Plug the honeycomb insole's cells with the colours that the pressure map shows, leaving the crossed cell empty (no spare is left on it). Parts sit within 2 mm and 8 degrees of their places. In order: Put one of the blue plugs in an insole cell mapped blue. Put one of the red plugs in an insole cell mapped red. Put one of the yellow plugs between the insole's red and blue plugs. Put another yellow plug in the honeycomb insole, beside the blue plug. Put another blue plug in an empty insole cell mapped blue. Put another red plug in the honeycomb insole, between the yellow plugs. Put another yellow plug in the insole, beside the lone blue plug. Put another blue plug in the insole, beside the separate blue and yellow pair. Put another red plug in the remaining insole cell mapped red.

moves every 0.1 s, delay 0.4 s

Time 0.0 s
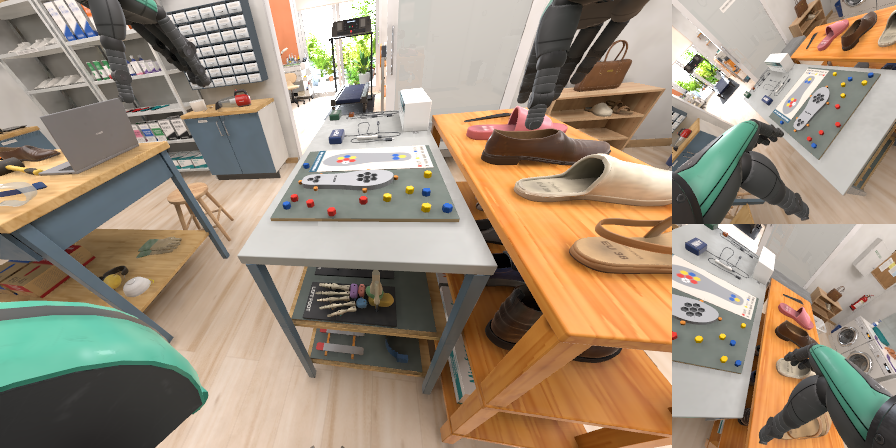C539 R556524329500600500551500586096t515488623i521606624m504606625r487607622l472604602e587515246 L432508349500600499450499413096t515512623i521394624m504394625r487393622l472396602e381517281

hold
B502500494
B506501480
R501500500 B512501460
B516501445
B518501438
B517501441
B515501451
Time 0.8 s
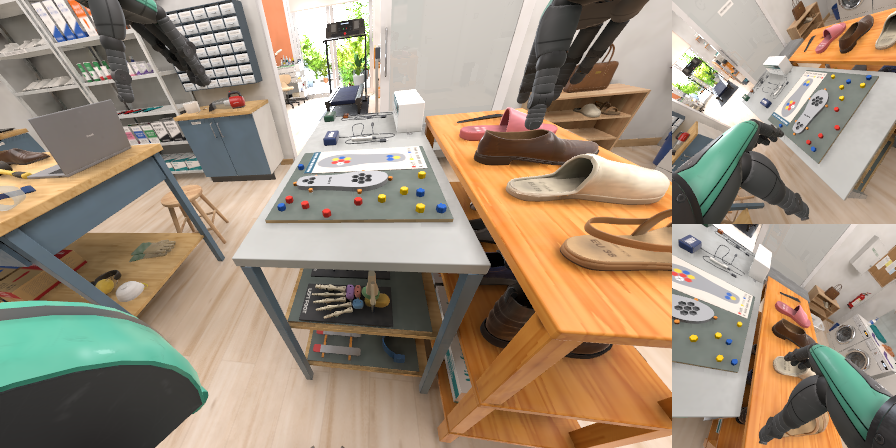C539 R556524329500600500551500586096t515488623i521606624m504606625r487607622l472604602e588515246 L432508349501600500450500413096t515512623i521394624m504394625r487393622l472396602e382517282

L498498497 B509501468
hold
hold
hold
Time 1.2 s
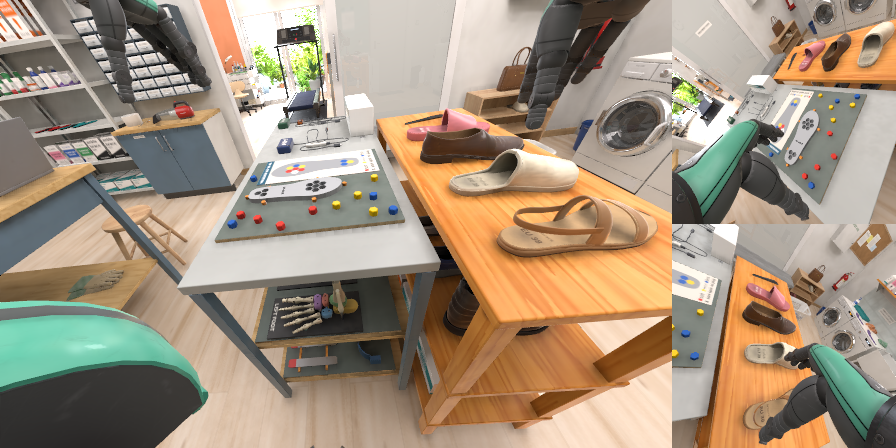C539 R556524329500600500551500586096t515488623i521606624m504606625r487607622l472604602e586515246 L432508349500600499450499413096t515512623i521394624m504394625r487393622l472396602e380516279

hold
hold
hold
Li499500500m500504500
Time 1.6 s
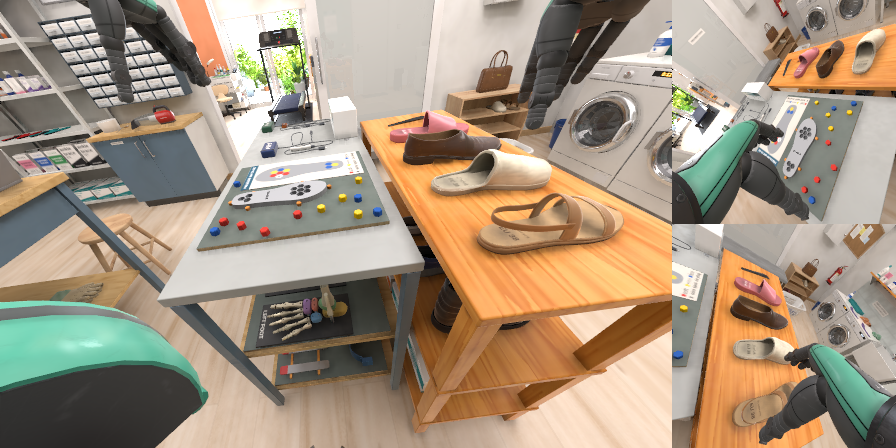C539 R556524329500600500551500586096t515488623i521606624m504606625r487607622l472604602e588515246 L432508349500600499450500413096t515512623i521394624m504394625r487393622l472396602e382517281

Li498500500m500524497r500516501l500505502
Li496500500m501551480r500543492l502529507
Li495500500m502555456r502562465l506558491
Lm502535456r503549448l507559464
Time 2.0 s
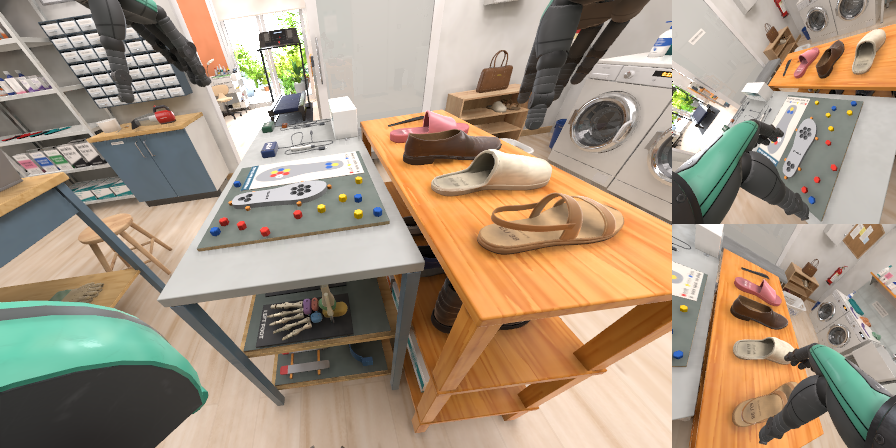C539 R556524329500600500551500586096t515488623i521606624m504606625r487607622l472604602e587515245 L432508349500600499450499413096t515512623i521394624m504394625r487393622l472396602e381517281

Lm501513472r503523457l505534455
Lr501504479l501508466
Lm500501495l500500488
Lt500499500i500502500r500500496l500500495
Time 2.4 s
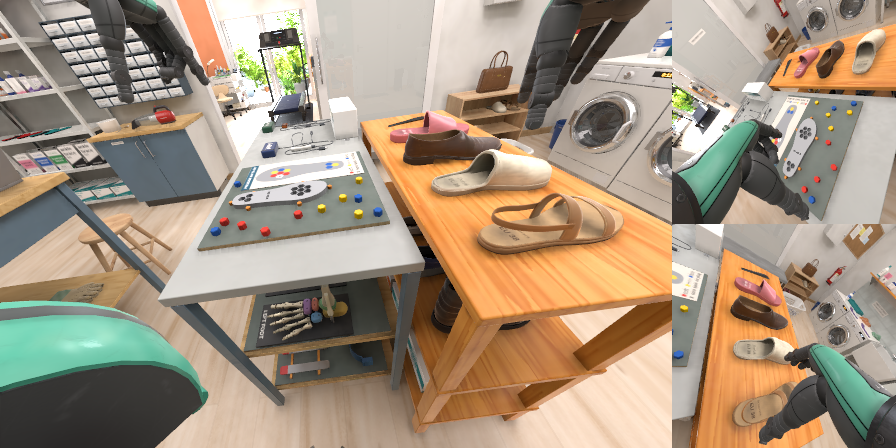C539 R556524329500600500551500586096t515488623i521606624m504606625r487607622l472604602e587515246 L432508349500600499450499413073t515512623i516395624m506454586r489456590l477453595e381517281

L504503501t500493501i500507501
L509507502500499500500t500488501i500512500
L519516504t500486500i500508499
L528524506500498500500t500487495
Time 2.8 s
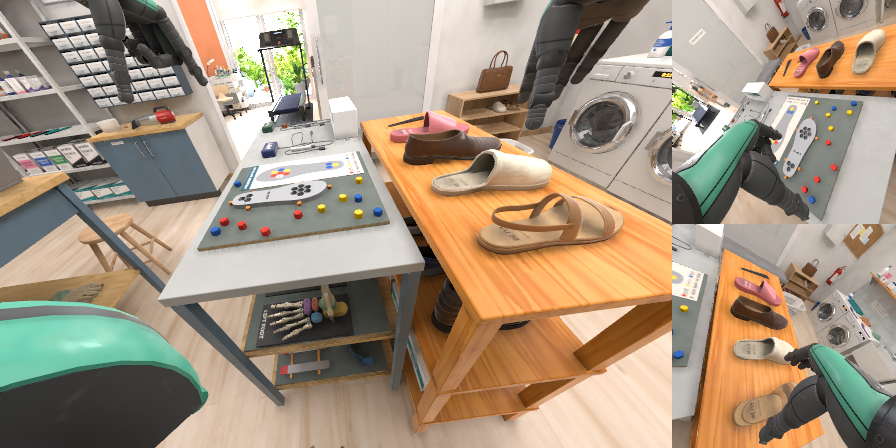C539 R556524329500600500551500586096t515488623i521606624m504606625r487607622l472604602e587515246 L432508349500600499450499413070t515512623i515397625m506456575r490460569l479462562e381517281

L536531508500497500500t500488488i500506490
L540533508500497500500t500488484i500511483
L541534508500497500500t501490487i501511484
L541534508500497500500t501488493i501510491
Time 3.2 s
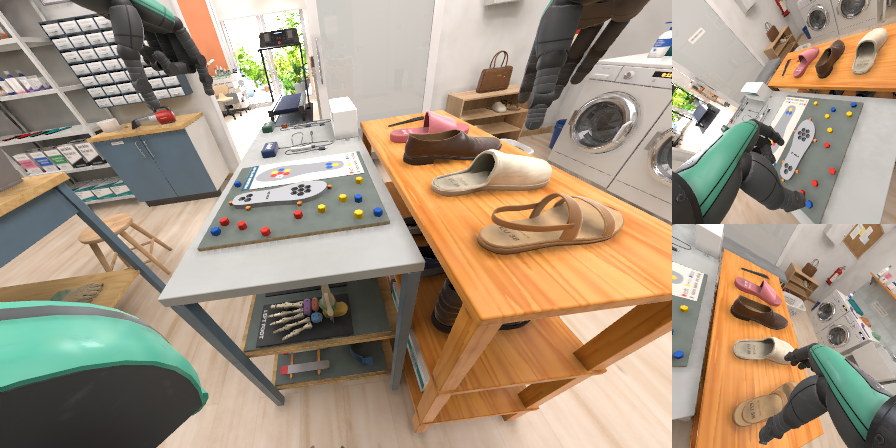C539 R556524329500600500551500586096t515488623i521606624m504606625r487607622l472604602e587515246 L441515351500600499452499412046t515494622i515410625m506456574r490460567l478461560e382518283

L541534509501497499500t501490497i501510497
L541534509501497499500t500495499i500506499
L541535509501497499500i501505500
L541534509501497499500i500503500
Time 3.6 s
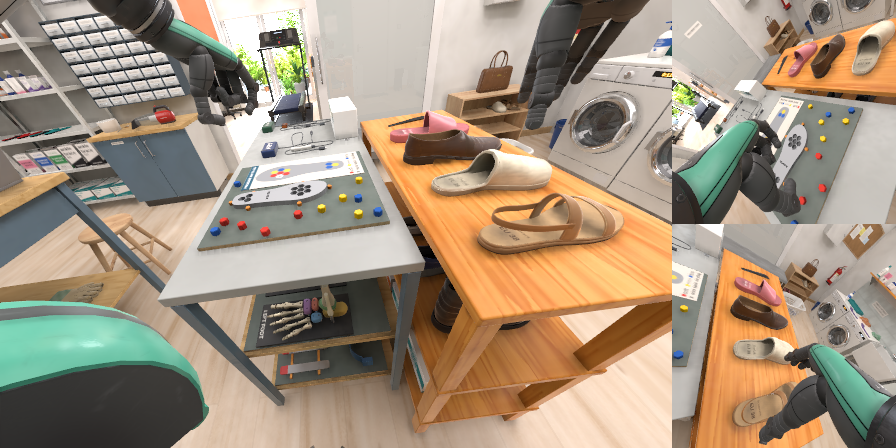C539 R556524329500600500551500586096t515488623i521606624m504606625r487607622l472604602e587515246 L457529354499600499456498410025t516480607i516425608m506456574r490460567l478461560e384514284

L541534509500497499500
L542534508500497499500t501497500
L542534508501497500500t501498499i501503499r500499499l501499499
L541534509501497499500t500499500i500501500
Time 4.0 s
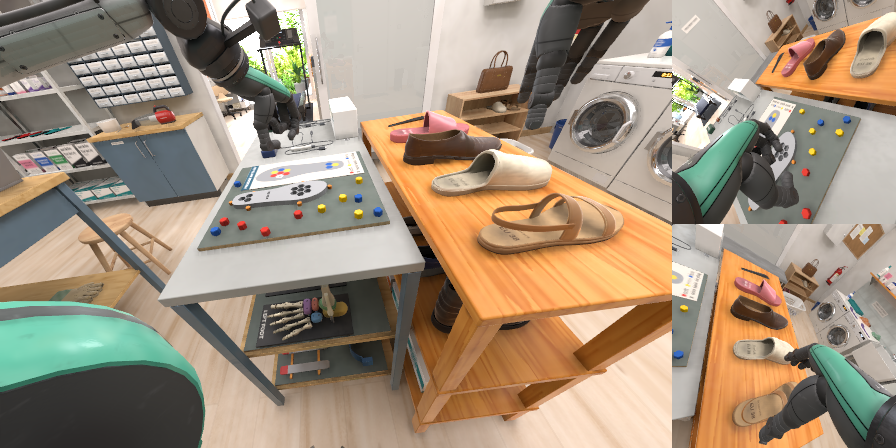C539 R556524329500600500551500586096t515488623i521606624m504606625r487607622l472604602e587515246 L473543358500600499459499409018t516477606i517432608m506456574r490460567l478461560e391504287

L541534509501497499500t500499500i500502500
L542534509501497499500i500499500e541496525
L542534509i500499500e538510530
L541534509501497499500e534521533
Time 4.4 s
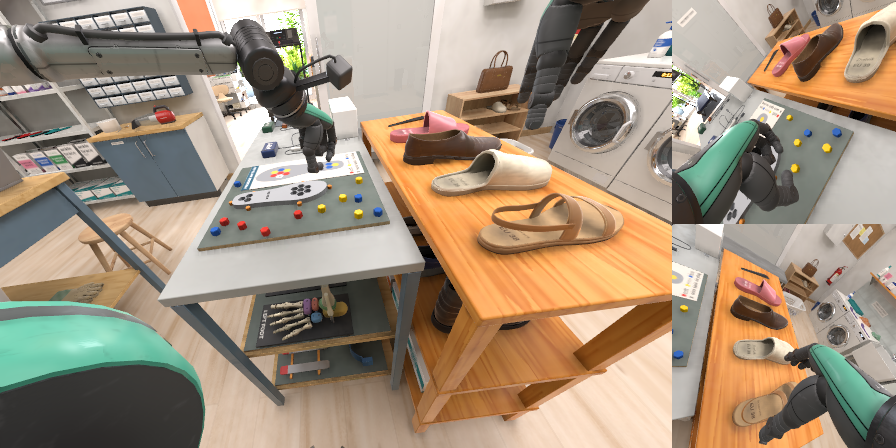C539 R556524329500600500551500586096t515488623i521606624m504606625r487607622l472604602e587515246 L490557361499600499463499407015t517475606i517433607m506456574r490459566l479461559e406494295

L536529508e529524529
L530523506501498499500e523523523
L520515504e515518515
L512508503500499499500e508513509
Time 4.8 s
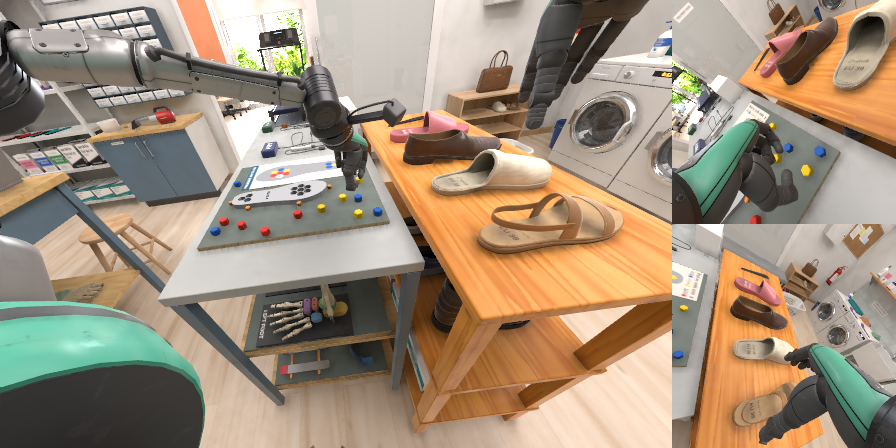C539 R556524329500600500551500586096t515488623i521606624m504606625r487607622l472604602e587515246 L504570364499600499466499406015t517474606i517433608m506456574r490459566l479460559e421496306

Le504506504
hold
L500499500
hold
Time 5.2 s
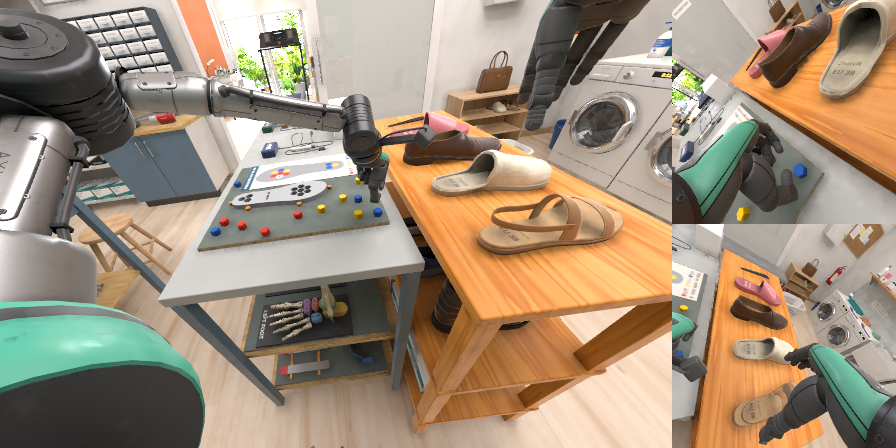C539 R556524329500600500551500586096t515488623i521606624m504606625r487607622l472604602e587515246 L513577366500600499468499405015t517474606i517432608m506456574r490459566l479460559e428503313

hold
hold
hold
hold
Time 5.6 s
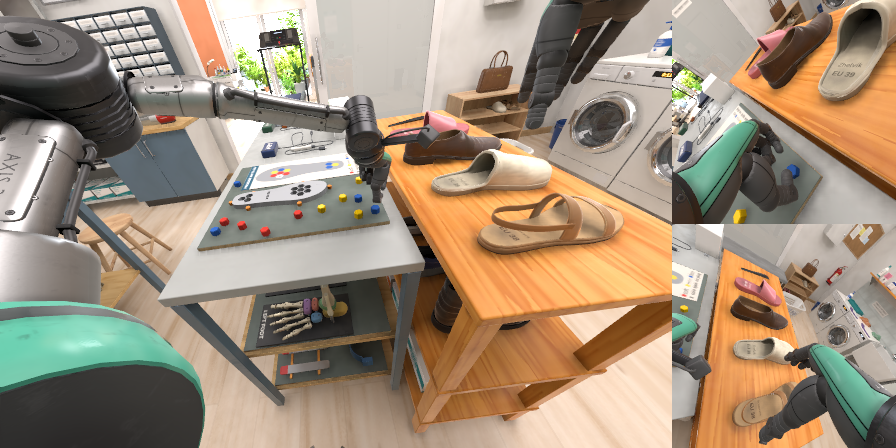C539 R556524329500600500551500586096t515488623i521606624m504606625r487607622l472604602e587515246 L513577366500600499468499405015t517474606i517432608m506456574r490459566l479460559e429504313

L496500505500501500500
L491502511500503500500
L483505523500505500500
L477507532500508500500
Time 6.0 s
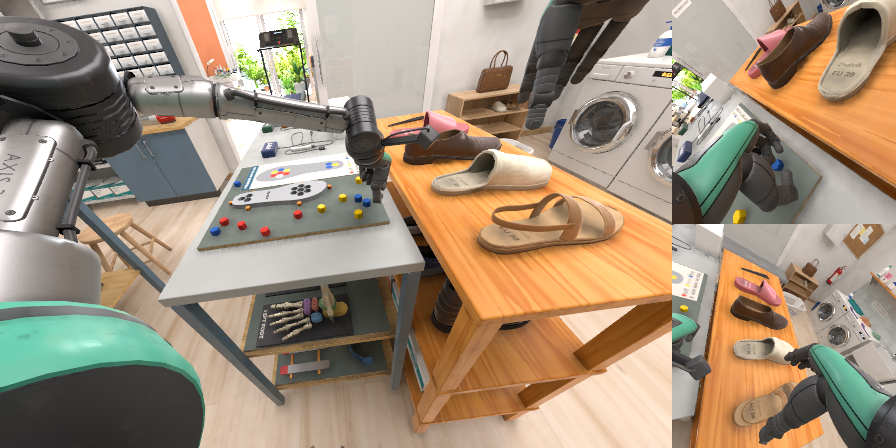C539 R556524329500600500551500586096t515488623i521606624m504606625r487607622l472604602e587515246 L513577366500600499468499405015t517474606i517432608m506456574r490459566l479460559e429504313

L476507533500508500500
L480506528501507500500
L487503518501505500500
L493501510
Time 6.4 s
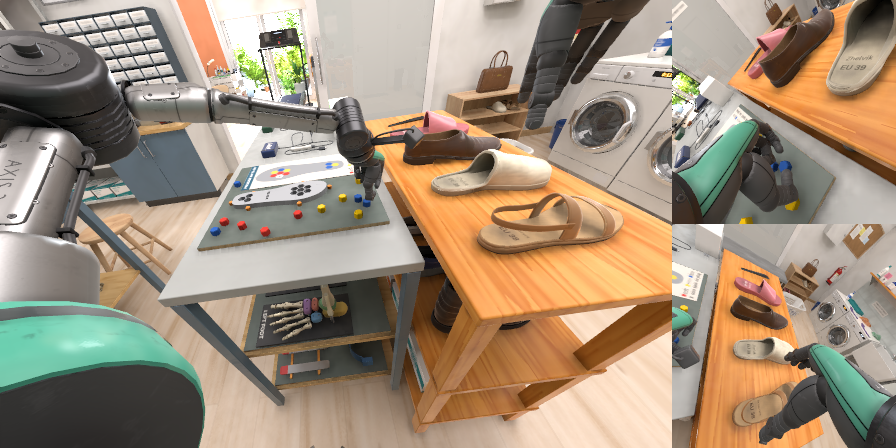C539 R556524329500600500551500586096t515488623i521606624m504606625r487607622l472604602e587515246 L508579374500600499462499408015t517474606i517432608m506456574r490459566l479460559e425507314

hold
L499500501
hold
hold
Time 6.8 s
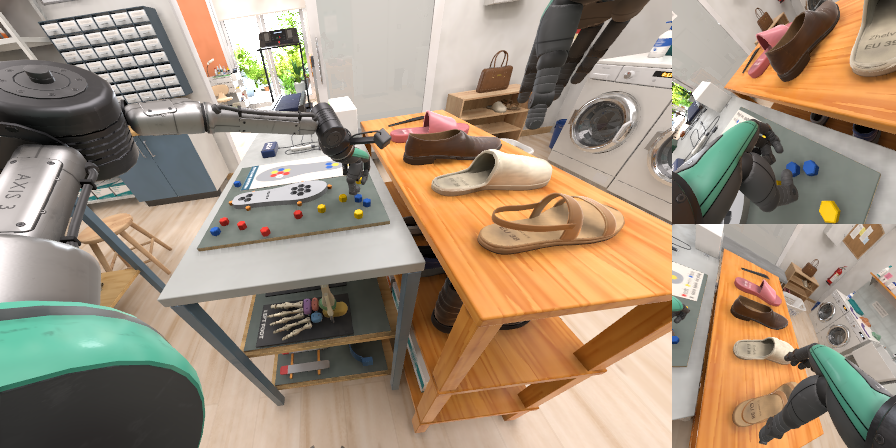C539 R556524329500600500551500586096t515488623i521606624m504606625r487607622l472604602e587515245 L501581383500600500455500411015t517474606i517432608m506456574r490459566l479460559e422511314

hold
hold
hold
L500499499
hold
L500499499
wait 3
L499504500
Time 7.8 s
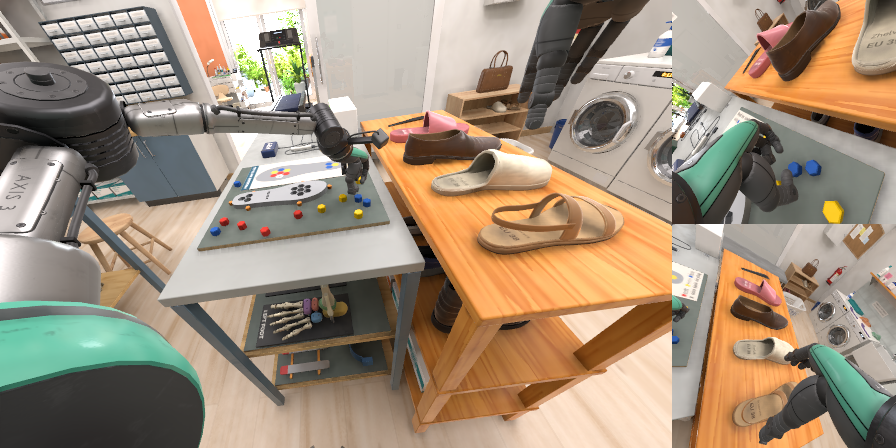C539 R556524329500600500551500586096t515488623i521606624m504606625r487607622l472604602e587515246 L501581383500600500455500411015t517474606i517432608m506456574r490459566l479460559e422511314

L498509499500501500500
L498516499
L498519499
L499516500
L500509500t500497500i500503500
L500504500t500495500i500505500
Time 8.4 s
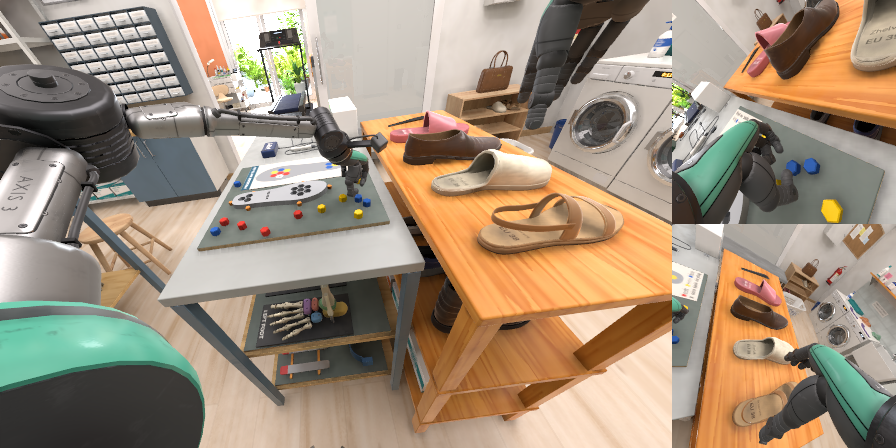C539 R556524329500600500551500586096t515488623i521606624m504606625r487607622l472604602e587515246 L501586382500600500454500411015t517474606i517432608m506456574r490459566l479460559e422512315

hold
Li501505500
hold
Lt500502500i500501500
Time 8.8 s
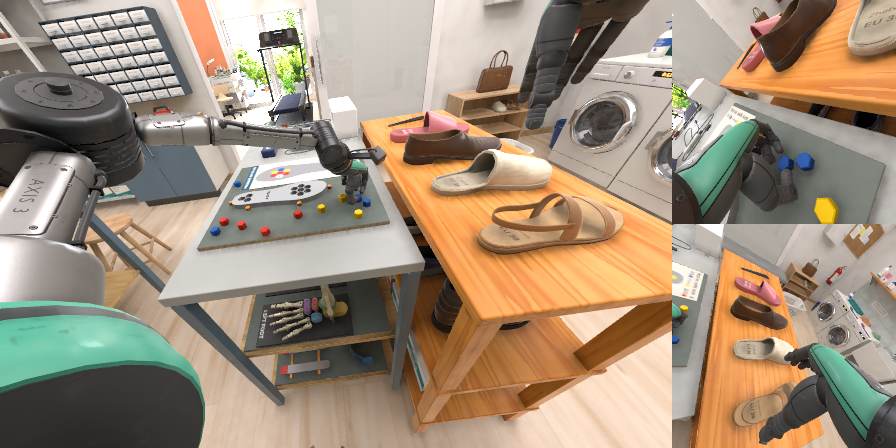C539 R556524329500600500551500586096t515488623i521606624m504606625r487607622l472604602e587515246 L500589383500600500454500411010t517471606i518435608m506456574r490459566l479460559e422513315

Lt501500499i500502499m500500499r500500499
Lt501497498i501504498m500500497r500500497l500500497
L500497499t501495497i501505497
L500492499t500494498i501506498m500500497r500500497
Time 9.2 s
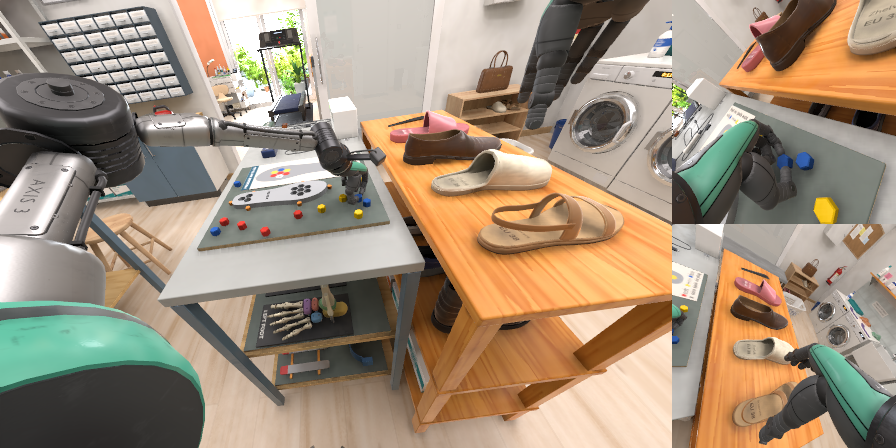C539 R556524329500600500551500586096t515488623i521606624m504606625r487607622l472604602e587515246 L500589383500600500454500411009t517471606i518438608m506456574r490459566l479460559e422513315

L497485500500499500500t500494498m500500497r500500497l500500498
L491479502500496500500m500500497l500500498
L480479505500492500500i501507497m500500497r500500497l501499498
L466485509500487500500m500500497r499500497l501499498e480501492
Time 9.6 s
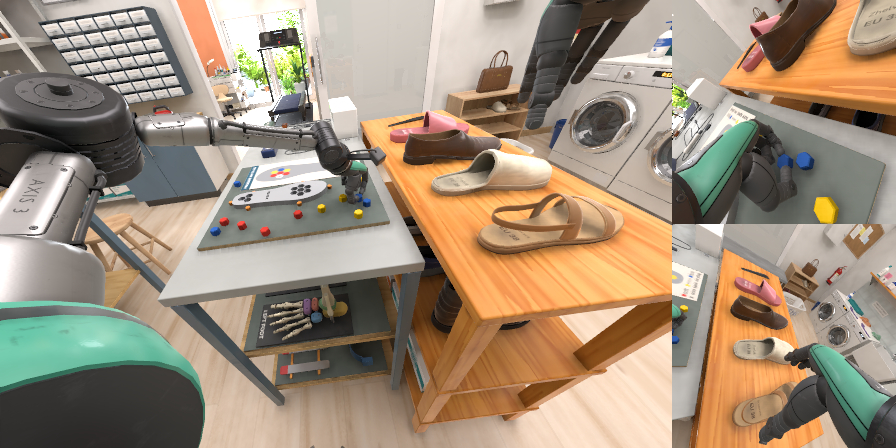C539 R556524329500600500551500586096t515488623i521606624m504606625r487607622l472604602e587515246 L500588382500600500455500411007t518469606i518438608m506456571r490459562l479460556e422513315

L455492512500483500500
L450497514500481500500m500500497r500499497l500500498
L449499514500481500500
L448499513500480500500m500500497r500499498l500499498
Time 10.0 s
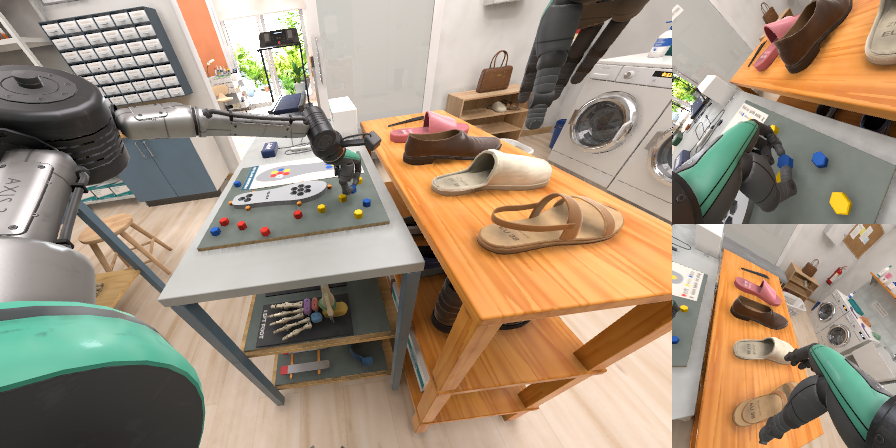C539 R556524329500600500551500586096t515488623i521606624m504606625r487607622l472604602e587515246 L490581385500600500467500406007t518469606i518438608m506456567r490460559l479459554e417511313

L452499512500482500500
L460500510500485500500
L472500508500489501500m500499499r499498499
L484500505500493501500
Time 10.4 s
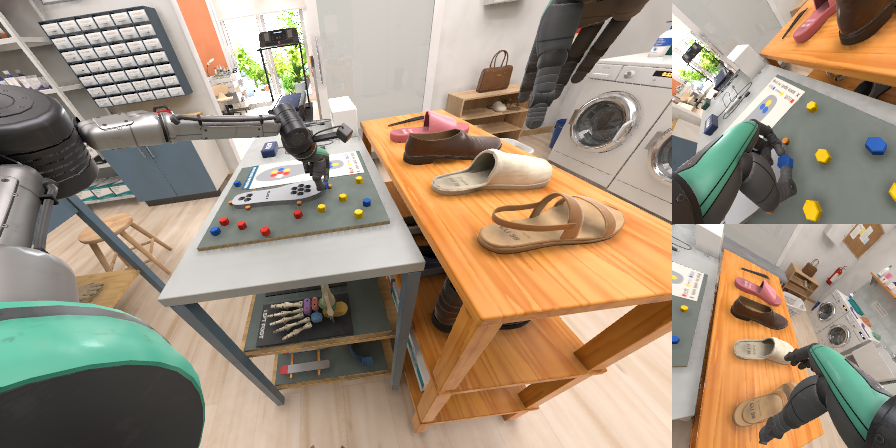C539 R556524329500600500551500586096t515488623i521606624m504606625r487607622l472604602e587515246 L472580390500600500490500400007t518469606i518438608m506456564r490459557l479459552e408514309

L493499502
L497499500500499500500
hold
hold
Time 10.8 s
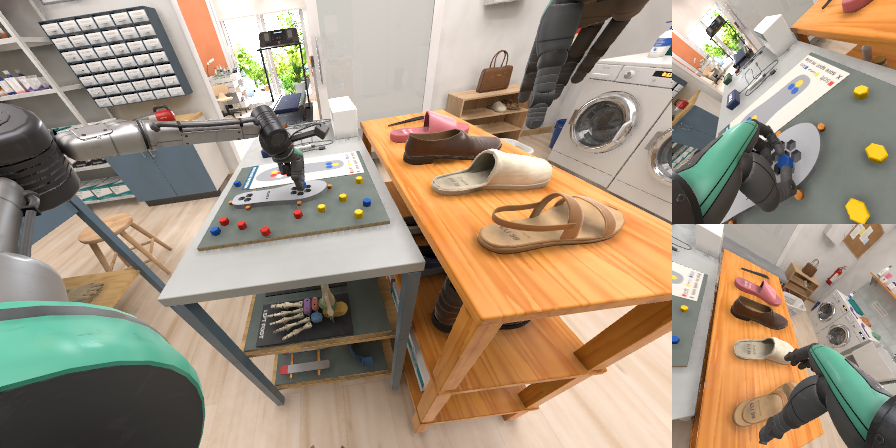C539 R556524329500600500551500586096t515488623i521606624m504606625r487607622l472604602e587515246 L460580393500600500507500400007t518469606i518438608m506455562r490457556l478458551e404515307

hold
hold
hold
hold
L500501500
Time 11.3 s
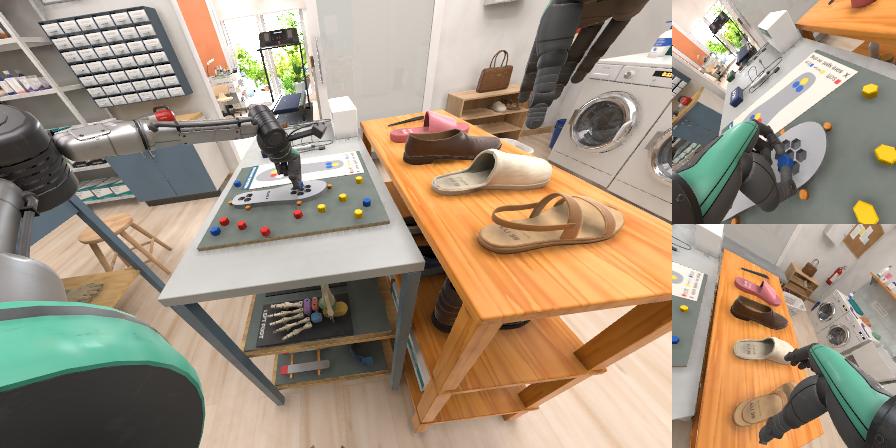C539 R556524329500600500551500586096t515488623i521606624m504606625r487607622l472604602e587515246 L459580393500600500508500400007t518469606i518438608m506455562r490457556l478458551e404515307

L499503500499500500500
L499504499498500500500
L499505499498500500500
L499505499
L499505500499501500500
L500504500
L500504500
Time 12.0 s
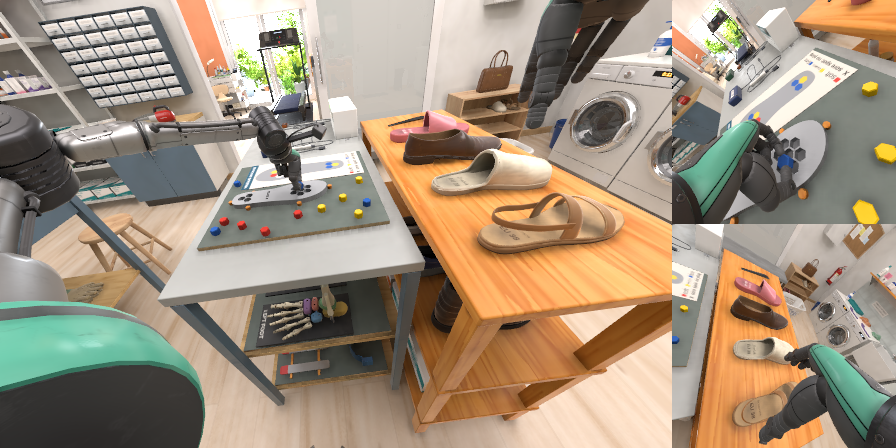C539 R556524329500600500551500586096t515488623i521606624m504606625r487607622l472604602e587515246 L459582393500600498508498400007t518469606i518438608m506455562r490457556l478458551e404516307

L500505499
L500505499
L500505500
L500505500
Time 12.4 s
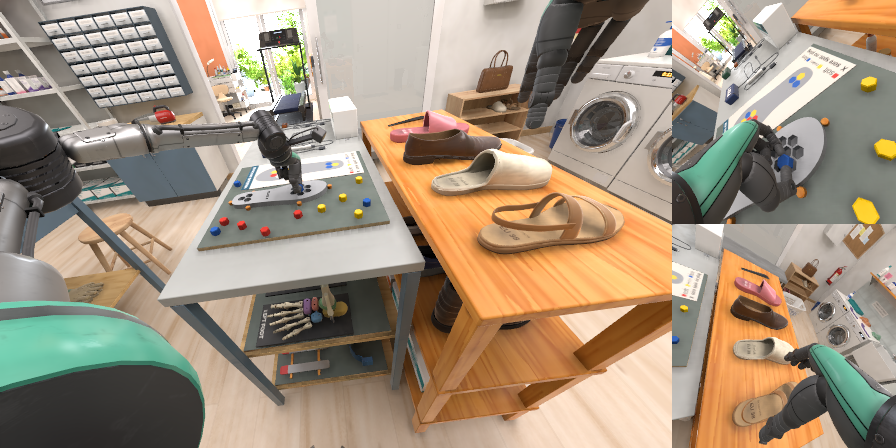C539 R556524329500600500551500586096t515488623i521606624m504606625r487607622l472604602e587515246 L459584393500600497507497400007t518469606i518438608m506455562r490457556l478458551e404516307

L500505500
L500506500
L500505500t500498499i501504498
L500501500t499500500i500501500
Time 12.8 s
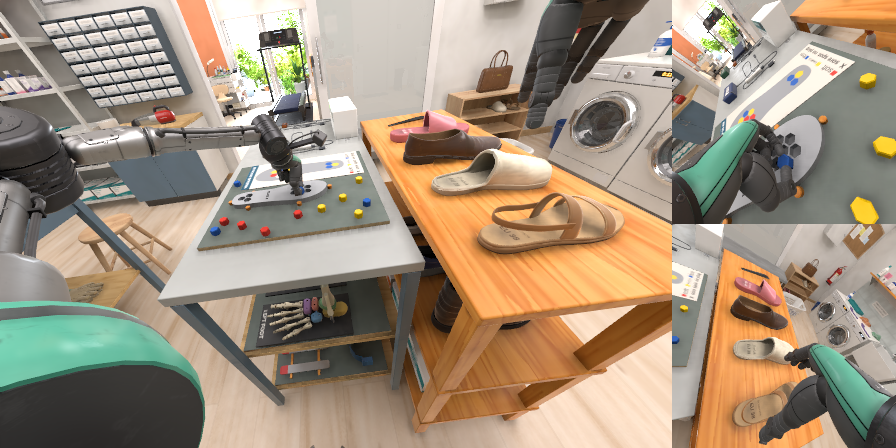C539 R556524329500600500551500586096t515488623i521606624m504606625r487607622l472604602e587515246 L459586393500600497507497400007t518469606i518438608m506455562r490457556l478458551e405517308

Lt500501500i500499500
Lt500502500i500498500
Lt500503500i500497500
Lt500504500i500497500
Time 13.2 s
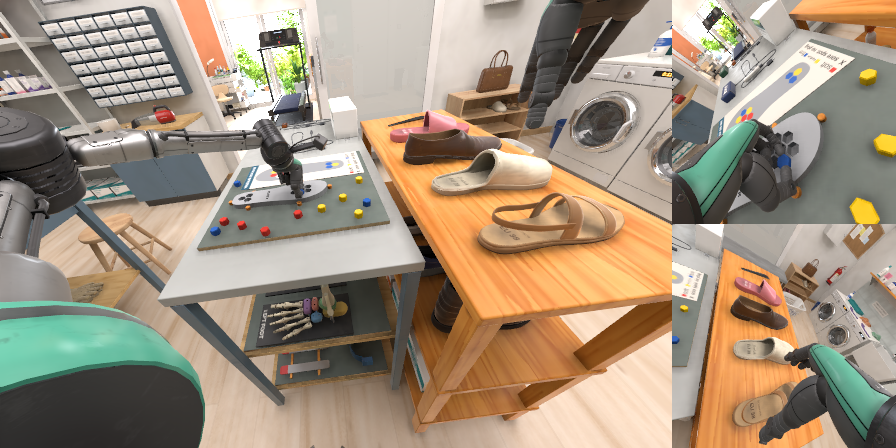C539 R556524329500600500551500586096t515488623i521606624m504606625r487607622l472604602e587515245 L459588393500600497507497400007t518469607i518438608m506455562r490457556l478458551e405517308

Li499496500m500501505r500502504l500502504
Lm500501506r500501504
Lm500501507r500501503l500501503
Lm500500506r500501505l501502503
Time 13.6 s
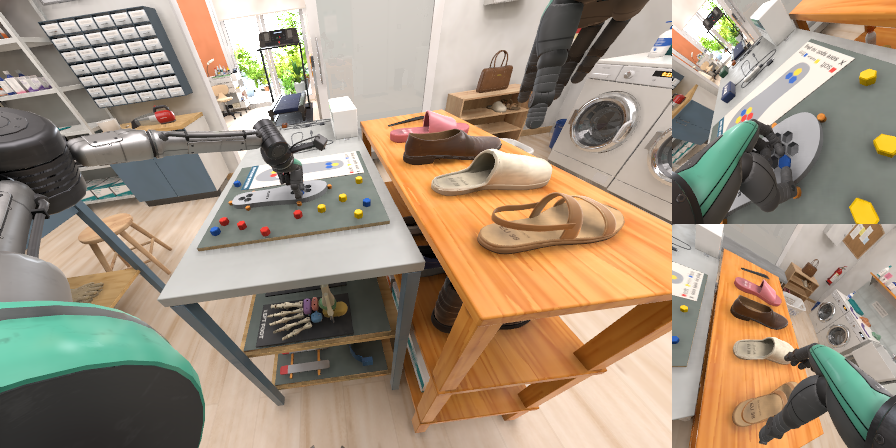C539 R556524329500600500551500586096t515488623i521606624m504606625r487607622l472604602e587515246 L459587393500600497507497400011t517472607i518436608m506455562r490457556l478458551e405517308

Lm500500505r500501505l501502503
Lm500500504r500501505
Lr500500502l501500502
Lr500500502
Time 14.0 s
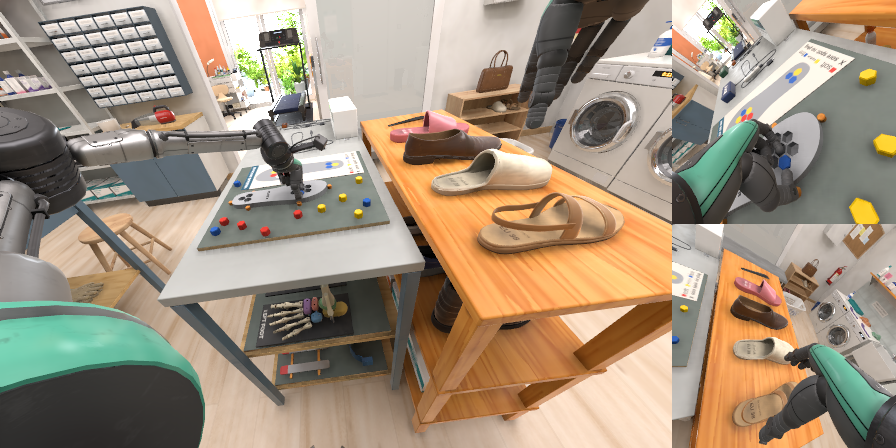C539 R556524329500600500551500586096t515488623i521606624m504606625r487607622l472604602e587515246 L459587393500600497507497400014t517474607i517433608m506457569r490458560l478460555e405517308

hold
Ll500499501
L500496500
L500492498
L500487493500499500500
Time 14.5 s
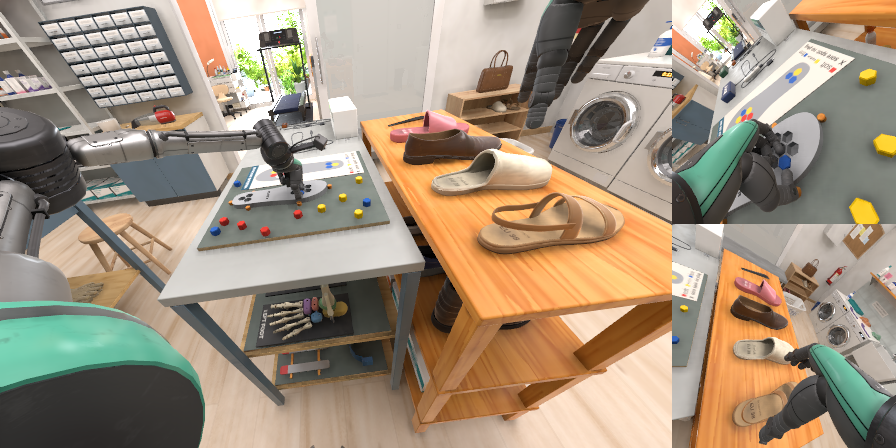C539 R556524329500600500551500586096t515488623i521606624m504606625r487607622l472604602e587515246 L459587393500600497507497400014t517474607i517432608m506457574r490460566l479462559e405517308

L500485484500498500500
L501488469501497500500
L501493456502496500500e473516483
L501497454502496500500e474519483
L501499461501497500500e481517487
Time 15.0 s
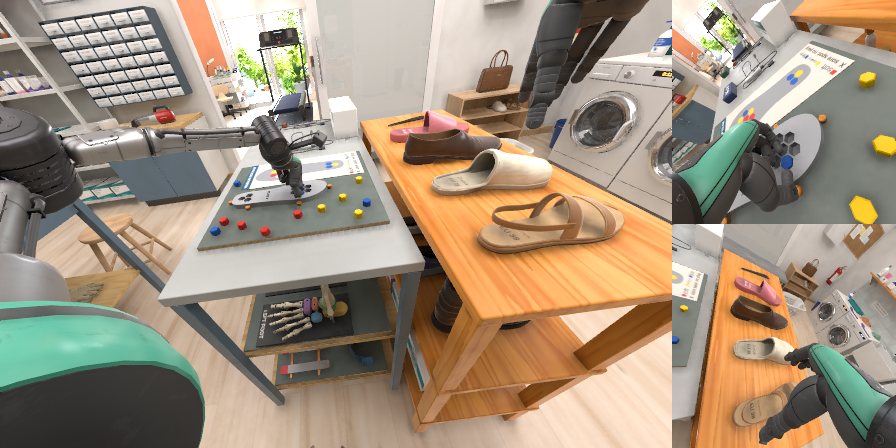C539 R556524329500600500551500586096t515488623i521606624m504606625r487607622l472604602e587515245 L459584391500600497508497400014t517474607i517432608m506457574r490460566l479461559e403516306

L501500474500498501500
L501500486
L501500494
L500500498
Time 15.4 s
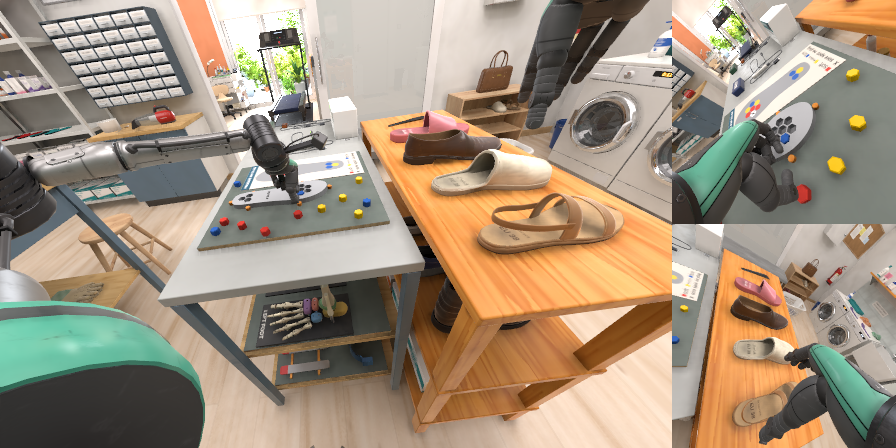C539 R556524329500600500551500586096t515488623i521606624m504606625r487607622l472604602e588515246 L459581374500600500513500401014t517474607i517432608m506457574r490460566l479461559e393523300

hold
hold
hold
L500504499
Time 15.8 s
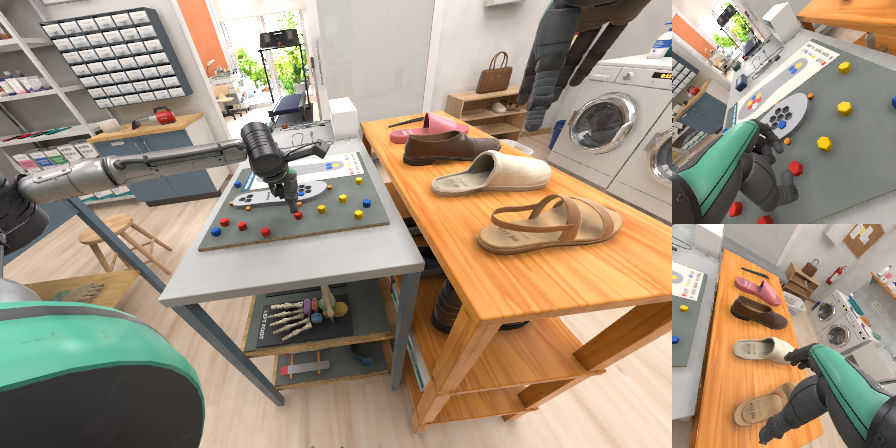C539 R556524329500600500551500586096t515488623i521606624m504606625r487607622l472604602e588515246 L460582370500600500514500401014t517474607i517432608m506457574r490460566l479461559e391524299

L499510499
L499516499
L500519499
L500515500
L500509500t500497500i500504500
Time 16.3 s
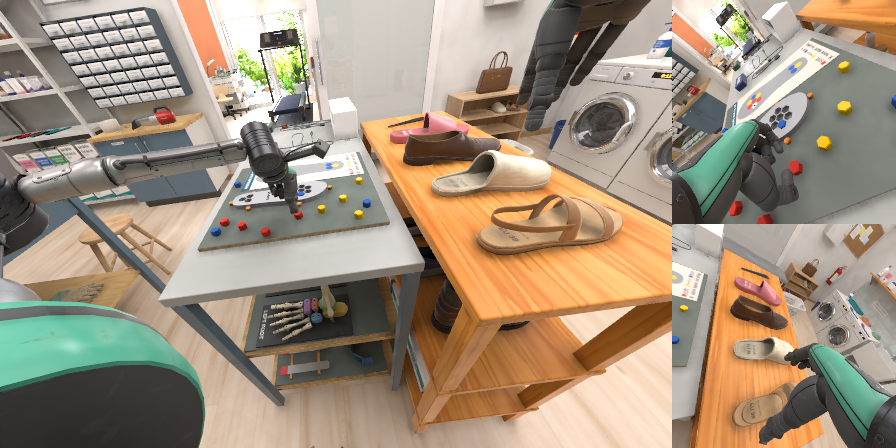C539 R556524329500600500551500586096t515488623i521606624m504606625r487607622l472604602e587515246 L459584370500600500514500401014t517474607i517432608m506457574r490460566l479461559e391525299

L500503500t500495500i501506500
hold
L500501499t500497500i501505499
Lt500502500i500501499
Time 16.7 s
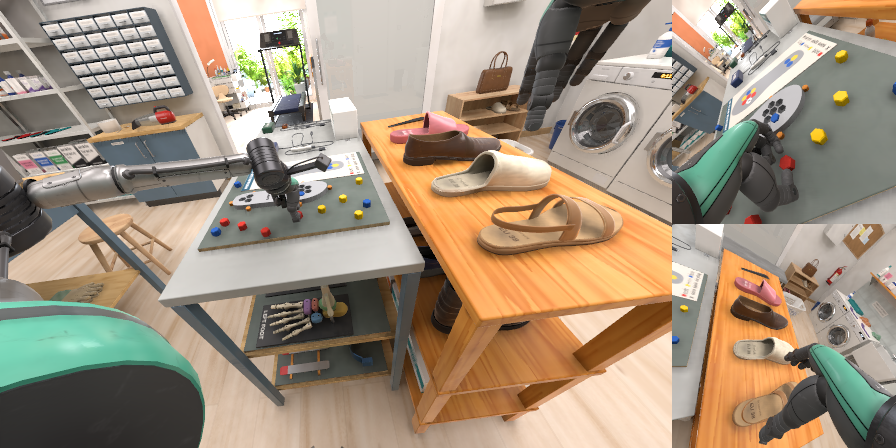C539 R556524329500600500551500586096t515488623i521606624m504606625r487607622l472604602e588515246 L459589370499600500514500401014t517474607i517432608m506457574r490460566l479461559e392525299

L500500500t500500499i500503498r500500499
Lt500498498i500505498m500500497r500500497l500500498
Lt500495497i501506497l501500497
L500497500i501505498m500500497r500500497
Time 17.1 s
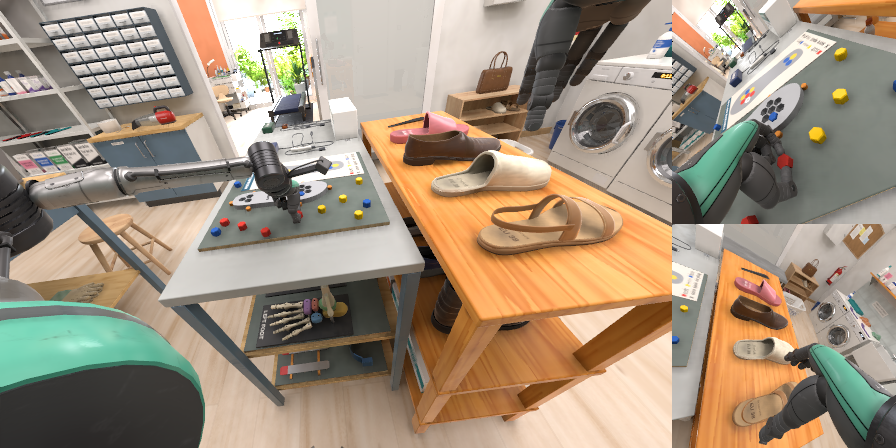C539 R556524329500600500551500586096t515488623i521606624m504606625r487607622l472604602e588515246 L459590370500600500514500401008t517470607i518438608m506457574r490460566l479461559e392525300

L500492499t500495498i501507497m500500497r500500497l501499497
L500485503m500500497
L501479509m500500497r500500497l500500498
L503479521500501499500m500500497r500499497l500500498
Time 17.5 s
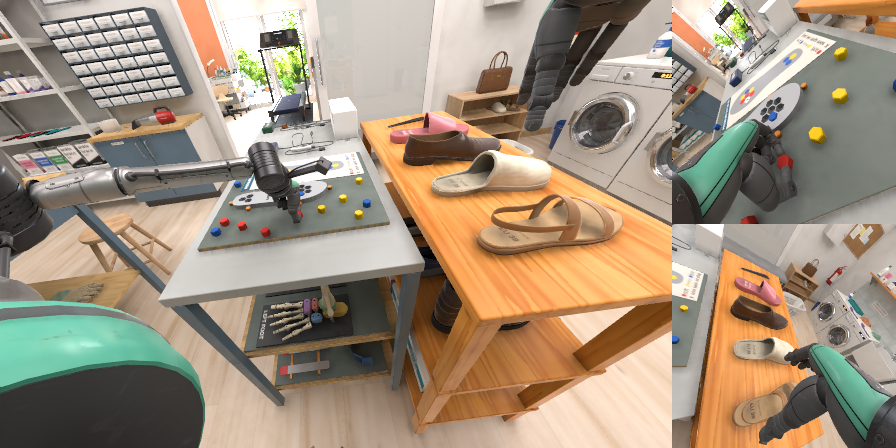C539 R556524329500600500551500586096t515488623i521606624m504606625r487607622l472604602e588515246 L459590370500600500514500401007t518470606i518438608m506457571r490460563l479461557e392525300

L505485536500502500500
L506492547500503500500m500500497r500499497l500499498
L507496553500503500500
L507498550501503499500
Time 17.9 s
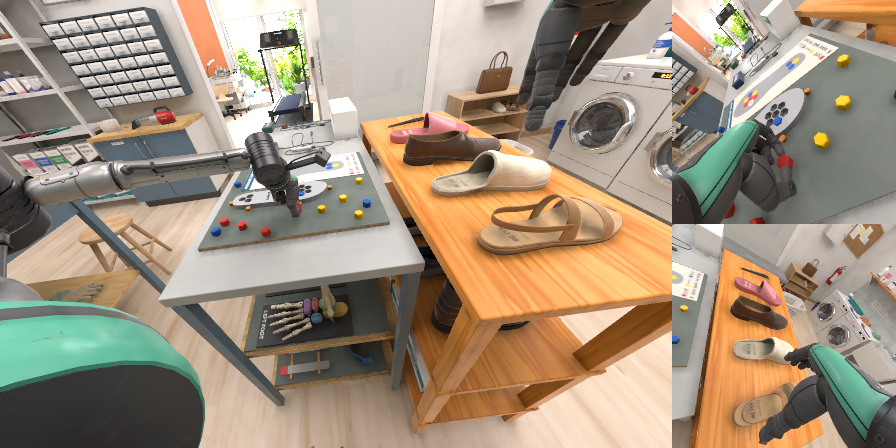C539 R556524329500600500551500586096t515488623i521606624m504606625r487607622l472604602e588515246 L460583374500600500513500401007t518469606i518438608m506457567r490460560l479460554e394522300

L506499543m500499498r500499499l500499499
L504499530501502500500
L502499517
L501500508
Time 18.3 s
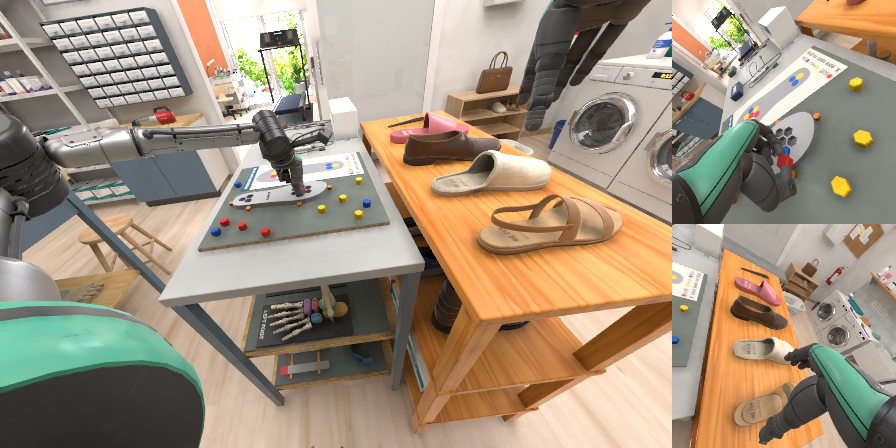C539 R556524329500600500551500586096t515488623i521606624m504606625r487607622l472604602e587515245 L462581394500600499510499400007t518469606i518438608m506457564r490459557l478459552e407514308

L500500503
hold
Lm500499500r499499499
L500500500
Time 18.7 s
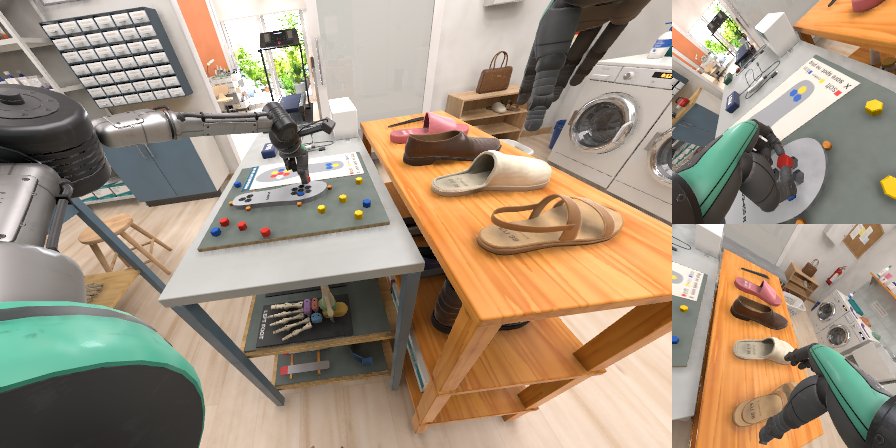C539 R556524329500600500551500586096t515488623i521606624m504606625r487607622l472604602e587515246 L463581402500600499508499400007t518469606i518438608m506456563r490458557l478459551e414514312

hold
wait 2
L499501500
L499503500
L498505500
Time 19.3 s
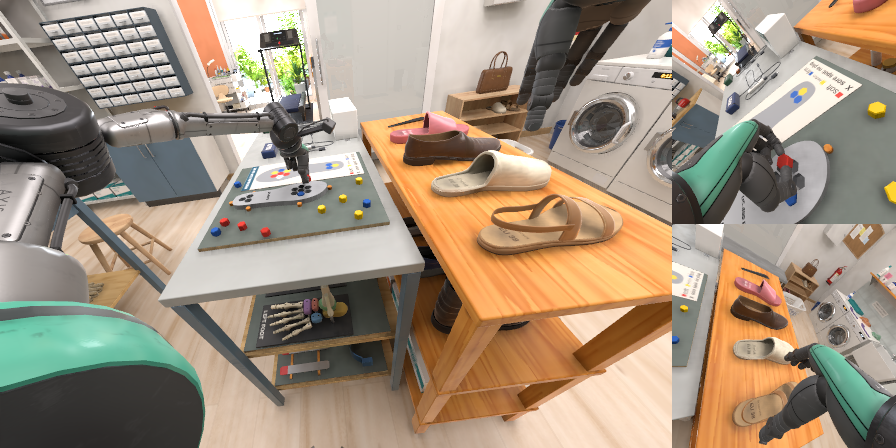C539 R556524329500600500551500586096t515488623i521606624m504606625r487607622l472604602e588515246 L464581403500600500508500400008t518469606i518438608m506455563r489457556l478458551e414514312

L499505501
L499506501
L500505500
L499505499
L500505500
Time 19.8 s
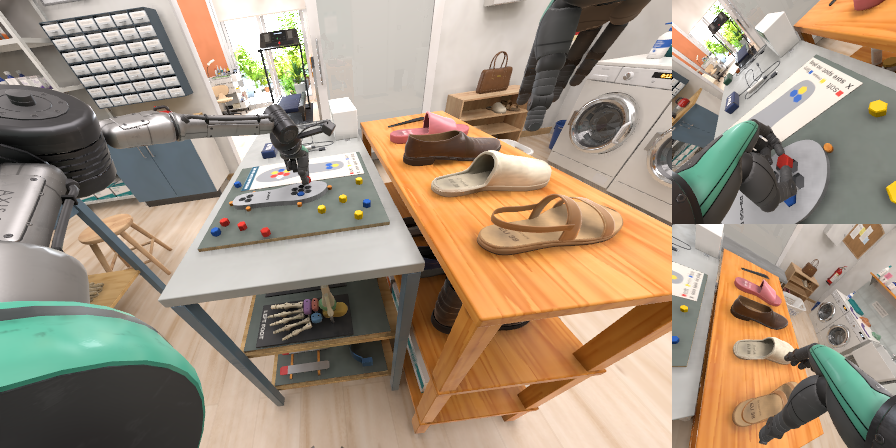C539 R556524329500600500551500586096t515488623i521606624m504606625r487607622l472604602e588515246 L463583403500600500508500400008t518469606i518438608m506455563r489457556l478458551e414515312

L500506500
L500505500
L500505500
L500505500
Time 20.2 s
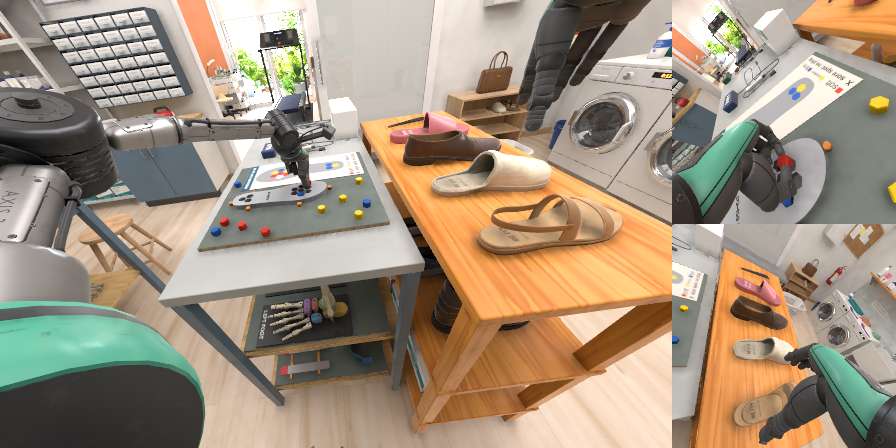C539 R556524329500600500551500586096t515488623i521606624m504606625r487607622l472604602e588515246 L463585403500600500508500400008t518469606i518438608m506455563r489457556l478458551e414515313

L500505500t500498499i501504499
L500503500t501500500i500501500
Lt500501500i500499500
Lt500502500i500498499
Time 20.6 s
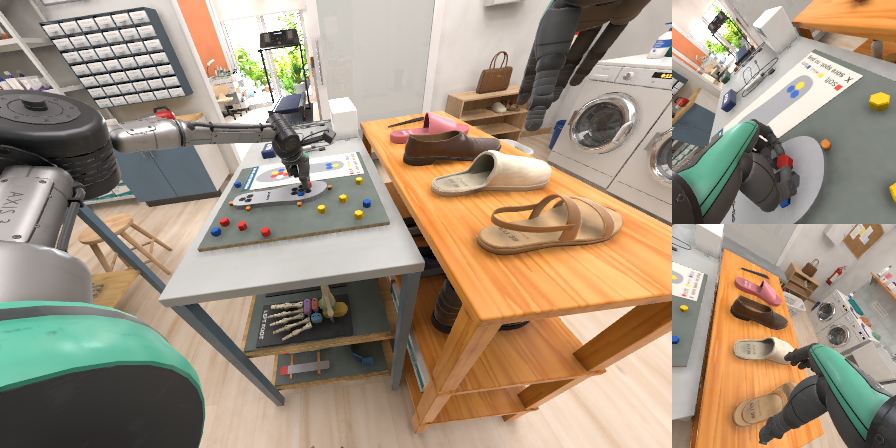C539 R556524329500600500551500586096t515488623i521606624m504606625r487607622l472604602e588515246 L463587403500600500508500400008t518469606i518438608m506455563r489457556l478458551e414516313

Lt500503501i500497500
Lt500504501i500497500
Lt499503500i499496500m500501502r500501501l500501501
Lm500501505r500501502l500501504
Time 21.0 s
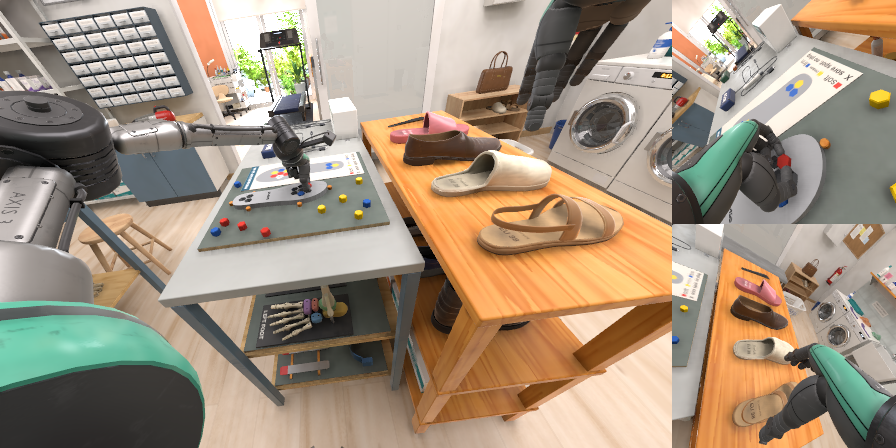C539 R556524329500600500551500586096t515488623i521606624m504606625r487607622l472604602e588515246 L463588403500600500508500400010t518471607i518436608m506455563r489457556l478458551e414516313

Lm500500506r500502506l500501503
Lm500500506r500501504l501501505
Lm500500506r501503504l501501504
Lm500501505r501502503l501500503
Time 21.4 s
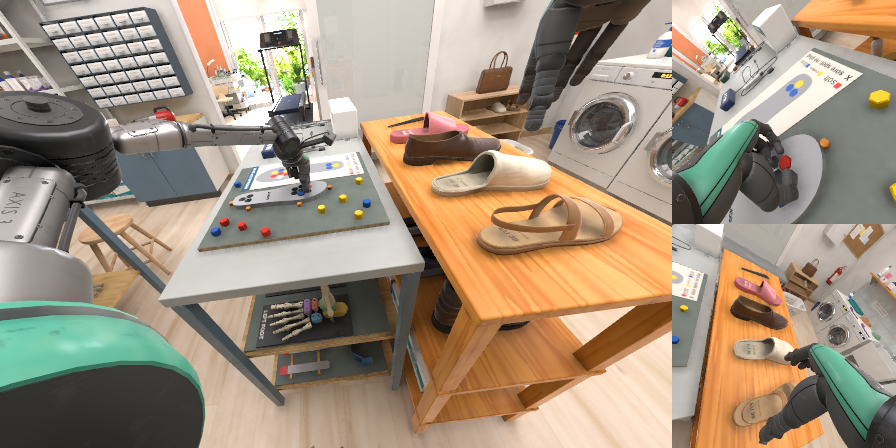C539 R556524329500600500551500586096t515488623i521606624m504606625r487607622l472604602e588515246 L463588403500600500508500400015t517474607i517433608m506456565r490458557l478459552e414516313

Lr500501503
Lr500500502l500500502
hold
L500499500r500499501
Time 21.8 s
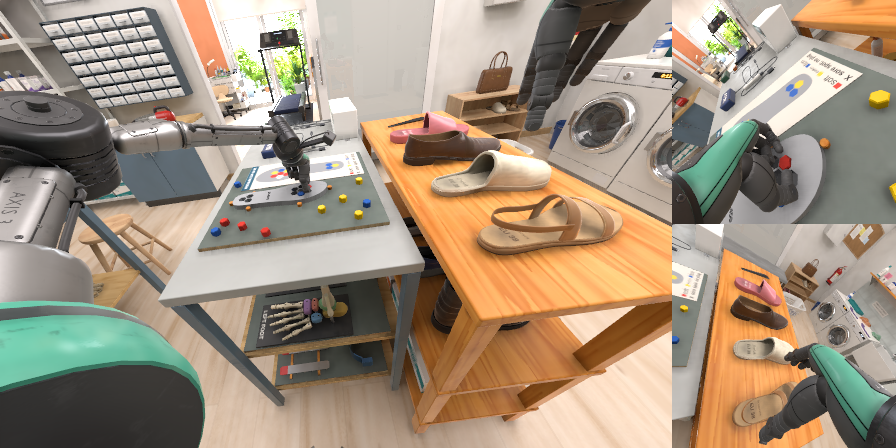C539 R556524329500600500551500586096t515488623i521606624m504606625r487607622l472604602e588515246 L463588403500600500508500400015t517474607i517432608m506456573r490461563l478460558e415516313

L500496500r500499501
L501492499
L505487496500499500500
L512485491500498500500r500500501
L524487483500497500500
L535492476500496500500e510490500
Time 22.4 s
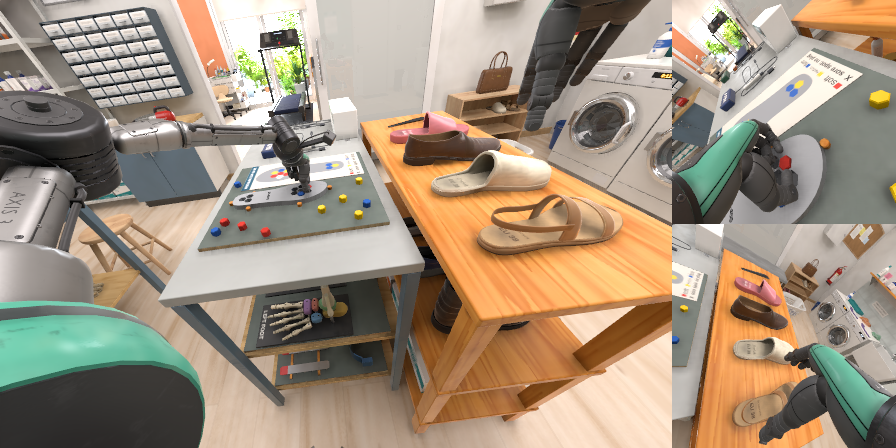C539 R556524329500600500551500586096t515488623i521606624m504606625r487607622l472604602e588515246 L463587403500600500508500400015t517474607i517432608m506456574r490460565l478460559e414515313

L542496471500495500500e516491503
L543499470500495500500
L539500474500496500500
L531500479500497500500
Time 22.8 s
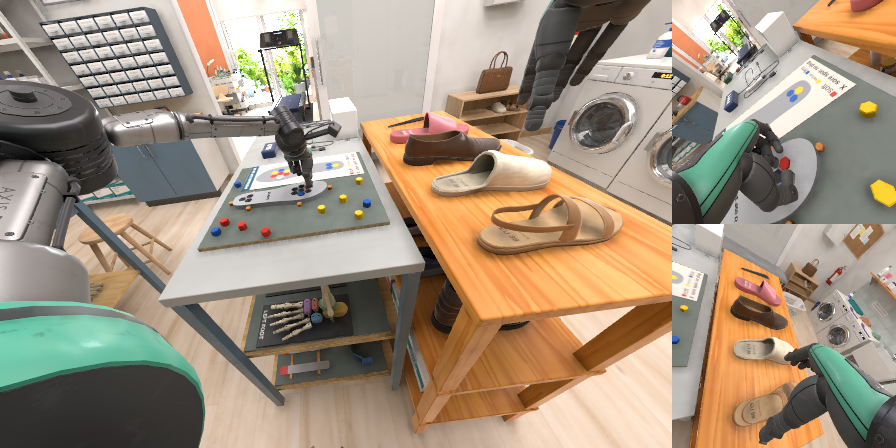C539 R556524329500600500551500586096t515488623i521606624m504606625r487607622l472604602e588516246 L470582399500600500511500401015t517474607i517432608m506456574r490460566l478460559e417512313

L519500486499498500500
L510500492
L504499497500499500500
hold
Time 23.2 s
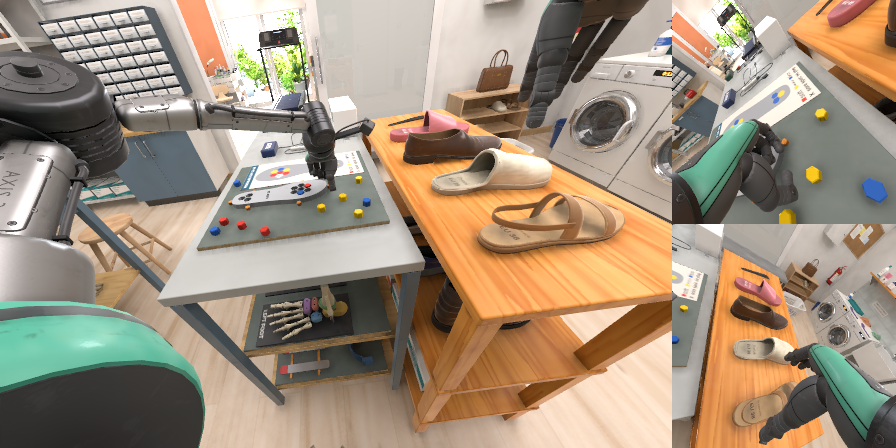C539 R556524329500600500551500586096t515488623i521606624m504606625r487607622l472604602e587515246 L486581387500600501517501401015t517474607i517432608m506456574r490460566l478460559e424508314

L500499500500500500500
hold
hold
L499504500
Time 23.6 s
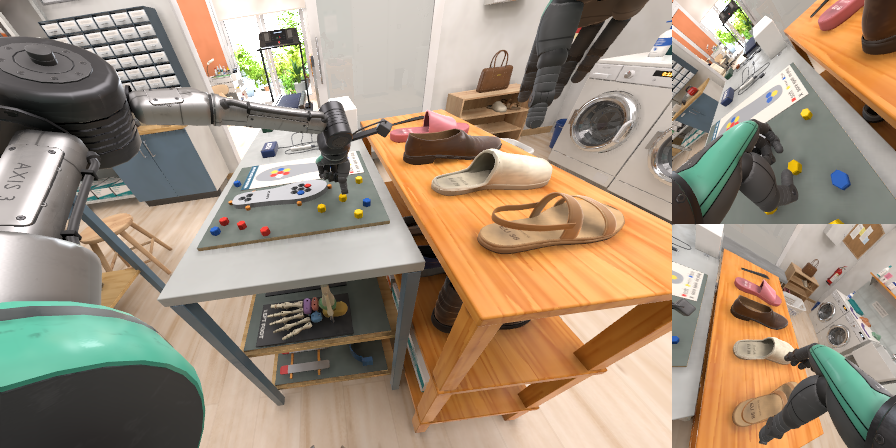C539 R556524329500600500551500586096t515488623i521606624m504606625r487607622l472604602e587515246 L490581384500600500519500402015t517474607i517432608m506456574r490460566l478460559e426507314

L499509500
L499516500
L499519500500501500500
L499516500
L500509500t500497500i500503500
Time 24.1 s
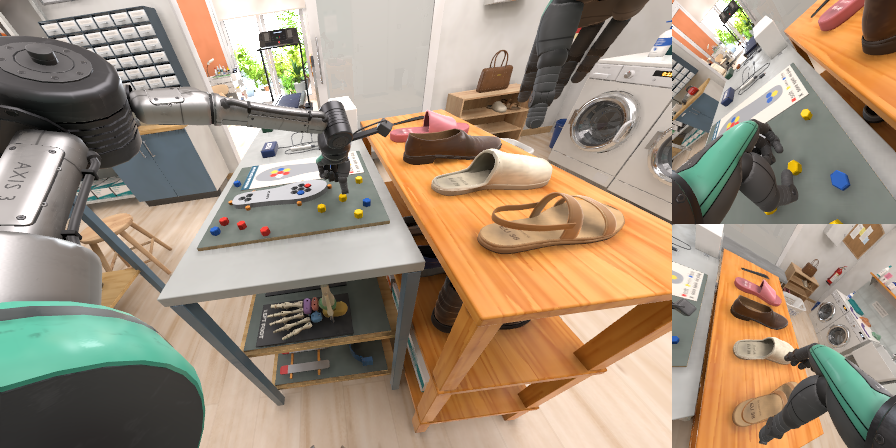C539 R556524329500600500551500586096t515488623i521606624m504606625r487607622l472604602e587515246 L490583385500600500519500402015t517474607i517432608m506456574r490460566l478460559e427508314

L500504500t501495500i501505500
L500502499i501505500
Li501505500
Li500504500
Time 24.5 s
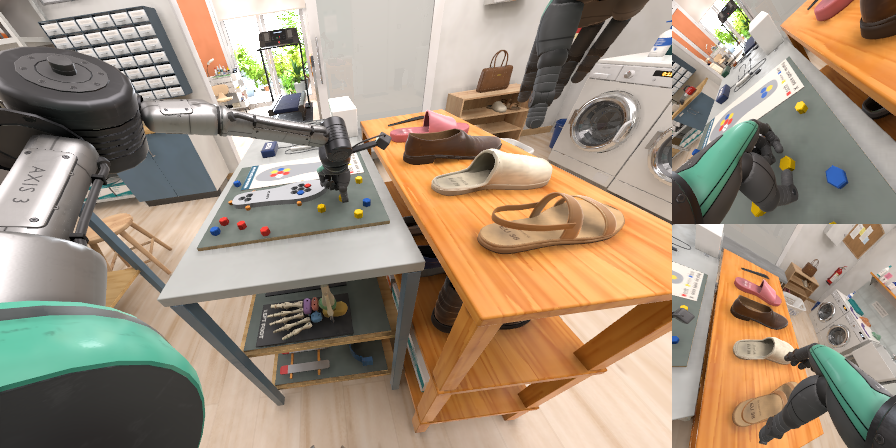C539 R556524329500600500551500586096t515488623i521606624m504606625r487607622l472604602e587515245 L490589385500600500518500402014t517474607i517432608m506456574r490460566l478460559e427509315

Lt500502499i500501499
Lt499500498i500503498m500500499r500499499l501500499
Lt500496497i501505497m500500497r500500497l501500497
L500497500
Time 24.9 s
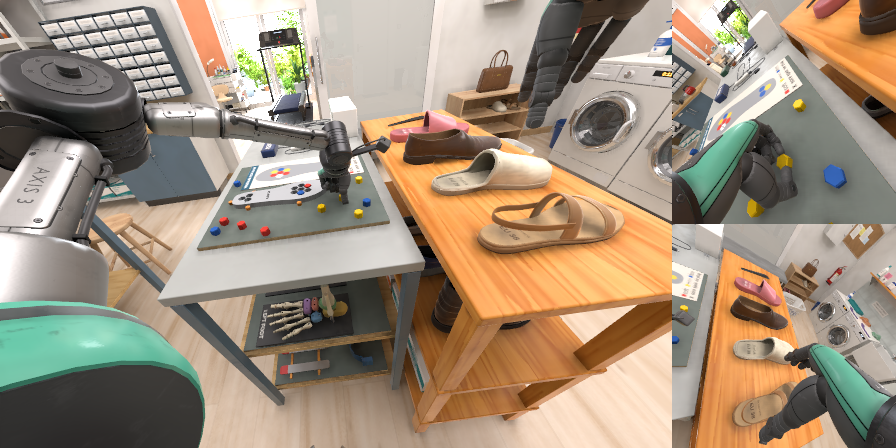C539 R556524329500600500551500586096t515488623i521606624m504606625r487607622l472604602e587515246 L490589385500600500518500402008t518470607i518438608m506456574r490460566l478460559e427510315

L500492500t501494498i501506498m500500497r500500497
L497485501m500500497r500500497l501500498
L492479503500501500500t500495498m500500497r500500497l501500498
L483480508500502500500i501507497m500500497r500500497l500500498
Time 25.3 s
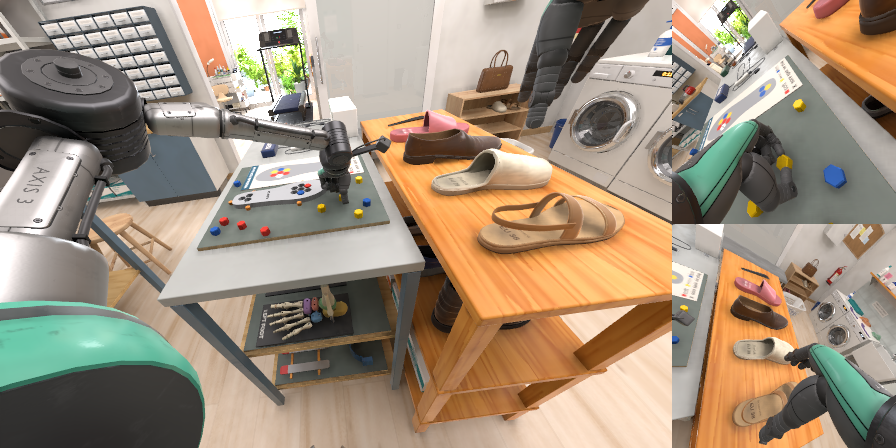C539 R556524329500600500551500586096t515488623i521606624m504606625r487607622l472604602e587515246 L490589384500600500518500402007t518470606i518438607m506456571r490460564l479460557e427510315

L471486513500503500500m500500497r500500497l500500498
L462493518500504500500
L458497520500505500500m500500497r500499497l500499498
L460499520500505500500
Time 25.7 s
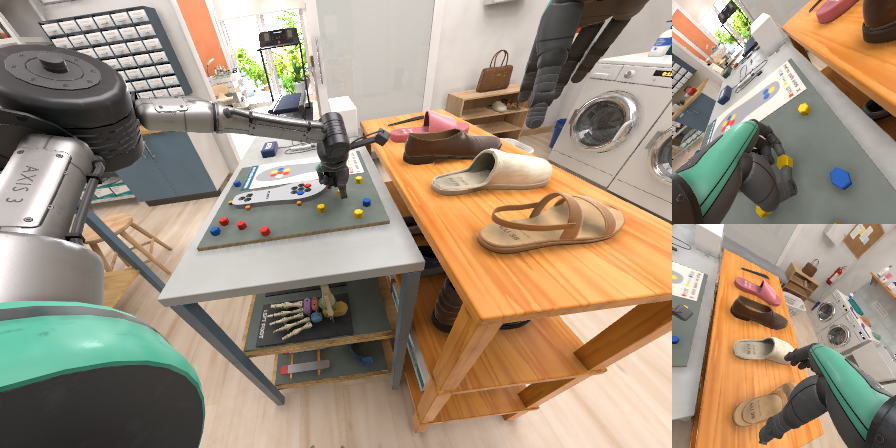C539 R556524329500600500551500586096t515488623i521606624m504606625r487607622l472604602e587515246 L488583385500600500517500402007t518469606i518438608m506456568r491460561l479460555e424508314

L466499516500504500500
L476499511501503500500m500499498r499499499l500499499
L487499506
L494500503
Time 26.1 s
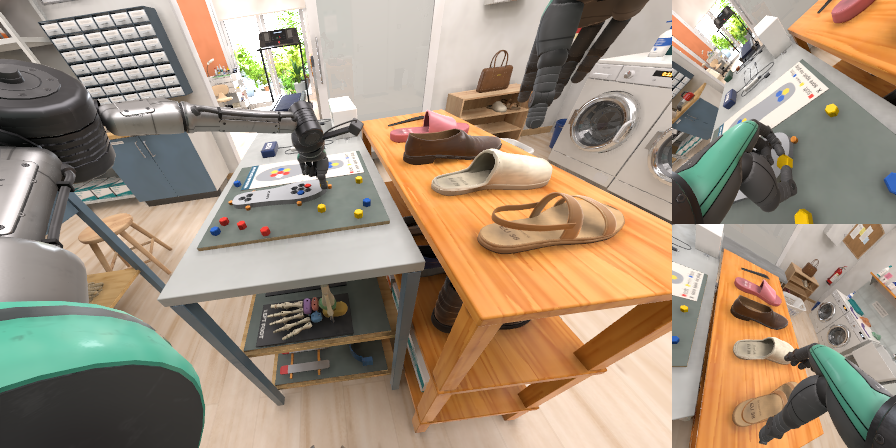C539 R556524329500600500551500586096t515488623i521606624m504606625r487607622l472604602e587515245 L471581394500600500511500401007t518469606i518438608m506456564r491460557l479459552e414511311

L498499501r500498499l500499499
L498500500
hold
hold
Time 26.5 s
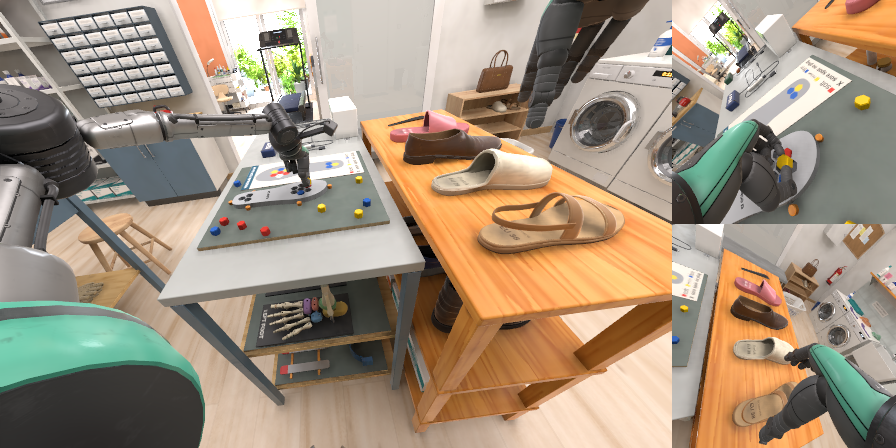C539 R556524329500600500551500586096t515488623i521606624m504606625r487607622l472604602e587515246 L464580397500600500508500400007t518469606i518438608m506455563r490459557l478459552e410513310

hold
hold
hold
L500500500499500500500
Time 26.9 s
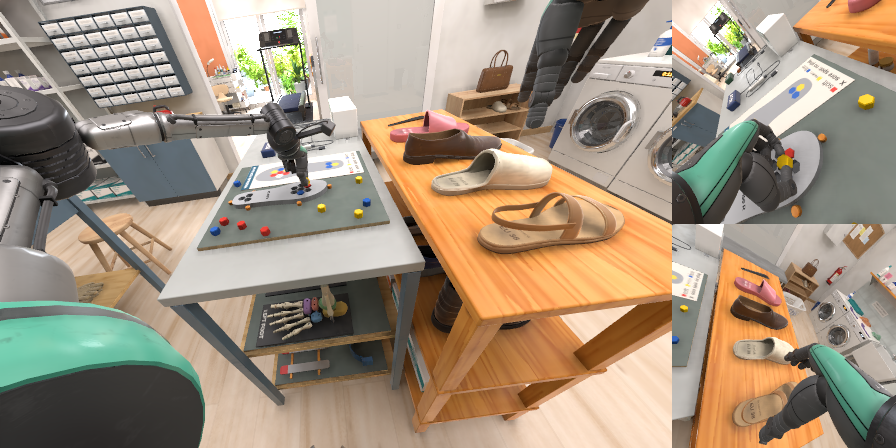C539 R556524329500600500551500586096t515488623i521606624m504606625r487607622l472604602e587515246 L463581397500600500508500400007t518469606i518438608m506455563r490457556l478458551e410513310

L500502500499501500500
L500504500498501499500
L500505500
L500504500499501499500
L501504500
L500505500
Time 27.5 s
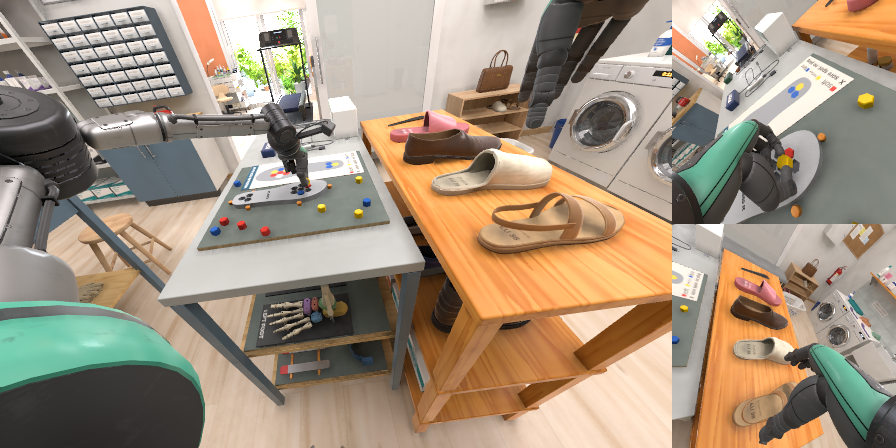C539 R556524329500600500551500586096t515488623i521606624m504606625r487607622l472604602e587515246 L463581397500600499507499400007t518469606i518438608m506455563r490457556l478458551e410514310

L500505499
L500505499
L500504500
L500504500
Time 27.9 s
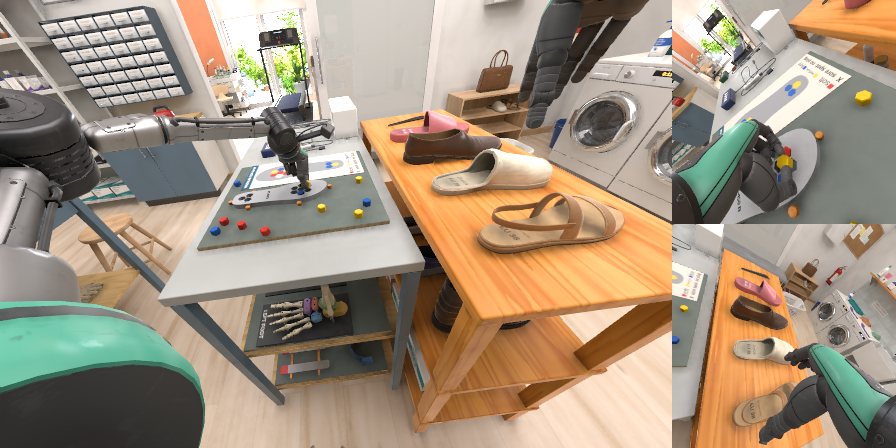C539 R556524329500600500551500586096t515488623i521606624m504606625r487607622l472604602e587515246 L464584397501600498506498400007t518469606i518438608m506455563r490457556l478458551e410514310

L500504500
L500503500t500498499i501504498
Lt501500500i500501500
Lt500501500i500499500
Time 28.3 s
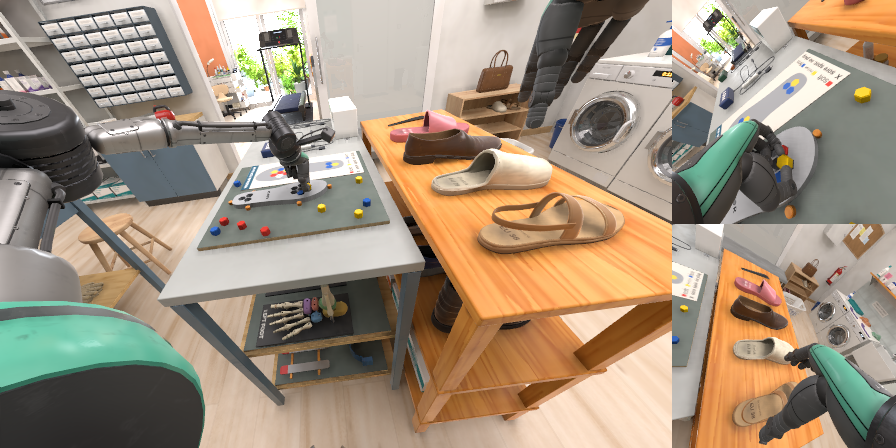C539 R556524329500600500551500586096t515488623i521606624m504606625r487607622l472604602e587515246 L464586397501600498506498400007t518469606i518438608m506455563r490457556l478458551e410515311

Lt500502500i500498500
Lt500503501i500497500
Lt500504501i500497500
Lt499503500i499496500m500501502r500501502l500501501
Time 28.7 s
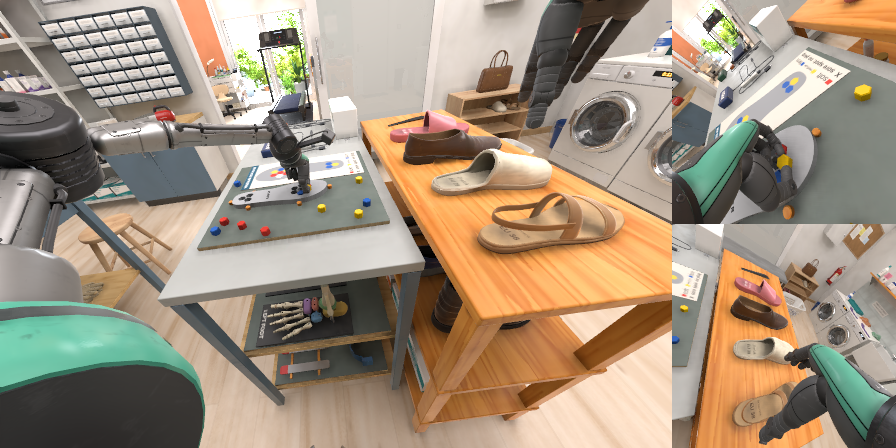C539 R556524329500600500551500586096t515488623i521606624m504606625r487607622l472604602e587515245 L464586397501600498506498400009t518470607i518437608m506455563r490457556l478458551e410515311

Lm500501506r500502504l500501502
Lt499500499r500501503l501502505
Lm500500506r500501506l500501503
Lm500500506r500501505l501502505
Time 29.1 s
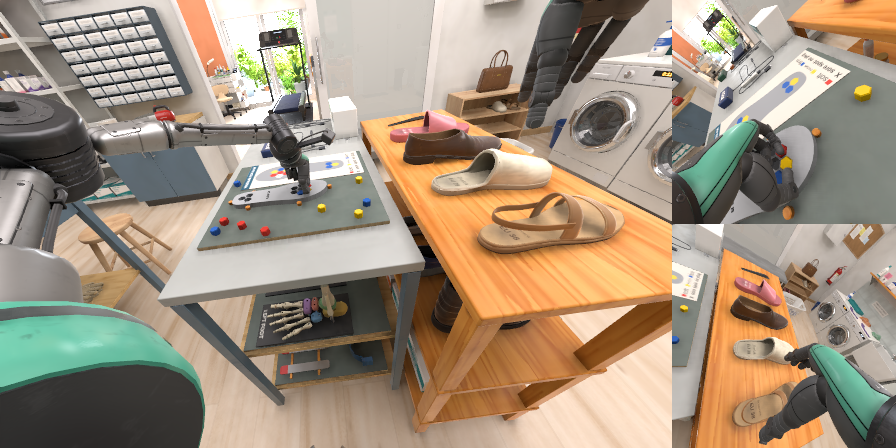C539 R556524329500600500551500586096t515488623i521606624m504606625r487607622l472604602e587515246 L464586397501600498506498400014t518474607i518434608m506455563r490457556l478458551e410515311

Lm500500505r500500504
Lr500500502l501501504
Lr500500502l500500502
Lm500500501
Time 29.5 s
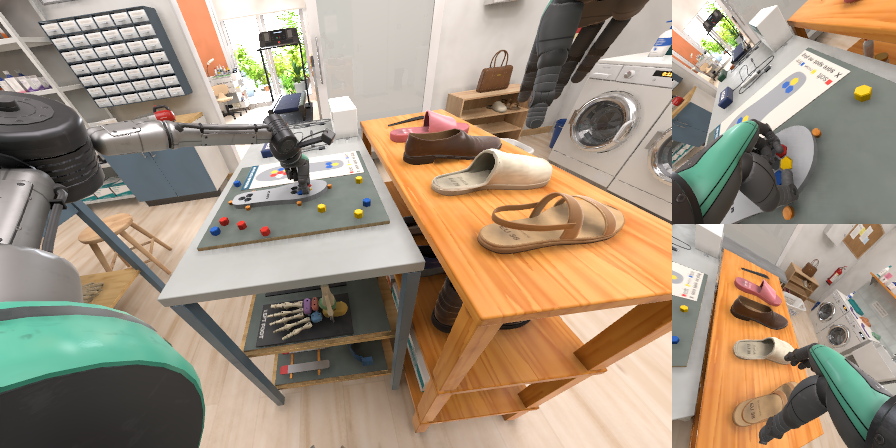C539 R556524329500600500551500586096t515488623i521606624m504606625r487607622l472604602e587515246 L464586397501600498506498400014t517474606i517432608m506457572r490460563l478460557e410515311

L500499499
L500496499
L500493499r500500501
L504488496
L509487491500499500500
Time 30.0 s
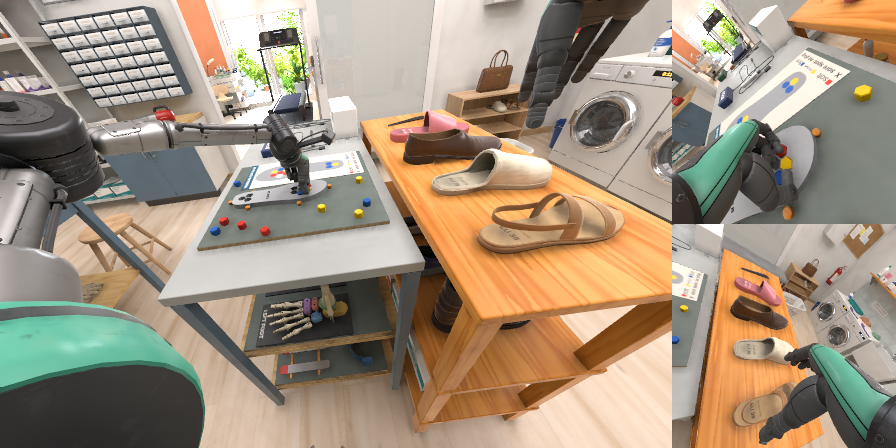C539 R556524329500600500551500586096t515488623i521606624m504606625r487607622l472604602e587515246 L464586397501600498506498400014t517474606i517432608m506457574r490459565l478461559e410515311

L519489482500497501500
L527493475500496501500
L533497469500496501500
L535499468500495500500e512492503
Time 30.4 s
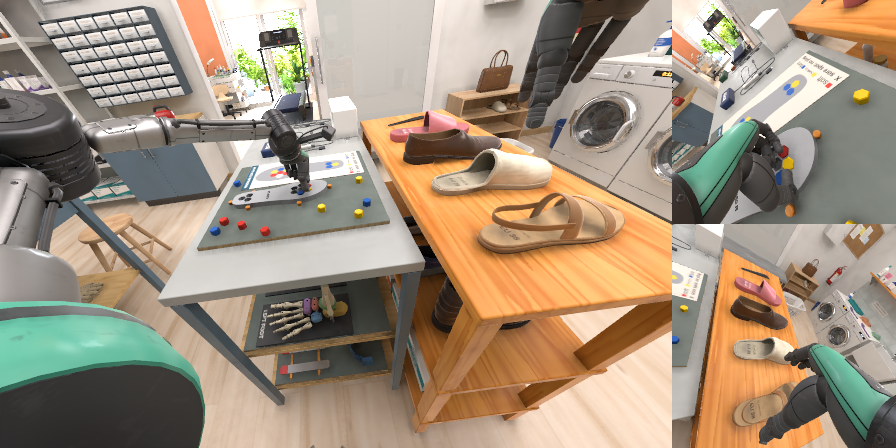C539 R556524329500600500551500586096t515488623i521606624m504606625r487607622l472604602e587515245 L465582395501600498507498400014t517474606i517432608m506457574r490459566l478461559e410514310

L536500467501495500500
L536500467501495500500
L535501466500495500500
L535500467500495500500
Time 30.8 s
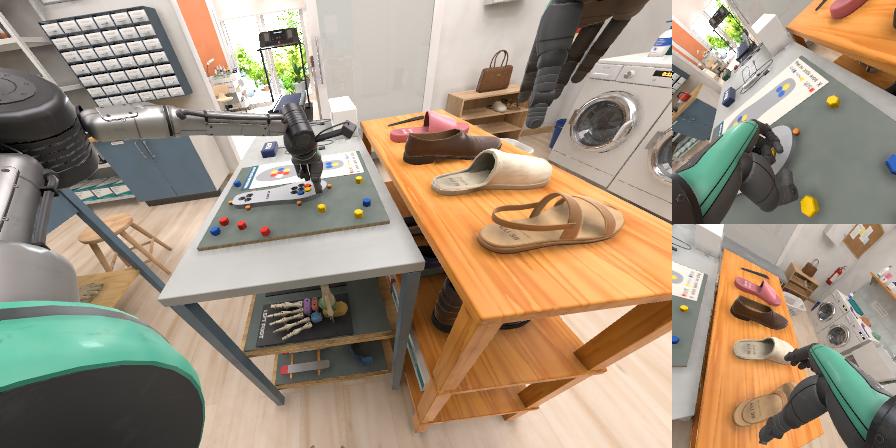C539 R556524329500600500551500586096t515488623i521606624m504606625r487607622l472604602e587515246 L479581383501600499514499401014t517474606i517432608m506457574r490459566l478461559e414510310

L530500472500496501500
L524500478500497501500e518497504
L515500486e509505505
L508500492e502507504
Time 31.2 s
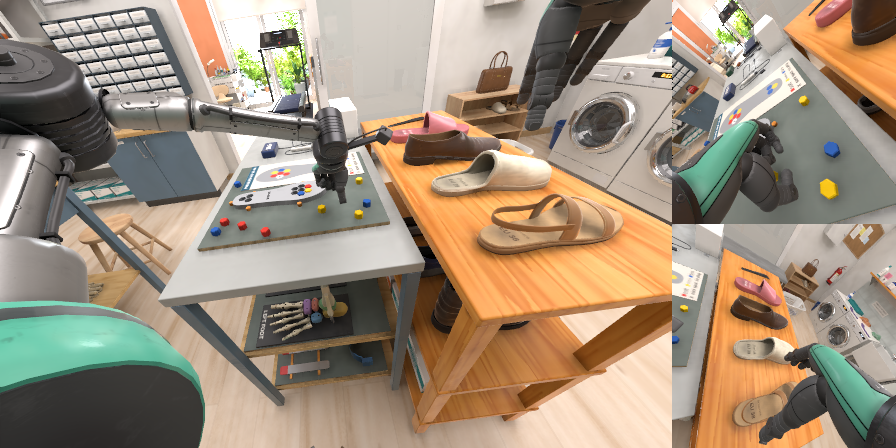C539 R556524329500600500551500586096t515488623i521606624m504606625r487607622l472604602e587515246 L492581371501600500520500402014t517474606i517432608m506457574r490459566l478461559e423505312

hold
hold
hold
hold
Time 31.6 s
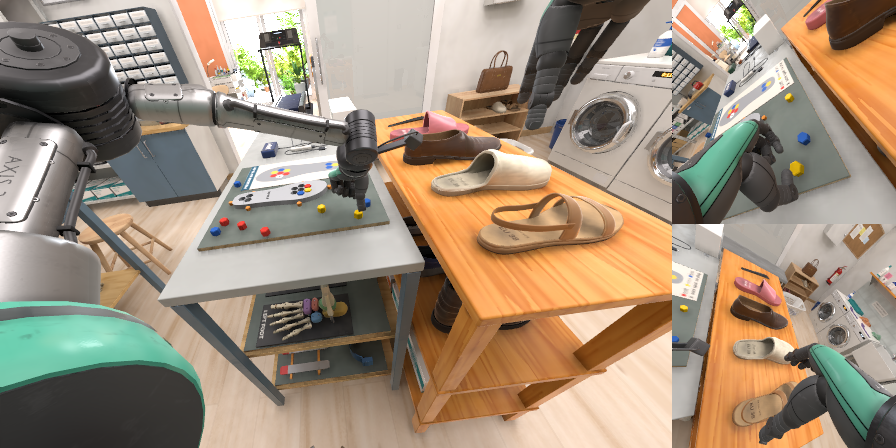C539 R556524329500600500551500586096t515488623i521606624m504606625r487607622l472604602e587515246 L499581365500600500523500403014t517474606i517432608m506457574r490459566l478461559e428505314

hold
L500504500
L500509499
L500516499
L500519499
L499516500
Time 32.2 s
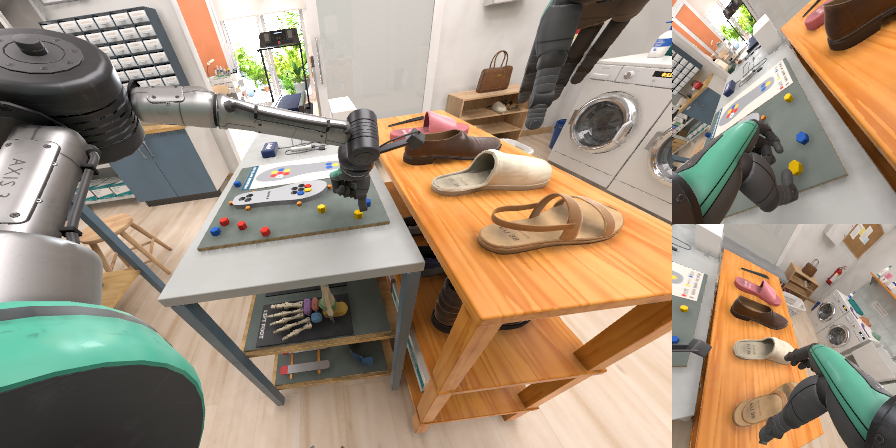C539 R556524329500600500551500586096t515488623i521606624m504606625r487607622l472604602e587515246 L499581364500600500523500403014t517474606i517432608m506457574r490459566l478461559e428506314

L499509500t500497500i500503500
L500504500t500495500i501506500
hold
Li501505500
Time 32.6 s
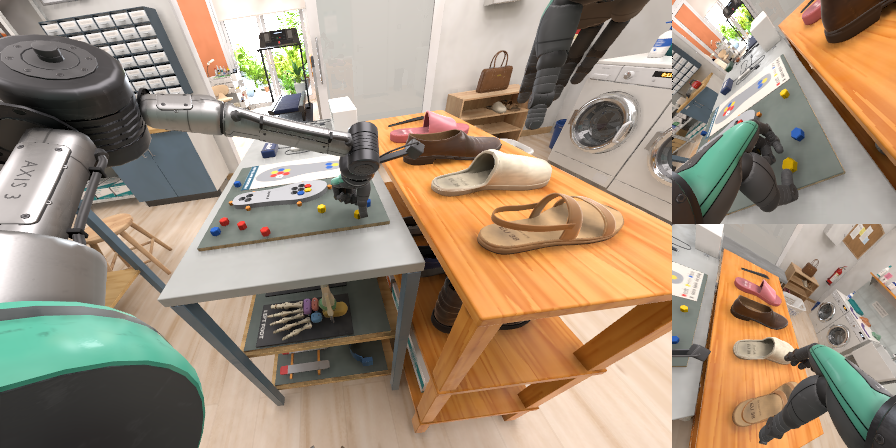C539 R556524329500600500551500586096t515488623i521606624m504606625r487607622l472604602e587515246 L499588364500600500523500403014t517474606i517432608m506457574r490459566l478461559e429508315

Lt500502500i500501499
Lt500501499i500503498m500500499r500500499
Lt501498498i501505497m500500497r500500497l501500498
Lt501495498i501505498
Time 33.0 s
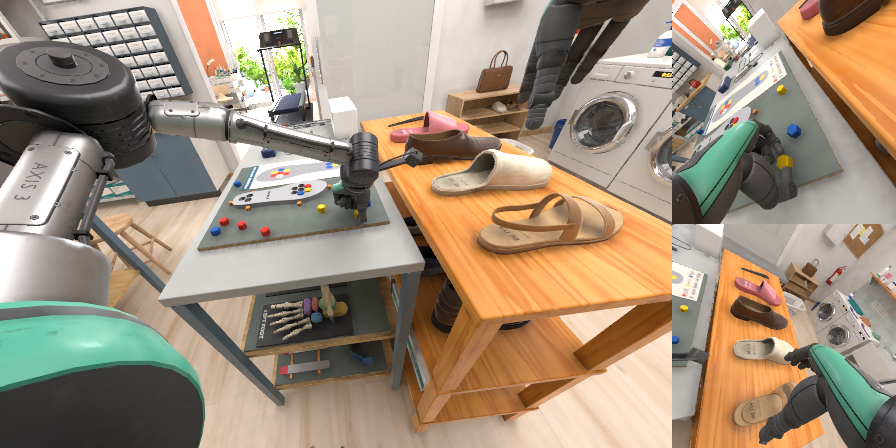C539 R556524329500600500551500586096t515488623i521606624m504606625r487607622l472604602e587515246 L499589364500600500523500403008t517470607i518437608m506457574r490459566l478461559e429508315

L500497499m500500497r500500497l501499497
L500492499t500494498i501506498m500500497r500500497
L497486502i501507498m500500497l500500498
L492480505m500500497r500500497l500500498
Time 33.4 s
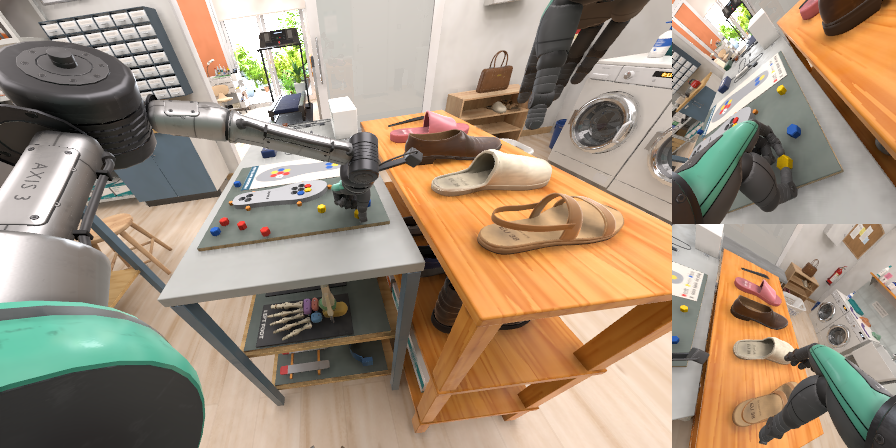C539 R556524329500600500551500586096t515488623i521606624m504606625r487607622l472604602e587515246 L499589364500600500523500403007t518470606i518439607m506456572r490459564l479461558e429508315

L482480512500502499500i501507497m500500497r500500497l500500498
L470486520500503500500
L460493527500504500500m500500497r500499497l500499498
L456497531500504500500
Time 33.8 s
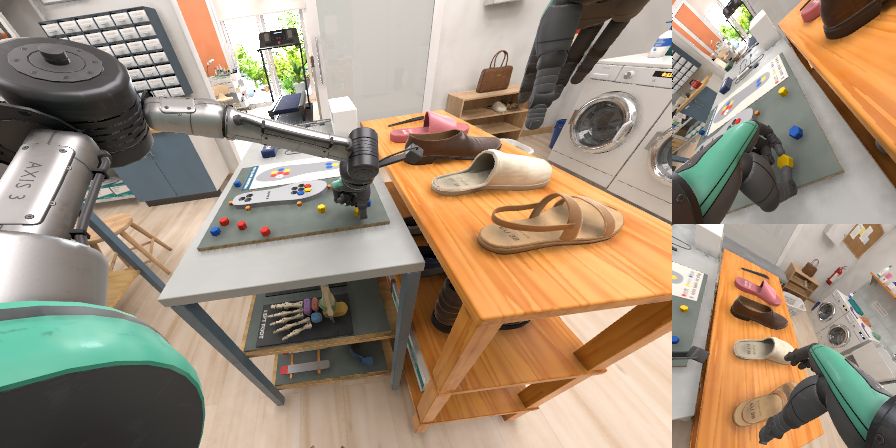C539 R556524329500600500551500586096t515488623i521606624m504606625r487607622l472604602e587515246 L499586365500600500523500403007t518469607i518439608m506456569r490460561l479460556e427507314

L454499532500504500500
L454499532500504500500m500499498r499499498l500499498
L454499531501504500500
L454499532501504500500
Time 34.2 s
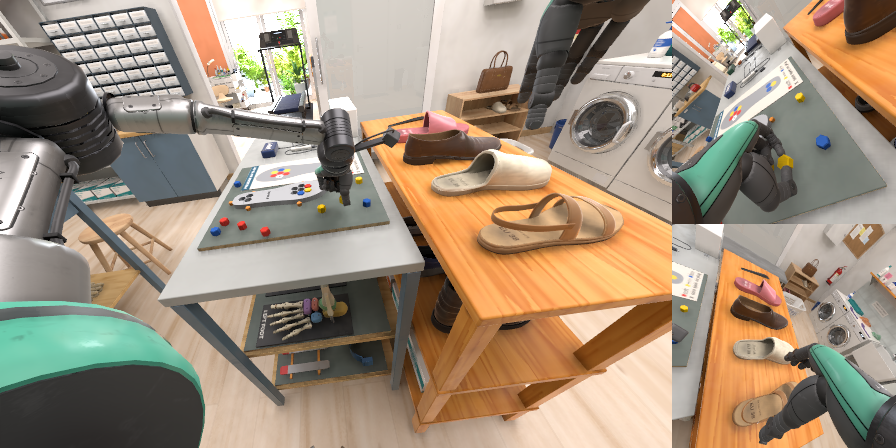C539 R556524329500600500551500586096t515488623i521606624m504606625r487607622l472604602e587515246 L486581373500600500518500402007t518469607i518439608m507456565r490459558l479460553e415509311

L458500529500504500500e483515494
L465499524500503500500
L476499516501502500500
L487499509
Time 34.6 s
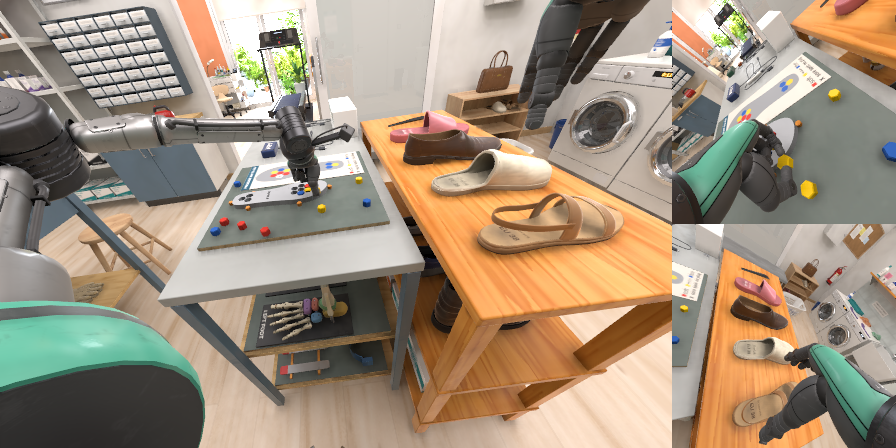C539 R556524329500600500551500586096t515488623i521606624m504606625r487607622l472604602e587515246 L465581388500600500512500401007t518469607i518439608m507455563r490458556l478458551e405515307

L494499504
L498499502
L499499501
hold
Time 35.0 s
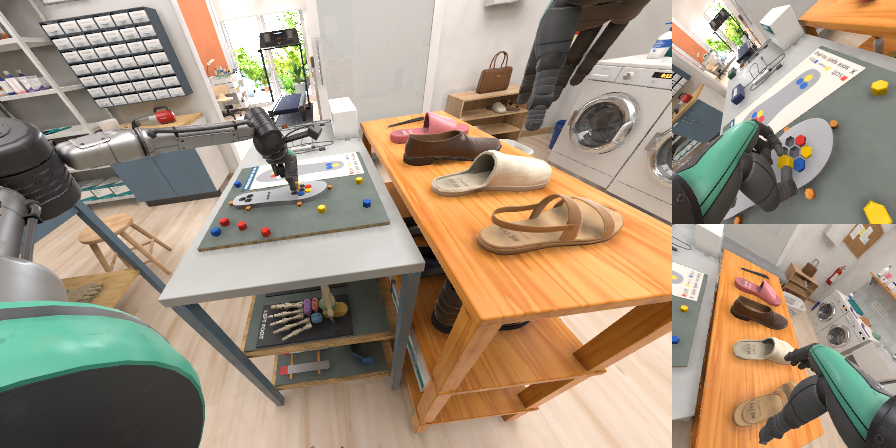C539 R556524329500600500551500586096t515488623i521606624m504606625r487607622l472604602e588515246 L455581395501600500509500400007t518469607i518439608m507455563r490458556l478458551e401519306

L500500500500501500500
hold
hold
hold
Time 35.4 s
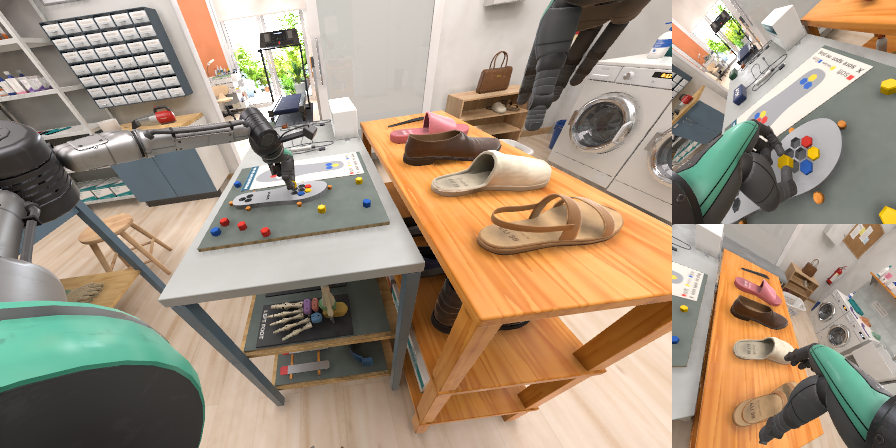C539 R556524329500600500551500586096t515488623i521606624m504606625r487607622l472604602e588515246 L453581396500600500509500400007t518469607i518439608m507455563r490458556l478458551e401519306

L500500500499500500500
L500502500498501500500
L500504500497502500500
L500506501496502500500
L500506501497502500500
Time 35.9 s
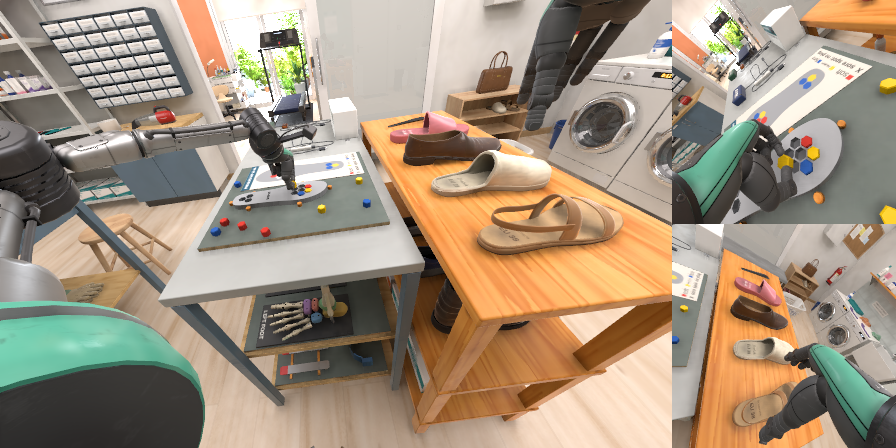C539 R556524329500600500551500586096t515488623i521606624m504606625r487607622l472604602e588515246 L454581396500600499508499400007t518469607i518439608m507455563r490458556l478458551e401519306

L499505501498501500500
L499505500
L500505499
L500506499
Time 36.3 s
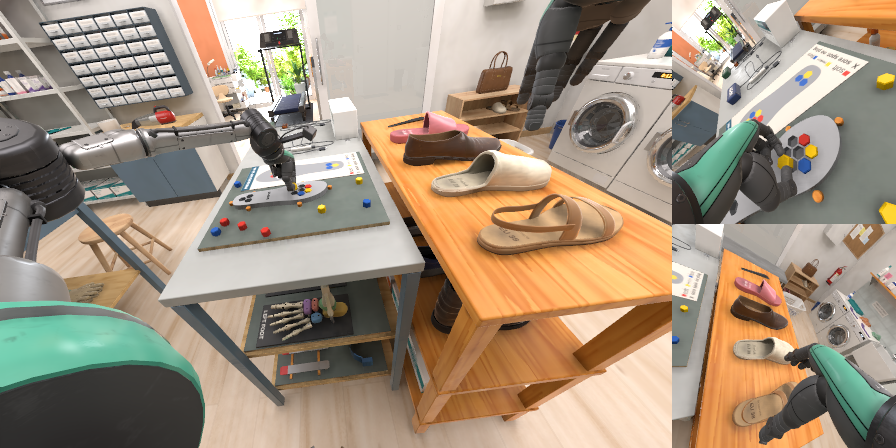C539 R556524329500600500551500586096t515488623i521606624m504606625r487607622l472604602e588515246 L453583396500600495505495400007t518469607i518439608m507455563r490458556l478458551e403519307

L500506500
L500506500t499494497r500499500
L500505500
L500498500t500497498i501504498
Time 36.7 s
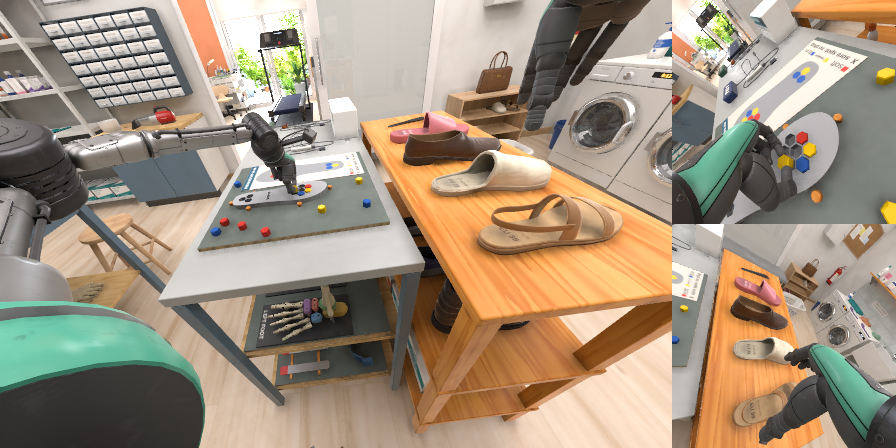C539 R556524329500600500551500586096t515488623i521606624m504606625r487607622l472604602e588515246 L453586396500600494505494400007t518469607i518439608m507455563r490458556l478458551e403519308

Lt501500500i500501500r500501500
Lt501501500i500499500
Lt500502500i500498500
L500500500t500503500i500497500
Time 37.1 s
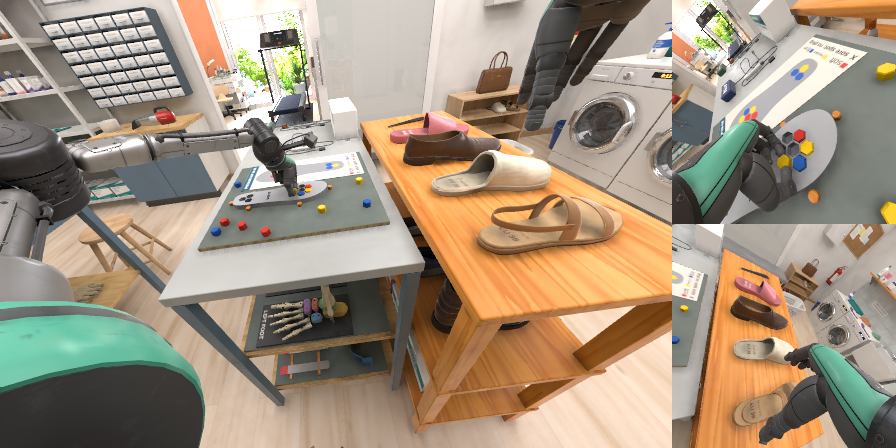C539 R556524329500600500551500586096t515488623i521606624m504606625r487607622l472604602e587515245 L453587396500600494505494400007t518469607i518439609m507455563r490457556l478458551e403520308

Lt499504500i499495500m500500501r500500501l500500501
Lm500501505r500501502l500501504
Li499497499m500502507r500501505l500501503
Lt499498499i500502499m500501510r500501509l501502508
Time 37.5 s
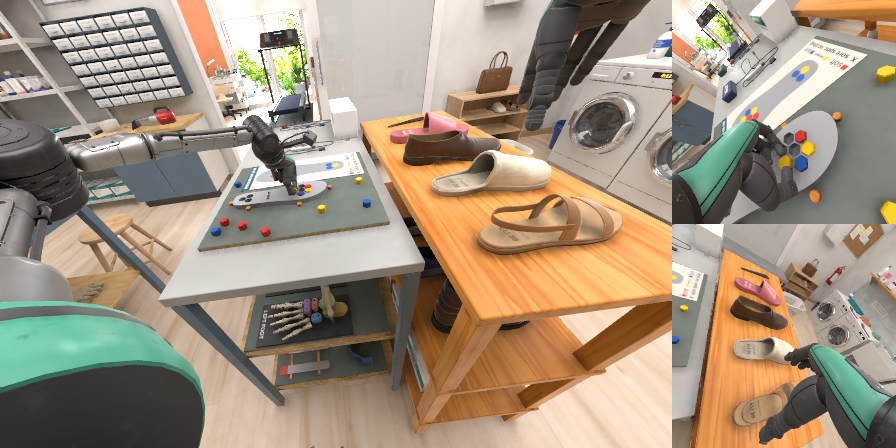C539 R556524329500600500551500586096t515488623i521606624m504606625r487607622l472604602e588515246 L453586396500600494505494400010t518471607i518437609m507455563r490459556l478458551e403519308

L500495500t500494499i501506499
L500488500i501505500
L500485499501500500500t500496500i500505500
L500488499503498500500i500502500
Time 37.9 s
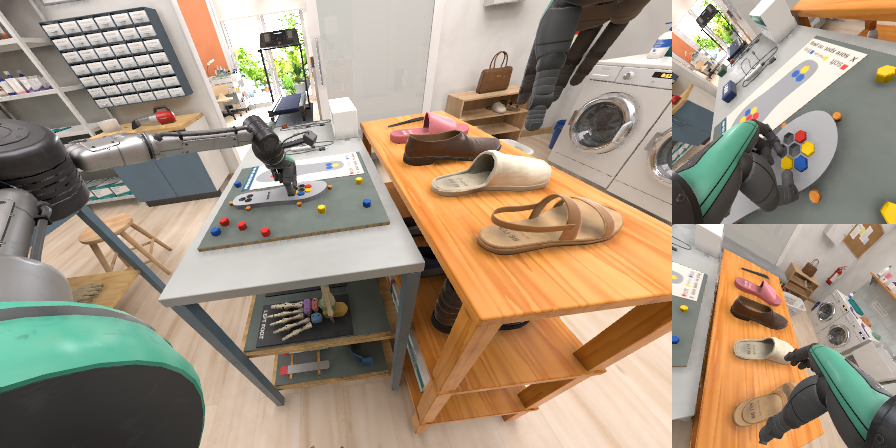C539 R556524329500600500551500586096t515488623i521606624m504606625r487607622l472604602e588515246 L453586396500600494505494400012t517473606i517434608m507457572r490460563l478460557e403519308

L500493499504498501500
L500497500504498501500t500498500
Lt500500499i500503499m500500499l500500499
Lt500501500i500501500m500499500l500501500
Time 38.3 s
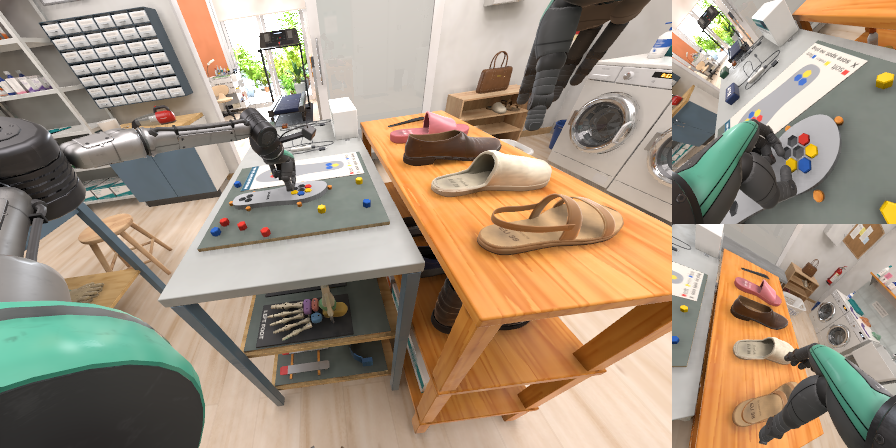C539 R556524329500600500551500586096t515488623i521606624m504606625r487607622l472604602e588515246 L453581396500600497506497400005t517468606i518439608m507457574r490460566l479461560e402519307

Lt501500500
Lt500499500m500500501
Lt500498500
Lt500499500l500499500
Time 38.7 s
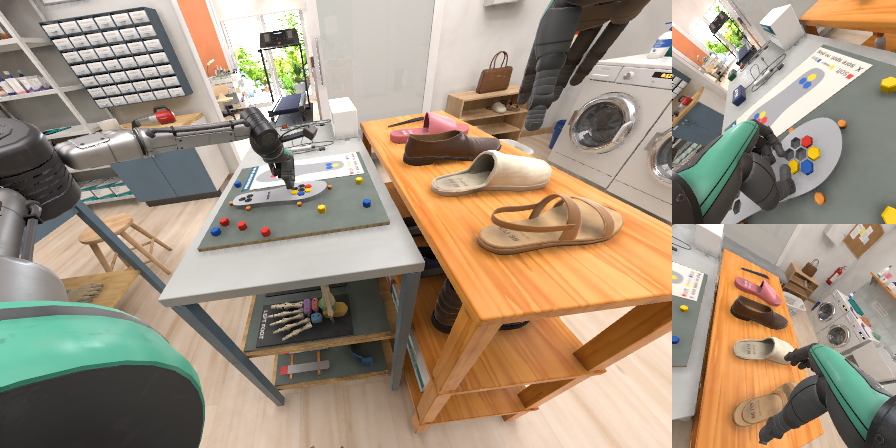C539 R556524329500600500551500586096t515488623i521606624m504606625r487607622l472604602e588515246 L453581397499600500508500400004t517468606i518441608m507456574r490460566l479461560e402518306

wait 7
L500500499500502500500t500504500i500496500
L500500500500505500500t500508501i499492500
L500500500500509500500
L500500501500514500500
L500500501500517499500t500501500
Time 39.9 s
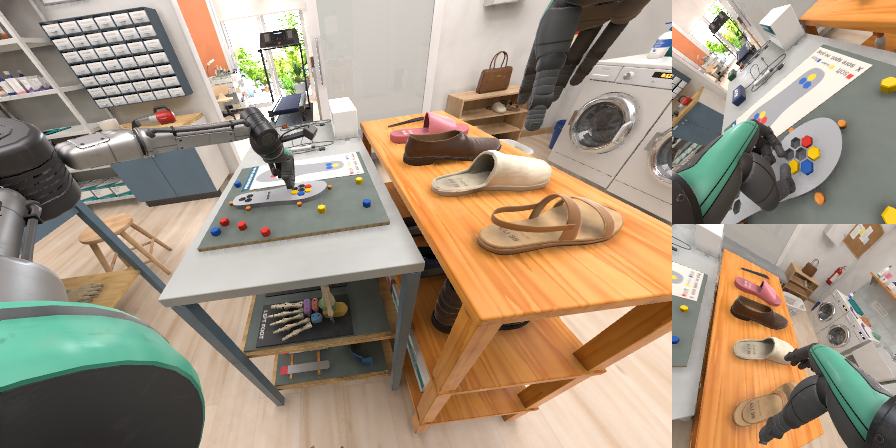C539 R556524329500600500551500586096t515488623i521606624m504606625r487607622l472604602e587515246 L453581396499600500506500400005t518468606i518438608m507457574r490460566l478461560e402519306

L499500501500518499500
L499500501501518500500
L499500501501519500500
L499500500500519500500
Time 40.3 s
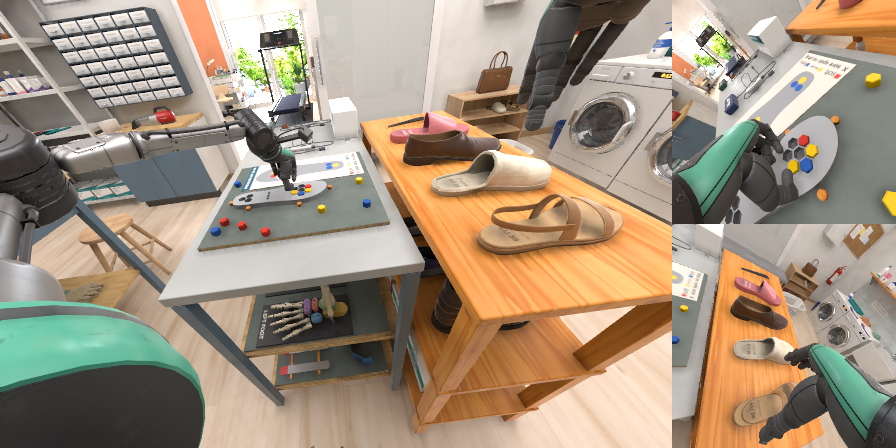C539 R556524329500600500551500586096t515488623i521606624m504606625r487607622l472604602e587515246 L453582397500600499486499401014t518474607i517432608m507457574r490460566l478461560e400520305

L499500501500518500500
L500500501500518500500
L500501501500519500500
L499501501500519500500
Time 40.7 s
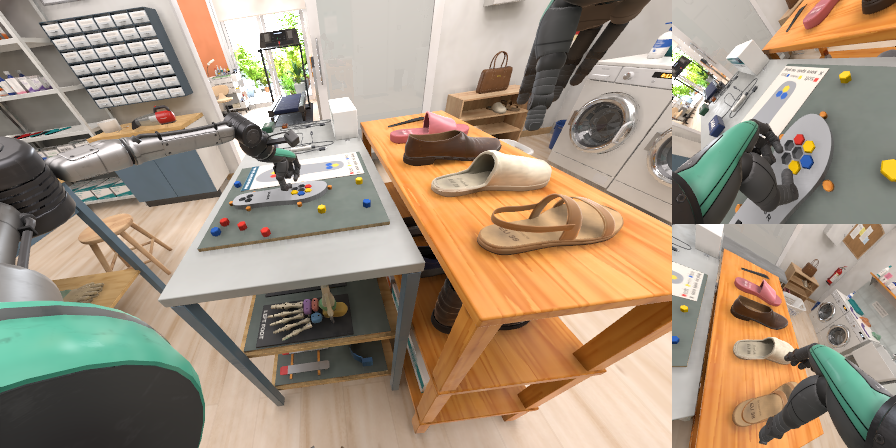C539 R556524329500600500551500586096t515488623i521606624m504606625r487607622l472604602e588515246 L453582397500600500461500408014t518473607i517432608m507457574r490460566l478461560e398523304

L499501501500519500500
L500500501500519500500
L500500500500518500500
L499500500500516500500
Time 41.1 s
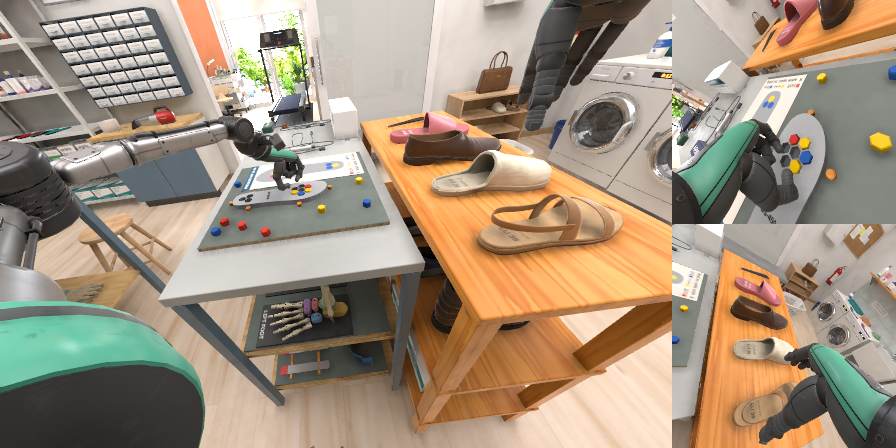C539 R556524329500600500551500586096t515488623i521606624m504606625r487607622l472604602e588515246 L453582398500600500441500419014t518473607i517432608m507457574r490460566l478461560e399524305

L499500500500512500500
L500500501500508500500
L500500500500505500500
hold
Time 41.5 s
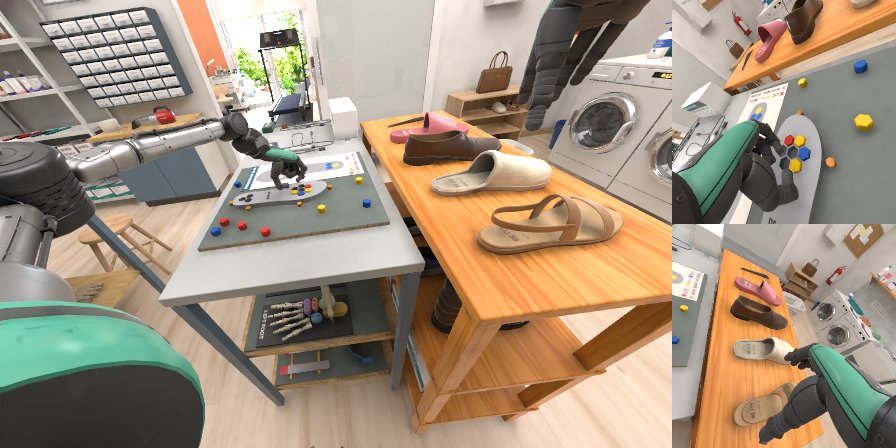C539 R556524329500600500551500586096t515488623i521606624m504606625r487607622l472604602e587515246 L452582398500600500422500437014t518473607i517432608m507457574r490460566l478461560e401525308

hold
hold
hold
hold
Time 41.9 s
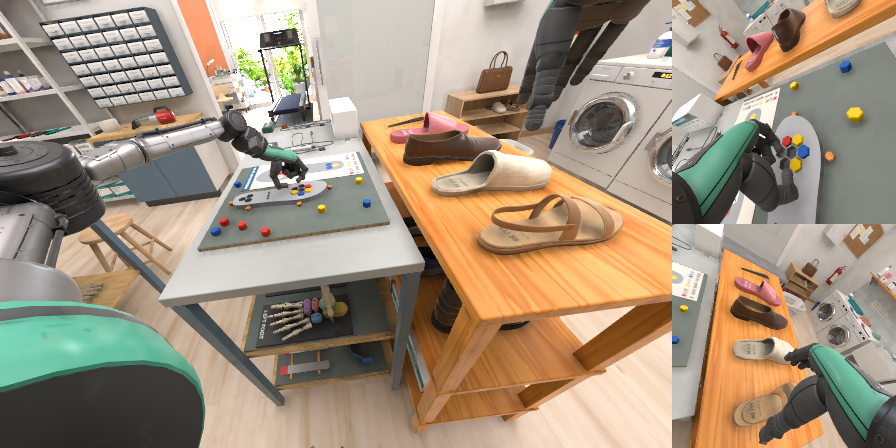C539 R556524329500600500551500586096t515488623i521606624m504606625r487607622l472604602e587515246 L452582398500600500418500442014t518473607i517432608m507457574r490460566l478461560e403526309

L501505500500502500500
L502510501500504500500
L503518501500505500500
L502521501
L501517500500502500500
L500511500i500503500
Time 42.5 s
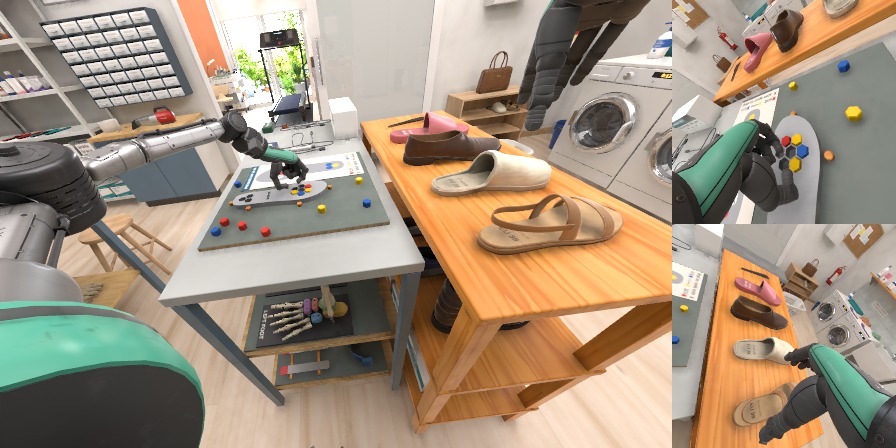C539 R556524329500600500551500586096t515488623i521606624m504606625r487607622l472604602e588515246 L453585398500600500417499444014t518473607i517432608m507457574r490460566l478461560e404526310

L500512501i501505500
L500512501
Li501505500
hold
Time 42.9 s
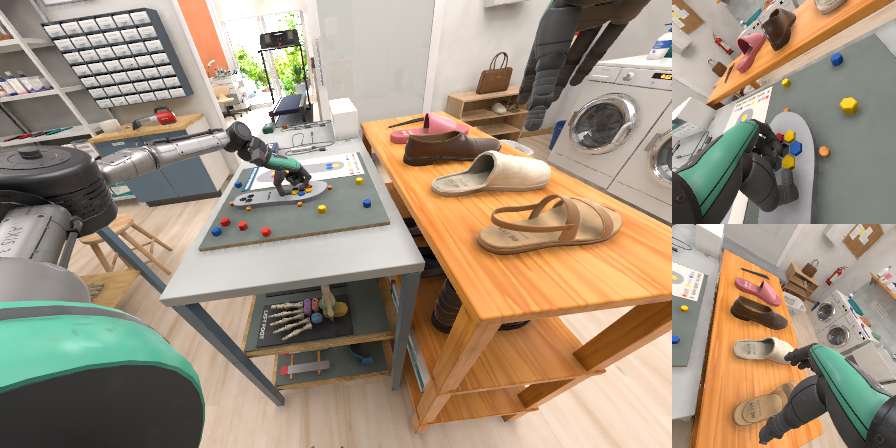C539 R556524329500600500551500586096t515488623i521606624m504606625r487607622l472604602e588516247 L454589399500600501415501447014t517474606i517433607m507457574r490460566l478461560e405528312

L500513500499500501500i500502500
Lt500497499i500502499m500500499l501500499
Lt500495498i501504498m500500497r500500497l501500497
Lt500493498i501506498
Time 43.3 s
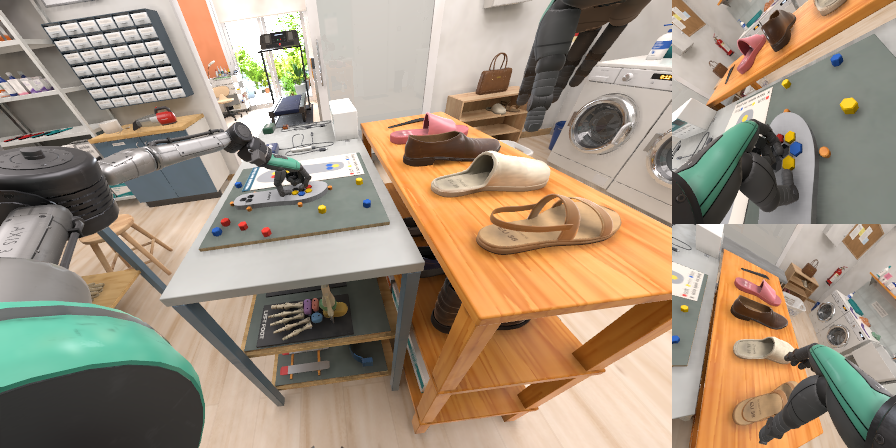C539 R557524329500600500551500586096t515488623i521606624m504606625r487607622l472604602e588516247 L454589400501600501415501447013t518474606i518436608m507457574r490460566l478461560e405528312

Lm500500497r500500497
L502510502t500496501i500502500m500500498r500500498l500500498
Lt500498501i500500501r500500499l500500499
L502509502t500501501i499496501m500500502r500500502l500500501
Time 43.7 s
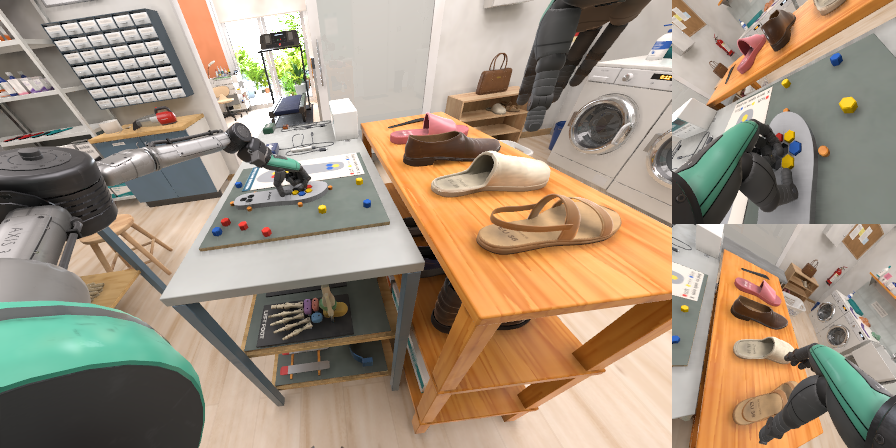C539 R557524329500600500551500586096t515488623i521606624m504606625r487607622l472604602e588516247 L453589399500600501415501447008t517471604i519440605m507457572r490460563l479461557e405528312

L503508502t500503502i499494502r500500502
L503505502t500503502i499493502r500500502l500500502
L502501502t500503502i499493502m499500502r500500502l500500502
L502498502t500502502i499493502
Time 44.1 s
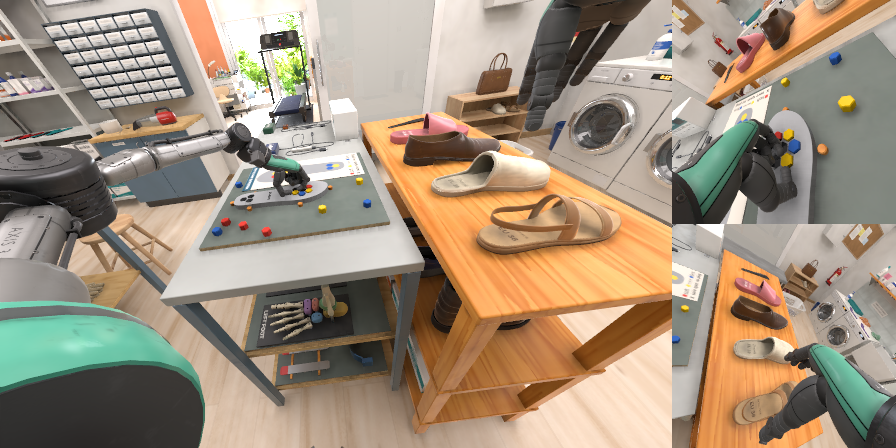C539 R557524329500600500551500586096t515488623i521606624m504606625r487607622l472604602e588516247 L453589399500600501415500447008t517471605i518439606m507457571r490460562l479461556e405528312

L501493501i499494502
L500488500
L500485500i500500501
L501487499i500502500
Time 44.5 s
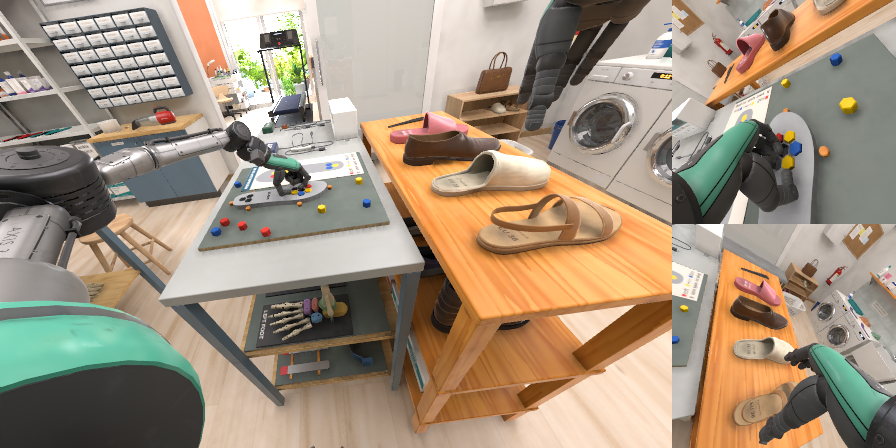C539 R556524329500600500551500586096t515488623i521606624m504606625r487607622l472604602e587515246 L453588399500600500415500447016t518475607i517432608m506457574r490460565l479461559e405527310

L506490497500499500500t500499499i500503499
L513494494500498500500
L525497488500496500500
L538498483500494500500
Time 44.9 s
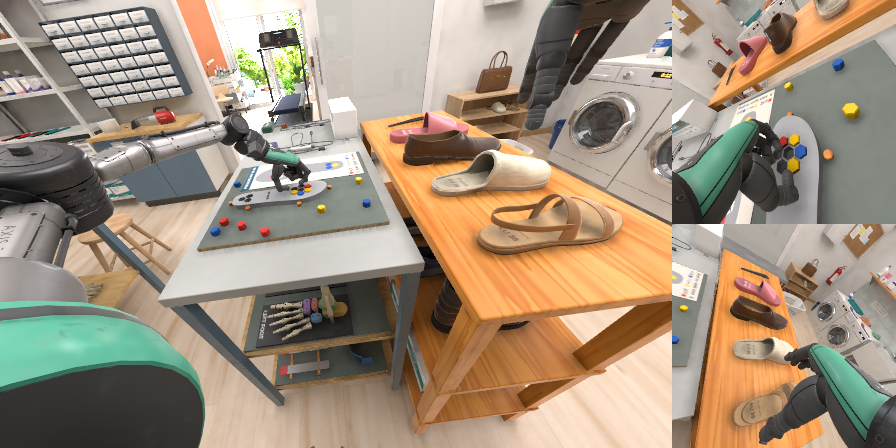C539 R556524329500600500551500586096t515488623i521606624m504606625r487607622l472604602e587515246 L453584399500600500415500447016t517475607i517430609m506457574r490460566l479461559e404526310

L548499479500492500500
L552500477500491500500
L552501476500491500500
L552500476500491500500e517484506
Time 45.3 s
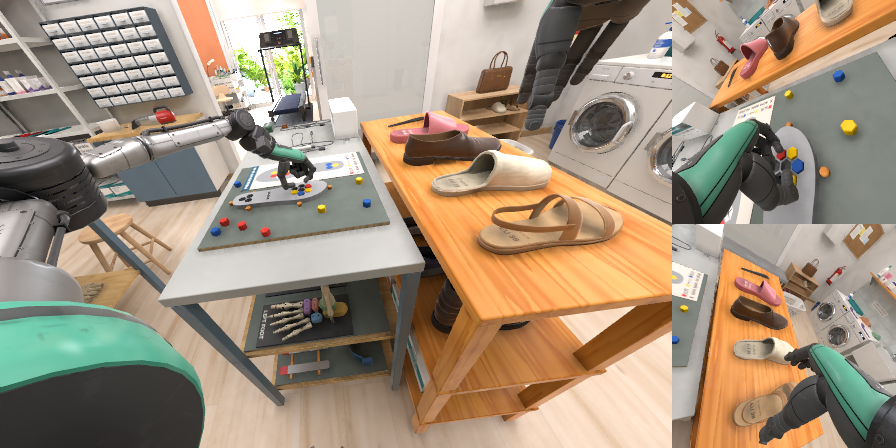C539 R556524329500600500551500586096t515488623i521606624m504606625r487607622l472604602e588515246 L463582394500600500418500443014t517474606i517432608m506457574r490460566l479461559e404524309

L552500477500491500500e523483508
L552500477500491500500e529481509
L545501480500492500500
L537500484500493499500
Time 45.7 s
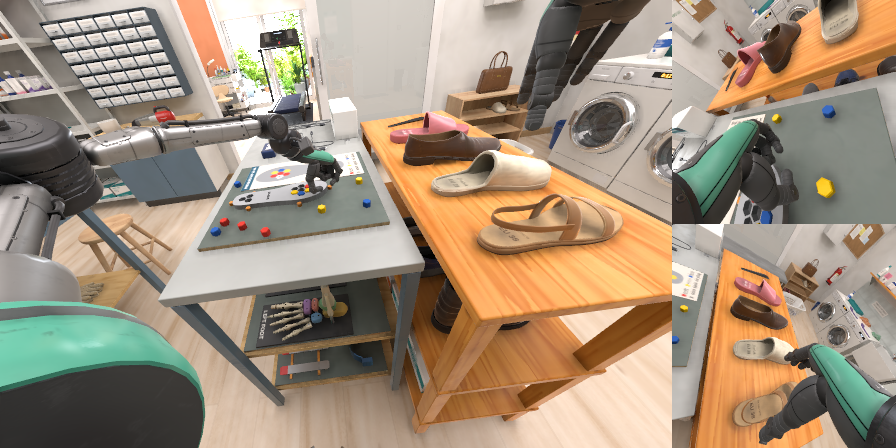C539 R556524329500600500551500586096t515488623i521606624m504606625r487607622l472604602e588515246 L487582384500600500426500432014t517474606i517432608m506457574r490460566l479461559e408518310

L523500490500495499500
L513499494
L505499497500499500500
hold
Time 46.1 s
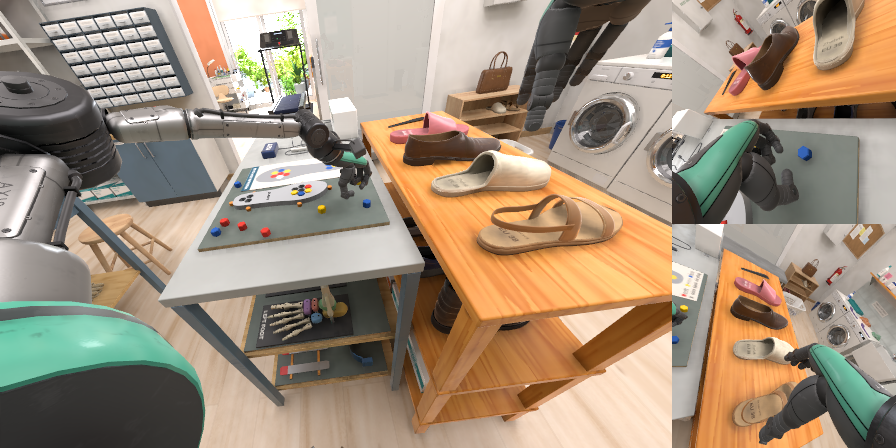C539 R556524329500600500551500586096t515488623i521606624m504606625r487607622l472604602e587515246 L503582377499600500433500426014t517474606i517432608m506457574r490460566l479461559e419511313

L500500500
hold
hold
hold
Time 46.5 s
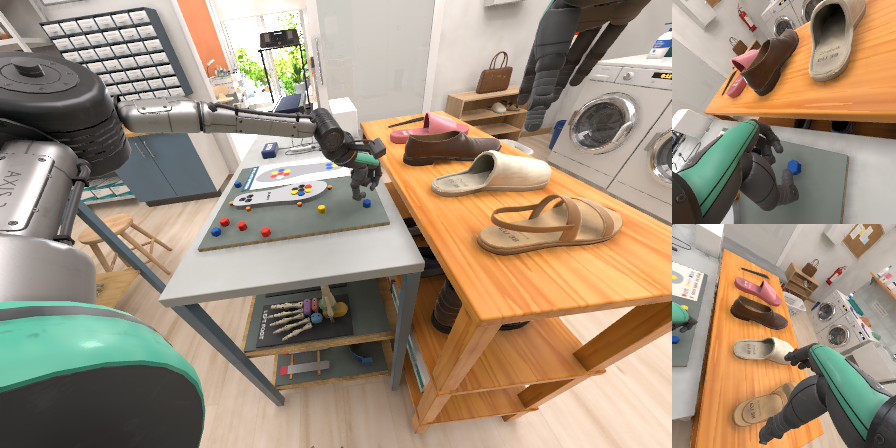C539 R556524329500600500551500586096t515488623i521606624m504606625r487607622l472604602e588515246 L506582376500600500435500424014t517474606i517432608m506457574r490460566l479461559e422509313

L499504501
L499509501500501500500
L499516501
L499518501499501500500
L499515500
L500509500t500499500i500503500
L500504500t500496500i501505500
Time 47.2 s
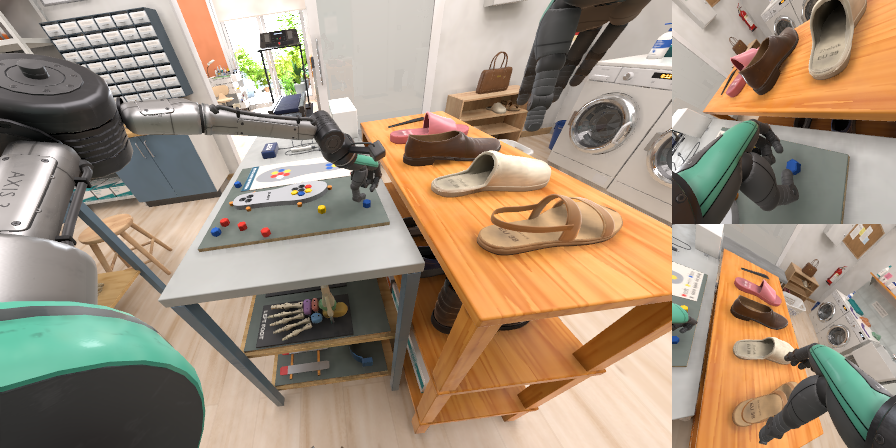C539 R556524329500600500551500586096t515488623i521606624m504606625r487607622l472604602e588515246 L506585376500600500434500425014t517474606i517432608m506457574r490460566l479461559e422510314

L500502500
Lt500496500i501505500
Li500504500
Lt500501500i499500500
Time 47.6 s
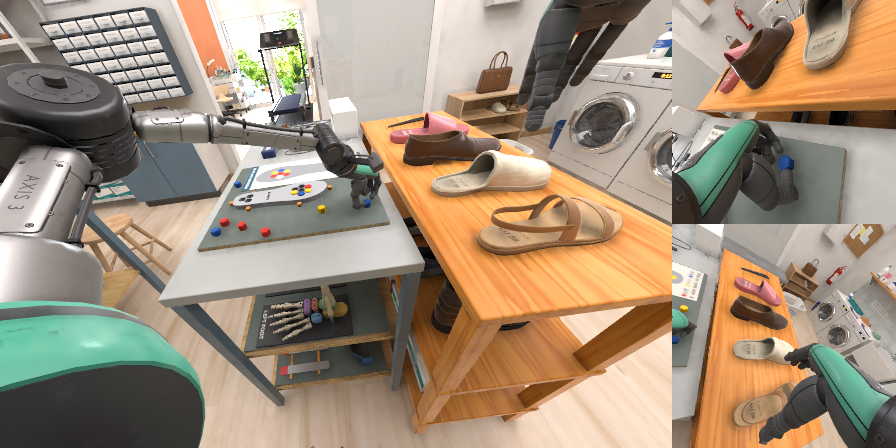C539 R556524329500600500551500586096t515488623i521606624m504606625r487607622l472604602e588515246 L506590376500600499434499425012t517473606i517434608m506457574r490460566l479461559e423512315

Lt500501499i500502499
Lt500498498i501504497m501500497r500499498l500500498
L500497500t500495498i501506497r500500497l501500497
L500491500m500500497
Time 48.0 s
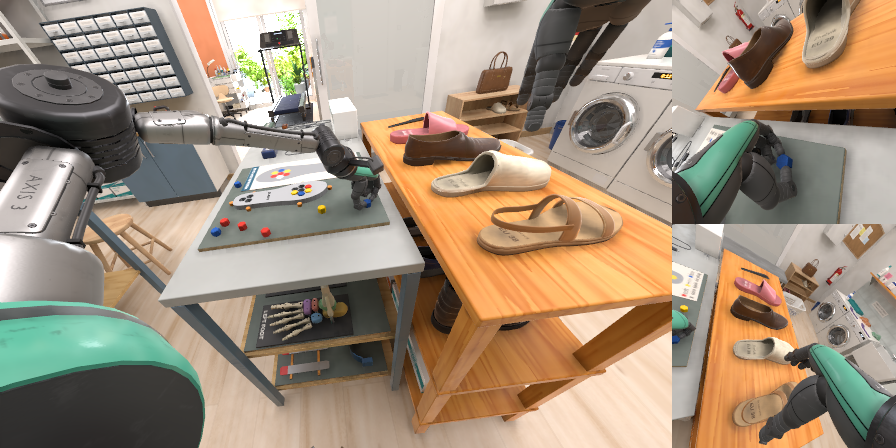C539 R556524329500600500551500586096t515488623i521606624m504606625r487607622l472604602e588515246 L506590376500600500434499425008t517470607i518437608m506457574r490460566l479461559e423512315

L496484500t501495498i501506498m500500497r500500497l501499498
L490479501500498500500i501507498m500500497r500500497l501500498
L478480503500494500500m500500497l500500498
L465485506500491500500t500495498m500500497r500500497l500500498
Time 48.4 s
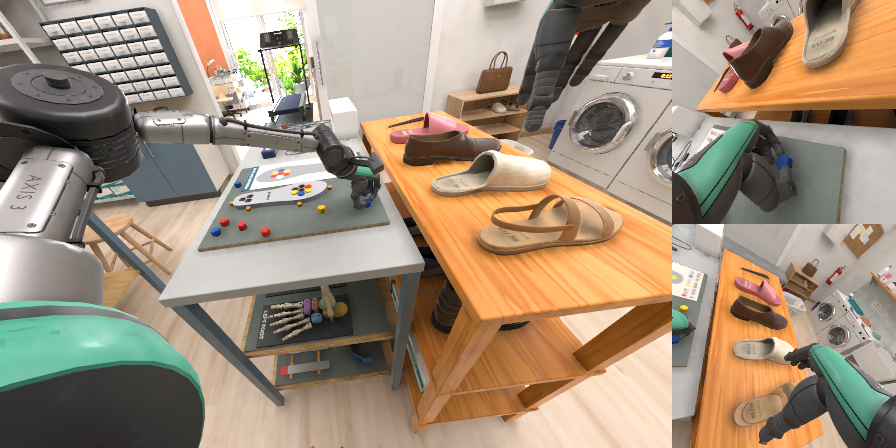C539 R556524329500600500551500586096t515488623i521606624m504606625r487607622l472604602e588515246 L506589376500600500434499425007t517470606i518438607m507457571r490460563l479461557e423511315

L454493509500488500500
L448497510500486500500m500500497r500499497l500499498
L446499510500485500500
L446500510500485500500
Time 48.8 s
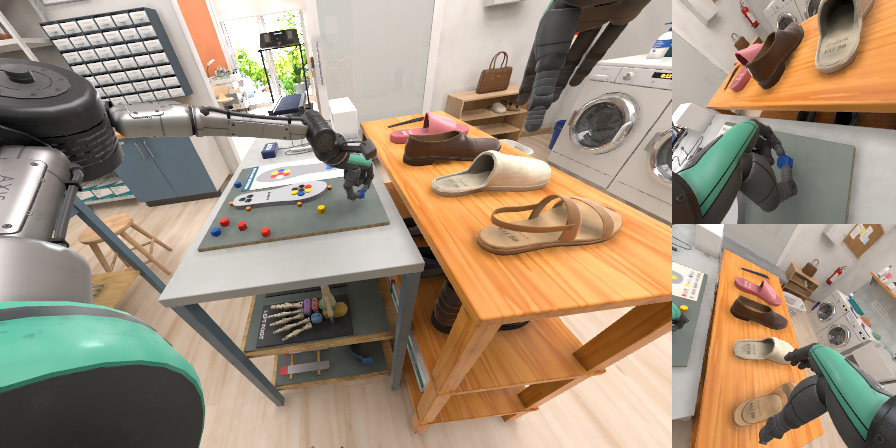C539 R556524329500600500551500586096t515488623i521606624m504606625r487607622l472604602e587515246 L495581378500600500441500419007t518469606i518438608m506457567r490460560l479460554e416510312

L446500510500486501500m500499498r499499499l500499498
L445499510500486501500
L445499511500485501500
L445499511500485500500m500499500r500499499e476525484
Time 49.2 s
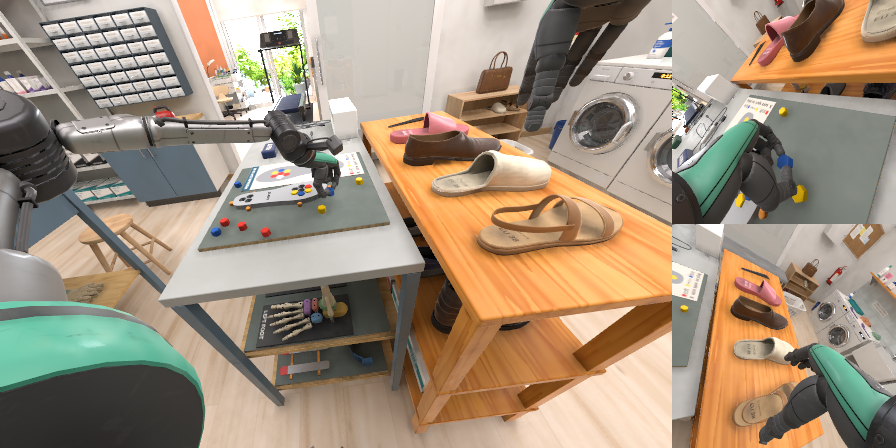C539 R556524329500600500551500586096t515488623i521606624m504606625r487607622l472604602e588516246 L477581382501600500457500410007t518469607i518439608m506457564r490459557l479459552e403514305

L445500510500486500500e479530486
L445500510500486501500
L445499511500485501500
L446498511500485501500
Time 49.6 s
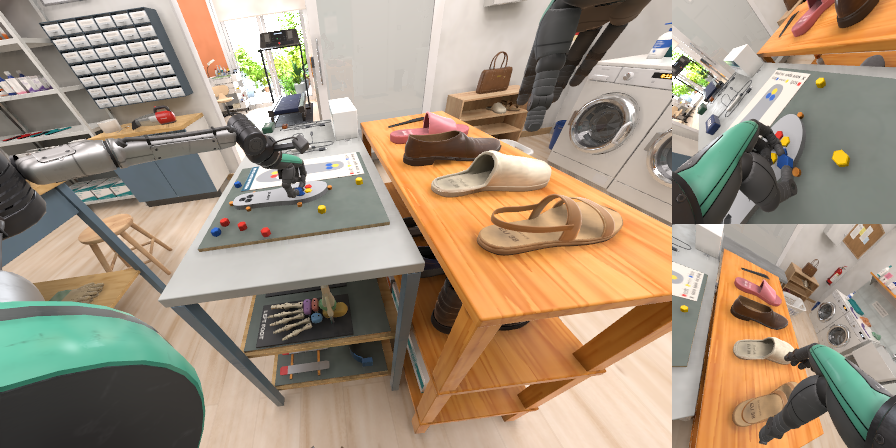C539 R556524329500600500551500586096t515488623i521606624m504606625r487607622l472604602e588515246 L455581386501600500476500403007t518469607i518439608m506456563r490458557l478458551e392522299

L450499510500486501500
L458499508500489501500
L470499505500492501500
L483499503500495501500
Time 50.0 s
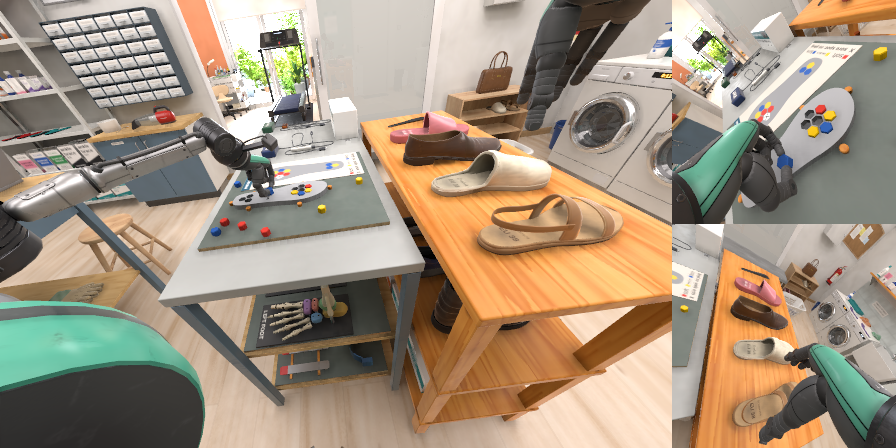C539 R556524329500600500551500586096t515488623i521606624m504606625r487607622l472604602e588515246 L433581390501600500496500400007t518469607i518439608m506455563r490458556l478458551e386534294

L493499502
L497499501
hold
hold
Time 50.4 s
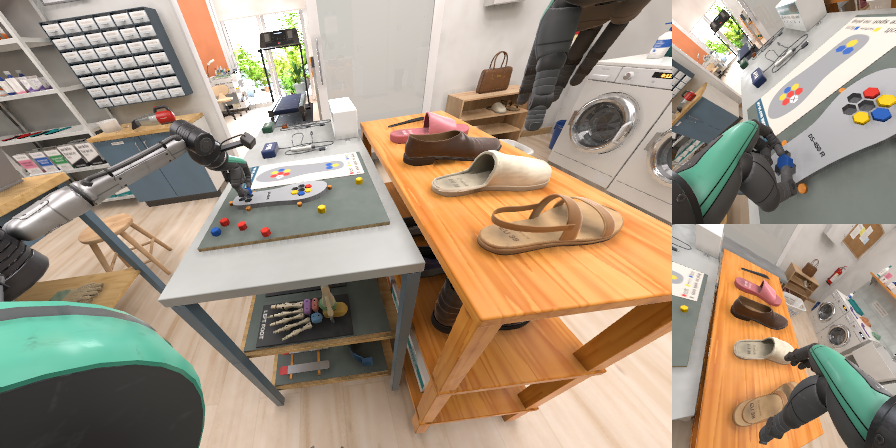C539 R556524329500600500551500586096t515488623i521606624m504606625r487607622l472604602e588515246 L419581393500600500508500400007t518469607i518439608m506455563r490458556l478458551e384539292

hold
hold
hold
hold
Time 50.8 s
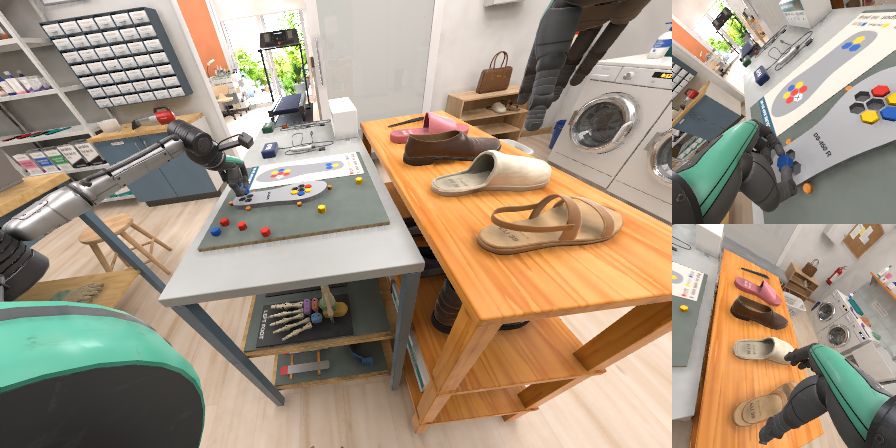C539 R556524329500600500551500586096t515488623i521606624m504606625r487607622l472604602e588515246 L419581393500600500508500400007t518469607i518439608m506455563r490458556l478458551e384539292

L500501499
L500503499500501500500
L500504499499502500500
L500504499499503500500
L500504499
L500505499
L500505499499501500500
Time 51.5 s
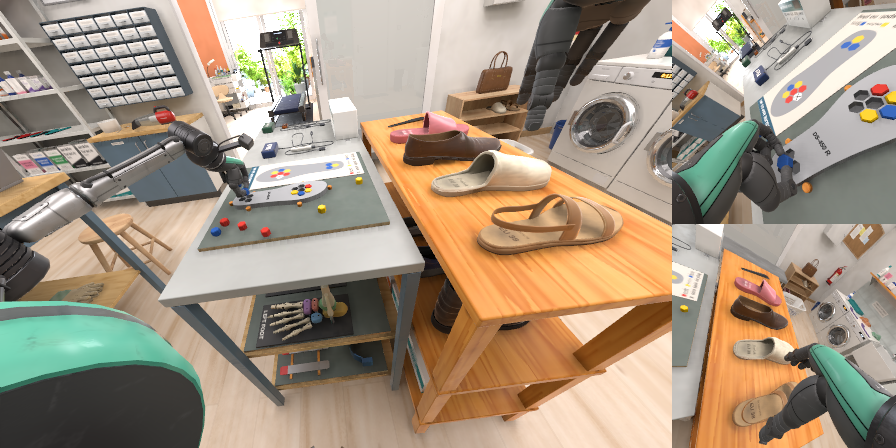C539 R556524329500600500551500586096t515488623i521606624m504606625r487607622l472604602e588515246 L419582393500600499507499400007t518469607i518439608m506455563r490458556l478458551e384539292

L500505499t499495497r500499500
L500504500
L500505500
L500504500
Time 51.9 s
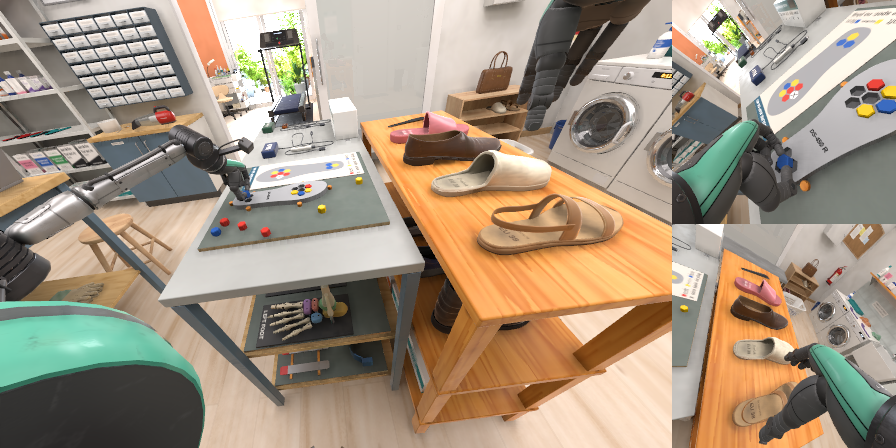C539 R556524329500600500551500586096t515488623i521606624m504606625r487607622l472604602e588515246 L419584392500600498505498400007t518469607i518439608m506455563r490458556l478458551e384540292

L500505500
L500504500
L500505500
Lt500498498i501504498
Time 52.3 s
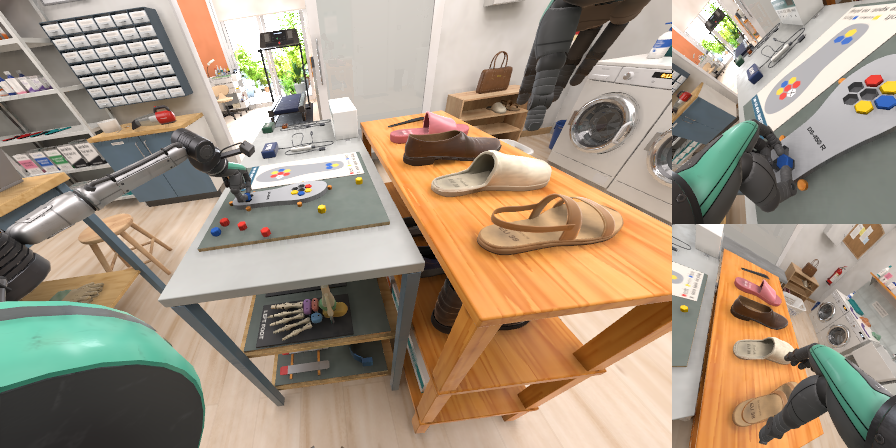C539 R556524329500600500551500586096t515488623i521606624m504606625r487607622l472604602e588515246 L419586392500600498505498400007t518469607i518438608m506455563r490457556l478458551e384540292

Lt501500500i500501500
Lt500501500i500499500
Lt500502500i500498500
Lt500503501i500498500
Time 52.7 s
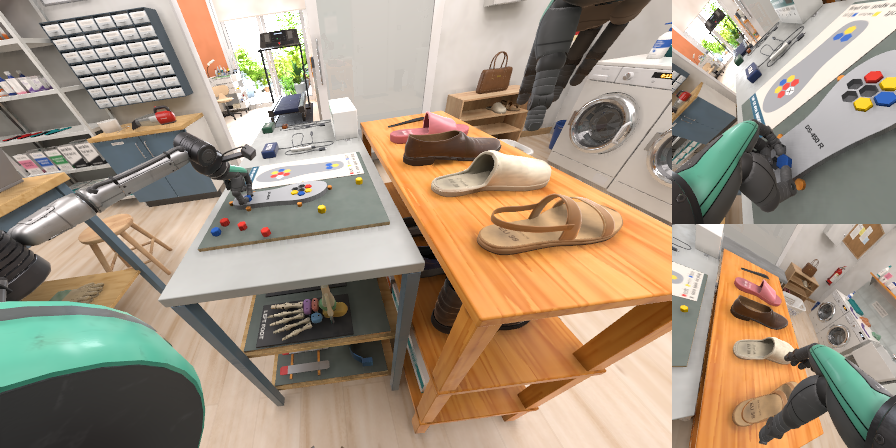C539 R556524329500600500551500586096t515488623i521606624m504606625r487607622l472604602e588515246 L419588392499600498505498400007t518469606i518438608m506455563r490457556l478458551e384540292

Lt500504501i500497500
Lt499504500i499495500m500500501r500500501l500500501
Lt499502499i499497499m500501505r500502503l500501503
Lm500502507r500503504l501503504
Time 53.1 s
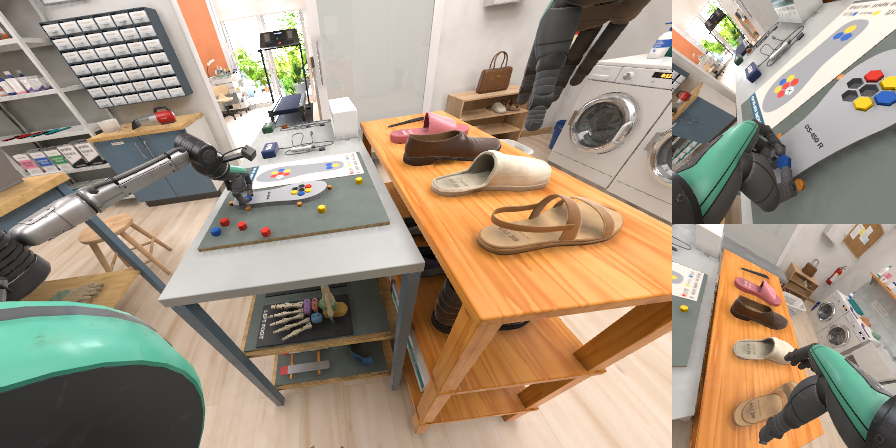C539 R556524329500600500551500586096t515488623i521606624m504606625r487607622l472604602e588515246 L419588392500600498505498400011t518472607i518436609m506455563r490457556l478458551e384540292

Li500500499m500502508r500503504l501502505
Lt500499500m500500506r500501506l500501503
Ll500500502
Lm500499502l500500502
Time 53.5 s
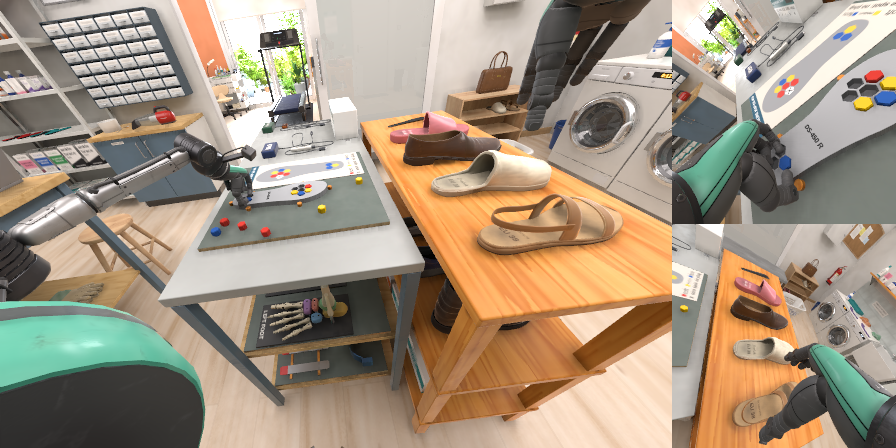C539 R556524329500600500551500586096t515488623i521606624m504606625r487607622l472604602e588515246 L419588392500600498505498400015t517474607i517432608m506456567r490459559l478460553e384540292

Lr500500502
Ll501500502
Lr500500501
L500496499l500500502
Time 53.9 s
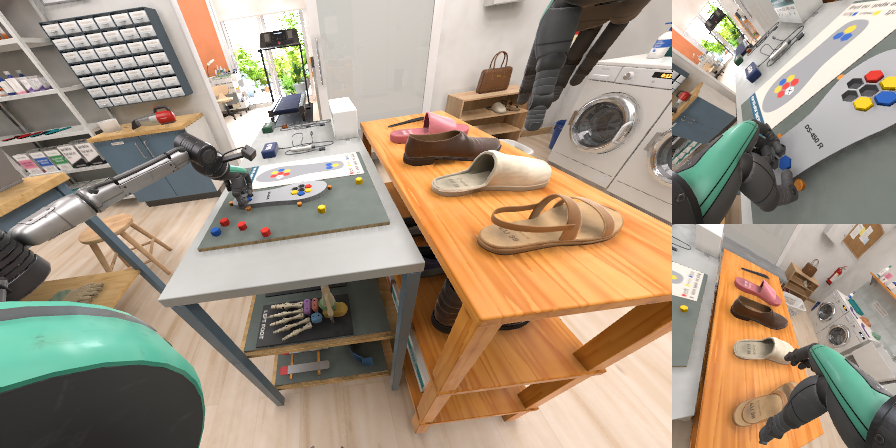C539 R556524329500600500551500586096t515488623i521606624m504606625r487607622l472604602e588515246 L419588392500600498505498400014t517474607i517432608m506456574r490460565l478461558e384540292

L500491498l500500501
L503486494
L507484488501499500500
L515487475e496523490
L522492464500498500500
L526497457500497500500
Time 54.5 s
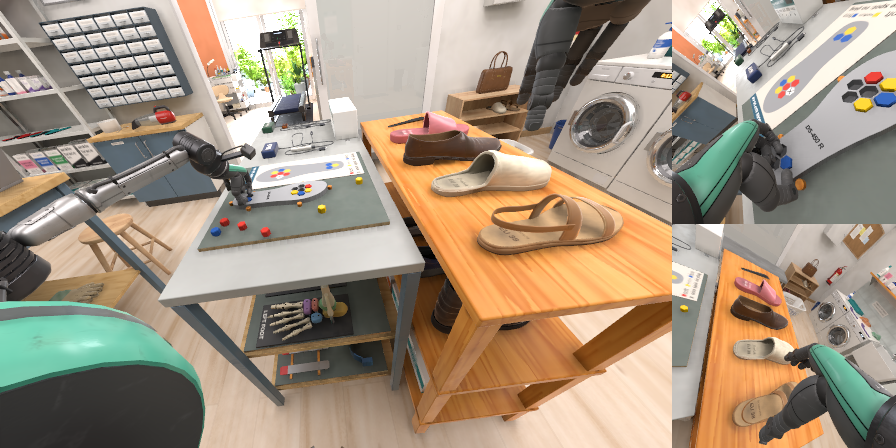C539 R556524329500600500551500586096t515488623i521606624m504606625r487607622l472604602e588515246 L419586392500600498505498400014t517473607i517432608m506456574r490460566l479461559e384541291

L528499454500497500500
L528501453500497500500
L528501453500497500500
L524501459500497500500e499510491
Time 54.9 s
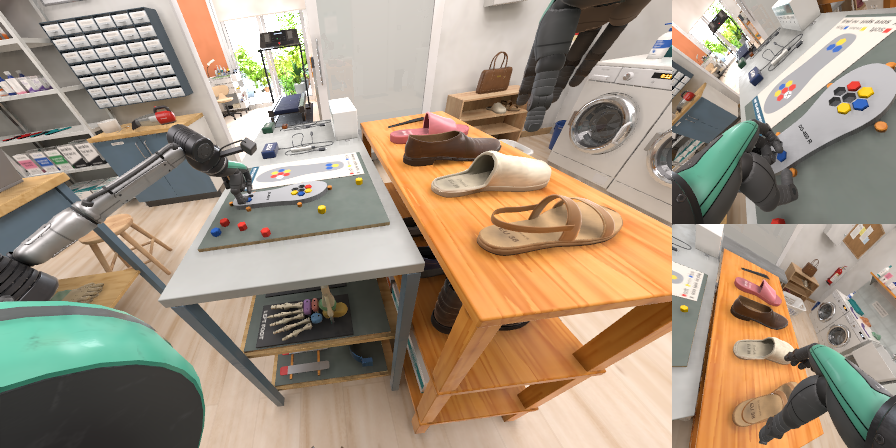C539 R557524329500600500551500586096t515488623i521606624m504606625r487607622l472604602e588516246 L426581381500600499507499400014t517473607i517432608m506456574r490460566l479461559e383552286

L520501468e498503494
L513501479499499500500
L507500488
hold
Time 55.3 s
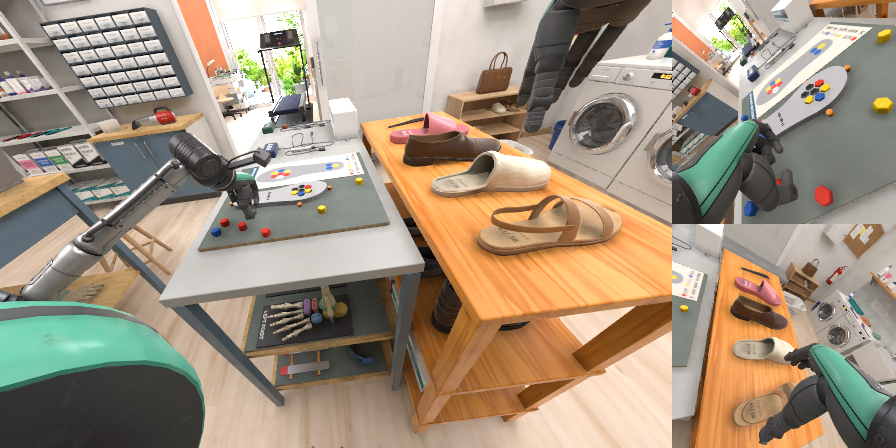C539 R557524329500600500551500586096t515488623i521606624m504606625r487607622l472604602e588516246 L437581361500600501512501401014t517473607i517432608m506456574r490460566l479461559e382561281

L501500499
hold
hold
hold
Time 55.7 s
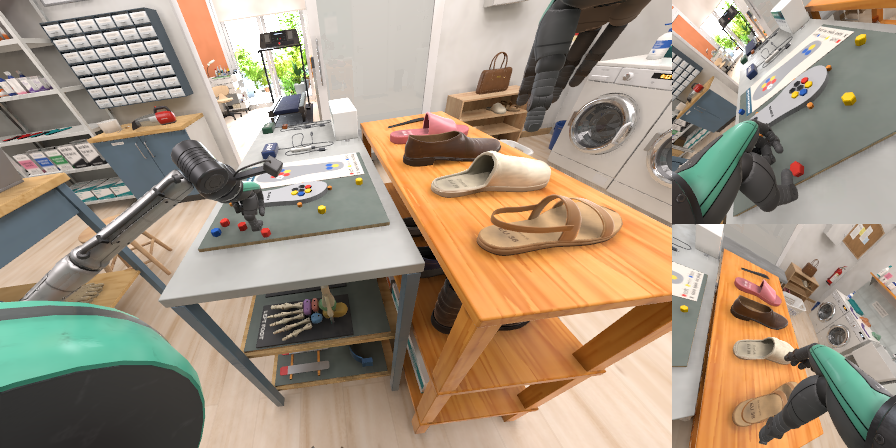C539 R556524329500600500551500586096t515488623i521606624m504606625r487607622l472604602e588516246 L441581356500600501513501401014t517473607i517432608m506456574r490460566l479461559e382561280

L500505500
L500510500
L500517500
L500520500
L500517500
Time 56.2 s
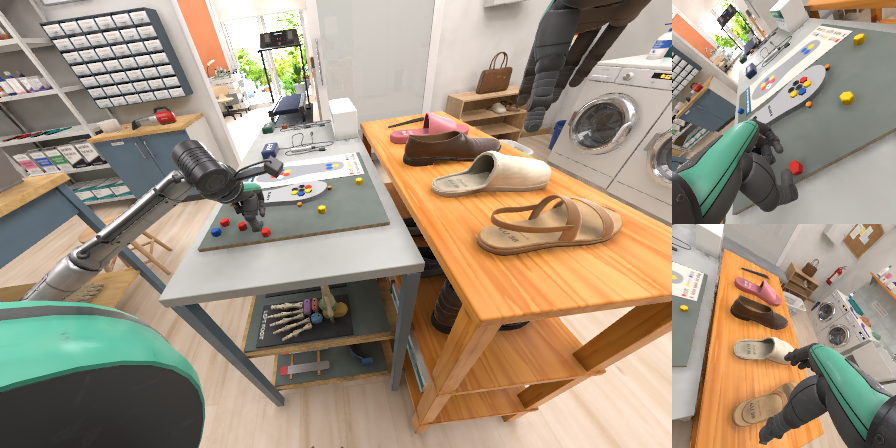C539 R557524329500600500551500586096t515488623i521606624m504606625r487607622l472604602e588516246 L441582356500600500513500401014t517473607i517432608m506456574r490460566l479461559e382561280

L500510500t500497500i500503500
Lt500495500i500505500
L500501500
Li500505500
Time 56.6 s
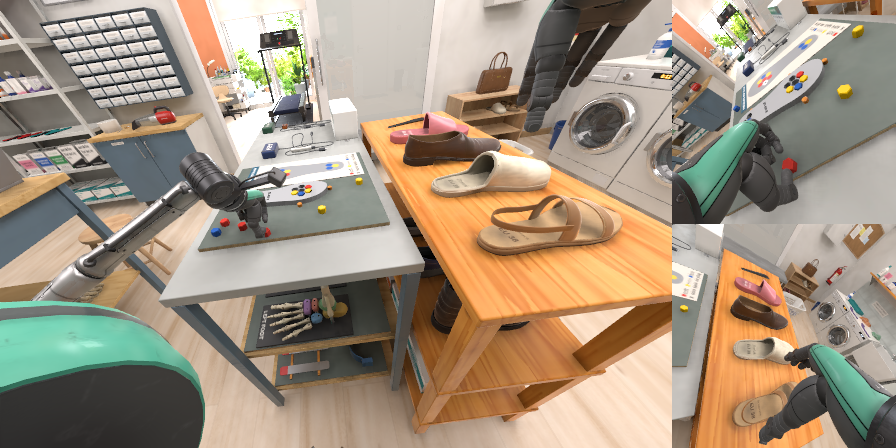C539 R557524329500600500551500586096t515488623i521606624m504606625r487607622l472604602e588516246 L441588356500600500513500401014t517473607i517432608m506456574r490460566l479461559e382563278

Lt501500500i500501500
L500500499t500501499i500502499
Lt501499498i501504498m500500498r500500498l500500498
Lt500496497i501506497m500500497r500500497l501500497
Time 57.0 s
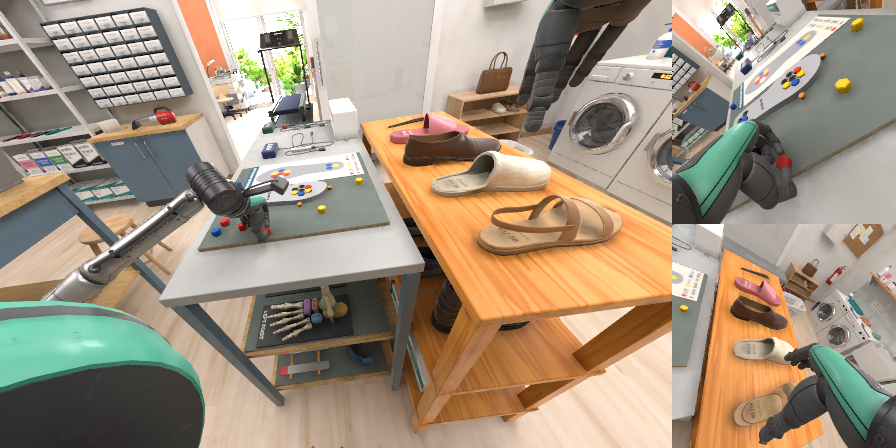C539 R557524329500600500551500586096t515488623i521606624m504606625r487607622l472604602e588516246 L441590356500600500513500401008t517469607i518436608m506456574r490460566l479461559e382564277

L500497500t500496498i501505498m500500497
L500492500t500494498i501506498m500500497r500500497l501499497
L501485503m500500497r500500497
L503479507500501500500m500500497l500500498
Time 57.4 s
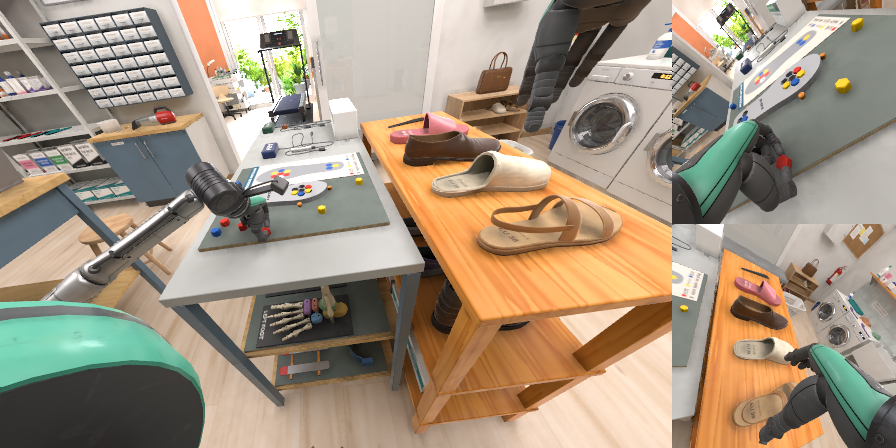C539 R557524329500600500551500586096t515488623i521606624m504606625r487607622l472604602e588516246 L441590356500600500513500401007t518470606i518438607m506456572r490460564l479461558e382564277

L506480517m500500497r500500497l500500498
L511486528
L515492538500501500500m500500497r500499497l500499498
L516496542
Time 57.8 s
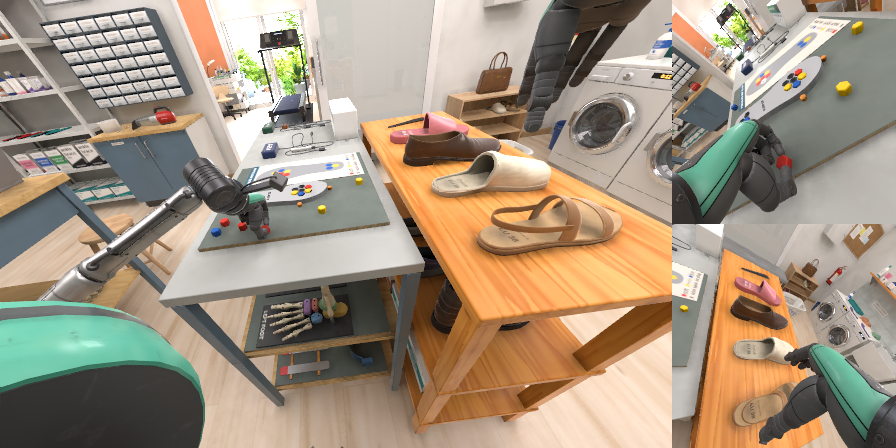C539 R557524329500600500551500586096t515488623i521606624m504606625r487607622l472604602e588516246 L442585357500600500513500401007t518469606i518438608m506456568r490460561l479460555e382561280

L516498544e519420529
L516499545m500499498r499499499l500499499e531428529
L519500545500501499500
L520500545500502499500
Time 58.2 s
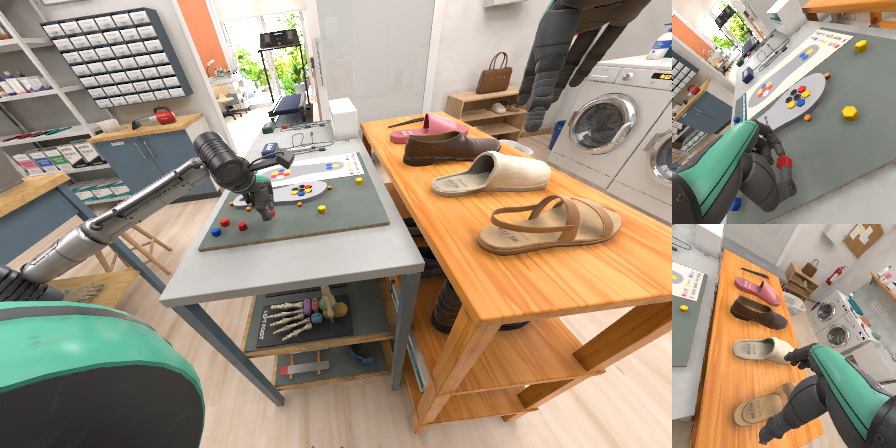C539 R557524329500600500551500586096t515488623i521606624m504606625r487607622l472604602e588516246 L447581370500600499511500401007t518469606i518438608m507456565r490460558l479460553e384540291

L518500541501502499500r500499499l500499499
L515500534
L511500524
L506500513
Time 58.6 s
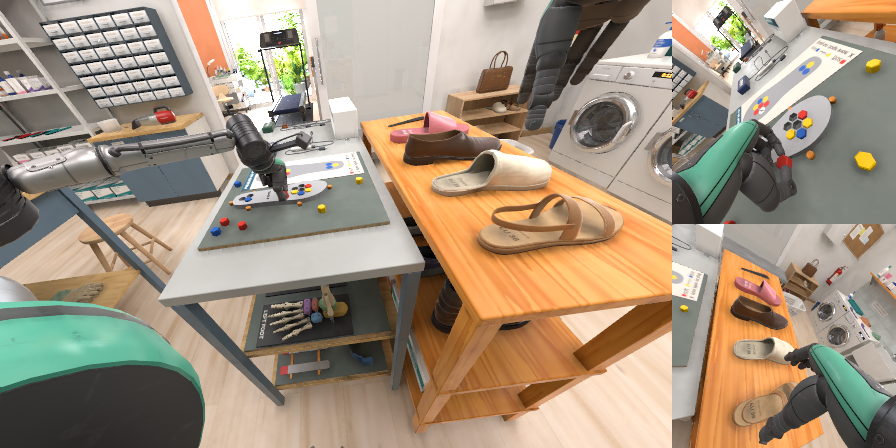C539 R556524329500600500551500586096t515488623i521606624m504606625r487607622l472604602e587515246 L454581388499600499510499401007t518469606i518438608m507455563r490459557l478459552e399515303

L502500506
L500499503
L501500501
L501500500
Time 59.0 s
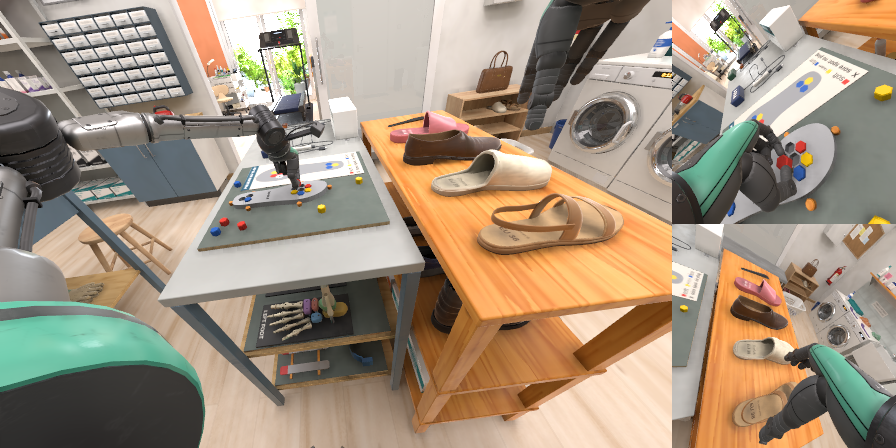C539 R556524329500600500551500586096t515488623i521606624m504606625r487607622l472604602e587515245 L458581399500600500509500400007t518469606i518438608m507455563r490458556l478458551e409512309

hold
hold
hold
hold
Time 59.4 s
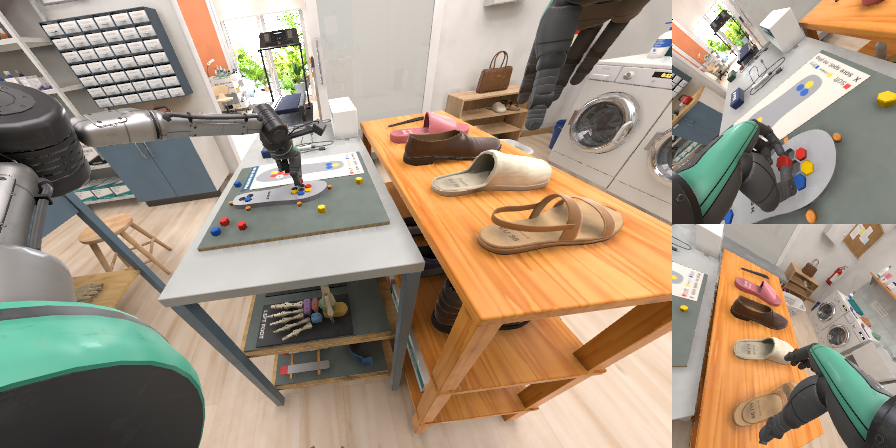C539 R556524329500600500551500586096t515488623i521606624m504606625r487607622l472604602e588515246 L459581400500600500509500400007t518469606i518438608m507455563r490458556l478458551e410512309

L500501500500501500500
L500503500
L500505500499501499500
L500505500499501499500
L500505500
L500505499500501500500
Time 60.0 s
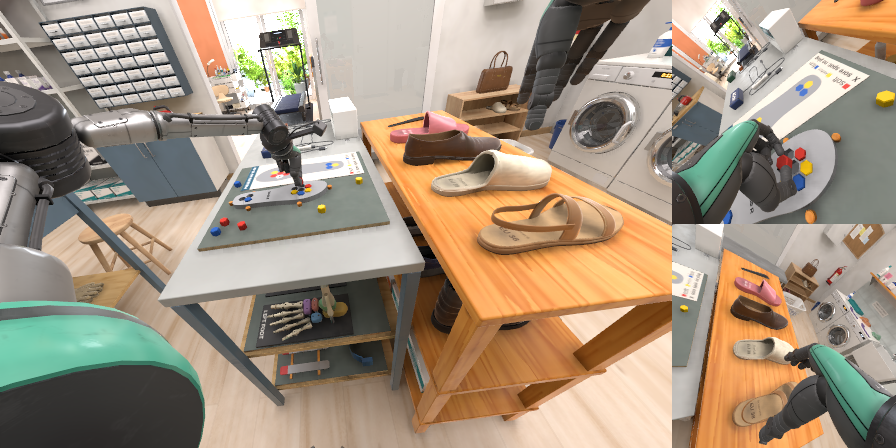C539 R556524329500600500551500586096t515488623i521606624m504606625r487607622l472604602e587515246 L459581400500600500508500400007t518469606i518438608m507455563r490458556l478458551e410512309

L500505499
L500505500
L500506500
L500506500
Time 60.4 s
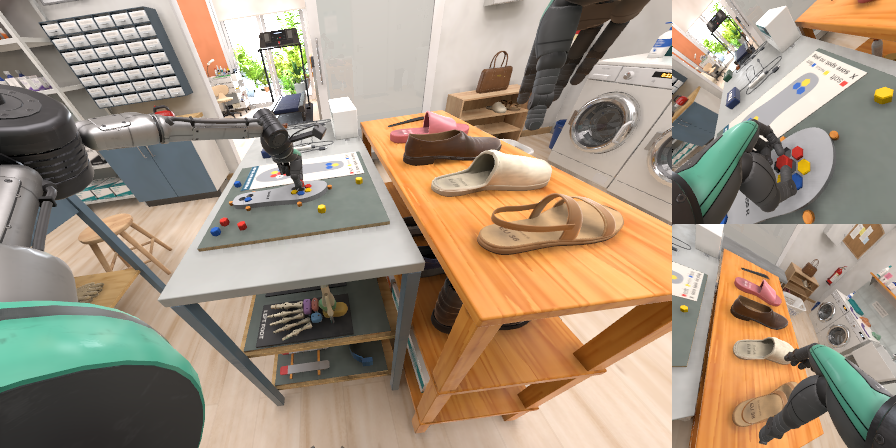C539 R556524329500600500551500586096t515488623i521606624m504606625r487607622l472604602e587515246 L459584400501600499507499400007t518469606i518438608m507455563r490458556l478458551e410513310

L500504500t500498499i501504499
L500501500t501500500i500501500
Lt500501500i500499500
Lt500502500i500498499
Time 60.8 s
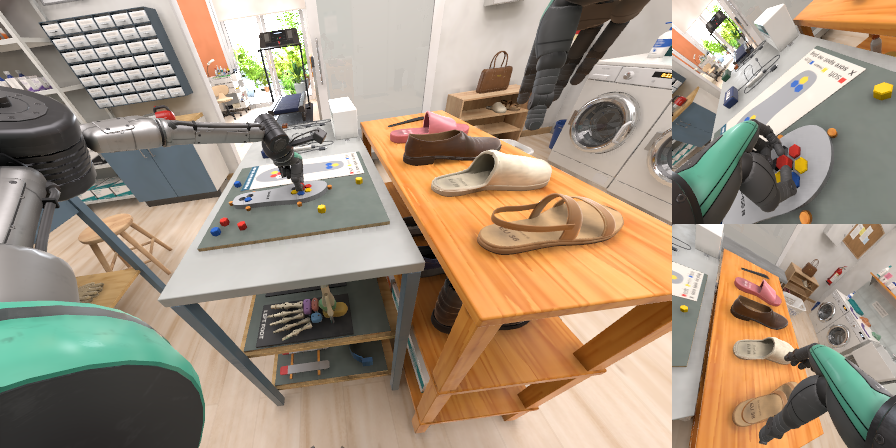C539 R556524329500600500551500586096t515488623i521606624m504606625r487607622l472604602e587515246 L459586400501600499507499400007t518469606i518438608m507455563r490458556l478458551e410514310

Lt500503500i500497500
Lt499504500i499496500m500500501r500500501l500500501
Li499496500m500501505r500501504l501502503
Lm500502507l501503504
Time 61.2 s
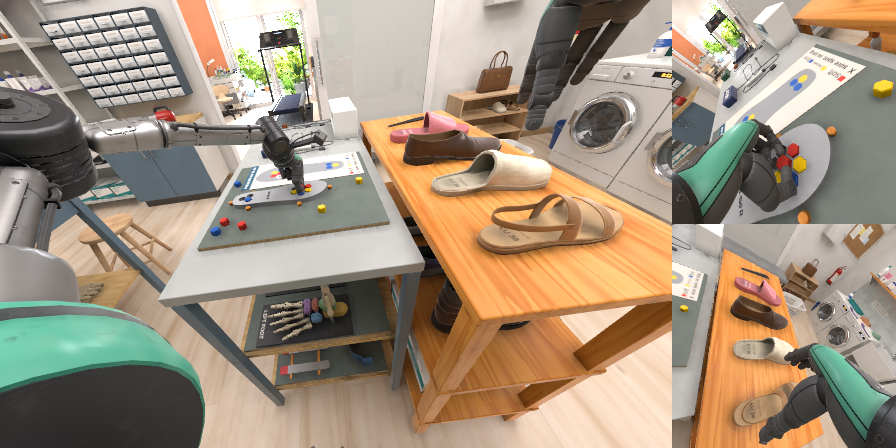C539 R556524329500600500551500586096t515488623i521606624m504606625r487607622l472604602e587515245 L459587400501600499507499400009t518470606i518437608m507455563r490458556l478458551e410514310

Lm500501508r500501507l500501503
Lm500500506l500501502
Lr500500504l500500502
Lm500500502r500500502
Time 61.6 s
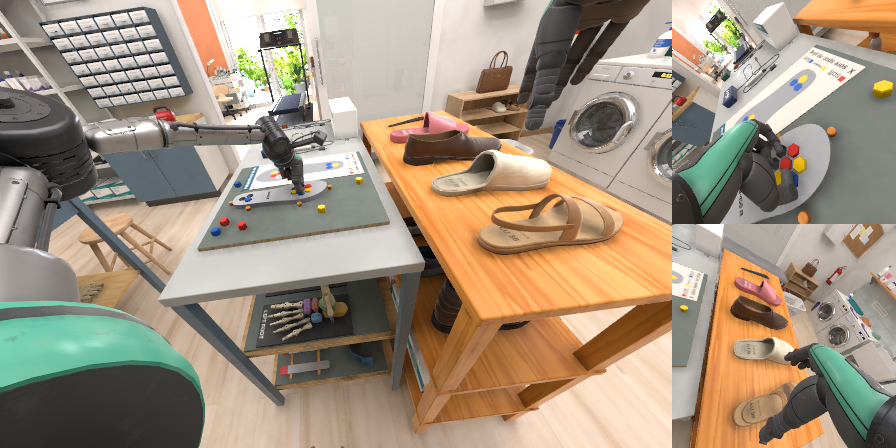C539 R556524329500600500551500586096t515488623i521606624m504606625r487607622l472604602e587515246 L459587400501600499507499400014t517474606i517433608m507456567r490459559l479460554e410514310

Lr500500502l500500502
hold
Ll500500502
L500498499
L500492499
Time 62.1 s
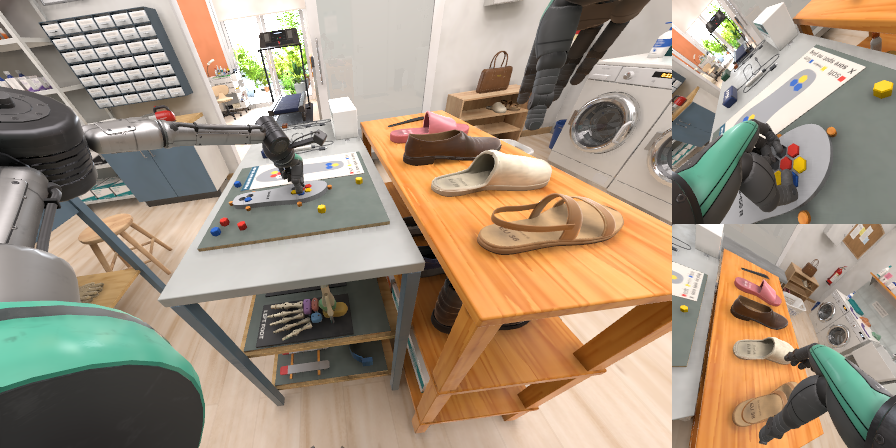C539 R556524329500600500551500586096t515488623i521606624m504606625r487607622l472604602e587515246 L459587400501600499507499400014t517474607i517432608m507457574r490460566l478460558e410514310

L500487499l501500501
L503486495500499500500
L507489488500496500500
L515494477500492500500l500501501
L521498467500488501500
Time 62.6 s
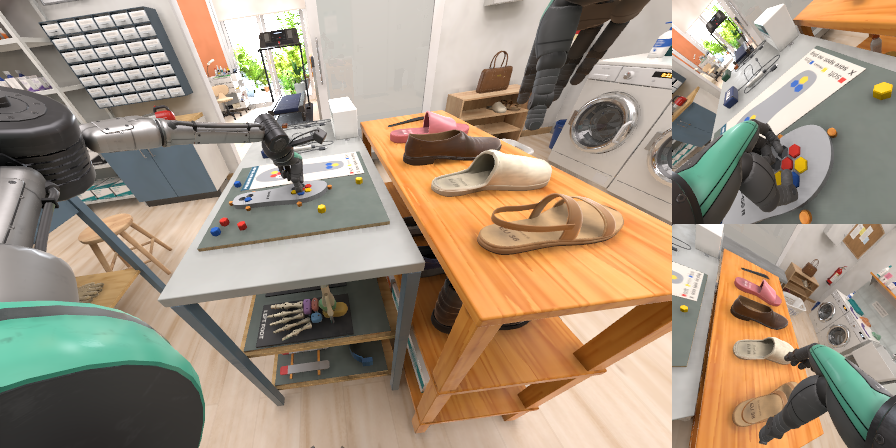C539 R556524329500600500551500586096t515488623i521606624m504606625r487607622l472604602e587515246 L459584400501600499507499400014t517474607i517432608m507457574r490460566l478460559e410513309

L526500460500485501500
L527499458500485501500
L524500463500487500500
L519500471500489500500
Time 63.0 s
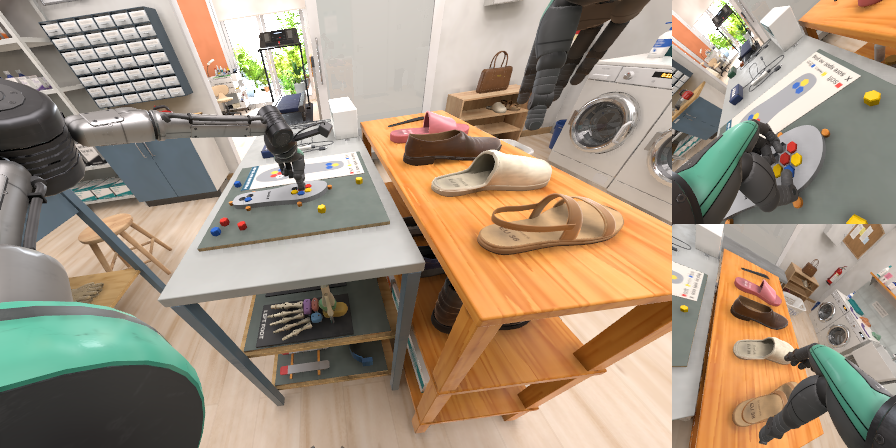C539 R556524329500600500551500586096t515488623i521606624m504606625r487607622l472604602e588515246 L465581390501600500519500402015t517474607i517432608m507457574r490460566l479461560e410510308

L512501481500493500500
L507500489499496501500
hold
hold
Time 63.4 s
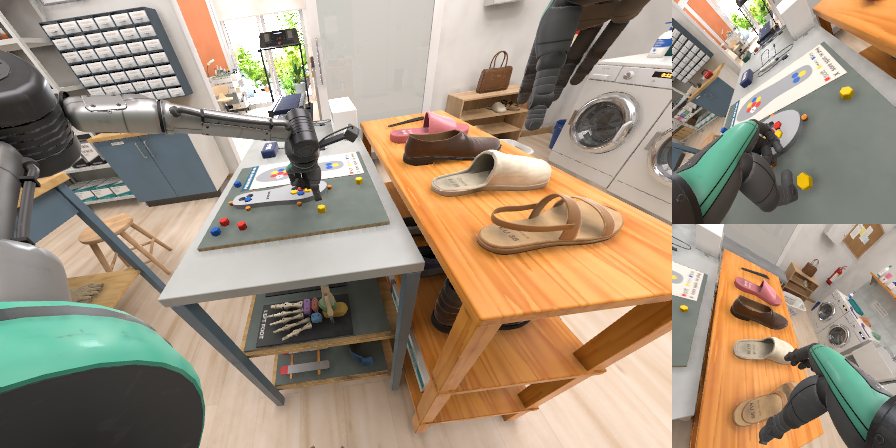C539 R556524329500600500551500586096t515488623i521606624m504606625r487607622l472604602e587515246 L474581376501600501536500407015t517474607i517432608m507457574r490460566l478461560e414505308

hold
hold
hold
L500504499
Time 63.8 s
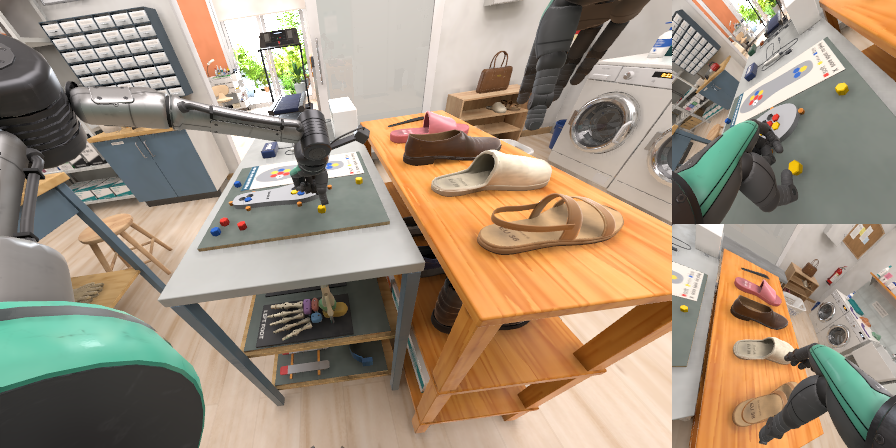C539 R556524329500600500551500586096t515488623i521606624m504606625r487607622l472604602e587515246 L475581374500600500538500408015t517474607i517432608m507457574r490460566l478461560e416504308

L500510499500501499500
L500517499
L499519500500501500500
L500516500
L500509500t500497500i500503500
L500504500t501495500i501505500
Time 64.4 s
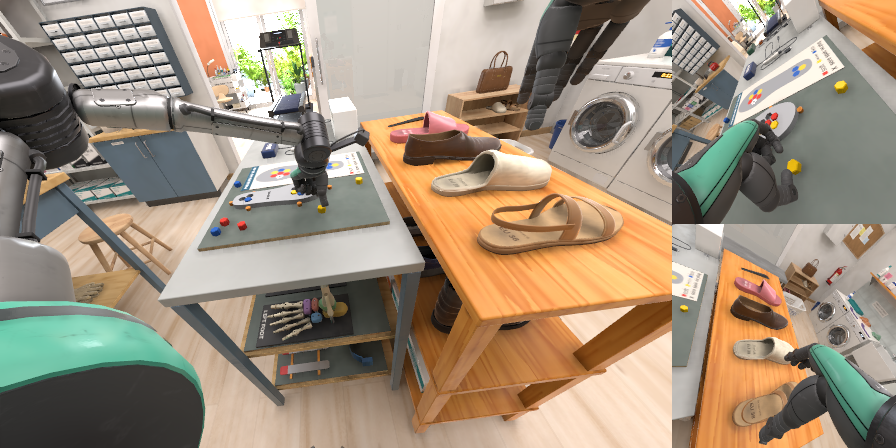C539 R556524329500600500551500586096t515488623i521606624m504606625r487607622l472604602e587515246 L475585374501600500537499407015t517474607i517432608m507457574r490460566l478461560e416505309

hold
Li501505500
hold
Lt500502499i500501499l500500499
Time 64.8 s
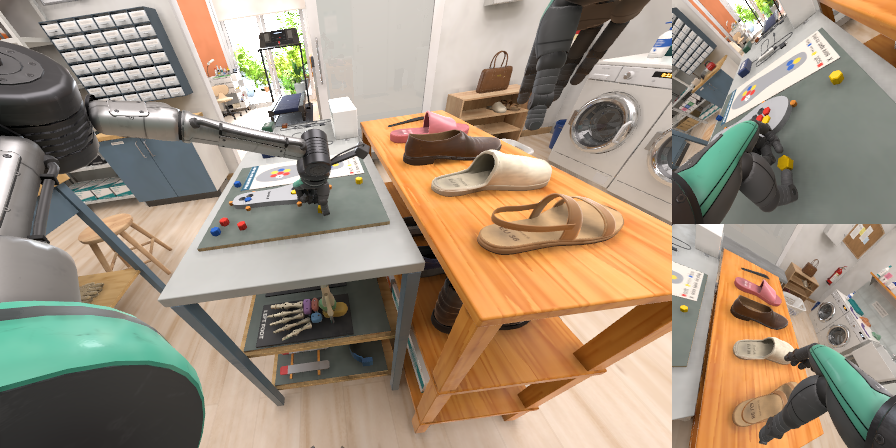C539 R556524329500600500551500586096t515488623i521606624m504606625r487607622l472604602e587515246 L475589374500600500537500407013t517473607i517433608m507457574r490460566l478461560e417506310

Lt500499498i500503498m500500499r500500498l500499498
Lt500496497i500505497m500500497r500500497l501500497
L500497500t500495498l501499497
L500492500t500494498i501506498m500500497r500500497
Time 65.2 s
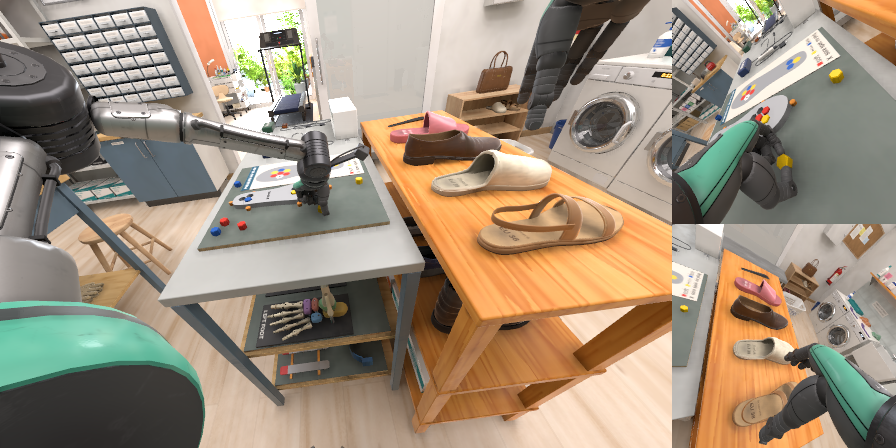C539 R556524329500600500551500586096t515488623i521606624m504606625r487607622l472604602e587515246 L475590374500600500537500407008t518470607i518438608m507457574r490460566l478461560e417506310

L497485501m500500497r500500497l501499498
L491480502500501500500t500495498m500500497l500500498
L479480506500503500500m500500497r500500497l500500498
L466486511500505500500
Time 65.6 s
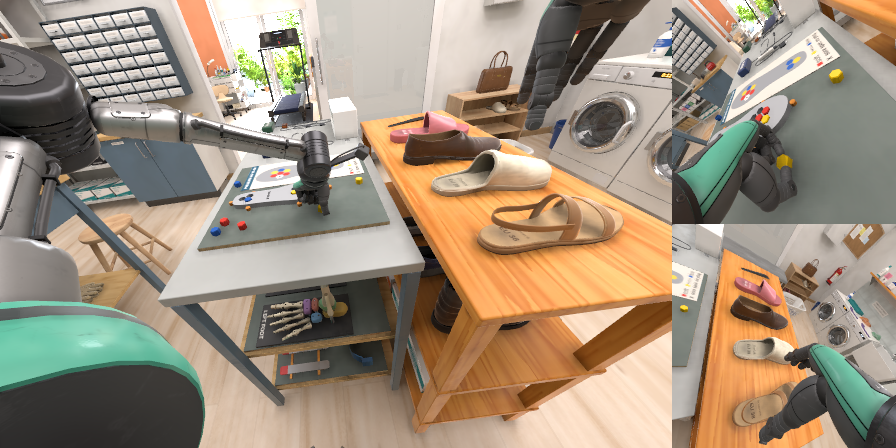C539 R556524329500600500551500586096t515488623i521606624m504606625r487607622l472604602e587515246 L475589374500600500537500407007t518469606i518438607m507457571r490460563l479461557e417506310

L456493515500506500500m500500497r500499497l500499498
L451497516500507500500
L449499517500507500500
L448499517501507500500m500499498r500499498l500499498
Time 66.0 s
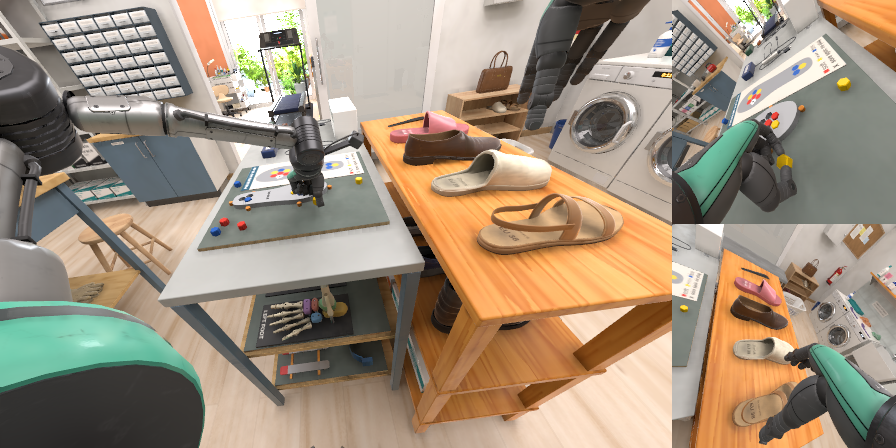C539 R556524329500600500551500586096t515488623i521606624m504606625r487607622l472604602e587515246 L468581377500600500534500406007t518469606i518438608m507457567r490460560l479460554e409507306

L448499517501507500500
L448499517500507500500
L448499517500507501500m500499499r499499499
L449500517500507501500
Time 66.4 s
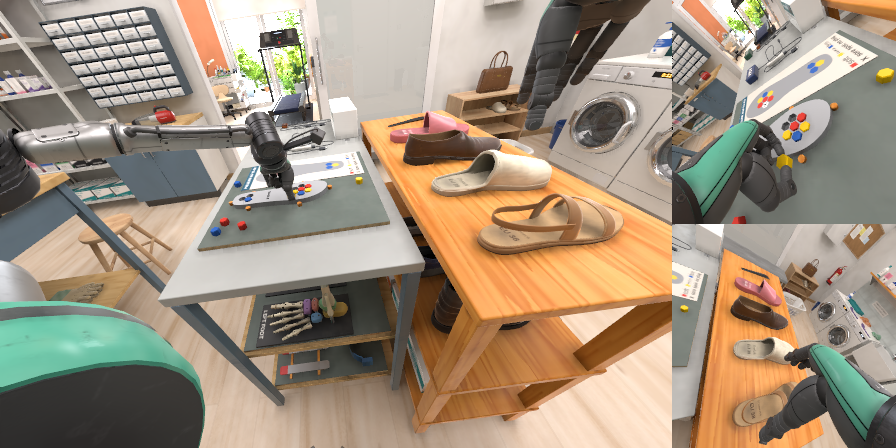C539 R556524329500600500551500586096t515488623i521606624m504606625r487607622l472604602e587515246 L447581384501600500524500403007t518469606i518438608m507456565r490459558l478459552e394517299

L454500515501506501500
L461499513501505501500e495523495
L472499509500504501500
L484499505
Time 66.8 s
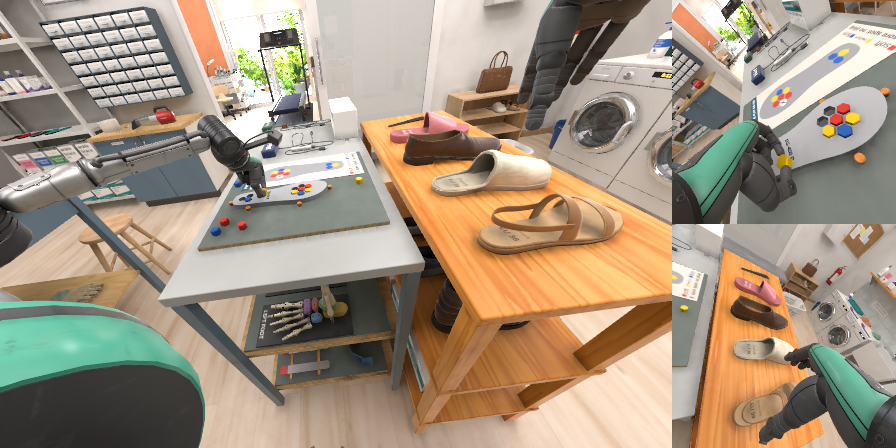C539 R556524329500600500551500586096t515488623i521606624m504606625r487607622l472604602e588515246 L427581391501600499514499401007t518469606i518438608m507455563r490458556l478458551e385534293

L493499502501501500500
L498499501
L499499501
hold
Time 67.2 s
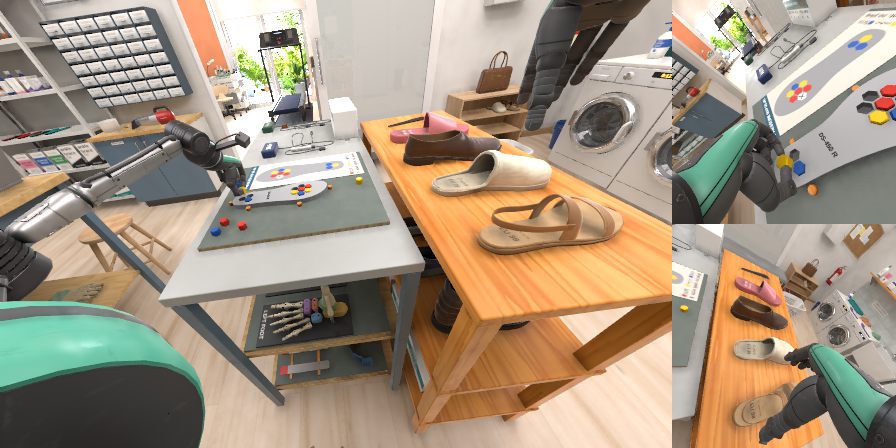C539 R556524329500600500551500586096t515488623i521606624m504606625r487607622l472604602e588515246 L414581395500600499509499400007t518469606i518438608m507455563r490457556l478458551e385540292

hold
L500500499
hold
hold
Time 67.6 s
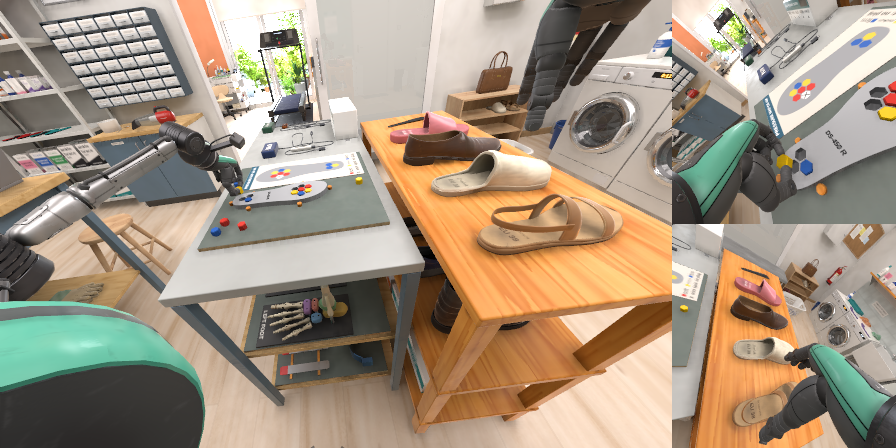C539 R556524329500600500551500586096t515488623i521606624m504606625r487607622l472604602e588515246 L414581395500600500508500400007t518469606i518438608m507455563r490457556l478458551e384541292

hold
L500501500
L500503500499501500500
L500504500
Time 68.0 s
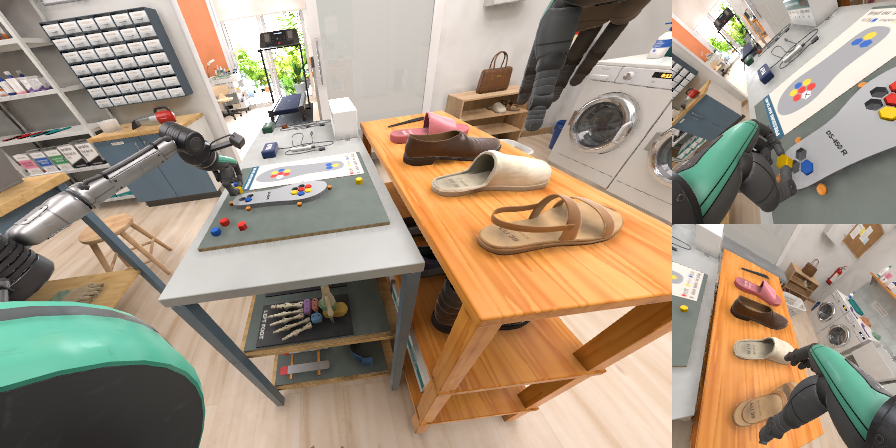C539 R556524329500600500551500586096t515488623i521606624m504606625r487607622l472604602e588515246 L414581395500600500509500400007t518469606i518438608m507455563r490457556l478458551e384541292

L500504499
L499505499499500500500
L499505499
L500505500
L500505500
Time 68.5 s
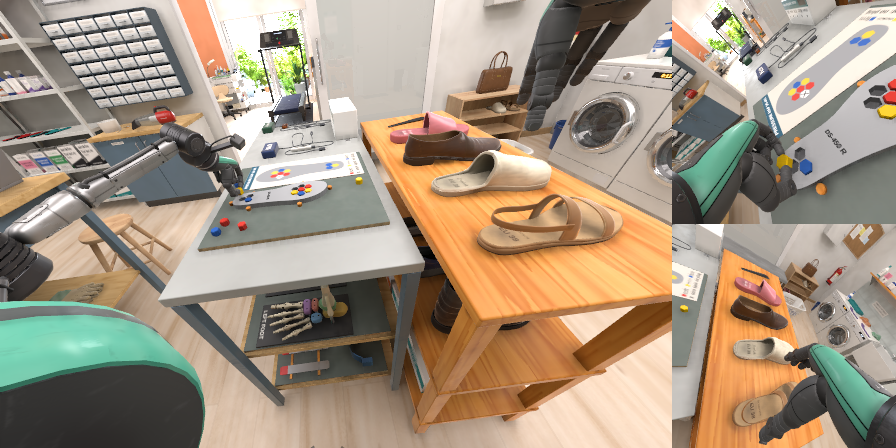C539 R556524329500600500551500586096t515488623i521606624m504606625r487607622l472604602e588515246 L414582395500600499508499400007t518469606i518438608m507455563r490457556l478458551e384540292

L500504500
L500504500
L500505500
L500505500
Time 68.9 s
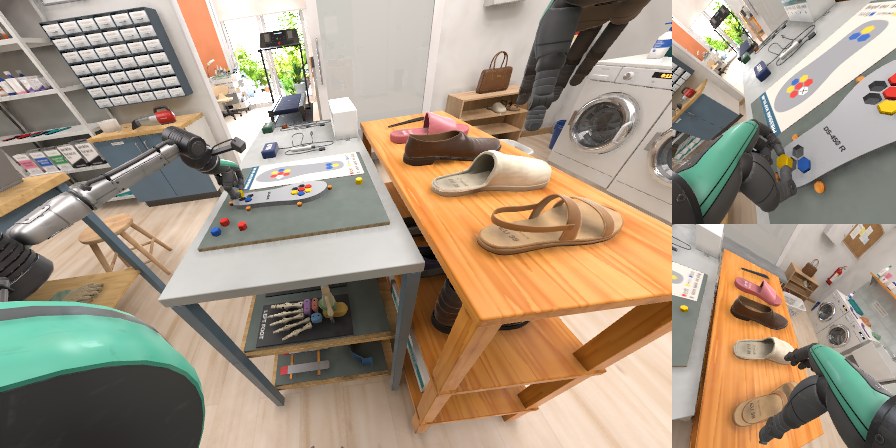C539 R556524329500600500551500586096t515488623i521606624m504606625r487607622l472604602e588515246 L413585395500600498508498400007t518469606i518438608m507455563r490457556l478458551e384540292

L500505499
L500505499
L500504500t500498499i501504498
L500501500t500501500i500501500
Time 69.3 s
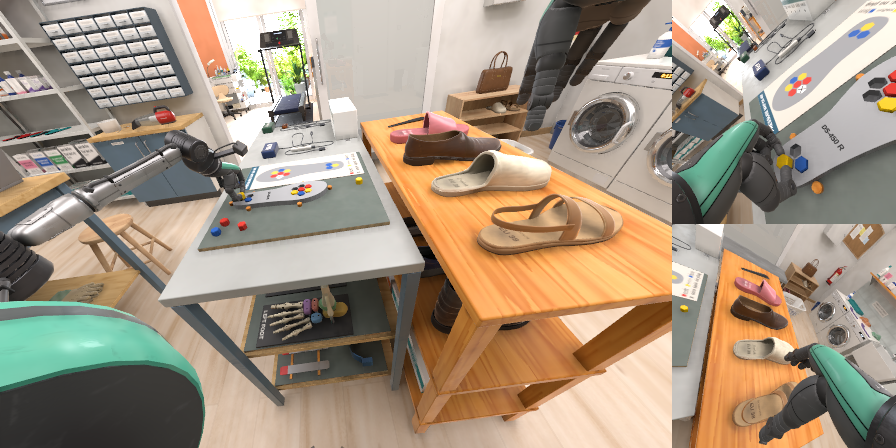C539 R556524329500600500551500586096t515488623i521606624m504606625r487607622l472604602e588515246 L413587395500600499508499400007t518469606i518438608m507455563r490457556l478458551e384541292

Li500499500
Lt500502500i500498500
Lt500502500i500497500
Lt500503500i500497500
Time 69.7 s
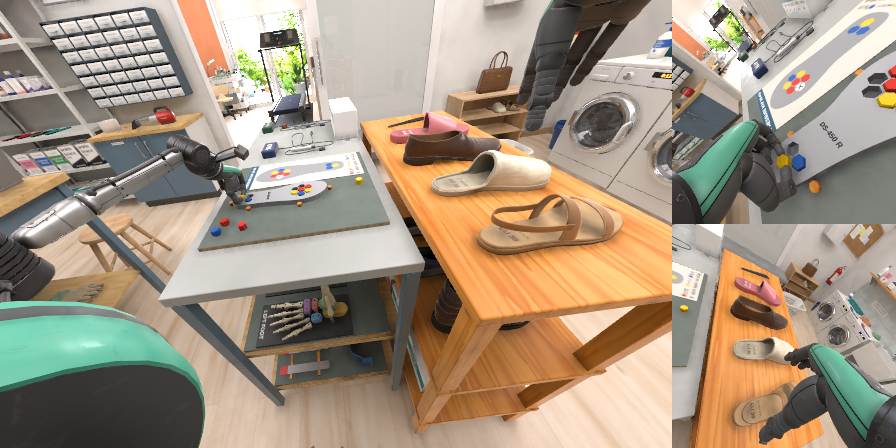C539 R556524329500600500551500586096t515488623i521606624m504606625r487607622l472604602e588515246 L413588395500600498508498400008t518469606i518438608m507455563r490457556l478458551e384541292

Li499496500m500501502r500501502l500501501
Lm500501506r500501504l501502503
Ll501502506
Lm500500506r500501506l500500504
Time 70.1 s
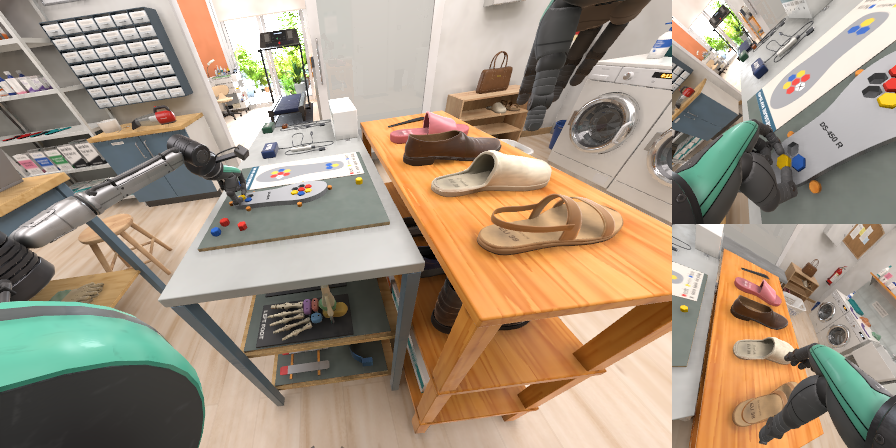C539 R556524329500600500551500586096t515488623i521606624m504606625r487607622l472604602e588515246 L413588395500600499508499400012t518472606i518435608m507455563r490457556l478458551e384541292

Lm500500506l500500503
Lr500501505l500500502
Lr500500502
Lr500500502l500500502
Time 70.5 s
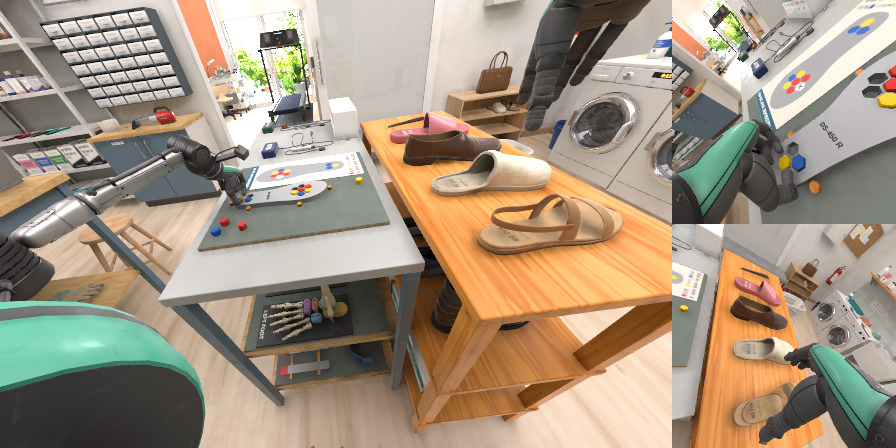C539 R556524329500600500551500586096t515488623i521606624m504606625r487607622l472604602e588515246 L413588395500600499508499400014t518473606i517432608m507456568r490459560l479460555e384541292

hold
L500499500l501500501
L500496500m500500501
L500491499l501501501
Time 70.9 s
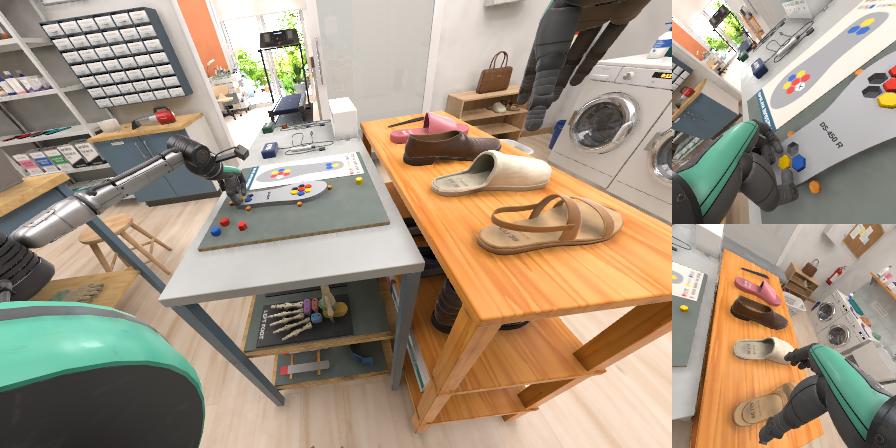C539 R556524329500600500551500586096t515488623i521606624m504606625r487607622l472604602e588515246 L413588395500600499508499400014t518473606i517432608m507456574r490460566l478460559e384541292

L499486495500498500500
L499484490500496500500
L497487482500491500500
L495492474500487500500
L494497468500484500500
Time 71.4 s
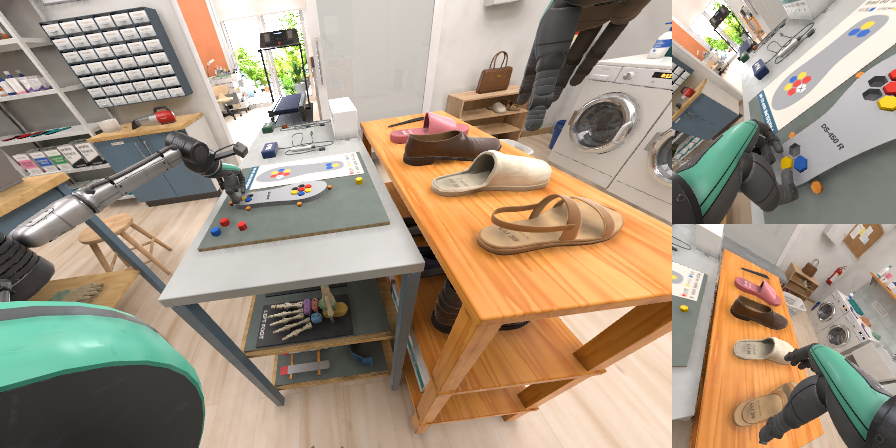C539 R556524329500600500551500586096t515488623i521606624m504606625r487607622l472604602e588515246 L413585394500600499508498400014t518473606i517432608m507456574r490460566l479461560e384542291

L494499466500483500500
L494500464500482501500e498522483
L493500464499482501500
L493501464499482500500
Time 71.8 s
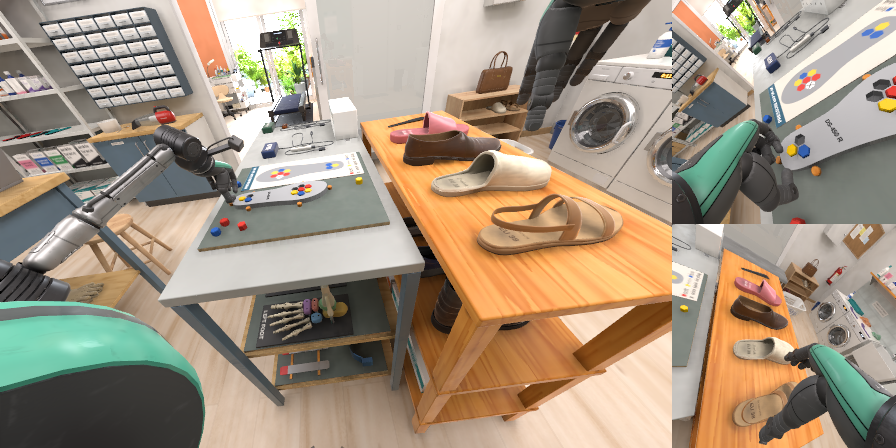C539 R556524329500600500551500586096t515488623i521606624m504606625r487607622l472604602e588515246 L411581383501600500527499404014t518473606i517432608m507456574r490460566l479461560e384556286

L494501466499482500500
L495501471500485500500
L496500477500488501500
L498501484499492501500
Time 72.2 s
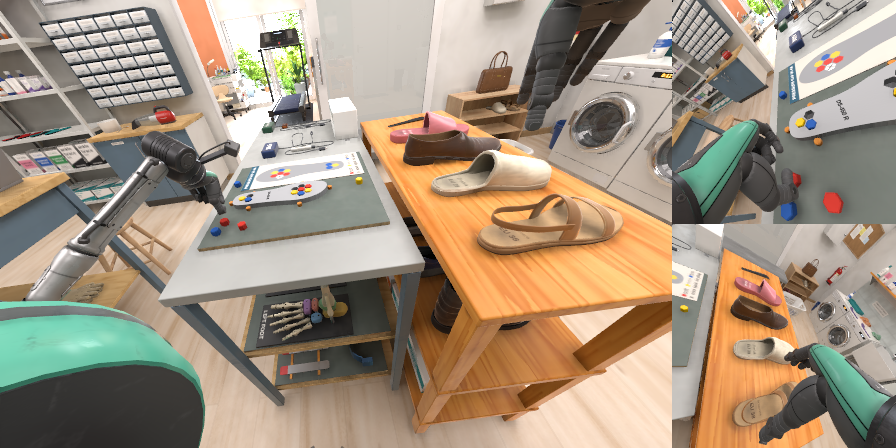C539 R556524329500600500551500586096t515488623i521606624m504606625r487607622l472604602e587515246 L409581371501600500548500412014t518473606i517432608m507456574r490460566l479461560e383565279

L499500491
L500500497499498500500
hold
hold
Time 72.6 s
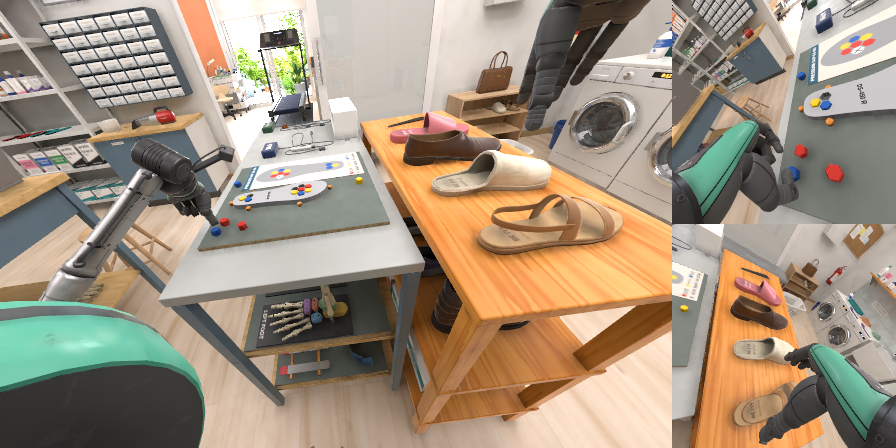C539 R556524329500600500551500586096t515488623i521606624m504606625r487607622l472604602e587515246 L407581361500600501563500422014t518473606i517432608m507456574r490460566l479461560e383569275

hold
hold
L499505499
L499510499
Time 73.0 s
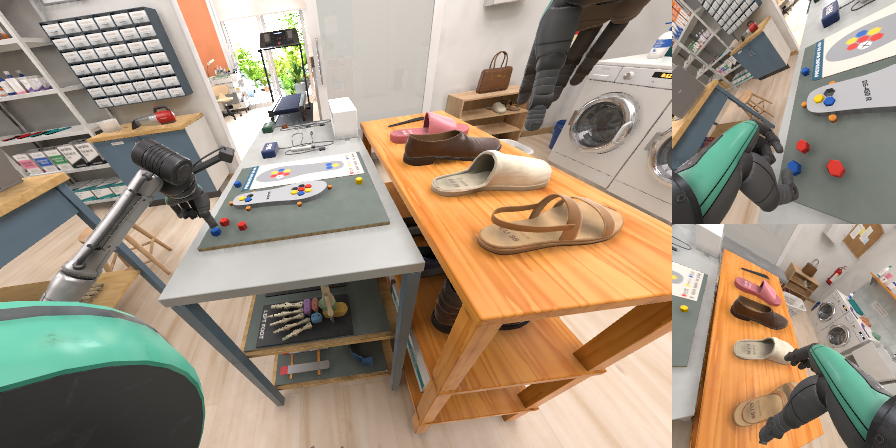C539 R556524329500600500551500586096t515488623i521606624m504606625r487607622l472604602e587515246 L407581360500600500564500423014t518473606i517432608m507456574r490460566l479461560e383569275

L499517499
L500519499e499504491
L500516499
L500509500t500497500i501503500
L500504500t500495500i501505500
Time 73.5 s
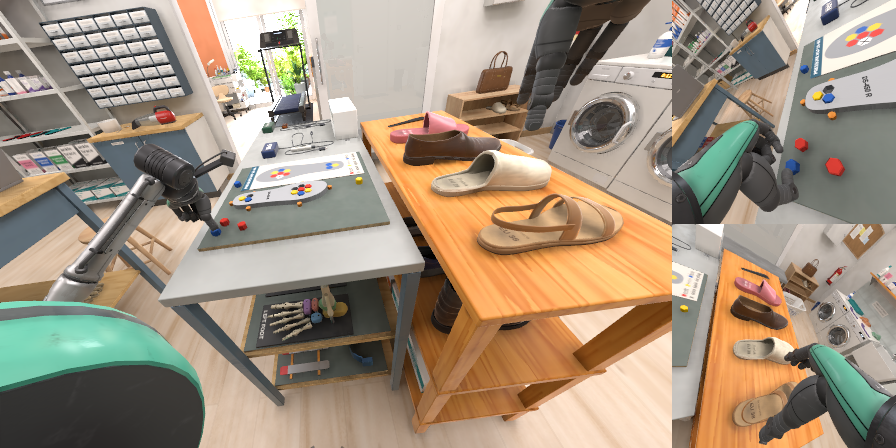C539 R556524329500600500551500586096t515488623i521606624m504606625r487607622l472604602e588515246 L406586360500600500564500423014t518473606i517432608m507456574r490460566l479461560e384571273

L500502500i501505500
Li500505500
Lt500501500i500501500
Lt500501499i500502498m500500499l500500499
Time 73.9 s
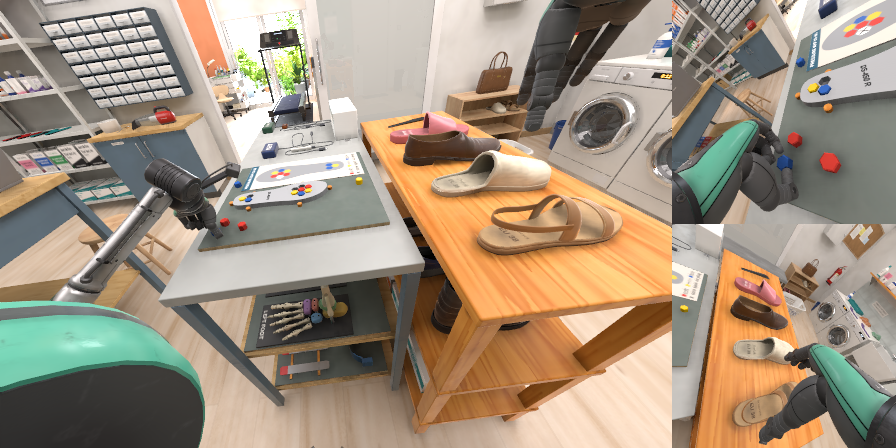C539 R556524329500600500551500586096t515488623i521606624m504606625r487607622l472604602e588515246 L406590360500600500564500423011t518471606i518434608m507456574r490460566l479461560e383572271

Lt500498498i501504497m500500497r500500497l500500498
Lt500496497i501506497l501500497
L500497500t500496498i500504499m500500497r500500497
L500492499t500495498i501506498m500500497r500500497l501499497
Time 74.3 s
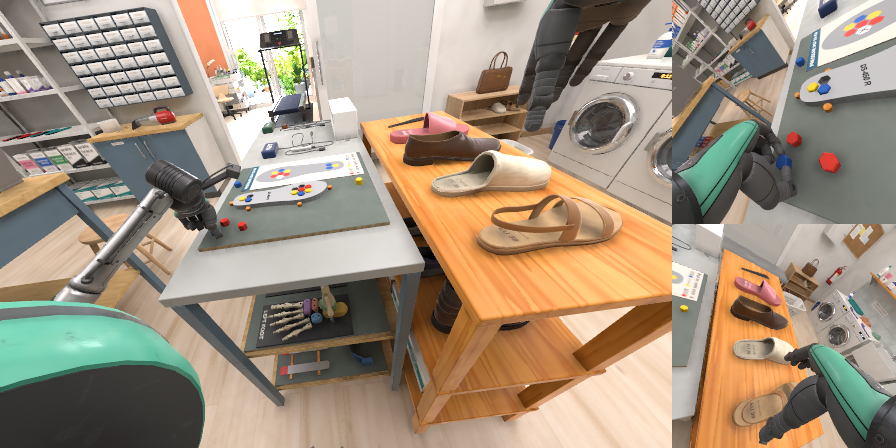C539 R556524329500600500551500586096t515488623i521606624m504606625r487607622l472604602e588515246 L406590360500600500564500423009t518470606i518437608m507456574r490460566l479461560e383572271

L500485502500501500500m500500497r500500497
L502480506500503500500m500500497l500500498
L504480515500507500500t500495498i501507498m500500497r500500497l500500498
L508486524500511500500
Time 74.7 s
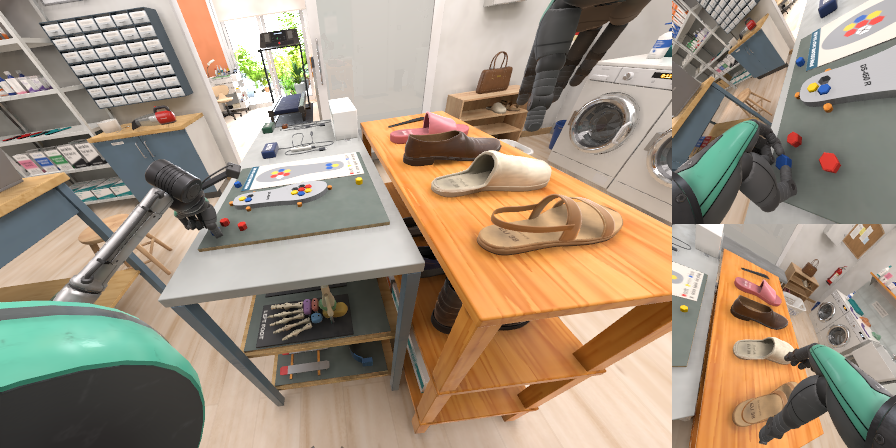C539 R556524329500600500551500586096t515488623i521606624m504606625r487607622l472604602e588515246 L406588360500600500564500423007t518469606i518438608m507456570r490460562l479461556e383572272

L510492532500515500500i501507497m500500497r500499497l500499498
L511496536500517500500
L512498538501518500500m500500497r500499498l500499498
L512499539501518500500
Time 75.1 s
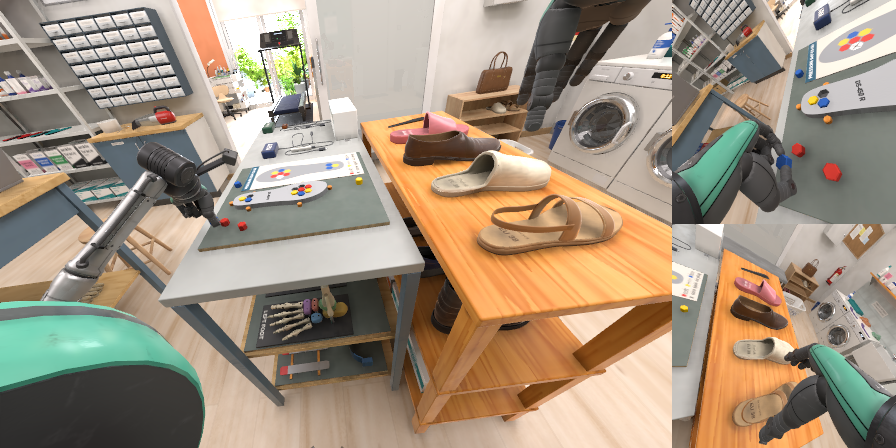C539 R556524329500600500551500586096t515488623i521606624m504606625r487607622l472604602e588515246 L408582366500600500557500418007t518469606i518438608m507456567r490460559l479460554e383567277

L513500539501518500500e500463519
L513500539501518500500m500499499r500499499l500499499
L511500535501516500500
L508499529501513499500
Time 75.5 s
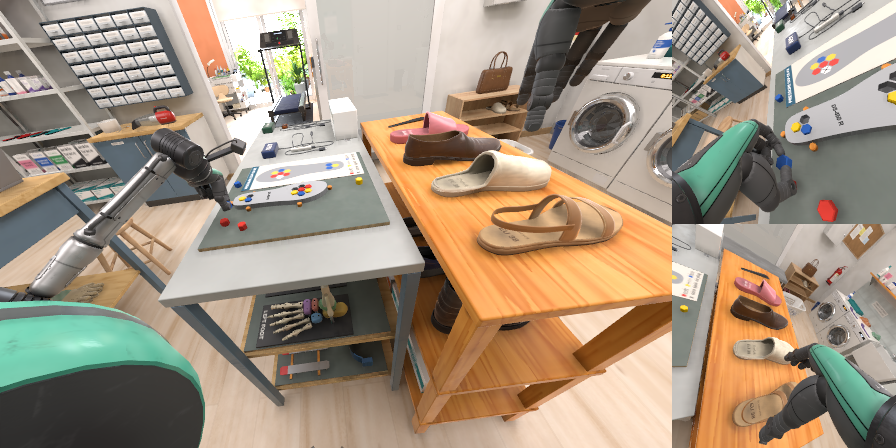C539 R556524329500600500551500586096t515488623i521606624m504606625r487607622l472604602e588515246 L414581383500600499532499405007t518469606i518438608m507456563r490459557l478459551e384557286

L506499521501509499500r499498499
L504499512501506499500
L502500506
L501500503
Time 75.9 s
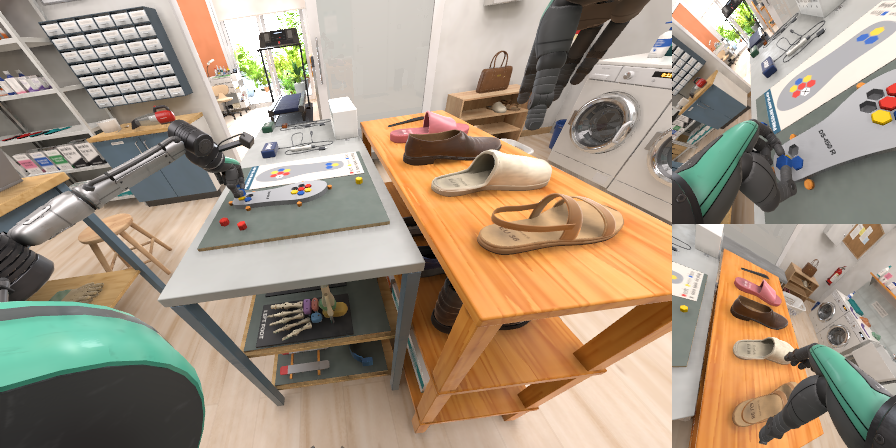C539 R556524329500600500551500586096t515488623i521606624m504606625r487607622l472604602e587515245 L418581395500600499512499401007t518469606i518438608m507455563r490458556l478458551e385535293

hold
hold
hold
hold
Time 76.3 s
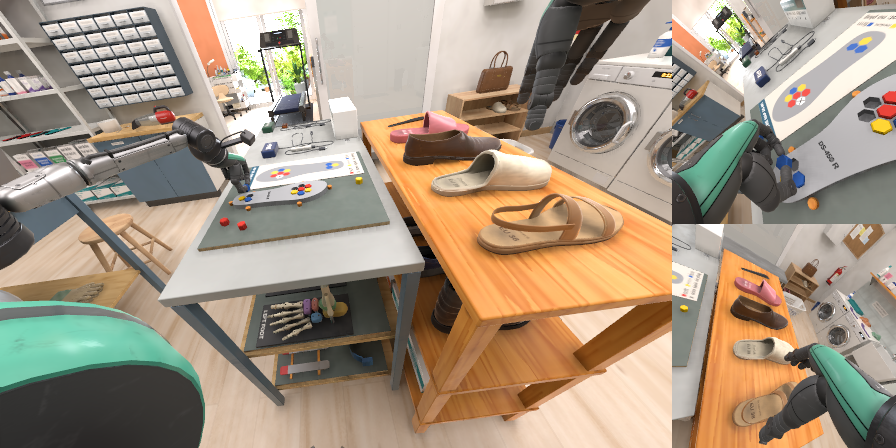C539 R556524329500600500551500586096t515488623i521606624m504606625r487607622l472604602e588515246 L419581398500600500509500400007t518469606i518438608m507455563r490457555l478458551e388527295

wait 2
L500501500
L500503500499501500500
L500505501498501500500
L500505501498501500500
L500505500
L500505500499500500500
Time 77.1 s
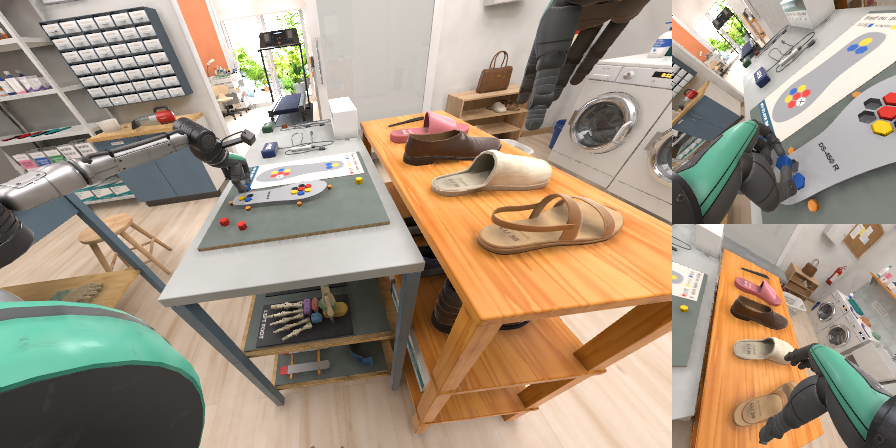C539 R556524329500600500551500586096t515488623i521606624m504606625r487607622l472604602e587515246 L419582398500600499508499400007t518469606i518438608m507455563r490457555l478458551e388527295

L500506500499500500500
L500506500
L500506499
L500505499
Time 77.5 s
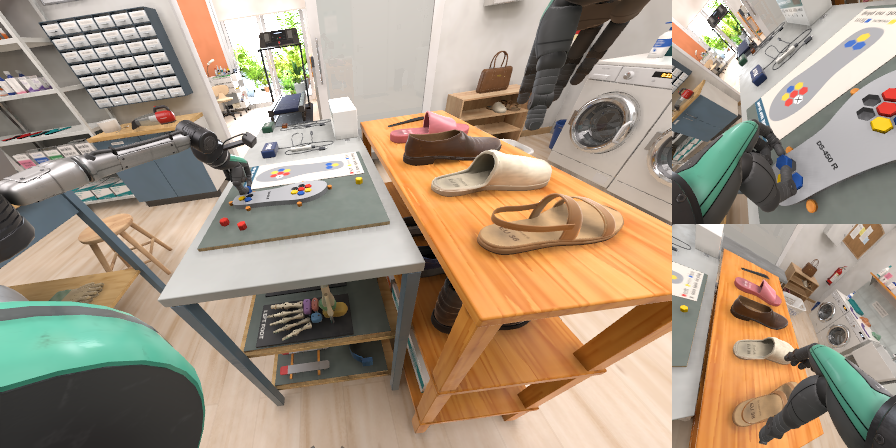C539 R556524329500600500551500586096t515488623i521606624m504606625r487607622l472604602e587515246 L418584398500600498507497400007t518469606i518438608m507455563r490457555l478458551e389526296

L500504500t500497499i501504499
Lt499500500i500501500
Lt500501500i500499500
Lt500502500i499498499
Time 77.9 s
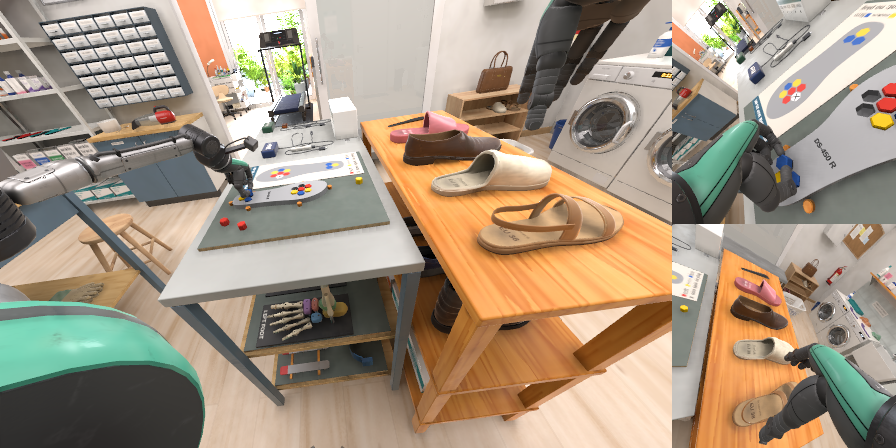C539 R556524329500600500551500586096t515488623i521606624m504606625r487607622l472604602e587515246 L418586398500600497507497400007t518469606i518438608m507455563r490457555l478458551e389526297

Lt500503501i499497500
Lt500504501i500497500
Lt500503500i500496500m500501503r500501502l500501501
Lm500501507r501504504l501503503
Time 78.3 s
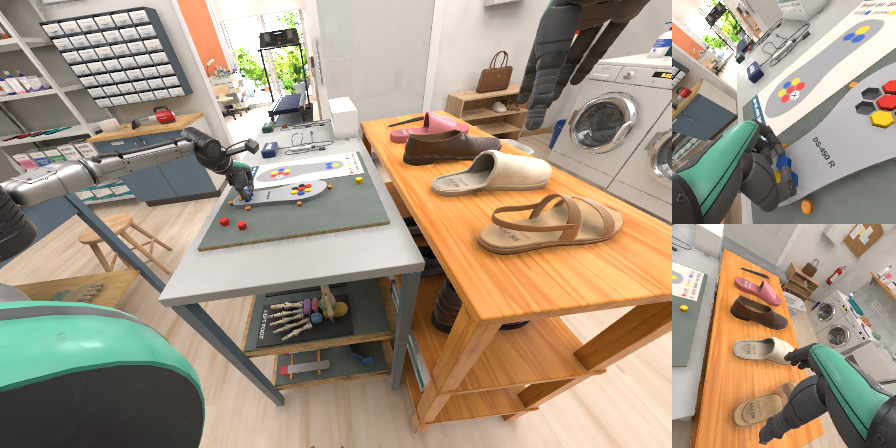C539 R556524329500600500551500586096t515488623i521606624m504606625r487607622l472604602e587515246 L418587398500600497507497400009t518470607i518437608m507455563r490457555l478458551e389526297

Lm500502507r500501505l500501504
Lm500501507r500501503l501501503
Lm500500505r500500506l501500506
hold
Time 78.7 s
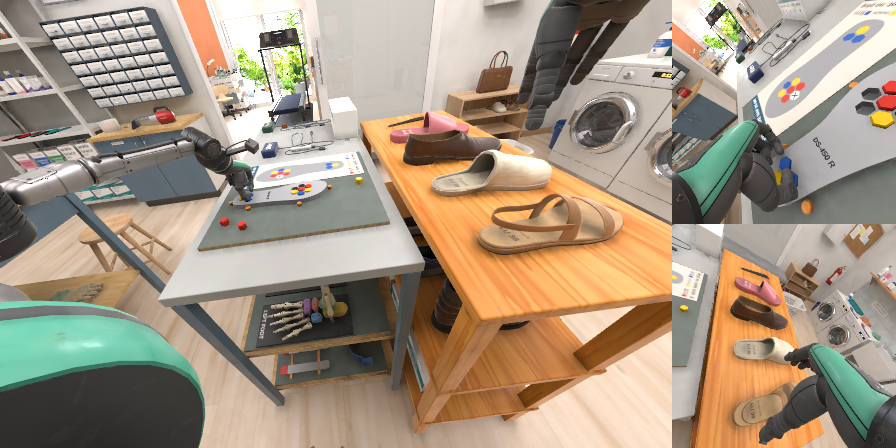C539 R556524329500600500551500586096t515488623i521606624m504606625r487607622l472604602e587515246 L418587398500600497507497400014t518474607i518433608m507456564r490457556l478459551e389526297

Lr500501505
Lr500500502
Lm500500501
L500498499
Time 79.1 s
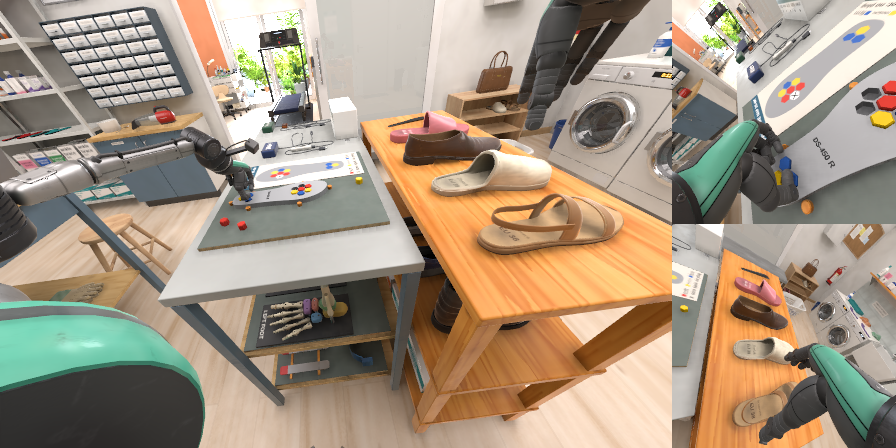C539 R556524329500600500551500586096t515488623i521606624m504606625r487607622l472604602e587515246 L418587398500600497507497400015t518474607i518432608m507457573r490460564l479461558e389526297

L500496499
L500493499
L500488495
L500486488l500501500
L503490478500501500500
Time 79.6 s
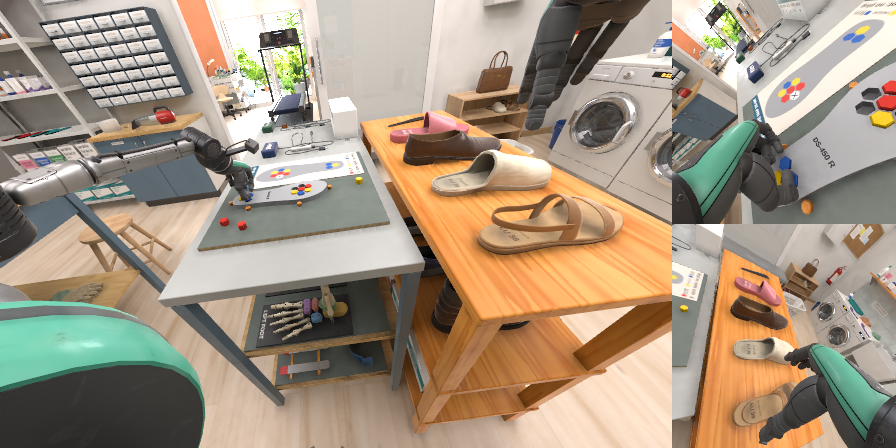C539 R556524329500600500551500586096t515488623i521606624m504606625r487607622l472604602e587515246 L418587398500600497507497400015t518474607i518432608m507457574r490460566l479460559e389526297

L506494470501502500500e489573484
L508497463501502500500e496579481
L505499458501501500500e499563476
L505500455501501501500
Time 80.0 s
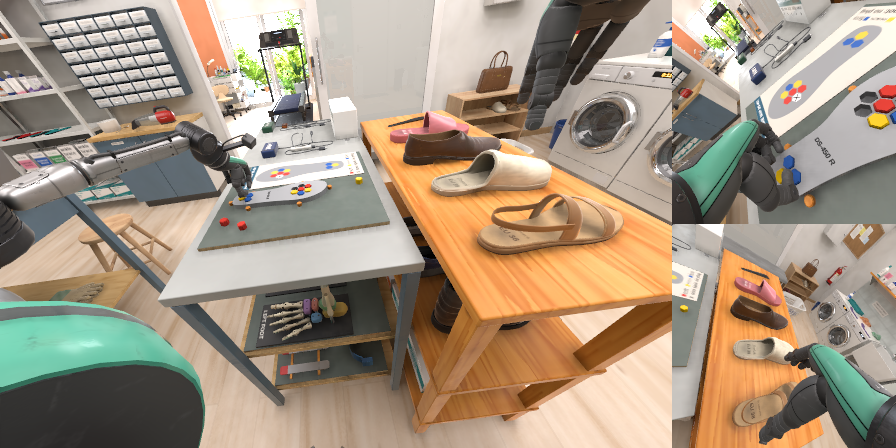C539 R556524329500600500551500586096t515488623i521606624m504606625r487607622l472604602e587515246 L419582395500600497507497400015t518474607i518432608m507457574r490460566l479461559e385534293

L505500455500502501500
L504501461500502501500
L503501468
L502501478
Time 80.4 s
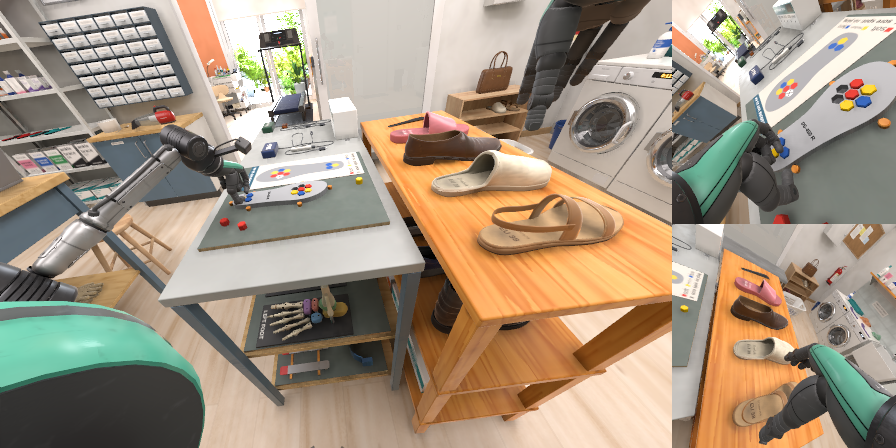C539 R556524329500600500551500586096t515488623i521606624m504606625r487607622l472604602e588515246 L422581378501600500505500400015t518474607i518432608m507457574r490460566l479461559e384561284

L502500487
L501500495
hold
hold
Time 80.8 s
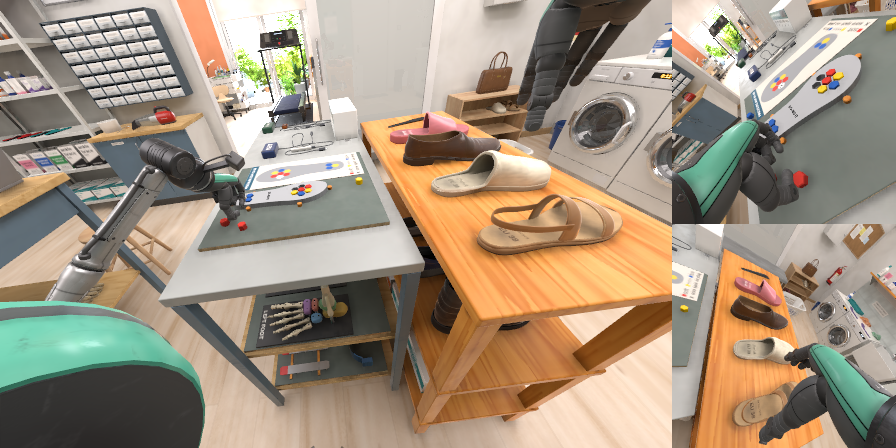C539 R556524329500600500551500586096t515488623i521606624m504606625r487607622l472604602e588515246 L423581366500600500504500400015t518474607i518432608m507457574r490460566l479461559e385571276

hold
hold
L499504499
L499510499
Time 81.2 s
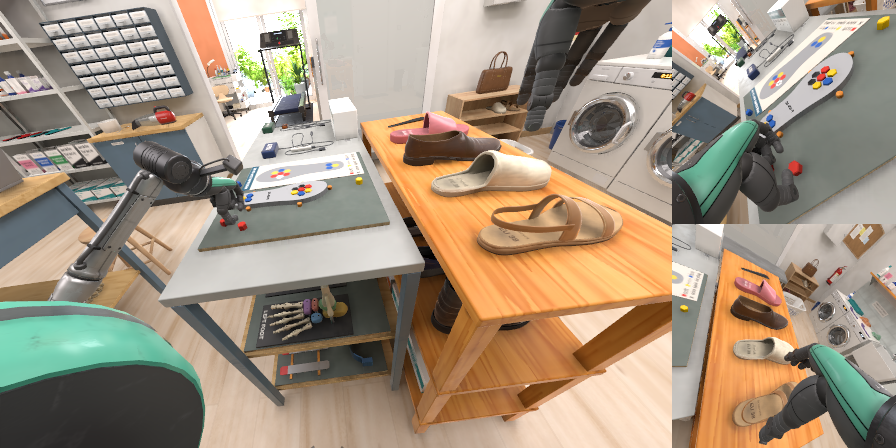C539 R556524329500600500551500586096t515488623i521606624m504606625r487607622l472604602e588515246 L423582364500600500503500400015t518474607i518432608m507457574r490460566l479461559e385571275

L499517499
L499520500501501500500
L499516500
L500509500t500497500i500503500
L500504500t500495500i500505500
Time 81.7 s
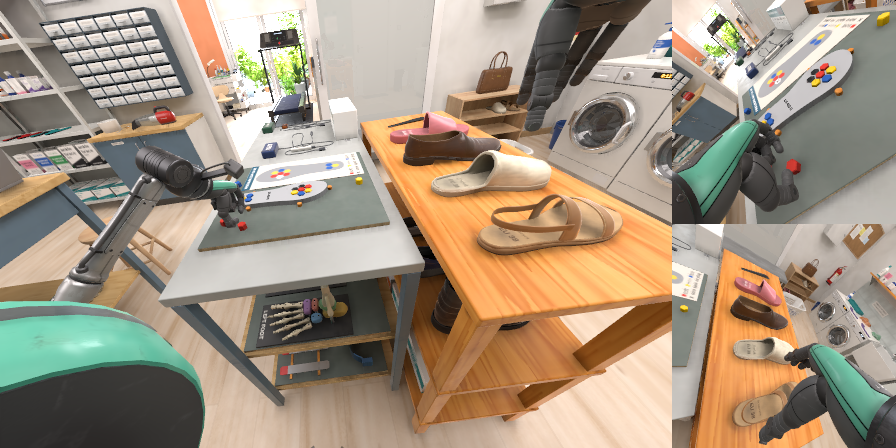C539 R556524329500600500551500586096t515488623i521606624m504606625r487607622l472604602e588515246 L423585364500600499503499400015t518474607i518432608m507457574r490460566l479461559e385573274

Li500505500
L500501500i501505500
hold
Lt500501499i501502499
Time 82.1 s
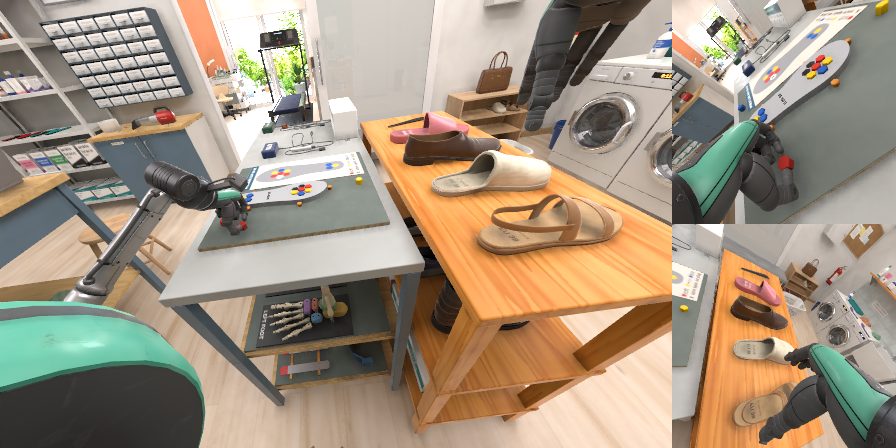C539 R556524329500600500551500586096t515488623i521606624m504606625r487607622l472604602e588515246 L423590364500600500502500400011t518472607i518435608m507457574r490460566l479461559e386575271

Lt500499498i500503498m500500498r500500498l500499499
Lt500496497i500505497m500500497r500500497l501500497
L500497499m500500497
L500491499t501494498i501506498m500500497r500500497l501499497
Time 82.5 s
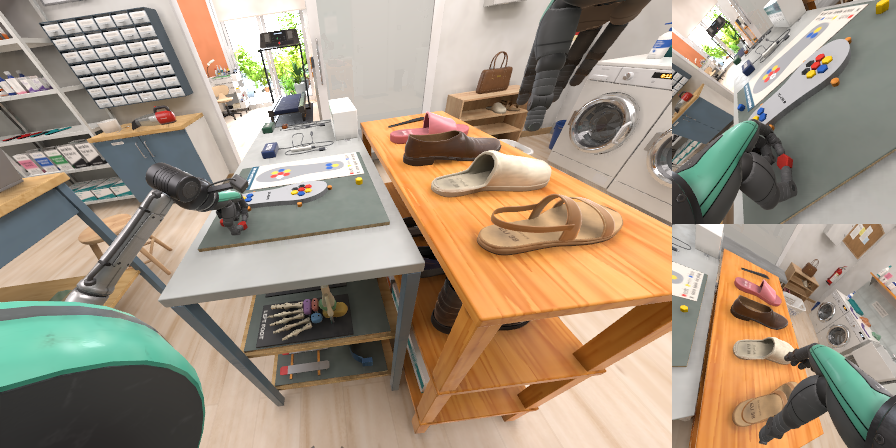C539 R556524329500600500551500586096t515488623i521606624m504606625r487607622l472604602e588515246 L423590364500600500503500400008t517470607i518438608m507457574r490460566l479461559e386575271

L501484501m500500497r500500497l501499497
L504478505500499500500i501507497m500500497
L510479513t500495498m500500497r500500497l500500498
L517485521e497471527
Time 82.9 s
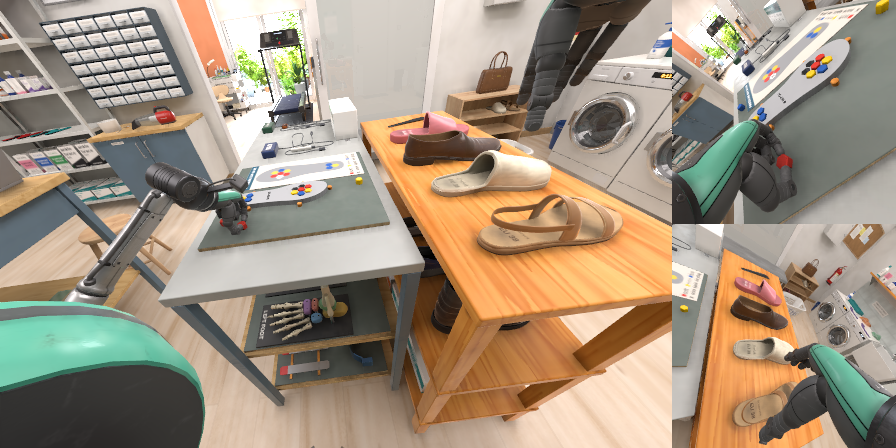C539 R556524329500600500551500586096t515488623i521606624m504606625r487607622l472604602e588515246 L423589364500600500502500400007t518469606i518438608m507456571r490460563l479461556e385575272

L521492527500499500500m500500497r500499497l500500498
L524496530
L522498529500499500500m500500497l500499498
L519499525m500499498r499499499
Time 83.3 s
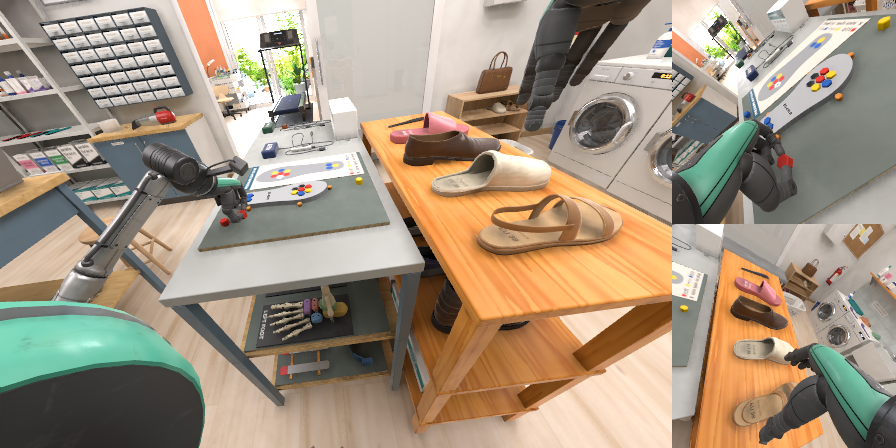C539 R556524329500600500551500586096t515488623i521606624m504606625r487607622l472604602e588515246 L428581370500600500503500400007t518469606i518438608m507456567r490460559l479460553e385568280

L515499520501499499500
L513500519501498499500e506422514
L515500523m500499499r500499499l500499500e520410517
L523499528500499500500e535426524
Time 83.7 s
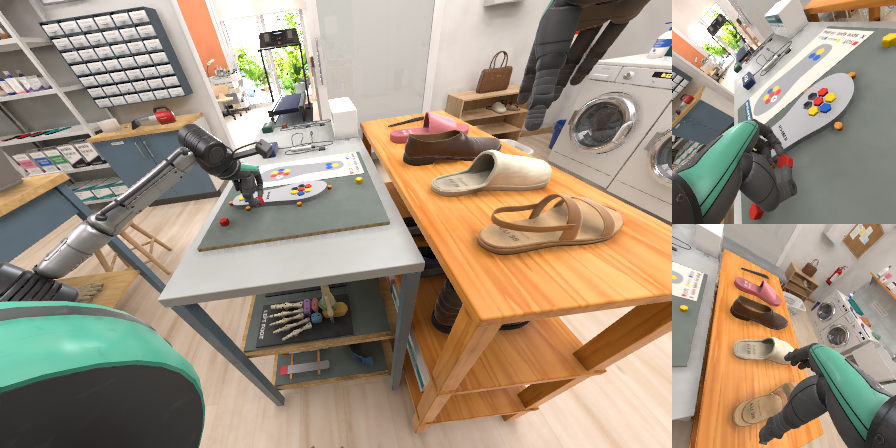C539 R556524329500600500551500586096t515488623i521606624m504606625r487607622l472604602e587515246 L436581380499600499504499400007t518469607i518438608m507456564r490459557l479459551e384549290

L528500531500499499500e542455528
L529501532
L525501529
L520500522
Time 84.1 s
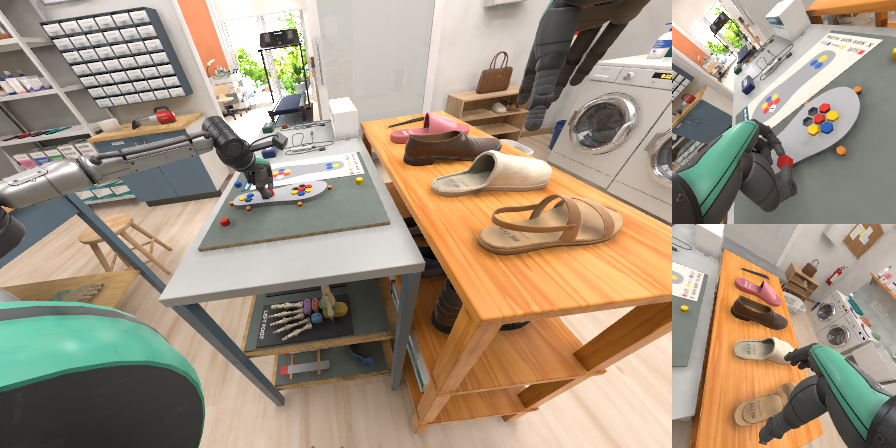C539 R556524329500600500551500586096t515488623i521606624m504606625r487607622l472604602e588516246 L442581389499600500507500400008t518469607i518438608m507455563r490458556l478458551e392519298

L512500513
L506500507501499499500
L503500503
hold
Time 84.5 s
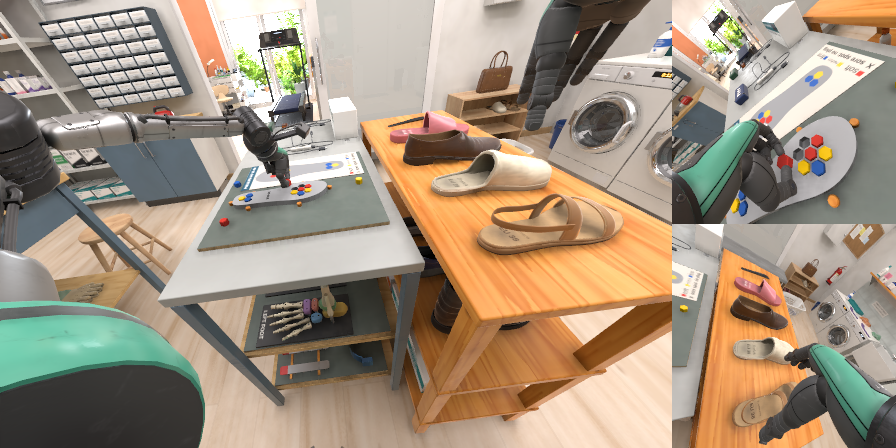C539 R556524329500600500551500586096t515488623i521606624m504606625r487607622l472604602e587515245 L451581400499600499507499400008t518469607i518438608m507455563r490458556l478458551e407510307

hold
L500499500
hold
hold
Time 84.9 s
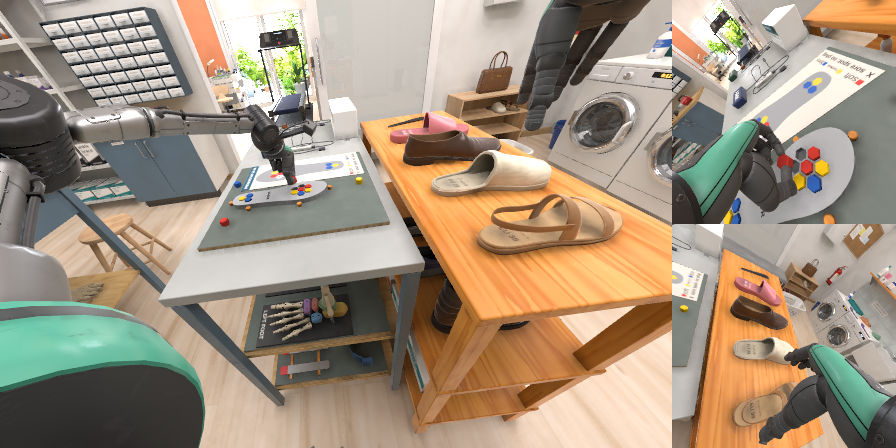C539 R556524329500600500551500586096t515488623i521606624m504606625r487607622l472604602e587515246 L453581402500600500508500400008t518469607i518438608m507455563r490458556l478458551e410510308

L500500500
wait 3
L500500499
L500502499499501500500
L499504500
L499505500499501500500
L499506499500501500500
L499506499500501500500
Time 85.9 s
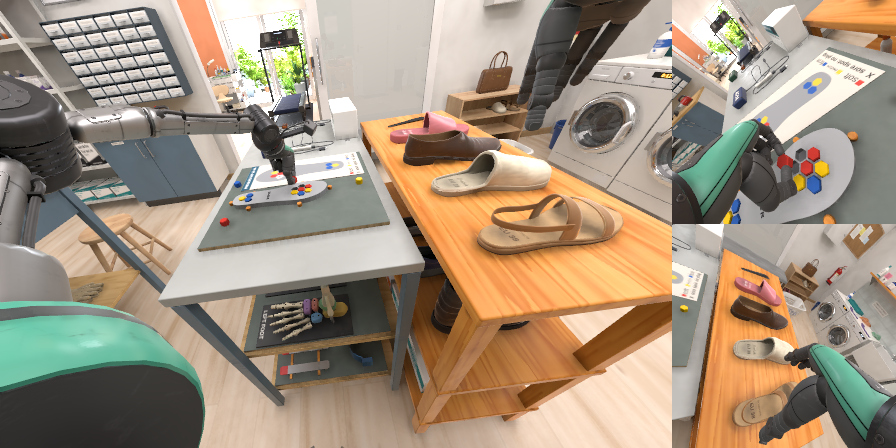C539 R556524329500600500551500586096t515488623i521606624m504606625r487607622l472604602e588515246 L453581402500600500508500400008t518469607i518438608m507455563r490458556l478458551e410510308

L499505499
L500505500
L500505500
L500505500
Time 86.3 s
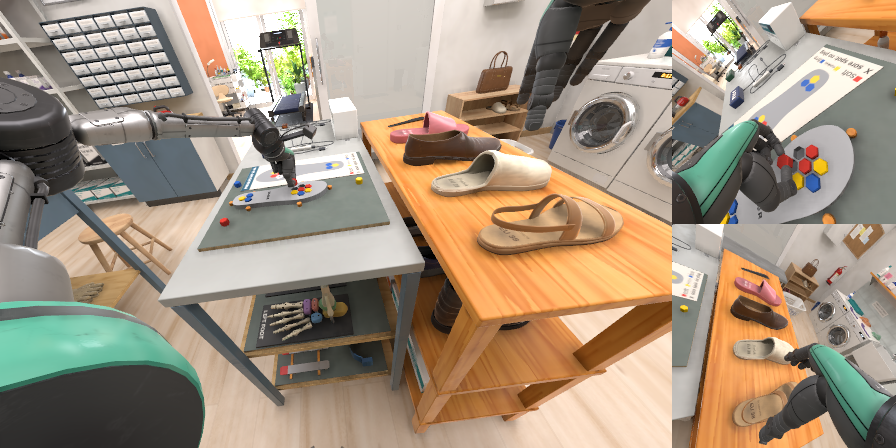C539 R556524329500600500551500586096t515488623i521606624m504606625r487607622l472604602e588515246 L453584402500600499506499400008t518469607i518438608m507455563r490458556l478458551e410511309

L500504500
L500505500
L500504500t500497498i501504498
Lt500499500i500501500
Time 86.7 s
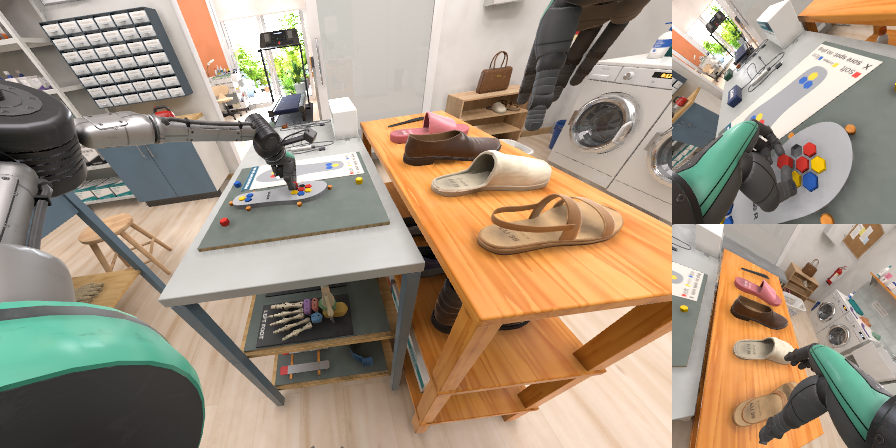C539 R556524329500600500551500586096t515488623i521606624m504606625r487607622l472604602e587515246 L453586402500600499506499400008t518469607i518438608m507455563r490458556l478458551e410512309

Lt500501500i500499500
Lt500502500i500498500
Lt500503501i500498500
Lt500504501i500497500
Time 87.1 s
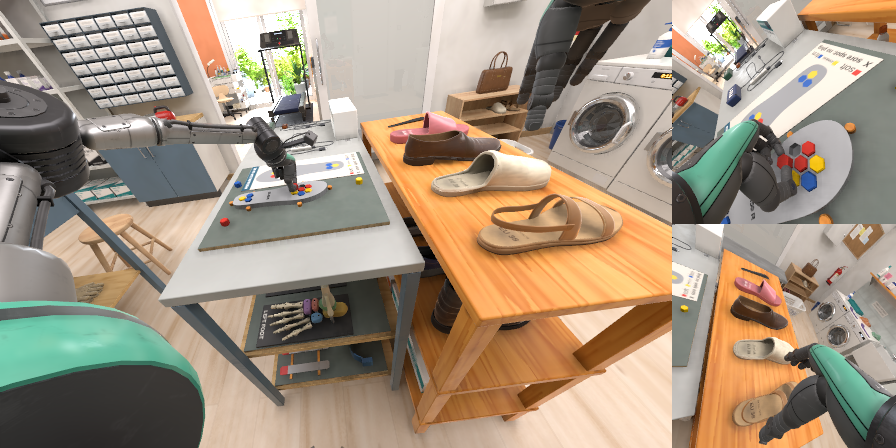C539 R556524329500600500551500586096t515488623i521606624m504606625r487607622l472604602e588515246 L453587402500600499506499400008t518469607i518438608m507455563r490458556l478458551e410512310

Lt499504500i499496500m500500501r500500501l500500501
Lm500501502l500501501
Lr500501501
Lt500500499m500501504r500500502l501501502
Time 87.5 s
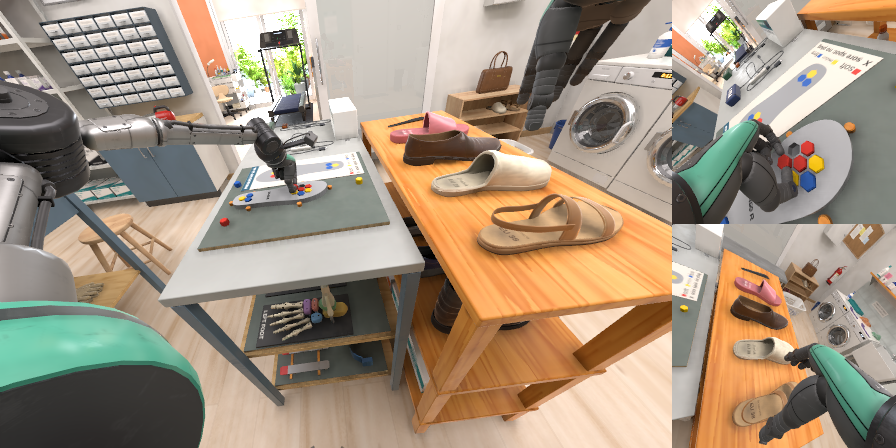C539 R556524329500600500551500586096t515488623i521606624m504606625r487607622l472604602e588515246 L453587402500600499506499400013t518473607i518435608m507455563r490458556l478458551e410512310

Lt500499500m500501505r500500502l501502503
Lt500499500m500500506r500500502l501502503
Lm500500505r500503504l501502503
Lm499500504r500502504l501501503
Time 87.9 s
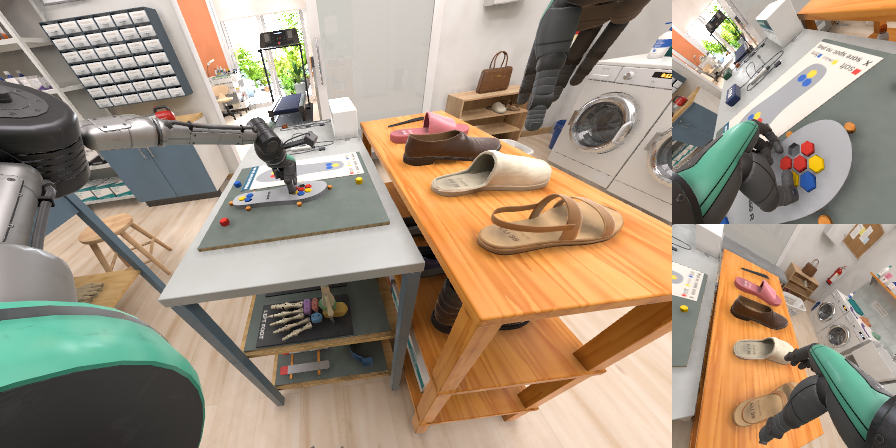C539 R556524329500600500551500586096t515488623i521606624m504606625r487607622l472604602e588515246 L453587402500600499506499400016t517475607i517432608m507456565r490458558l478459552e410512309

Lm499500503l500500502
L500498499r500500502l500500502
L500494499r500500502
L500488499r500500502
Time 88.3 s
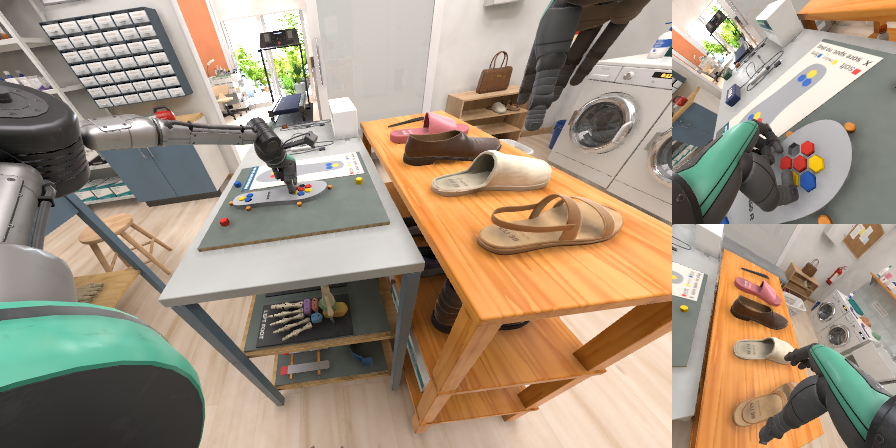C539 R556524329500600500551500586096t515488623i521606624m504606625r487607622l472604602e588515246 L453587402500600499506499400015t517474607i517432608m507456572r490460562l479462556e410512309

L497480499r500500502l500499501
L493475497t500502500i500498500m500500501
L486473495t499508501i499493499l500499501
L479472492t498511503i498488503
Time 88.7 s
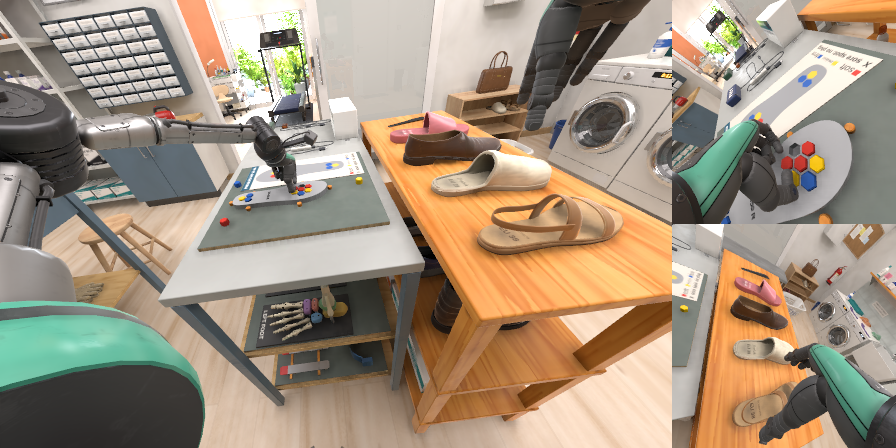C539 R556524329500600500551500586096t515488623i521606624m504606625r487607622l472604602e588515246 L453585402500600499506499400015t517474607i517432608m506456574r490460565l479462558e410512309

L474472490t497515510i498484511
L472472489t499515515i499485516
L472473489t500510512
L472473489
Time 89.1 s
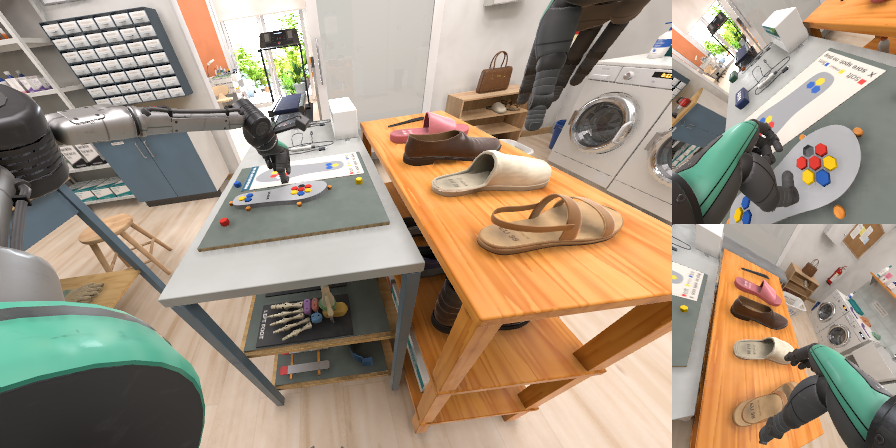C539 R556524329500600500551500586096t515488623i521606624m504606625r487607622l472604602e587515246 L446573400500600499506499400028t516482609i516423610m506456574r490460566l478461559e404511305

L472473489t500501502
L472473489
L472472489t500501501
L472473489t500501500
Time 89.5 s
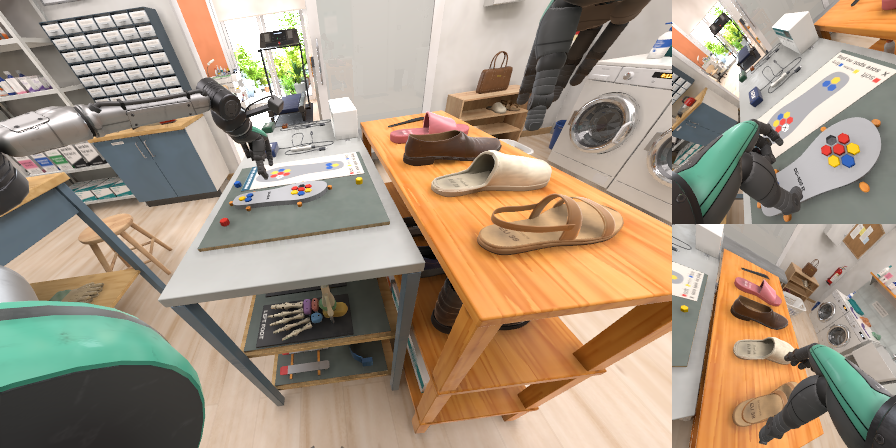C539 R556524329500600500551500586096t515488623i521606624m504606625r487607622l472604602e588515246 L435562396501600499506499400046t516495623i515410624m506456574r490460566l479461559e395514298

L476480490
L481488492
L488494495
L493497497
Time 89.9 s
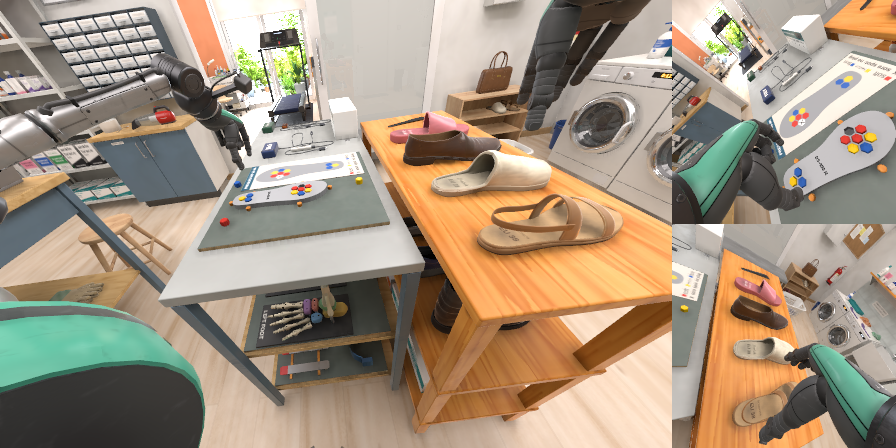C539 R556524329500600500551500586096t515488623i521606624m504606625r487607622l472604602e588515246 L426553392501600499506499400047t515495624i515411624m506456574r490460566l479461559e388520293

L497499499
hold
hold
hold
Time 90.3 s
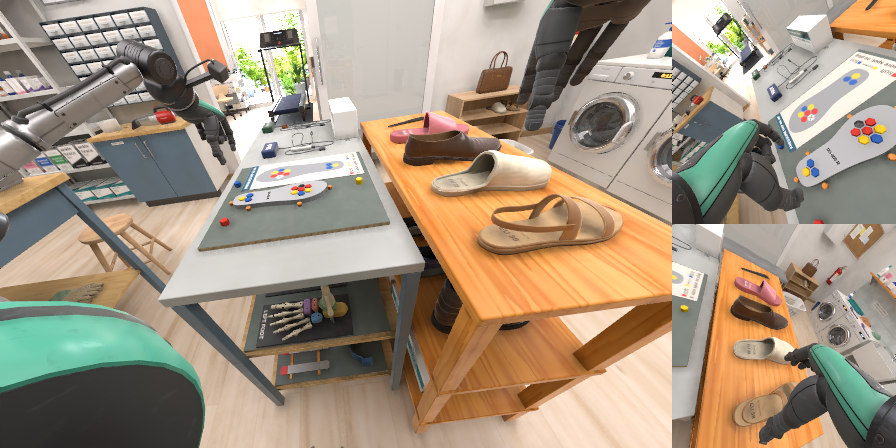C539 R556524329500600500551500586096t515488623i521606624m504606625r487607622l472604602e588515246 L420550390501600499506499400047t515496623i515411624m506456574r490460566l479461559e386525292

hold
hold
hold
hold
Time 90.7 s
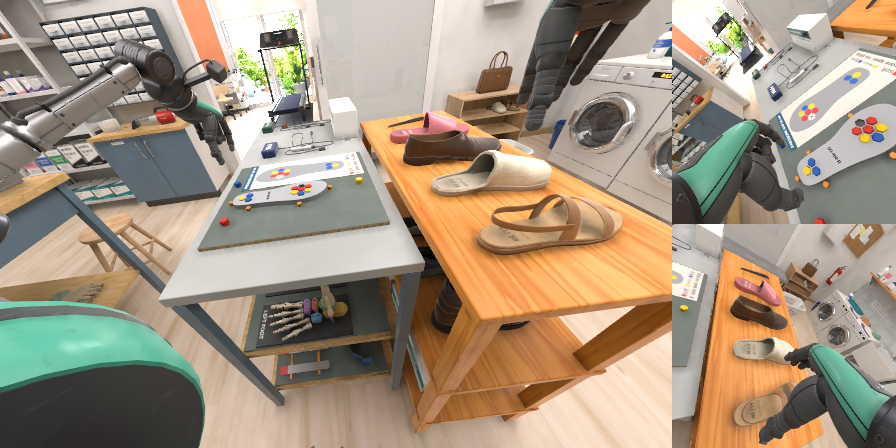C539 R556524329500600500551500586096t515488623i521606624m504606625r487607622l472604602e588515246 L420550390500600499506499400047t515496623i515411624m506456574r490460566l479461559e386525292

hold
hold
hold
hold
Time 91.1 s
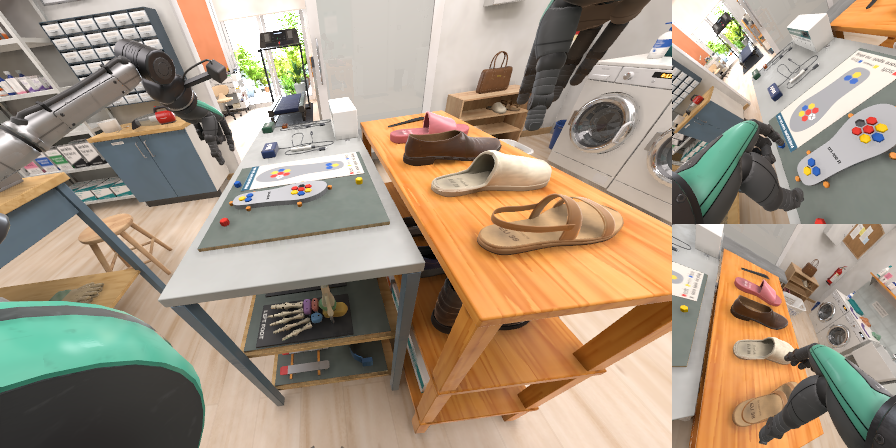C539 R556524329500600500551500586096t515488623i521606624m504606625r487607622l472604602e588515246 L420550390500600499506499400047t515496623i515411624m506456574r490460566l479461559e386524292

hold
hold
hold
hold
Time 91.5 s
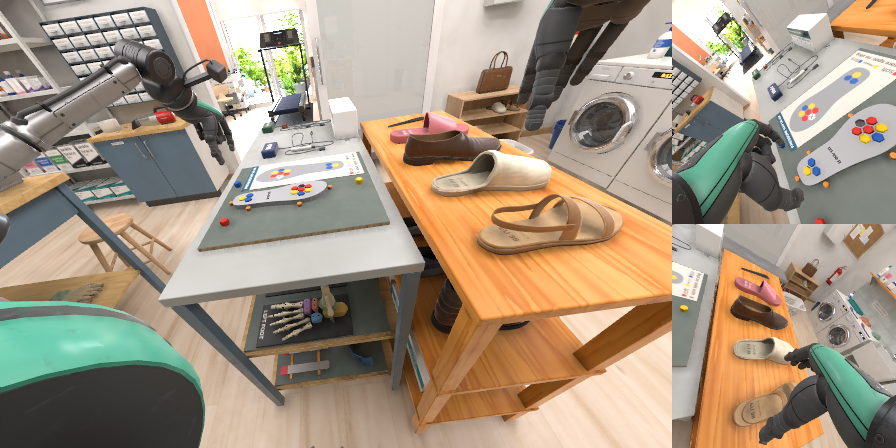C539 R556524329500600500551500586096t515488623i521606624m504606625r487607622l472604602e588515246 L420550390500600499506499400047t515496623i515411624m506456574r490460566l479461559e386524292

done
